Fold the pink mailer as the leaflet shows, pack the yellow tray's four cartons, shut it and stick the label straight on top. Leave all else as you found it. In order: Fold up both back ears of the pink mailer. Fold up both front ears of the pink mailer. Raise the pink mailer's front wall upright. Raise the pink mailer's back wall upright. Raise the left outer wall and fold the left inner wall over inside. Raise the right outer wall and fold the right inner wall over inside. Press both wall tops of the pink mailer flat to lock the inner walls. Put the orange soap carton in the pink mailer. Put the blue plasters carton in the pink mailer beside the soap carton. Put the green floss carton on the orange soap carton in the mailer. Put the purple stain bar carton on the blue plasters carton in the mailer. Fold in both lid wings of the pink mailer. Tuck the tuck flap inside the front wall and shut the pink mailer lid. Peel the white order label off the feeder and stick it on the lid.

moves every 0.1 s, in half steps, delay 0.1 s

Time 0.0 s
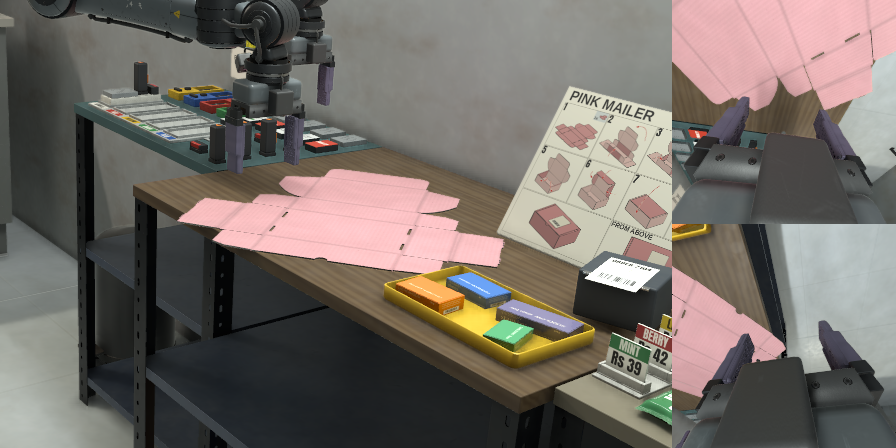C519 R481615631500600500422500438094e398556667 L493613731500600500422500438094e426564791

hold
R500494500 L500494500
R500480500e500482500 L500480500e500482500
R500464500e500464500 L500464500e500464500
R501454498e500456500 L500456500e500456500
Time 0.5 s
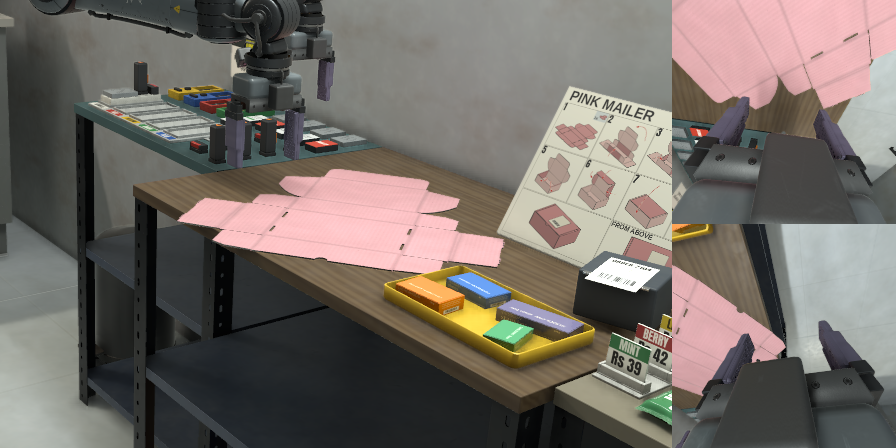C519 R481610631500600500422500438094e398552667 L493608731500600500422500438094e426560791

R500456500e500458500 L500456500e502458501
R499462502e500460500 L500460500e500460500
R500474500e500464500 L500474500e496464498
hold
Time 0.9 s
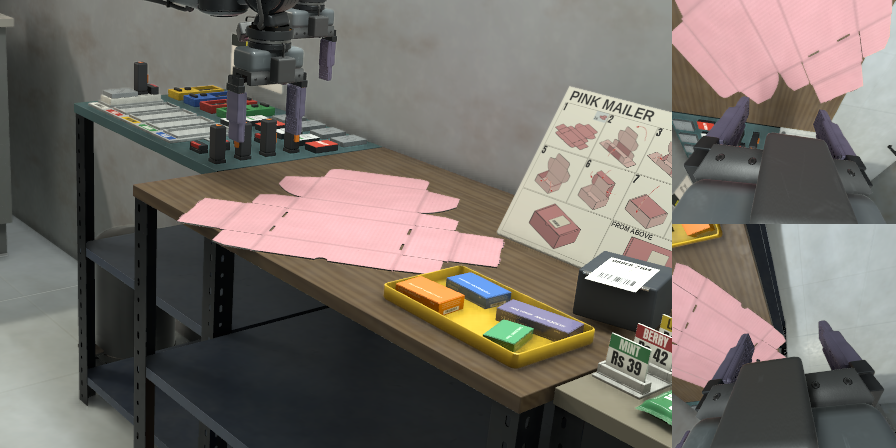C519 R481602631500600500422500438094e398543667 L493600731500600500422500438094e426551791

hold
L500500500
hold
R500500500
hold
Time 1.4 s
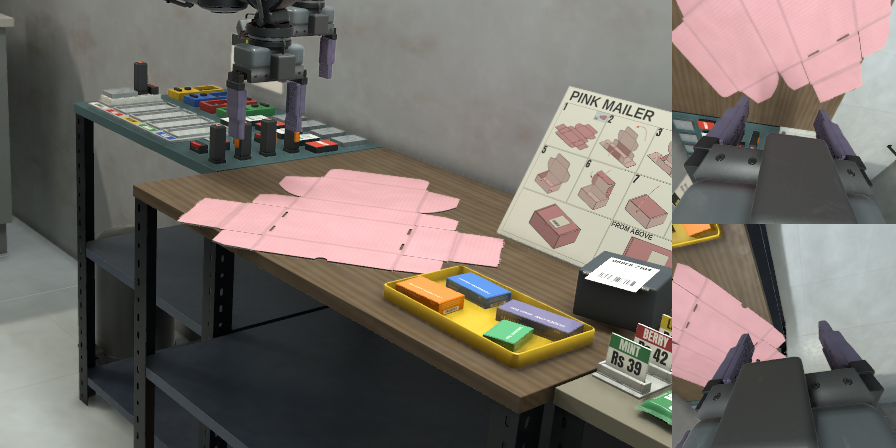C519 R481602631500600500422500438094e398543667 L493600731500600500422500438094e426551791

B501498504
B502495509
B504492514
B505490518
B506488523
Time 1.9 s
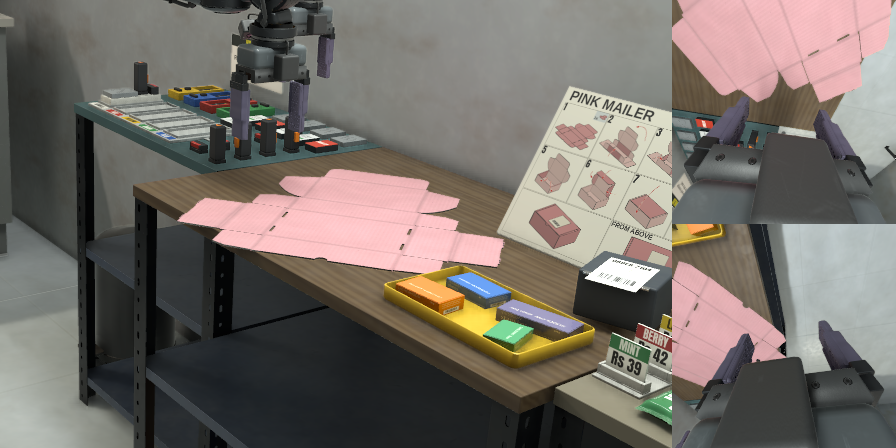C519 R483602631500600500424500435094e399543664 L492600732500600500424500435094e422551789

B507485528
B509482533
B510480537
B511478541
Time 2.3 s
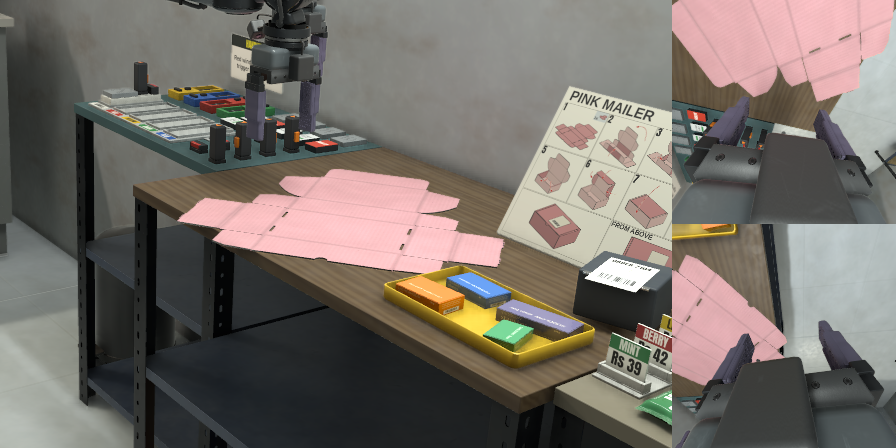C519 R488602632500600500429500430094e401543659 L489600733500600500429500430094e415551785

B513476546
B514473550
B515471554
B516470557
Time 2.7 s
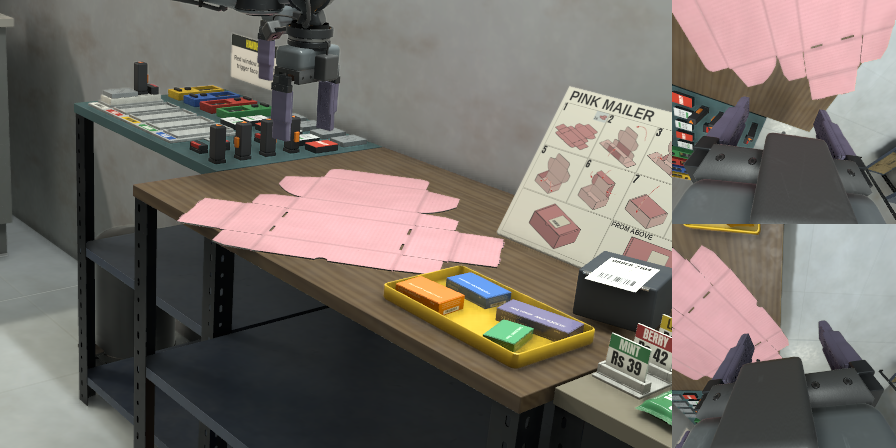C519 R498602635500600500441500419094e409543647 L483600735500600500441500419094e400551773

B517468561
B518466565
B519464568
B520463570
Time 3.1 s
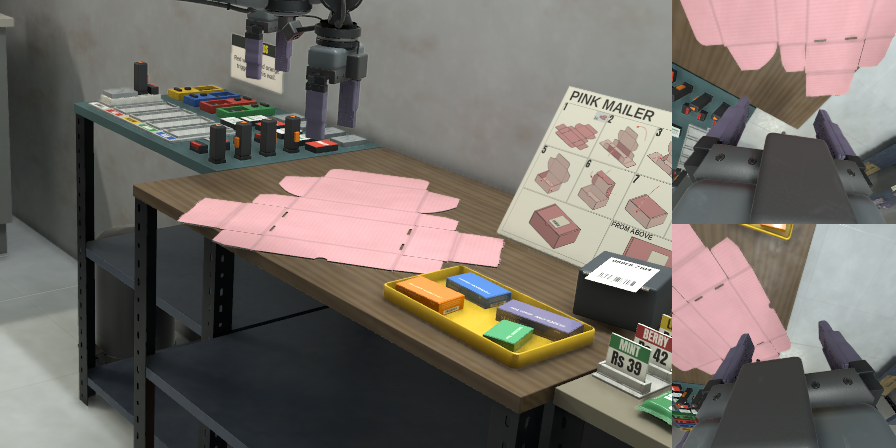C519 R508602642500600500458500409094e420543635 L474600737500600500458500409094e385551757

B521462573
B522461575
B523459577
B523458579
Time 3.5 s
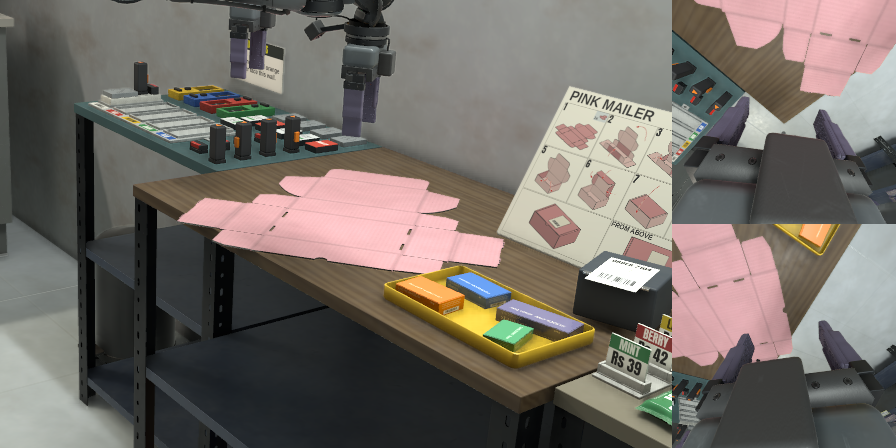C519 R518602650500600500477500403094e431543627 L466600737500600500477500403094e376551741

B524458582
B524457582
B524457583
B524456584
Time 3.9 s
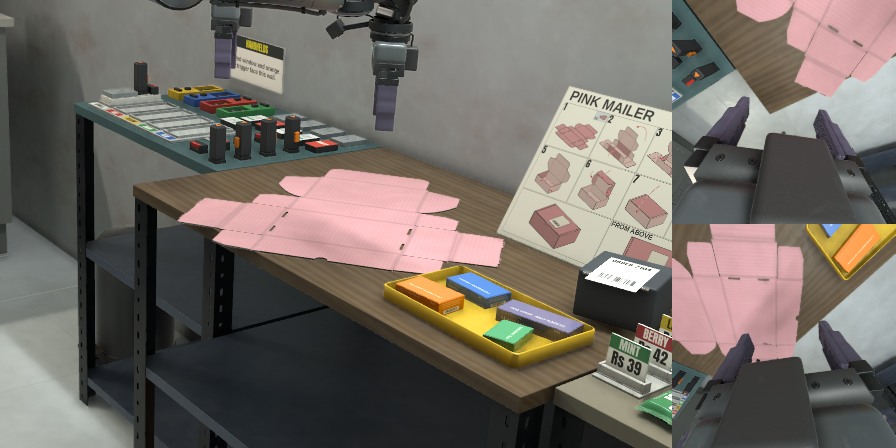C519 R528602663500600500502500400094e449543619 L456600734500600500502500400094e367551716

B525456584
B525456584
B525456584
B524456584
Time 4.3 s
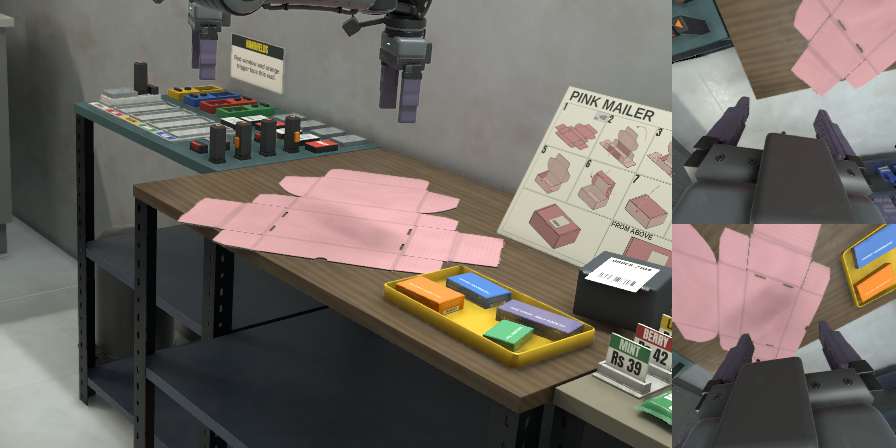C519 R535602681500600500531500405094e474543616 L445600727500600500531500405094e366551681

B524457583
B524458582
B524458581
B523458579
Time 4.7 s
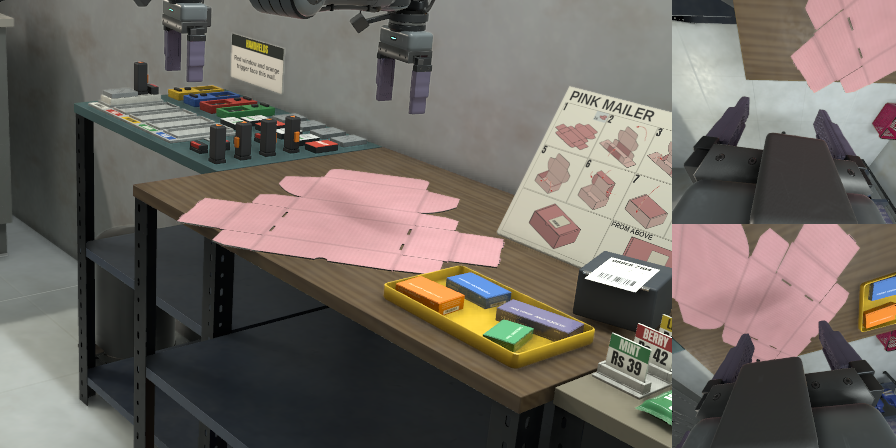C519 R536602697500600500554500416094e494543619 L437600719500600500554500416094e373551655

B522459577
B522461575
B521462573
B520463570
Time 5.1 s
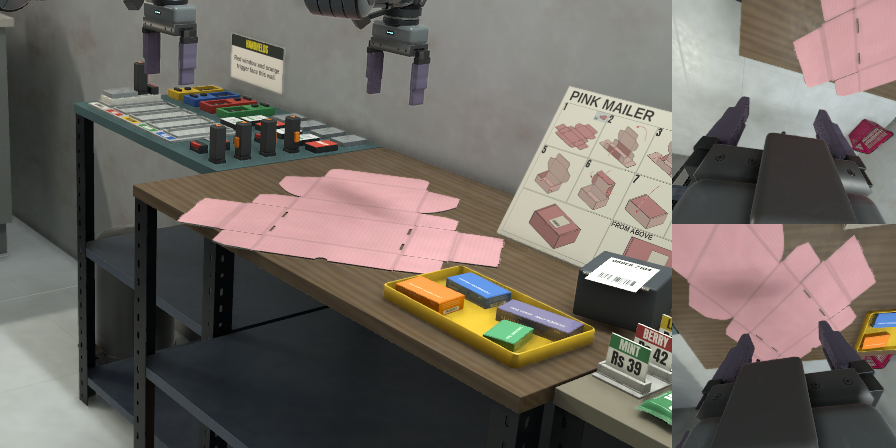C519 R533602712500600500573500431094e511543626 L432600710500600500573500431094e385551633

B519465566
B518467564
B517468561
B516469557
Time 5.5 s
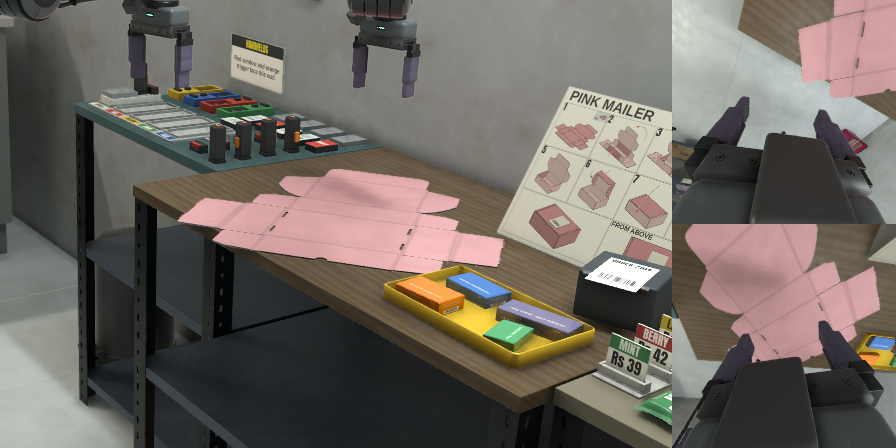C519 R528602725500600500585500448094e524543636 L430600702500600500585500448094e399551616

B515472553
B514474549
B512476545
B511478541
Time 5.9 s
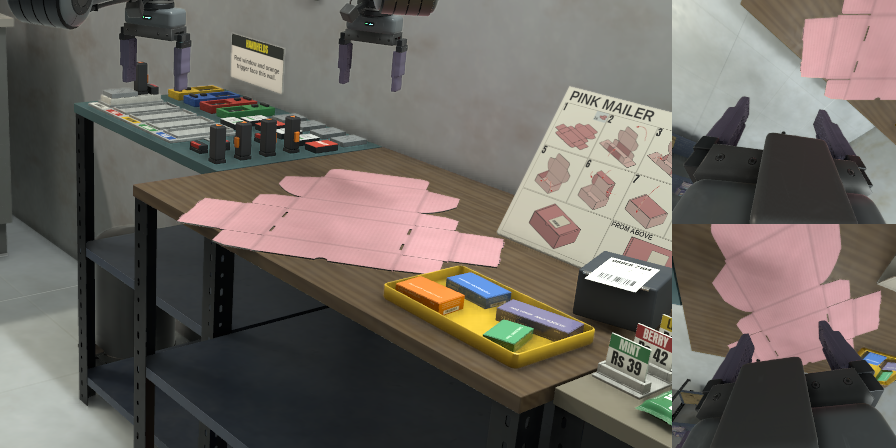C519 R523602734500600500592500462094e532543644 L429600695500600500592500462094e412551606

B510481537
B508483532
B507485527
B506488522
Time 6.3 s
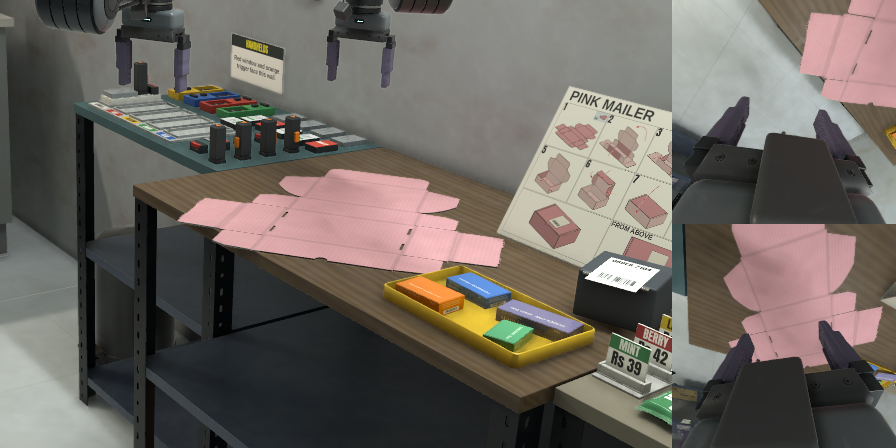C519 R518602739500600500596500472094e537543651 L429600691500600500596500472094e421551600

B505491517
B503493513
B502496508
hold
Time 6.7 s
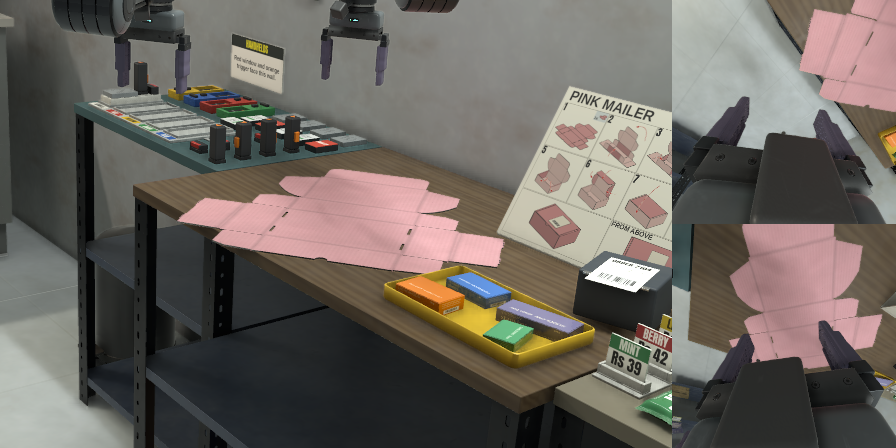C519 R516602741500600500597500477094e539543653 L430600689500600500597500477094e424551599

hold
hold
hold
hold
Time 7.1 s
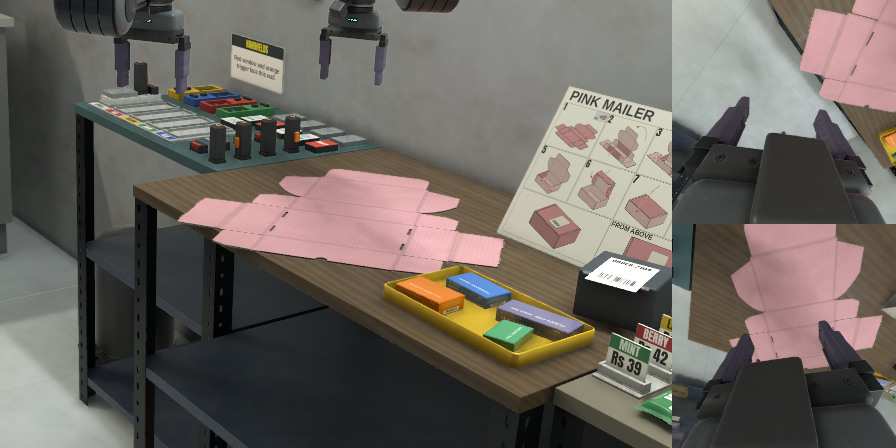C519 R516602741500600500597500477094e539543654 L430600688500600500597500477094e425551599

R533528479500500500460 L519530523500500500460
R567556458500500500460 L538558549500500500460
R582566450500500500460 L546568555500500500460
R576562453 L543566556
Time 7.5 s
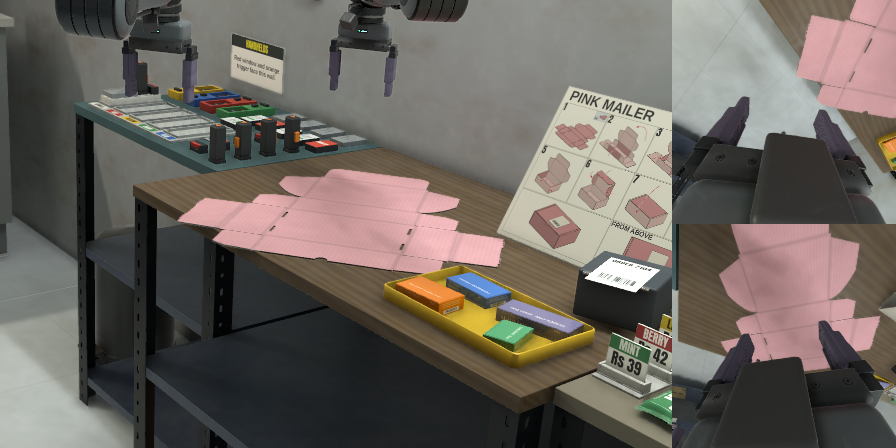C519 R523608736500600500597500477094e542547648 L434607694500600500597500477094e425553604

R574564453500500500460 L541566555500500500460
R578564450500500500460 L543566556501500498470
R577562452500500500462 L545566557
R577564452 L546566555
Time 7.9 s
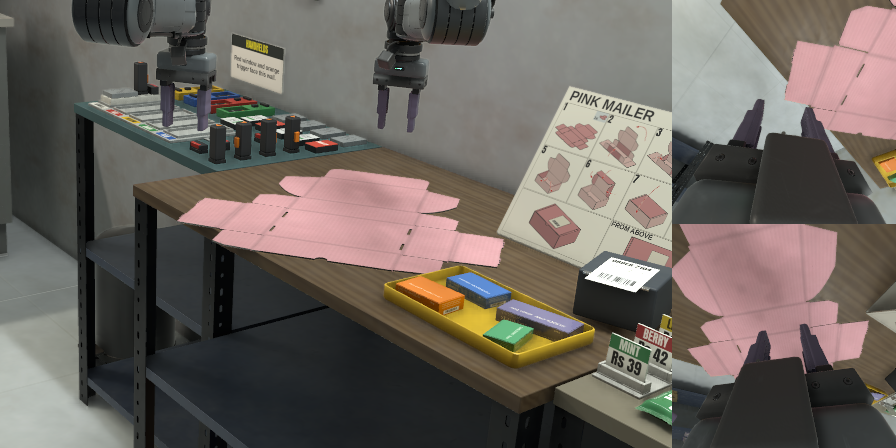C519 R542624724499600500597500477030e550554634 L444624708500600500597500477046e430558622

R576564453 L543564556
R577564452 L541564555
R576562453 L541566555
R577562452 L542566553
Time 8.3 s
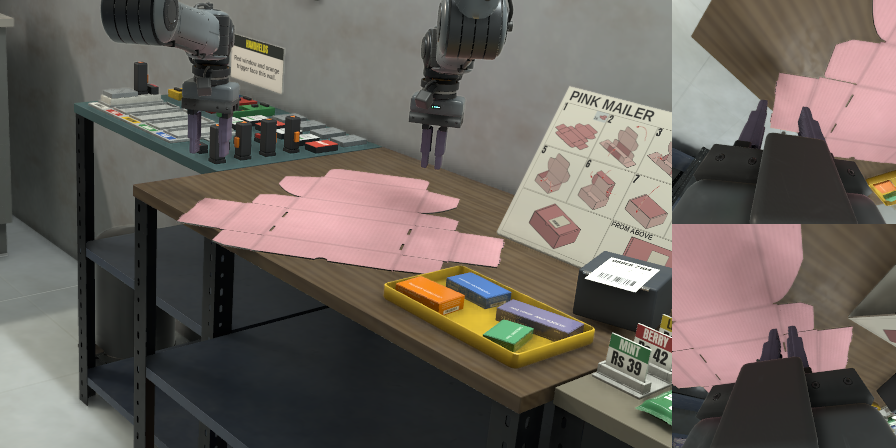C519 R559638714500600500597500477013e556556627 L454639720500600500597500477046e437558638

R571566453 L540566550
R564568459 L534566540
R540564475 L520562522
R514558491501502498500 L508554506
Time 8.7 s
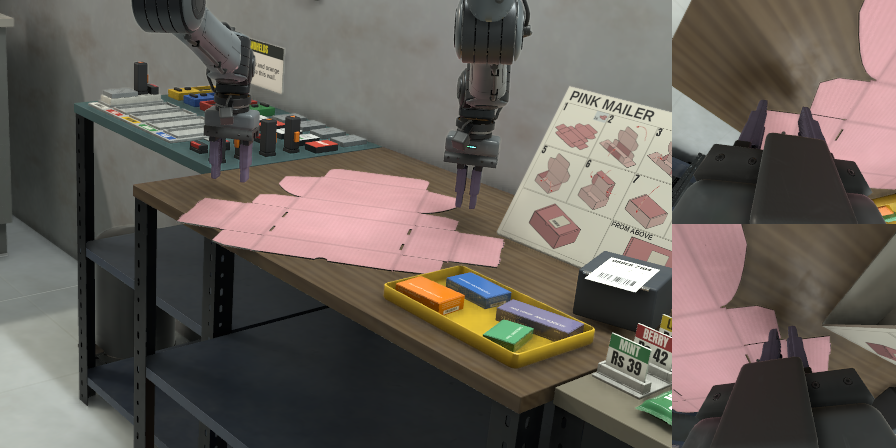C519 R574653704500600500597500477013e561556626 L462653730500600500597500477046e443555654

R498544499 L503540499
R497526501500500500500 L501524498
R500512500 L503514499
L503514499500502500500
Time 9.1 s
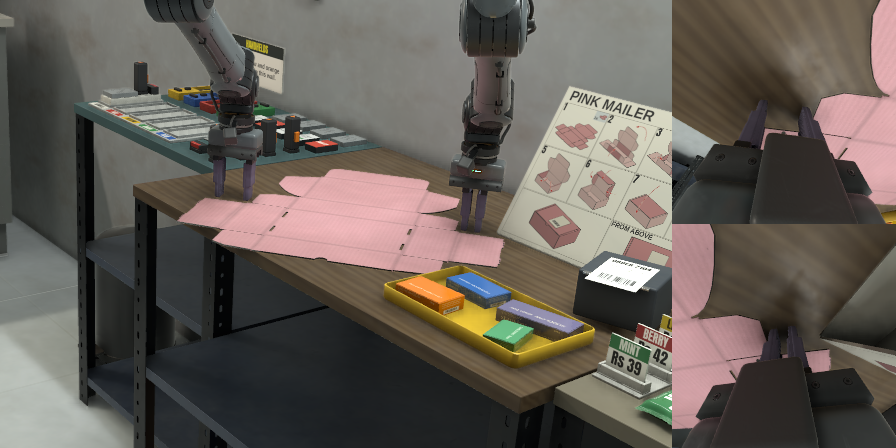C519 R575660704500600500597500477013e562554630 L463659730500600500597500477046e444554658

hold
hold
hold
Le490500511
L502514501e477500513
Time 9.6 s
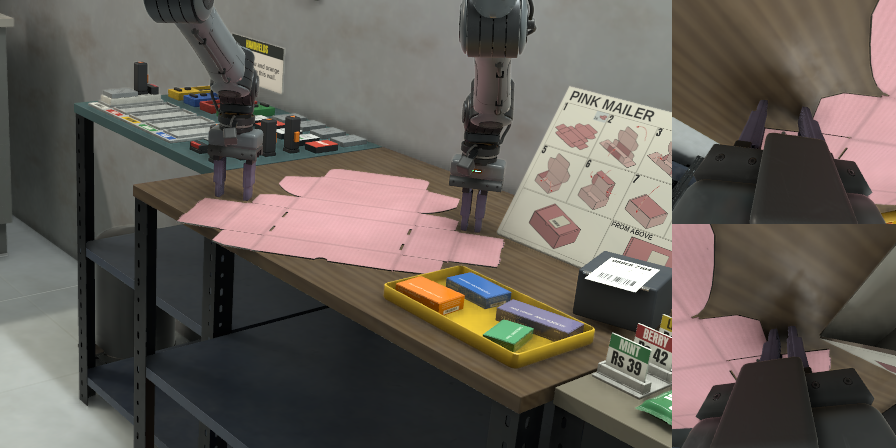C519 R575660704500600500597500477013e562555629 L463659730500600500597500477046e443554658

Le474498516
Le474496520
R497512501 L503514499e476496521
R489508503 L512508499e488496514
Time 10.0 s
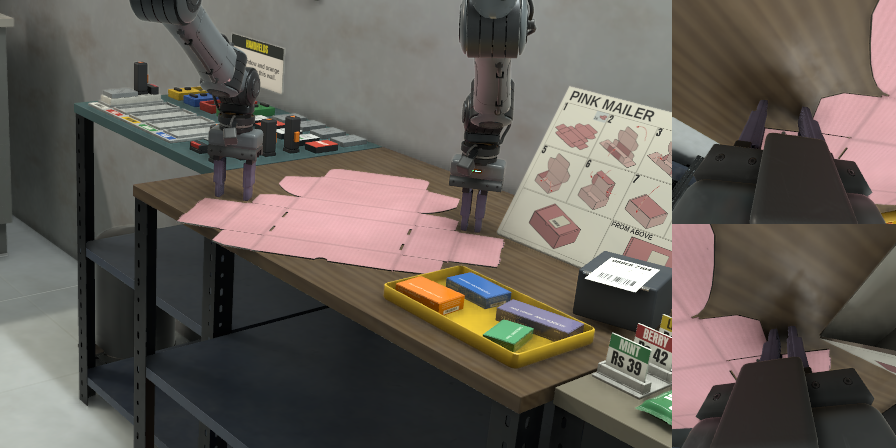C519 R575660704500600500597500477013e562555629 L463659730500600500597500477046e439555659

R477502506 L521504495
R473500509 L525502495
R478500507 L513500496
R484488505 L508488497
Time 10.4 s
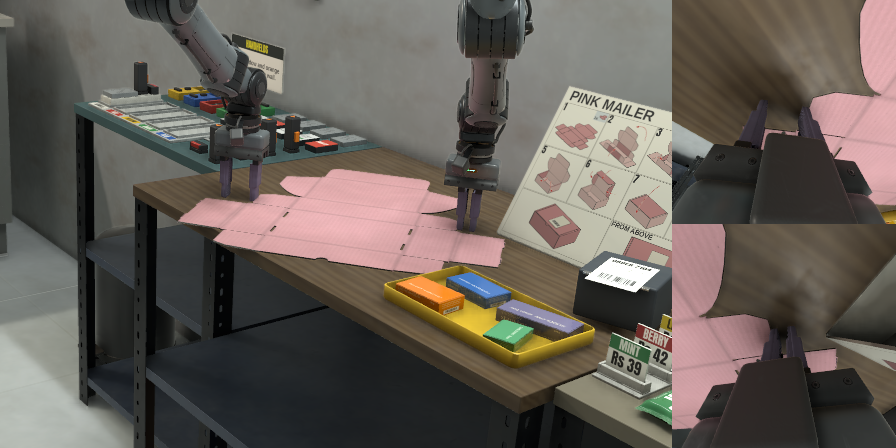C519 R573659704501600500597499476011e561555630 L466659730500600500597500477045e438555660

R484474505 L508474497
R480462503 L514464494
R476456503 L524458492
R467456508 L532456490
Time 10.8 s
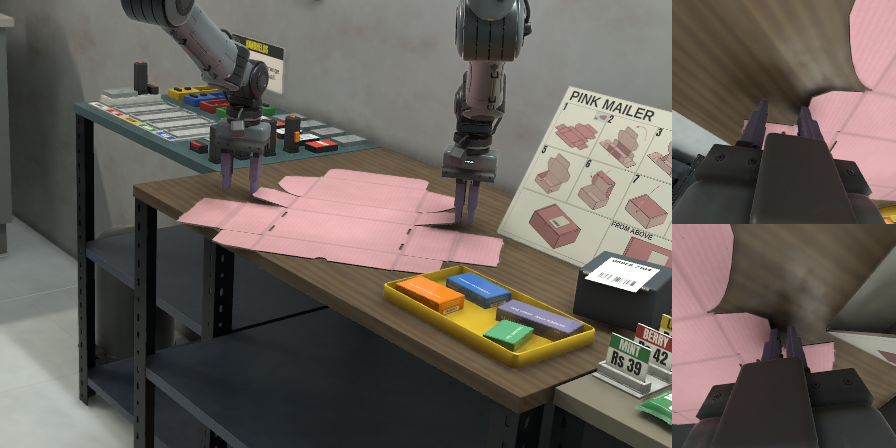C519 R571653705501600500597499476011e559556625 L467653730499600500597501477044e436556655

R457460509 L542460488
R449468512 L550468485
R443480511 L556478484
R443494511 L554494483
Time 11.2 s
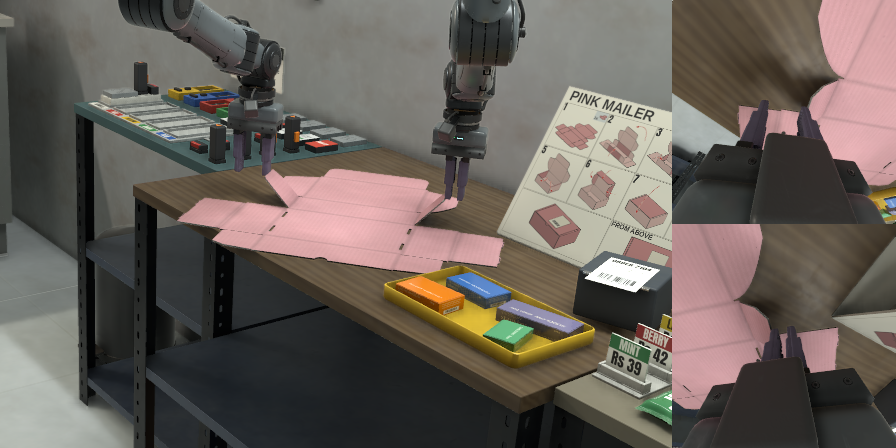C519 R563644707501600500597499477013e556557623 L475644728500600500597500477046e438556652

R452500509 L547502488
R456508511 L546508490
R454516510 L546514490
R454522510 L545522487
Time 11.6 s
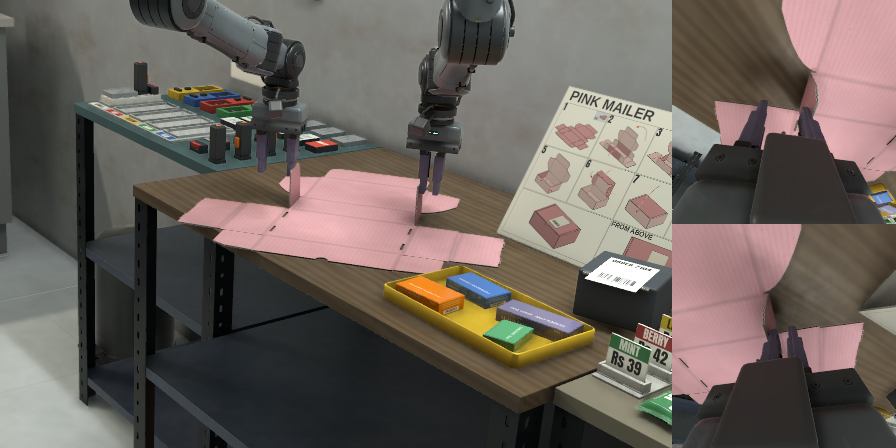C519 R553645709500600500597500477013e553557625 L484645726500600500597500477046e442556653

R454528510 L544528489
R461536509 L539536489
R467542508 L531542491
R478540507 L521542495
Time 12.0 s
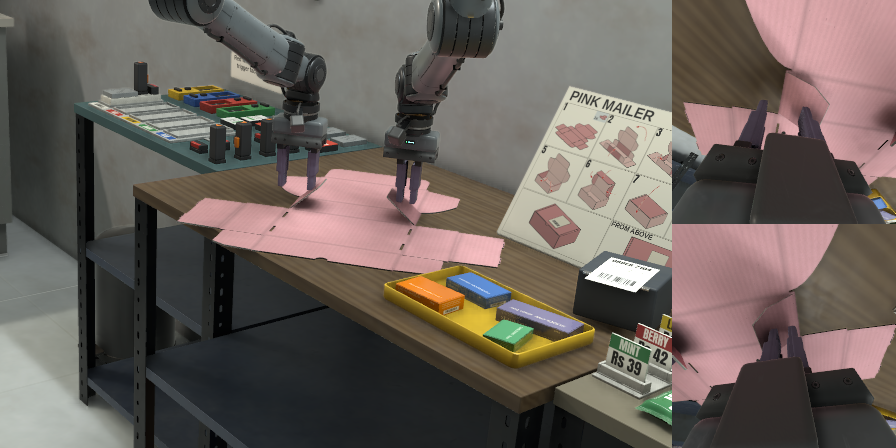C519 R544651711500600500597500477013e550555631 L494651723500600500597500477046e448554658

R487534503 L513536497
R495524502 L505522498
R499512497500500500534
R516486490 L489484499
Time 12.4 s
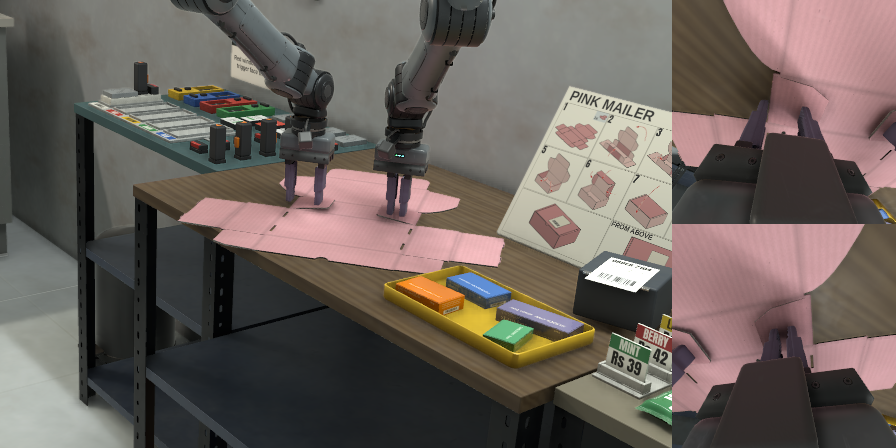C519 R541657713500600500597500477012e548552637 L497657723500600500597500477045e453550663

R539454486 L475446501
R564438481 L451434508
R580442480 L426448516
R587468471 L410474510
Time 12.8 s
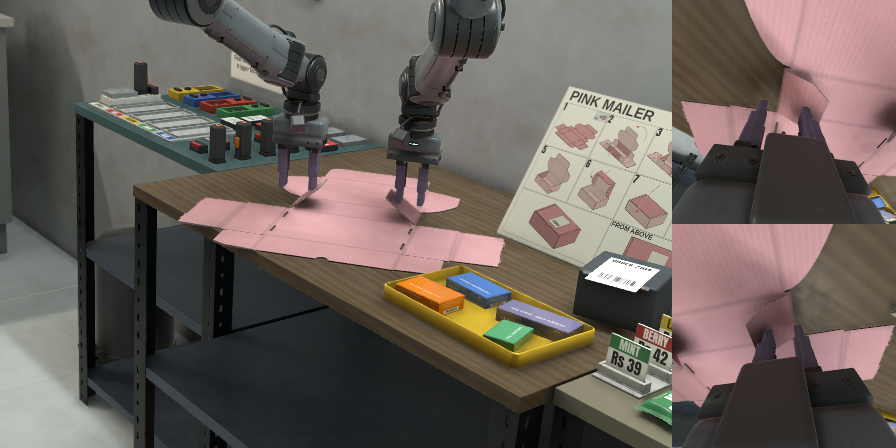C519 R548649710500600500597500477036e552556628 L492648724500600500597500477046e446555656

R589496458 L404498494
R563510429 L416512459
R531512401 L432512422
R509512383 L444512399
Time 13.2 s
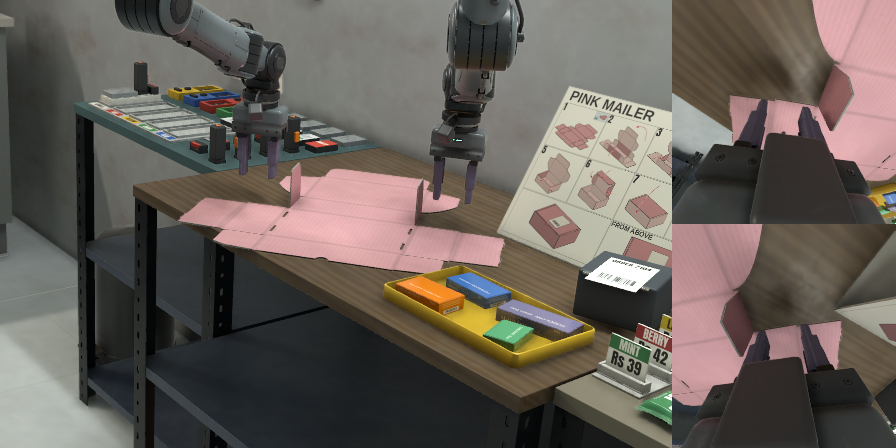C519 R566646698500600500597500477046e556558611 L471646719500600500597500477046e432558640

R504512383 L445510397
R503510389 L448508404
R502510386e498484400 L447510403
R503512385 L447512401
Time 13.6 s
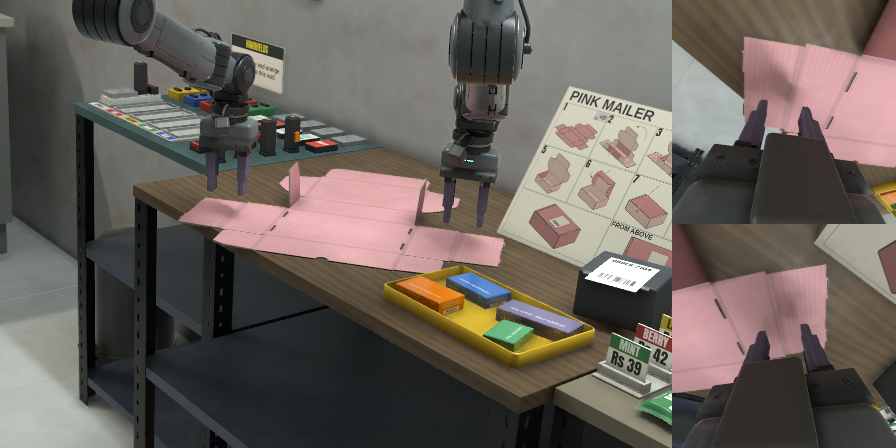C519 R567648672500600500597500477046e554557587 L459648697500600500597500477046e422557619

R504512387 L449514402
R499528414 L461528424
R497548449 L478548455
R498546481 L494546486
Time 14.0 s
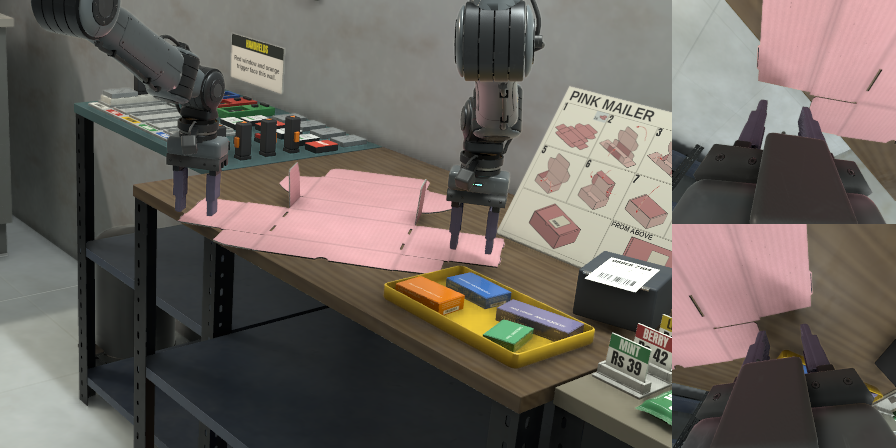C519 R567654650500600500597500477046e554552574 L449654677500600500597500477046e415553608

R500530496 L501530498
R498516499 L503514499
L503504499
hold
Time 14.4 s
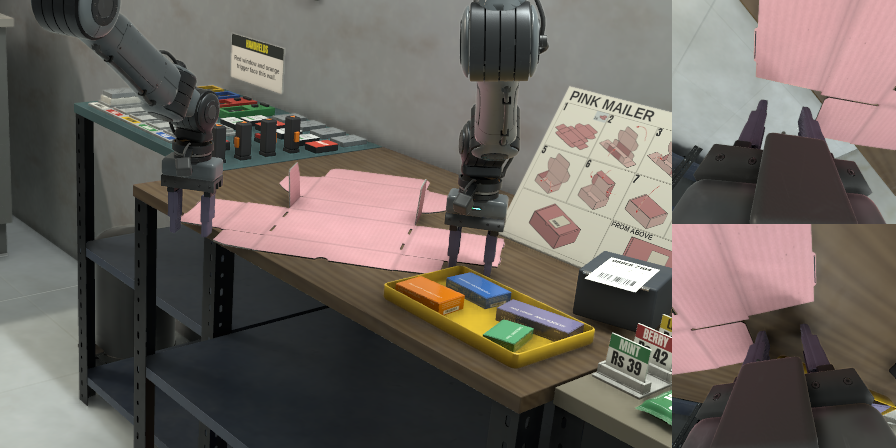C519 R567659648500600500597500477046e555553575 L449659677500600500597500477046e416554609

hold
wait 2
R484500505 L515500497
R470500509 L530500495
R474500507 L524500497
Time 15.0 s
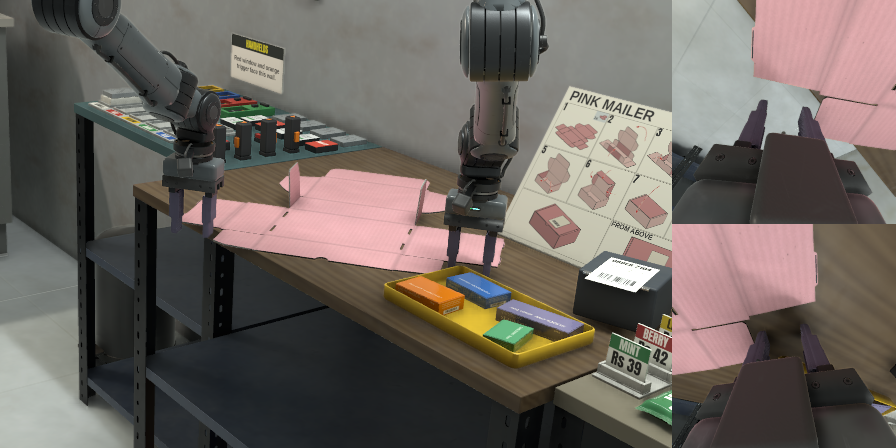C519 R564659649500600500597500477046e554553576 L451659676500600500597500477046e417554610

R485498503 L514498498
R487488503 L513488497
R487474503 L513472497
R483462502 L519462494
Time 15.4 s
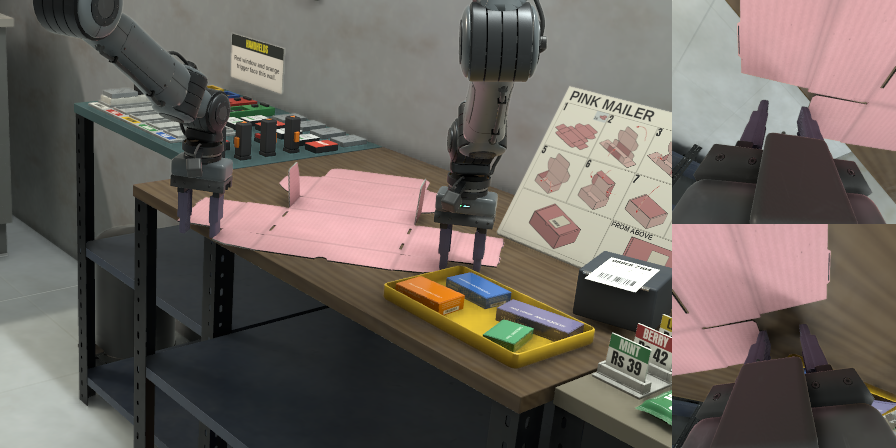C519 R563657650501600500597499476044e555552574 L453658676499600500597501477044e416553609

R475456505 L526456493
R465458507 L533456492
R455462508 L543460491
R448470509 L551470488
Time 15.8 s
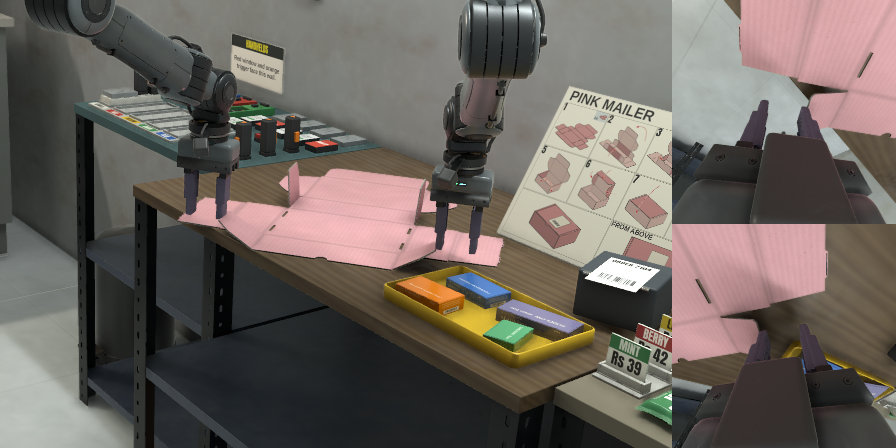C519 R559648651501600500597499476043e554551570 L457648675499600500597501477043e414552607

R444480512 L557480486
R448494509 L554494487
R456500511 L546500490
R456510511 L544508489
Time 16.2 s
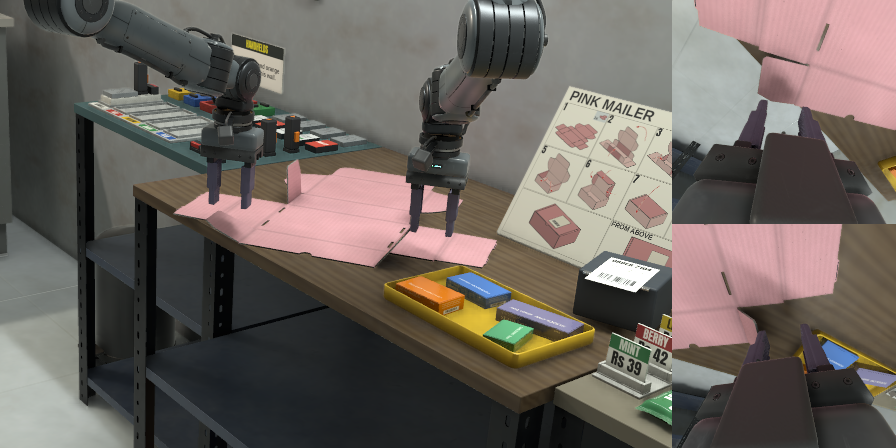C519 R549644653500600500597500477046e554551571 L467644673500600500597500476046e414553609

R456516511 L544516489
R455522513 L546522490
R456528511 L546528490
R461536509 L539536491
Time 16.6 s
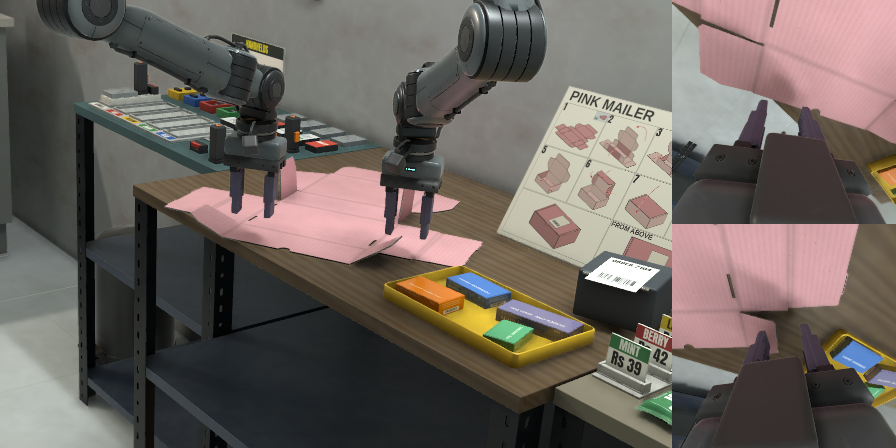C519 R538648656500600500597500477046e555554577 L478648670500600500597500477046e419556615

R467542508 L530542493
R478540504 L521540495
R490534502 L511534497
R496524500 L505522498
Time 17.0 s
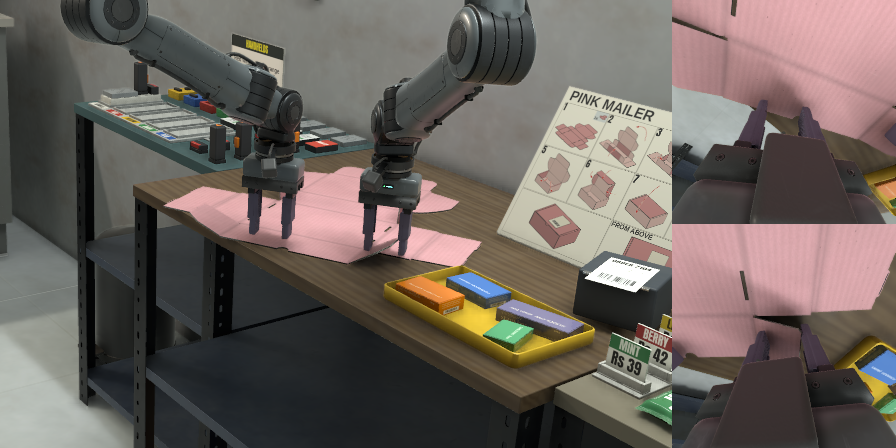C519 R532656657500600500597500476048e552555583 L484657668500600500597500477046e426557618

R497510496 L497502501
R510470494 L486464502
R526428489 L473428504
R549416487 L458422508
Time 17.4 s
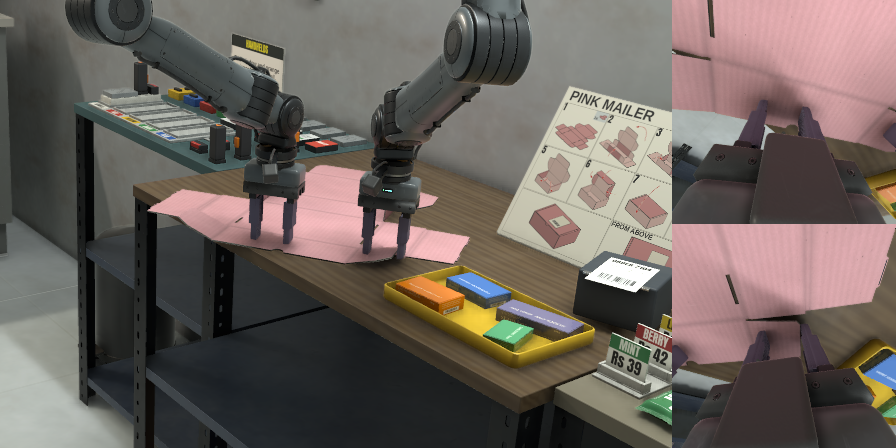C519 R533653657499600500597501476046e554554578 L482653669500600500597500477046e421556615

R561428491500496500540 L447430511500502500494
R530446520500472500540 L469442500500518500500
R491462556499444497540 L504456484500538500500
R470482588501424498540 L536478469500562500500
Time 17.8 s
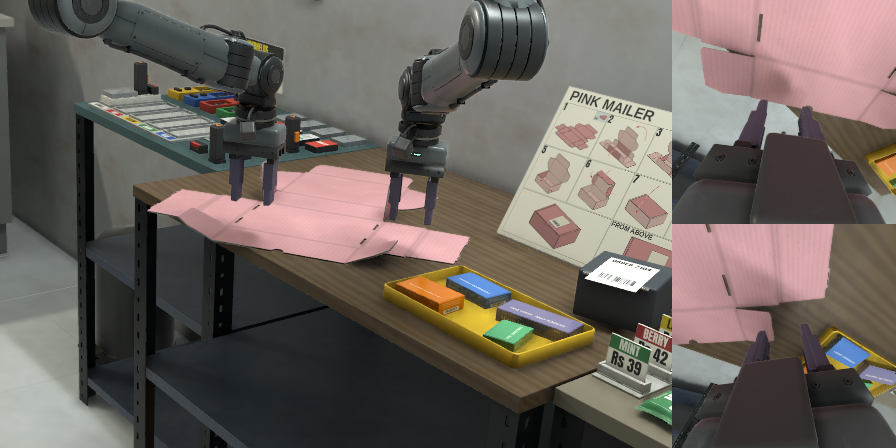C519 R540639659500600500600500491046e558553577 L476639669500600500594500467046e411553613

R461498602500410500540 L556498457500580500500
R455506605498404499533 L561508448499588502500
R457508606500406500500 L560510450500588500500
R456518599499410502500 L553518449498588499500
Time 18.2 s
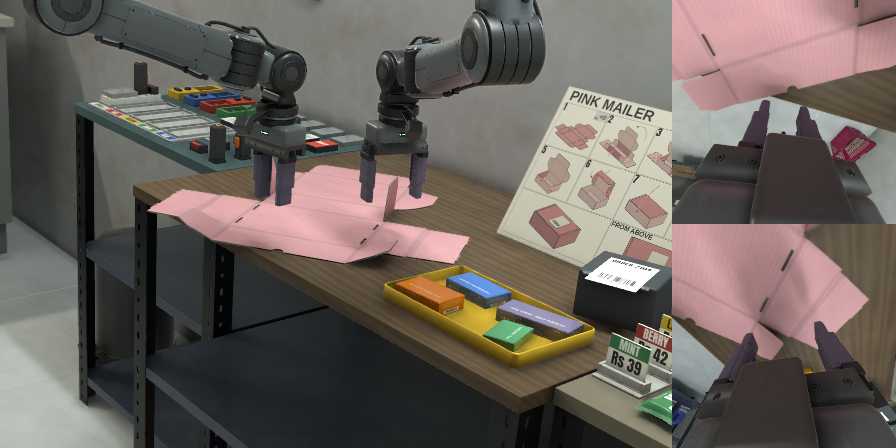C519 R532638681501600500582499557094e559558603 L487638659500600500559501419040e409555625

R453532586499414502500 L543530443498590499500
R452548572501424503500 L528548445500588500500
R459564553500438500500 L513564448500582500500
R475570527500464500500 L506568467498554499500
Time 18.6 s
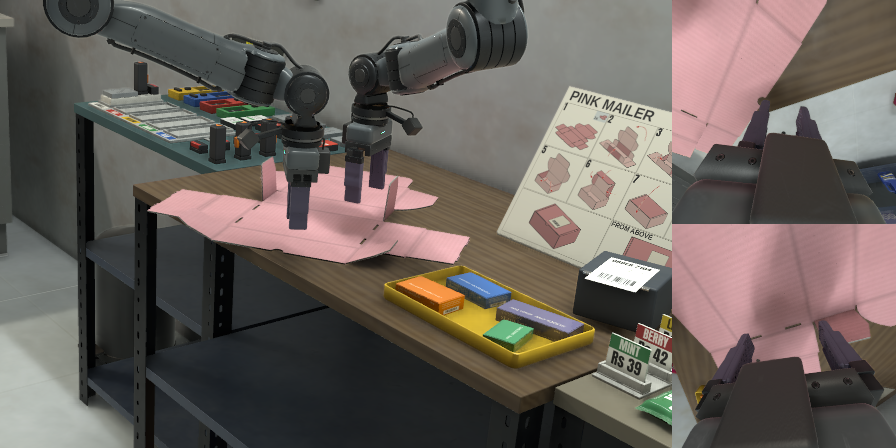C519 R521647699500600500533500594094e557555629 L495647648499600501495501400040e414557637

R492566507 L502562487498524499500
R502552492 L505544496
R500534491 L501528498
R499520493
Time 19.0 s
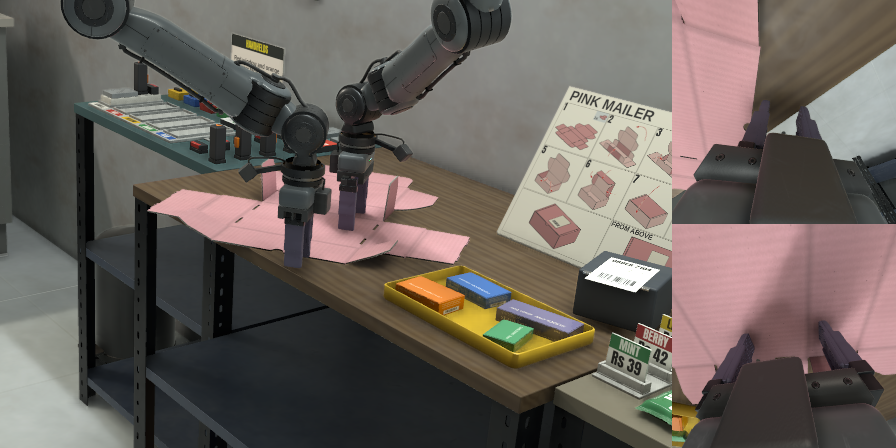C519 R520659701500600500523500597094e553553636 L496658644500600500476500403040e418557639

L497504501
hold
hold
R514516491 L490472506500496500506
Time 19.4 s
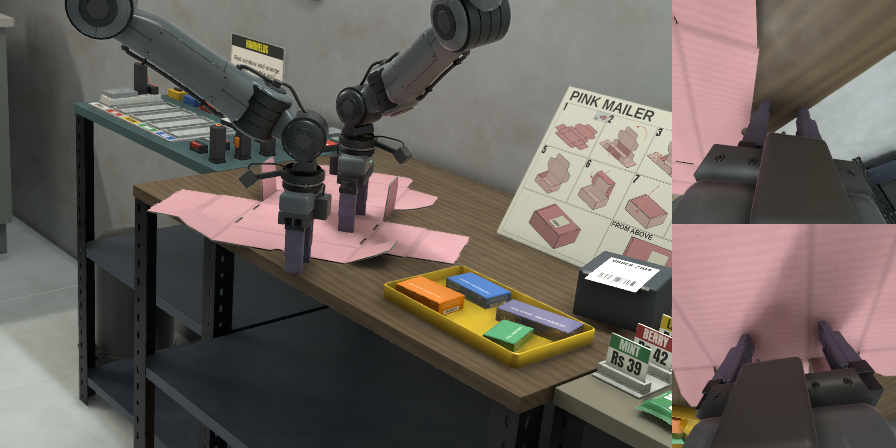C519 R520659701500600500523500597094e554553636 L496659645500600500477500403040e419558639

R530514491 L478448516500486500500
R552514491 L463450533500466500500
R563514492 L454464546500448500500
R559514490 L443472554500440500500
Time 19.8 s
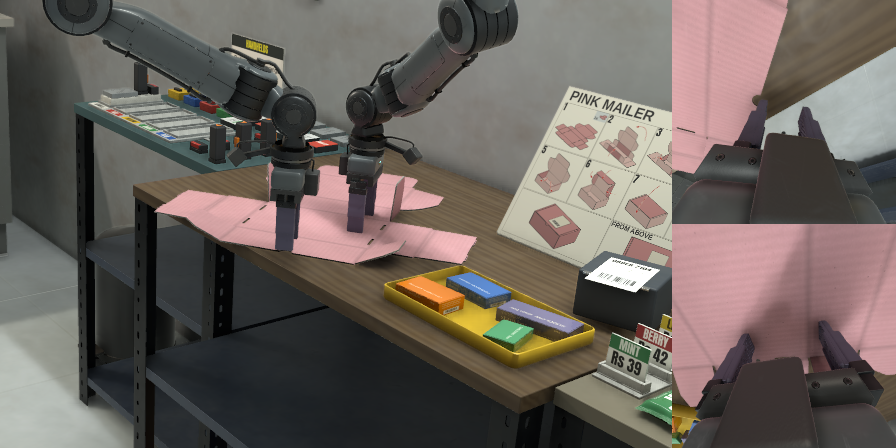C519 R525659701499600500523500597093e557554635 L490650650500600500495500400046e411556636

R547508488501502498460 L439476557500440500500
R530476473499516497460 L442482556500442500500
R513442453500534500460 L442488556500444500500
R508438428502562501500 L441496553502448501500
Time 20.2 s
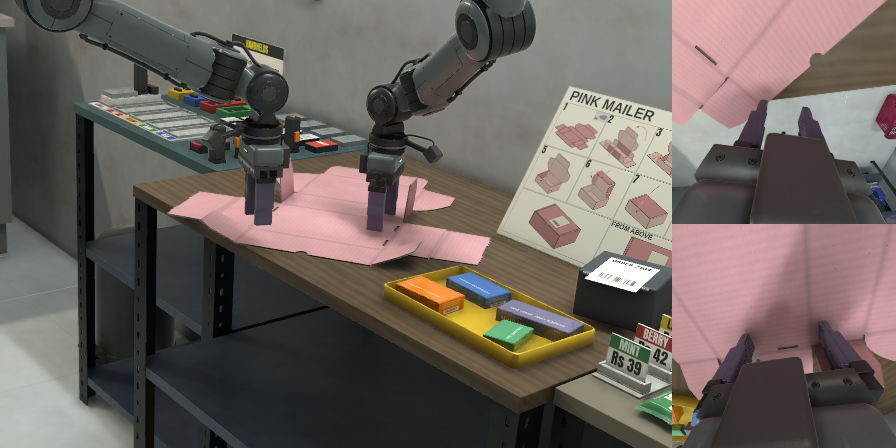C519 R533653696500600500535500594094e563556624 L475645664501600499544499410046e404553622

R518456404500590500500 L441500553502450501500
R536474395498602499464 L441502553500450500500
R554484395498602499500 L440504555500450500500
R571494402499600497500 L440504555502452501500
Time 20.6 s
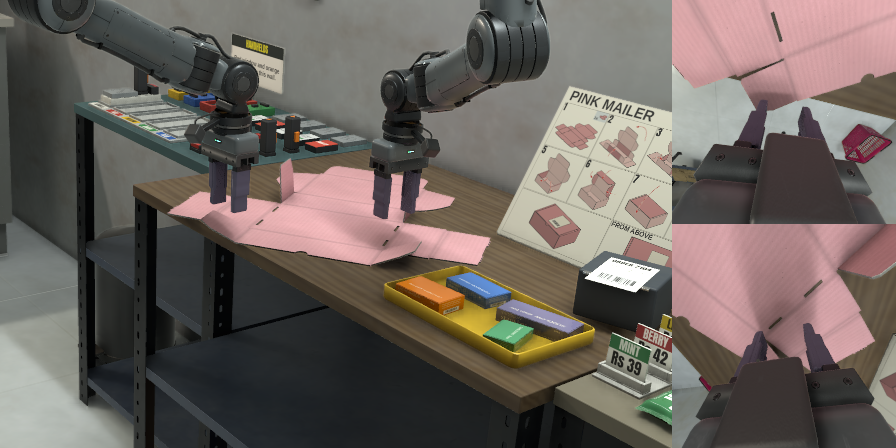C519 R538646677499600500583501556054e562558601 L463646675501600500572499430046e406553616

R581502404501598498500 L441504553501452503500
R584504411500596500500 L442504551499452502500
R579504417500588500500 L448502548500456500500
R547504448501554498500 L465502529502472501500
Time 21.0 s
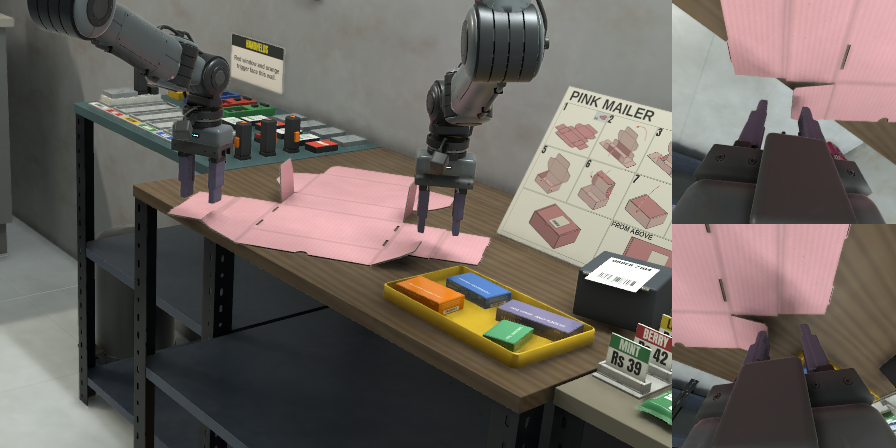C519 R557646655499600500597501477046e553552573 L449646687500600499593499464046e416554612

R517502480499520497500 L485500512
L497500505500498500500
L501500503500500500500
L503500499
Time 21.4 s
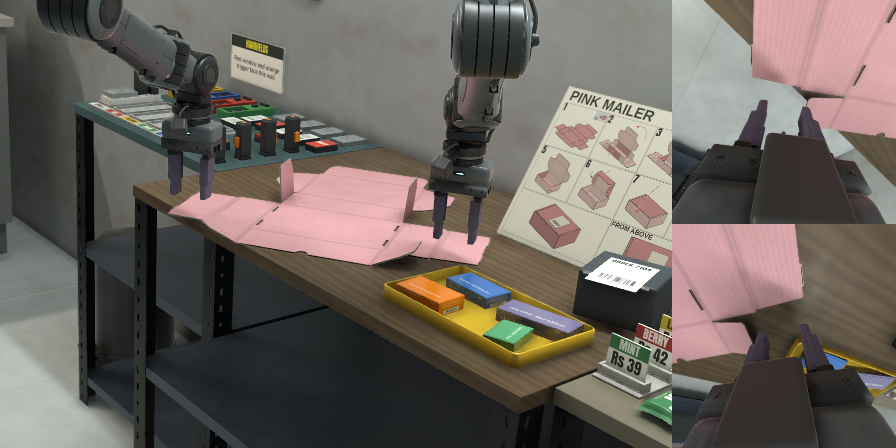C519 R560646652500600500595500468046e552551571 L447647689500600500595500469046e417555612

hold
R497504501 L498504499
R488516501500498500500 L488522492500498500500e489498503
R477528502499496502500 L480540485
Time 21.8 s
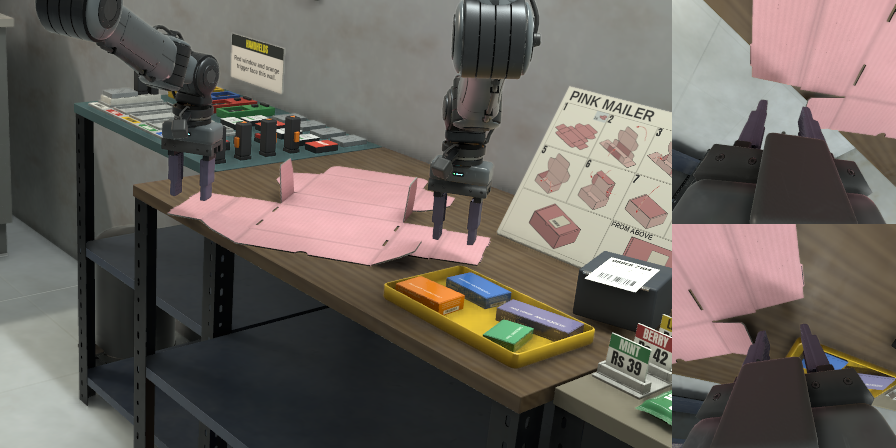C519 R559648652501600500595500469046e552551572 L446649688500600500595500470046e416554613

R477536502499496502500 L489546487500498500500
R487536504 L503540495
R489522503 L513520496
R484502505 L517500493
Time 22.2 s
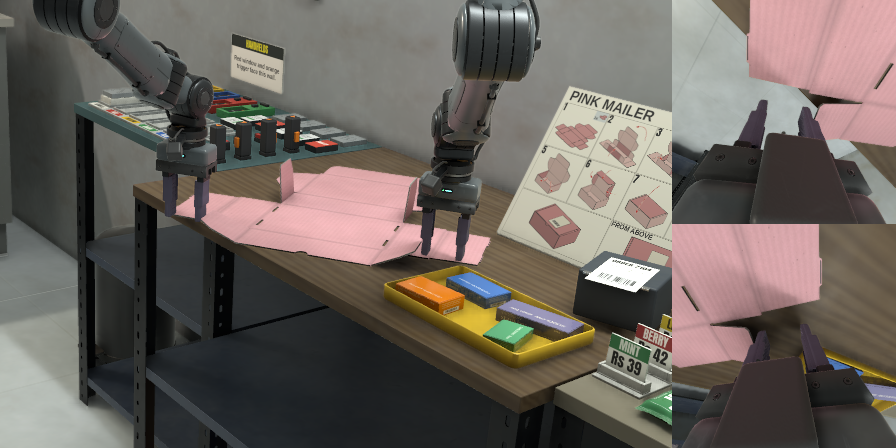C519 R555655653500600500596500471046e553553575 L446656686500600500596500471046e415555615

R481488506 L520480492
R481478506 L523466494
R473470509 L531462491
R463468510 L538466488
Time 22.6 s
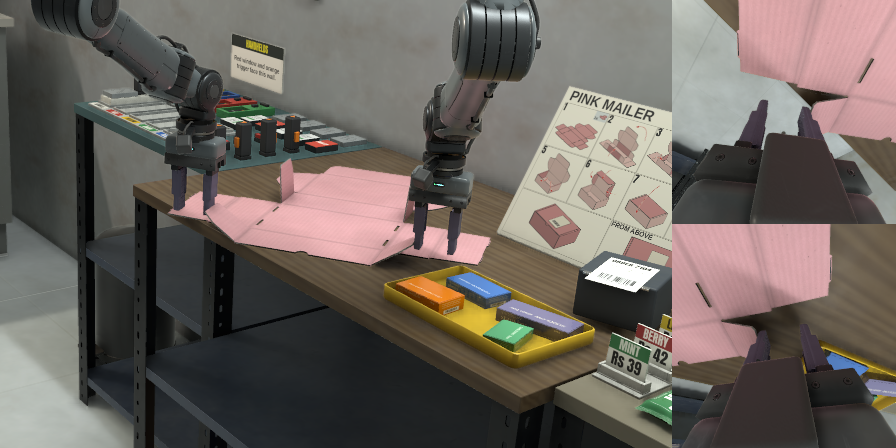C519 R552651654500600500596500471044e553553575 L450651685500600500596500471045e415554613

R458472512 L543472486
R453478512 L547478484
R455486513 L546484485
R454492515 L548492486
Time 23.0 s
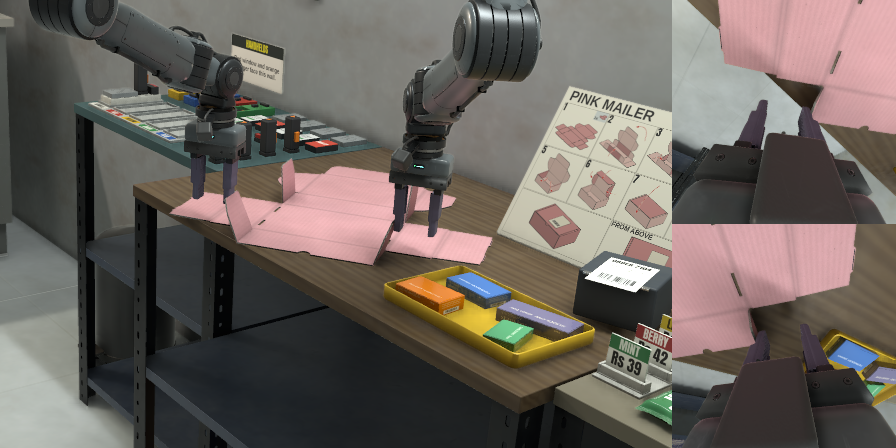C519 R542645656500600500596500471046e554553574 L459645682500600500596500471046e415554612

R453502516 L548502486
R454512515 L545514487
R455522513 L543522486
R457528514 L543528486
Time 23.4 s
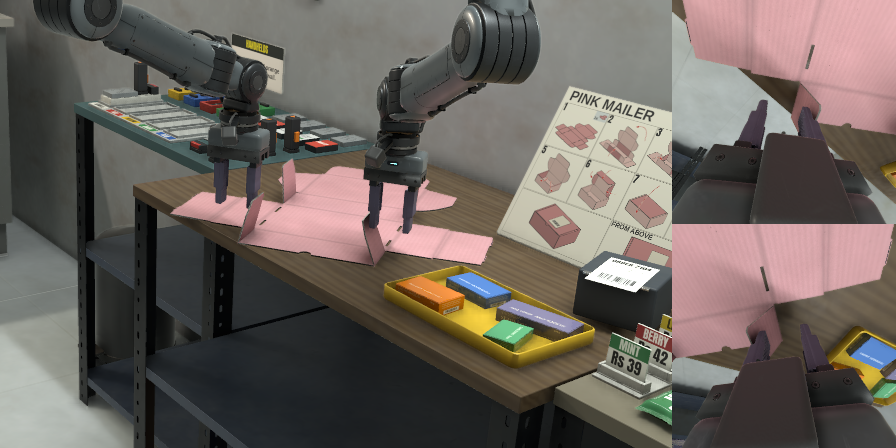C519 R532647660500600500596500471046e554554579 L469647679500600500596500471046e415555615

R462536512 L538538488
R469542509 L531544491
R479540505 L520540492
R489534503 L511532497
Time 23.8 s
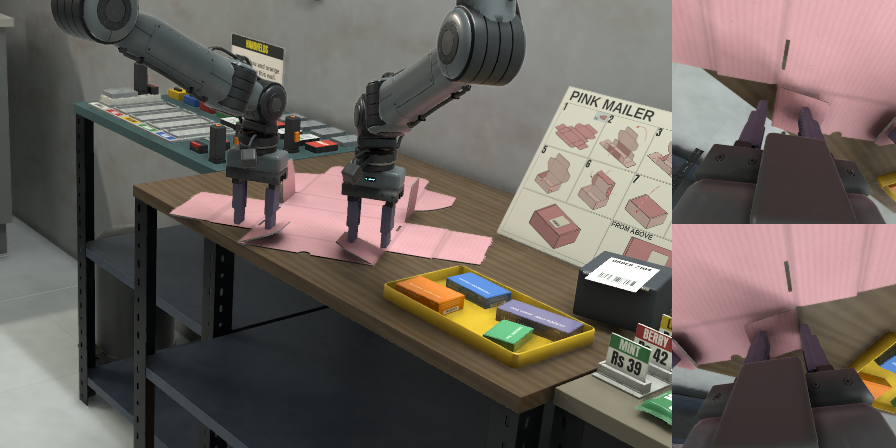C519 R524656662500600499596500471046e550557588 L477656677500600500596500471046e421557621

R495522502 L505522498
R500510500 L500508500
R511474497 L492474503
R524434492 L478438507
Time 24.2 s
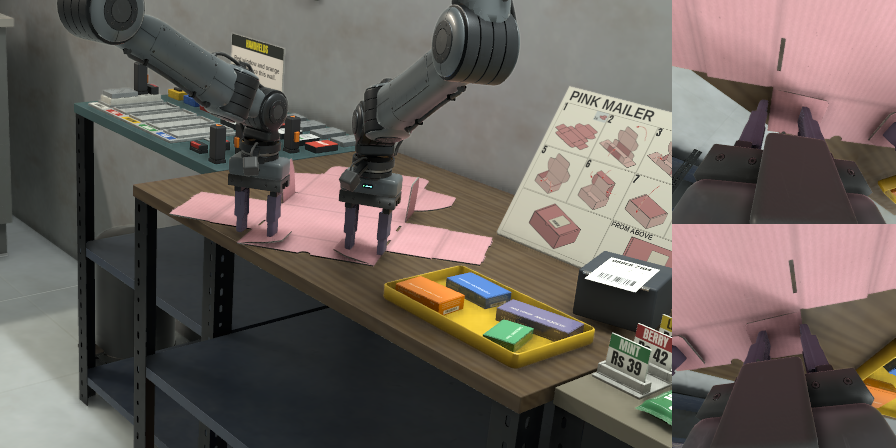C519 R525655662499600500596501471046e550557587 L477655677500600500596499470046e421557620

R548418484 L457422514
R559426485501496498540 L445430515500502500494
R532444516501472498540 L469442500500518500500
R494462555500446500540 L503454481502538501500
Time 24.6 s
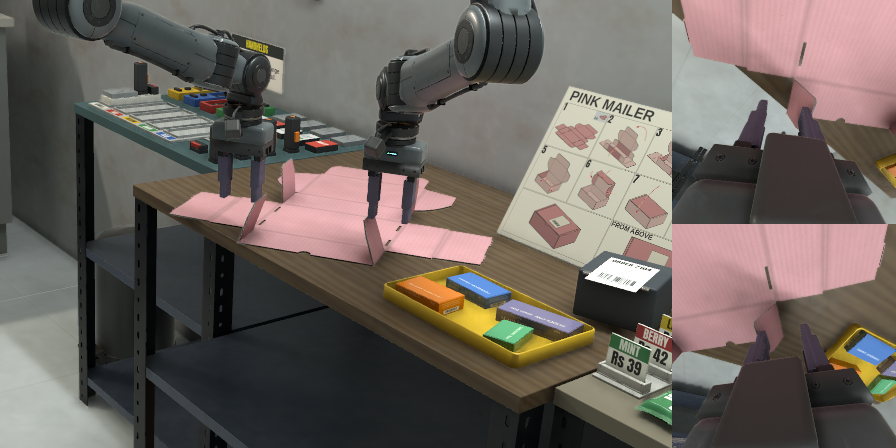C519 R534641660500600500597500475046e555554578 L469641679501600500595499468046e415555614

R474482590500424500540 L531476466502562501500
R466498602500410500535 L547498452499580502500
R464504605500404500500 L557508442499588502500
R462508604500406500500 L557510442498588499500
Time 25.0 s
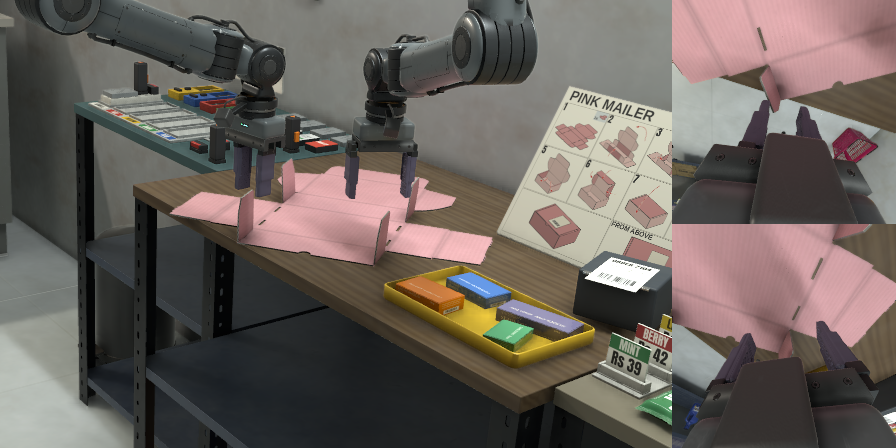C519 R528638680500600500594500535094e557558594 L477638670499600501567501426040e407554618

R459518598500408500500 L548518442498588499500
R459532589500414500500 L539530441498588499500
R458550573500424500500 L525548443498588499500
R461564554499438502500 L511564447498584499500
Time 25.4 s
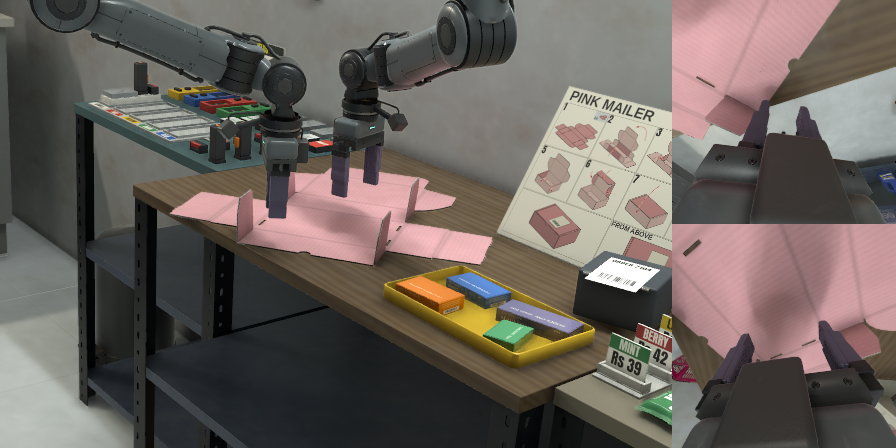C519 R518643701500600500550500587094e554557622 L487643657500600500505500400040e406555631

R478570529499464502500 L501568467500554500500
R494566508 L502562487500522500500
R500552491 L505544496498506499500
R499536488 L501528498
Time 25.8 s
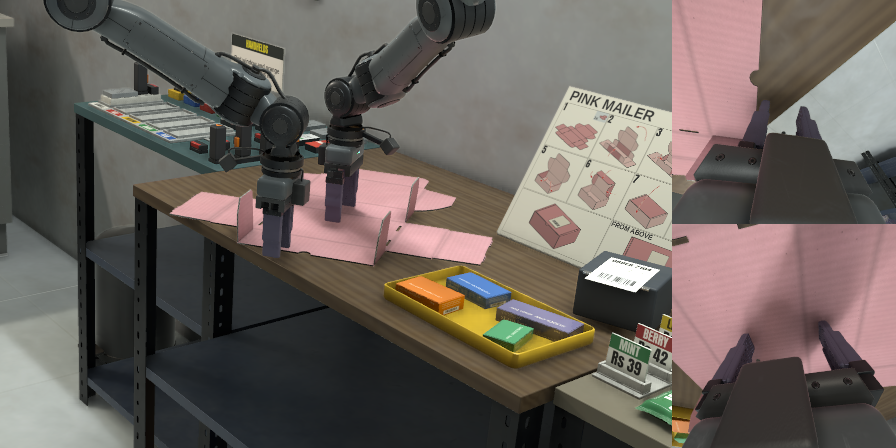C519 R514658706500600499529501596094e549551641 L487657651499600501471500404040e410556642

R499520493 L500514500
hold
hold
L503500511
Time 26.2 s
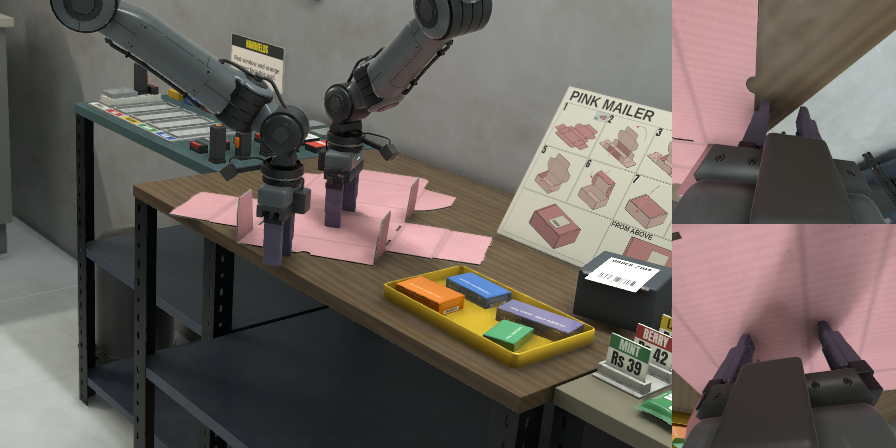C519 R514659706500600500529500596093e547550642 L488659651500600500471500404040e412556643

L508500520
R497520487500500500500 L511500526
R497520485 L509498522
R496520482 L505486516
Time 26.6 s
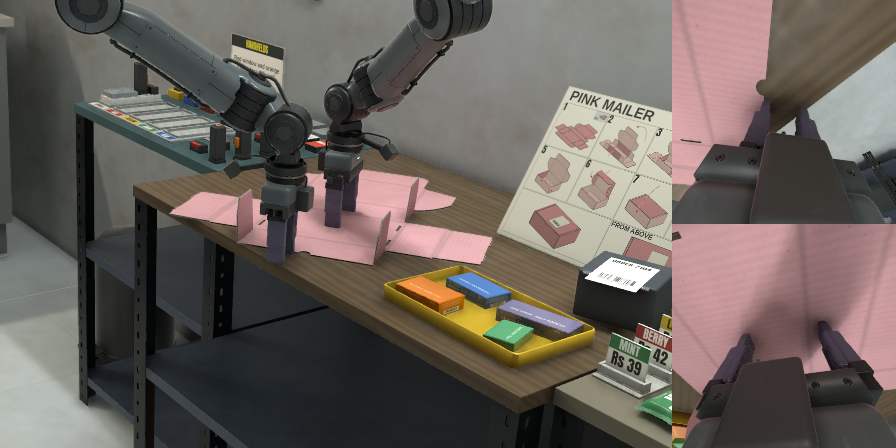C519 R514659706500600500529500596093e548550642 L489659654499600500470499404037e414556643

L506472519
L508456524
L511448531504498497500
L514444543
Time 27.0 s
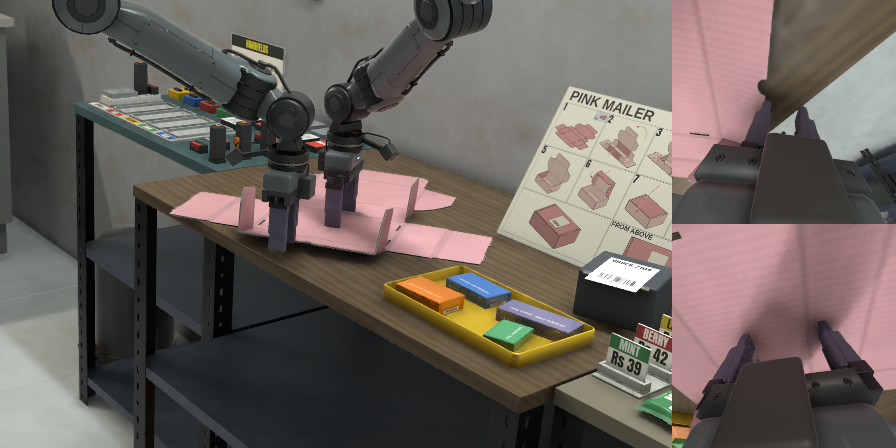C519 R514659706500600500529500596093e548550642 L489653655499600498470498405037e412556642

L516448548
L508472520
L499498488506498496500
L501520489520500492500e474488547
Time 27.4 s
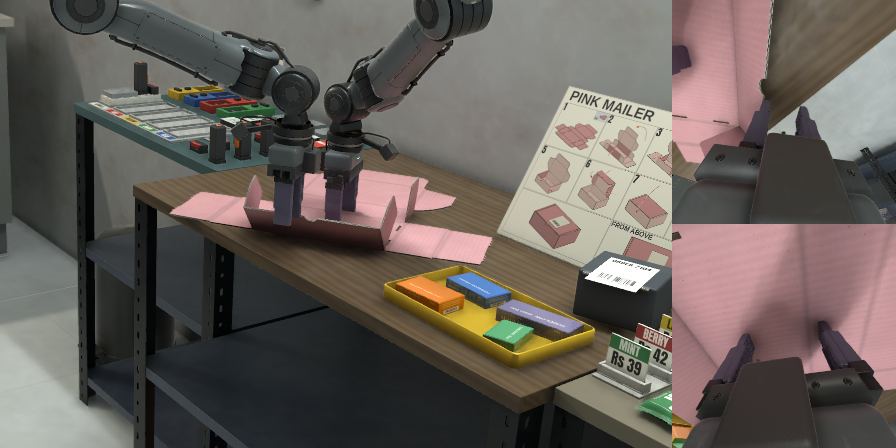C519 R514659706500600500529500596093e548550642 L490645659499600499471499404039e411556639

L504530513535500489500e480486573
L502536523542500488500e502488571
L501532528532500490500
L505526534516500495500
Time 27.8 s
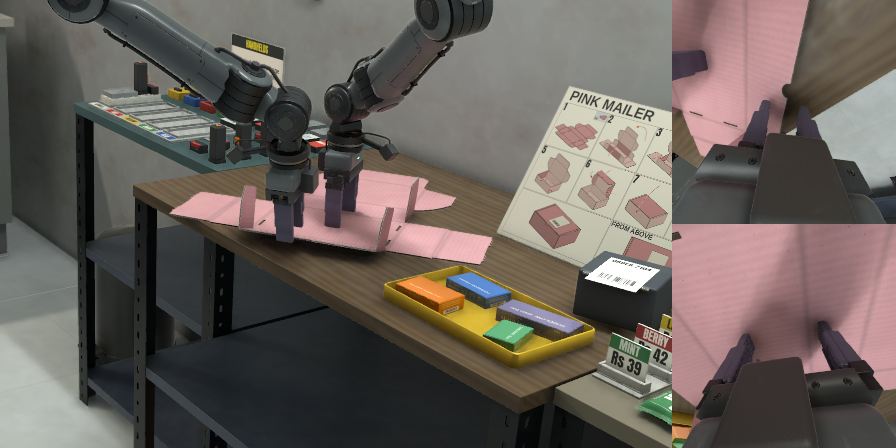C519 R514659706500600500529500596093e548551642 L492653663508596526472527408040e410554654

L509506539503500499500
L511472535495500502500
L514454543487500503472
L515456553477500506500e510508476
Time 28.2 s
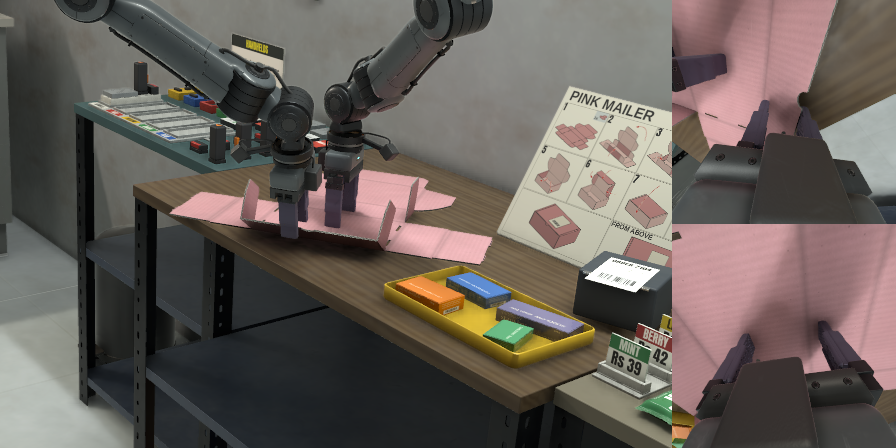C519 R514659706500600500529500596093e548550642 L494650670507597524472526408041e411554654

L513468549471500508500
L507484535470500509500
L501498512475500510500
L497502501487500504468
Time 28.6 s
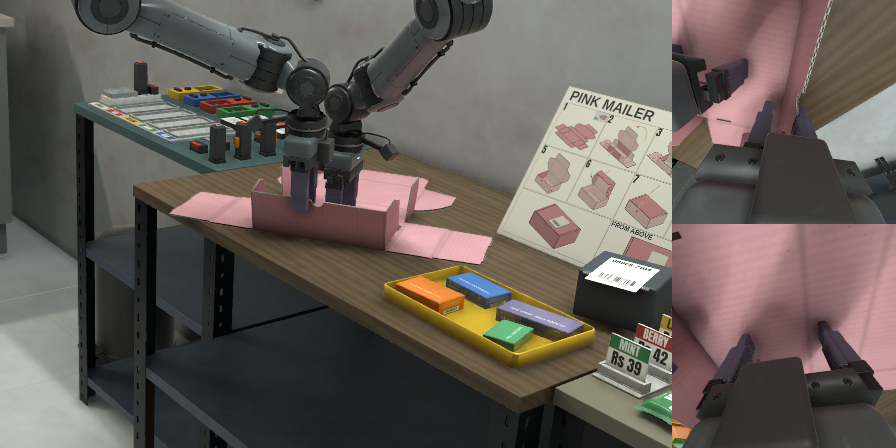C519 R514659706500600500529500596093e547550642 L497645679500600502471502404017e421557645

hold
hold
L494504499
L494512499
R505508487 L494518499
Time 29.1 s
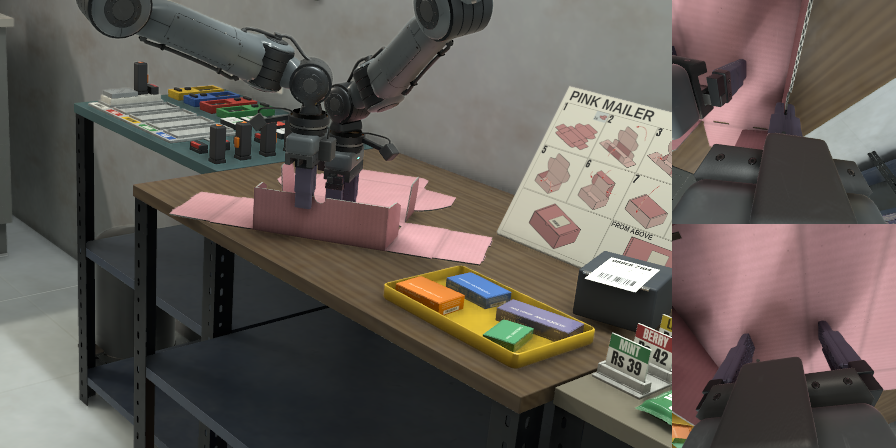C519 R514659706500600500529500596093e547550642 L497645679500600501471501404003e421557645

R521476498
R547454513
R571458541 L493516496499500502500
R583478549
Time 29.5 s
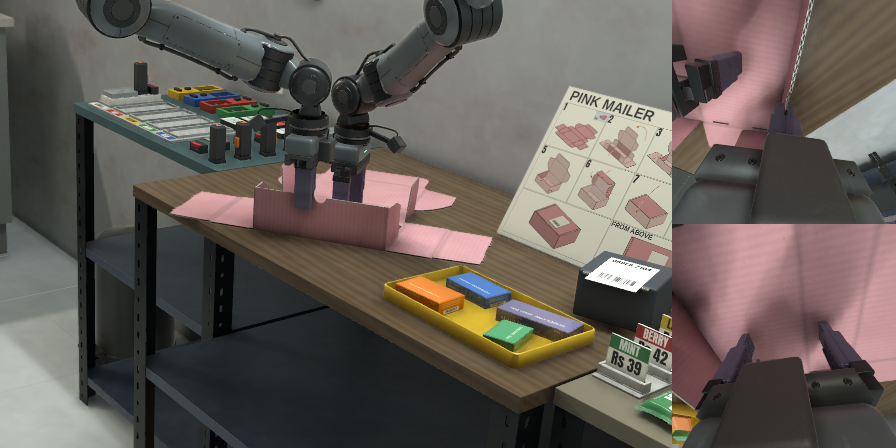C519 R521653708500600500529500596094e555552640 L497645679501600501471501404003e422557645

R587486545
R586492529
R581498504
R565502486
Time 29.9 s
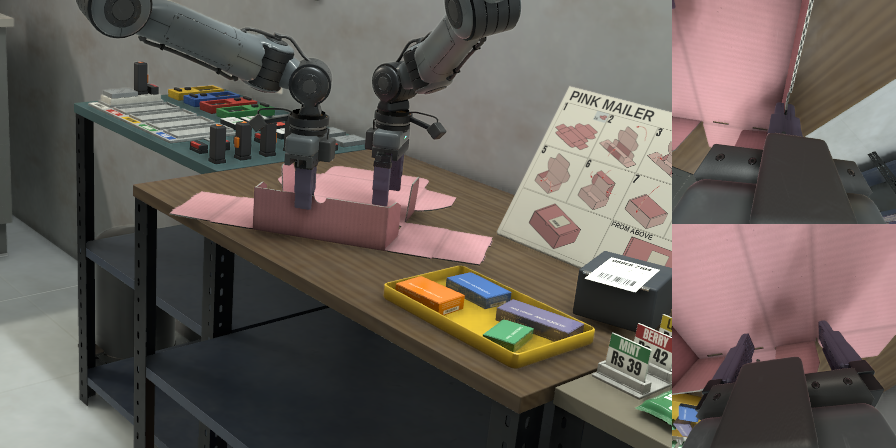C519 R540650716500600500529500596094e562549643 L497645679501600501471501404003e422557645

R533504488
hold
hold
hold
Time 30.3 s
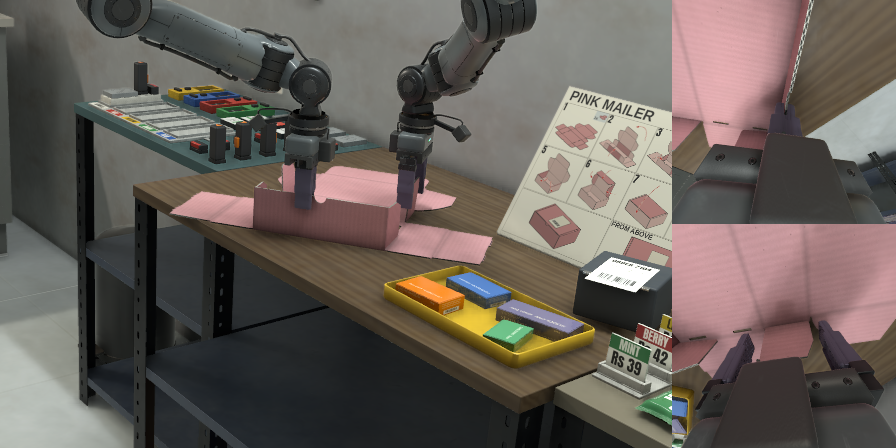C519 R546650715500600500529500596094e565550642 L497645679501600501471501404003e422557645

R493502478
R485502459e502520452
R487496460
R489488469
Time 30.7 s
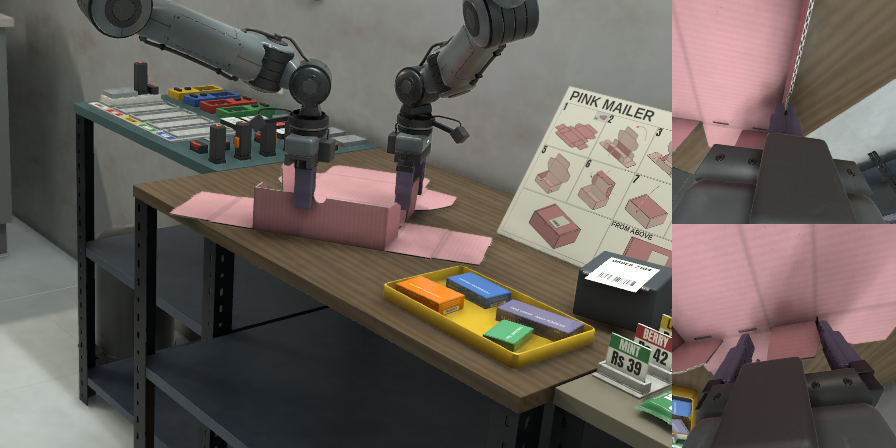C519 R545650710500600501529499596094e565553634 L497646679500600500469500405003e422557645

R493482470
R492478467
R491474473
R491478470
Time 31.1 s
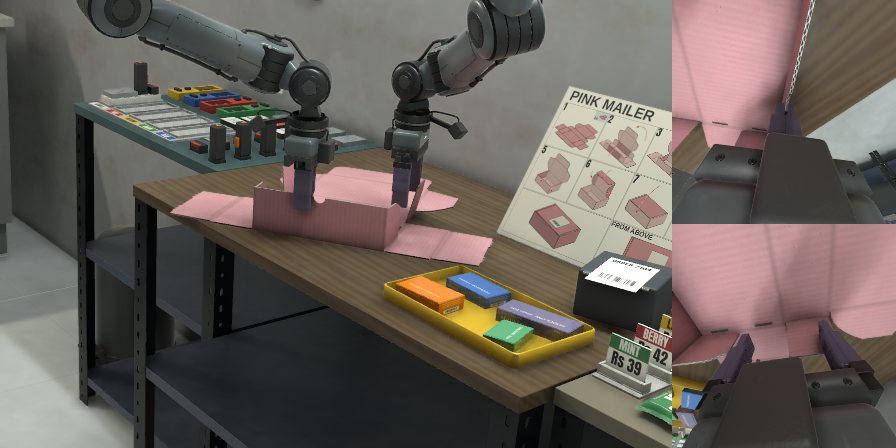C519 R543645704500600500529500596094e566555626 L497646679500600501470501405003e422557646

R491482466
R490484463500500500476
R489488461
R487494460
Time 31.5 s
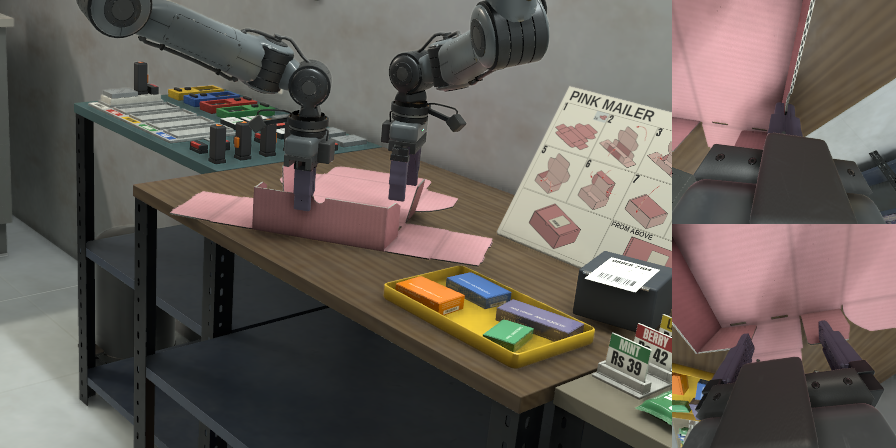C519 R541641696500600500529500596094e566557617 L497646679501600501470501405003e422557646

R487502460
R488508462
R491512473
R494518481 L496510498499498502510
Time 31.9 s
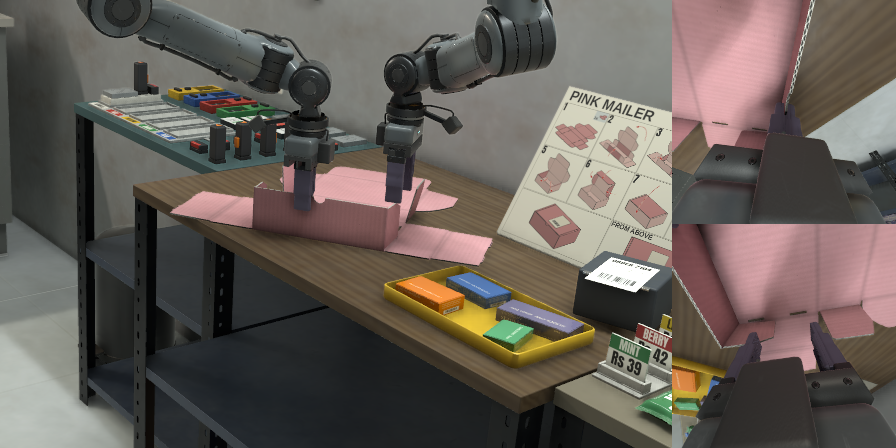C519 R538641689500600501529499596068e567557612 L497646679501600501470501405003e422557645

R493518483 L496504498499496502507
L496498498500496500510
hold
hold
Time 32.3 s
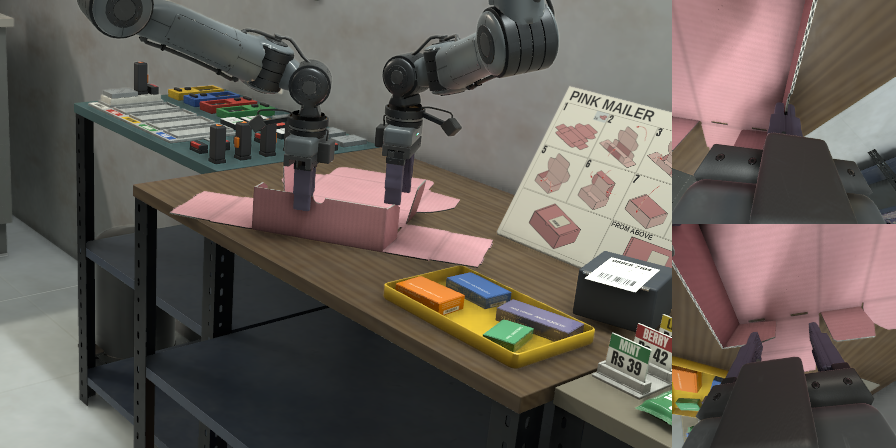C519 R538642688500600500529500596068e567557611 L497646678500600499470500405003e422557645

L498498499
L497492496
L496458498
L488430505500496500500
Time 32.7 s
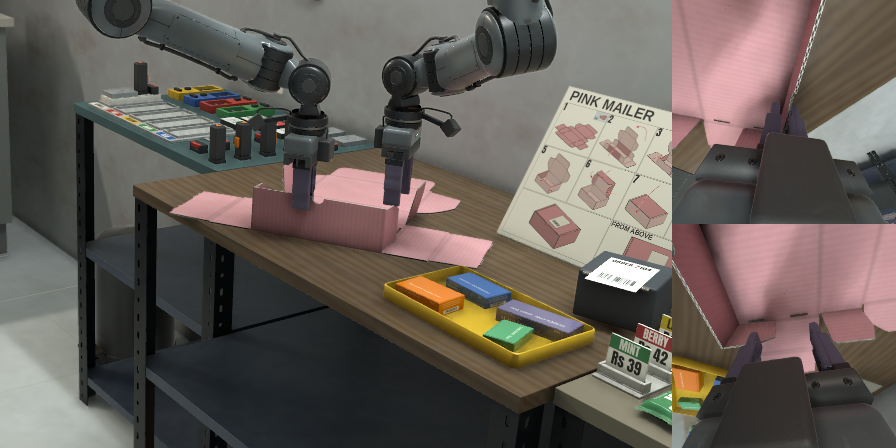C519 R538642687500600499529501596069e566557611 L496644679500600500471500404013e421558643

L453452530500468500500
L419490553499438502500
L400510563499428502500
L402514564500428500500
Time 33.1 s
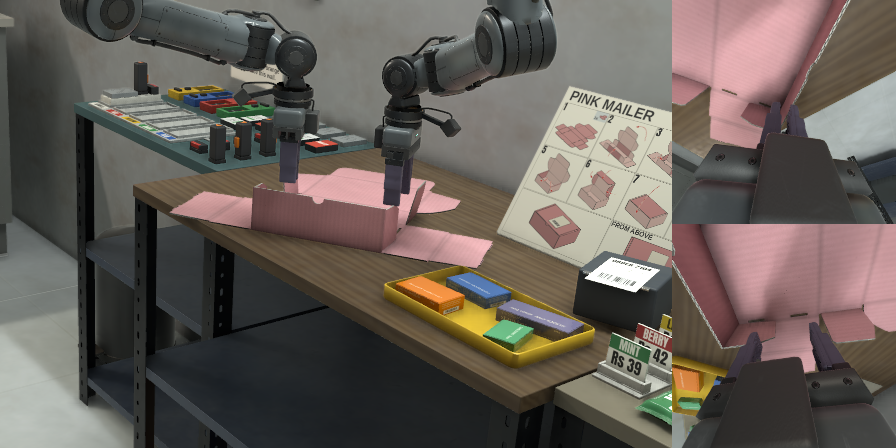C519 R538642687500600499529501596069e566557611 L487635686500600500495500400013e418558635

L402518564500428500500
L404518565500428500500
L401516566501428503500
L402516564501428503500
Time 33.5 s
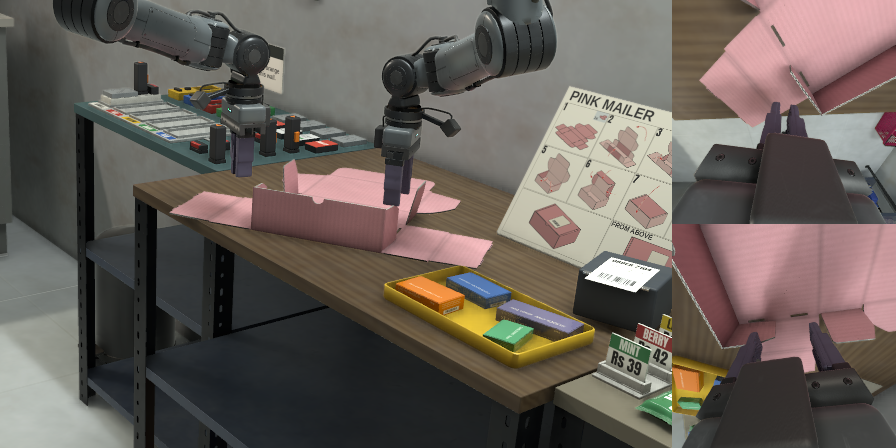C519 R538642687500600499529501596069e566557611 L463639702501600500555500416013e419558630

L404518565500428500500
L406520564500430500500
L422534552502442501500
L440550539502456501500
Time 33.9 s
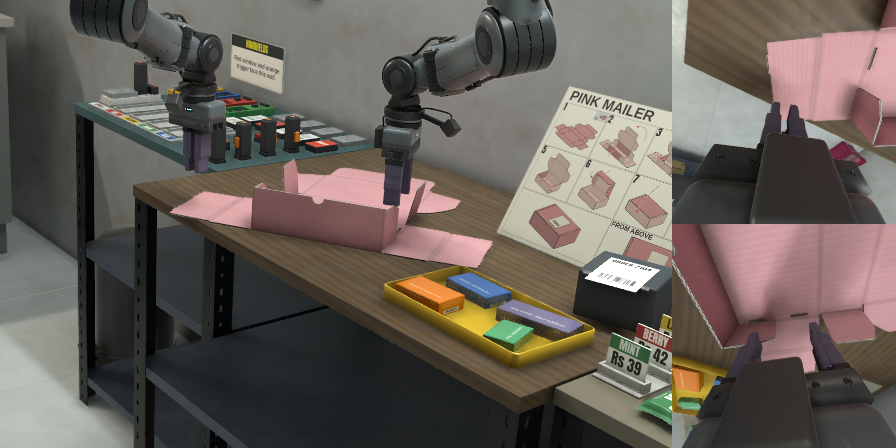C519 R538642687500600499529501596069e566557611 L444643715501600499588499452013e423558634

L465562520501476503500
L487564507
L496550498500500500500
L498528499
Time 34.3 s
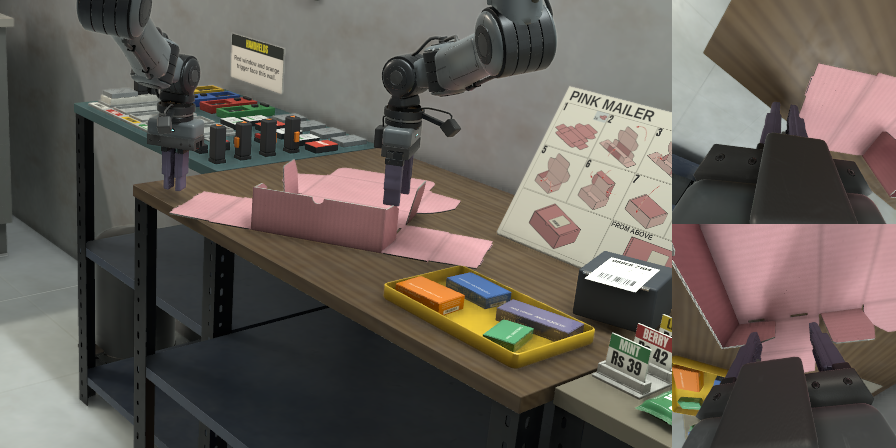C519 R538642687500600499529501596069e566557611 L436656721500600500596500471013e423558643

L500512500
L499504497
hold
hold
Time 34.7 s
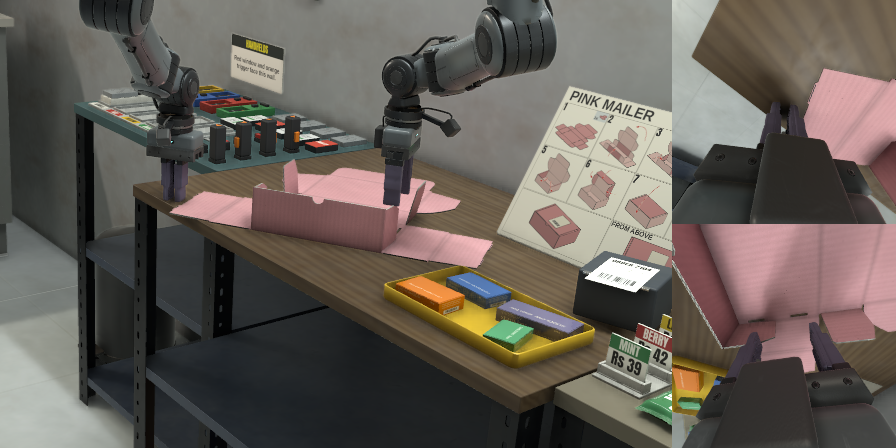C519 R538642687500600499529501596069e566557611 L436659721500600500596500471013e423557645

hold
L499500497
hold
L500500496
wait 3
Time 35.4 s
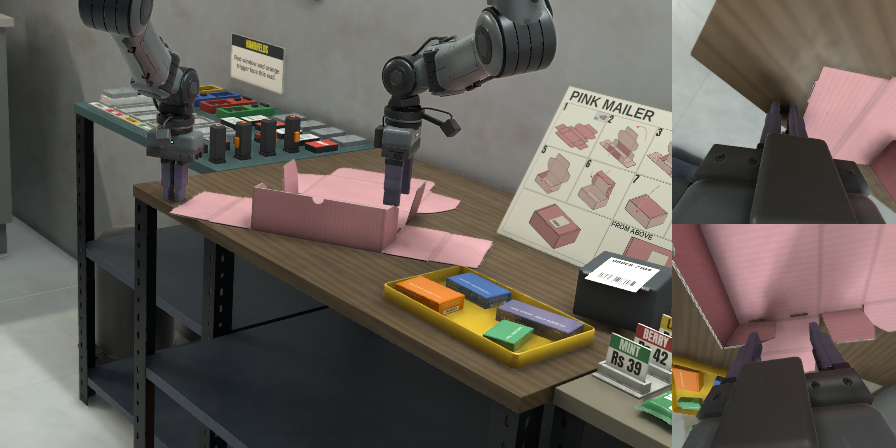C519 R538642687500600499529501596069e566557611 L436659721500600500596500471013e423558644

L511458492500510500540
L527418482500522500540
L553416462500540500540
L578430448500556500540
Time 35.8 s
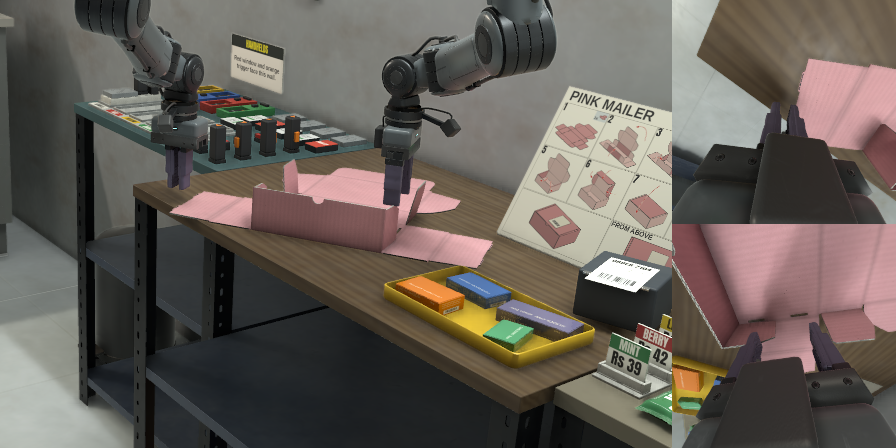C519 R538642687500600499529501596069e566557611 L439650719500600500593500463013e422558639

L594442440500564500540
L598452440500566500540
L604468439499568493540
L612484440501572485538
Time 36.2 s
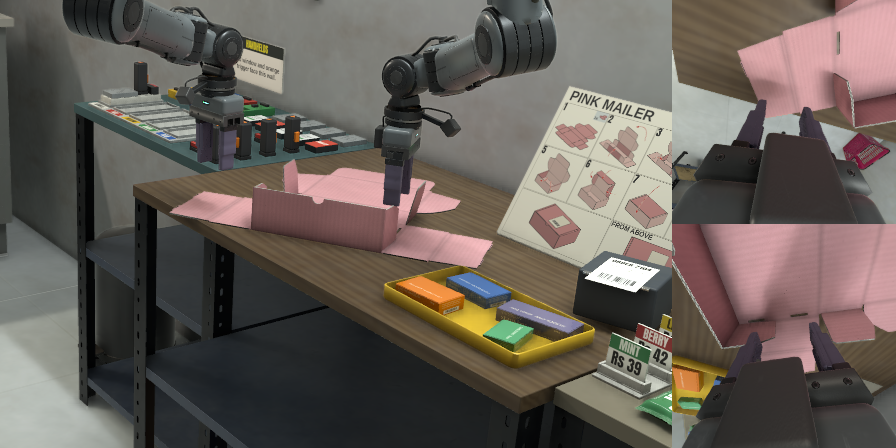C519 R538642687500600499529501596069e566557611 L458637707500600501567501426056e421558629

L616494441503574481500
L616498441504574479500
L616500441502574479500
L612504443501572480500
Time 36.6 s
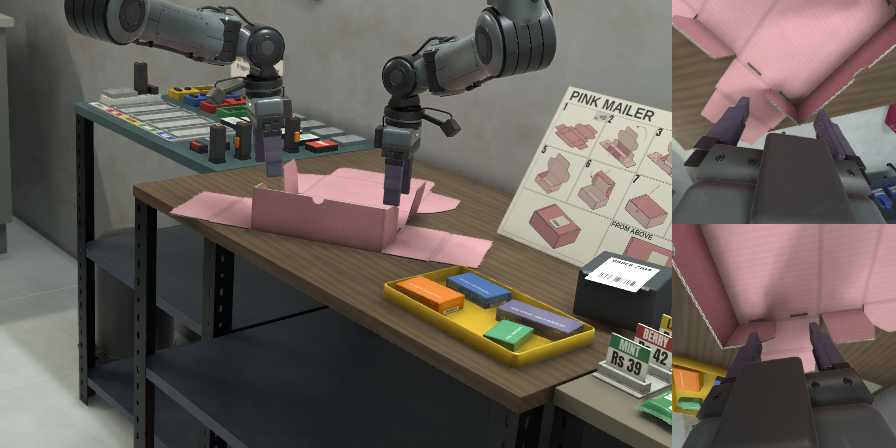C519 R538642687500600499529501596069e566557611 L487634693515599499510497401094e424558630

L603518452502562483500
L585536461502546487500
L559556477501526494500
L537572490499508497500
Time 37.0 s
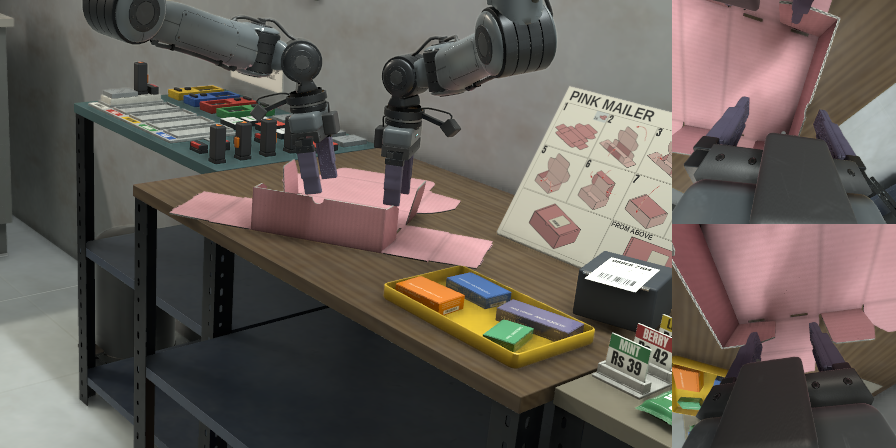C519 R538642687500600499529501596069e566557611 L508640683524597492468500405094e429558641

L526580498
R498510499502502501525 L521576499
R498500526502504501500 L510560498
R497490559503508499500 L498540495
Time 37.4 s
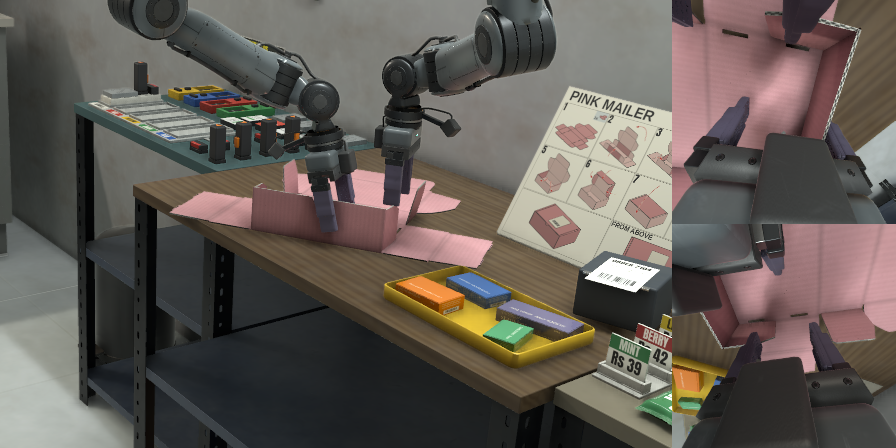C519 R538642687500600499529501596070e566557611 L514655683524597491467500406094e435558647

R498492587 L494518499
R508506594
R520526584
R532540568
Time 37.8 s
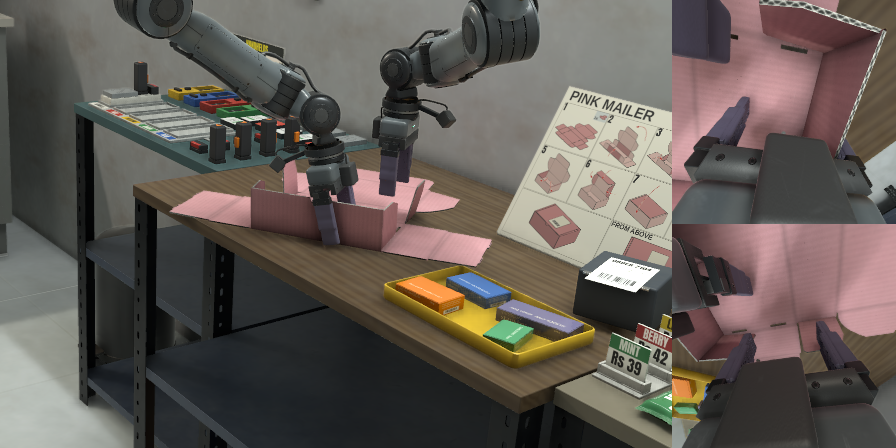C519 R538642706500600500532500595094e563554631 L514658682525597493467502406094e436557648

R548542529
R551536493
R527522465 L495514497
R496504455
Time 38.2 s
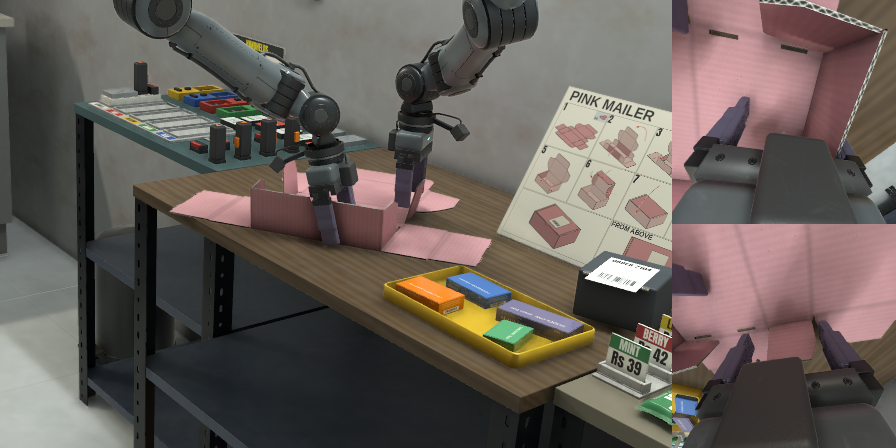C519 R547650711500600500532500595094e566551637 L514658683525597494467503406094e436557648

R486494457
R486488461
R484482465
R487474473
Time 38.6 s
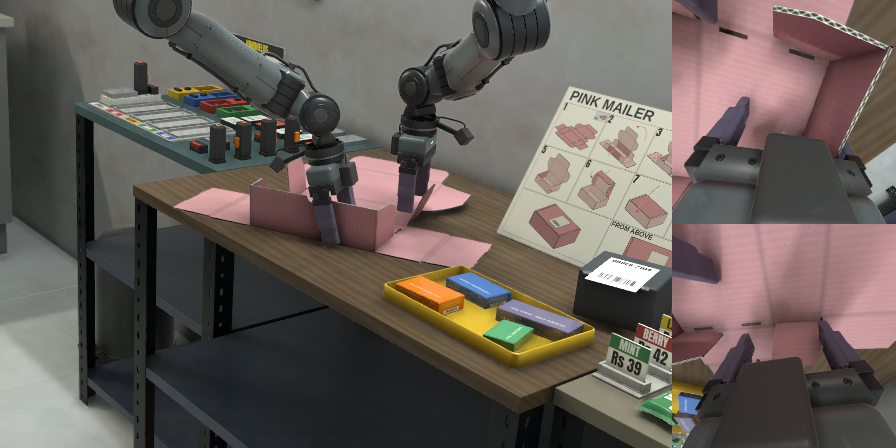C519 R546648703500600500532499595094e568555626 L514658683525597494467503406094e436557648

R489474474
R486478475
R492488485
hold
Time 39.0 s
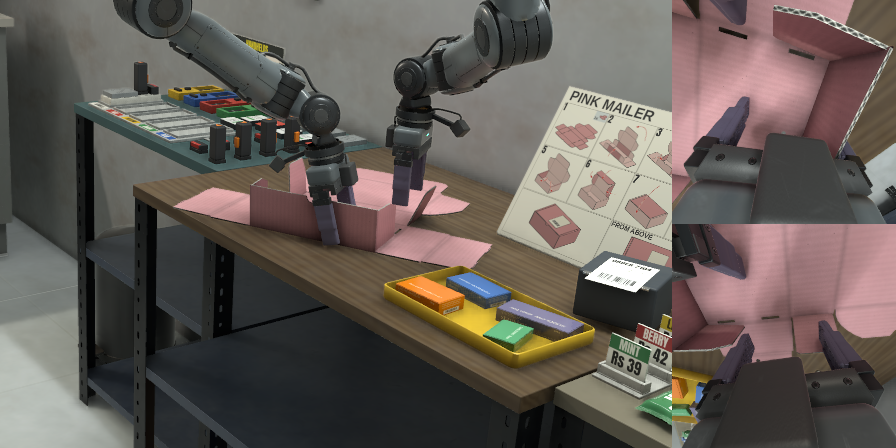C519 R543643698500600500532500595094e567556621 L514658683525597494467503406094e436557648

hold
hold
R515488510502508505460
R530478520504512513460
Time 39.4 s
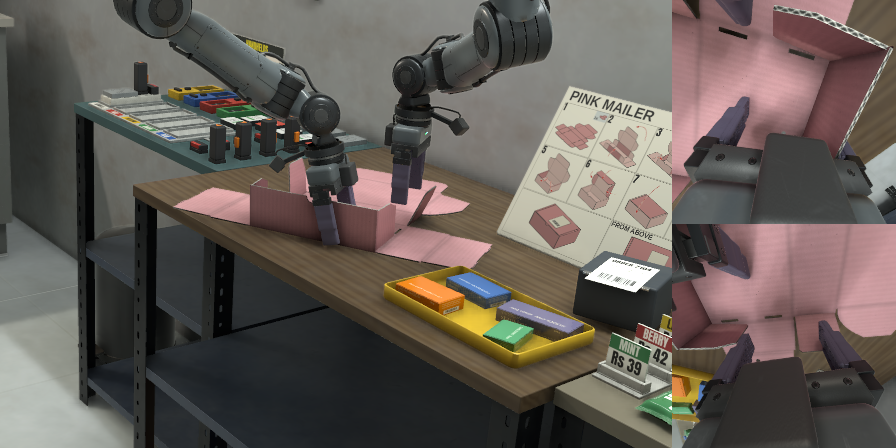C519 R544642698498600501535500594094e567556620 L514658683525597494467503406094e436557648

R542480519507512517460
R545486514507508517460
R547494509508504520460e504500493
R546502506510502521471e509500496
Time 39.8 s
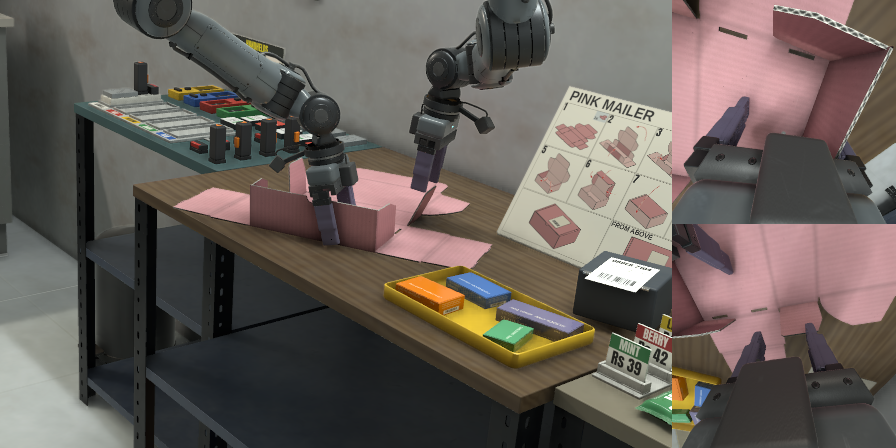C519 R554639702484599507540500591047e567556618 L514658683525597494467503406094e436557648

R544512502510500521500e517496502
R538516504509500518500
R523526503505500512500
R501534503
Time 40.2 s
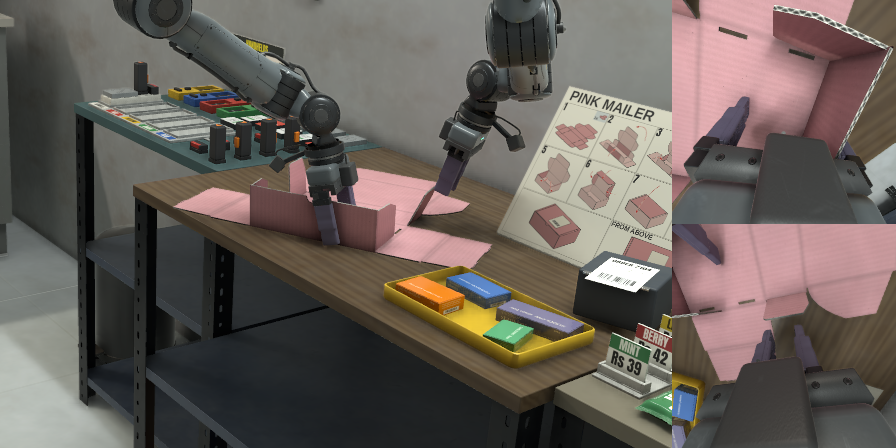C519 R561642702472595512541500591030e570555619 L514658683525597494467503406094e436557648

R473524513
R453510521
R451500522
R457500518
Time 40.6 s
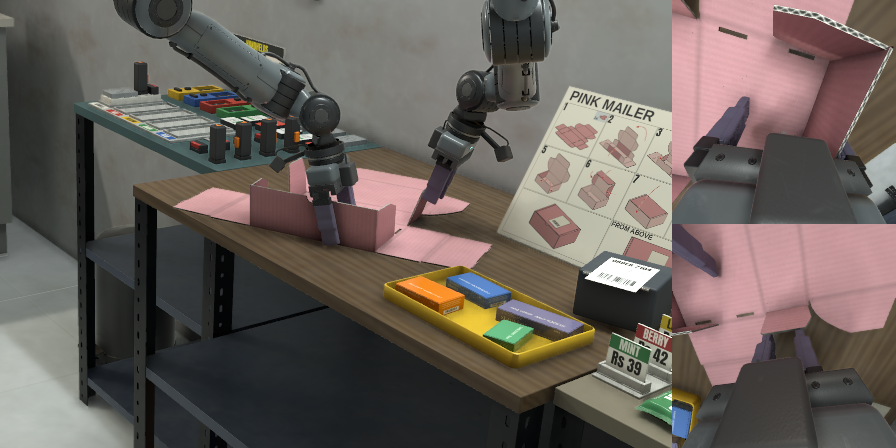C519 R553646706471595512541500591030e568555623 L514658683525597494467503406094e436557648

R460506517
R460516517
R462522517
R464526517 L495514497495500502500
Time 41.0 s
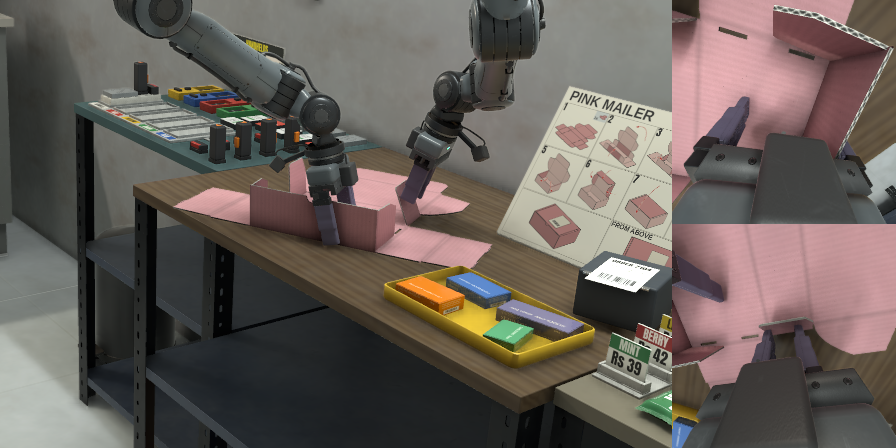C519 R545648710472595512541500591030e565555626 L514658683525597494467503406094e436557648

R470532514
R474536511
R475534510
R478526509500500500540
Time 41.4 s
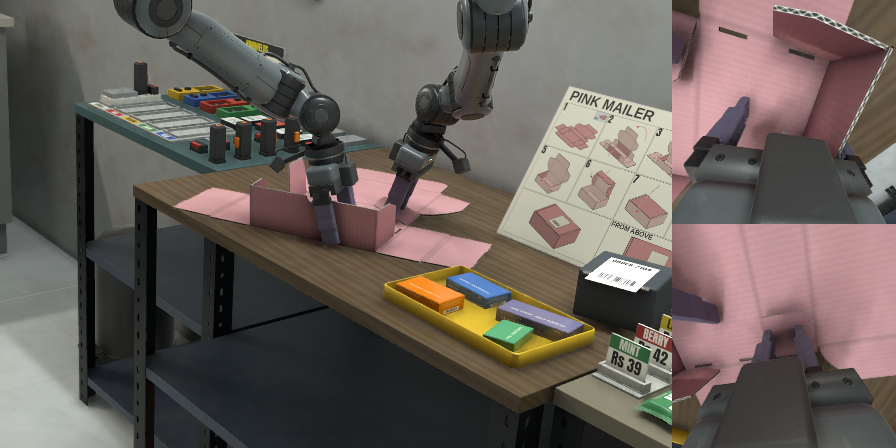C519 R538656713472595512541500591030e561553635 L514658683525597494467503406094e436557648

R486516506500500500540
R491512500500500500540
R508490493496500491540 L495514493
R530466486491500482540
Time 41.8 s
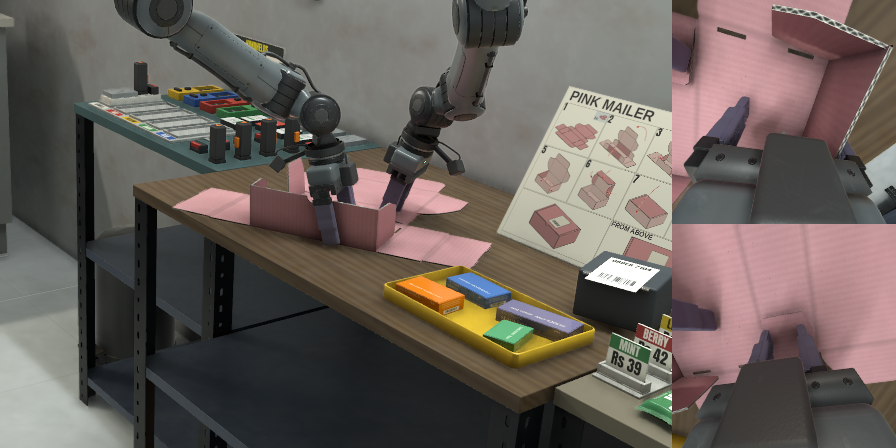C519 R537656714474596512540500591046e560552637 L514658683525597494467503405094e436557648

R550452481488500471540
R557456482486500466500
R541476485489500474500
R524494492492500485500
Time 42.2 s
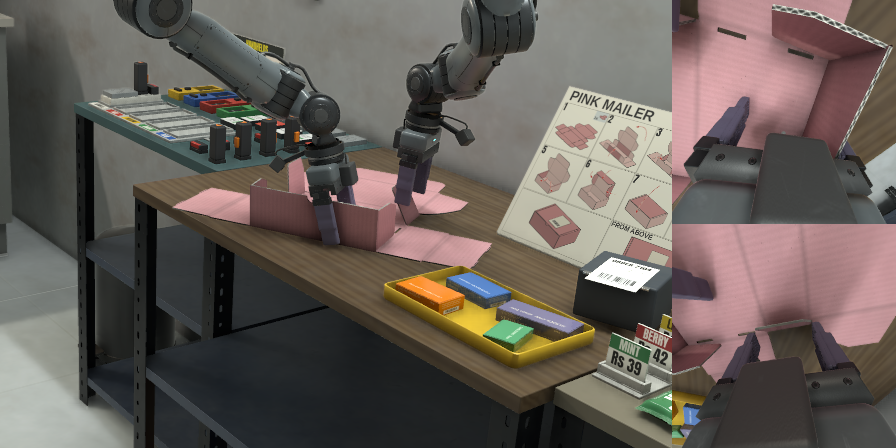C519 R547648711495600503540500592083e563554631 L514658683525597494467503405094e436557648

R513500497496502491500
hold
hold
R499502497
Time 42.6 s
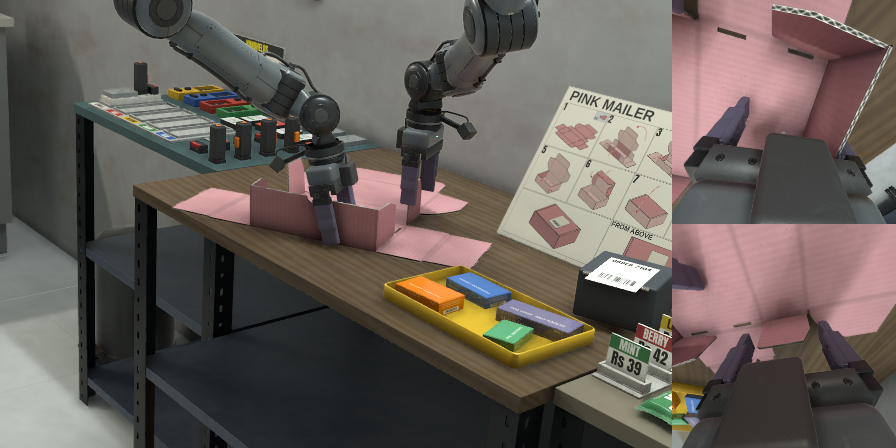C519 R549647710500600500541500591093e564553632 L514658683525597494467503405094e436557648

hold
hold
R491520504504498513487
R483536511510496523462
R487534507510498516500
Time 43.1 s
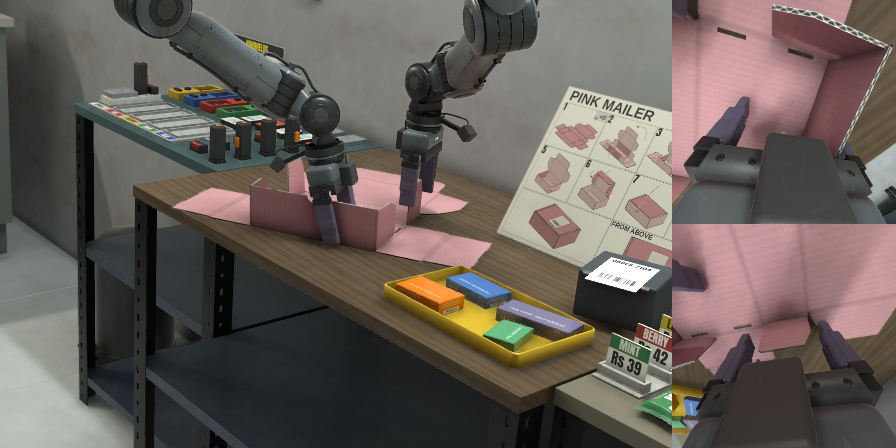C519 R548651711493600502540500592093e564553633 L514658683525597494467503405094e436557648

R496526503506500505460
R500516500503500499466
hold
hold
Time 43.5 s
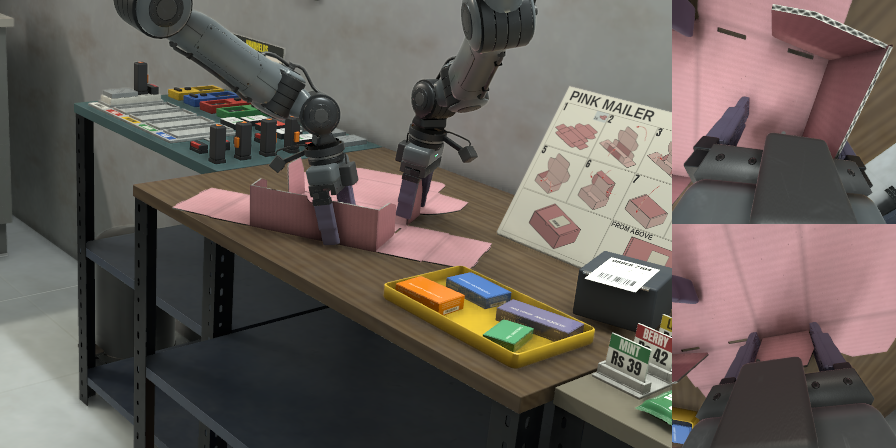C519 R547655712489599506539498592070e564553634 L514658683525597494467503406094e436557648

R502504496503500499500
R502502496514500494500
R501500494526500489500
R499494493534500486500e523516424
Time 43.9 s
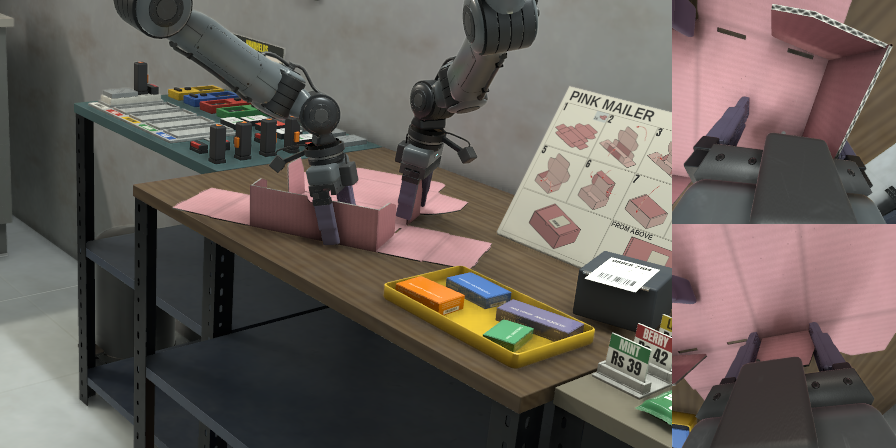C519 R547655712493599514539490592070e566554627 L514658683525597494467503406094e436557648

R498492490538500483500
R497492489538500483500
R496494487537500485500
R494494486537500485500
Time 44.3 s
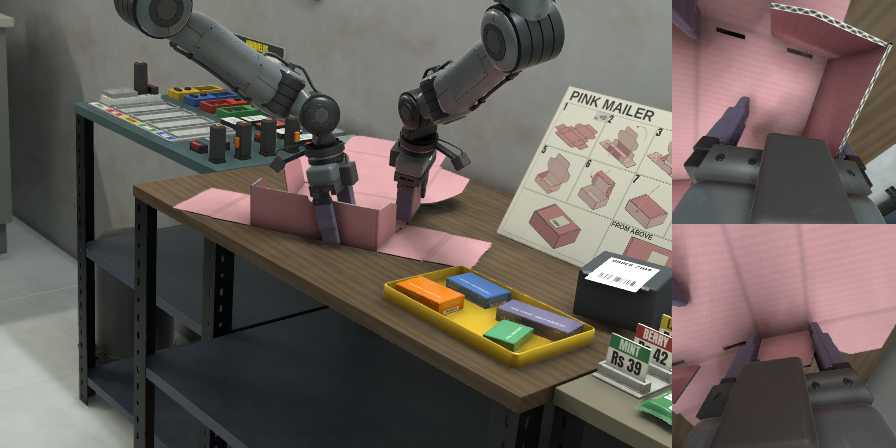C519 R547653711503593537537464586070e571556616 L515658683526596494467503406094e436557648

R494494486532500485500
R495498488518500491500
hold
hold
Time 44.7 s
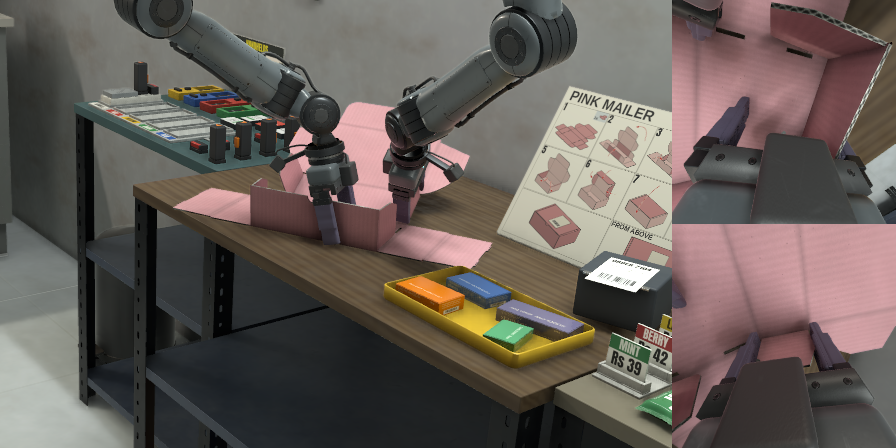C519 R546651709511582557532443576070e572556611 L515658683526596494467503406094e436557648

R497508489500500500513 L493516492491500504500
R494512486502500501516 L493516492486500506500
R495512484 L493516492
hold
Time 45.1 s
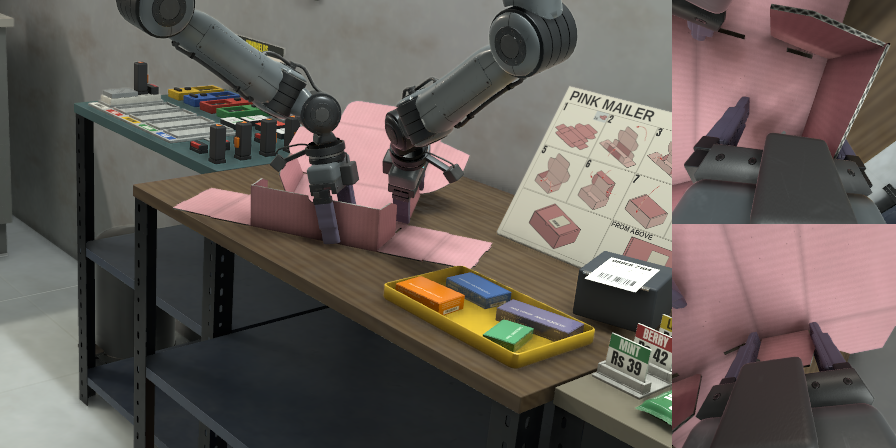C519 R546651708511581558533442575081e572556610 L515658683524597491467500406094e437557648

hold
R493508483496500500500
R493498470480500503500
R490486454467502508500
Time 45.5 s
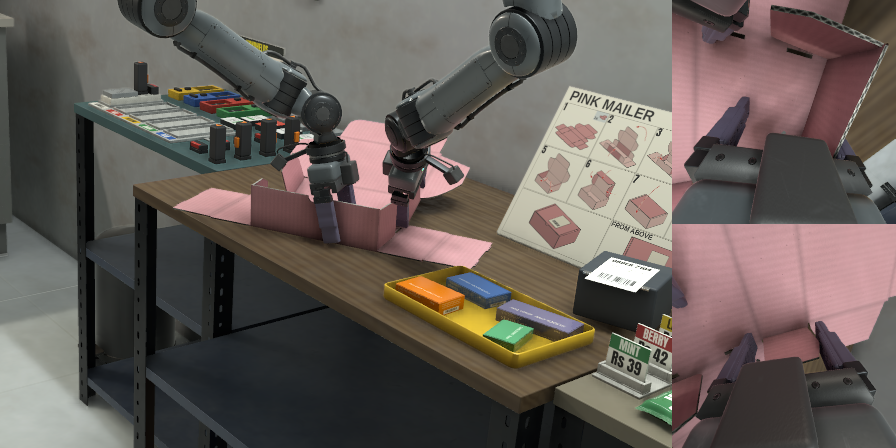C519 R546651709511581558533442575085e572556610 L515658683524597491467500406094e437557648

R488478449462504508500
R483478446461502507500
R479480444459502506500
R479484444459502506482
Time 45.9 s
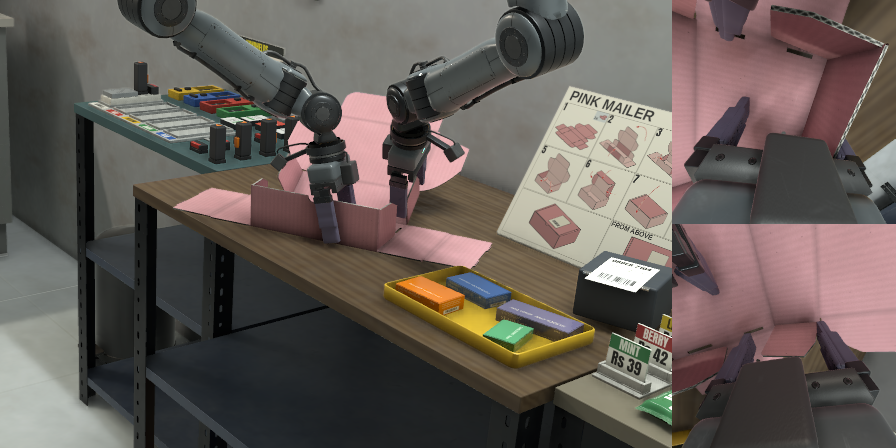C519 R543644700507594533537467587088e572556606 L515658683524597491467500406093e437557648

R479490444461500507500
R480496443464500509500
R480504443469500509500
R483512446476500508500
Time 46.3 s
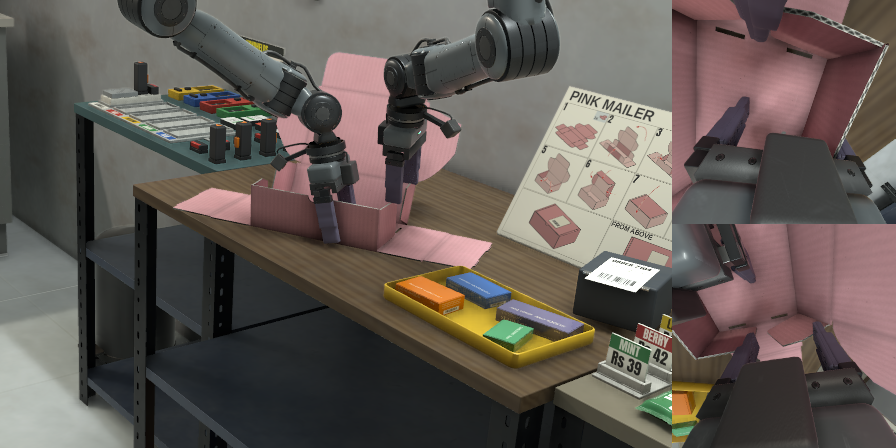C519 R539640691503600509539491592071e562558604 L515658683524597491467500406094e437557649

R487518460484500505500
R485524463
R486524466
hold
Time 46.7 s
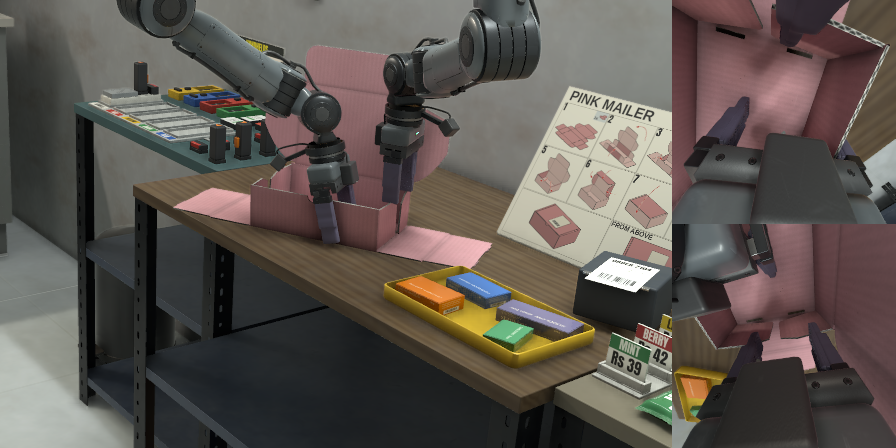C519 R538641688501600503539497592066e560558603 L514658683524597492467500406094e437557648

hold
R491510478483500507500
R493500483477500510500
R490502484
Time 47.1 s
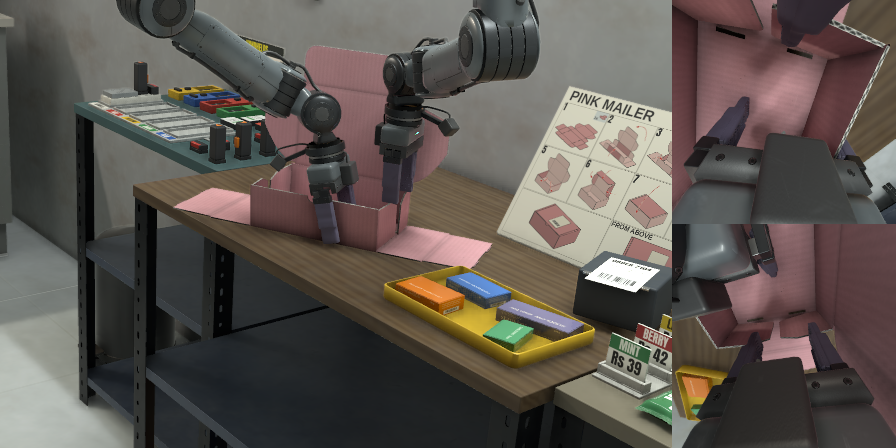C519 R538640687500600500539501592070e558558604 L514658683525597492467500406094e437557648

R493506487497500501500
R492518485504500497500
R492526485509500496500
R493524483
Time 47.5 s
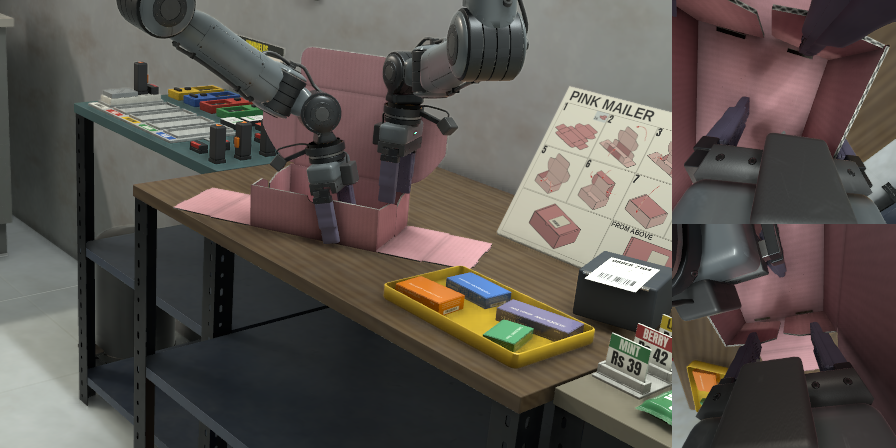C519 R536641686499600499540501592069e558558603 L515658683524597492467500406092e437557648

R493524478
R493524478497498501500
hold
hold
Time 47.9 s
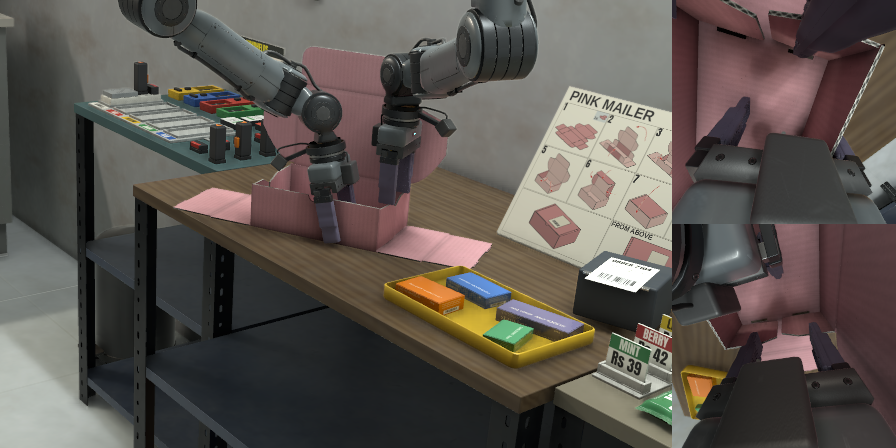C519 R536641686500600501539499592068e559558603 L515658683524597491467500406092e437557648

R493524483497500501496 L485472490
R494524486 L473424491e473508461
R495524488 L470396498
L461398505496496503460
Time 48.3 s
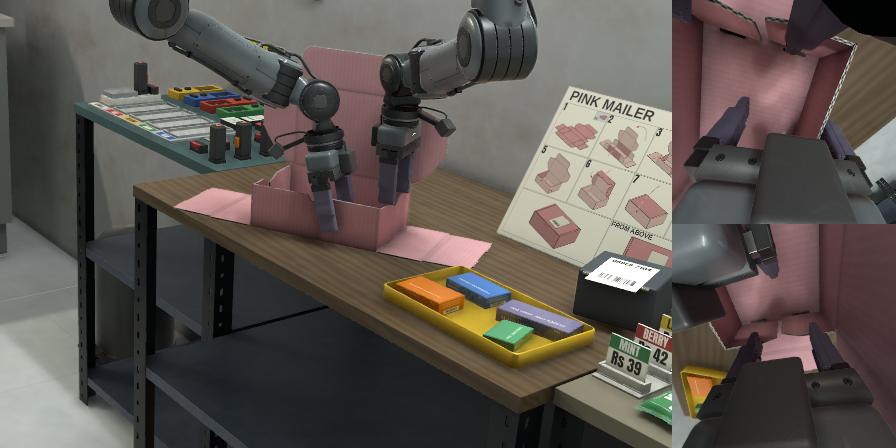C519 R536641687501600501540499592067e559558604 L512647682523597489467497406094e432559641

L431426525501478512460
L395460543503456524460
L374482552505444530460
L370494559505438530460
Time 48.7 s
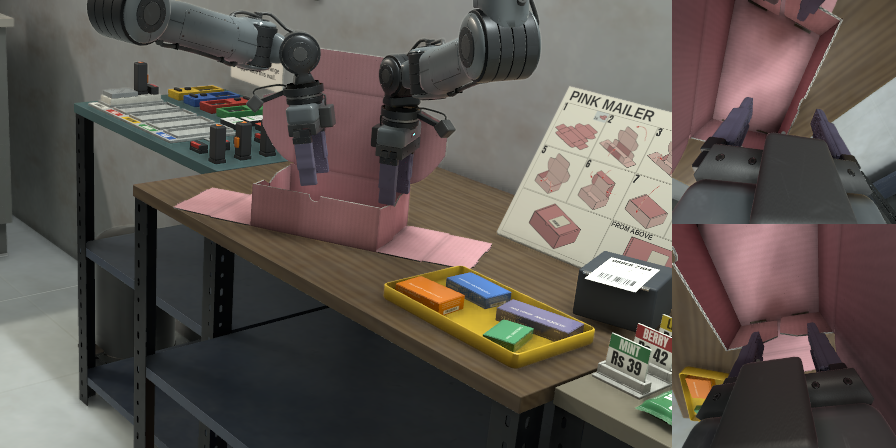C519 R536641687501600502540498592064e560558604 L498634688517598493484496401078e428559634

L371508566503432524460
L380516571502430514462
L391522577501428507500
L395528581501428503500
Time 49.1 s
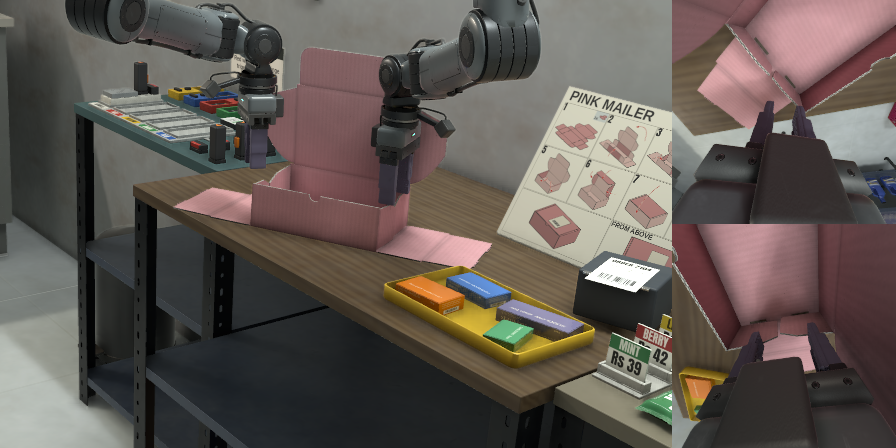C519 R536641687501600502540498592064e560558604 L471635702501600499534499406022e421558633

L397530582501428503500
L400532581501430503500
L411544571502436501500
L428556557502446501500
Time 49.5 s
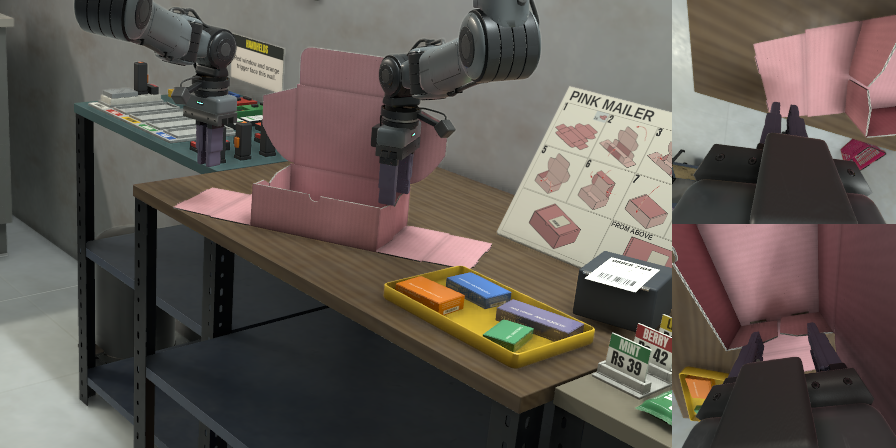C519 R536641687501600502540498592064e560558603 L447642723500600500582500443013e423558644

L457568532500470500500
L480572512
L493554501502500501500
L496528498
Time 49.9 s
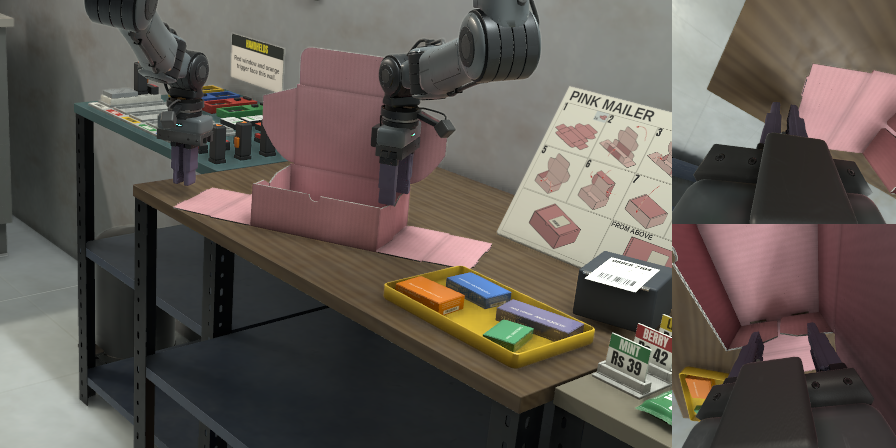C519 R536641687501600502540498592064e560558604 L439657729501600499592499460013e423556654

L497512496
L496504498
hold
hold
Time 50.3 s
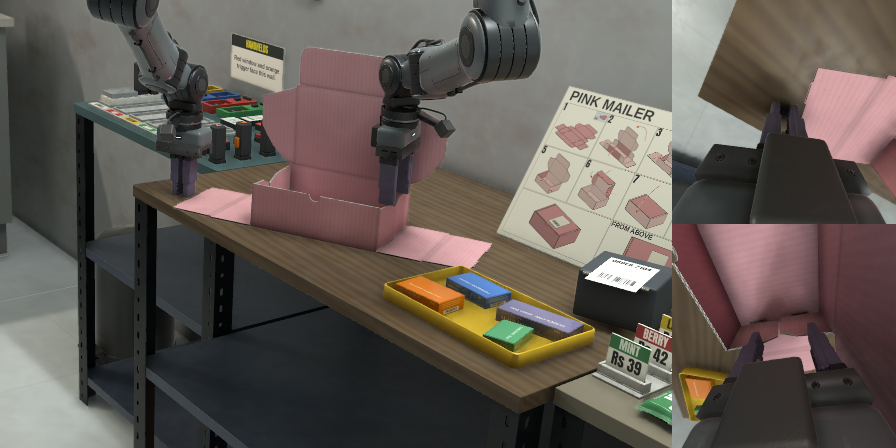C519 R536641687501600502540498592064e560558604 L439659729500600500592500460013e423556655

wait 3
L496502495
hold
hold
R493520487 L506502492
R490520488 L518502487
L521502486
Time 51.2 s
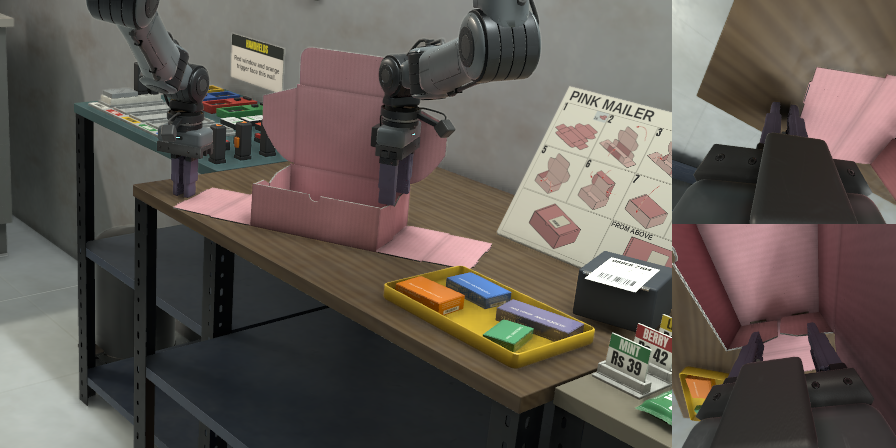C519 R536641687501600502540498592064e560558604 L440659729500600500592500460012e424556654

L513498489
L512486490
R490520488 L513474489
L520460488
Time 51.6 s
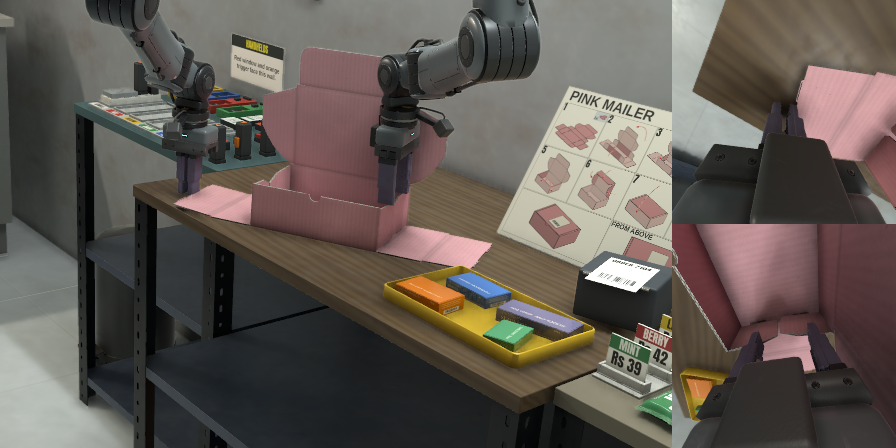C519 R536641687501600502540498591064e560558604 L442656728499600501592501460011e424557651

L525454486
L523470487
hold
hold
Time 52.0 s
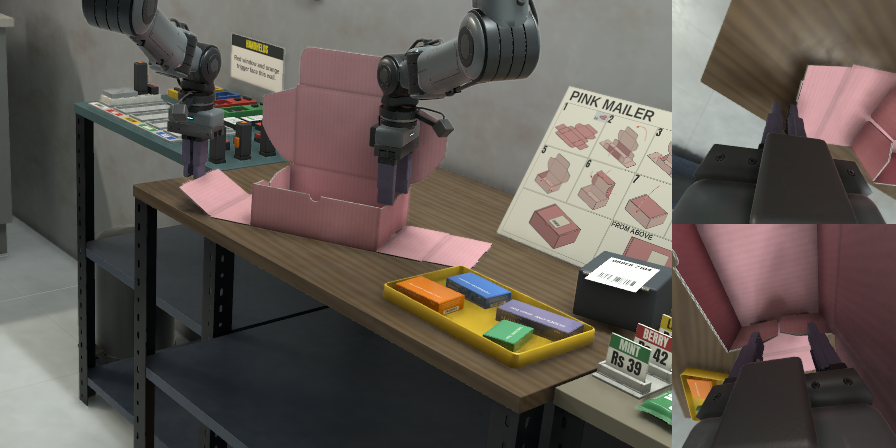C519 R536641687502600501540498591064e560558604 L444649727499600501592501460010e424557646

hold
hold
Le486496515
Le471492526
L510504494e470492527
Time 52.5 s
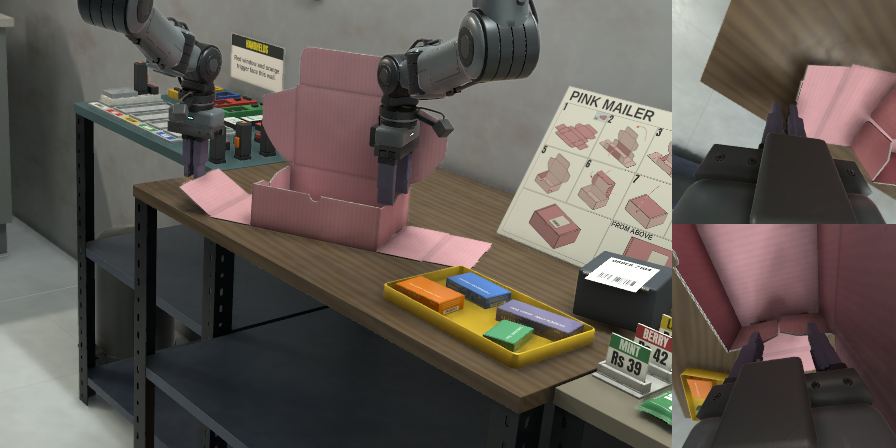C519 R536641687501600502540498591064e560558604 L444649727499600501592501460010e420556649

Le472492528
Le472488533
Le471486535
Le472484537
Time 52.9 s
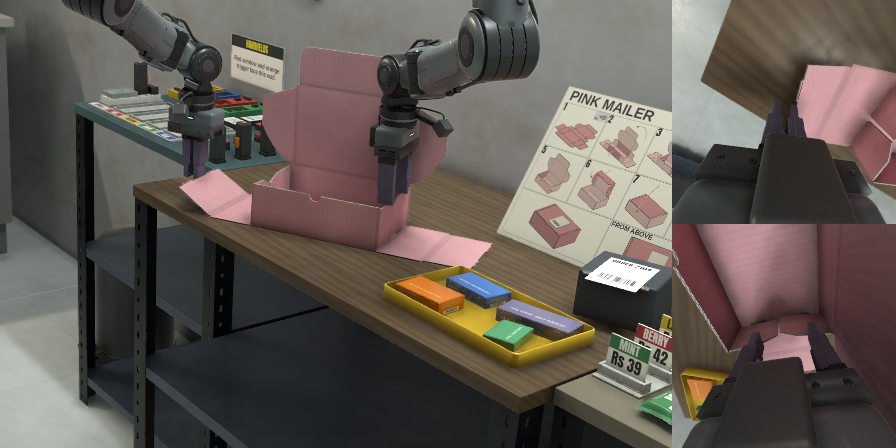C519 R536641687502600502541498591064e560558604 L444649727499600501592502460010e413554656

Le474482538
Le475480539
R493520487495498504508 L514500491497500492540e479480536
R493518487 L531488484490500477540e491490522
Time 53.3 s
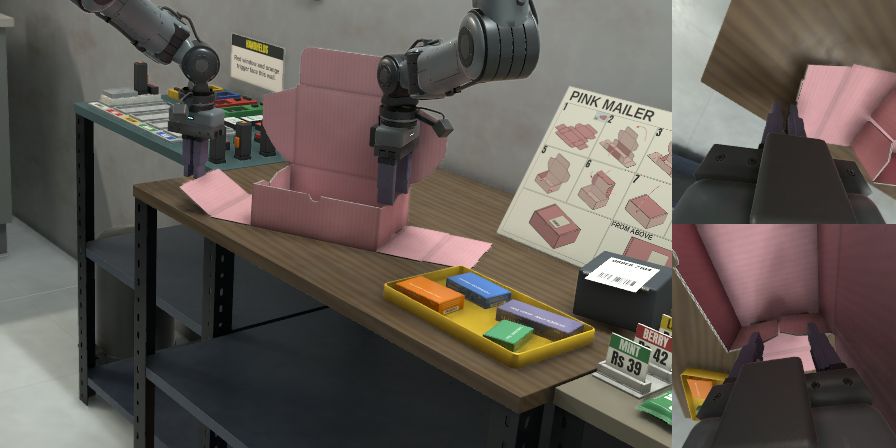C519 R536641687501600501541498591064e560558604 L444649727500600500592500460010e407549664

L546482476483500460540e505498512
L550506474480500451540
L541534476477500452540
L542530475479500453537
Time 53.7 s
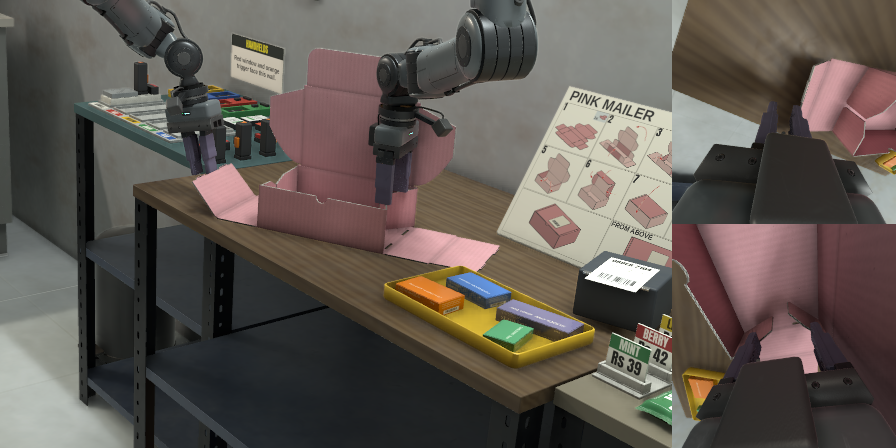C519 R535641687501600501541498591072e559558604 L451648724526596489588471462030e408549667

L533496483483500455500
L538474479489496456500
L557468473498488456500
L562476467506484462500
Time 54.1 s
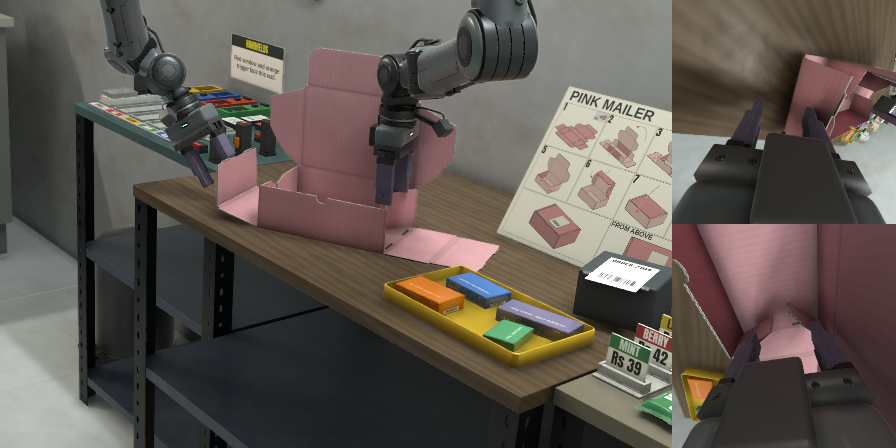C519 R535641687501600501540498592074e559558604 L460647720557580481573440468057e414545677

L564484468509482469500
L561482469511480474500
R497518487497500501493 L552476473514478482500
R498518486 L546476476521480495500e514532377
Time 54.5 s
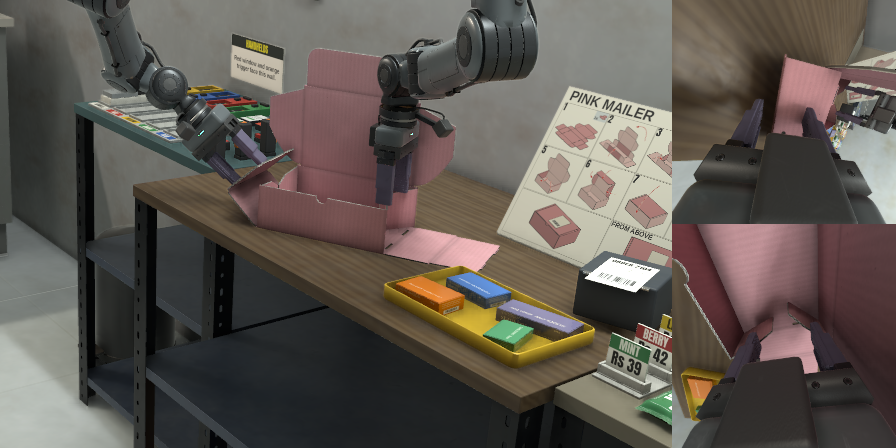C519 R535641687501600501540498592072e559558604 L474642714575566496563427473058e413552660

R501518485 L543482477528482515500e524524362
R501518485 L539492477535482529500e524512362
L534504482537486542500e525500378
L531514484537490551500e526496405
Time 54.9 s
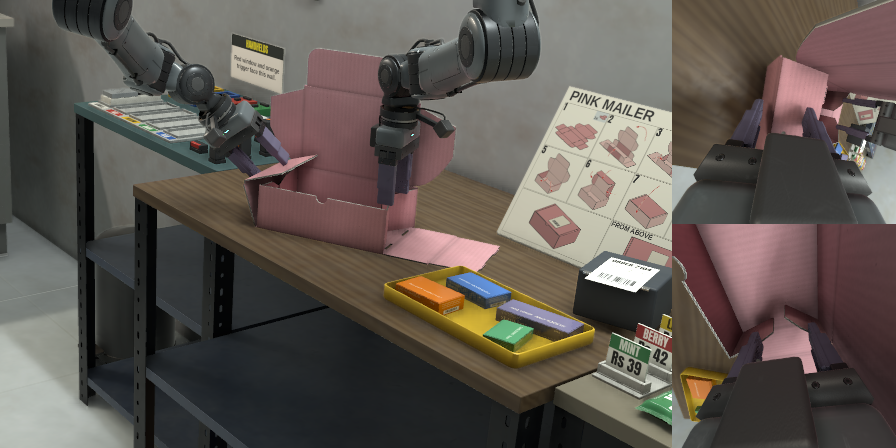C519 R536641686501600502540498592066e560558603 L483639710565573521575443467058e417557632

L522526489532496555500e523496442
L509540491525498556476
L500548504520498549500
L491566513515498541463
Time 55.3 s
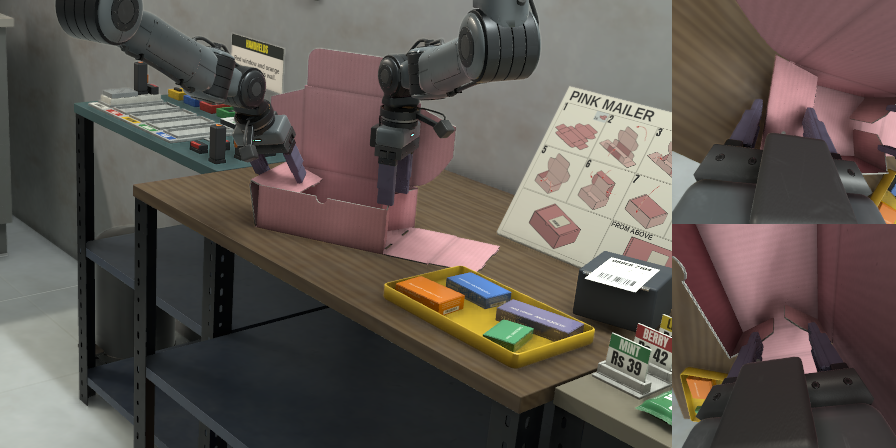C519 R536641686501600502540498592066e560558603 L488642709533585542590485459058e422557619

R501500498500500500500 L501500498500500500500
L497502489496498495500
R501502498502502501500 L502508496504498506513
L507504499504500506500
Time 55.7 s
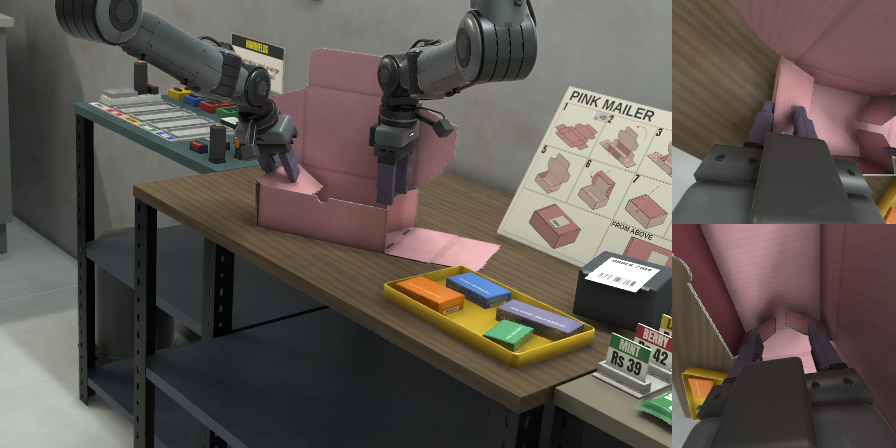C519 R536641686501600501540499592065e559558603 L488641709533585542590485459031e422557619

R503502499500500500500
hold
hold
hold
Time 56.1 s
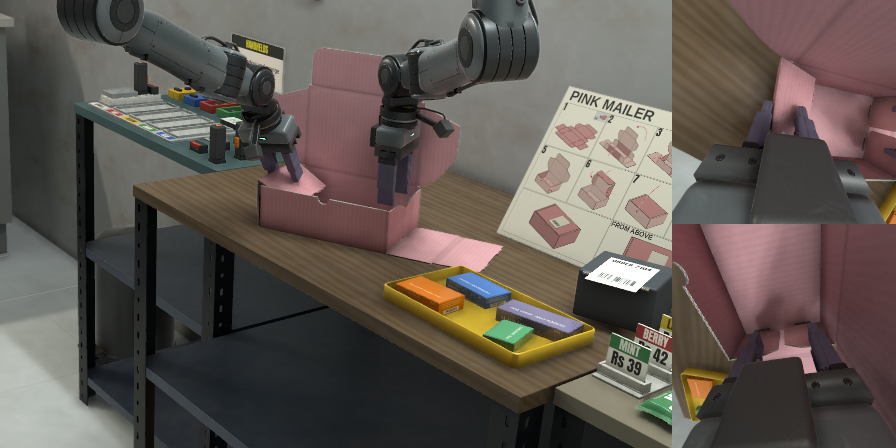C519 R536641686501600502540498592065e560558603 L489642709532585543590487459049e422557619

hold
hold
R500488496497502501519 L499502502500500500460
R505478491 L499502502500500500460
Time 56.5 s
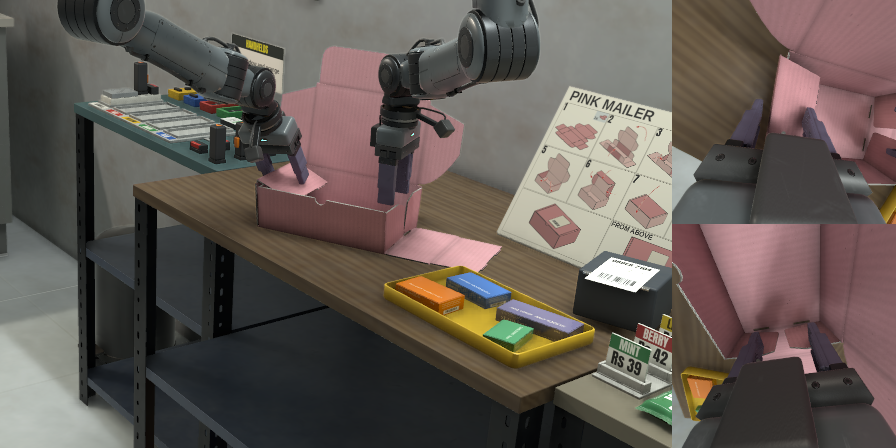C519 R536640686500600501541499591065e559558603 L489642709532585543590487459058e423557619

R517484484497502501500 L499502502499500502460
R532498478 L500502500499500502483
R523508482500500500500 L503504504500500504500
R509512491500500500488 L509504505499500511500
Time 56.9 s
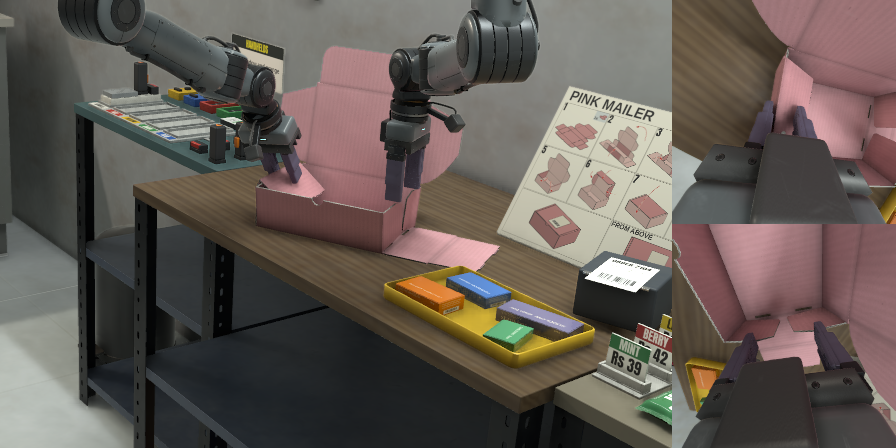C519 R540638682500600500542500591084e559558598 L489642709531585542590488459028e423557620

R504514497500500500500 L512510504504500518500
R501516498 L508514502509500522500
R499522497 L501520498
R497522496 L501524498502500505500
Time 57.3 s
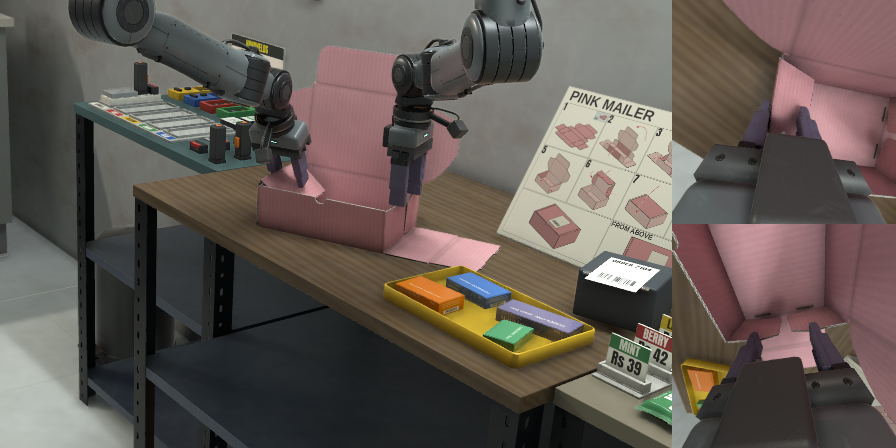C519 R541640682500600501542499591068e560558599 L490644710520587545591501459041e426558623

R497522496 L502528496
R498522495 L502530496
L502522496
hold
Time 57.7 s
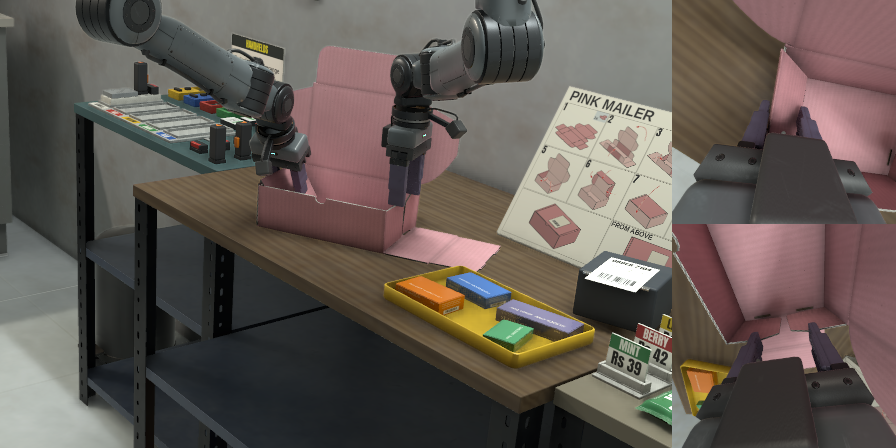C519 R541640682500600501541499591067e560558599 L490649710519587546591502459041e427558625

hold
hold
R499520493497500501488 L503506499499500497497
L504512500499502497493
L502516501
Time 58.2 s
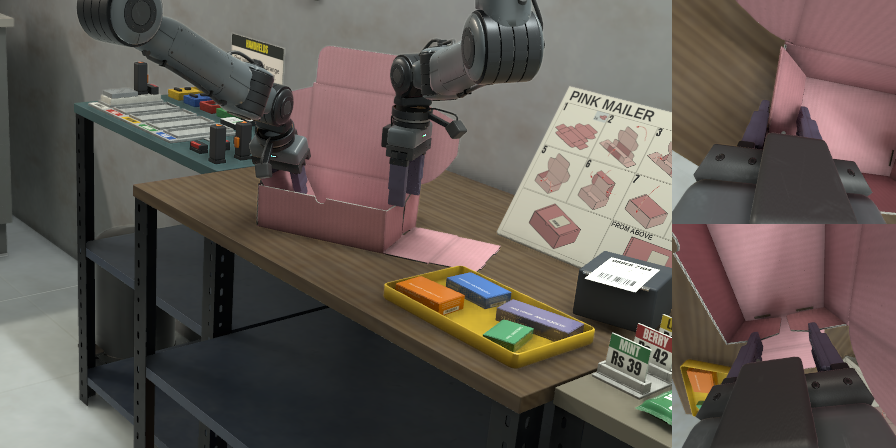C519 R540640682500600501541499591067e560558599 L490650710520587545591501458041e428558626

L497518501501500498490
R498520490 L497520501501498498490
R500520491 L493522501500500500490
L494520499501500503500
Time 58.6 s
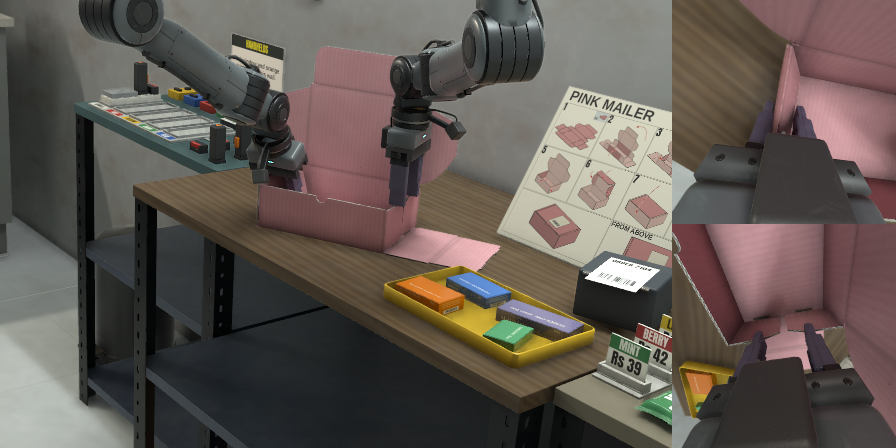C519 R540641683500600501542499591056e560558599 L489653711521586546591500458028e428558627

L491520500503500508500
L489522499505500512500
L490524502508500515500
L491524500509500514500
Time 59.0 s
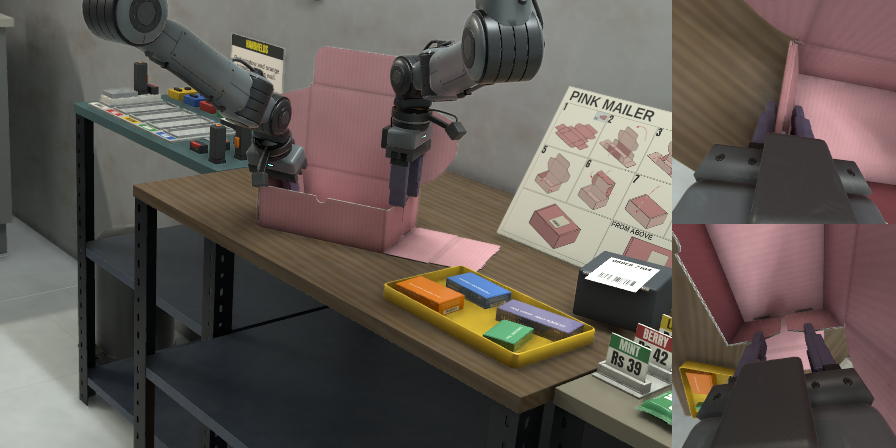C519 R540641683500600501542499591055e560558599 L488654712515587547591507458026e430558629

L494522499508500511490
R500518491 L496516498506502505490
L499510497504502500490
L501510498
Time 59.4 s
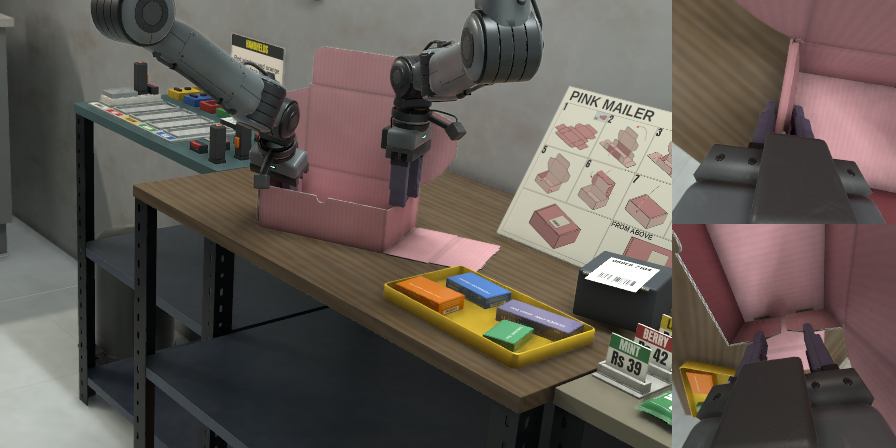C519 R540641683500600501542499591053e560558599 L487655712508587549590515459026e432559630

L504510497505504498490
hold
L505510496505502498500
hold
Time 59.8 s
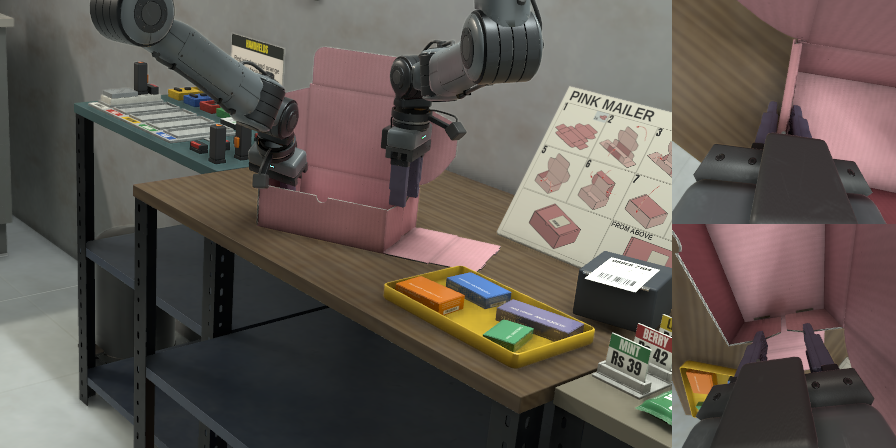C519 R540641683500600501542499591053e560558599 L486655712508587549590515459020e431559630

L505510496
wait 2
L505518496506502501506
L505524496506502501510
L505526496504500500504
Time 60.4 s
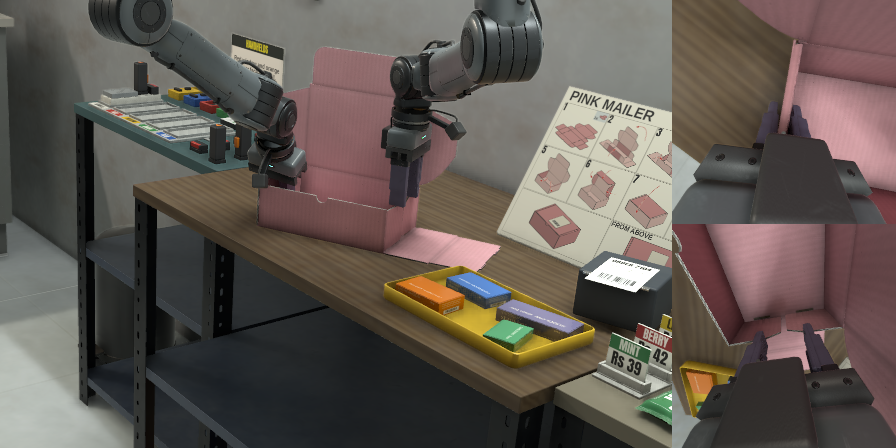C519 R540641683500600501542499591053e560558599 L487655712509587549590514459019e431558629

hold
L504524497506500501496
L504524497
L504524497
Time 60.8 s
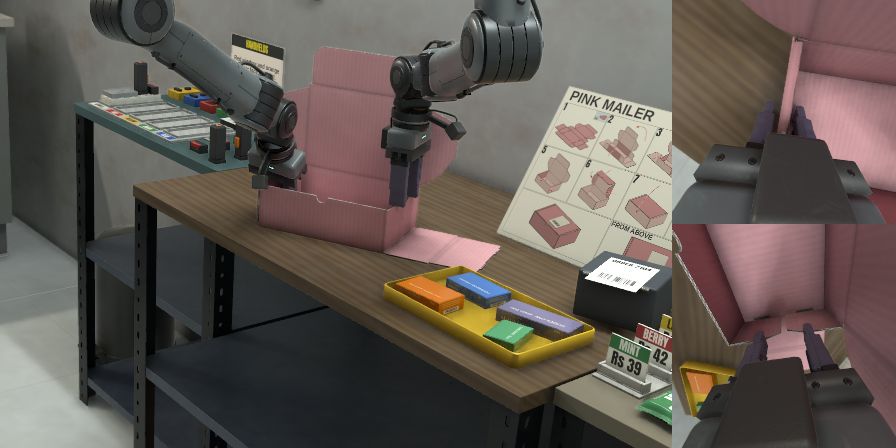C519 R540641683500600501542499591053e560558599 L487655712509587548590514458026e432558630

L504524497
hold
hold
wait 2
R491514495 L508520497500498482500
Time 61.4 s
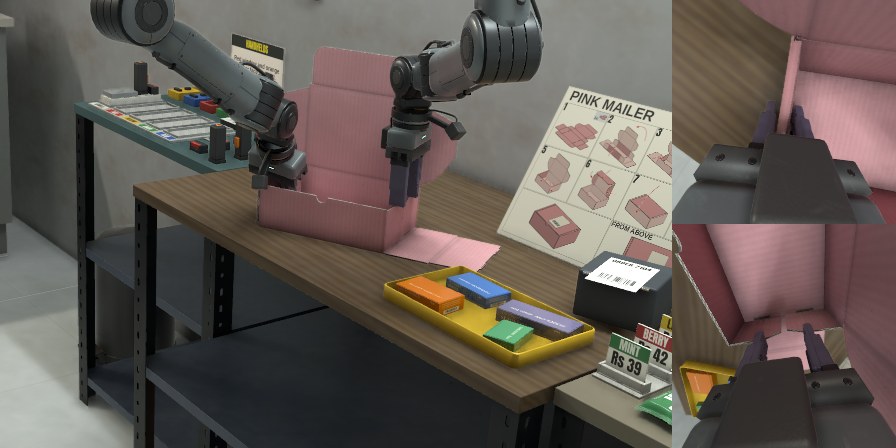C519 R540641683500600501541499591053e560558599 L487656712509587548589514458025e432559630

R484506496498504499460 L513516497495500470500
R496480482499520502500 L507516499498500479500
R522460466499540502500
R562476462500566500500
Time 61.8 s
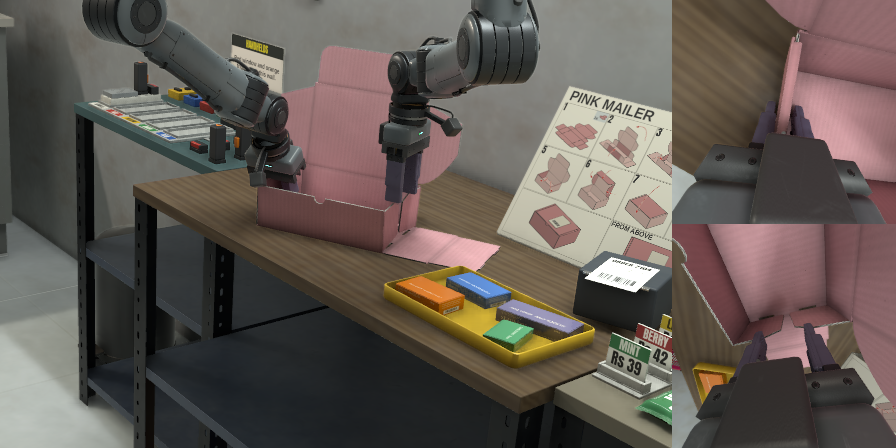C519 R541636679500600500555500583055e557558594 L488655712520588543590500457025e429559629

R593506464500590500500
R607522463500600500500
R609524464498600499500
R609524464498600499500
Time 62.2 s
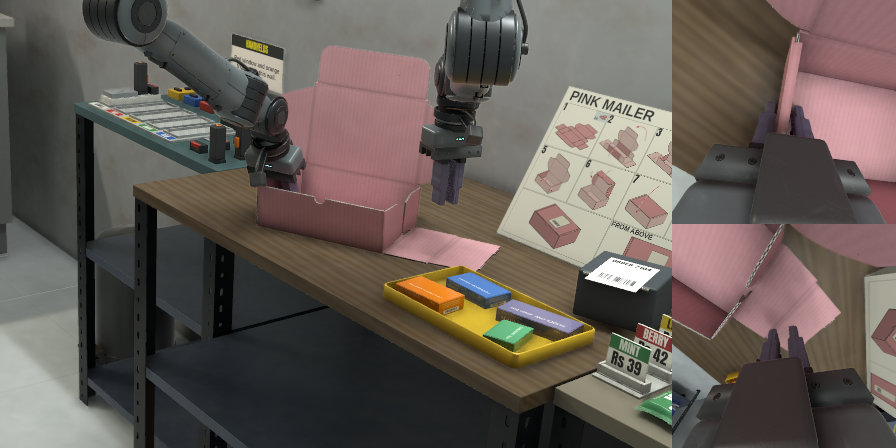C519 R560638673499600500594501535012e552557587 L488655712520588543590500457025e429559629

R603526465501598498500
R588540469501586498500
R568554477499566497500
R539566489498536499500
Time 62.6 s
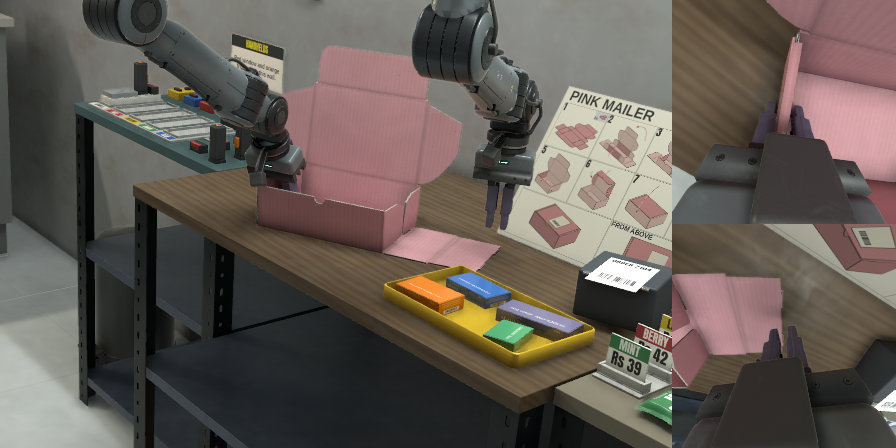C519 R581646665499600500594501467013e543557589 L488655712520588543590500457025e429558629

R515568497
R503552499501502498500
R501530498
R491514504
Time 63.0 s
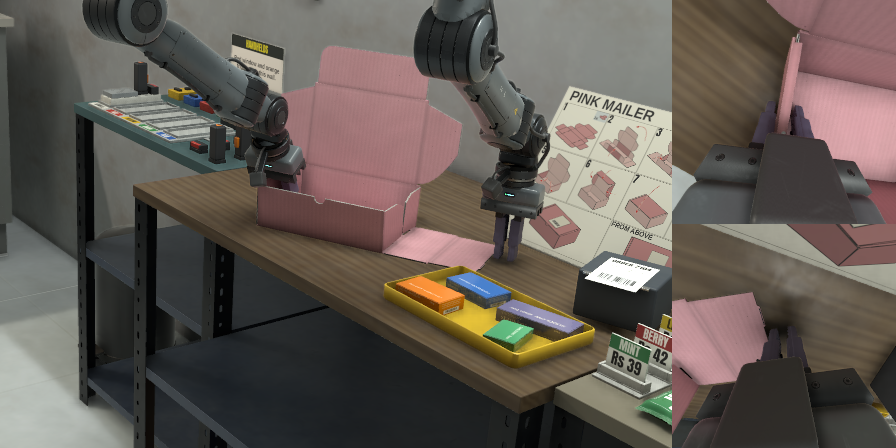C519 R584658664500600500590500457013e544558596 L488655712520588543590500457025e429558629

R482504509
R480500508
R487498504
R487486504
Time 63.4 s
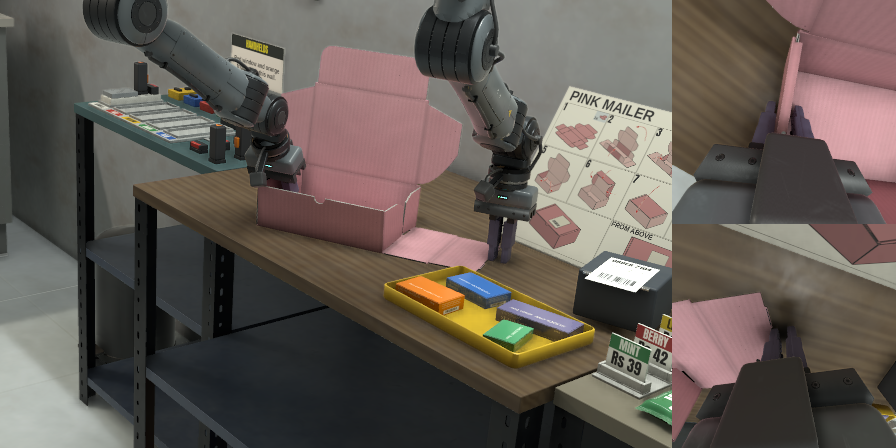C519 R582659666501600500590499457011e544558597 L489655712520588543590500457025e429558629

R484472505
R476458508
R469452511
R475470510e504494484
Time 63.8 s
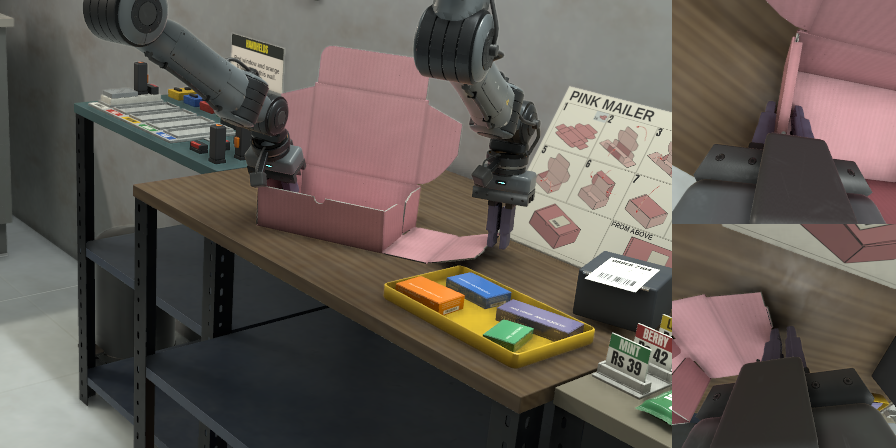C519 R580650667502600499590498457010e543557593 L489655712520588543590500457025e429558629

R483492507e526496484
Re537500485
Re542500488
Re545498492
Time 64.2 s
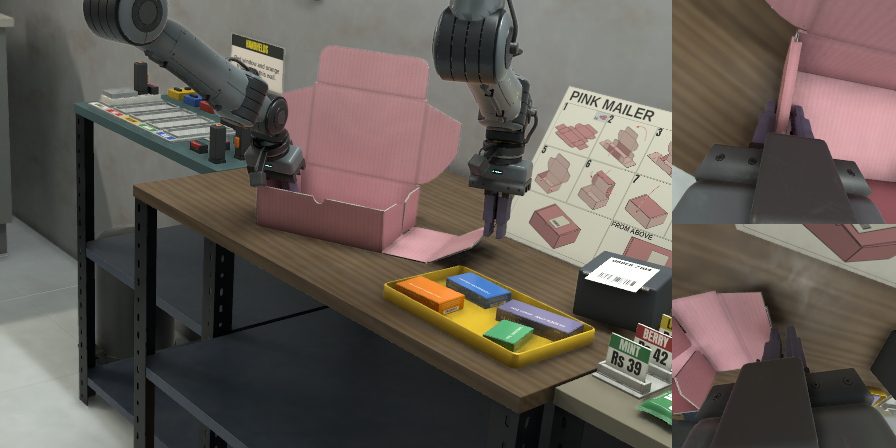C519 R579649667502600499590498457010e552557590 L488655712520588543590500457025e429558629

Re548496493
Re551496497
Re555494502
Re558492505
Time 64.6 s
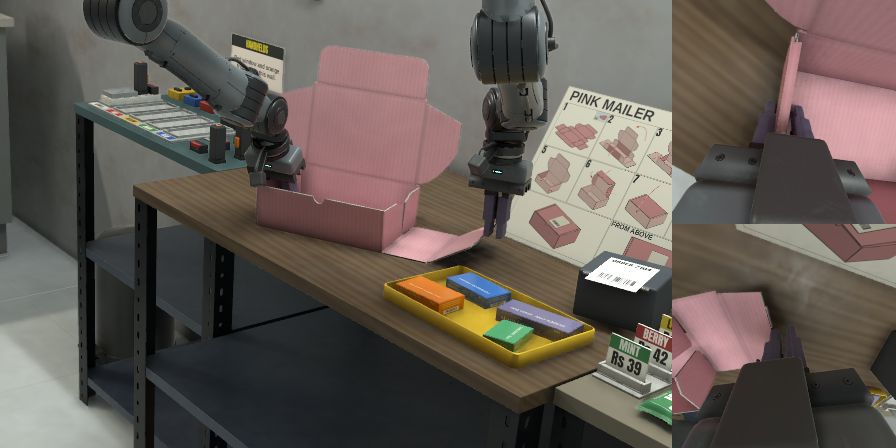C519 R579649667502600499590498457010e564556589 L488655712520588543590500457025e429558629

Re563490510
Re565486513
R487502503e567484519
R482498504504498509540e557484516
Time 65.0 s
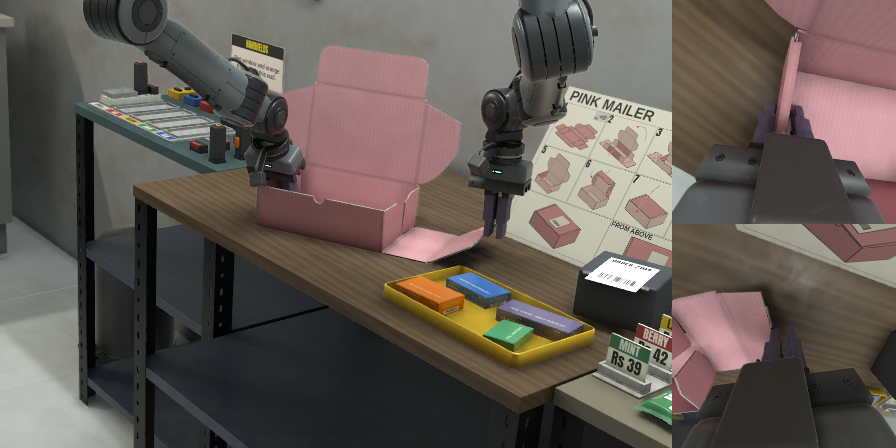C519 R579649667502600499590498457010e575554590 L488655712520588543590500457025e429558629

R467484512513498527540e531490505
R451482520520498544540e508496497
R445512519524498553540
R449536516524500553537
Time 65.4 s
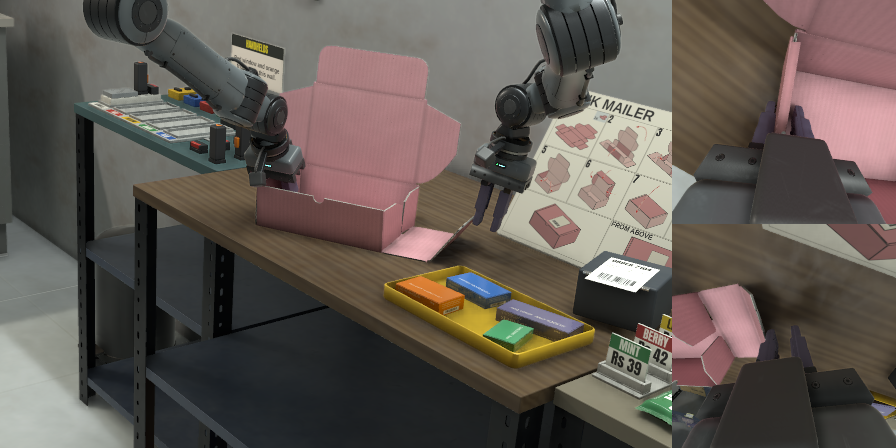C519 R571648671475596512587528460036e582551593 L488655712520588543590500457025e429558629

R467510512524500549500
R460480517526502545500
R451472522529508535500
R442472524531514523500
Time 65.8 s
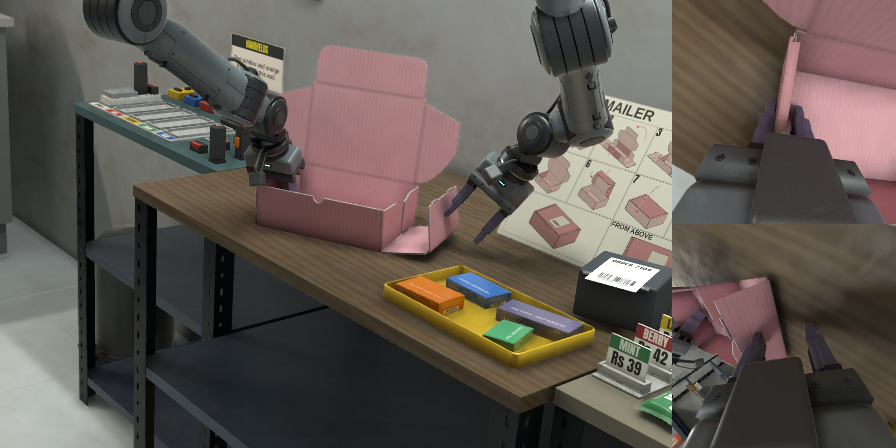C519 R563646675447579531572561466057e580552594 L488655712520588543590500457025e429558629

R434480527530518516500
R437484526527518509500
R443478523523520503500
R449474521520520492500
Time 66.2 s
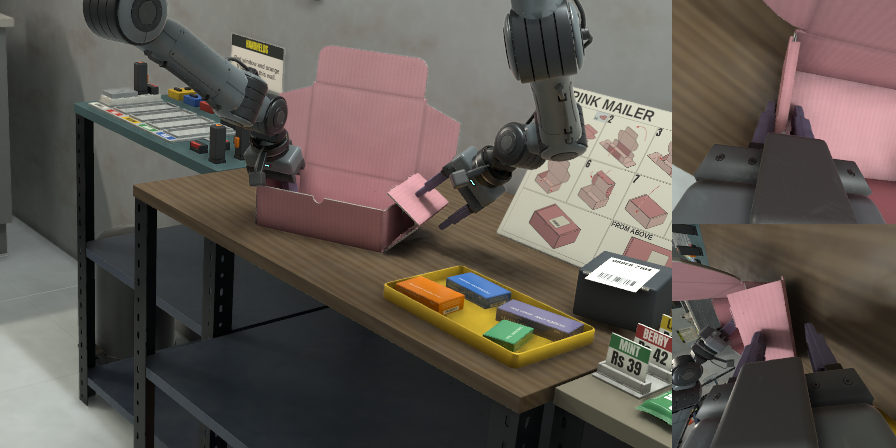C519 R549641681447566554562573471058e568554584 L488655712520588543590500457025e429558629

R451478520512520472500
R454486519503520454500
R462500517497516445500
R471512512490512441500
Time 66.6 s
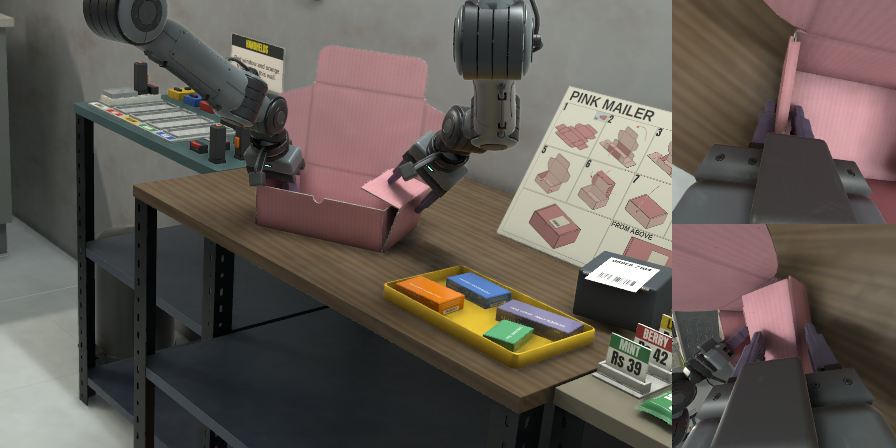C519 R540638685471572563574559467058e553553575 L488655712520588543590500457025e429558629

R481528506480506438500
R488538501472502441500
R495528497480500460500
R500510496490500484500
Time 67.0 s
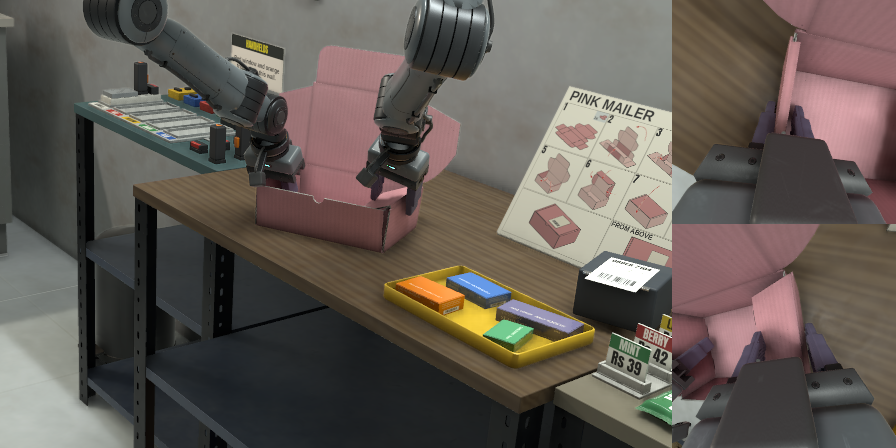C519 R536644687507585553589518459058e539553579 L488655712520588543590500457025e429558629

R504504493
hold
R503504499499500497476
R507524508493502487500
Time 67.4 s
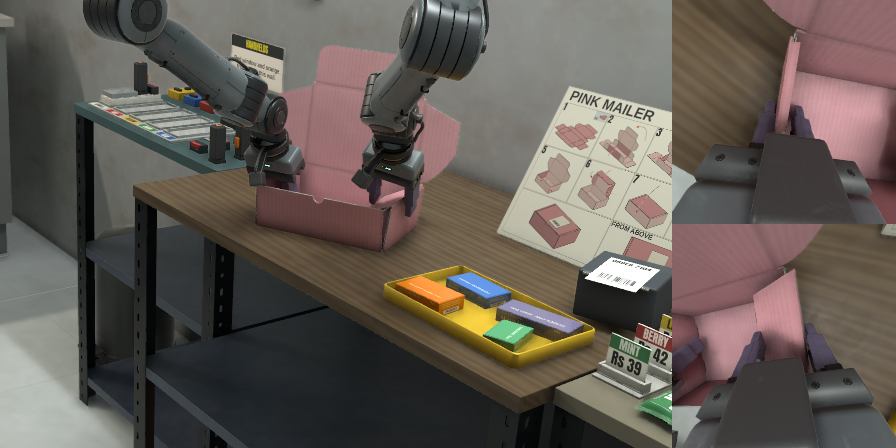C519 R536645687510586551590514459058e537553581 L488655712520588543590500457025e429558629

R511544517488502476464
R519546512490500479500
R521538498
R514530491497500496500
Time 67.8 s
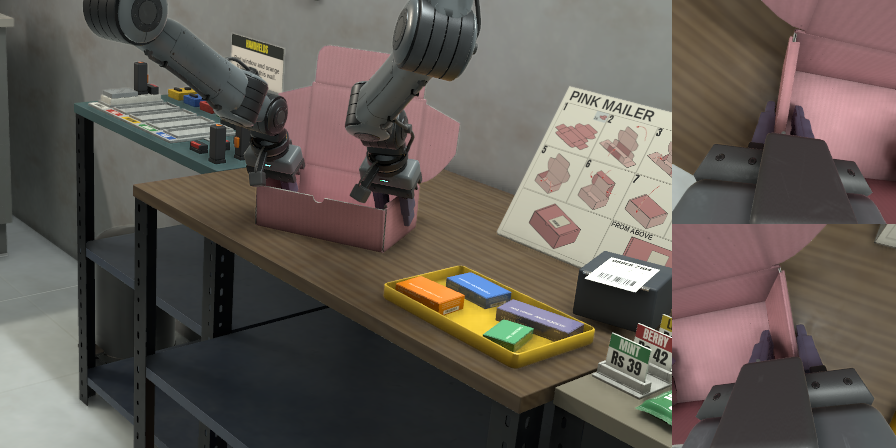C519 R540652689522586545591500458029e536555590 L488655712520588543590501457026e429558629

R508524493496500494500
R508522493495500488500
R508524493494500486500
R507522495495500484500
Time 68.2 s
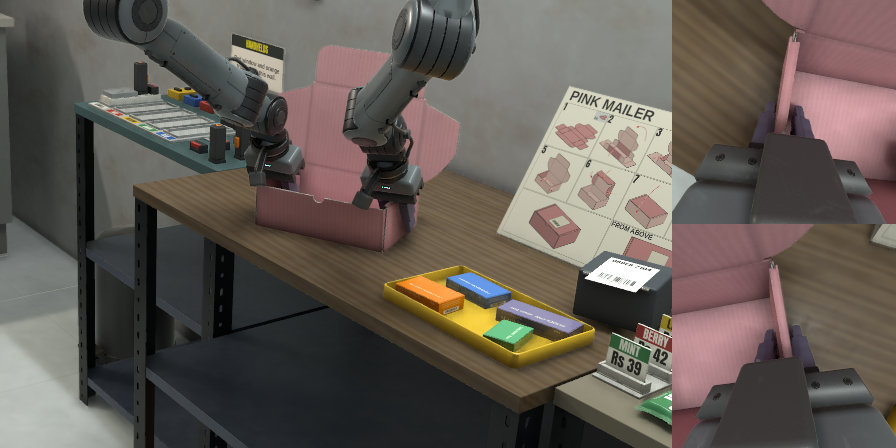C519 R541655688527587541590492458025e536556594 L488655712520588543590500457025e429558629

R506520496496500487490
R504514497500500491490
R503508499503500495490
R503506499
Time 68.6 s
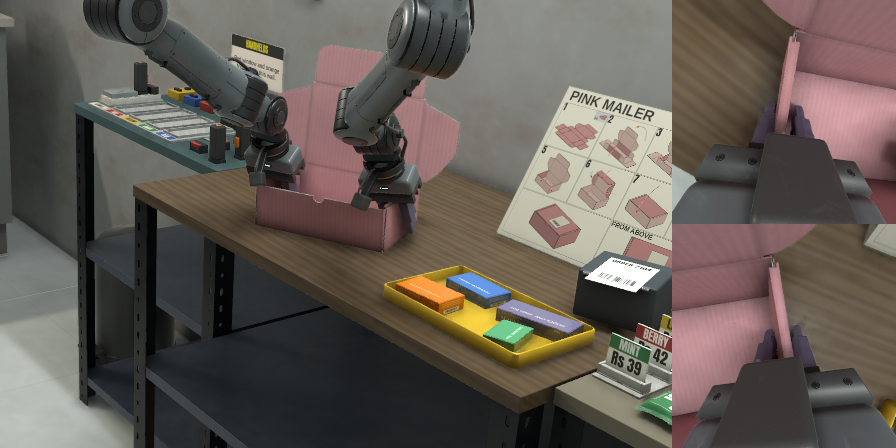C519 R542655688531587539590487458025e535556596 L488655712520588543590500457026e429558629

hold
R500506500504498493490
hold
hold
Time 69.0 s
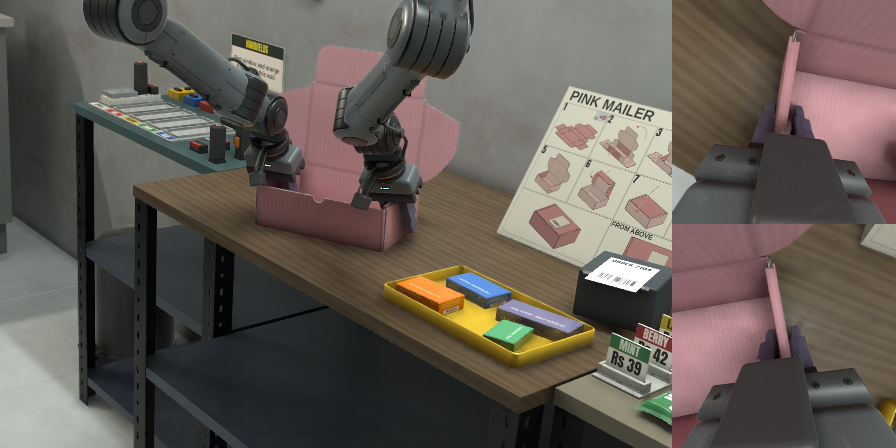C519 R542655687532587538589486457021e535556596 L488655712520588543590500457026e429558629

hold
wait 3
R496514500502498496496
R496520500502498496504
R496522500
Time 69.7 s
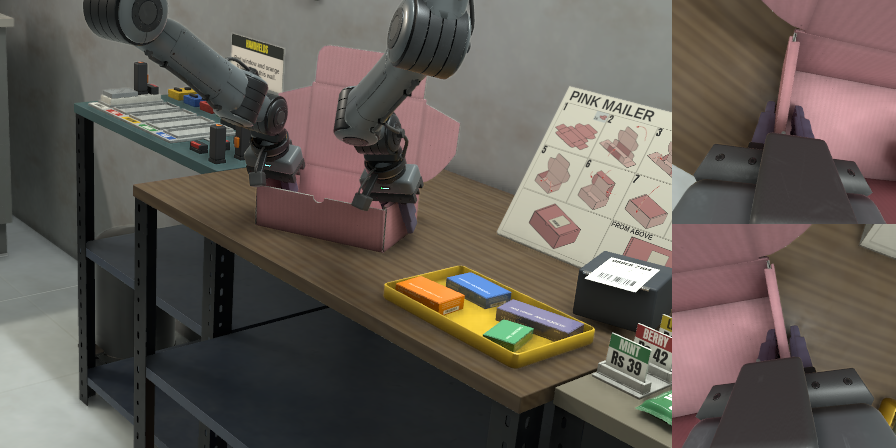C519 R542655687531587539589487457019e535556596 L488655712520588543590500457026e429558629

R497524501
R497526501
R497524501
hold
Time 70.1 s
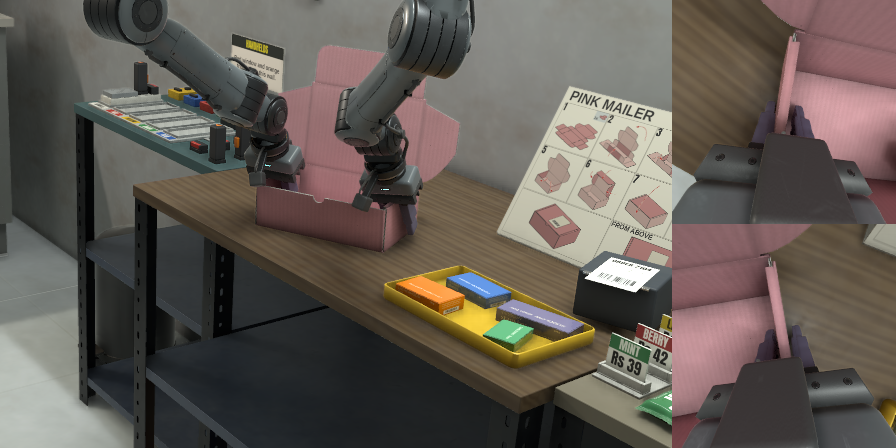C519 R542656687531587538590486458023e535556597 L488655712520588543590500457026e429558629

R499522502505500494500
hold
hold
hold
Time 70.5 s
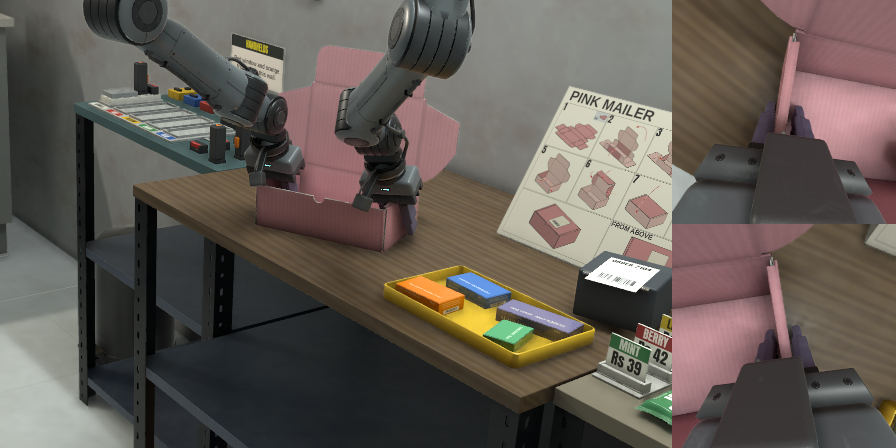C519 R542656687531587538590486459023e535556597 L488655712520588543590500457026e429558629

hold
hold
hold
hold
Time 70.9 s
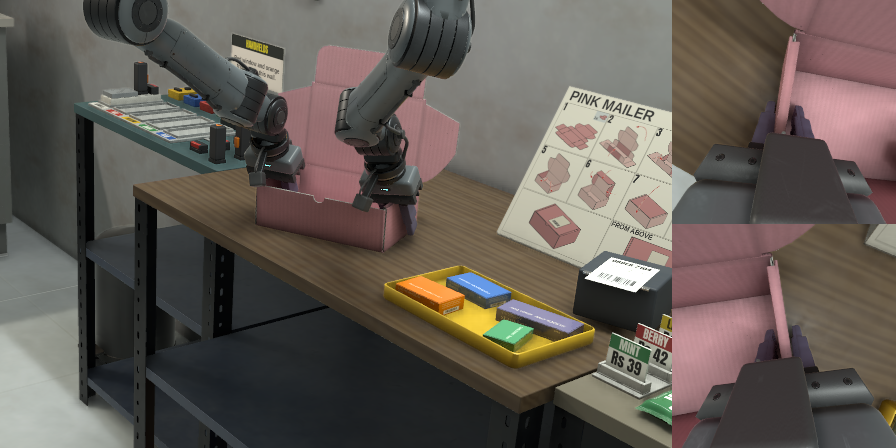C519 R542656687531587538590486459024e535556597 L488655712520588543590500457026e429558629

R501508503 L495510502512498511485
R501496503 L489502508518498525500
R503496504 L493502505516500517500
R501500503506500496500
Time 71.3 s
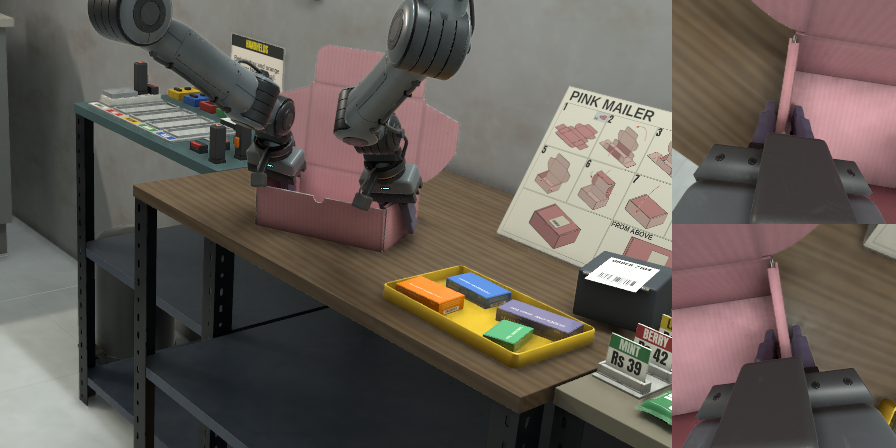C519 R542655688532587538590485459024e535556596 L486655713510587549590514458025e431559630

hold
hold
hold
hold
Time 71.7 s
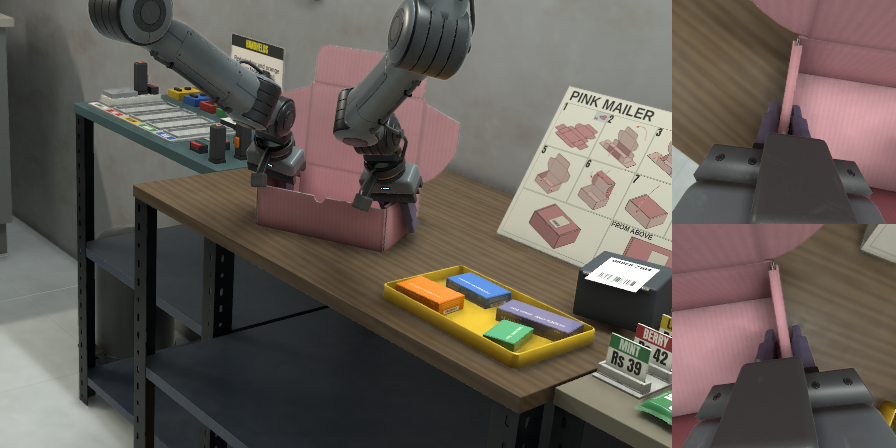C519 R542655688532586540590485459024e535556596 L486654714510587549590513458019e431558630

hold
hold
L502516496504500505506
L502524496504500505510
L504528497504500505504
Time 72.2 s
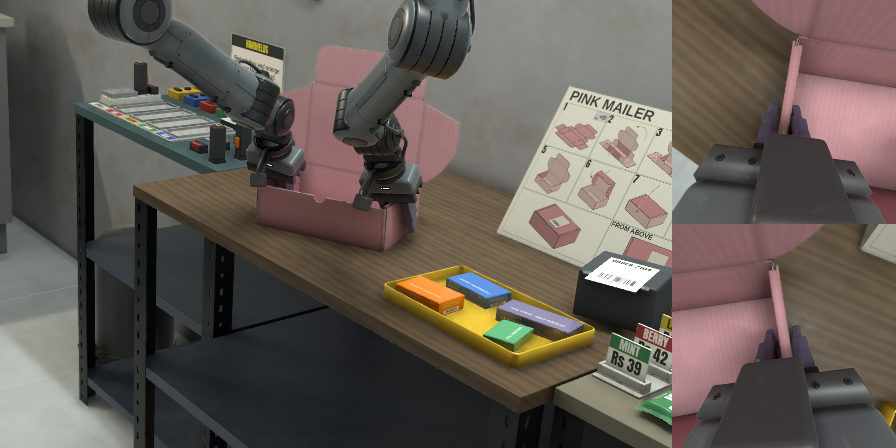C519 R542655688532586540590485459024e535556596 L486654714511587549590513458018e431558630

L503530495
L502528496
L504526497504500500496
hold
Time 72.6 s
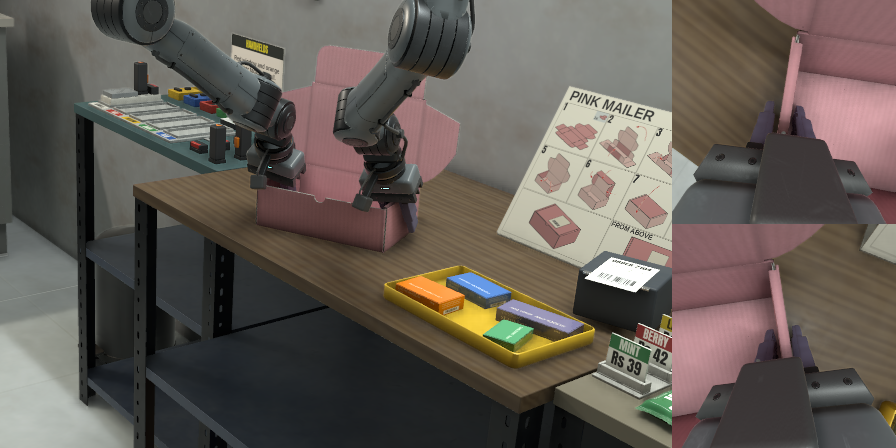C519 R542655688532586540590486459024e535556596 L486656714509587548589514458025e432558631

hold
hold
hold
hold
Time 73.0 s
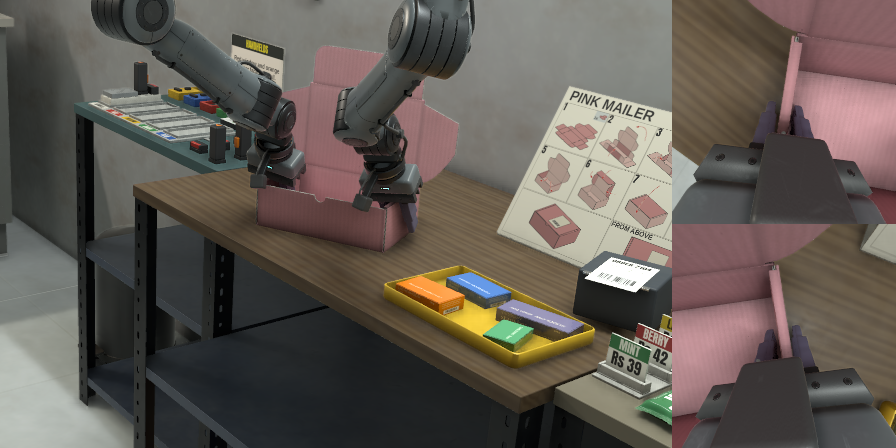C519 R542655688532586540590486459024e535556596 L486656714509588547589514457024e432558631

hold
R500506500501500498486 L505512498
R501508498 L505500498
L505500498
L505502498
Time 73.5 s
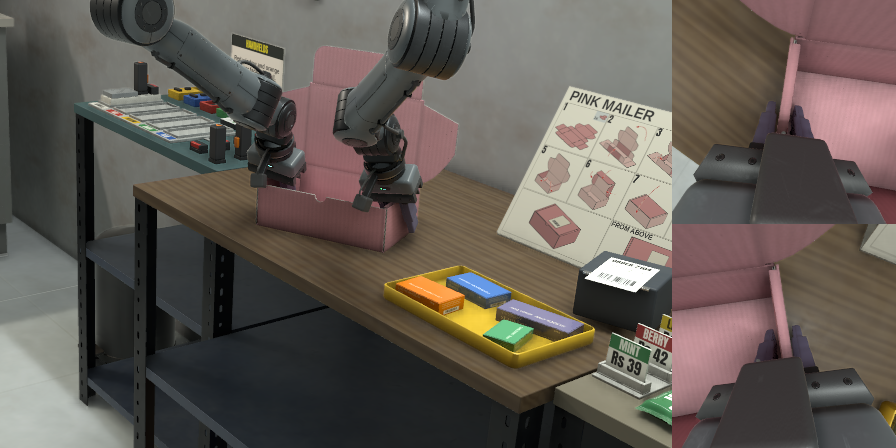C519 R542655688532586540590485459023e535556596 L486655714509587548589514457024e431558631

hold
L504504497504500500497
R498508499500500496500
hold
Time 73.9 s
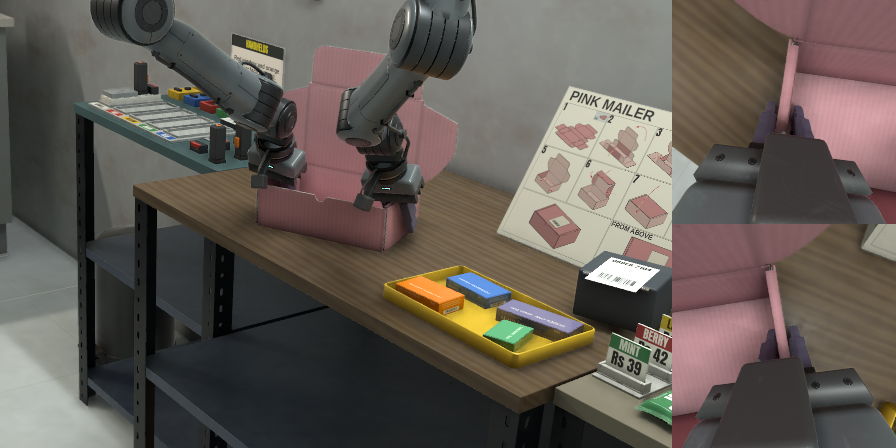C519 R543655688531586540590487458018e536556596 L486655714509586550589515457025e431558631

hold
hold
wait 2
R498514499498500495506
R497522501498500495510
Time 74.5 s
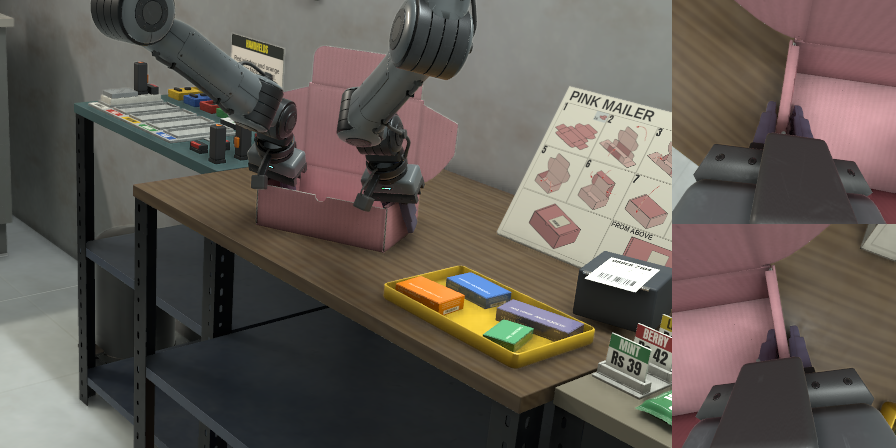C519 R543655688530586540590488458018e535556595 L486655714509586550590515458023e431558631

R497524501498500495504
R497526501
R497528501
R499526502501500494496
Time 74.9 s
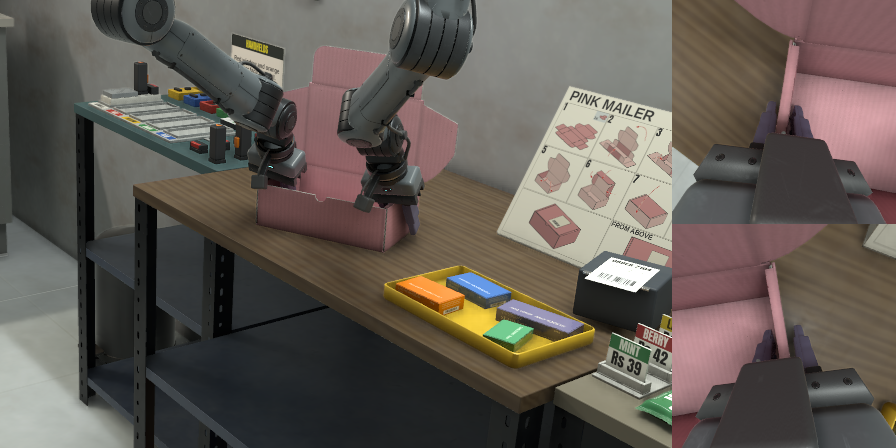C519 R543656688530587539590487459028e535556596 L486655714509586550590515458023e431558631

hold
hold
hold
R500524504
hold
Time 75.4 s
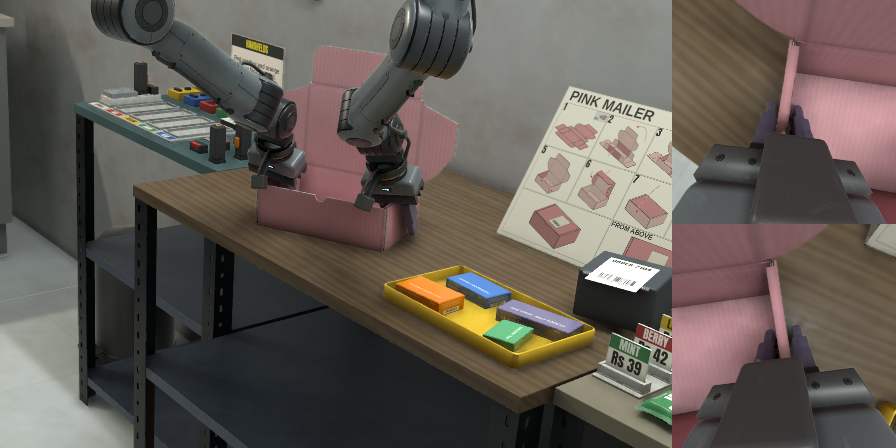C519 R542656687530588538591486460024e535556597 L486655714509586550590515458023e431558631

hold
R505504503507500495497 L509498491501498498500
R515486501 L518492487501496498500
R541484494507496495500 L539490473501492498500
R561490486503488499500 L555492463503488499500
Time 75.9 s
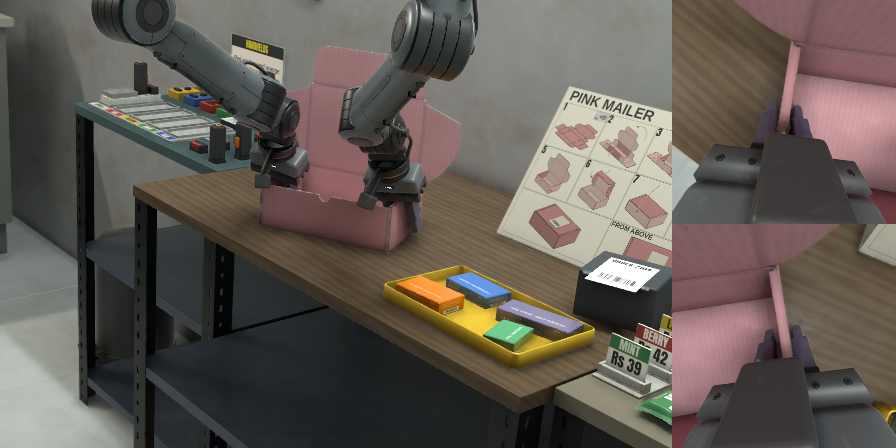C519 R546654687531586541591486461023e538557593 L490654711508586550591514461022e434558629

R568492486502486501500 L565494457503488499500
R561494486501488503508 L560492459499488497508
R530486491506494514500 L538484475496494487500
R502472492508500524500 L517470489491500478500
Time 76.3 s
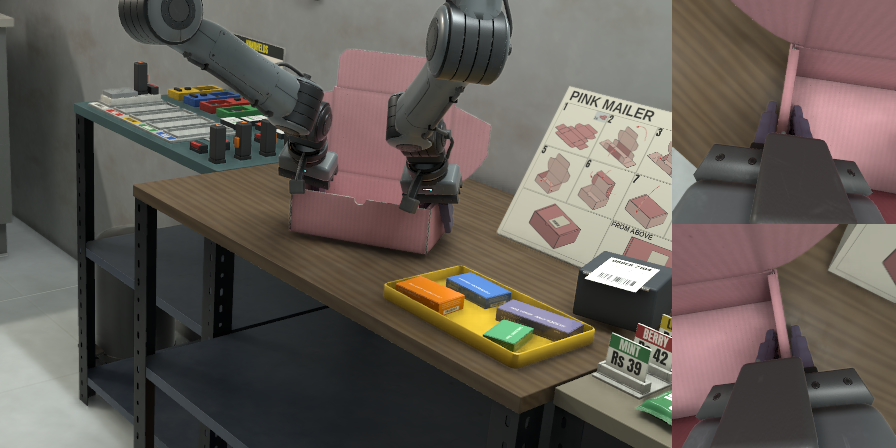C519 R559651684523586545594491468028e548555584 L502651703509586550594509468022e441557625

R487446482498502521500 L495444484485502486500e456500468
R490428477487502511500e510486458 L491424478481502497500e462498474
R495452484488502505500e540492480 L498448483486500502500
R498486495e566498498 L499482493
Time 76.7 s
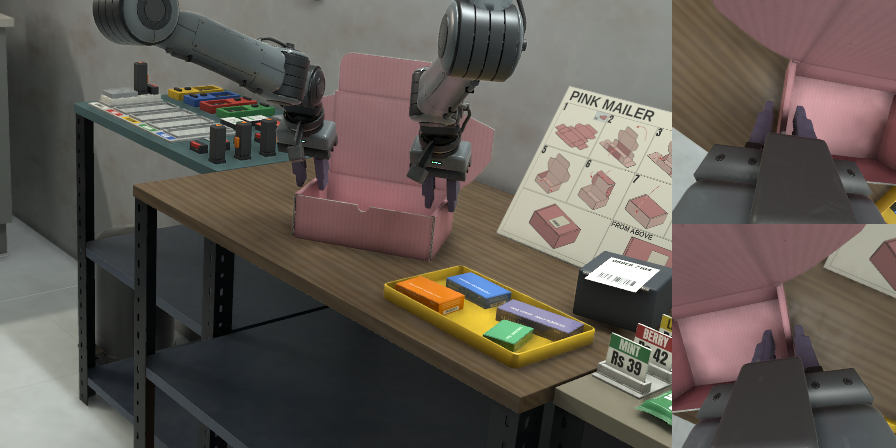C519 R556639680514590540594500467030e552553576 L500639699514591539594500467030e434557619

R502500501500500500500e577498508
Re578496515
Re576492519
R500502500e571492523
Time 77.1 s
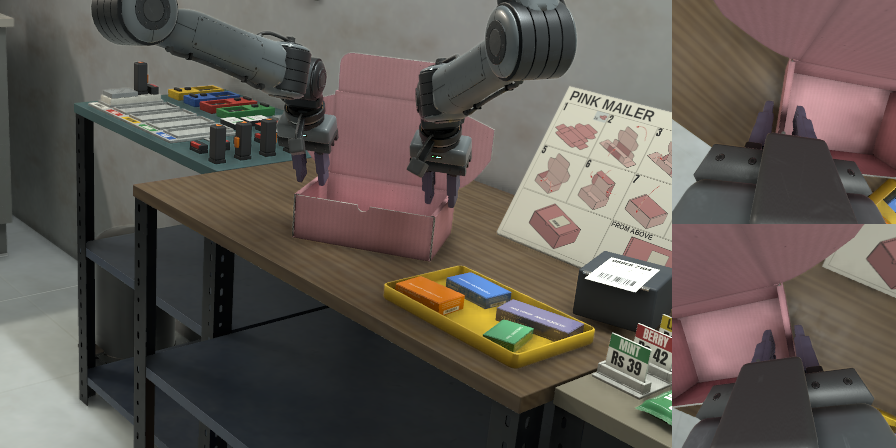C519 R556639680514590540594500467030e565552578 L500639699514591539594500467030e434557619

Re568490526
Re566488529
Re561486534
R500500500499500502532e557484534 L500500500500500500514
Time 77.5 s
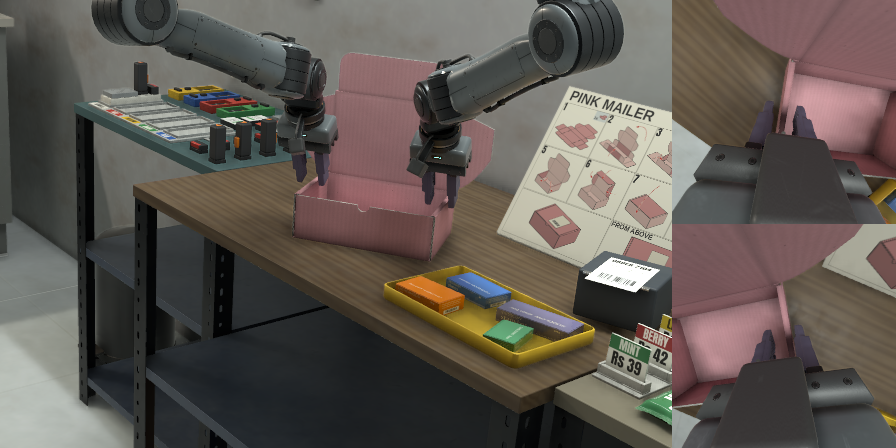C519 R556639680514590540594500467030e580550584 L500639699514591539594500467030e434557619

R494484481493510505500e533486510 L492482503499512506500
R484460458483522511500e500492473 L480456503495526513500
R469462437477542519500e461502449 L467454512496544521500
R467480424475562523500 L463466524502560523500
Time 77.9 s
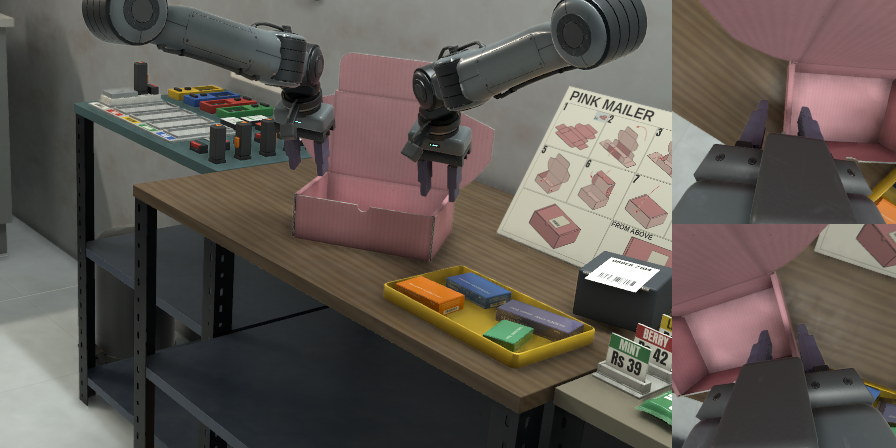C519 R554634674513594531589502455046e587547585 L498632700513593536589505454044e430557621

R465496419474570525500 L458474533507568526500
R467500416474572525500 L458476533507568526500
R473502416478574520500 L464478535505568525500
R480504417484576514500 L466478539505568525500
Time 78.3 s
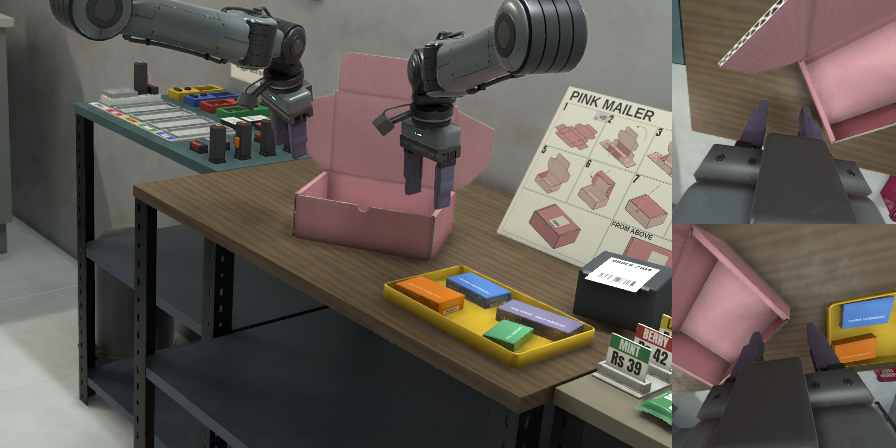C519 R547632656504600507553504415062e566549570 L489626707512594533552523418044e417557630

R489506420491578509500 L474474545505568525500
R496510421498578504500e446466443 L485470555503570524500
R500514421500578500500e447460446 L503468569502568523500
R506514422500580500500e423456453 L520468580500568522500
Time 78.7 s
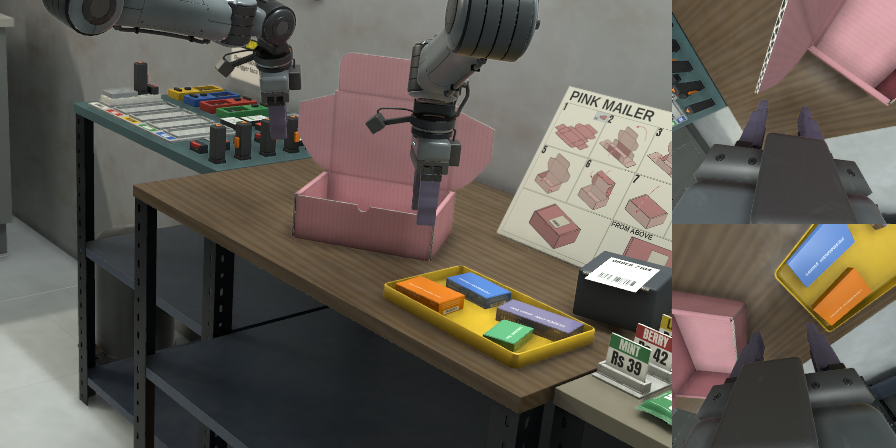C519 R544634635499600500487500401062e545540554 L485619720510595530490531405044e414556641

R506516422500580500500e398450466 L518476561501548516500
R506518422499578497500 L508490524501518507500
R503532429498566499500e423466496
R503550450500548500500e472490501
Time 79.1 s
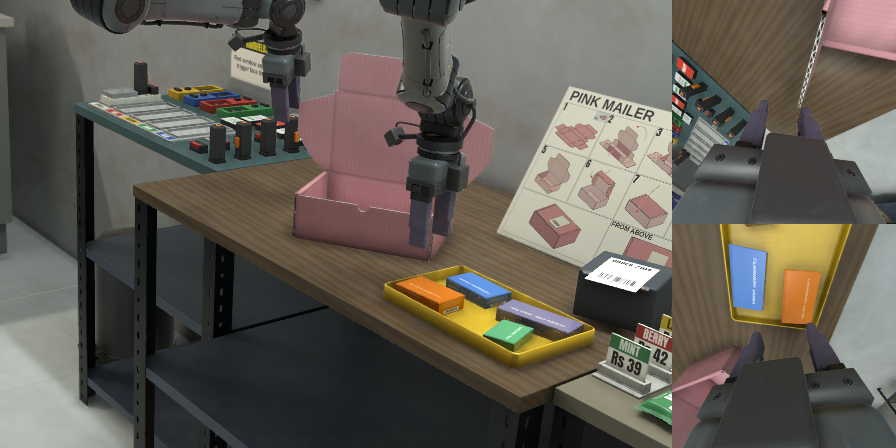C519 R545638620500600500438500421062e527532550 L487616728509596528468529410044e420556648

R505542473501528498500e507504499
R504518488e515504497
R499504497500502500500e511502497
Re507500499
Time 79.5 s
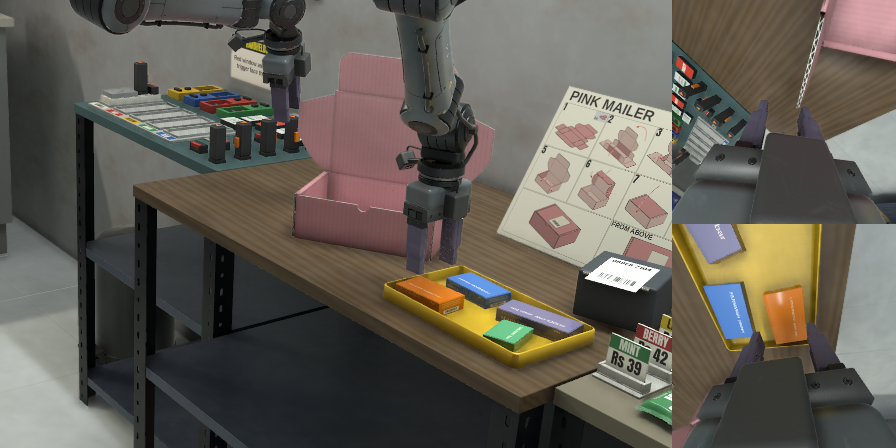C519 R546645615500600500425500433062e525531549 L487616728509596528468529410044e420556648

hold
hold
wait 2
L502498501
L503498504
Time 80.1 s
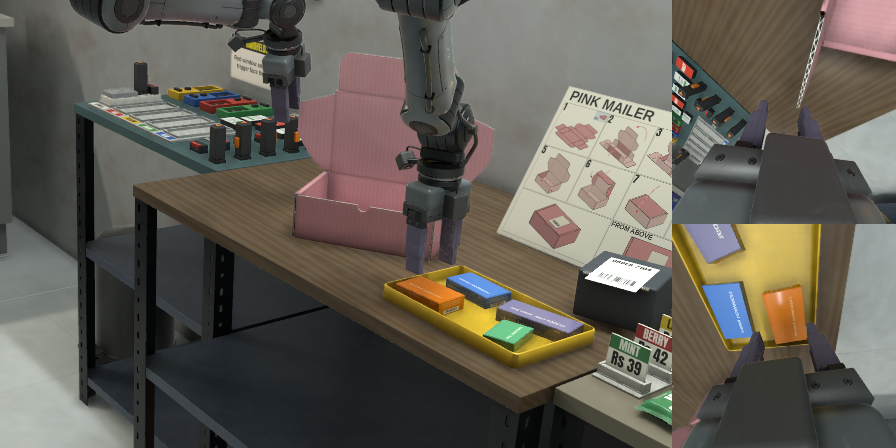C519 R546645615500600500425500434062e526531549 L487616728509596528469529410044e420556648

hold
hold
hold
R510508485500500500505
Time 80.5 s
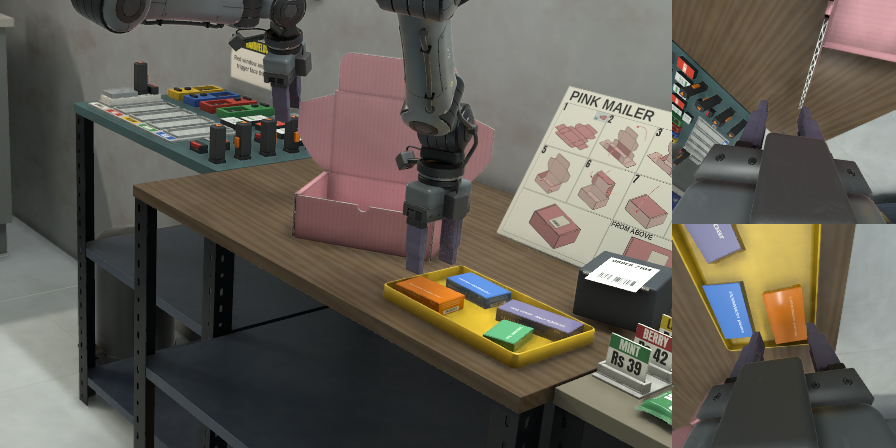C519 R546645615500600500425500434062e526531549 L487616728509596528469529410044e420556649

R519516472
R521520468
R517522475500498500500
R511528488
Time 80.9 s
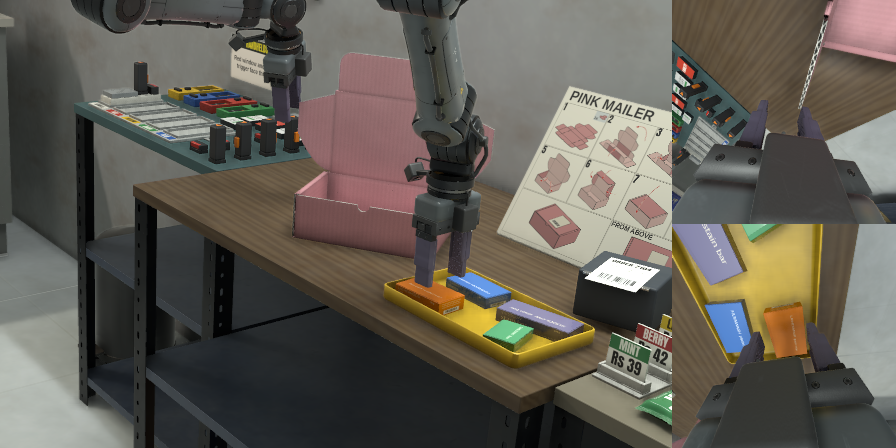C519 R550648610500600500425500433062e526530549 L487616728509596528469529410044e420556649

R505534496500500500496
R500536500
R499534502
R500522500
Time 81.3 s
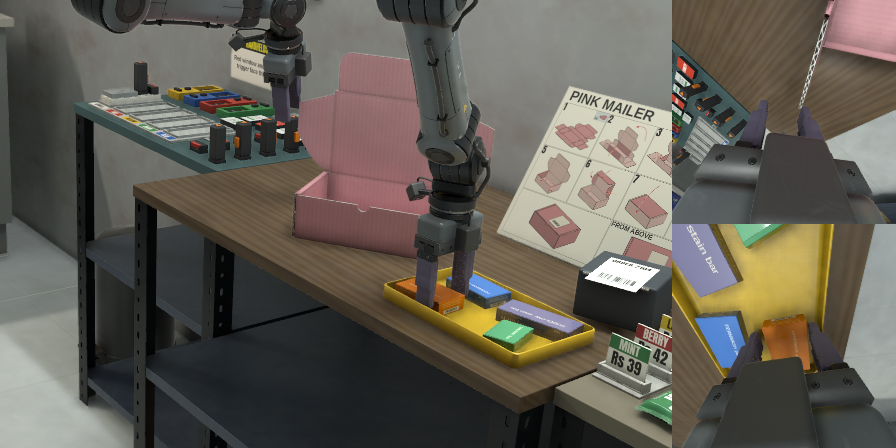C519 R551657609500600500426500433063e527535552 L487616728509596528469529410044e420556649

R500506500500500500496
hold
R500500500500500500496
hold
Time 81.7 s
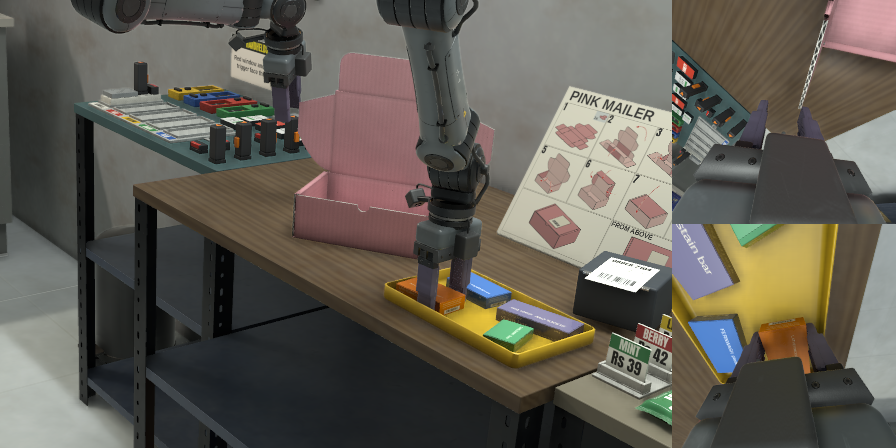C519 R551658609500600500426500433057e527535553 L487616728509596528469529410044e420556649

R500500500500500500496
hold
R500494500
R500464500e498484481
R500438500e493470470
R501452498
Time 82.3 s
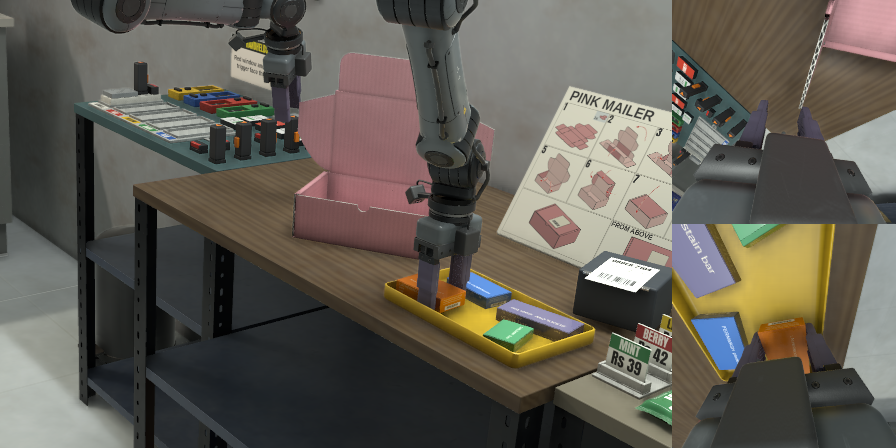C519 R551654609500600500426500433057e527533551 L487616728509596528469529410044e420556649

hold
hold
R501500503
R501494507500496500500
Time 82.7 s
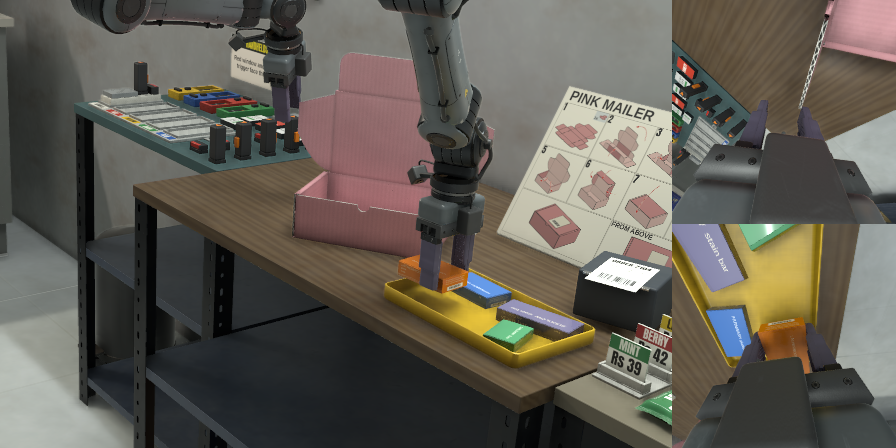C519 R551648609500600500426500433057e526530548 L487616728509596528469529410044e420556649

R497470541500482500500
R494446578500466500500
R492446590500446500500e576528505
R491460583499430502500e599536513
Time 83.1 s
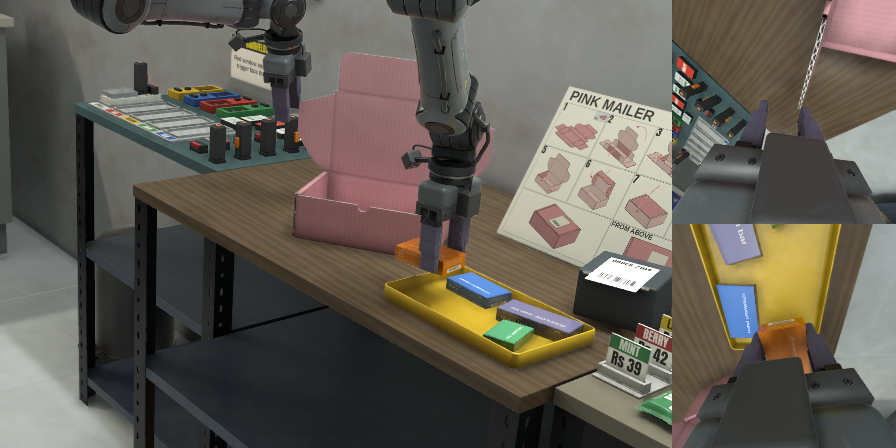C519 R550640620500600500440500420057e536534549 L487616728509596528469529410044e420556649

R493472575499422502500
R492478577502420501500
R491482579502418501500
R492484581500418500500
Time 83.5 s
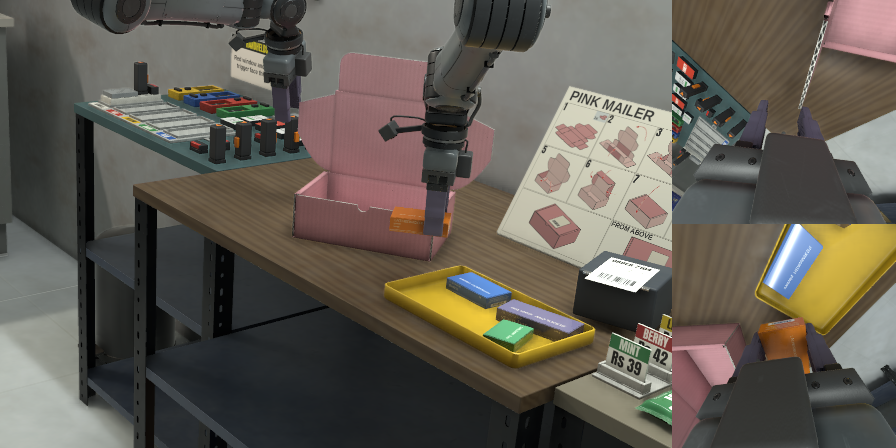C519 R548634637500600500496500400057e555542557 L487616728509596528469529410044e420556649

R492486590499420502500 L500500500
R490488603499420502500
R486492619500420500500
R488496629500420500500
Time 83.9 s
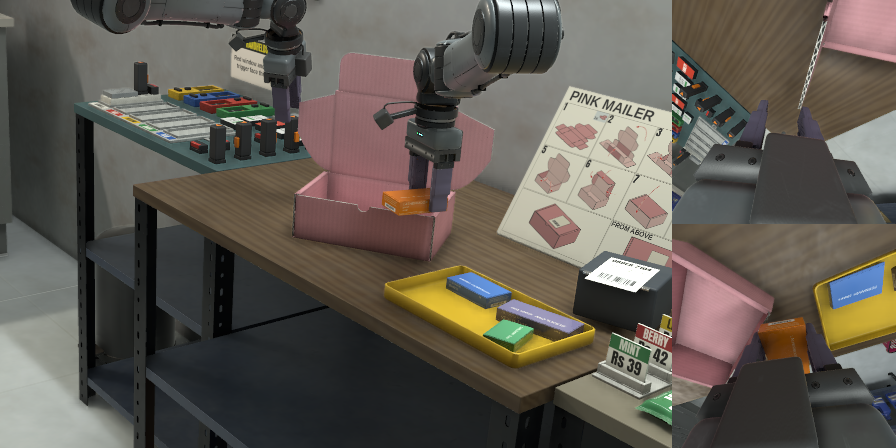C519 R546632658500600500556500417057e559553576 L487616728509596528469529410044e420556649

R488502633499422502500
R486512623499426502500
R491540588502448501500
R495572549502474501500e534500578
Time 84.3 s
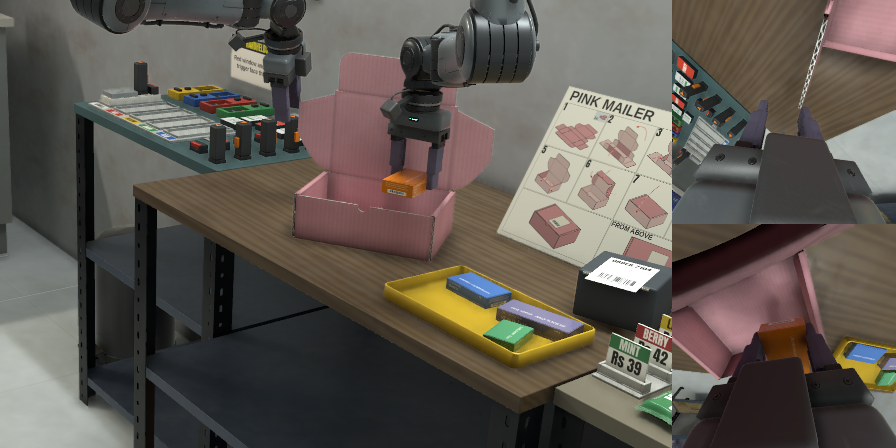C519 R544633684500600499590500457057e557558598 L487616728509596528469529410044e420556649

R498594517
R501594503
R502572496
R502546496500500500515
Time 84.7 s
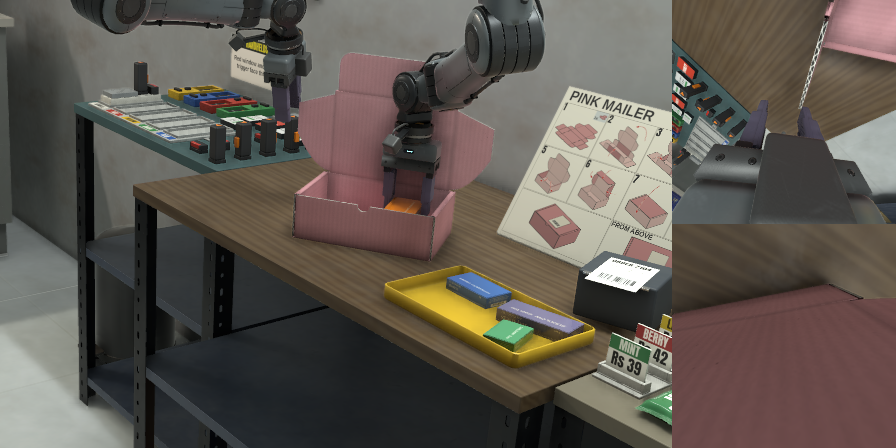C519 R543654690500600500595500468057e563557615 L487616728509596528469529410044e420556649

R501522498500500500500
R500508500
hold
hold
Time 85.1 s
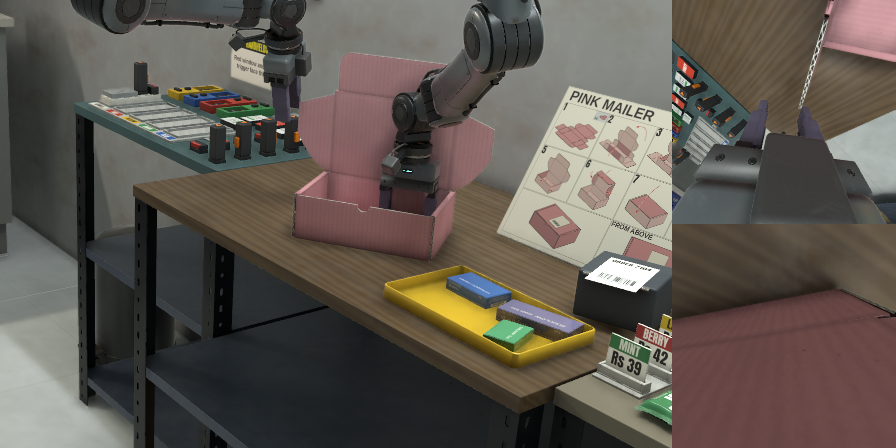C519 R543658690500600500595500468072e563557616 L487616728509596528469529410044e420556649

hold
R498452499
R499404497500500500460
R502390487500498500460
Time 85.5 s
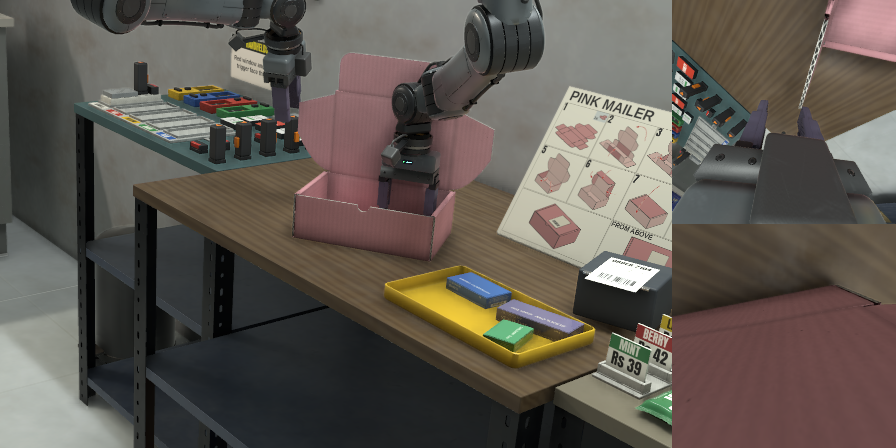C519 R543650690500600500595500468072e563557614 L487616728509596528469529410044e420556649

R501400471500494500460
R500434426500478500500
R504472378498460499500
R510494354498452499464
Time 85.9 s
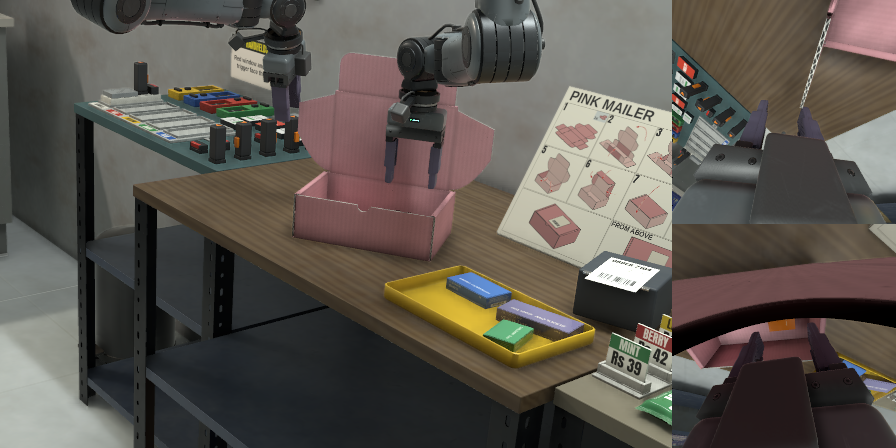C519 R543632675500600500599500484050e561556591 L487616728509596528469529410044e420556648

R518502356500452500500e579456394
R535508363500450500500
R550516368498444499500
R560522371498442499500
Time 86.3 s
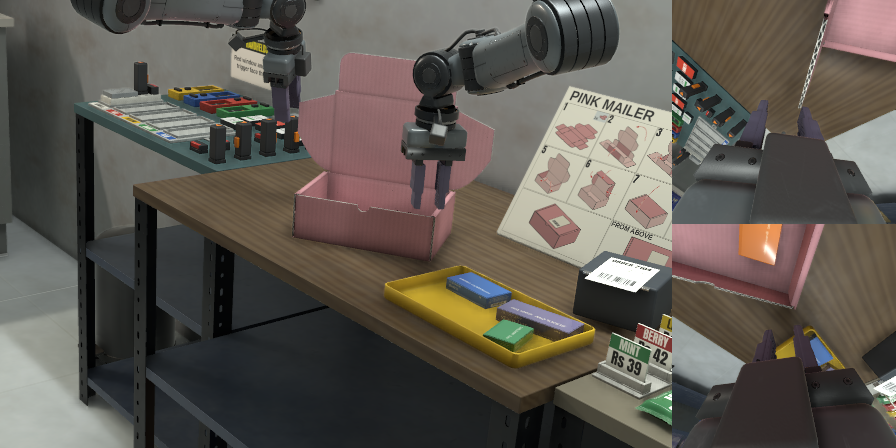C519 R550634644501600500597499524028e584544572 L487616728509596528469529410044e420556649

R565526378499446502500
R556542400499456502500
R543558425500466500500
R523542460500482500500
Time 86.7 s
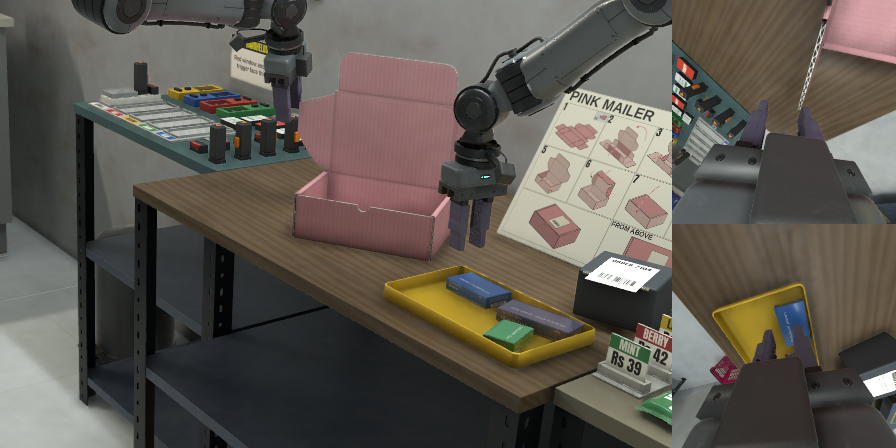C519 R561641623500600500585500553028e602530569 L487616728509596528469529410044e420556649

R509516487500494500500
R501502498
hold
hold
hold
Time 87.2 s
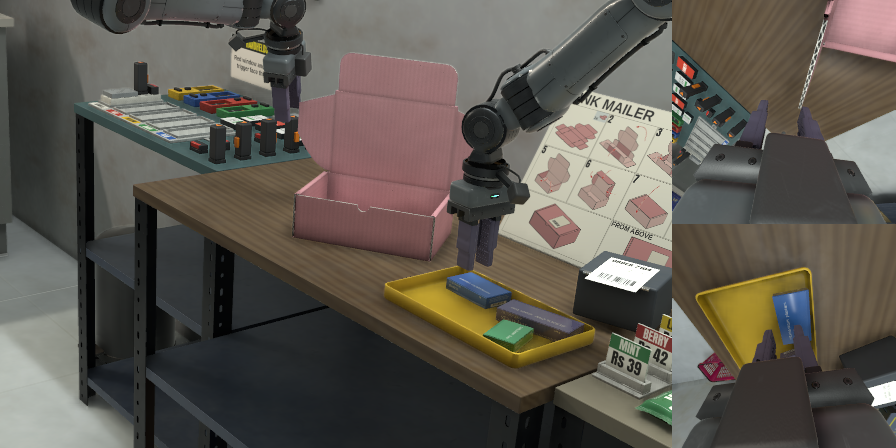C519 R563645620500600500581500558028e605528569 L487616728509596528469529410044e420556649

R511514510505500494500
R521528520509500487500
R525530522510500485500
R523528521510500485500
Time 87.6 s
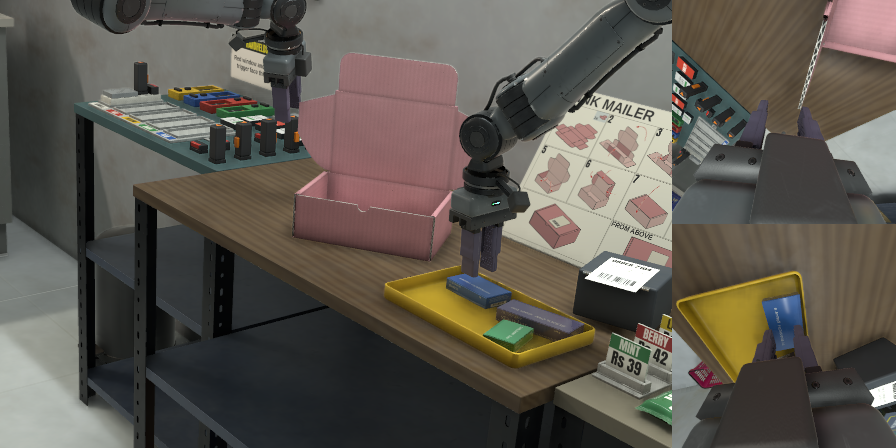C519 R566649622506600504581492558028e604530570 L487616728509596528469529410044e420556649

R516526513
R504524505
hold
R501510498
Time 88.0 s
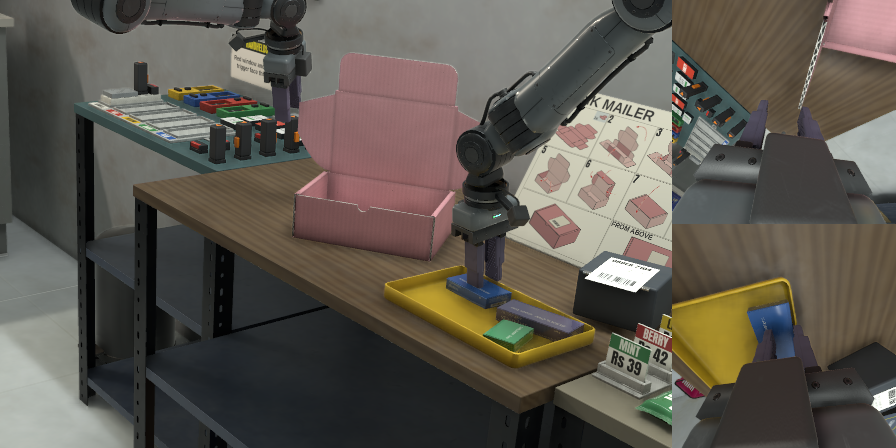C519 R569653625511599508581487557028e601533572 L487616728509596528469529410044e420556649

hold
hold
R501512498496500507500
R501514498491500513520
R501514498493500510500
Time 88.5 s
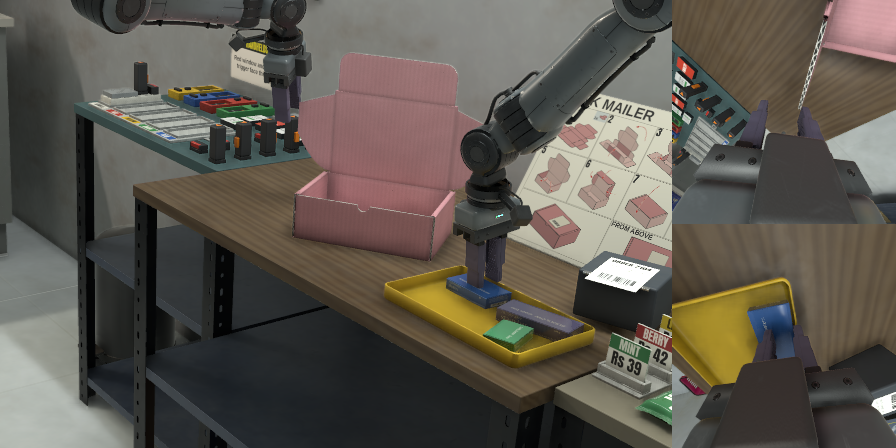C519 R569654625505600504581494558028e602533572 L487616728509596528469529410044e420556649

hold
R501512498
hold
hold
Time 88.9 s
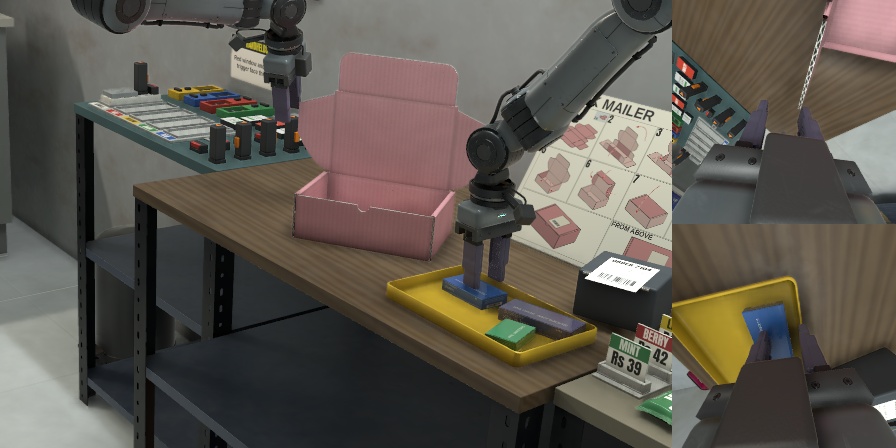C519 R569654625504600503581495558047e602533573 L487616728509596528469529410044e420556649

R501512498
R495510493
R487504486500500500518
R472490476496500503500
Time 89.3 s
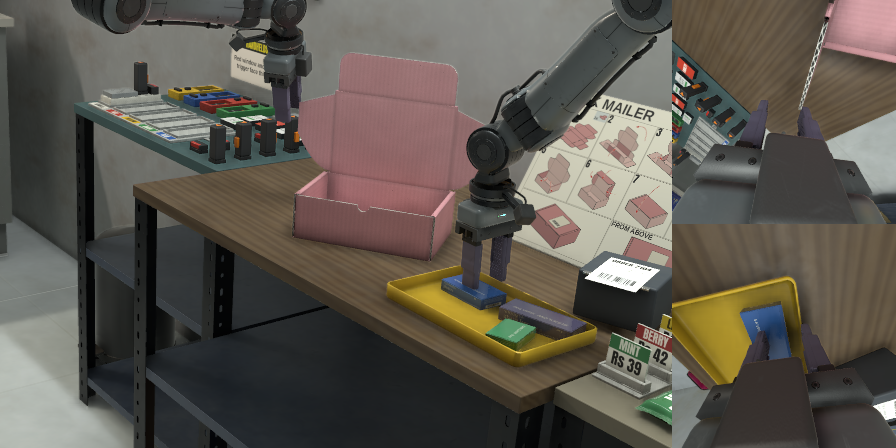C519 R568654624504600503581495558047e602533572 L487616728509596528469529410044e420556649

R465478475495500506500
R478478486497502505500
R492488494
hold
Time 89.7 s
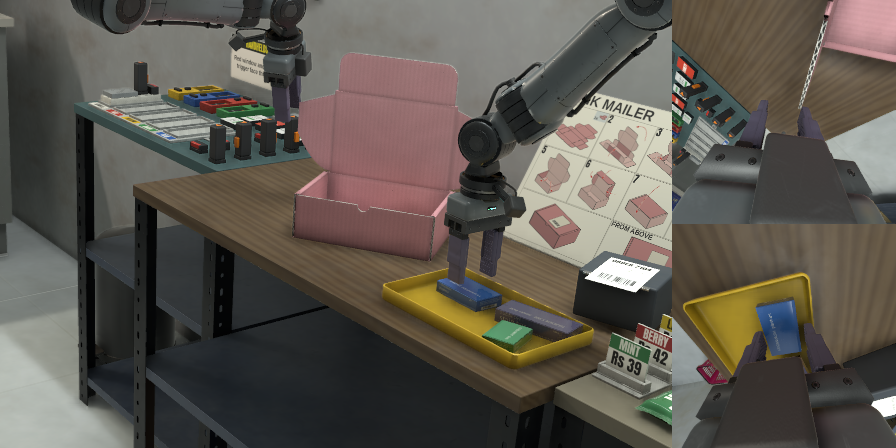C519 R563650620500600500582500557066e602531570 L487616728509596528469529410044e420556649

hold
hold
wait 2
R499516497500498500500
R498532495499498502496
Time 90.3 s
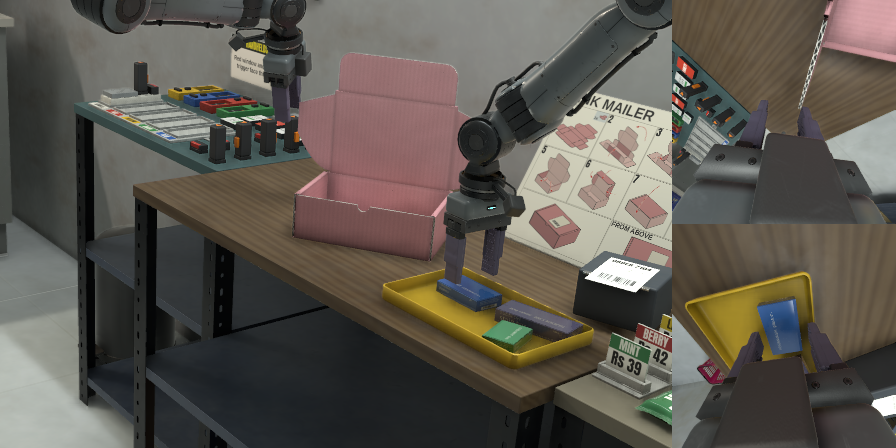C519 R563651620500600500582500558065e601532570 L487616728509596528469529410044e420556649

R498536495
R499532497500500500500
R500518500
hold
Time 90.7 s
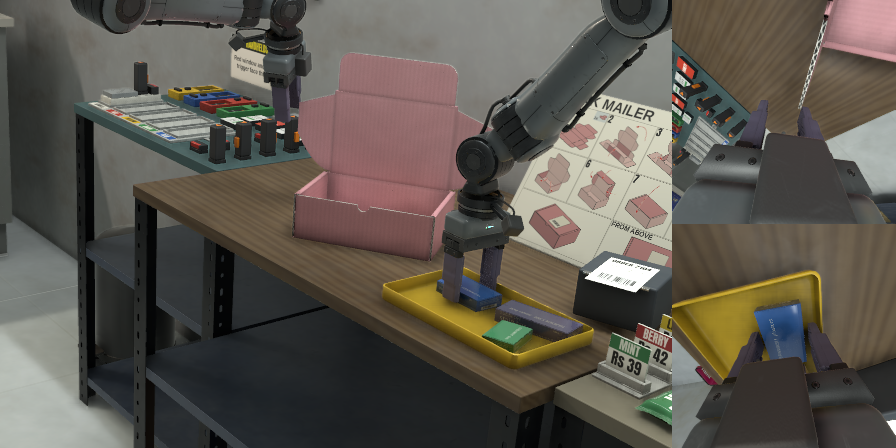C519 R562658619500600500581500558064e599535571 L487616728509596528469529410044e420556649

R500500500500500500496
hold
R498500499500500500496
hold
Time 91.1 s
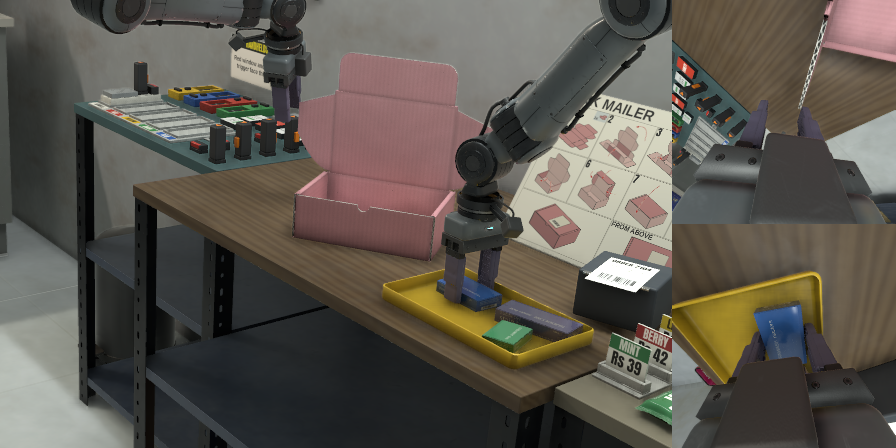C519 R562658619500600500581500558053e598535572 L487616728509596528469529410044e420556649

R500500500500500500496
hold
hold
R500494500
R500464500500500500496
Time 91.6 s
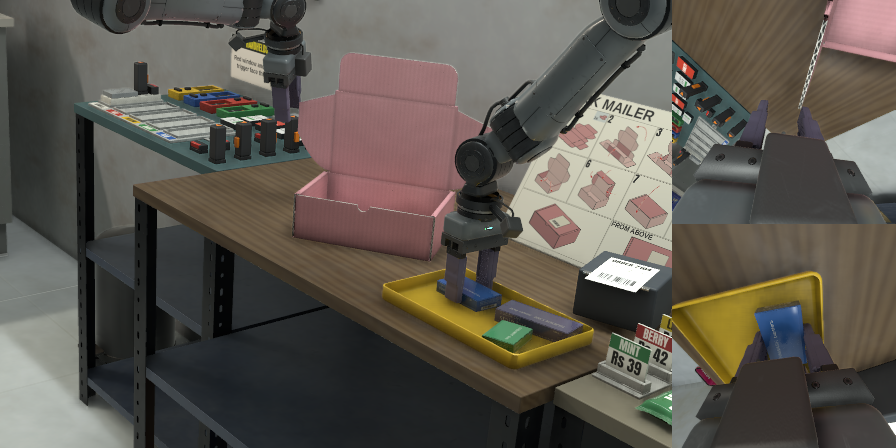C519 R562658619500600500581500558052e598535572 L487616728509596528469529410044e420556649

R500438500
R503454499
hold
hold
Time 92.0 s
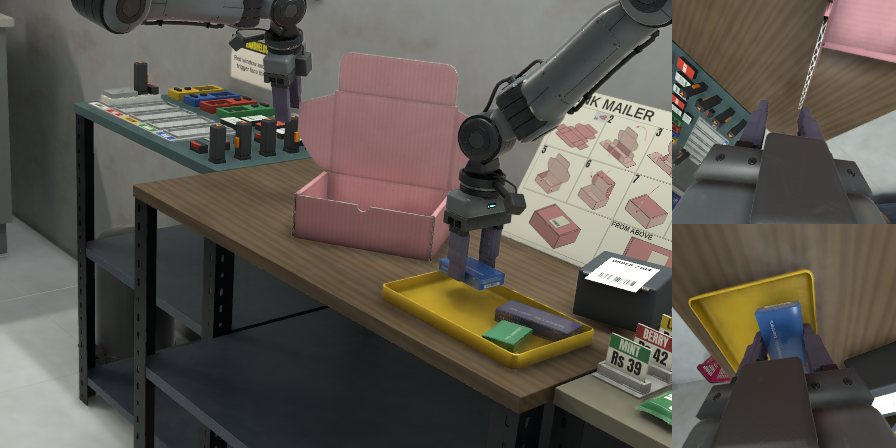C519 R563648619500600500581500558051e603530569 L487616728509596528469529410044e420556649

hold
R480470535500508500500
R462444570500518500500
R450442593500530500500
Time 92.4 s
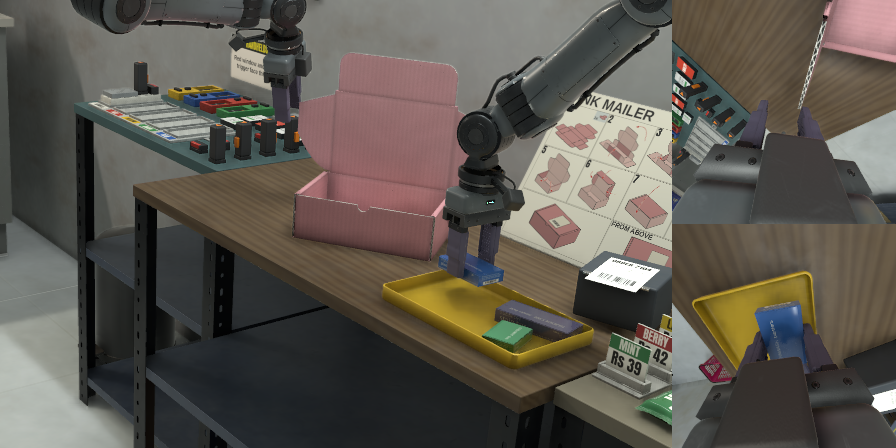C519 R559644624500600500584500554051e600533570 L487616728509596528469529410044e420556649

R444452600500544500500
R442462605500554500500
R440472608500558500500
R438482612500552500500
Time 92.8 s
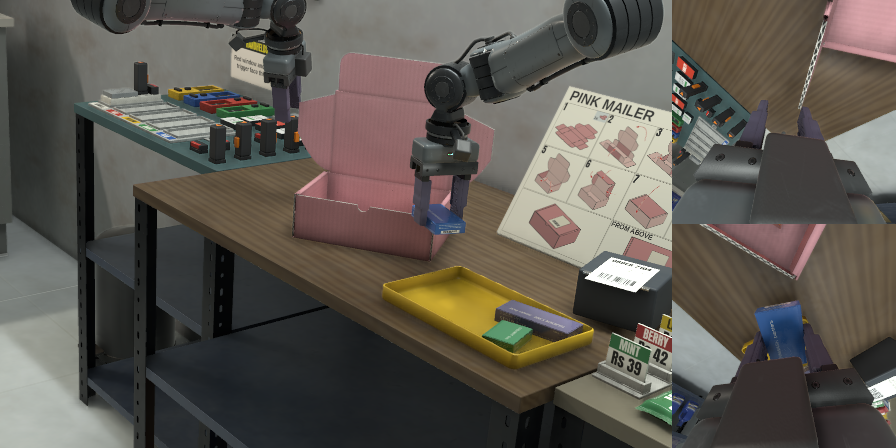C519 R549635644500600500596500527051e584544572 L487616728509596528469529410044e420556649

R437486614500544500500
R437492614500540500500
R438498612500536500500
R438506612501534498500
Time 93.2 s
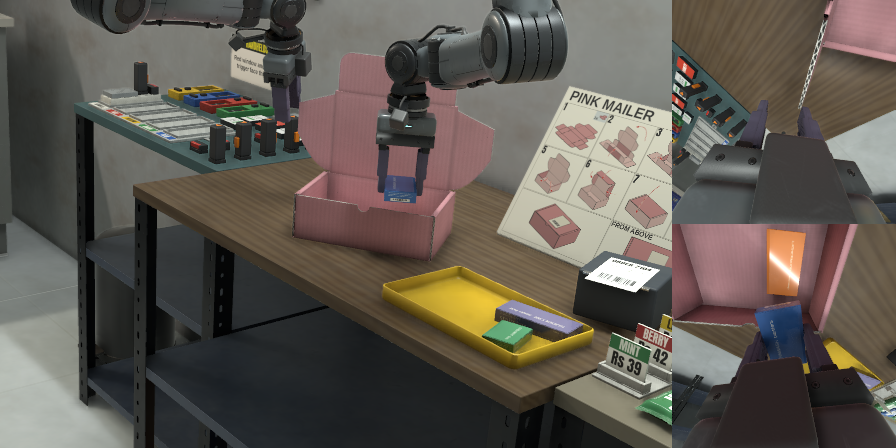C519 R533632672499600500599500488051e560557594 L487616728509596528469529410044e420556649

R442516605501534498500
R461546572502522501500
R480576535502508501500
R495594509
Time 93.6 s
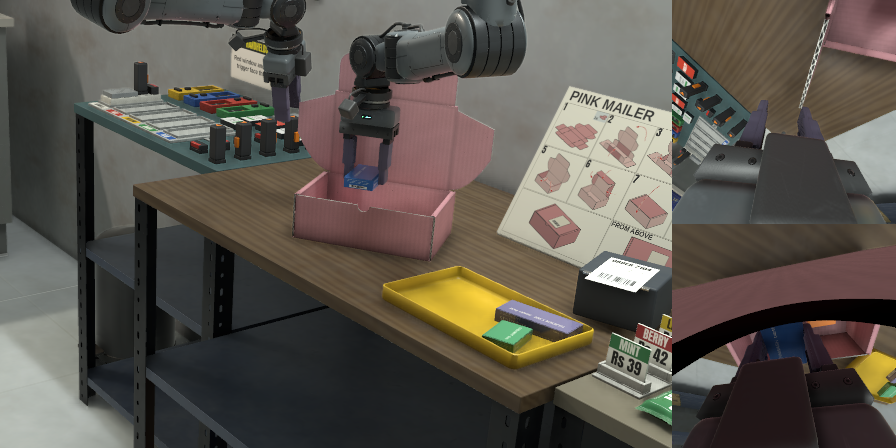C519 R522639691500600500595500468051e556558614 L487616729509596528469529410044e420556649

R500592500
R501568498
R501540498500500500515
R501518498
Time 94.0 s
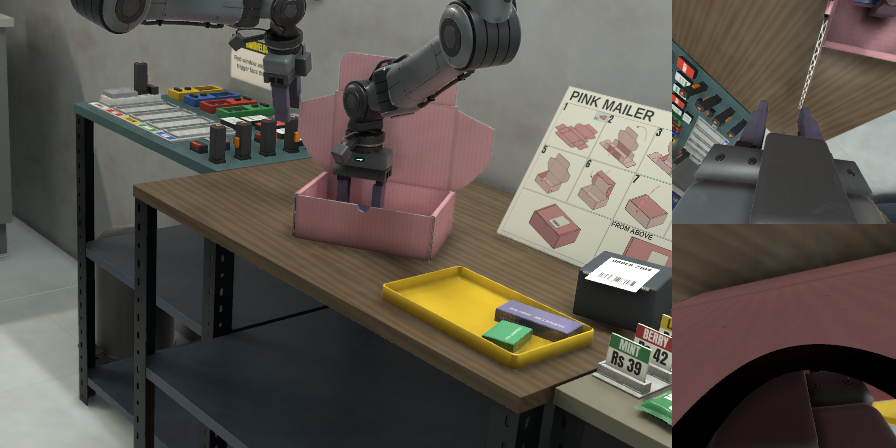C519 R522656692500600500595500468051e555557621 L487616728509596528469529410044e420556649

R500508500
hold
R500500500
hold
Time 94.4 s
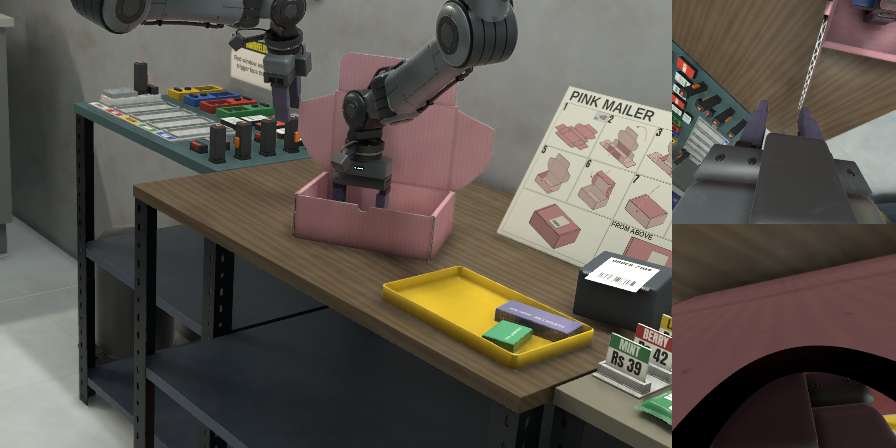C519 R522658692500600500595499468066e554557622 L487616728509596528469529410044e420556649

hold
hold
hold
R500452500
R501406498499500502494
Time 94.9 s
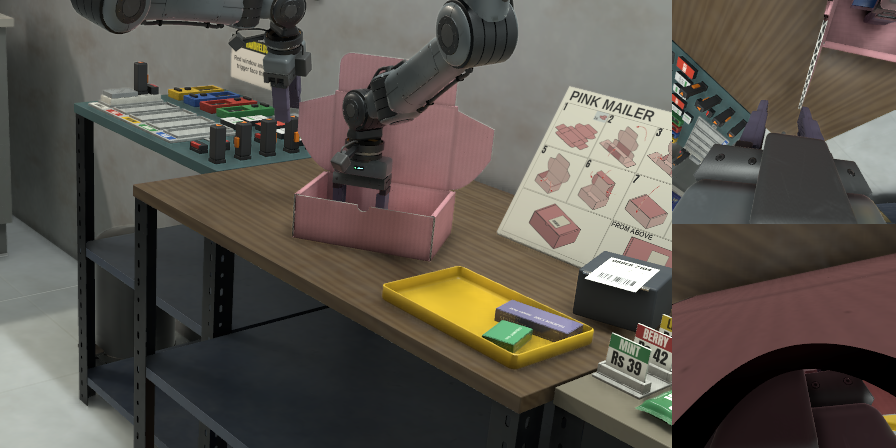C519 R522657691500600500595499468066e554557622 L487616728509596528469529410044e420556649

R505394491
R514402478500500500500
R537434438500502500500
R559470398500506500500
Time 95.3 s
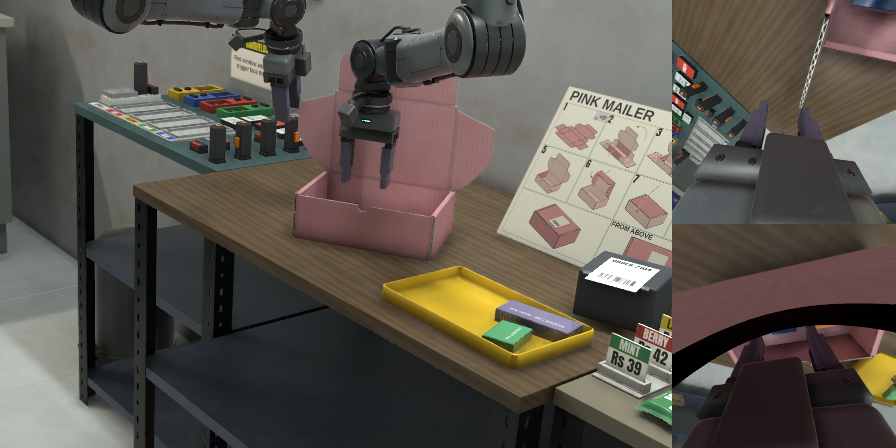C519 R526634685499600500594501467060e557558603 L487616729509596528469529410044e420556649

R569490378498508499500
R572496377498506499500
R572498377500506500500e542460384
R570500376500506500500e543450390
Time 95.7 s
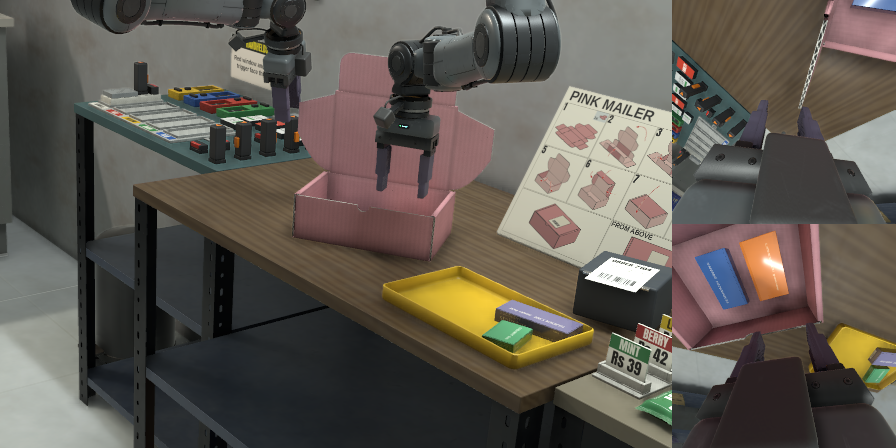C519 R541632658499600500592501462060e564552576 L487616728509596528469529410044e420556649

R569500378498506499500e537440393
R563502377498506499500e538430400
R558508375500508500500e548420408
R552512372500510500500
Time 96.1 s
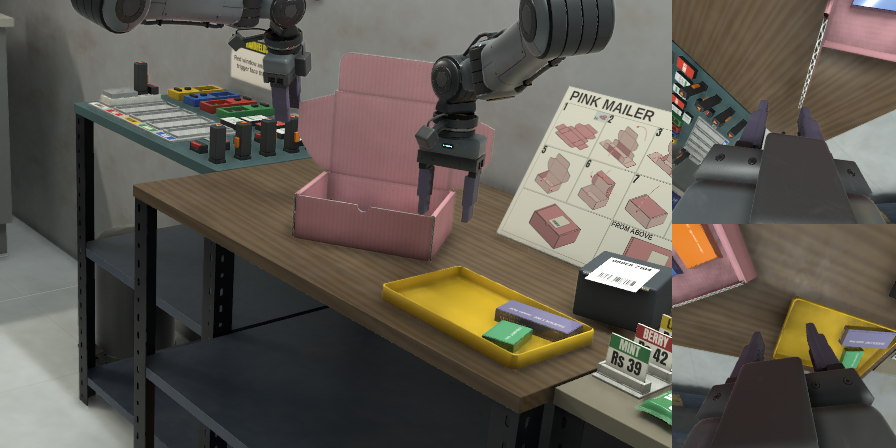C519 R556633631499600500590501457060e573536554 L487616728509596528469529410044e420556649

R547514369500512500500
R541516368500512500500
R539518367501512498500
R539522372499512497500
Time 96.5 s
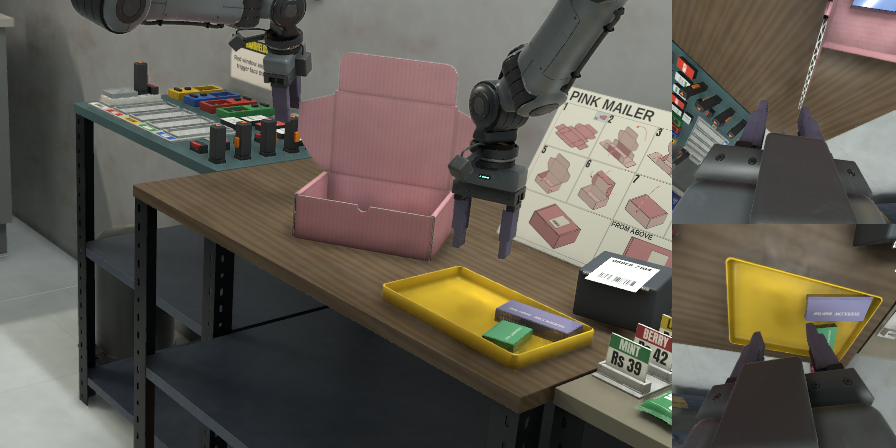C519 R565636601500600500586501449060e581517540 L487616728509596528469529410044e420556649

R533538393498510499500
R522552422500508500500
R512538459
R504516484
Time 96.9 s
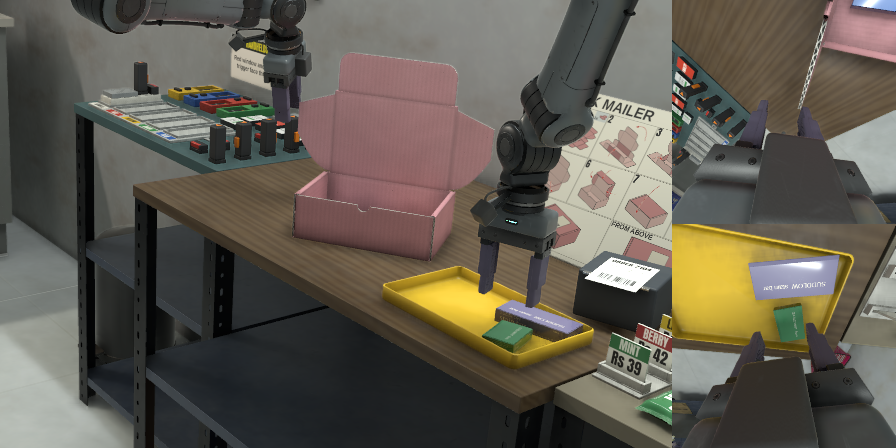C519 R571645583500600500583500444060e580513536 L487616728509596528469529410044e420556649

hold
hold
hold
R501530494
R501558489500498500496
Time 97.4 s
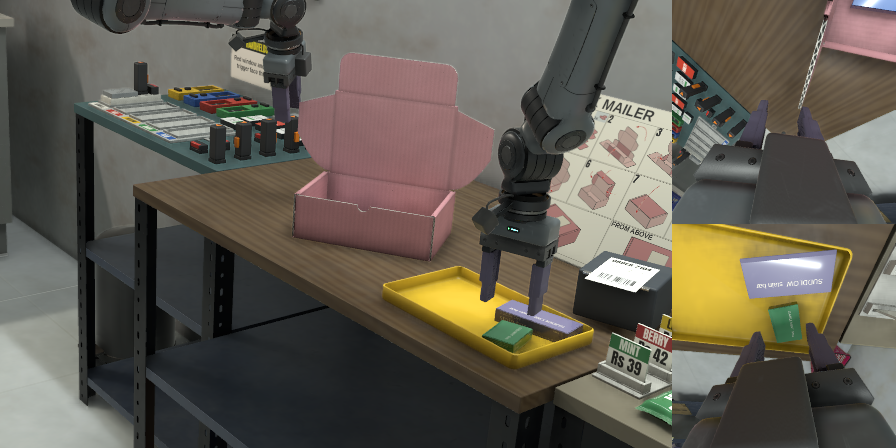C519 R571645583500600500583500444060e580513537 L487616728509596528469529410044e420556649

R497558492
R499544497
R502524501
R500506500500500500496
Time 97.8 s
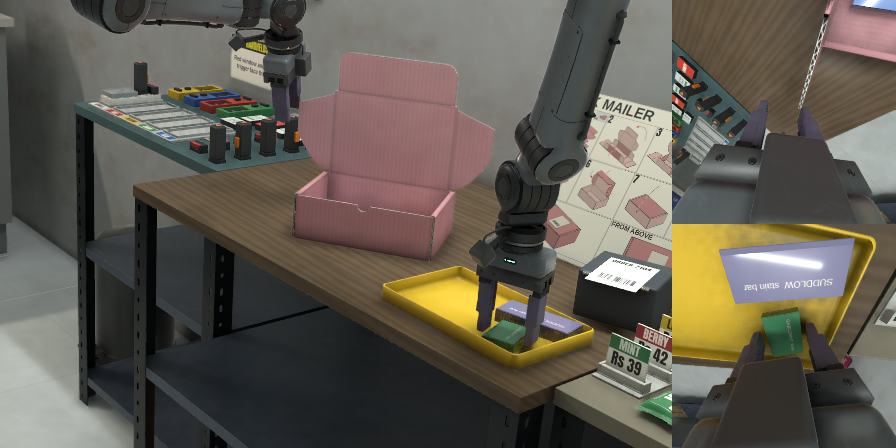C519 R571657581500600500583500445056e576522541 L487616728509596528469529410044e420556649

R498500499500500500496
R498500499500500500496
R500500500500500500496
R500500500500500500496
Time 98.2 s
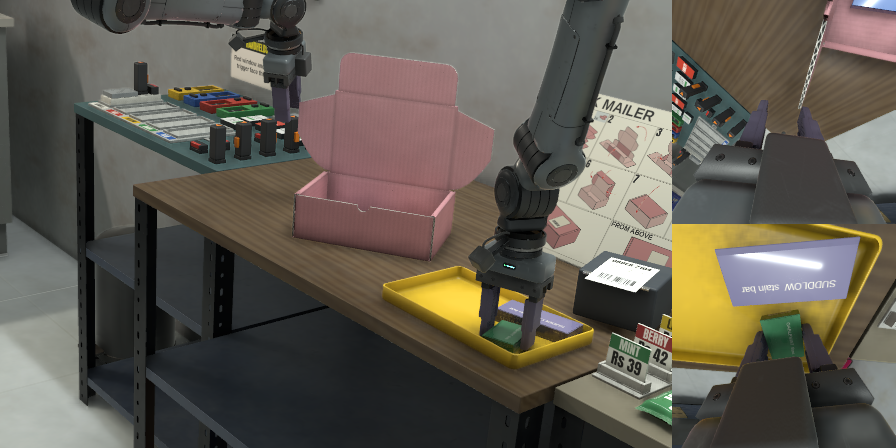C519 R571658581500600500584500445048e576522541 L487616728509596528469529410044e420556649

R500500500500500500496
hold
R500500500500500500496
R500494500
R500464500e518472487
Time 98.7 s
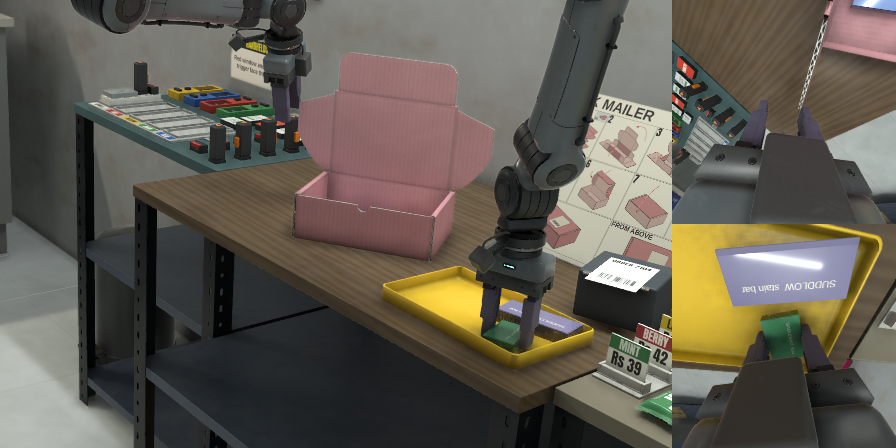C519 R571658581500600500584500445046e576522541 L487616728509596528469529410044e420556649

R503436499
R503452499500500500506
R500484500
hold
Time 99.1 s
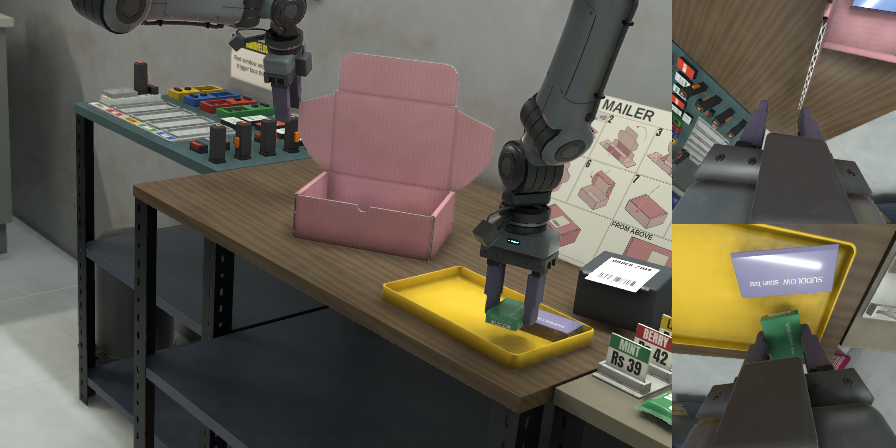C519 R571648581500600500584500445046e580515537 L487616728509596528469529410044e420556649

hold
hold
hold
R488476541
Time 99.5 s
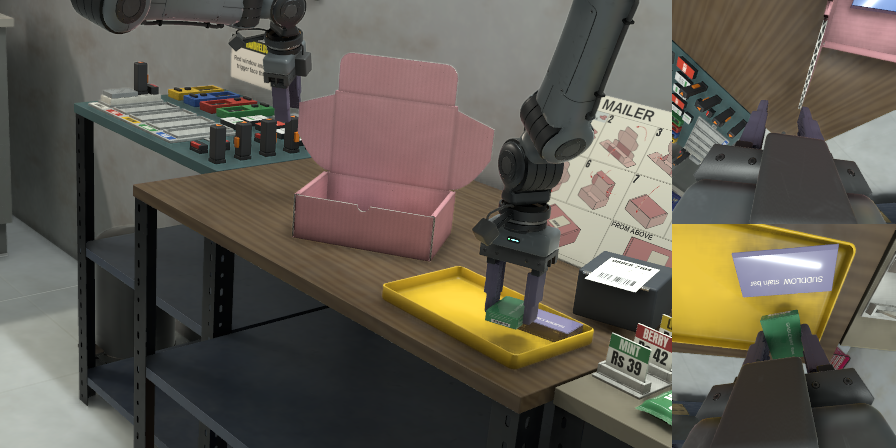C519 R571648581500600500584500445046e580515537 L487616728509596528469529410044e420556649

R476450582500496500500
R470448606500494500500
R468456610500492500500
R465466617500490500500
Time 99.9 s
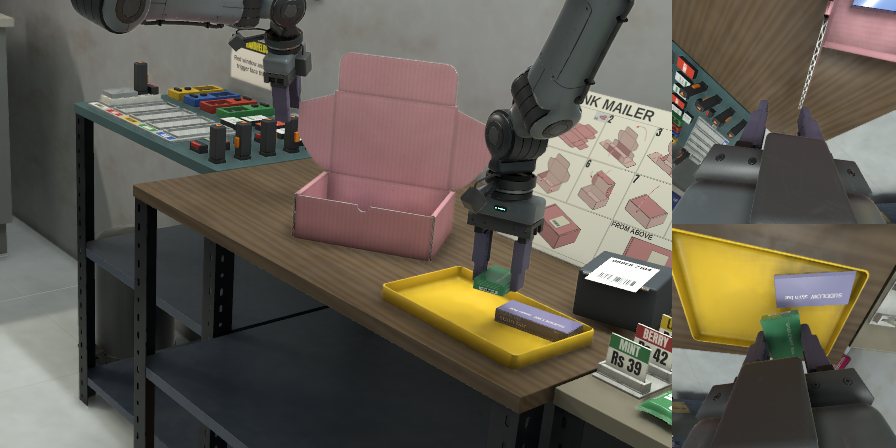C519 R566639599500600500585500448046e580519540 L487616728509596528469529410044e420556649

R464474623500488500500
R463478625499486502500
R463482625499486502500
R465488626500490500500
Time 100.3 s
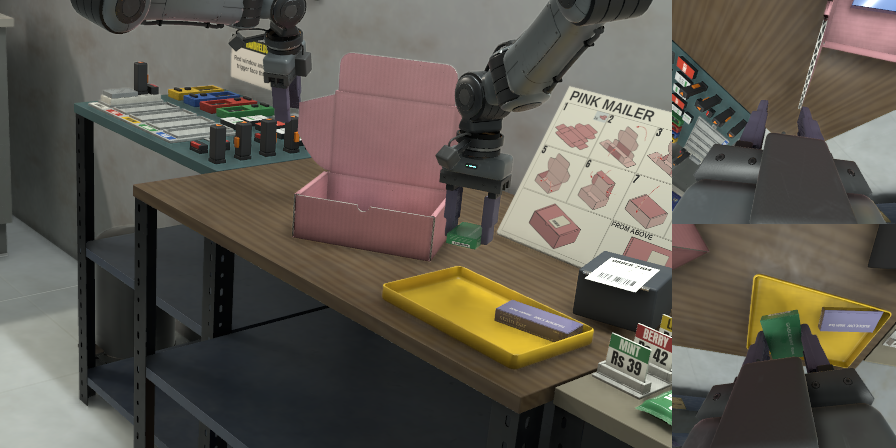C519 R558633626500600500590500456046e573536553 L487616728509596528469529410044e420556649

R463492625500492500500
R463496625500492500500
R463500625500492500500
R465500626500494500500
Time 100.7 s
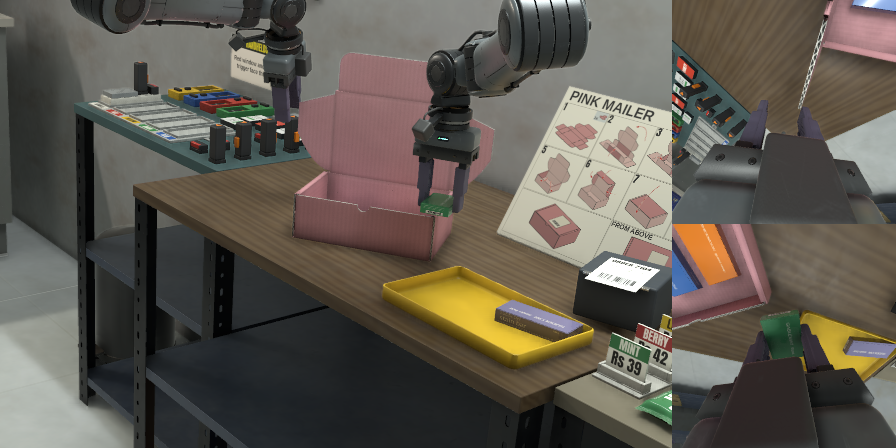C519 R550632654500600500593500462046e563551575 L487616728509596528469529410044e420556649

R464502623502494501500
R467520611502494501500
R474544590500494500500
R484570553
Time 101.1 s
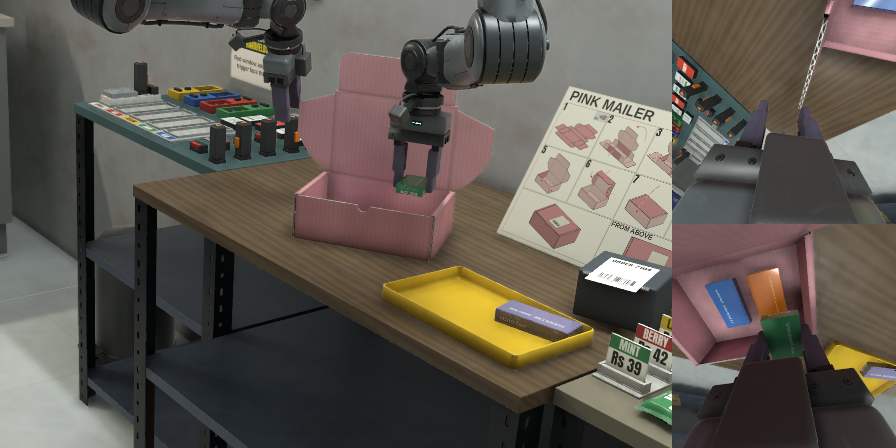C519 R542635680500600500594500467046e560558599 L487616728509596528469529410044e420556649

R494586517
R502570496e523498530
R503544495502500501515
R503520499
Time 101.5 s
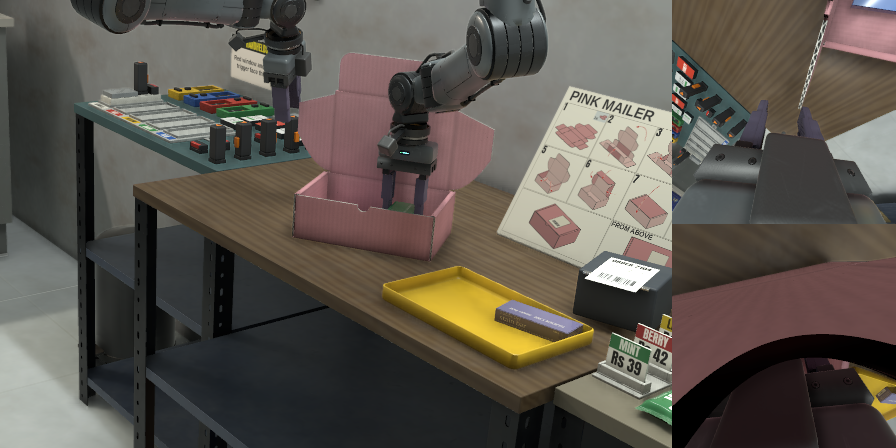C519 R541650685500600500595500468046e564557608 L487616728509596528469529410044e420556649

R498508499
hold
hold
hold
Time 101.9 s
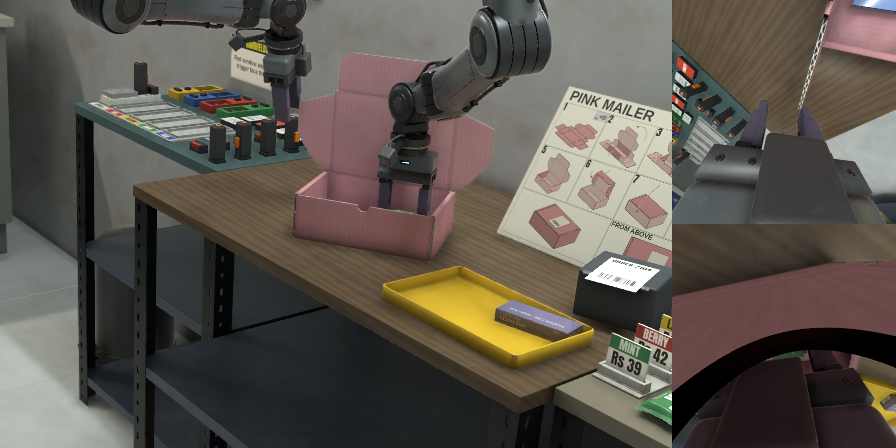C519 R541652685500600500595500468061e564557608 L487616728509596528469529410044e420556649

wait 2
R498454499
R501410494500498500497
R510408467500488500500
R521428432498476499500
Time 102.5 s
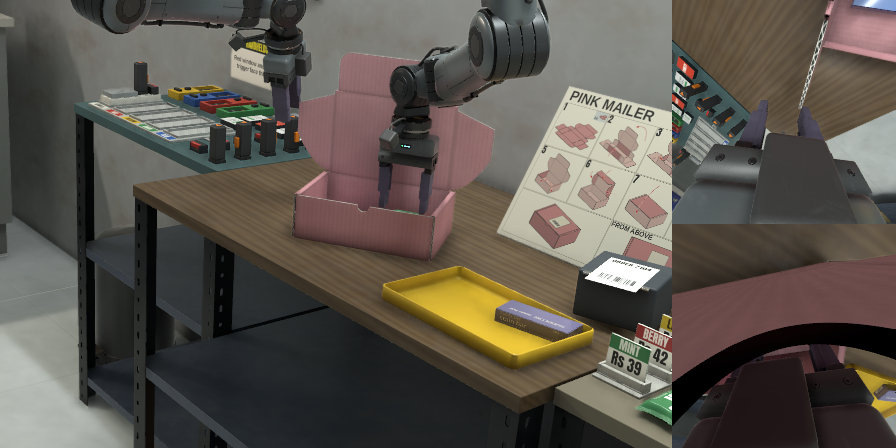C519 R541640683499600501595501470061e562557599 L487616728509596528469529410044e420556649

R533458398498462499500
R540486374498454499500
R544500367500450500500
R547502369500448500500e605438410
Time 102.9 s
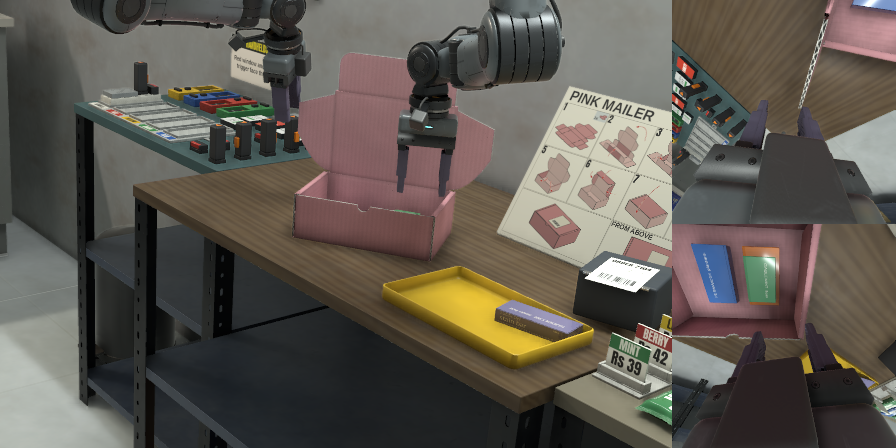C519 R547632664500600500600500494058e565554582 L487616728509596528469529410044e420556648

R552506372500448500500e626422430
R560512375500450500500
R561516376500450500500
R565516378500450500500
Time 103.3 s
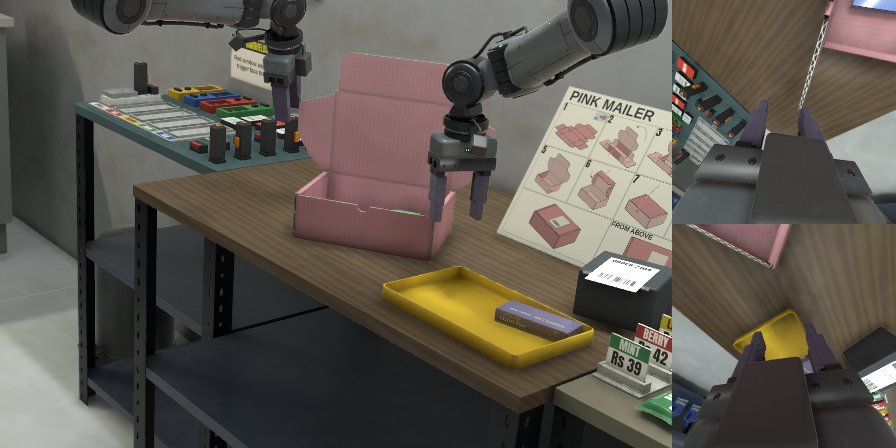C519 R560634632500600500593500538058e598531564 L487616728509596528469529410044e420556648

R567516379500450500500
R564520384500452500500
R554538404500460500500
R539552428500470500500
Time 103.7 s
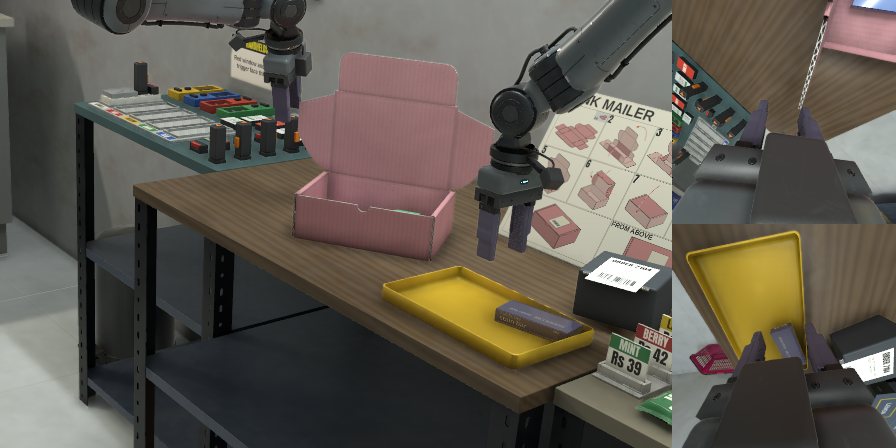C519 R575638606500600500572500569058e612513562 L487616728509596528469529410044e420556648

R520538461500484500500
R507516486498494499500
hold
hold
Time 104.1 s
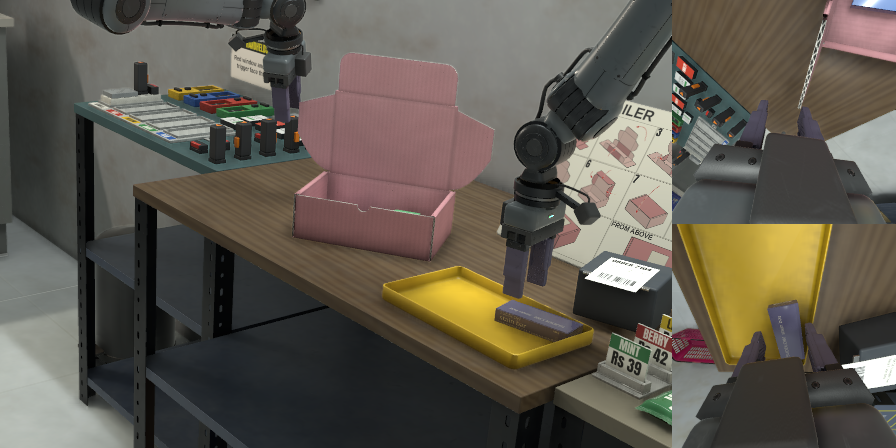C519 R579645598500600500564500577058e612514562 L487616728509596528469529410044e420556648

hold
hold
R499530502
R500558504500500500496
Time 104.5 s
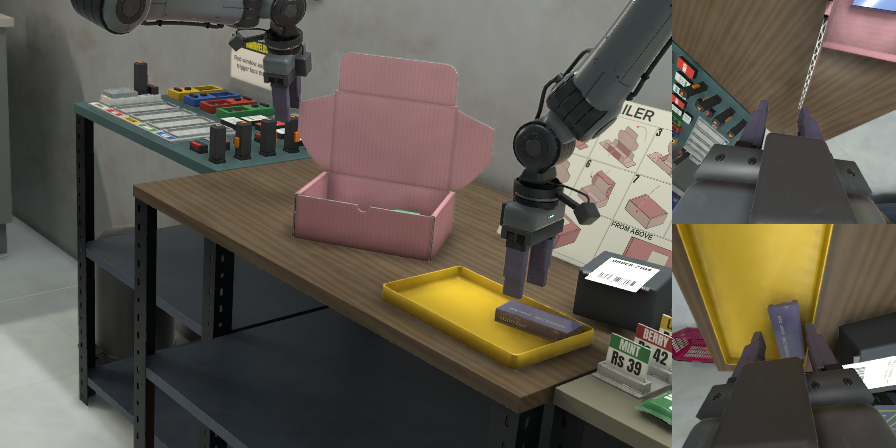C519 R579646598500600500564500577058e612514562 L487616728509596528469529410044e420556649

R495558504
R499544502
R502524501
R500506500
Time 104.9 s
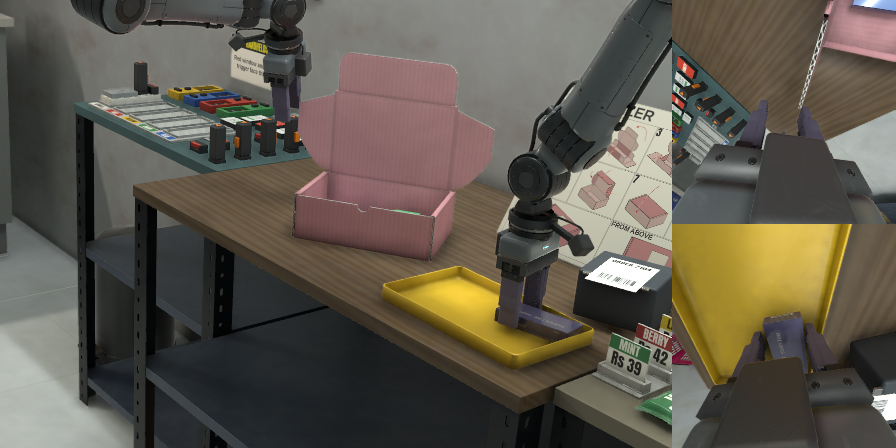C519 R578658599500600500564500577054e604524563 L487616728509596528469529410044e420556649

R500500500500500500496
hold
R500500500500500500496
hold
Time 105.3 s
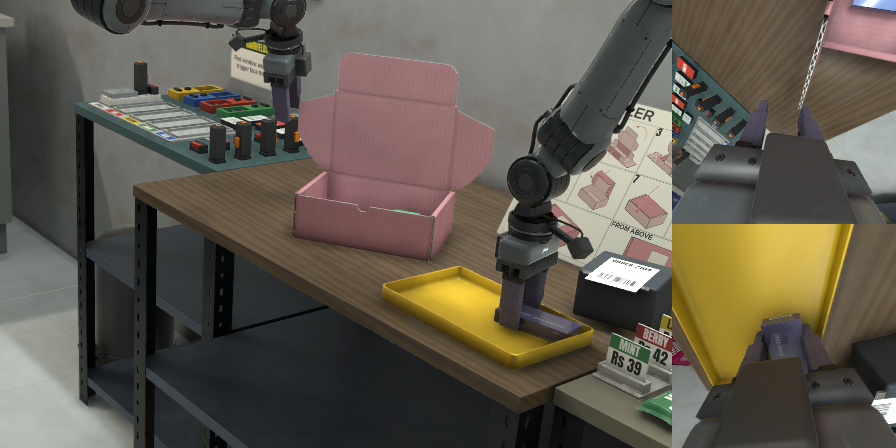C519 R578658599500600500564500577047e604524563 L487616728509596528469529410044e420556649

R502498501500500500496
hold
R500500500
R498494499
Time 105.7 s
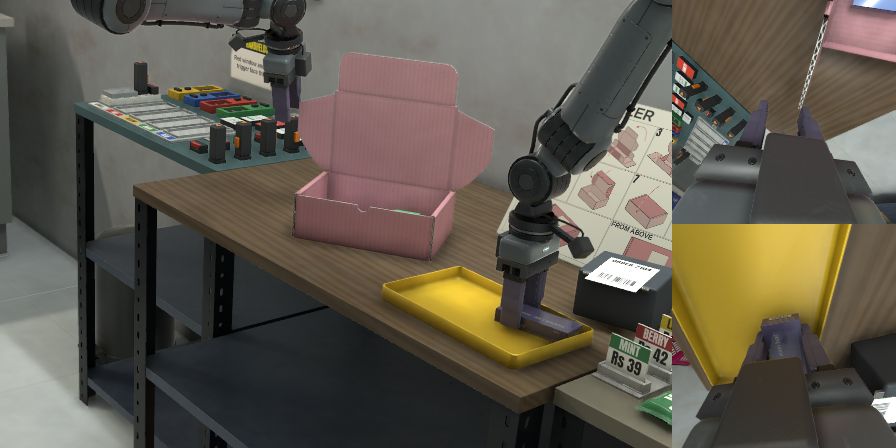C519 R579658599500600500564500577047e605524563 L487616728509596528469529410044e420556649

R500464500
R503436499
R503452499
R500484500
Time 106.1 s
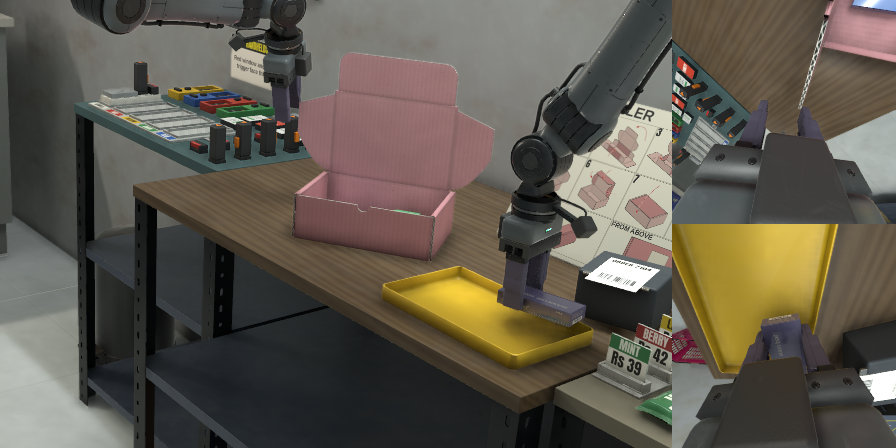C519 R579648599500600500564500577047e610517562 L487616728509596528469529410044e420556648

hold
R498500499
hold
hold
R478474538500508500500
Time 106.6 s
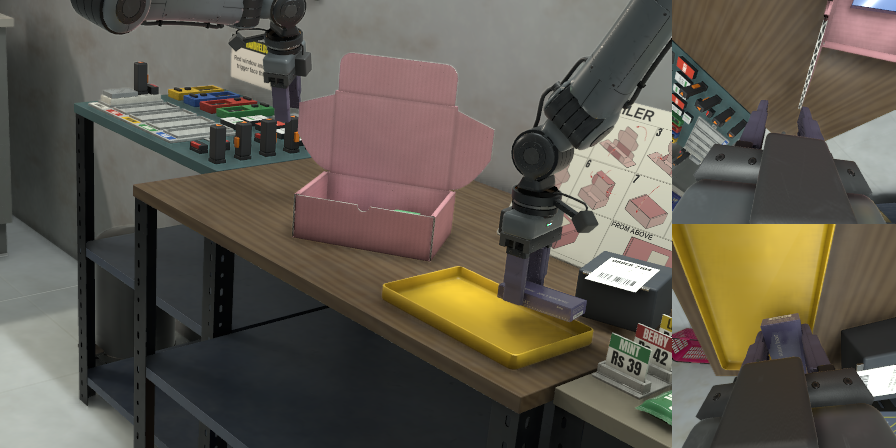C519 R579648599500600500564500577047e610517562 L487616728509596528469529410044e420556648

R456450576500518500500
R444446600500530500500
R441456602500540500500
R436466607500550500500
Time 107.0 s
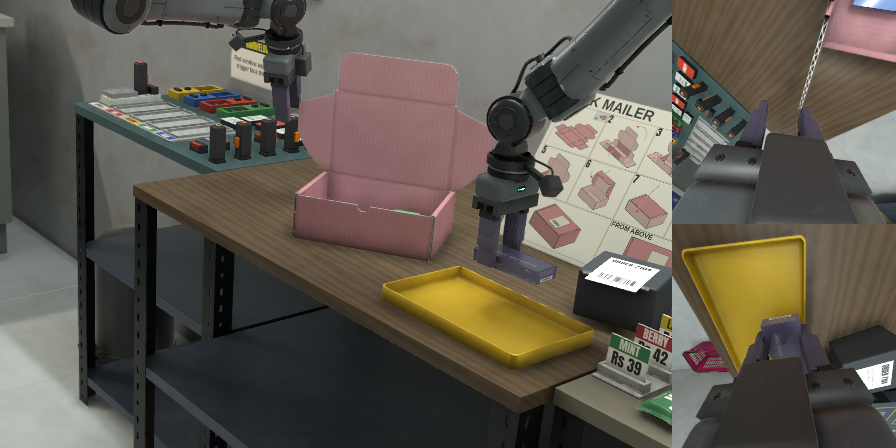C519 R567638618500600500579500561047e605523563 L487616728509596528469529410044e420556649

R433474612500556500500e399592509
R432478615500560500500e375598519
R432482614500560500500e369590536
R433486616500550500500
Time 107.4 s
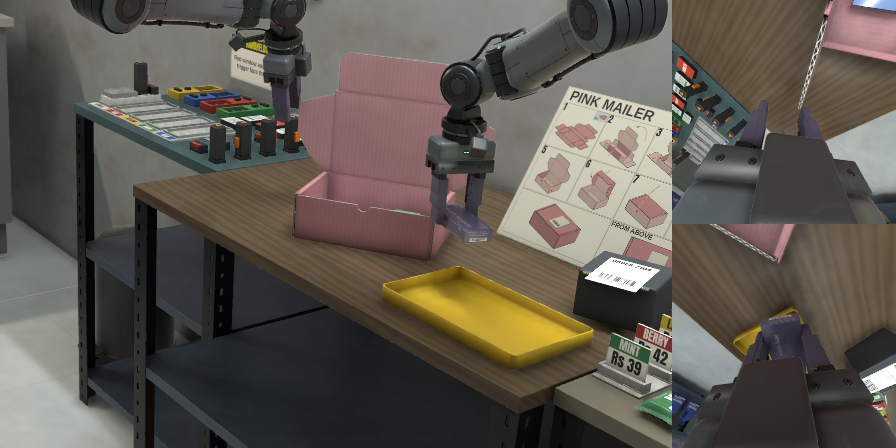C519 R554633640500600500597500525047e587539566 L487616728509596528469529410044e420556649

R432490615500538500500
R432494615500534500500
R432498615500534500500
R431500617500534500500
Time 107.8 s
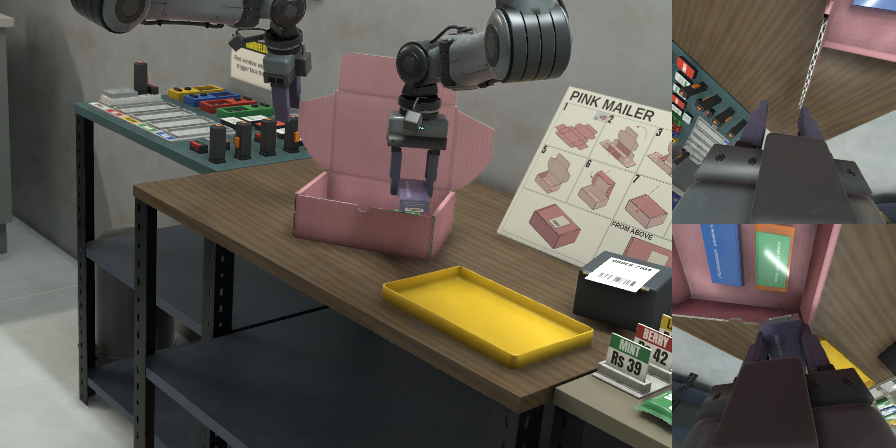C519 R537632669500600500600500491047e562556588 L487616728509596528469529410044e420556649

R433502612501532498500
R440522599501528498500
R454546580502524501500
R474572547501514503500
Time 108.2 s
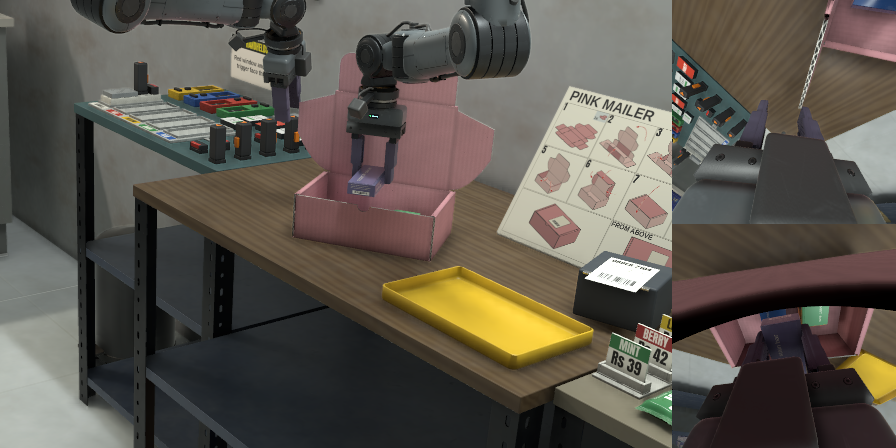C519 R524637692501600500595499469047e556558612 L487616728509596528469529410044e420556649

R491588513
R501572498
R502546496502500501515
R501522498
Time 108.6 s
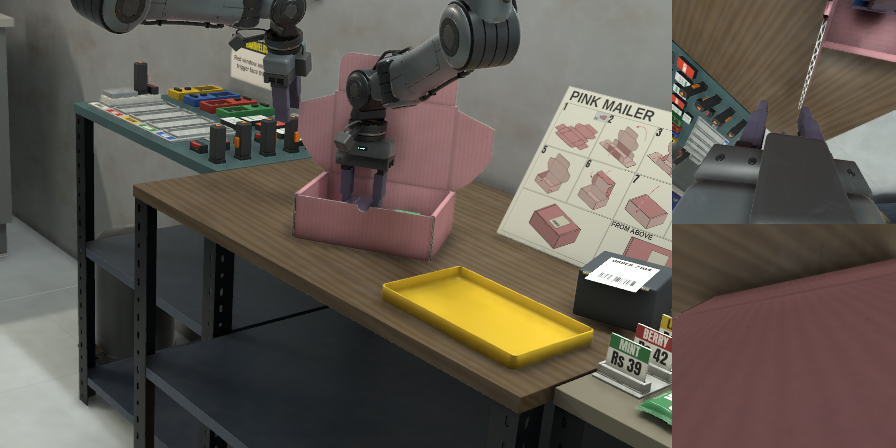C519 R523652694500600500595500467047e555557620 L487616728509596528469529410044e420556649

R501508498
hold
hold
hold
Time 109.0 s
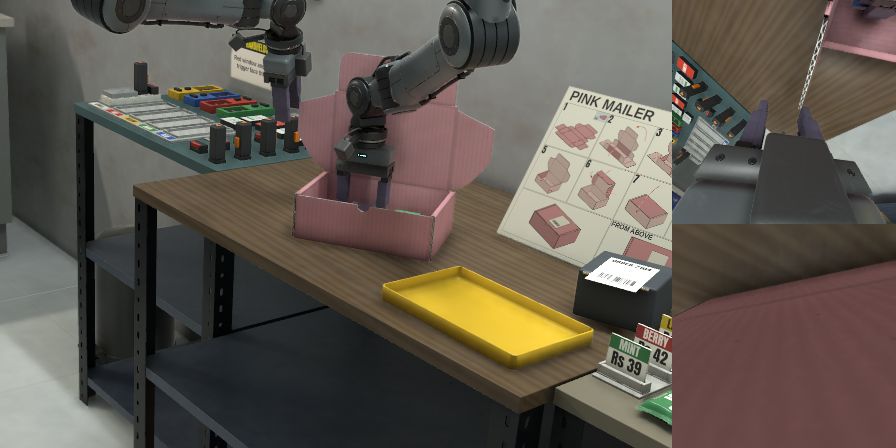C519 R523653694500600500595500467062e555557620 L487616728509596528469529410044e420556649

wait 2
R498454499
R502408496500498500482
R521402486504488497500
R541418472507478495500
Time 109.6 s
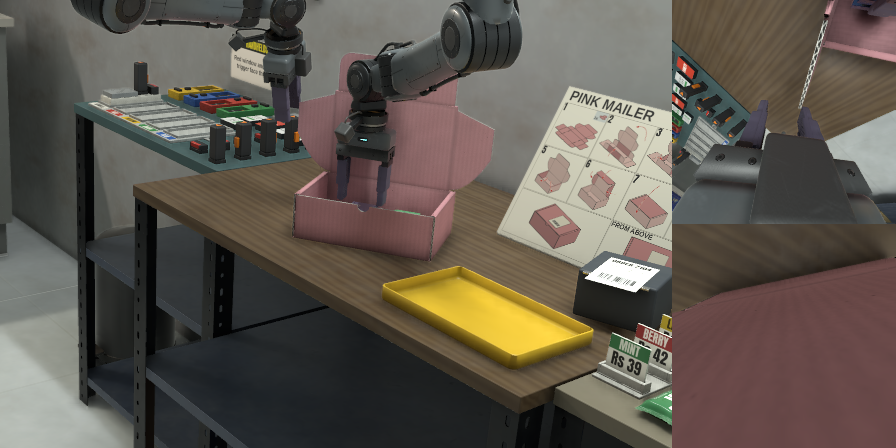C519 R523640693500600501595501469062e557558612 L487616728509596528469529410044e420556649

R565446457509464491500
R583472448512452490500
R595482450513444489500e603474440
R600482459514442487500e617462457
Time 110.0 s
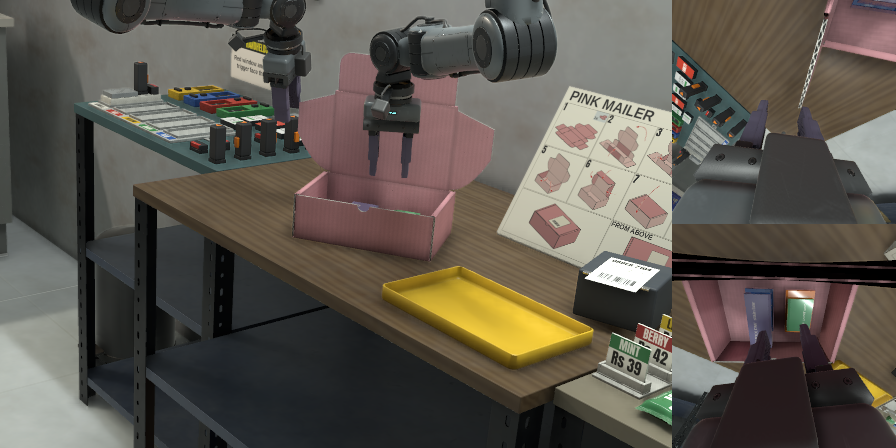C519 R538630683504599510600496499044e573555597 L487616728509596528469529410044e420556649

R606482474513442484500e624450474
R608484483512440481500
R608482491510440480500
R606480496510442480500
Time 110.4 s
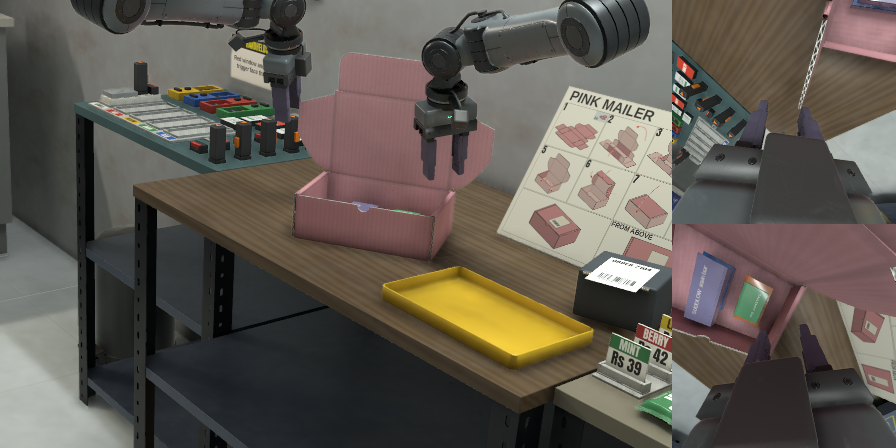C519 R562626678510597523588481542044e602541593 L487616728509596528469529410044e420556649

R592478514505438482500
R577472535498432481500
R555468560494432481500
R536468566489438483500
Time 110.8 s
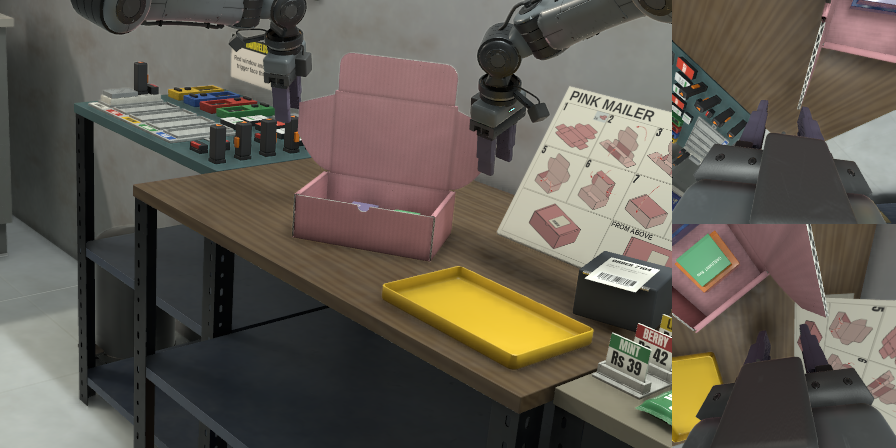C519 R580621681510595530559470574044e614530596 L487616728509596528469529410044e420556648

R517480545490462488500
R507494517496486495500
R500502500
hold
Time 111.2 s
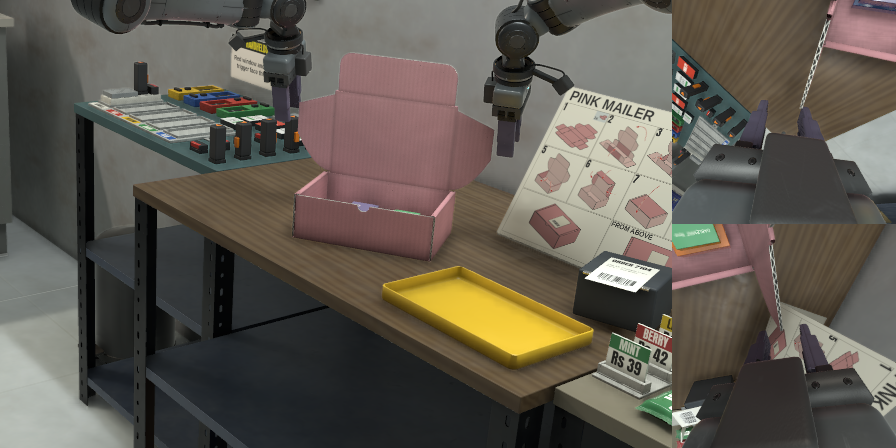C519 R585616691510596527531471591044e615529606 L487616728509596528469529410044e420556649

hold
hold
R480500508 L515502479
R461498514 L530502459498500499500
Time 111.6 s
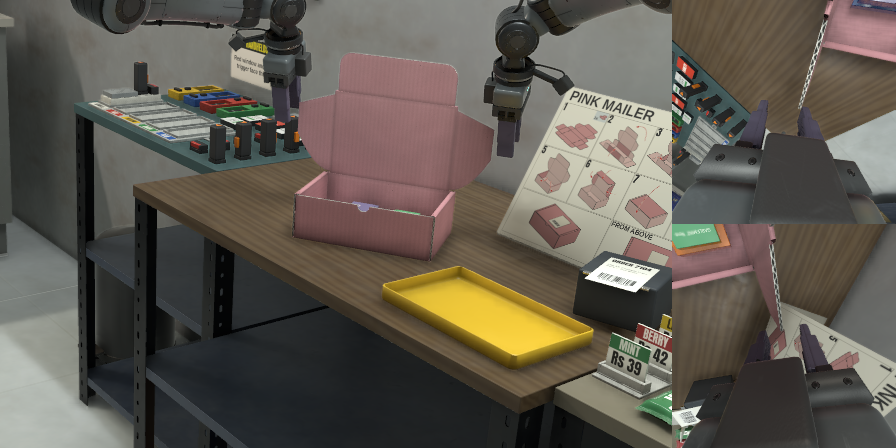C519 R584616691510596527531471590044e614530607 L488616728509596528469529410044e420556648

R456500507 L529502457498498499500
R461502493500500500460 L526502462500496500460
R466506474501510503460 L513506457499488497460
R471508460503520508460 L500508453496480494460
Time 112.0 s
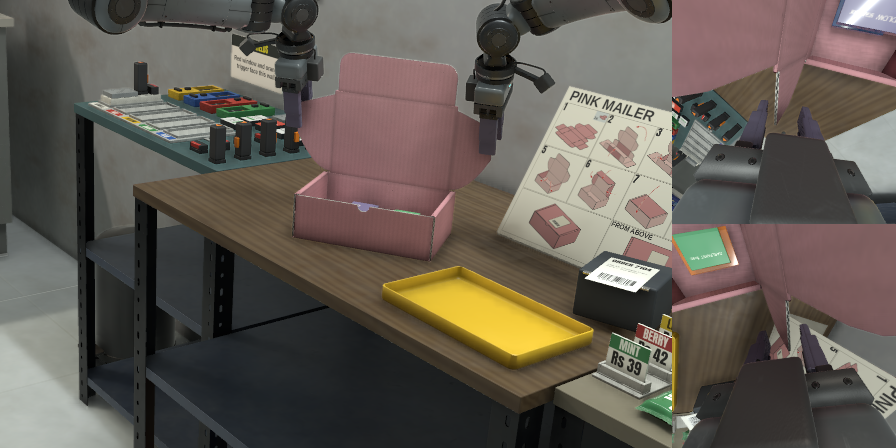C519 R575616691510596528532471590044e611534607 L494616718509596528471529409044e418556647

R479510462503524508500 L492510458497478492500
R489508474502522505470 L493508474499478493500
R493506487502518505500 L494504486498482495465
R496502491502516505500 L499504488497484496500
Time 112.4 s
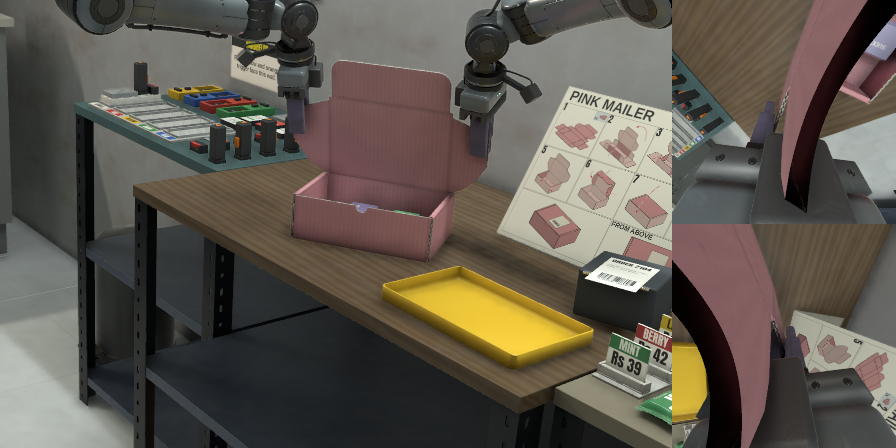C519 R571618684509596527548472583007e610534601 L492618711510596528488529405014e414556643

R494504490504530509500 L501506485497470492500
R485506486506548514500 L502506479496452487500
R473508479506566519500 L508508468494434481500
R466508478509580522500 L515510463491420478500
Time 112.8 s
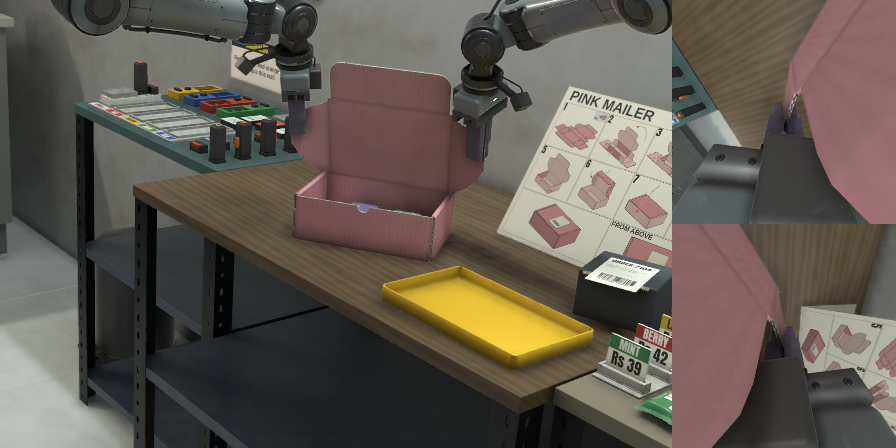C519 R569619682509596527567474569007e608536598 L492619708509596527511526404007e414556640

R457508483510590525500 L522510462491412473500
R454508490510592528500 L530508464491408473500
R453508496513590527500e458522472 L536508469494408472500e542506475
R454508499518582523500e480508490 L537510472499416472500e545504469
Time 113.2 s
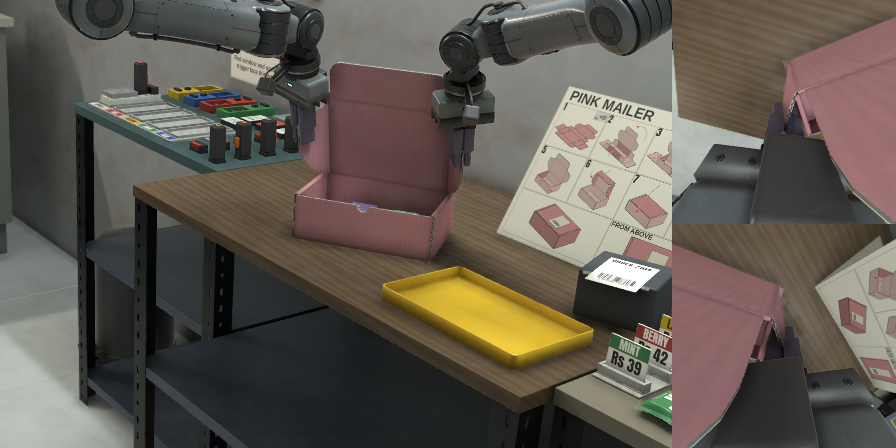C519 R560621678509595528600490502006e595543587 L497621699510596528578510438007e420558633

R464514495522556514500e520490515 L526514475510444476500e521500464
R473520491527530505500e538482531 L511520479521470481500e498498461
R485526486530512498500 L504526479526486484500e483496462
R491532482531504491500 L498530481531498487500
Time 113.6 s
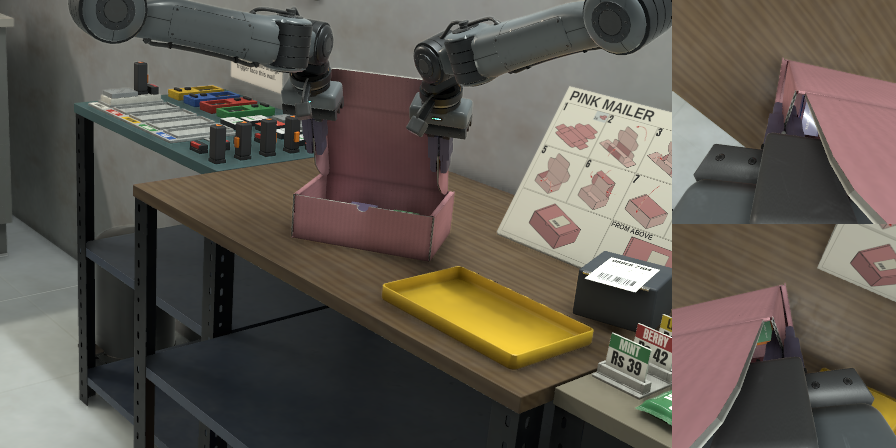C519 R553625677514590542593503464006e600541591 L502625694514590542596498472007e421557625

R495534484533500488500 L497532485533502488500
R496532487533498488500 L497532487532502490500
R498522490521498490500 L498520490522500493500
hold
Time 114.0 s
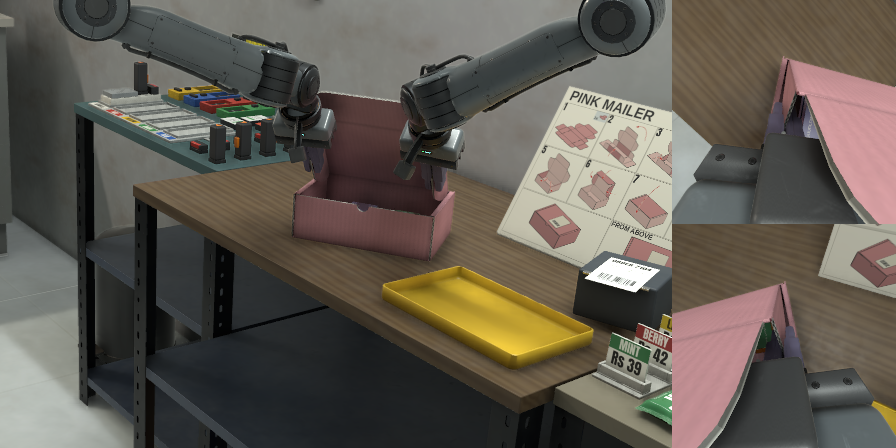C519 R552631674520577561593504464006e595544592 L501631691521577561596497472007e418556621

R500502500
hold
L502500501500502500519
hold
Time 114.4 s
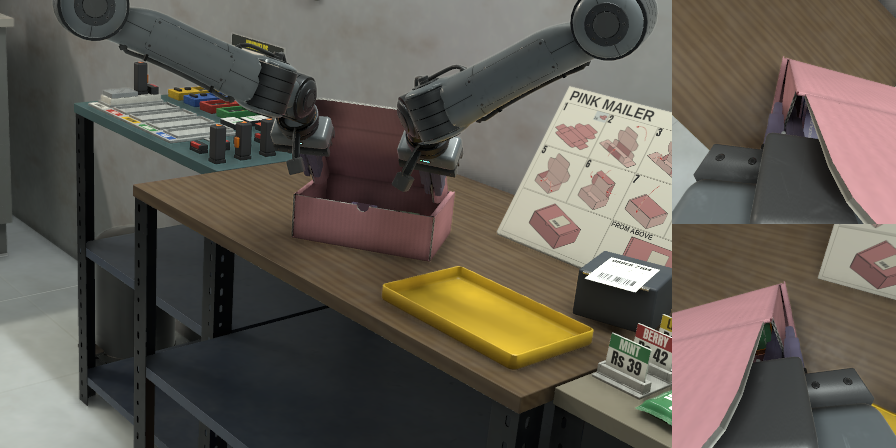C519 R552632673521575563593504464006e594545591 L501632690521575563596496472007e418556621

hold
hold
hold
hold
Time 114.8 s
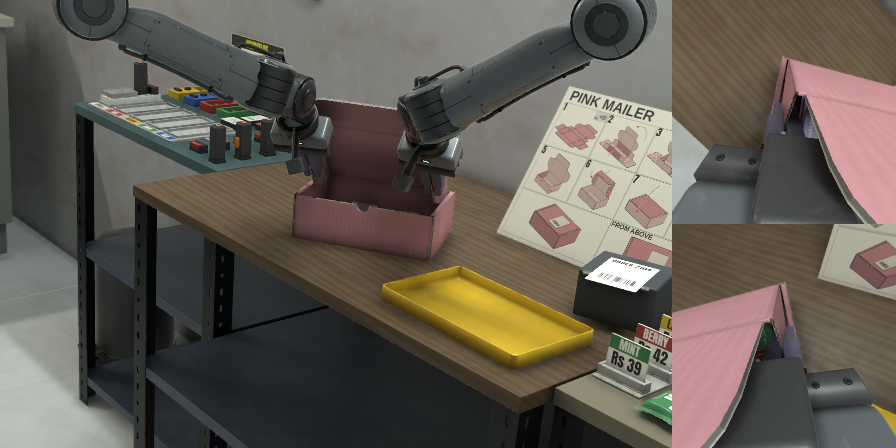C519 R552632673521575563593504464006e594545591 L501632690522575563596496471022e418556621

L499498497
L491478473500498500500
L484454444
L484436435502510505500
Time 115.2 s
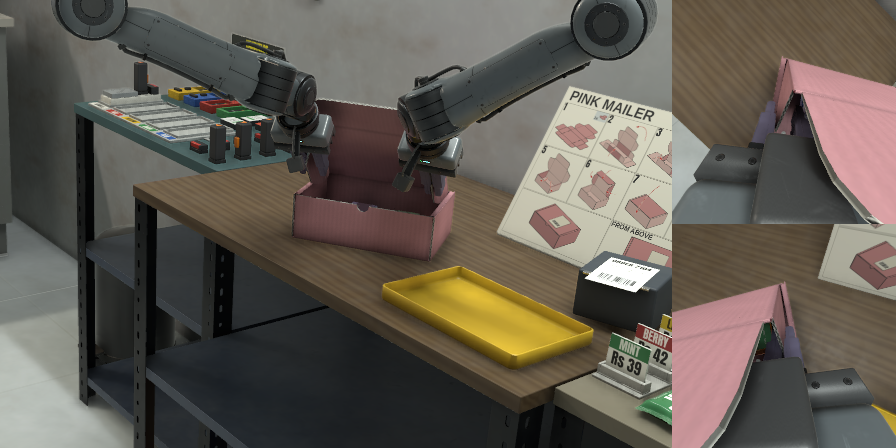C519 R552632673521575563593504464006e594545591 L500630688522575563596496472026e417556619

L489424443503526511500
L494418450506540514500e442484499
L499414454507548517500e442484513
L504416466507554522500
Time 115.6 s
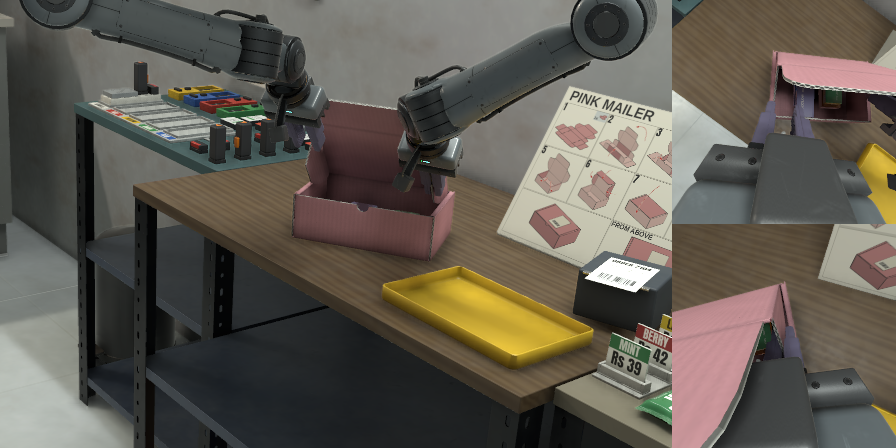C519 R552632673521574563593504464006e594545591 L498611673529575559587505451026e403551615

L512422477510558523500
L522438496516556526500
L532456516520556531500
R500500500500500500500 L539464529522556532500
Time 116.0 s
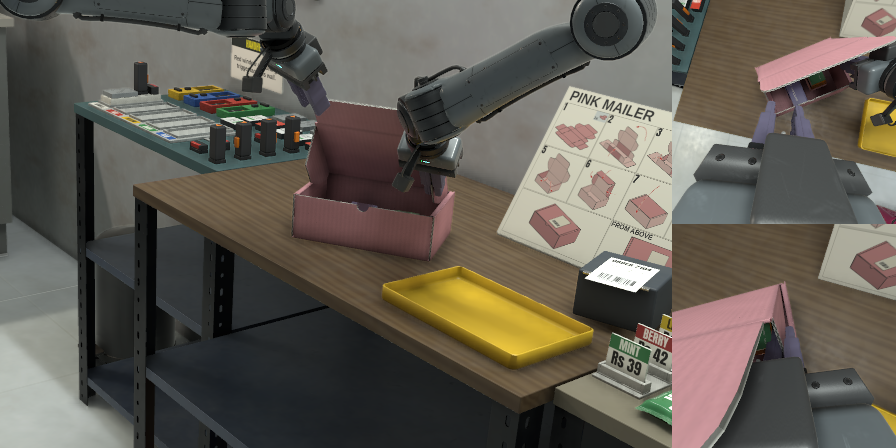C519 R552632673521574563593504464006e594545591 L500597670538576552561522424026e400551619

L540468532525556531500
L542480533523552530500
L543494531523546530500
L548516525521538524500
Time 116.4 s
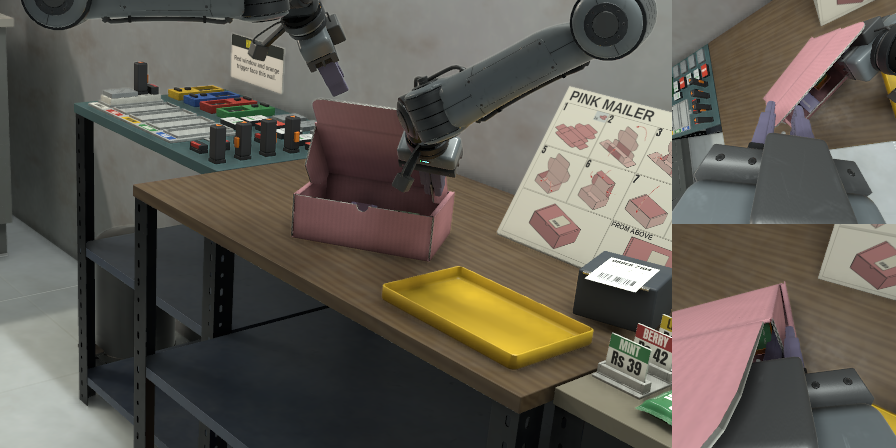C519 R552632673521575563593503464006e594545591 L511590677541577549512548413026e410555631

R500502500502500501513 L549542518517526520500
L531540505510514512500
R500500500500500500517 L508524488
L497514485
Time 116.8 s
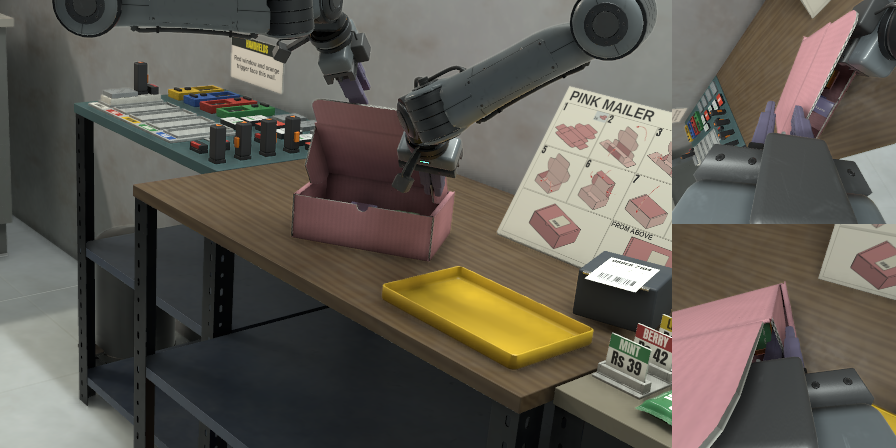C519 R552632673521574564593504465006e594545591 L519596680540577550492558419025e416557635

hold
hold
R499498497
R490496472e502498492
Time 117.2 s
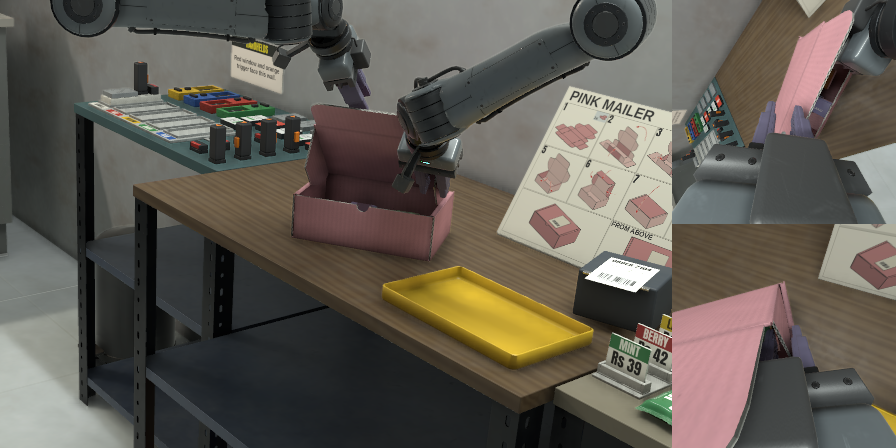C519 R552632673521574564593504465023e594545591 L519598679540577550491558419025e415557634

R480492438500498500500e502494479
R494488425497498501500
R516482434493498501500
R550478456491496500500
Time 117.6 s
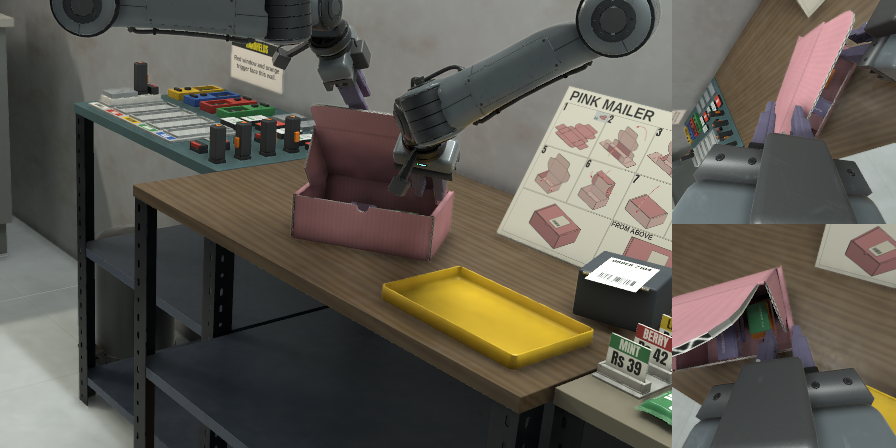C519 R550630662520575563594504466023e595543587 L519598678540577550491557419025e415557634

R578476475488494501500 L500500500
R592474487486496502500 L497510485497500505500
R589474489484496501540 L491524469494502512500e513504496
R562486516482496504540e564434533 L491530466493504514500
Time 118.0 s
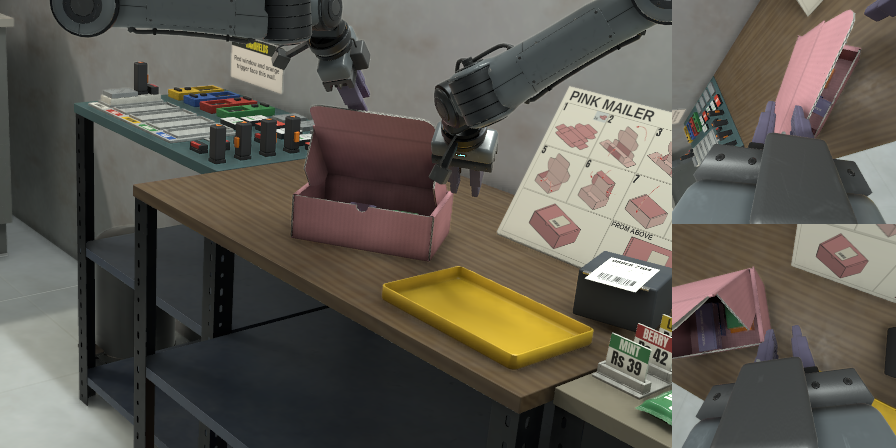C519 R565625655518580557595501468023e611530584 L518599677539578549490557418025e416557634

R532500555481498506540e541464548 L493530474492502512500
R515506575478500507540 L494530481493502510500
R510508573476500508540 L494532481493502510500
R511506571478500507540 L495532484492502507500
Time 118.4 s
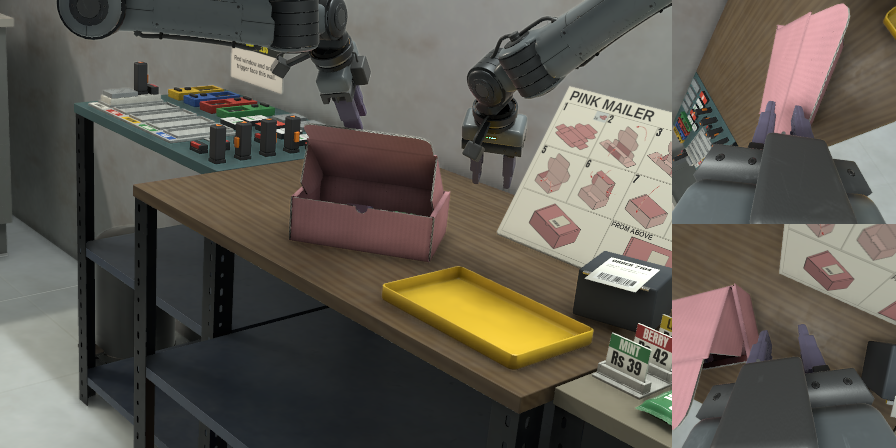C519 R575624666514589543595500470054e620521594 L516606670532584543483550415025e419557632

R511506571478500507532 L495530484492502507500
R497510571475500510500 L493534483493502510500
R471516577470500509500e442568591 L496540482490502511500
R442522578466498509500e418576615 L496546482489502512500
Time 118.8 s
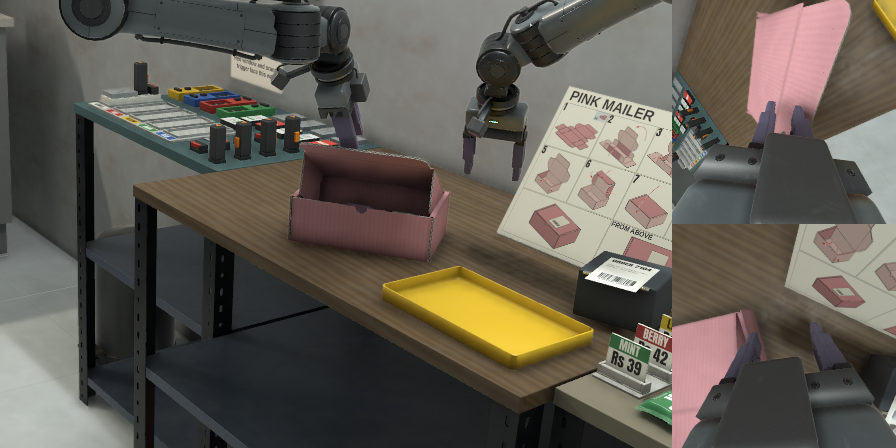C519 R576626682508596527595500469085e613532608 L515614667526589538479544413025e420557630

R411524569468498510500e399570621 L495550484488502514500
R389528553470500509500e389554619 L496554487488502514500
R383530548470500509500 L495554488488502514500
R389528546471498508500 L496554491488500514500
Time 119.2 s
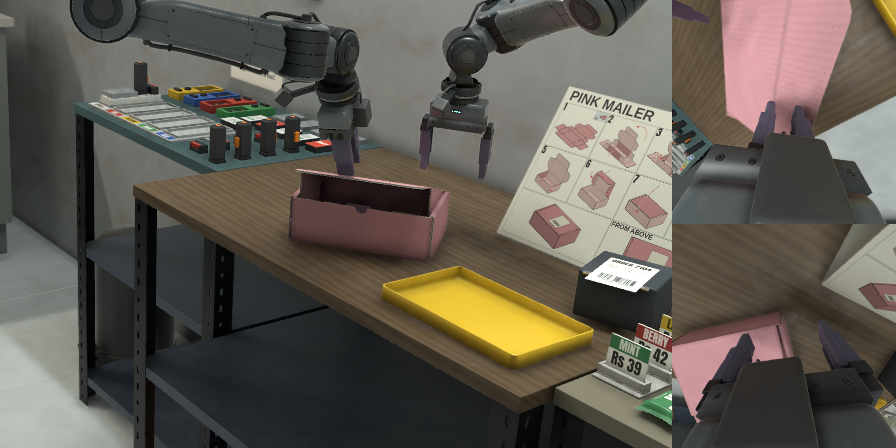C519 R556631697501600504595500469093e589544634 L515625663517594529473533409025e425558628

R403524536477498506500 L499552493489500512500
R425522520481500506500 L499544493490502511500
R461514507489500503500 L500526496493500505500
R485506503 L501512498496500503500
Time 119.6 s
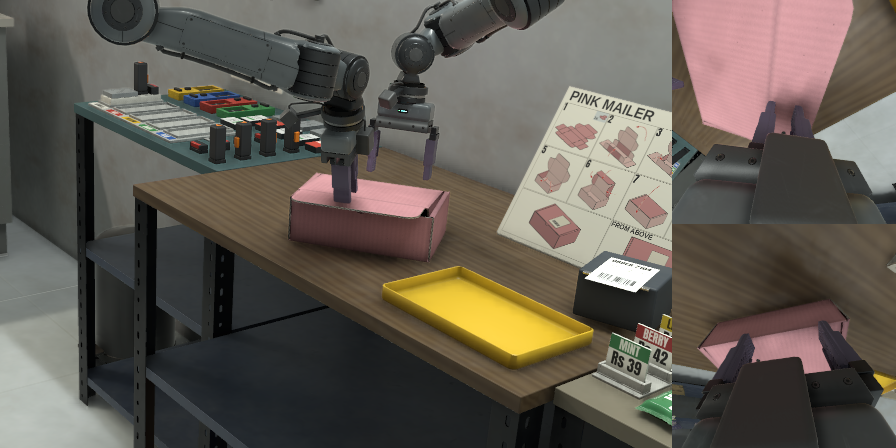C519 R536636704496599487595500469093e572543650 L514635662509597522470523407025e430558626

R498502499
hold
hold
hold
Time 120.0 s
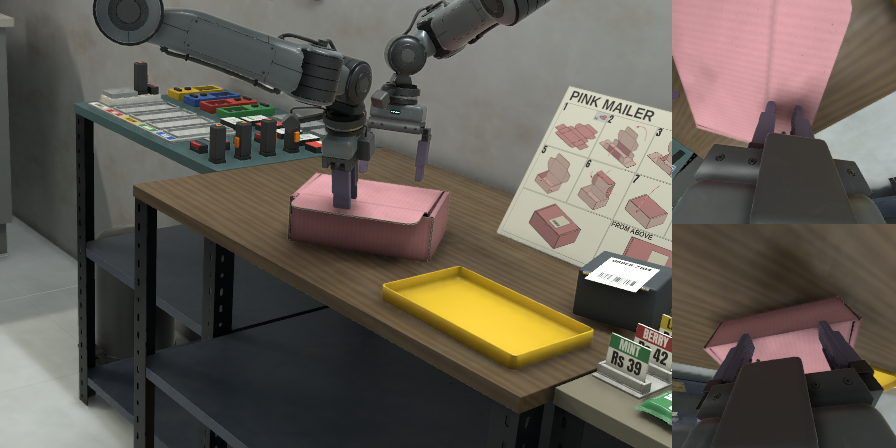C519 R536637704496599487595500470093e571543650 L514636661508598521470522407025e431558626

R491518495500496500500
R484532492500494500500 L498504495
R488524494500496500500 L489524465497496501500
L478546437495494504500
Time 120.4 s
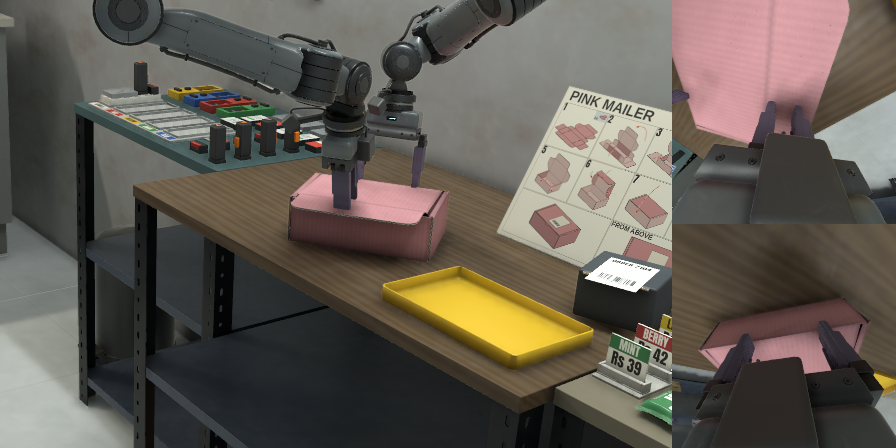C519 R534639704496599487596500472093e570543651 L514637661508597521471522407025e431558626

L482558448494496504500
L490562477492498503500
L492566485
L493560492494500504500
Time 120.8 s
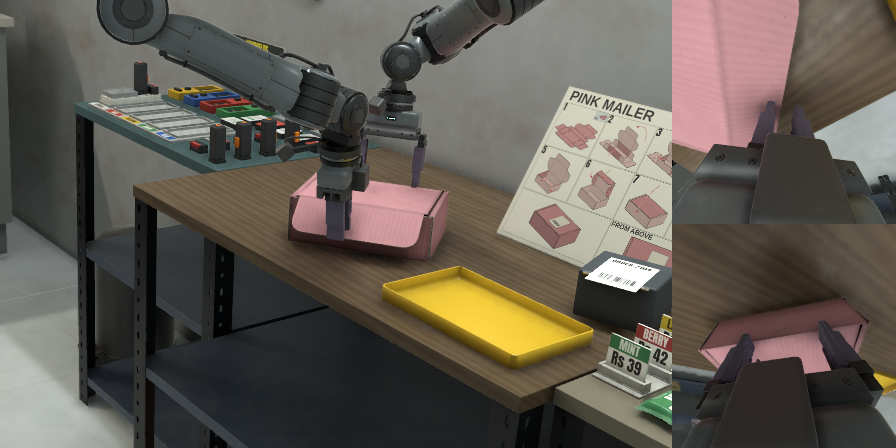C519 R534639704496599486596500472093e569543651 L512650652505598517473518405026e434557620

L493544496495500502500
L496528500
L498488504503500499500
L500454509508500497500
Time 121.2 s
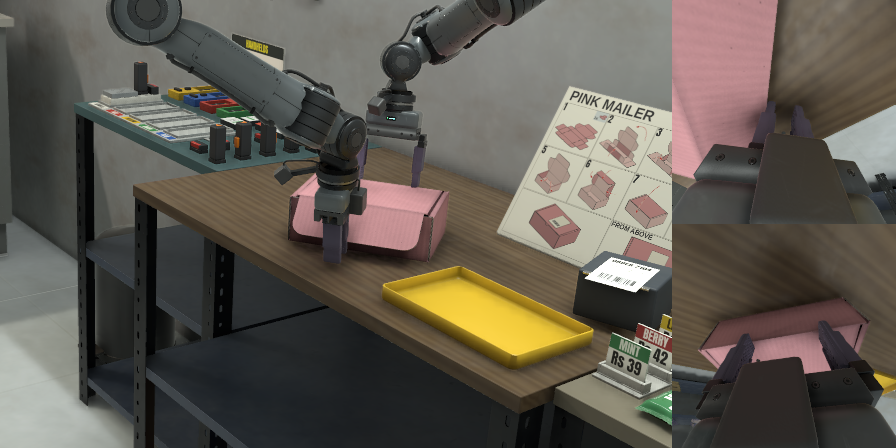C519 R534639704496599487596500472093e569543651 L511656651504599515473516405025e437557620

R495512493 L503436520511500497500
R496510491 L508430533512500495500
R494510490 L513436549511500497500
R495510488 L516448560e505504530
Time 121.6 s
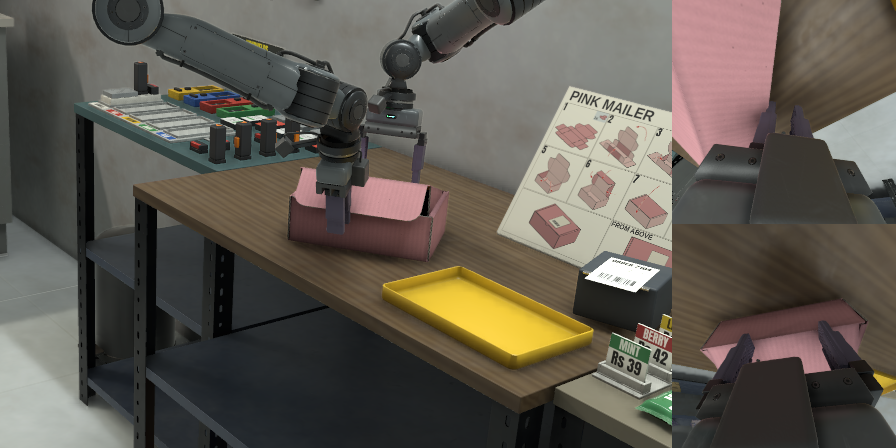C519 R534638704497599487596500472093e570543651 L512642656506597523473524407024e431558624

R495510488 L517470567504500497500
L516496560
R495516488 L508526533503500499500
R496512487 L502544505504500500500
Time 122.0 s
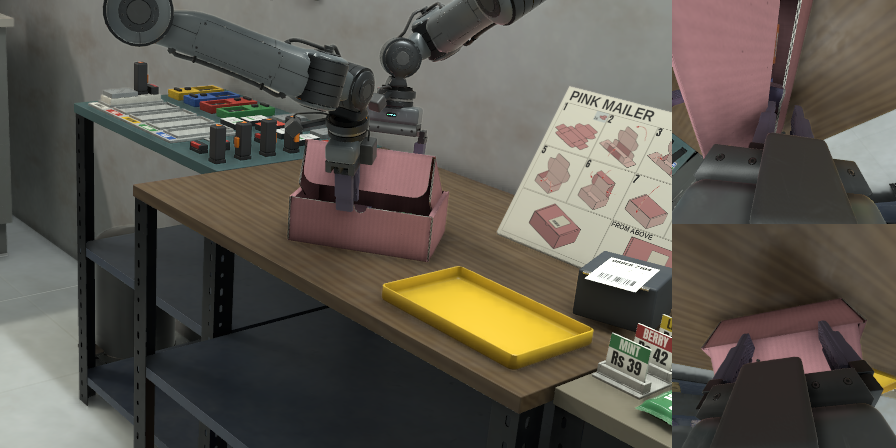C519 R534638705497599487596500473093e570543651 L516641668507597525474526407025e435558627

R503488481502500501500 L497532492
R515462472503500499500 L499510497
R526452453505500498500 L501500503501500498500
R529464431508500497500
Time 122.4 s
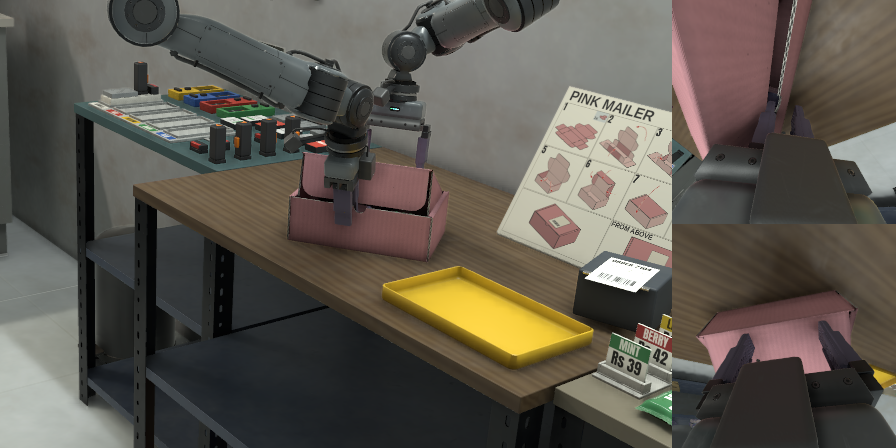C519 R536633700497599489596500473093e573545647 L515645667507596526473527407025e436558626

R519500438507500499500 L499498497
R507528465505500498500 L498492495503500499500
R499526488 L495474488505500498500
R497522489 L493452478505500498500
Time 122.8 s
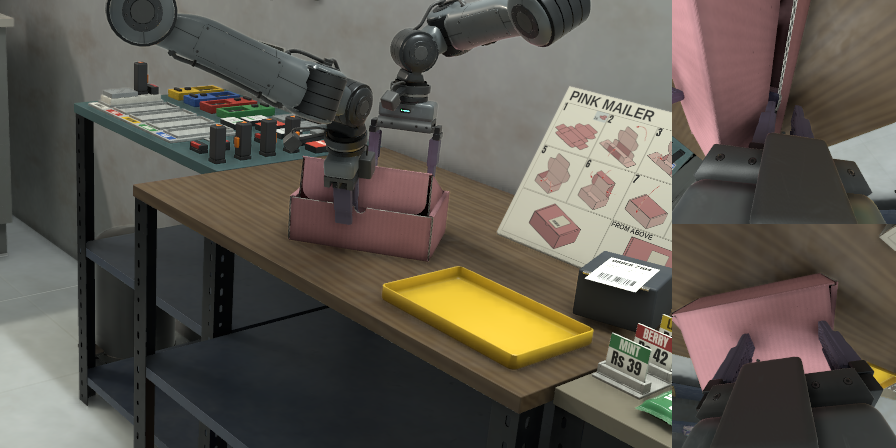C519 R539633690498600494596500473093e582548634 L515642666509596528474530408025e434558626

R499514493 L491442469
L491444469502500501500
L493468478
L498492490
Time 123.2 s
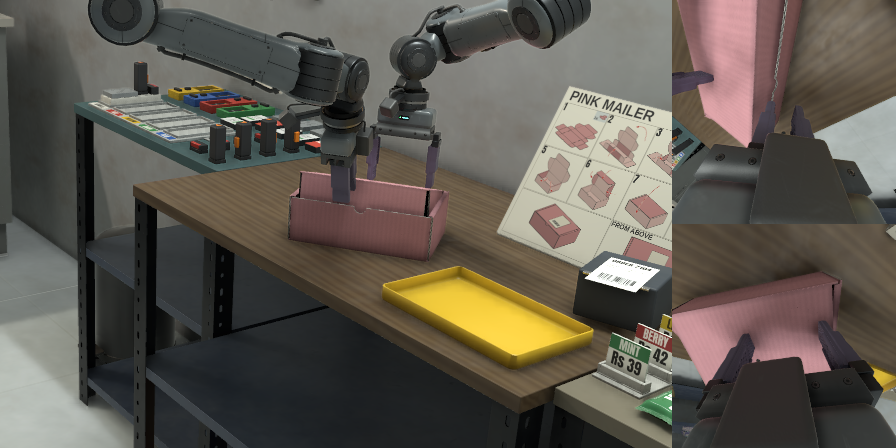C519 R539635689498600494596500473093e582548633 L513631660509595529474531408026e430558628

hold
hold
R499512502
R495518504
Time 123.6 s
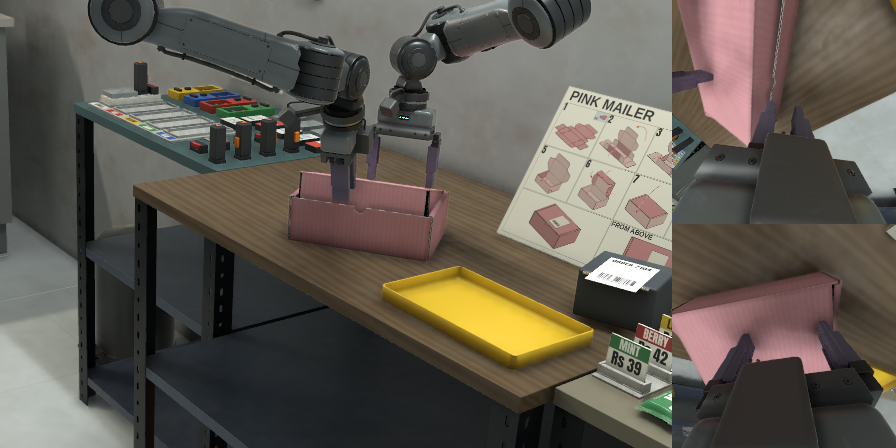C519 R539636689498600493596500473093e581548633 L513632659509595529474531408026e430558628

R497520505
R498520504 L495500504500498500500
R500518500 L479494519496482495500
R500512500503502499460 L463488533494464490500
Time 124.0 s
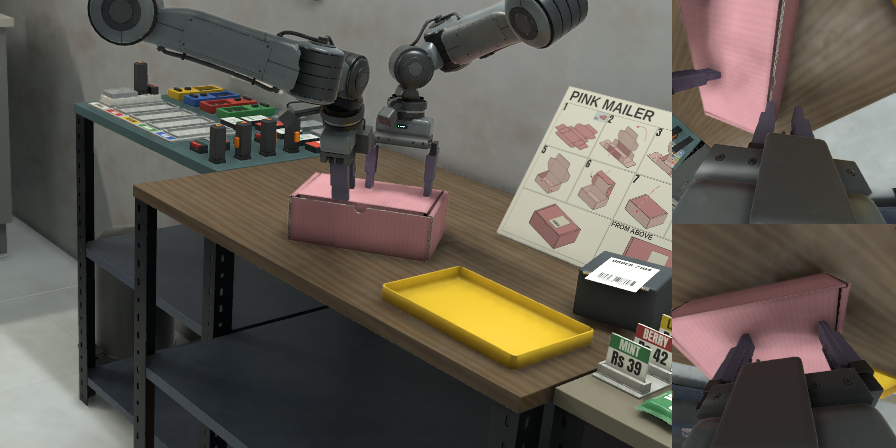C519 R538639689498600493596500473093e581548634 L512631661508595529480530407026e428558627

R506478496508502497460 L456486538494458490500
R517448489515506497460e544494462 L454486537492456489500
R542444479527520496500 L458484539492456489500
R563460469536534496500 L458486537494458490500
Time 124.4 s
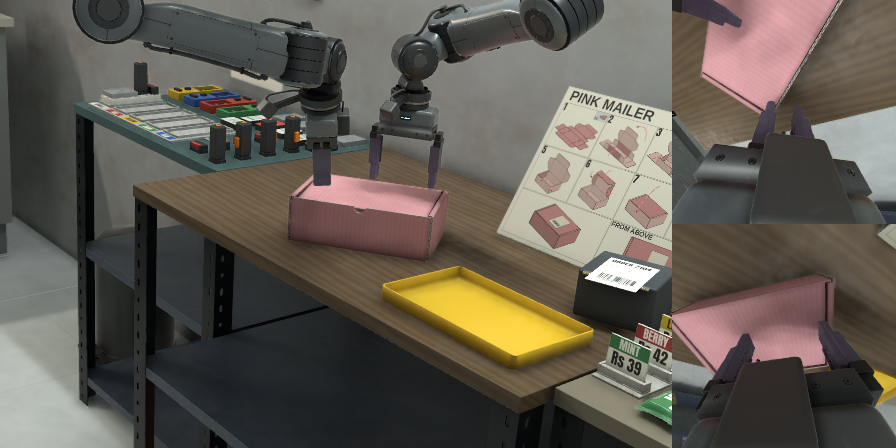C519 R543631687501600506594501466086e590547624 L501628670507596526514524404026e423557622

R571470462536540496460 L460488534494460490500
R567472465536538496460e599434425 L463488533493464492500
R550480476526528498473e575440460 L473490527496474495500
R526490489512512499500 L490496511499488497500
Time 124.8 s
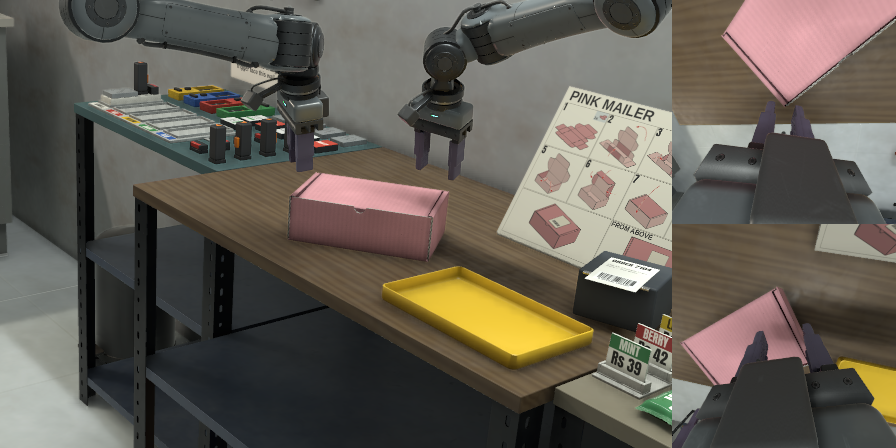C519 R557625680508596528582510443037e609536608 L494625677507597523540518410026e422556617

hold
hold
hold
hold
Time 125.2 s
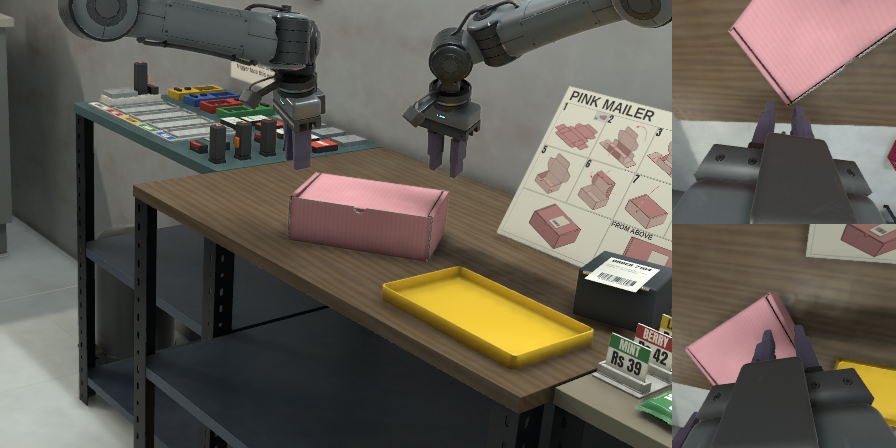C519 R557625680508595530581511443030e610535607 L494625677507597523541518411026e422556617

hold
B499500499
B495499489
B488499472
B480498455
B475498444
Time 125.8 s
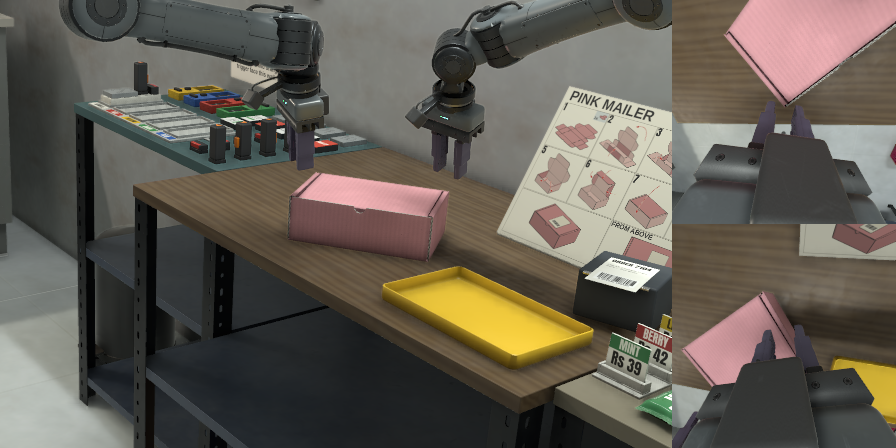C519 R559625675510595529579511440030e610535600 L496625675508597523538519409026e422556617

B474498440
B475498443
B479498452
B485498466
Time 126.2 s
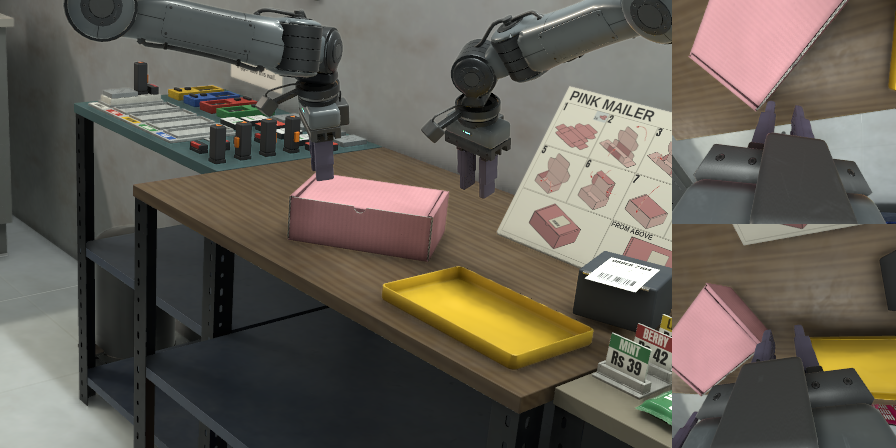C519 R567625650515595527567511427030e604535568 L505625661512597521521518404026e422556618

B493499484
hold
R500500504
hold
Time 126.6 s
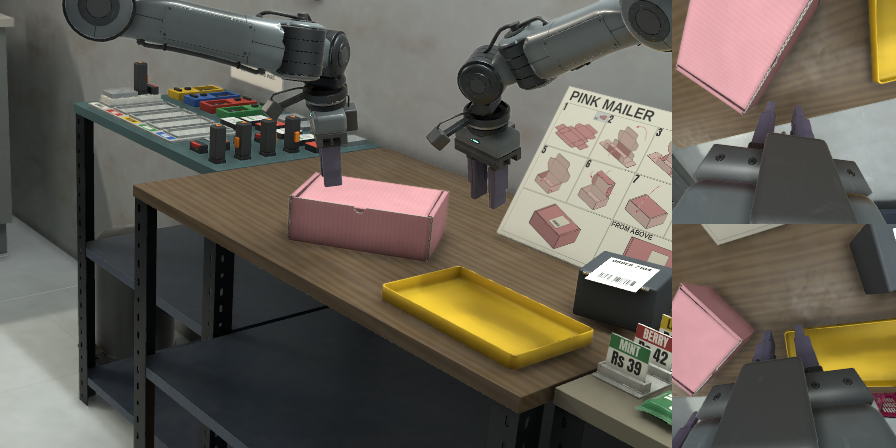C519 R569625641516595526562511423030e600535557 L508625656513597521515519403026e422556618

hold
L500500500
hold
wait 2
Le491502522
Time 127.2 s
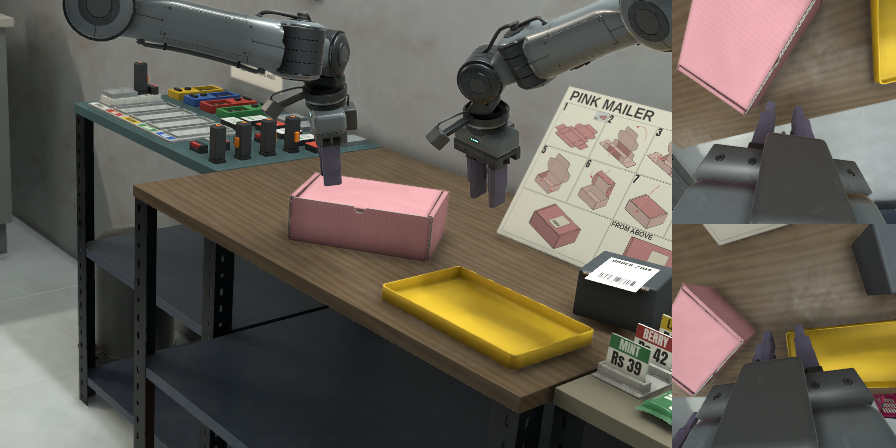C519 R569625641516595526562511423030e600535557 L508625656513597520515518403026e422556618

Le479502550
L499500502e473500561
Le475498557
Le479498550
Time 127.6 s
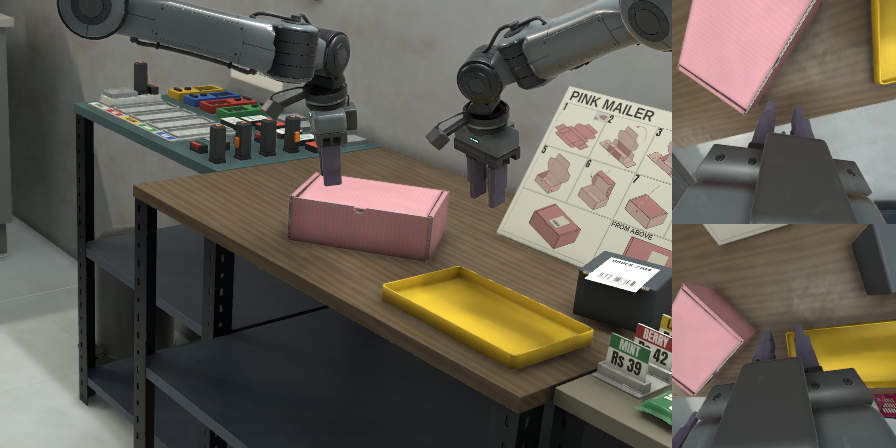C519 R569625641516595526562511423030e600535557 L508625656513597521515519403026e417556630

Le481496546
R504500493510506503500 L500500513498490499500e490496529
R511498483525516508500 L500502540494474499500e507502495
R521496473536522509500 L502506553489462499500
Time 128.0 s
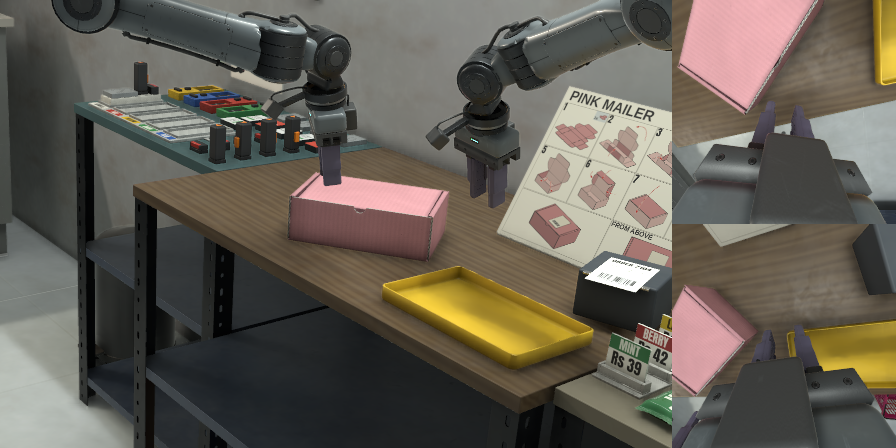C519 R569625641516594529561514422030e601533556 L507625658512597521518519403026e415555637

R525496468545526512500 L500506565488454501500
R527496465554530514500 L497506580488448501500
R536498451557536511500 L498506587488442501500
R545502435555542510500 L499506585487440500500
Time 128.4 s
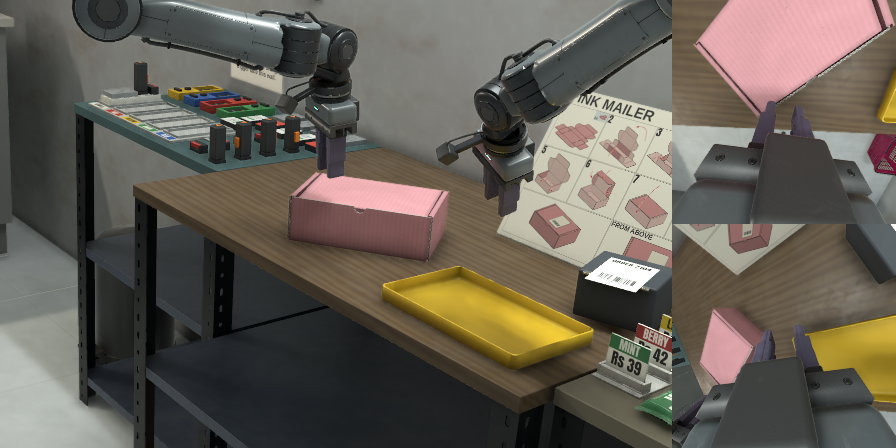C519 R574625634515582555542544421030e604526544 L507626672506599515550510414026e424557630

R553512419552548509500 L500506588487440500500
R557522406547552504500 L500506588488442501500
R558528397546554503500e423546467 L498506587488442501500
R557530394545556505500e411552477 L499506585488442501500
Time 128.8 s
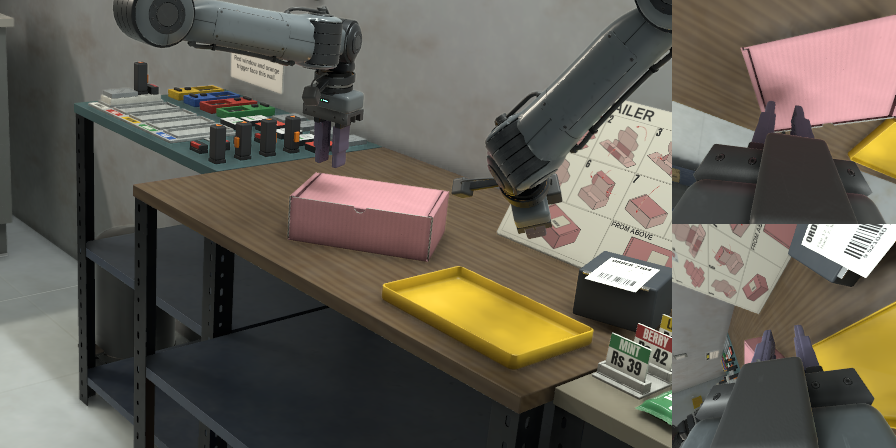C519 R587628615538556574509577437030e590531531 L507628694501600505586502449026e445558634

R558530397545556505500e393556481 L502504562491456500500
R558530400543556504500e369556484 L501500528
R553534428532544503500e379550499
R548538473519526503500e415542521
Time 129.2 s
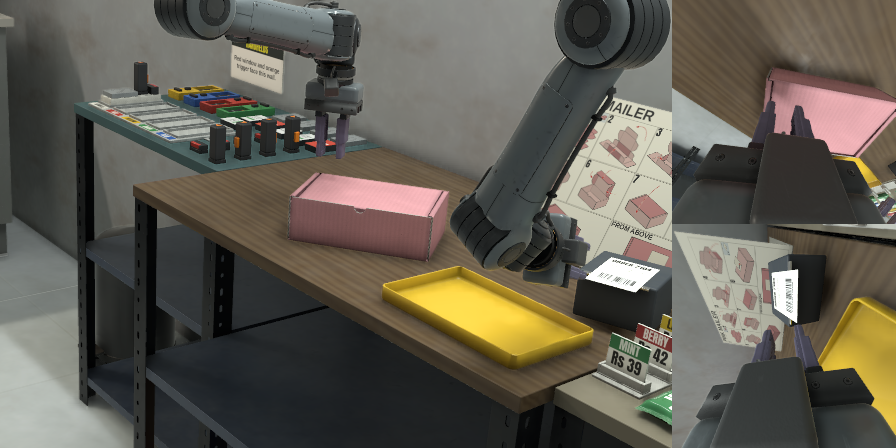C519 R600634593565534568486593467030e566543528 L507629704500600499596500473026e453556638

R538528504509514500500e452530527
R520514506e477514515
R504506500500502500500e492504503
R503502499
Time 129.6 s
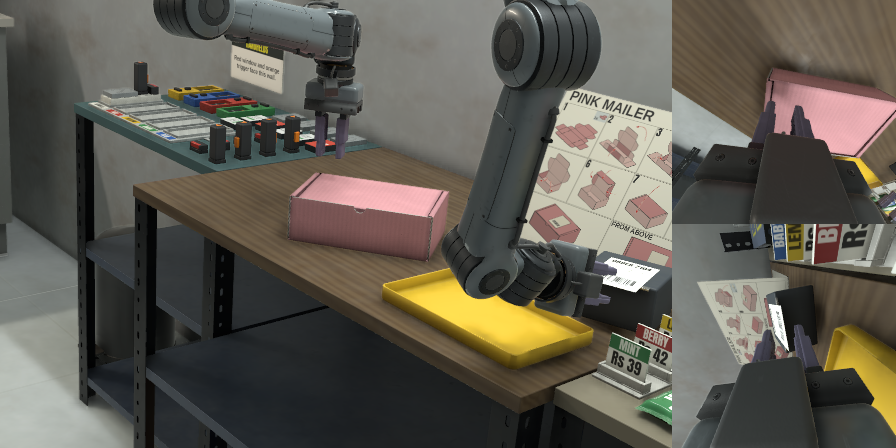C519 R606639593571530564483595474030e559547532 L507629704500600500596500473026e452556638

hold
hold
R501500503
R509502514
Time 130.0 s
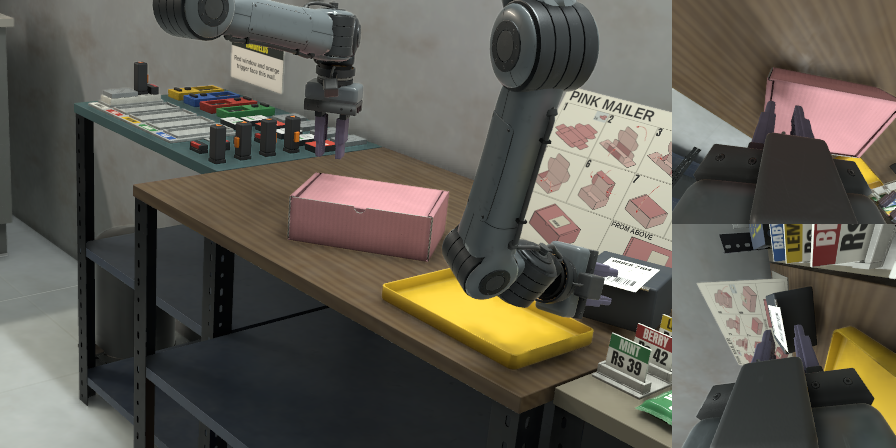C519 R606639593571530564483595474030e559547532 L507629704500600500596500472026e452557638

R518502527
R521502533
R518502530501500503490
R511500517
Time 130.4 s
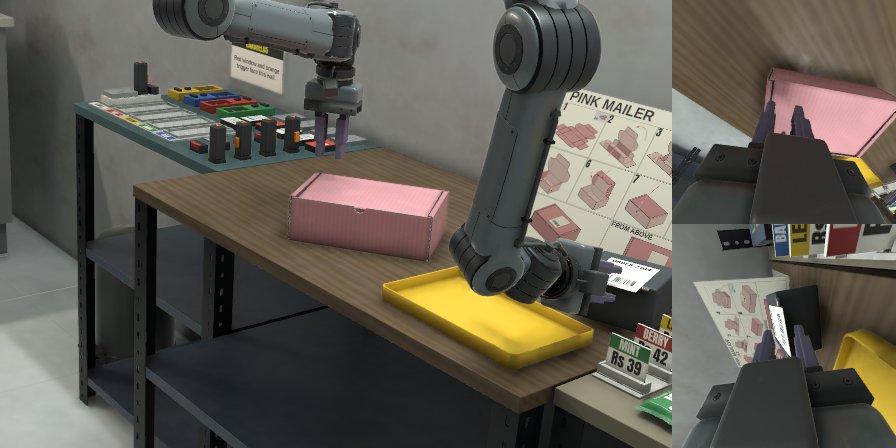C519 R610640598571530564483595474030e561548534 L507629704500600500596500472026e452557638

R504498506500500500470
R500498500
hold
hold
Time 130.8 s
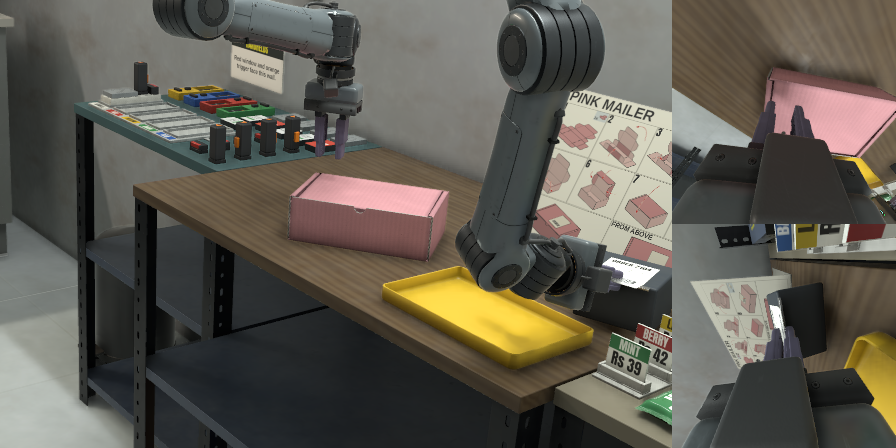C519 R611640600571530564482595475002e562548535 L507629704500600500596500472026e452557638

R497500496
R494478490
R487448482
R474426480
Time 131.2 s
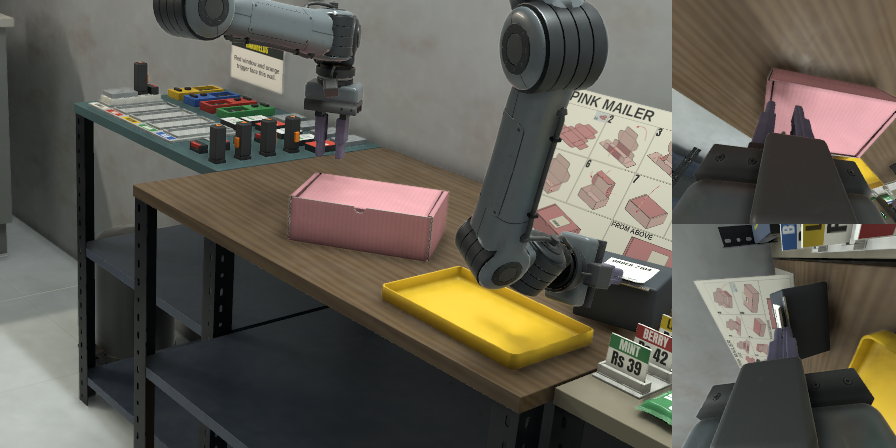C519 R610635600571530564483595475000e565543529 L507629704500600500596500472026e452557638

R462418496497496501500e539448446
R440440539497488501500e528470476
R421470579496482503500e509500505
R409486597496480503500e496518521
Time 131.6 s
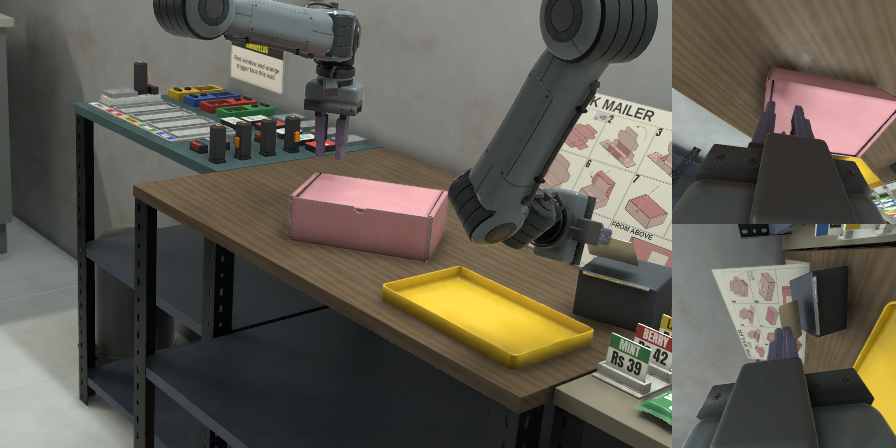C519 R602622601568532566483594472000e570536522 L508629704500600500596500472026e452556638

R409488597495480502500e492524525
R410490596495480502500e490524529
R412490596495480502500e487526534
R410492596494480504500e485528537
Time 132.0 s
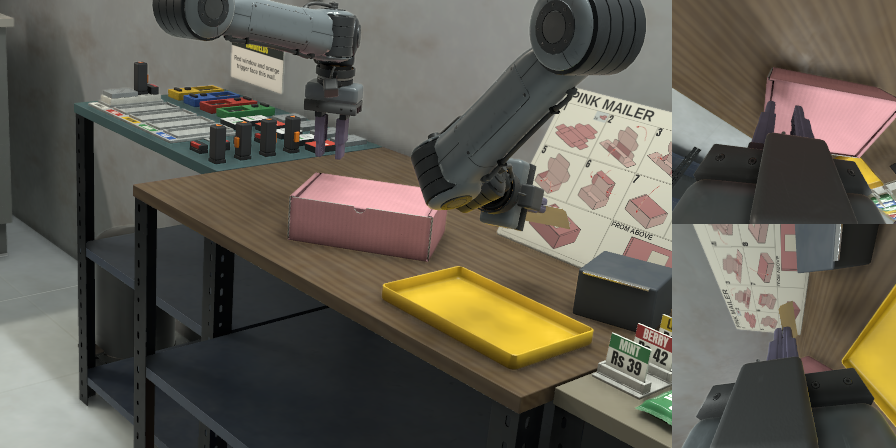C519 R582619622557536574486593466000e568541527 L507629704500600500596500472026e452557638

R411494594494480504500e479530541
R413498590496488503500e462536548
R415502587496496503500e444540557
R416504585495498502500e436538564
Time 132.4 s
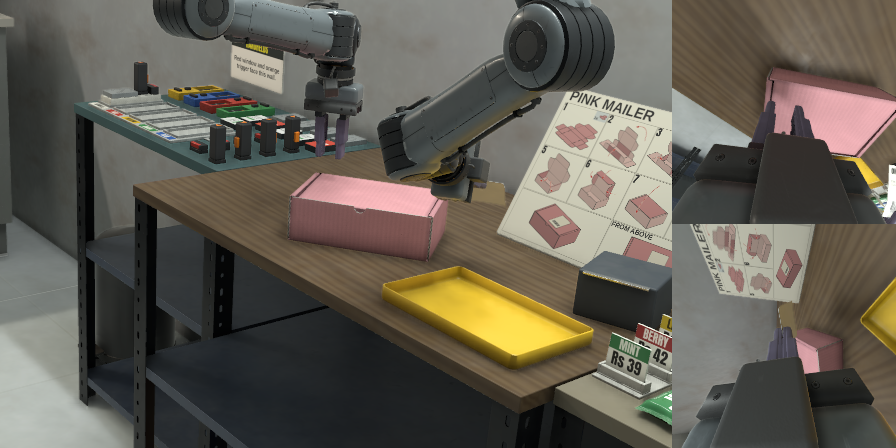C519 R562618643547540579489591461000e562548537 L508629704500600500596500472026e452557638

R419506582e431532568
R419508582496500503500e428528575
R417508583495500502500e426520579
R419508584495500502500e424514582
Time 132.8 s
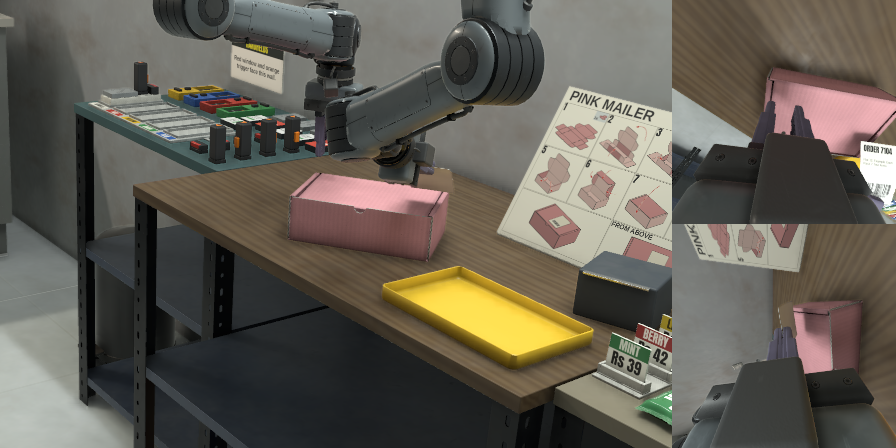C519 R544619662546543578488590458000e547556552 L507629704500600500596500472026e452556638

R424506578496500503500e430506579
R453504548497500501500
hold
R502502496
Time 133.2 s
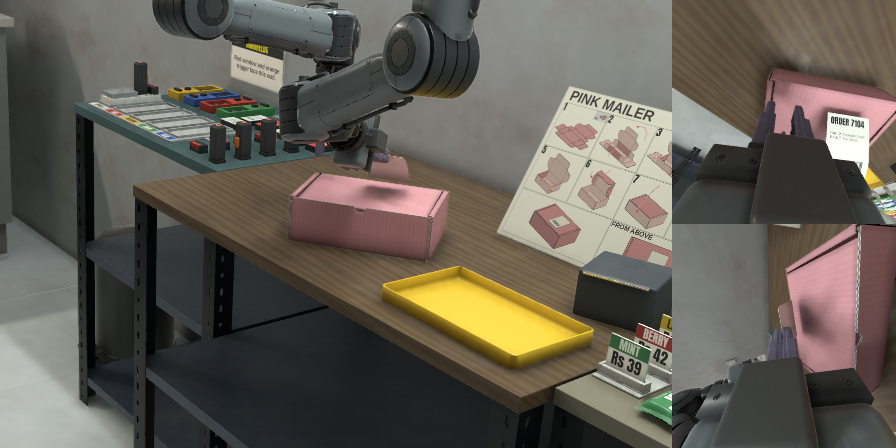C519 R528620678546545577487588455000e532557568 L507629704500600500596500472026e452556638

hold
L499500502
Le491502500
Le481504502
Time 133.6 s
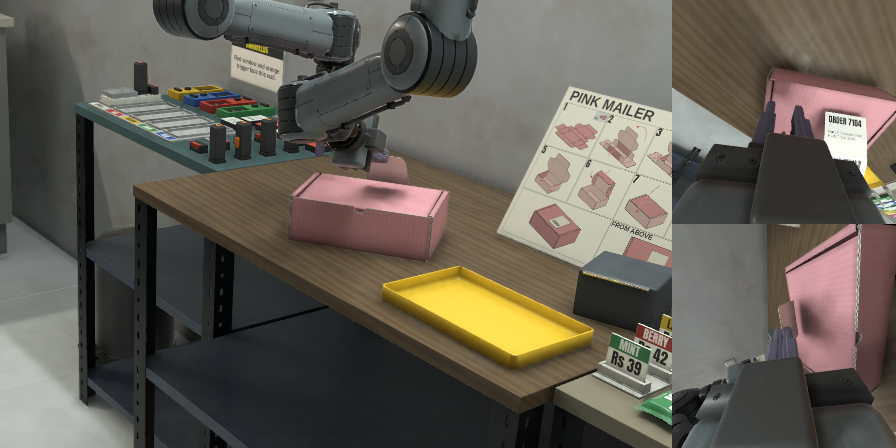C519 R528620678545546577487588455000e532557568 L507629704500600500596500472026e452556638

Le479504502
hold
Le483502502
hold
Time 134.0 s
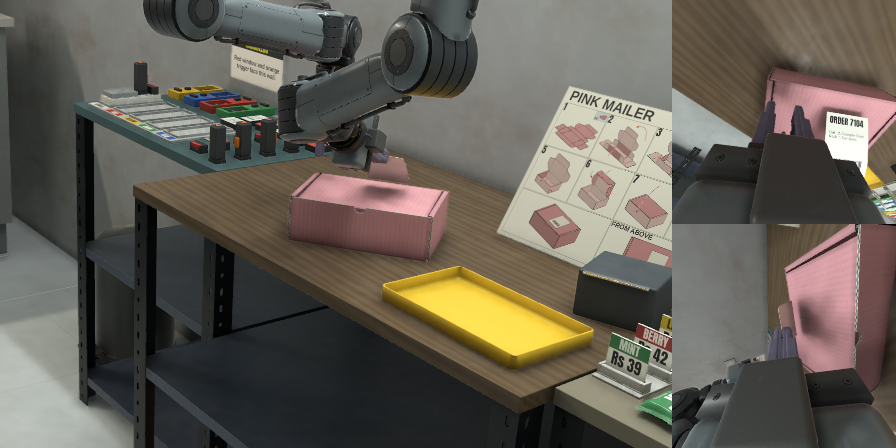C519 R529620678545546577487588455000e533558568 L507629704500600500596500472026e448557639

R498506499 L509502496e492500507
R498526495 L552508482e514496516
R498544490 L585512470
R500548491 L602512463
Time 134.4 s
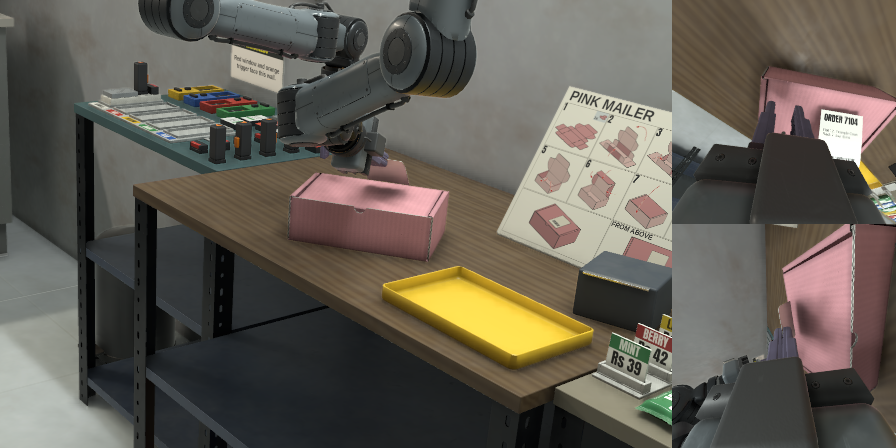C519 R528624677545546577487588455000e531557569 L515630702500600500596500472026e451556643

R499546493 L593518464
R498542495 L565534475
R497534496 L539544486
R498518499 L517536493
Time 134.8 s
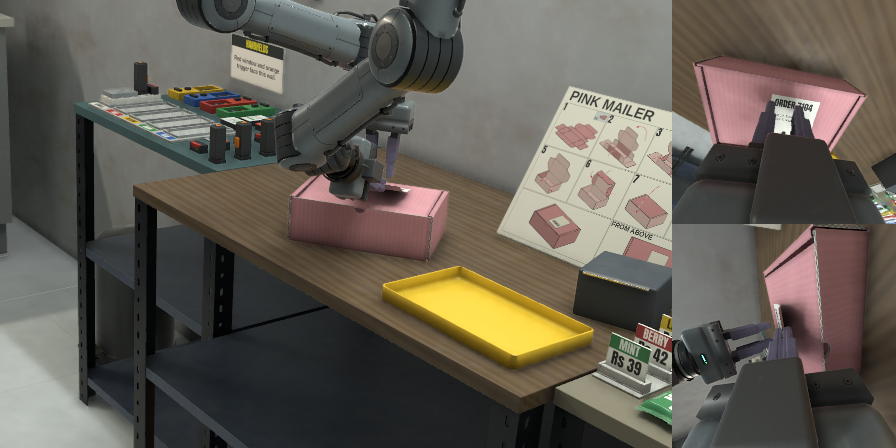C519 R528633675545545577487588455000e528557572 L531635695500600500596500472026e461554645

R499504502499500502513 L505520498
L498510499
hold
hold
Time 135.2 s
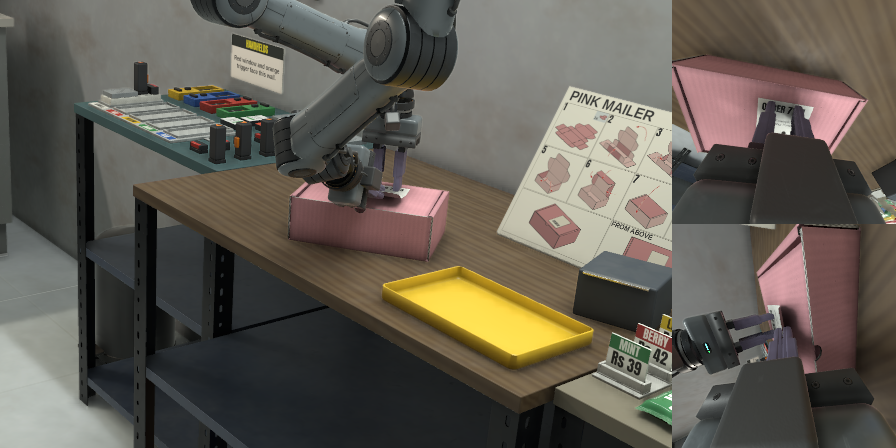C519 R528636675545546576487588455000e527557574 L534639695500600500596500473025e464552646

hold
hold
R498498495
R489488478
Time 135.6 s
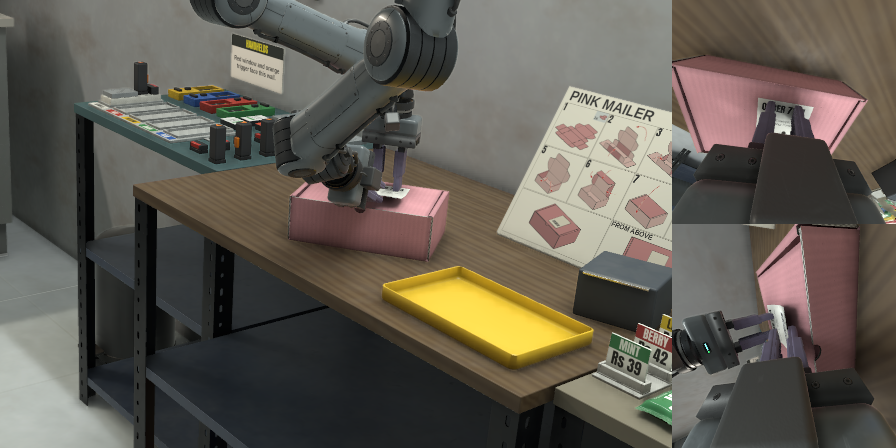C519 R528636675545546576487588455013e527557573 L534639695500600500596500473025e464552646

R483480462500498500500
R491476452499494502500e531502444
R509476448499490506500e559502429
R529478439498482513500e594496409
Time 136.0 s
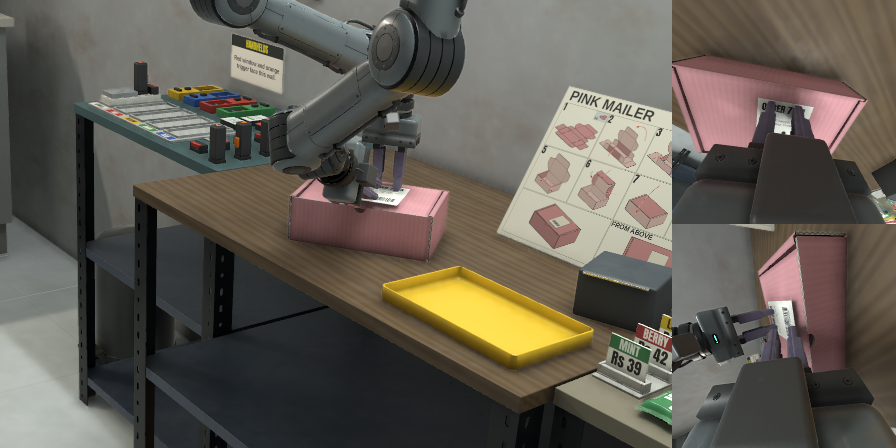C519 R525631667542547578487588454013e534557561 L534639695500600500596500473025e464552646

R548476433495478513540e619484404 L496506494
R562476435492478512540e624470417 L491496478
R566478446491482509540e613462434 L485490459
R577480456489488503540e597460451 L484492456
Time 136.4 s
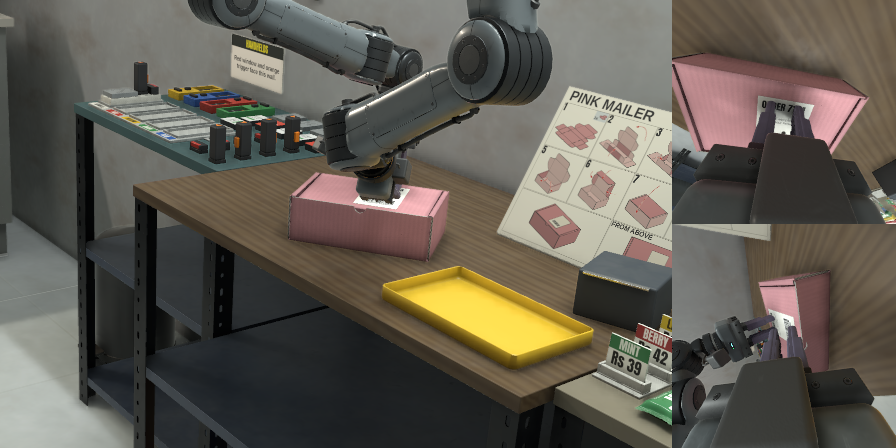C519 R535627654527553580486584448018e554553545 L533639693500600500596500472026e463553645

R584480464485492499540e586460463 L490502463
R587482466484494496540e583456471 L494512481
R575484471486496497533e570458478 L497514489
R543492486 L493498478500498500500
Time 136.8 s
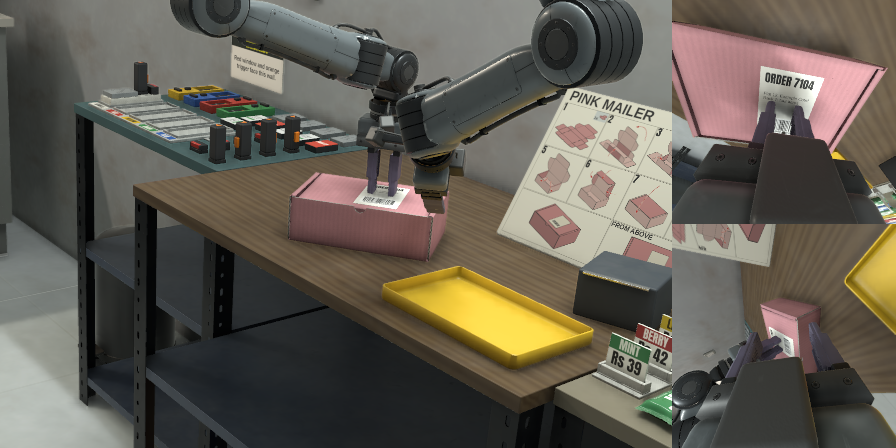C519 R555622644521563575490577437083e578542535 L531640685500600500596500472025e458555640

R511498497 L487490460
L484494456
L491502466
L498512483
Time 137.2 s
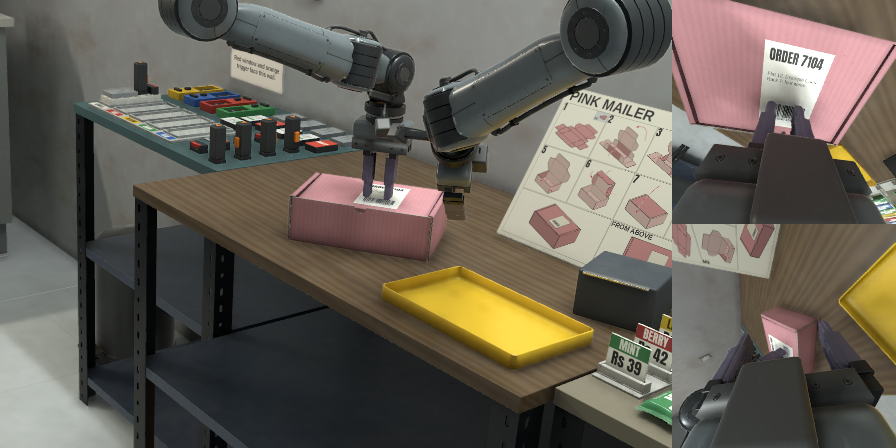C519 R558621643521564574490576436094e579541535 L528638677500600500596500473026e453557635

L496504495500502500540
L489458499500500500540
L472422501500500500540
L439432514500500500540
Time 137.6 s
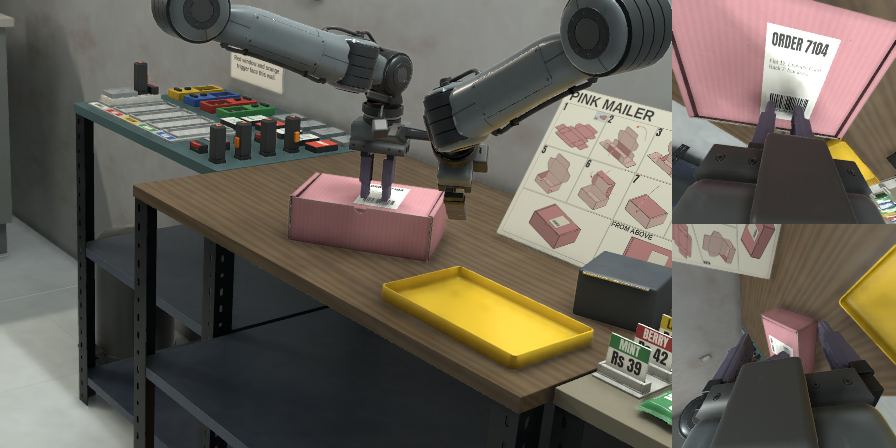C519 R558621643521564574490576436094e579541535 L526633675500600500596500473026e447557634

L411456524499500502540
L398468528499500502540
L399472529500500500539
L401474530
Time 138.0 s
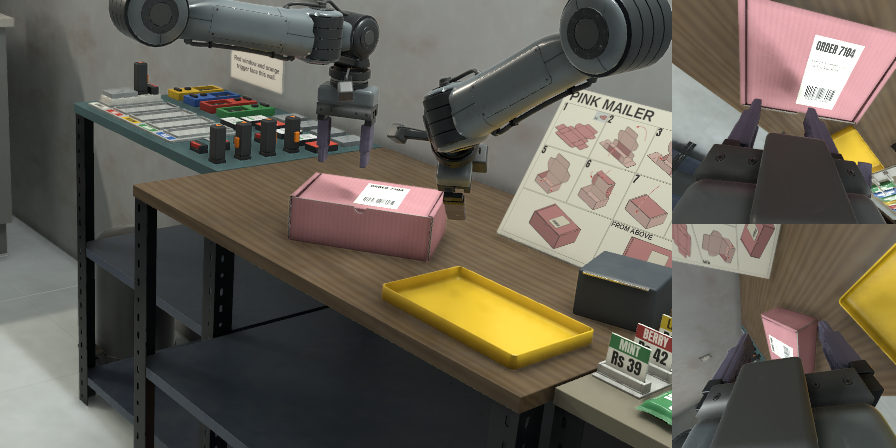C519 R558621643521564574490576436094e579541535 L510624680500600500596500473066e435558631

L417478525
L452486516
L481494506
L496500503
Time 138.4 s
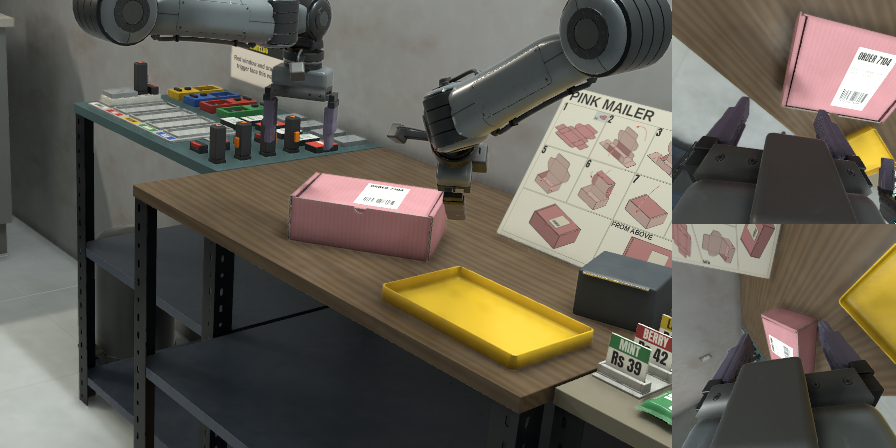C519 R558621643521564574490576436094e579541535 L493619685500600500596500473094e426557624

hold
hold
hold
hold
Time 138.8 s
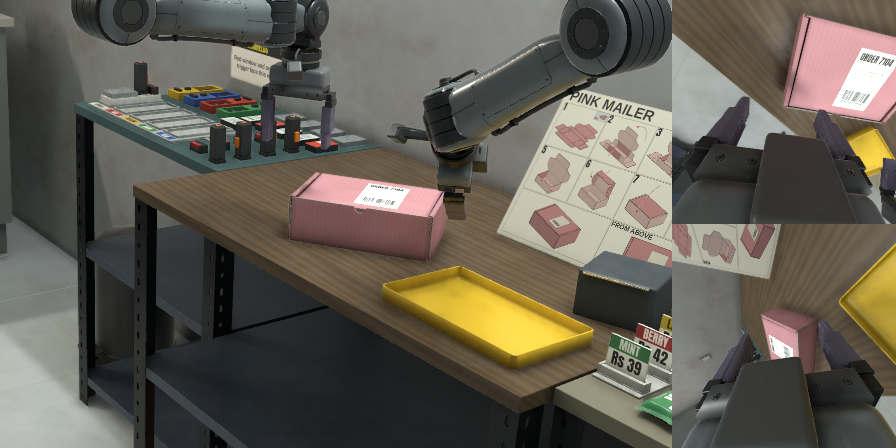C519 R558621643521564574490576436094e579541535 L492619685500600500596500473094e426557624

hold
hold
hold
hold
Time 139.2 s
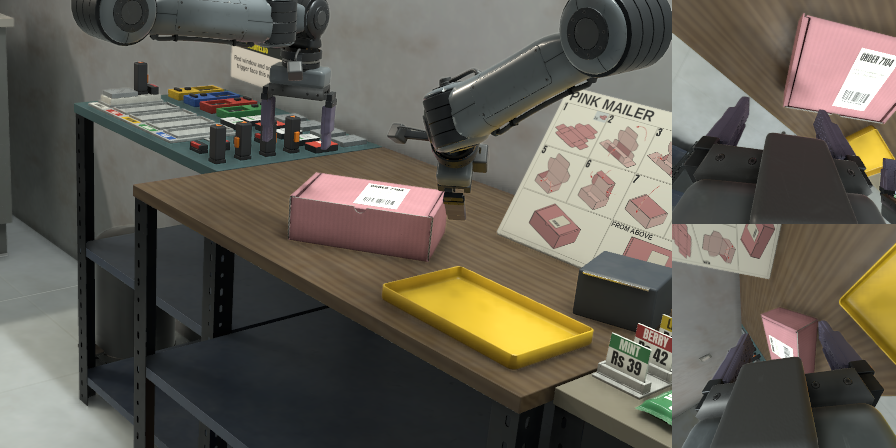C519 R558621643521564574490576436094e579541535 L492619685500600500596500473094e426557624

hold
hold
hold
hold
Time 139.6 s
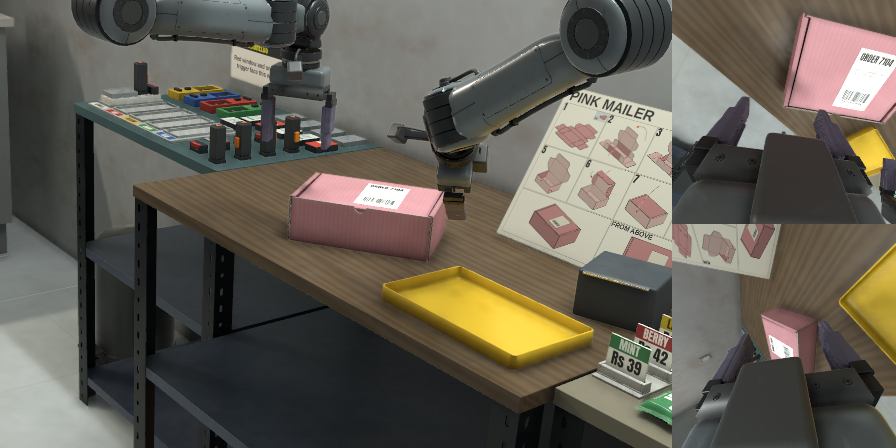C519 R558621643521564574490576436094e579541535 L492619685500600500596500473094e426557624

done
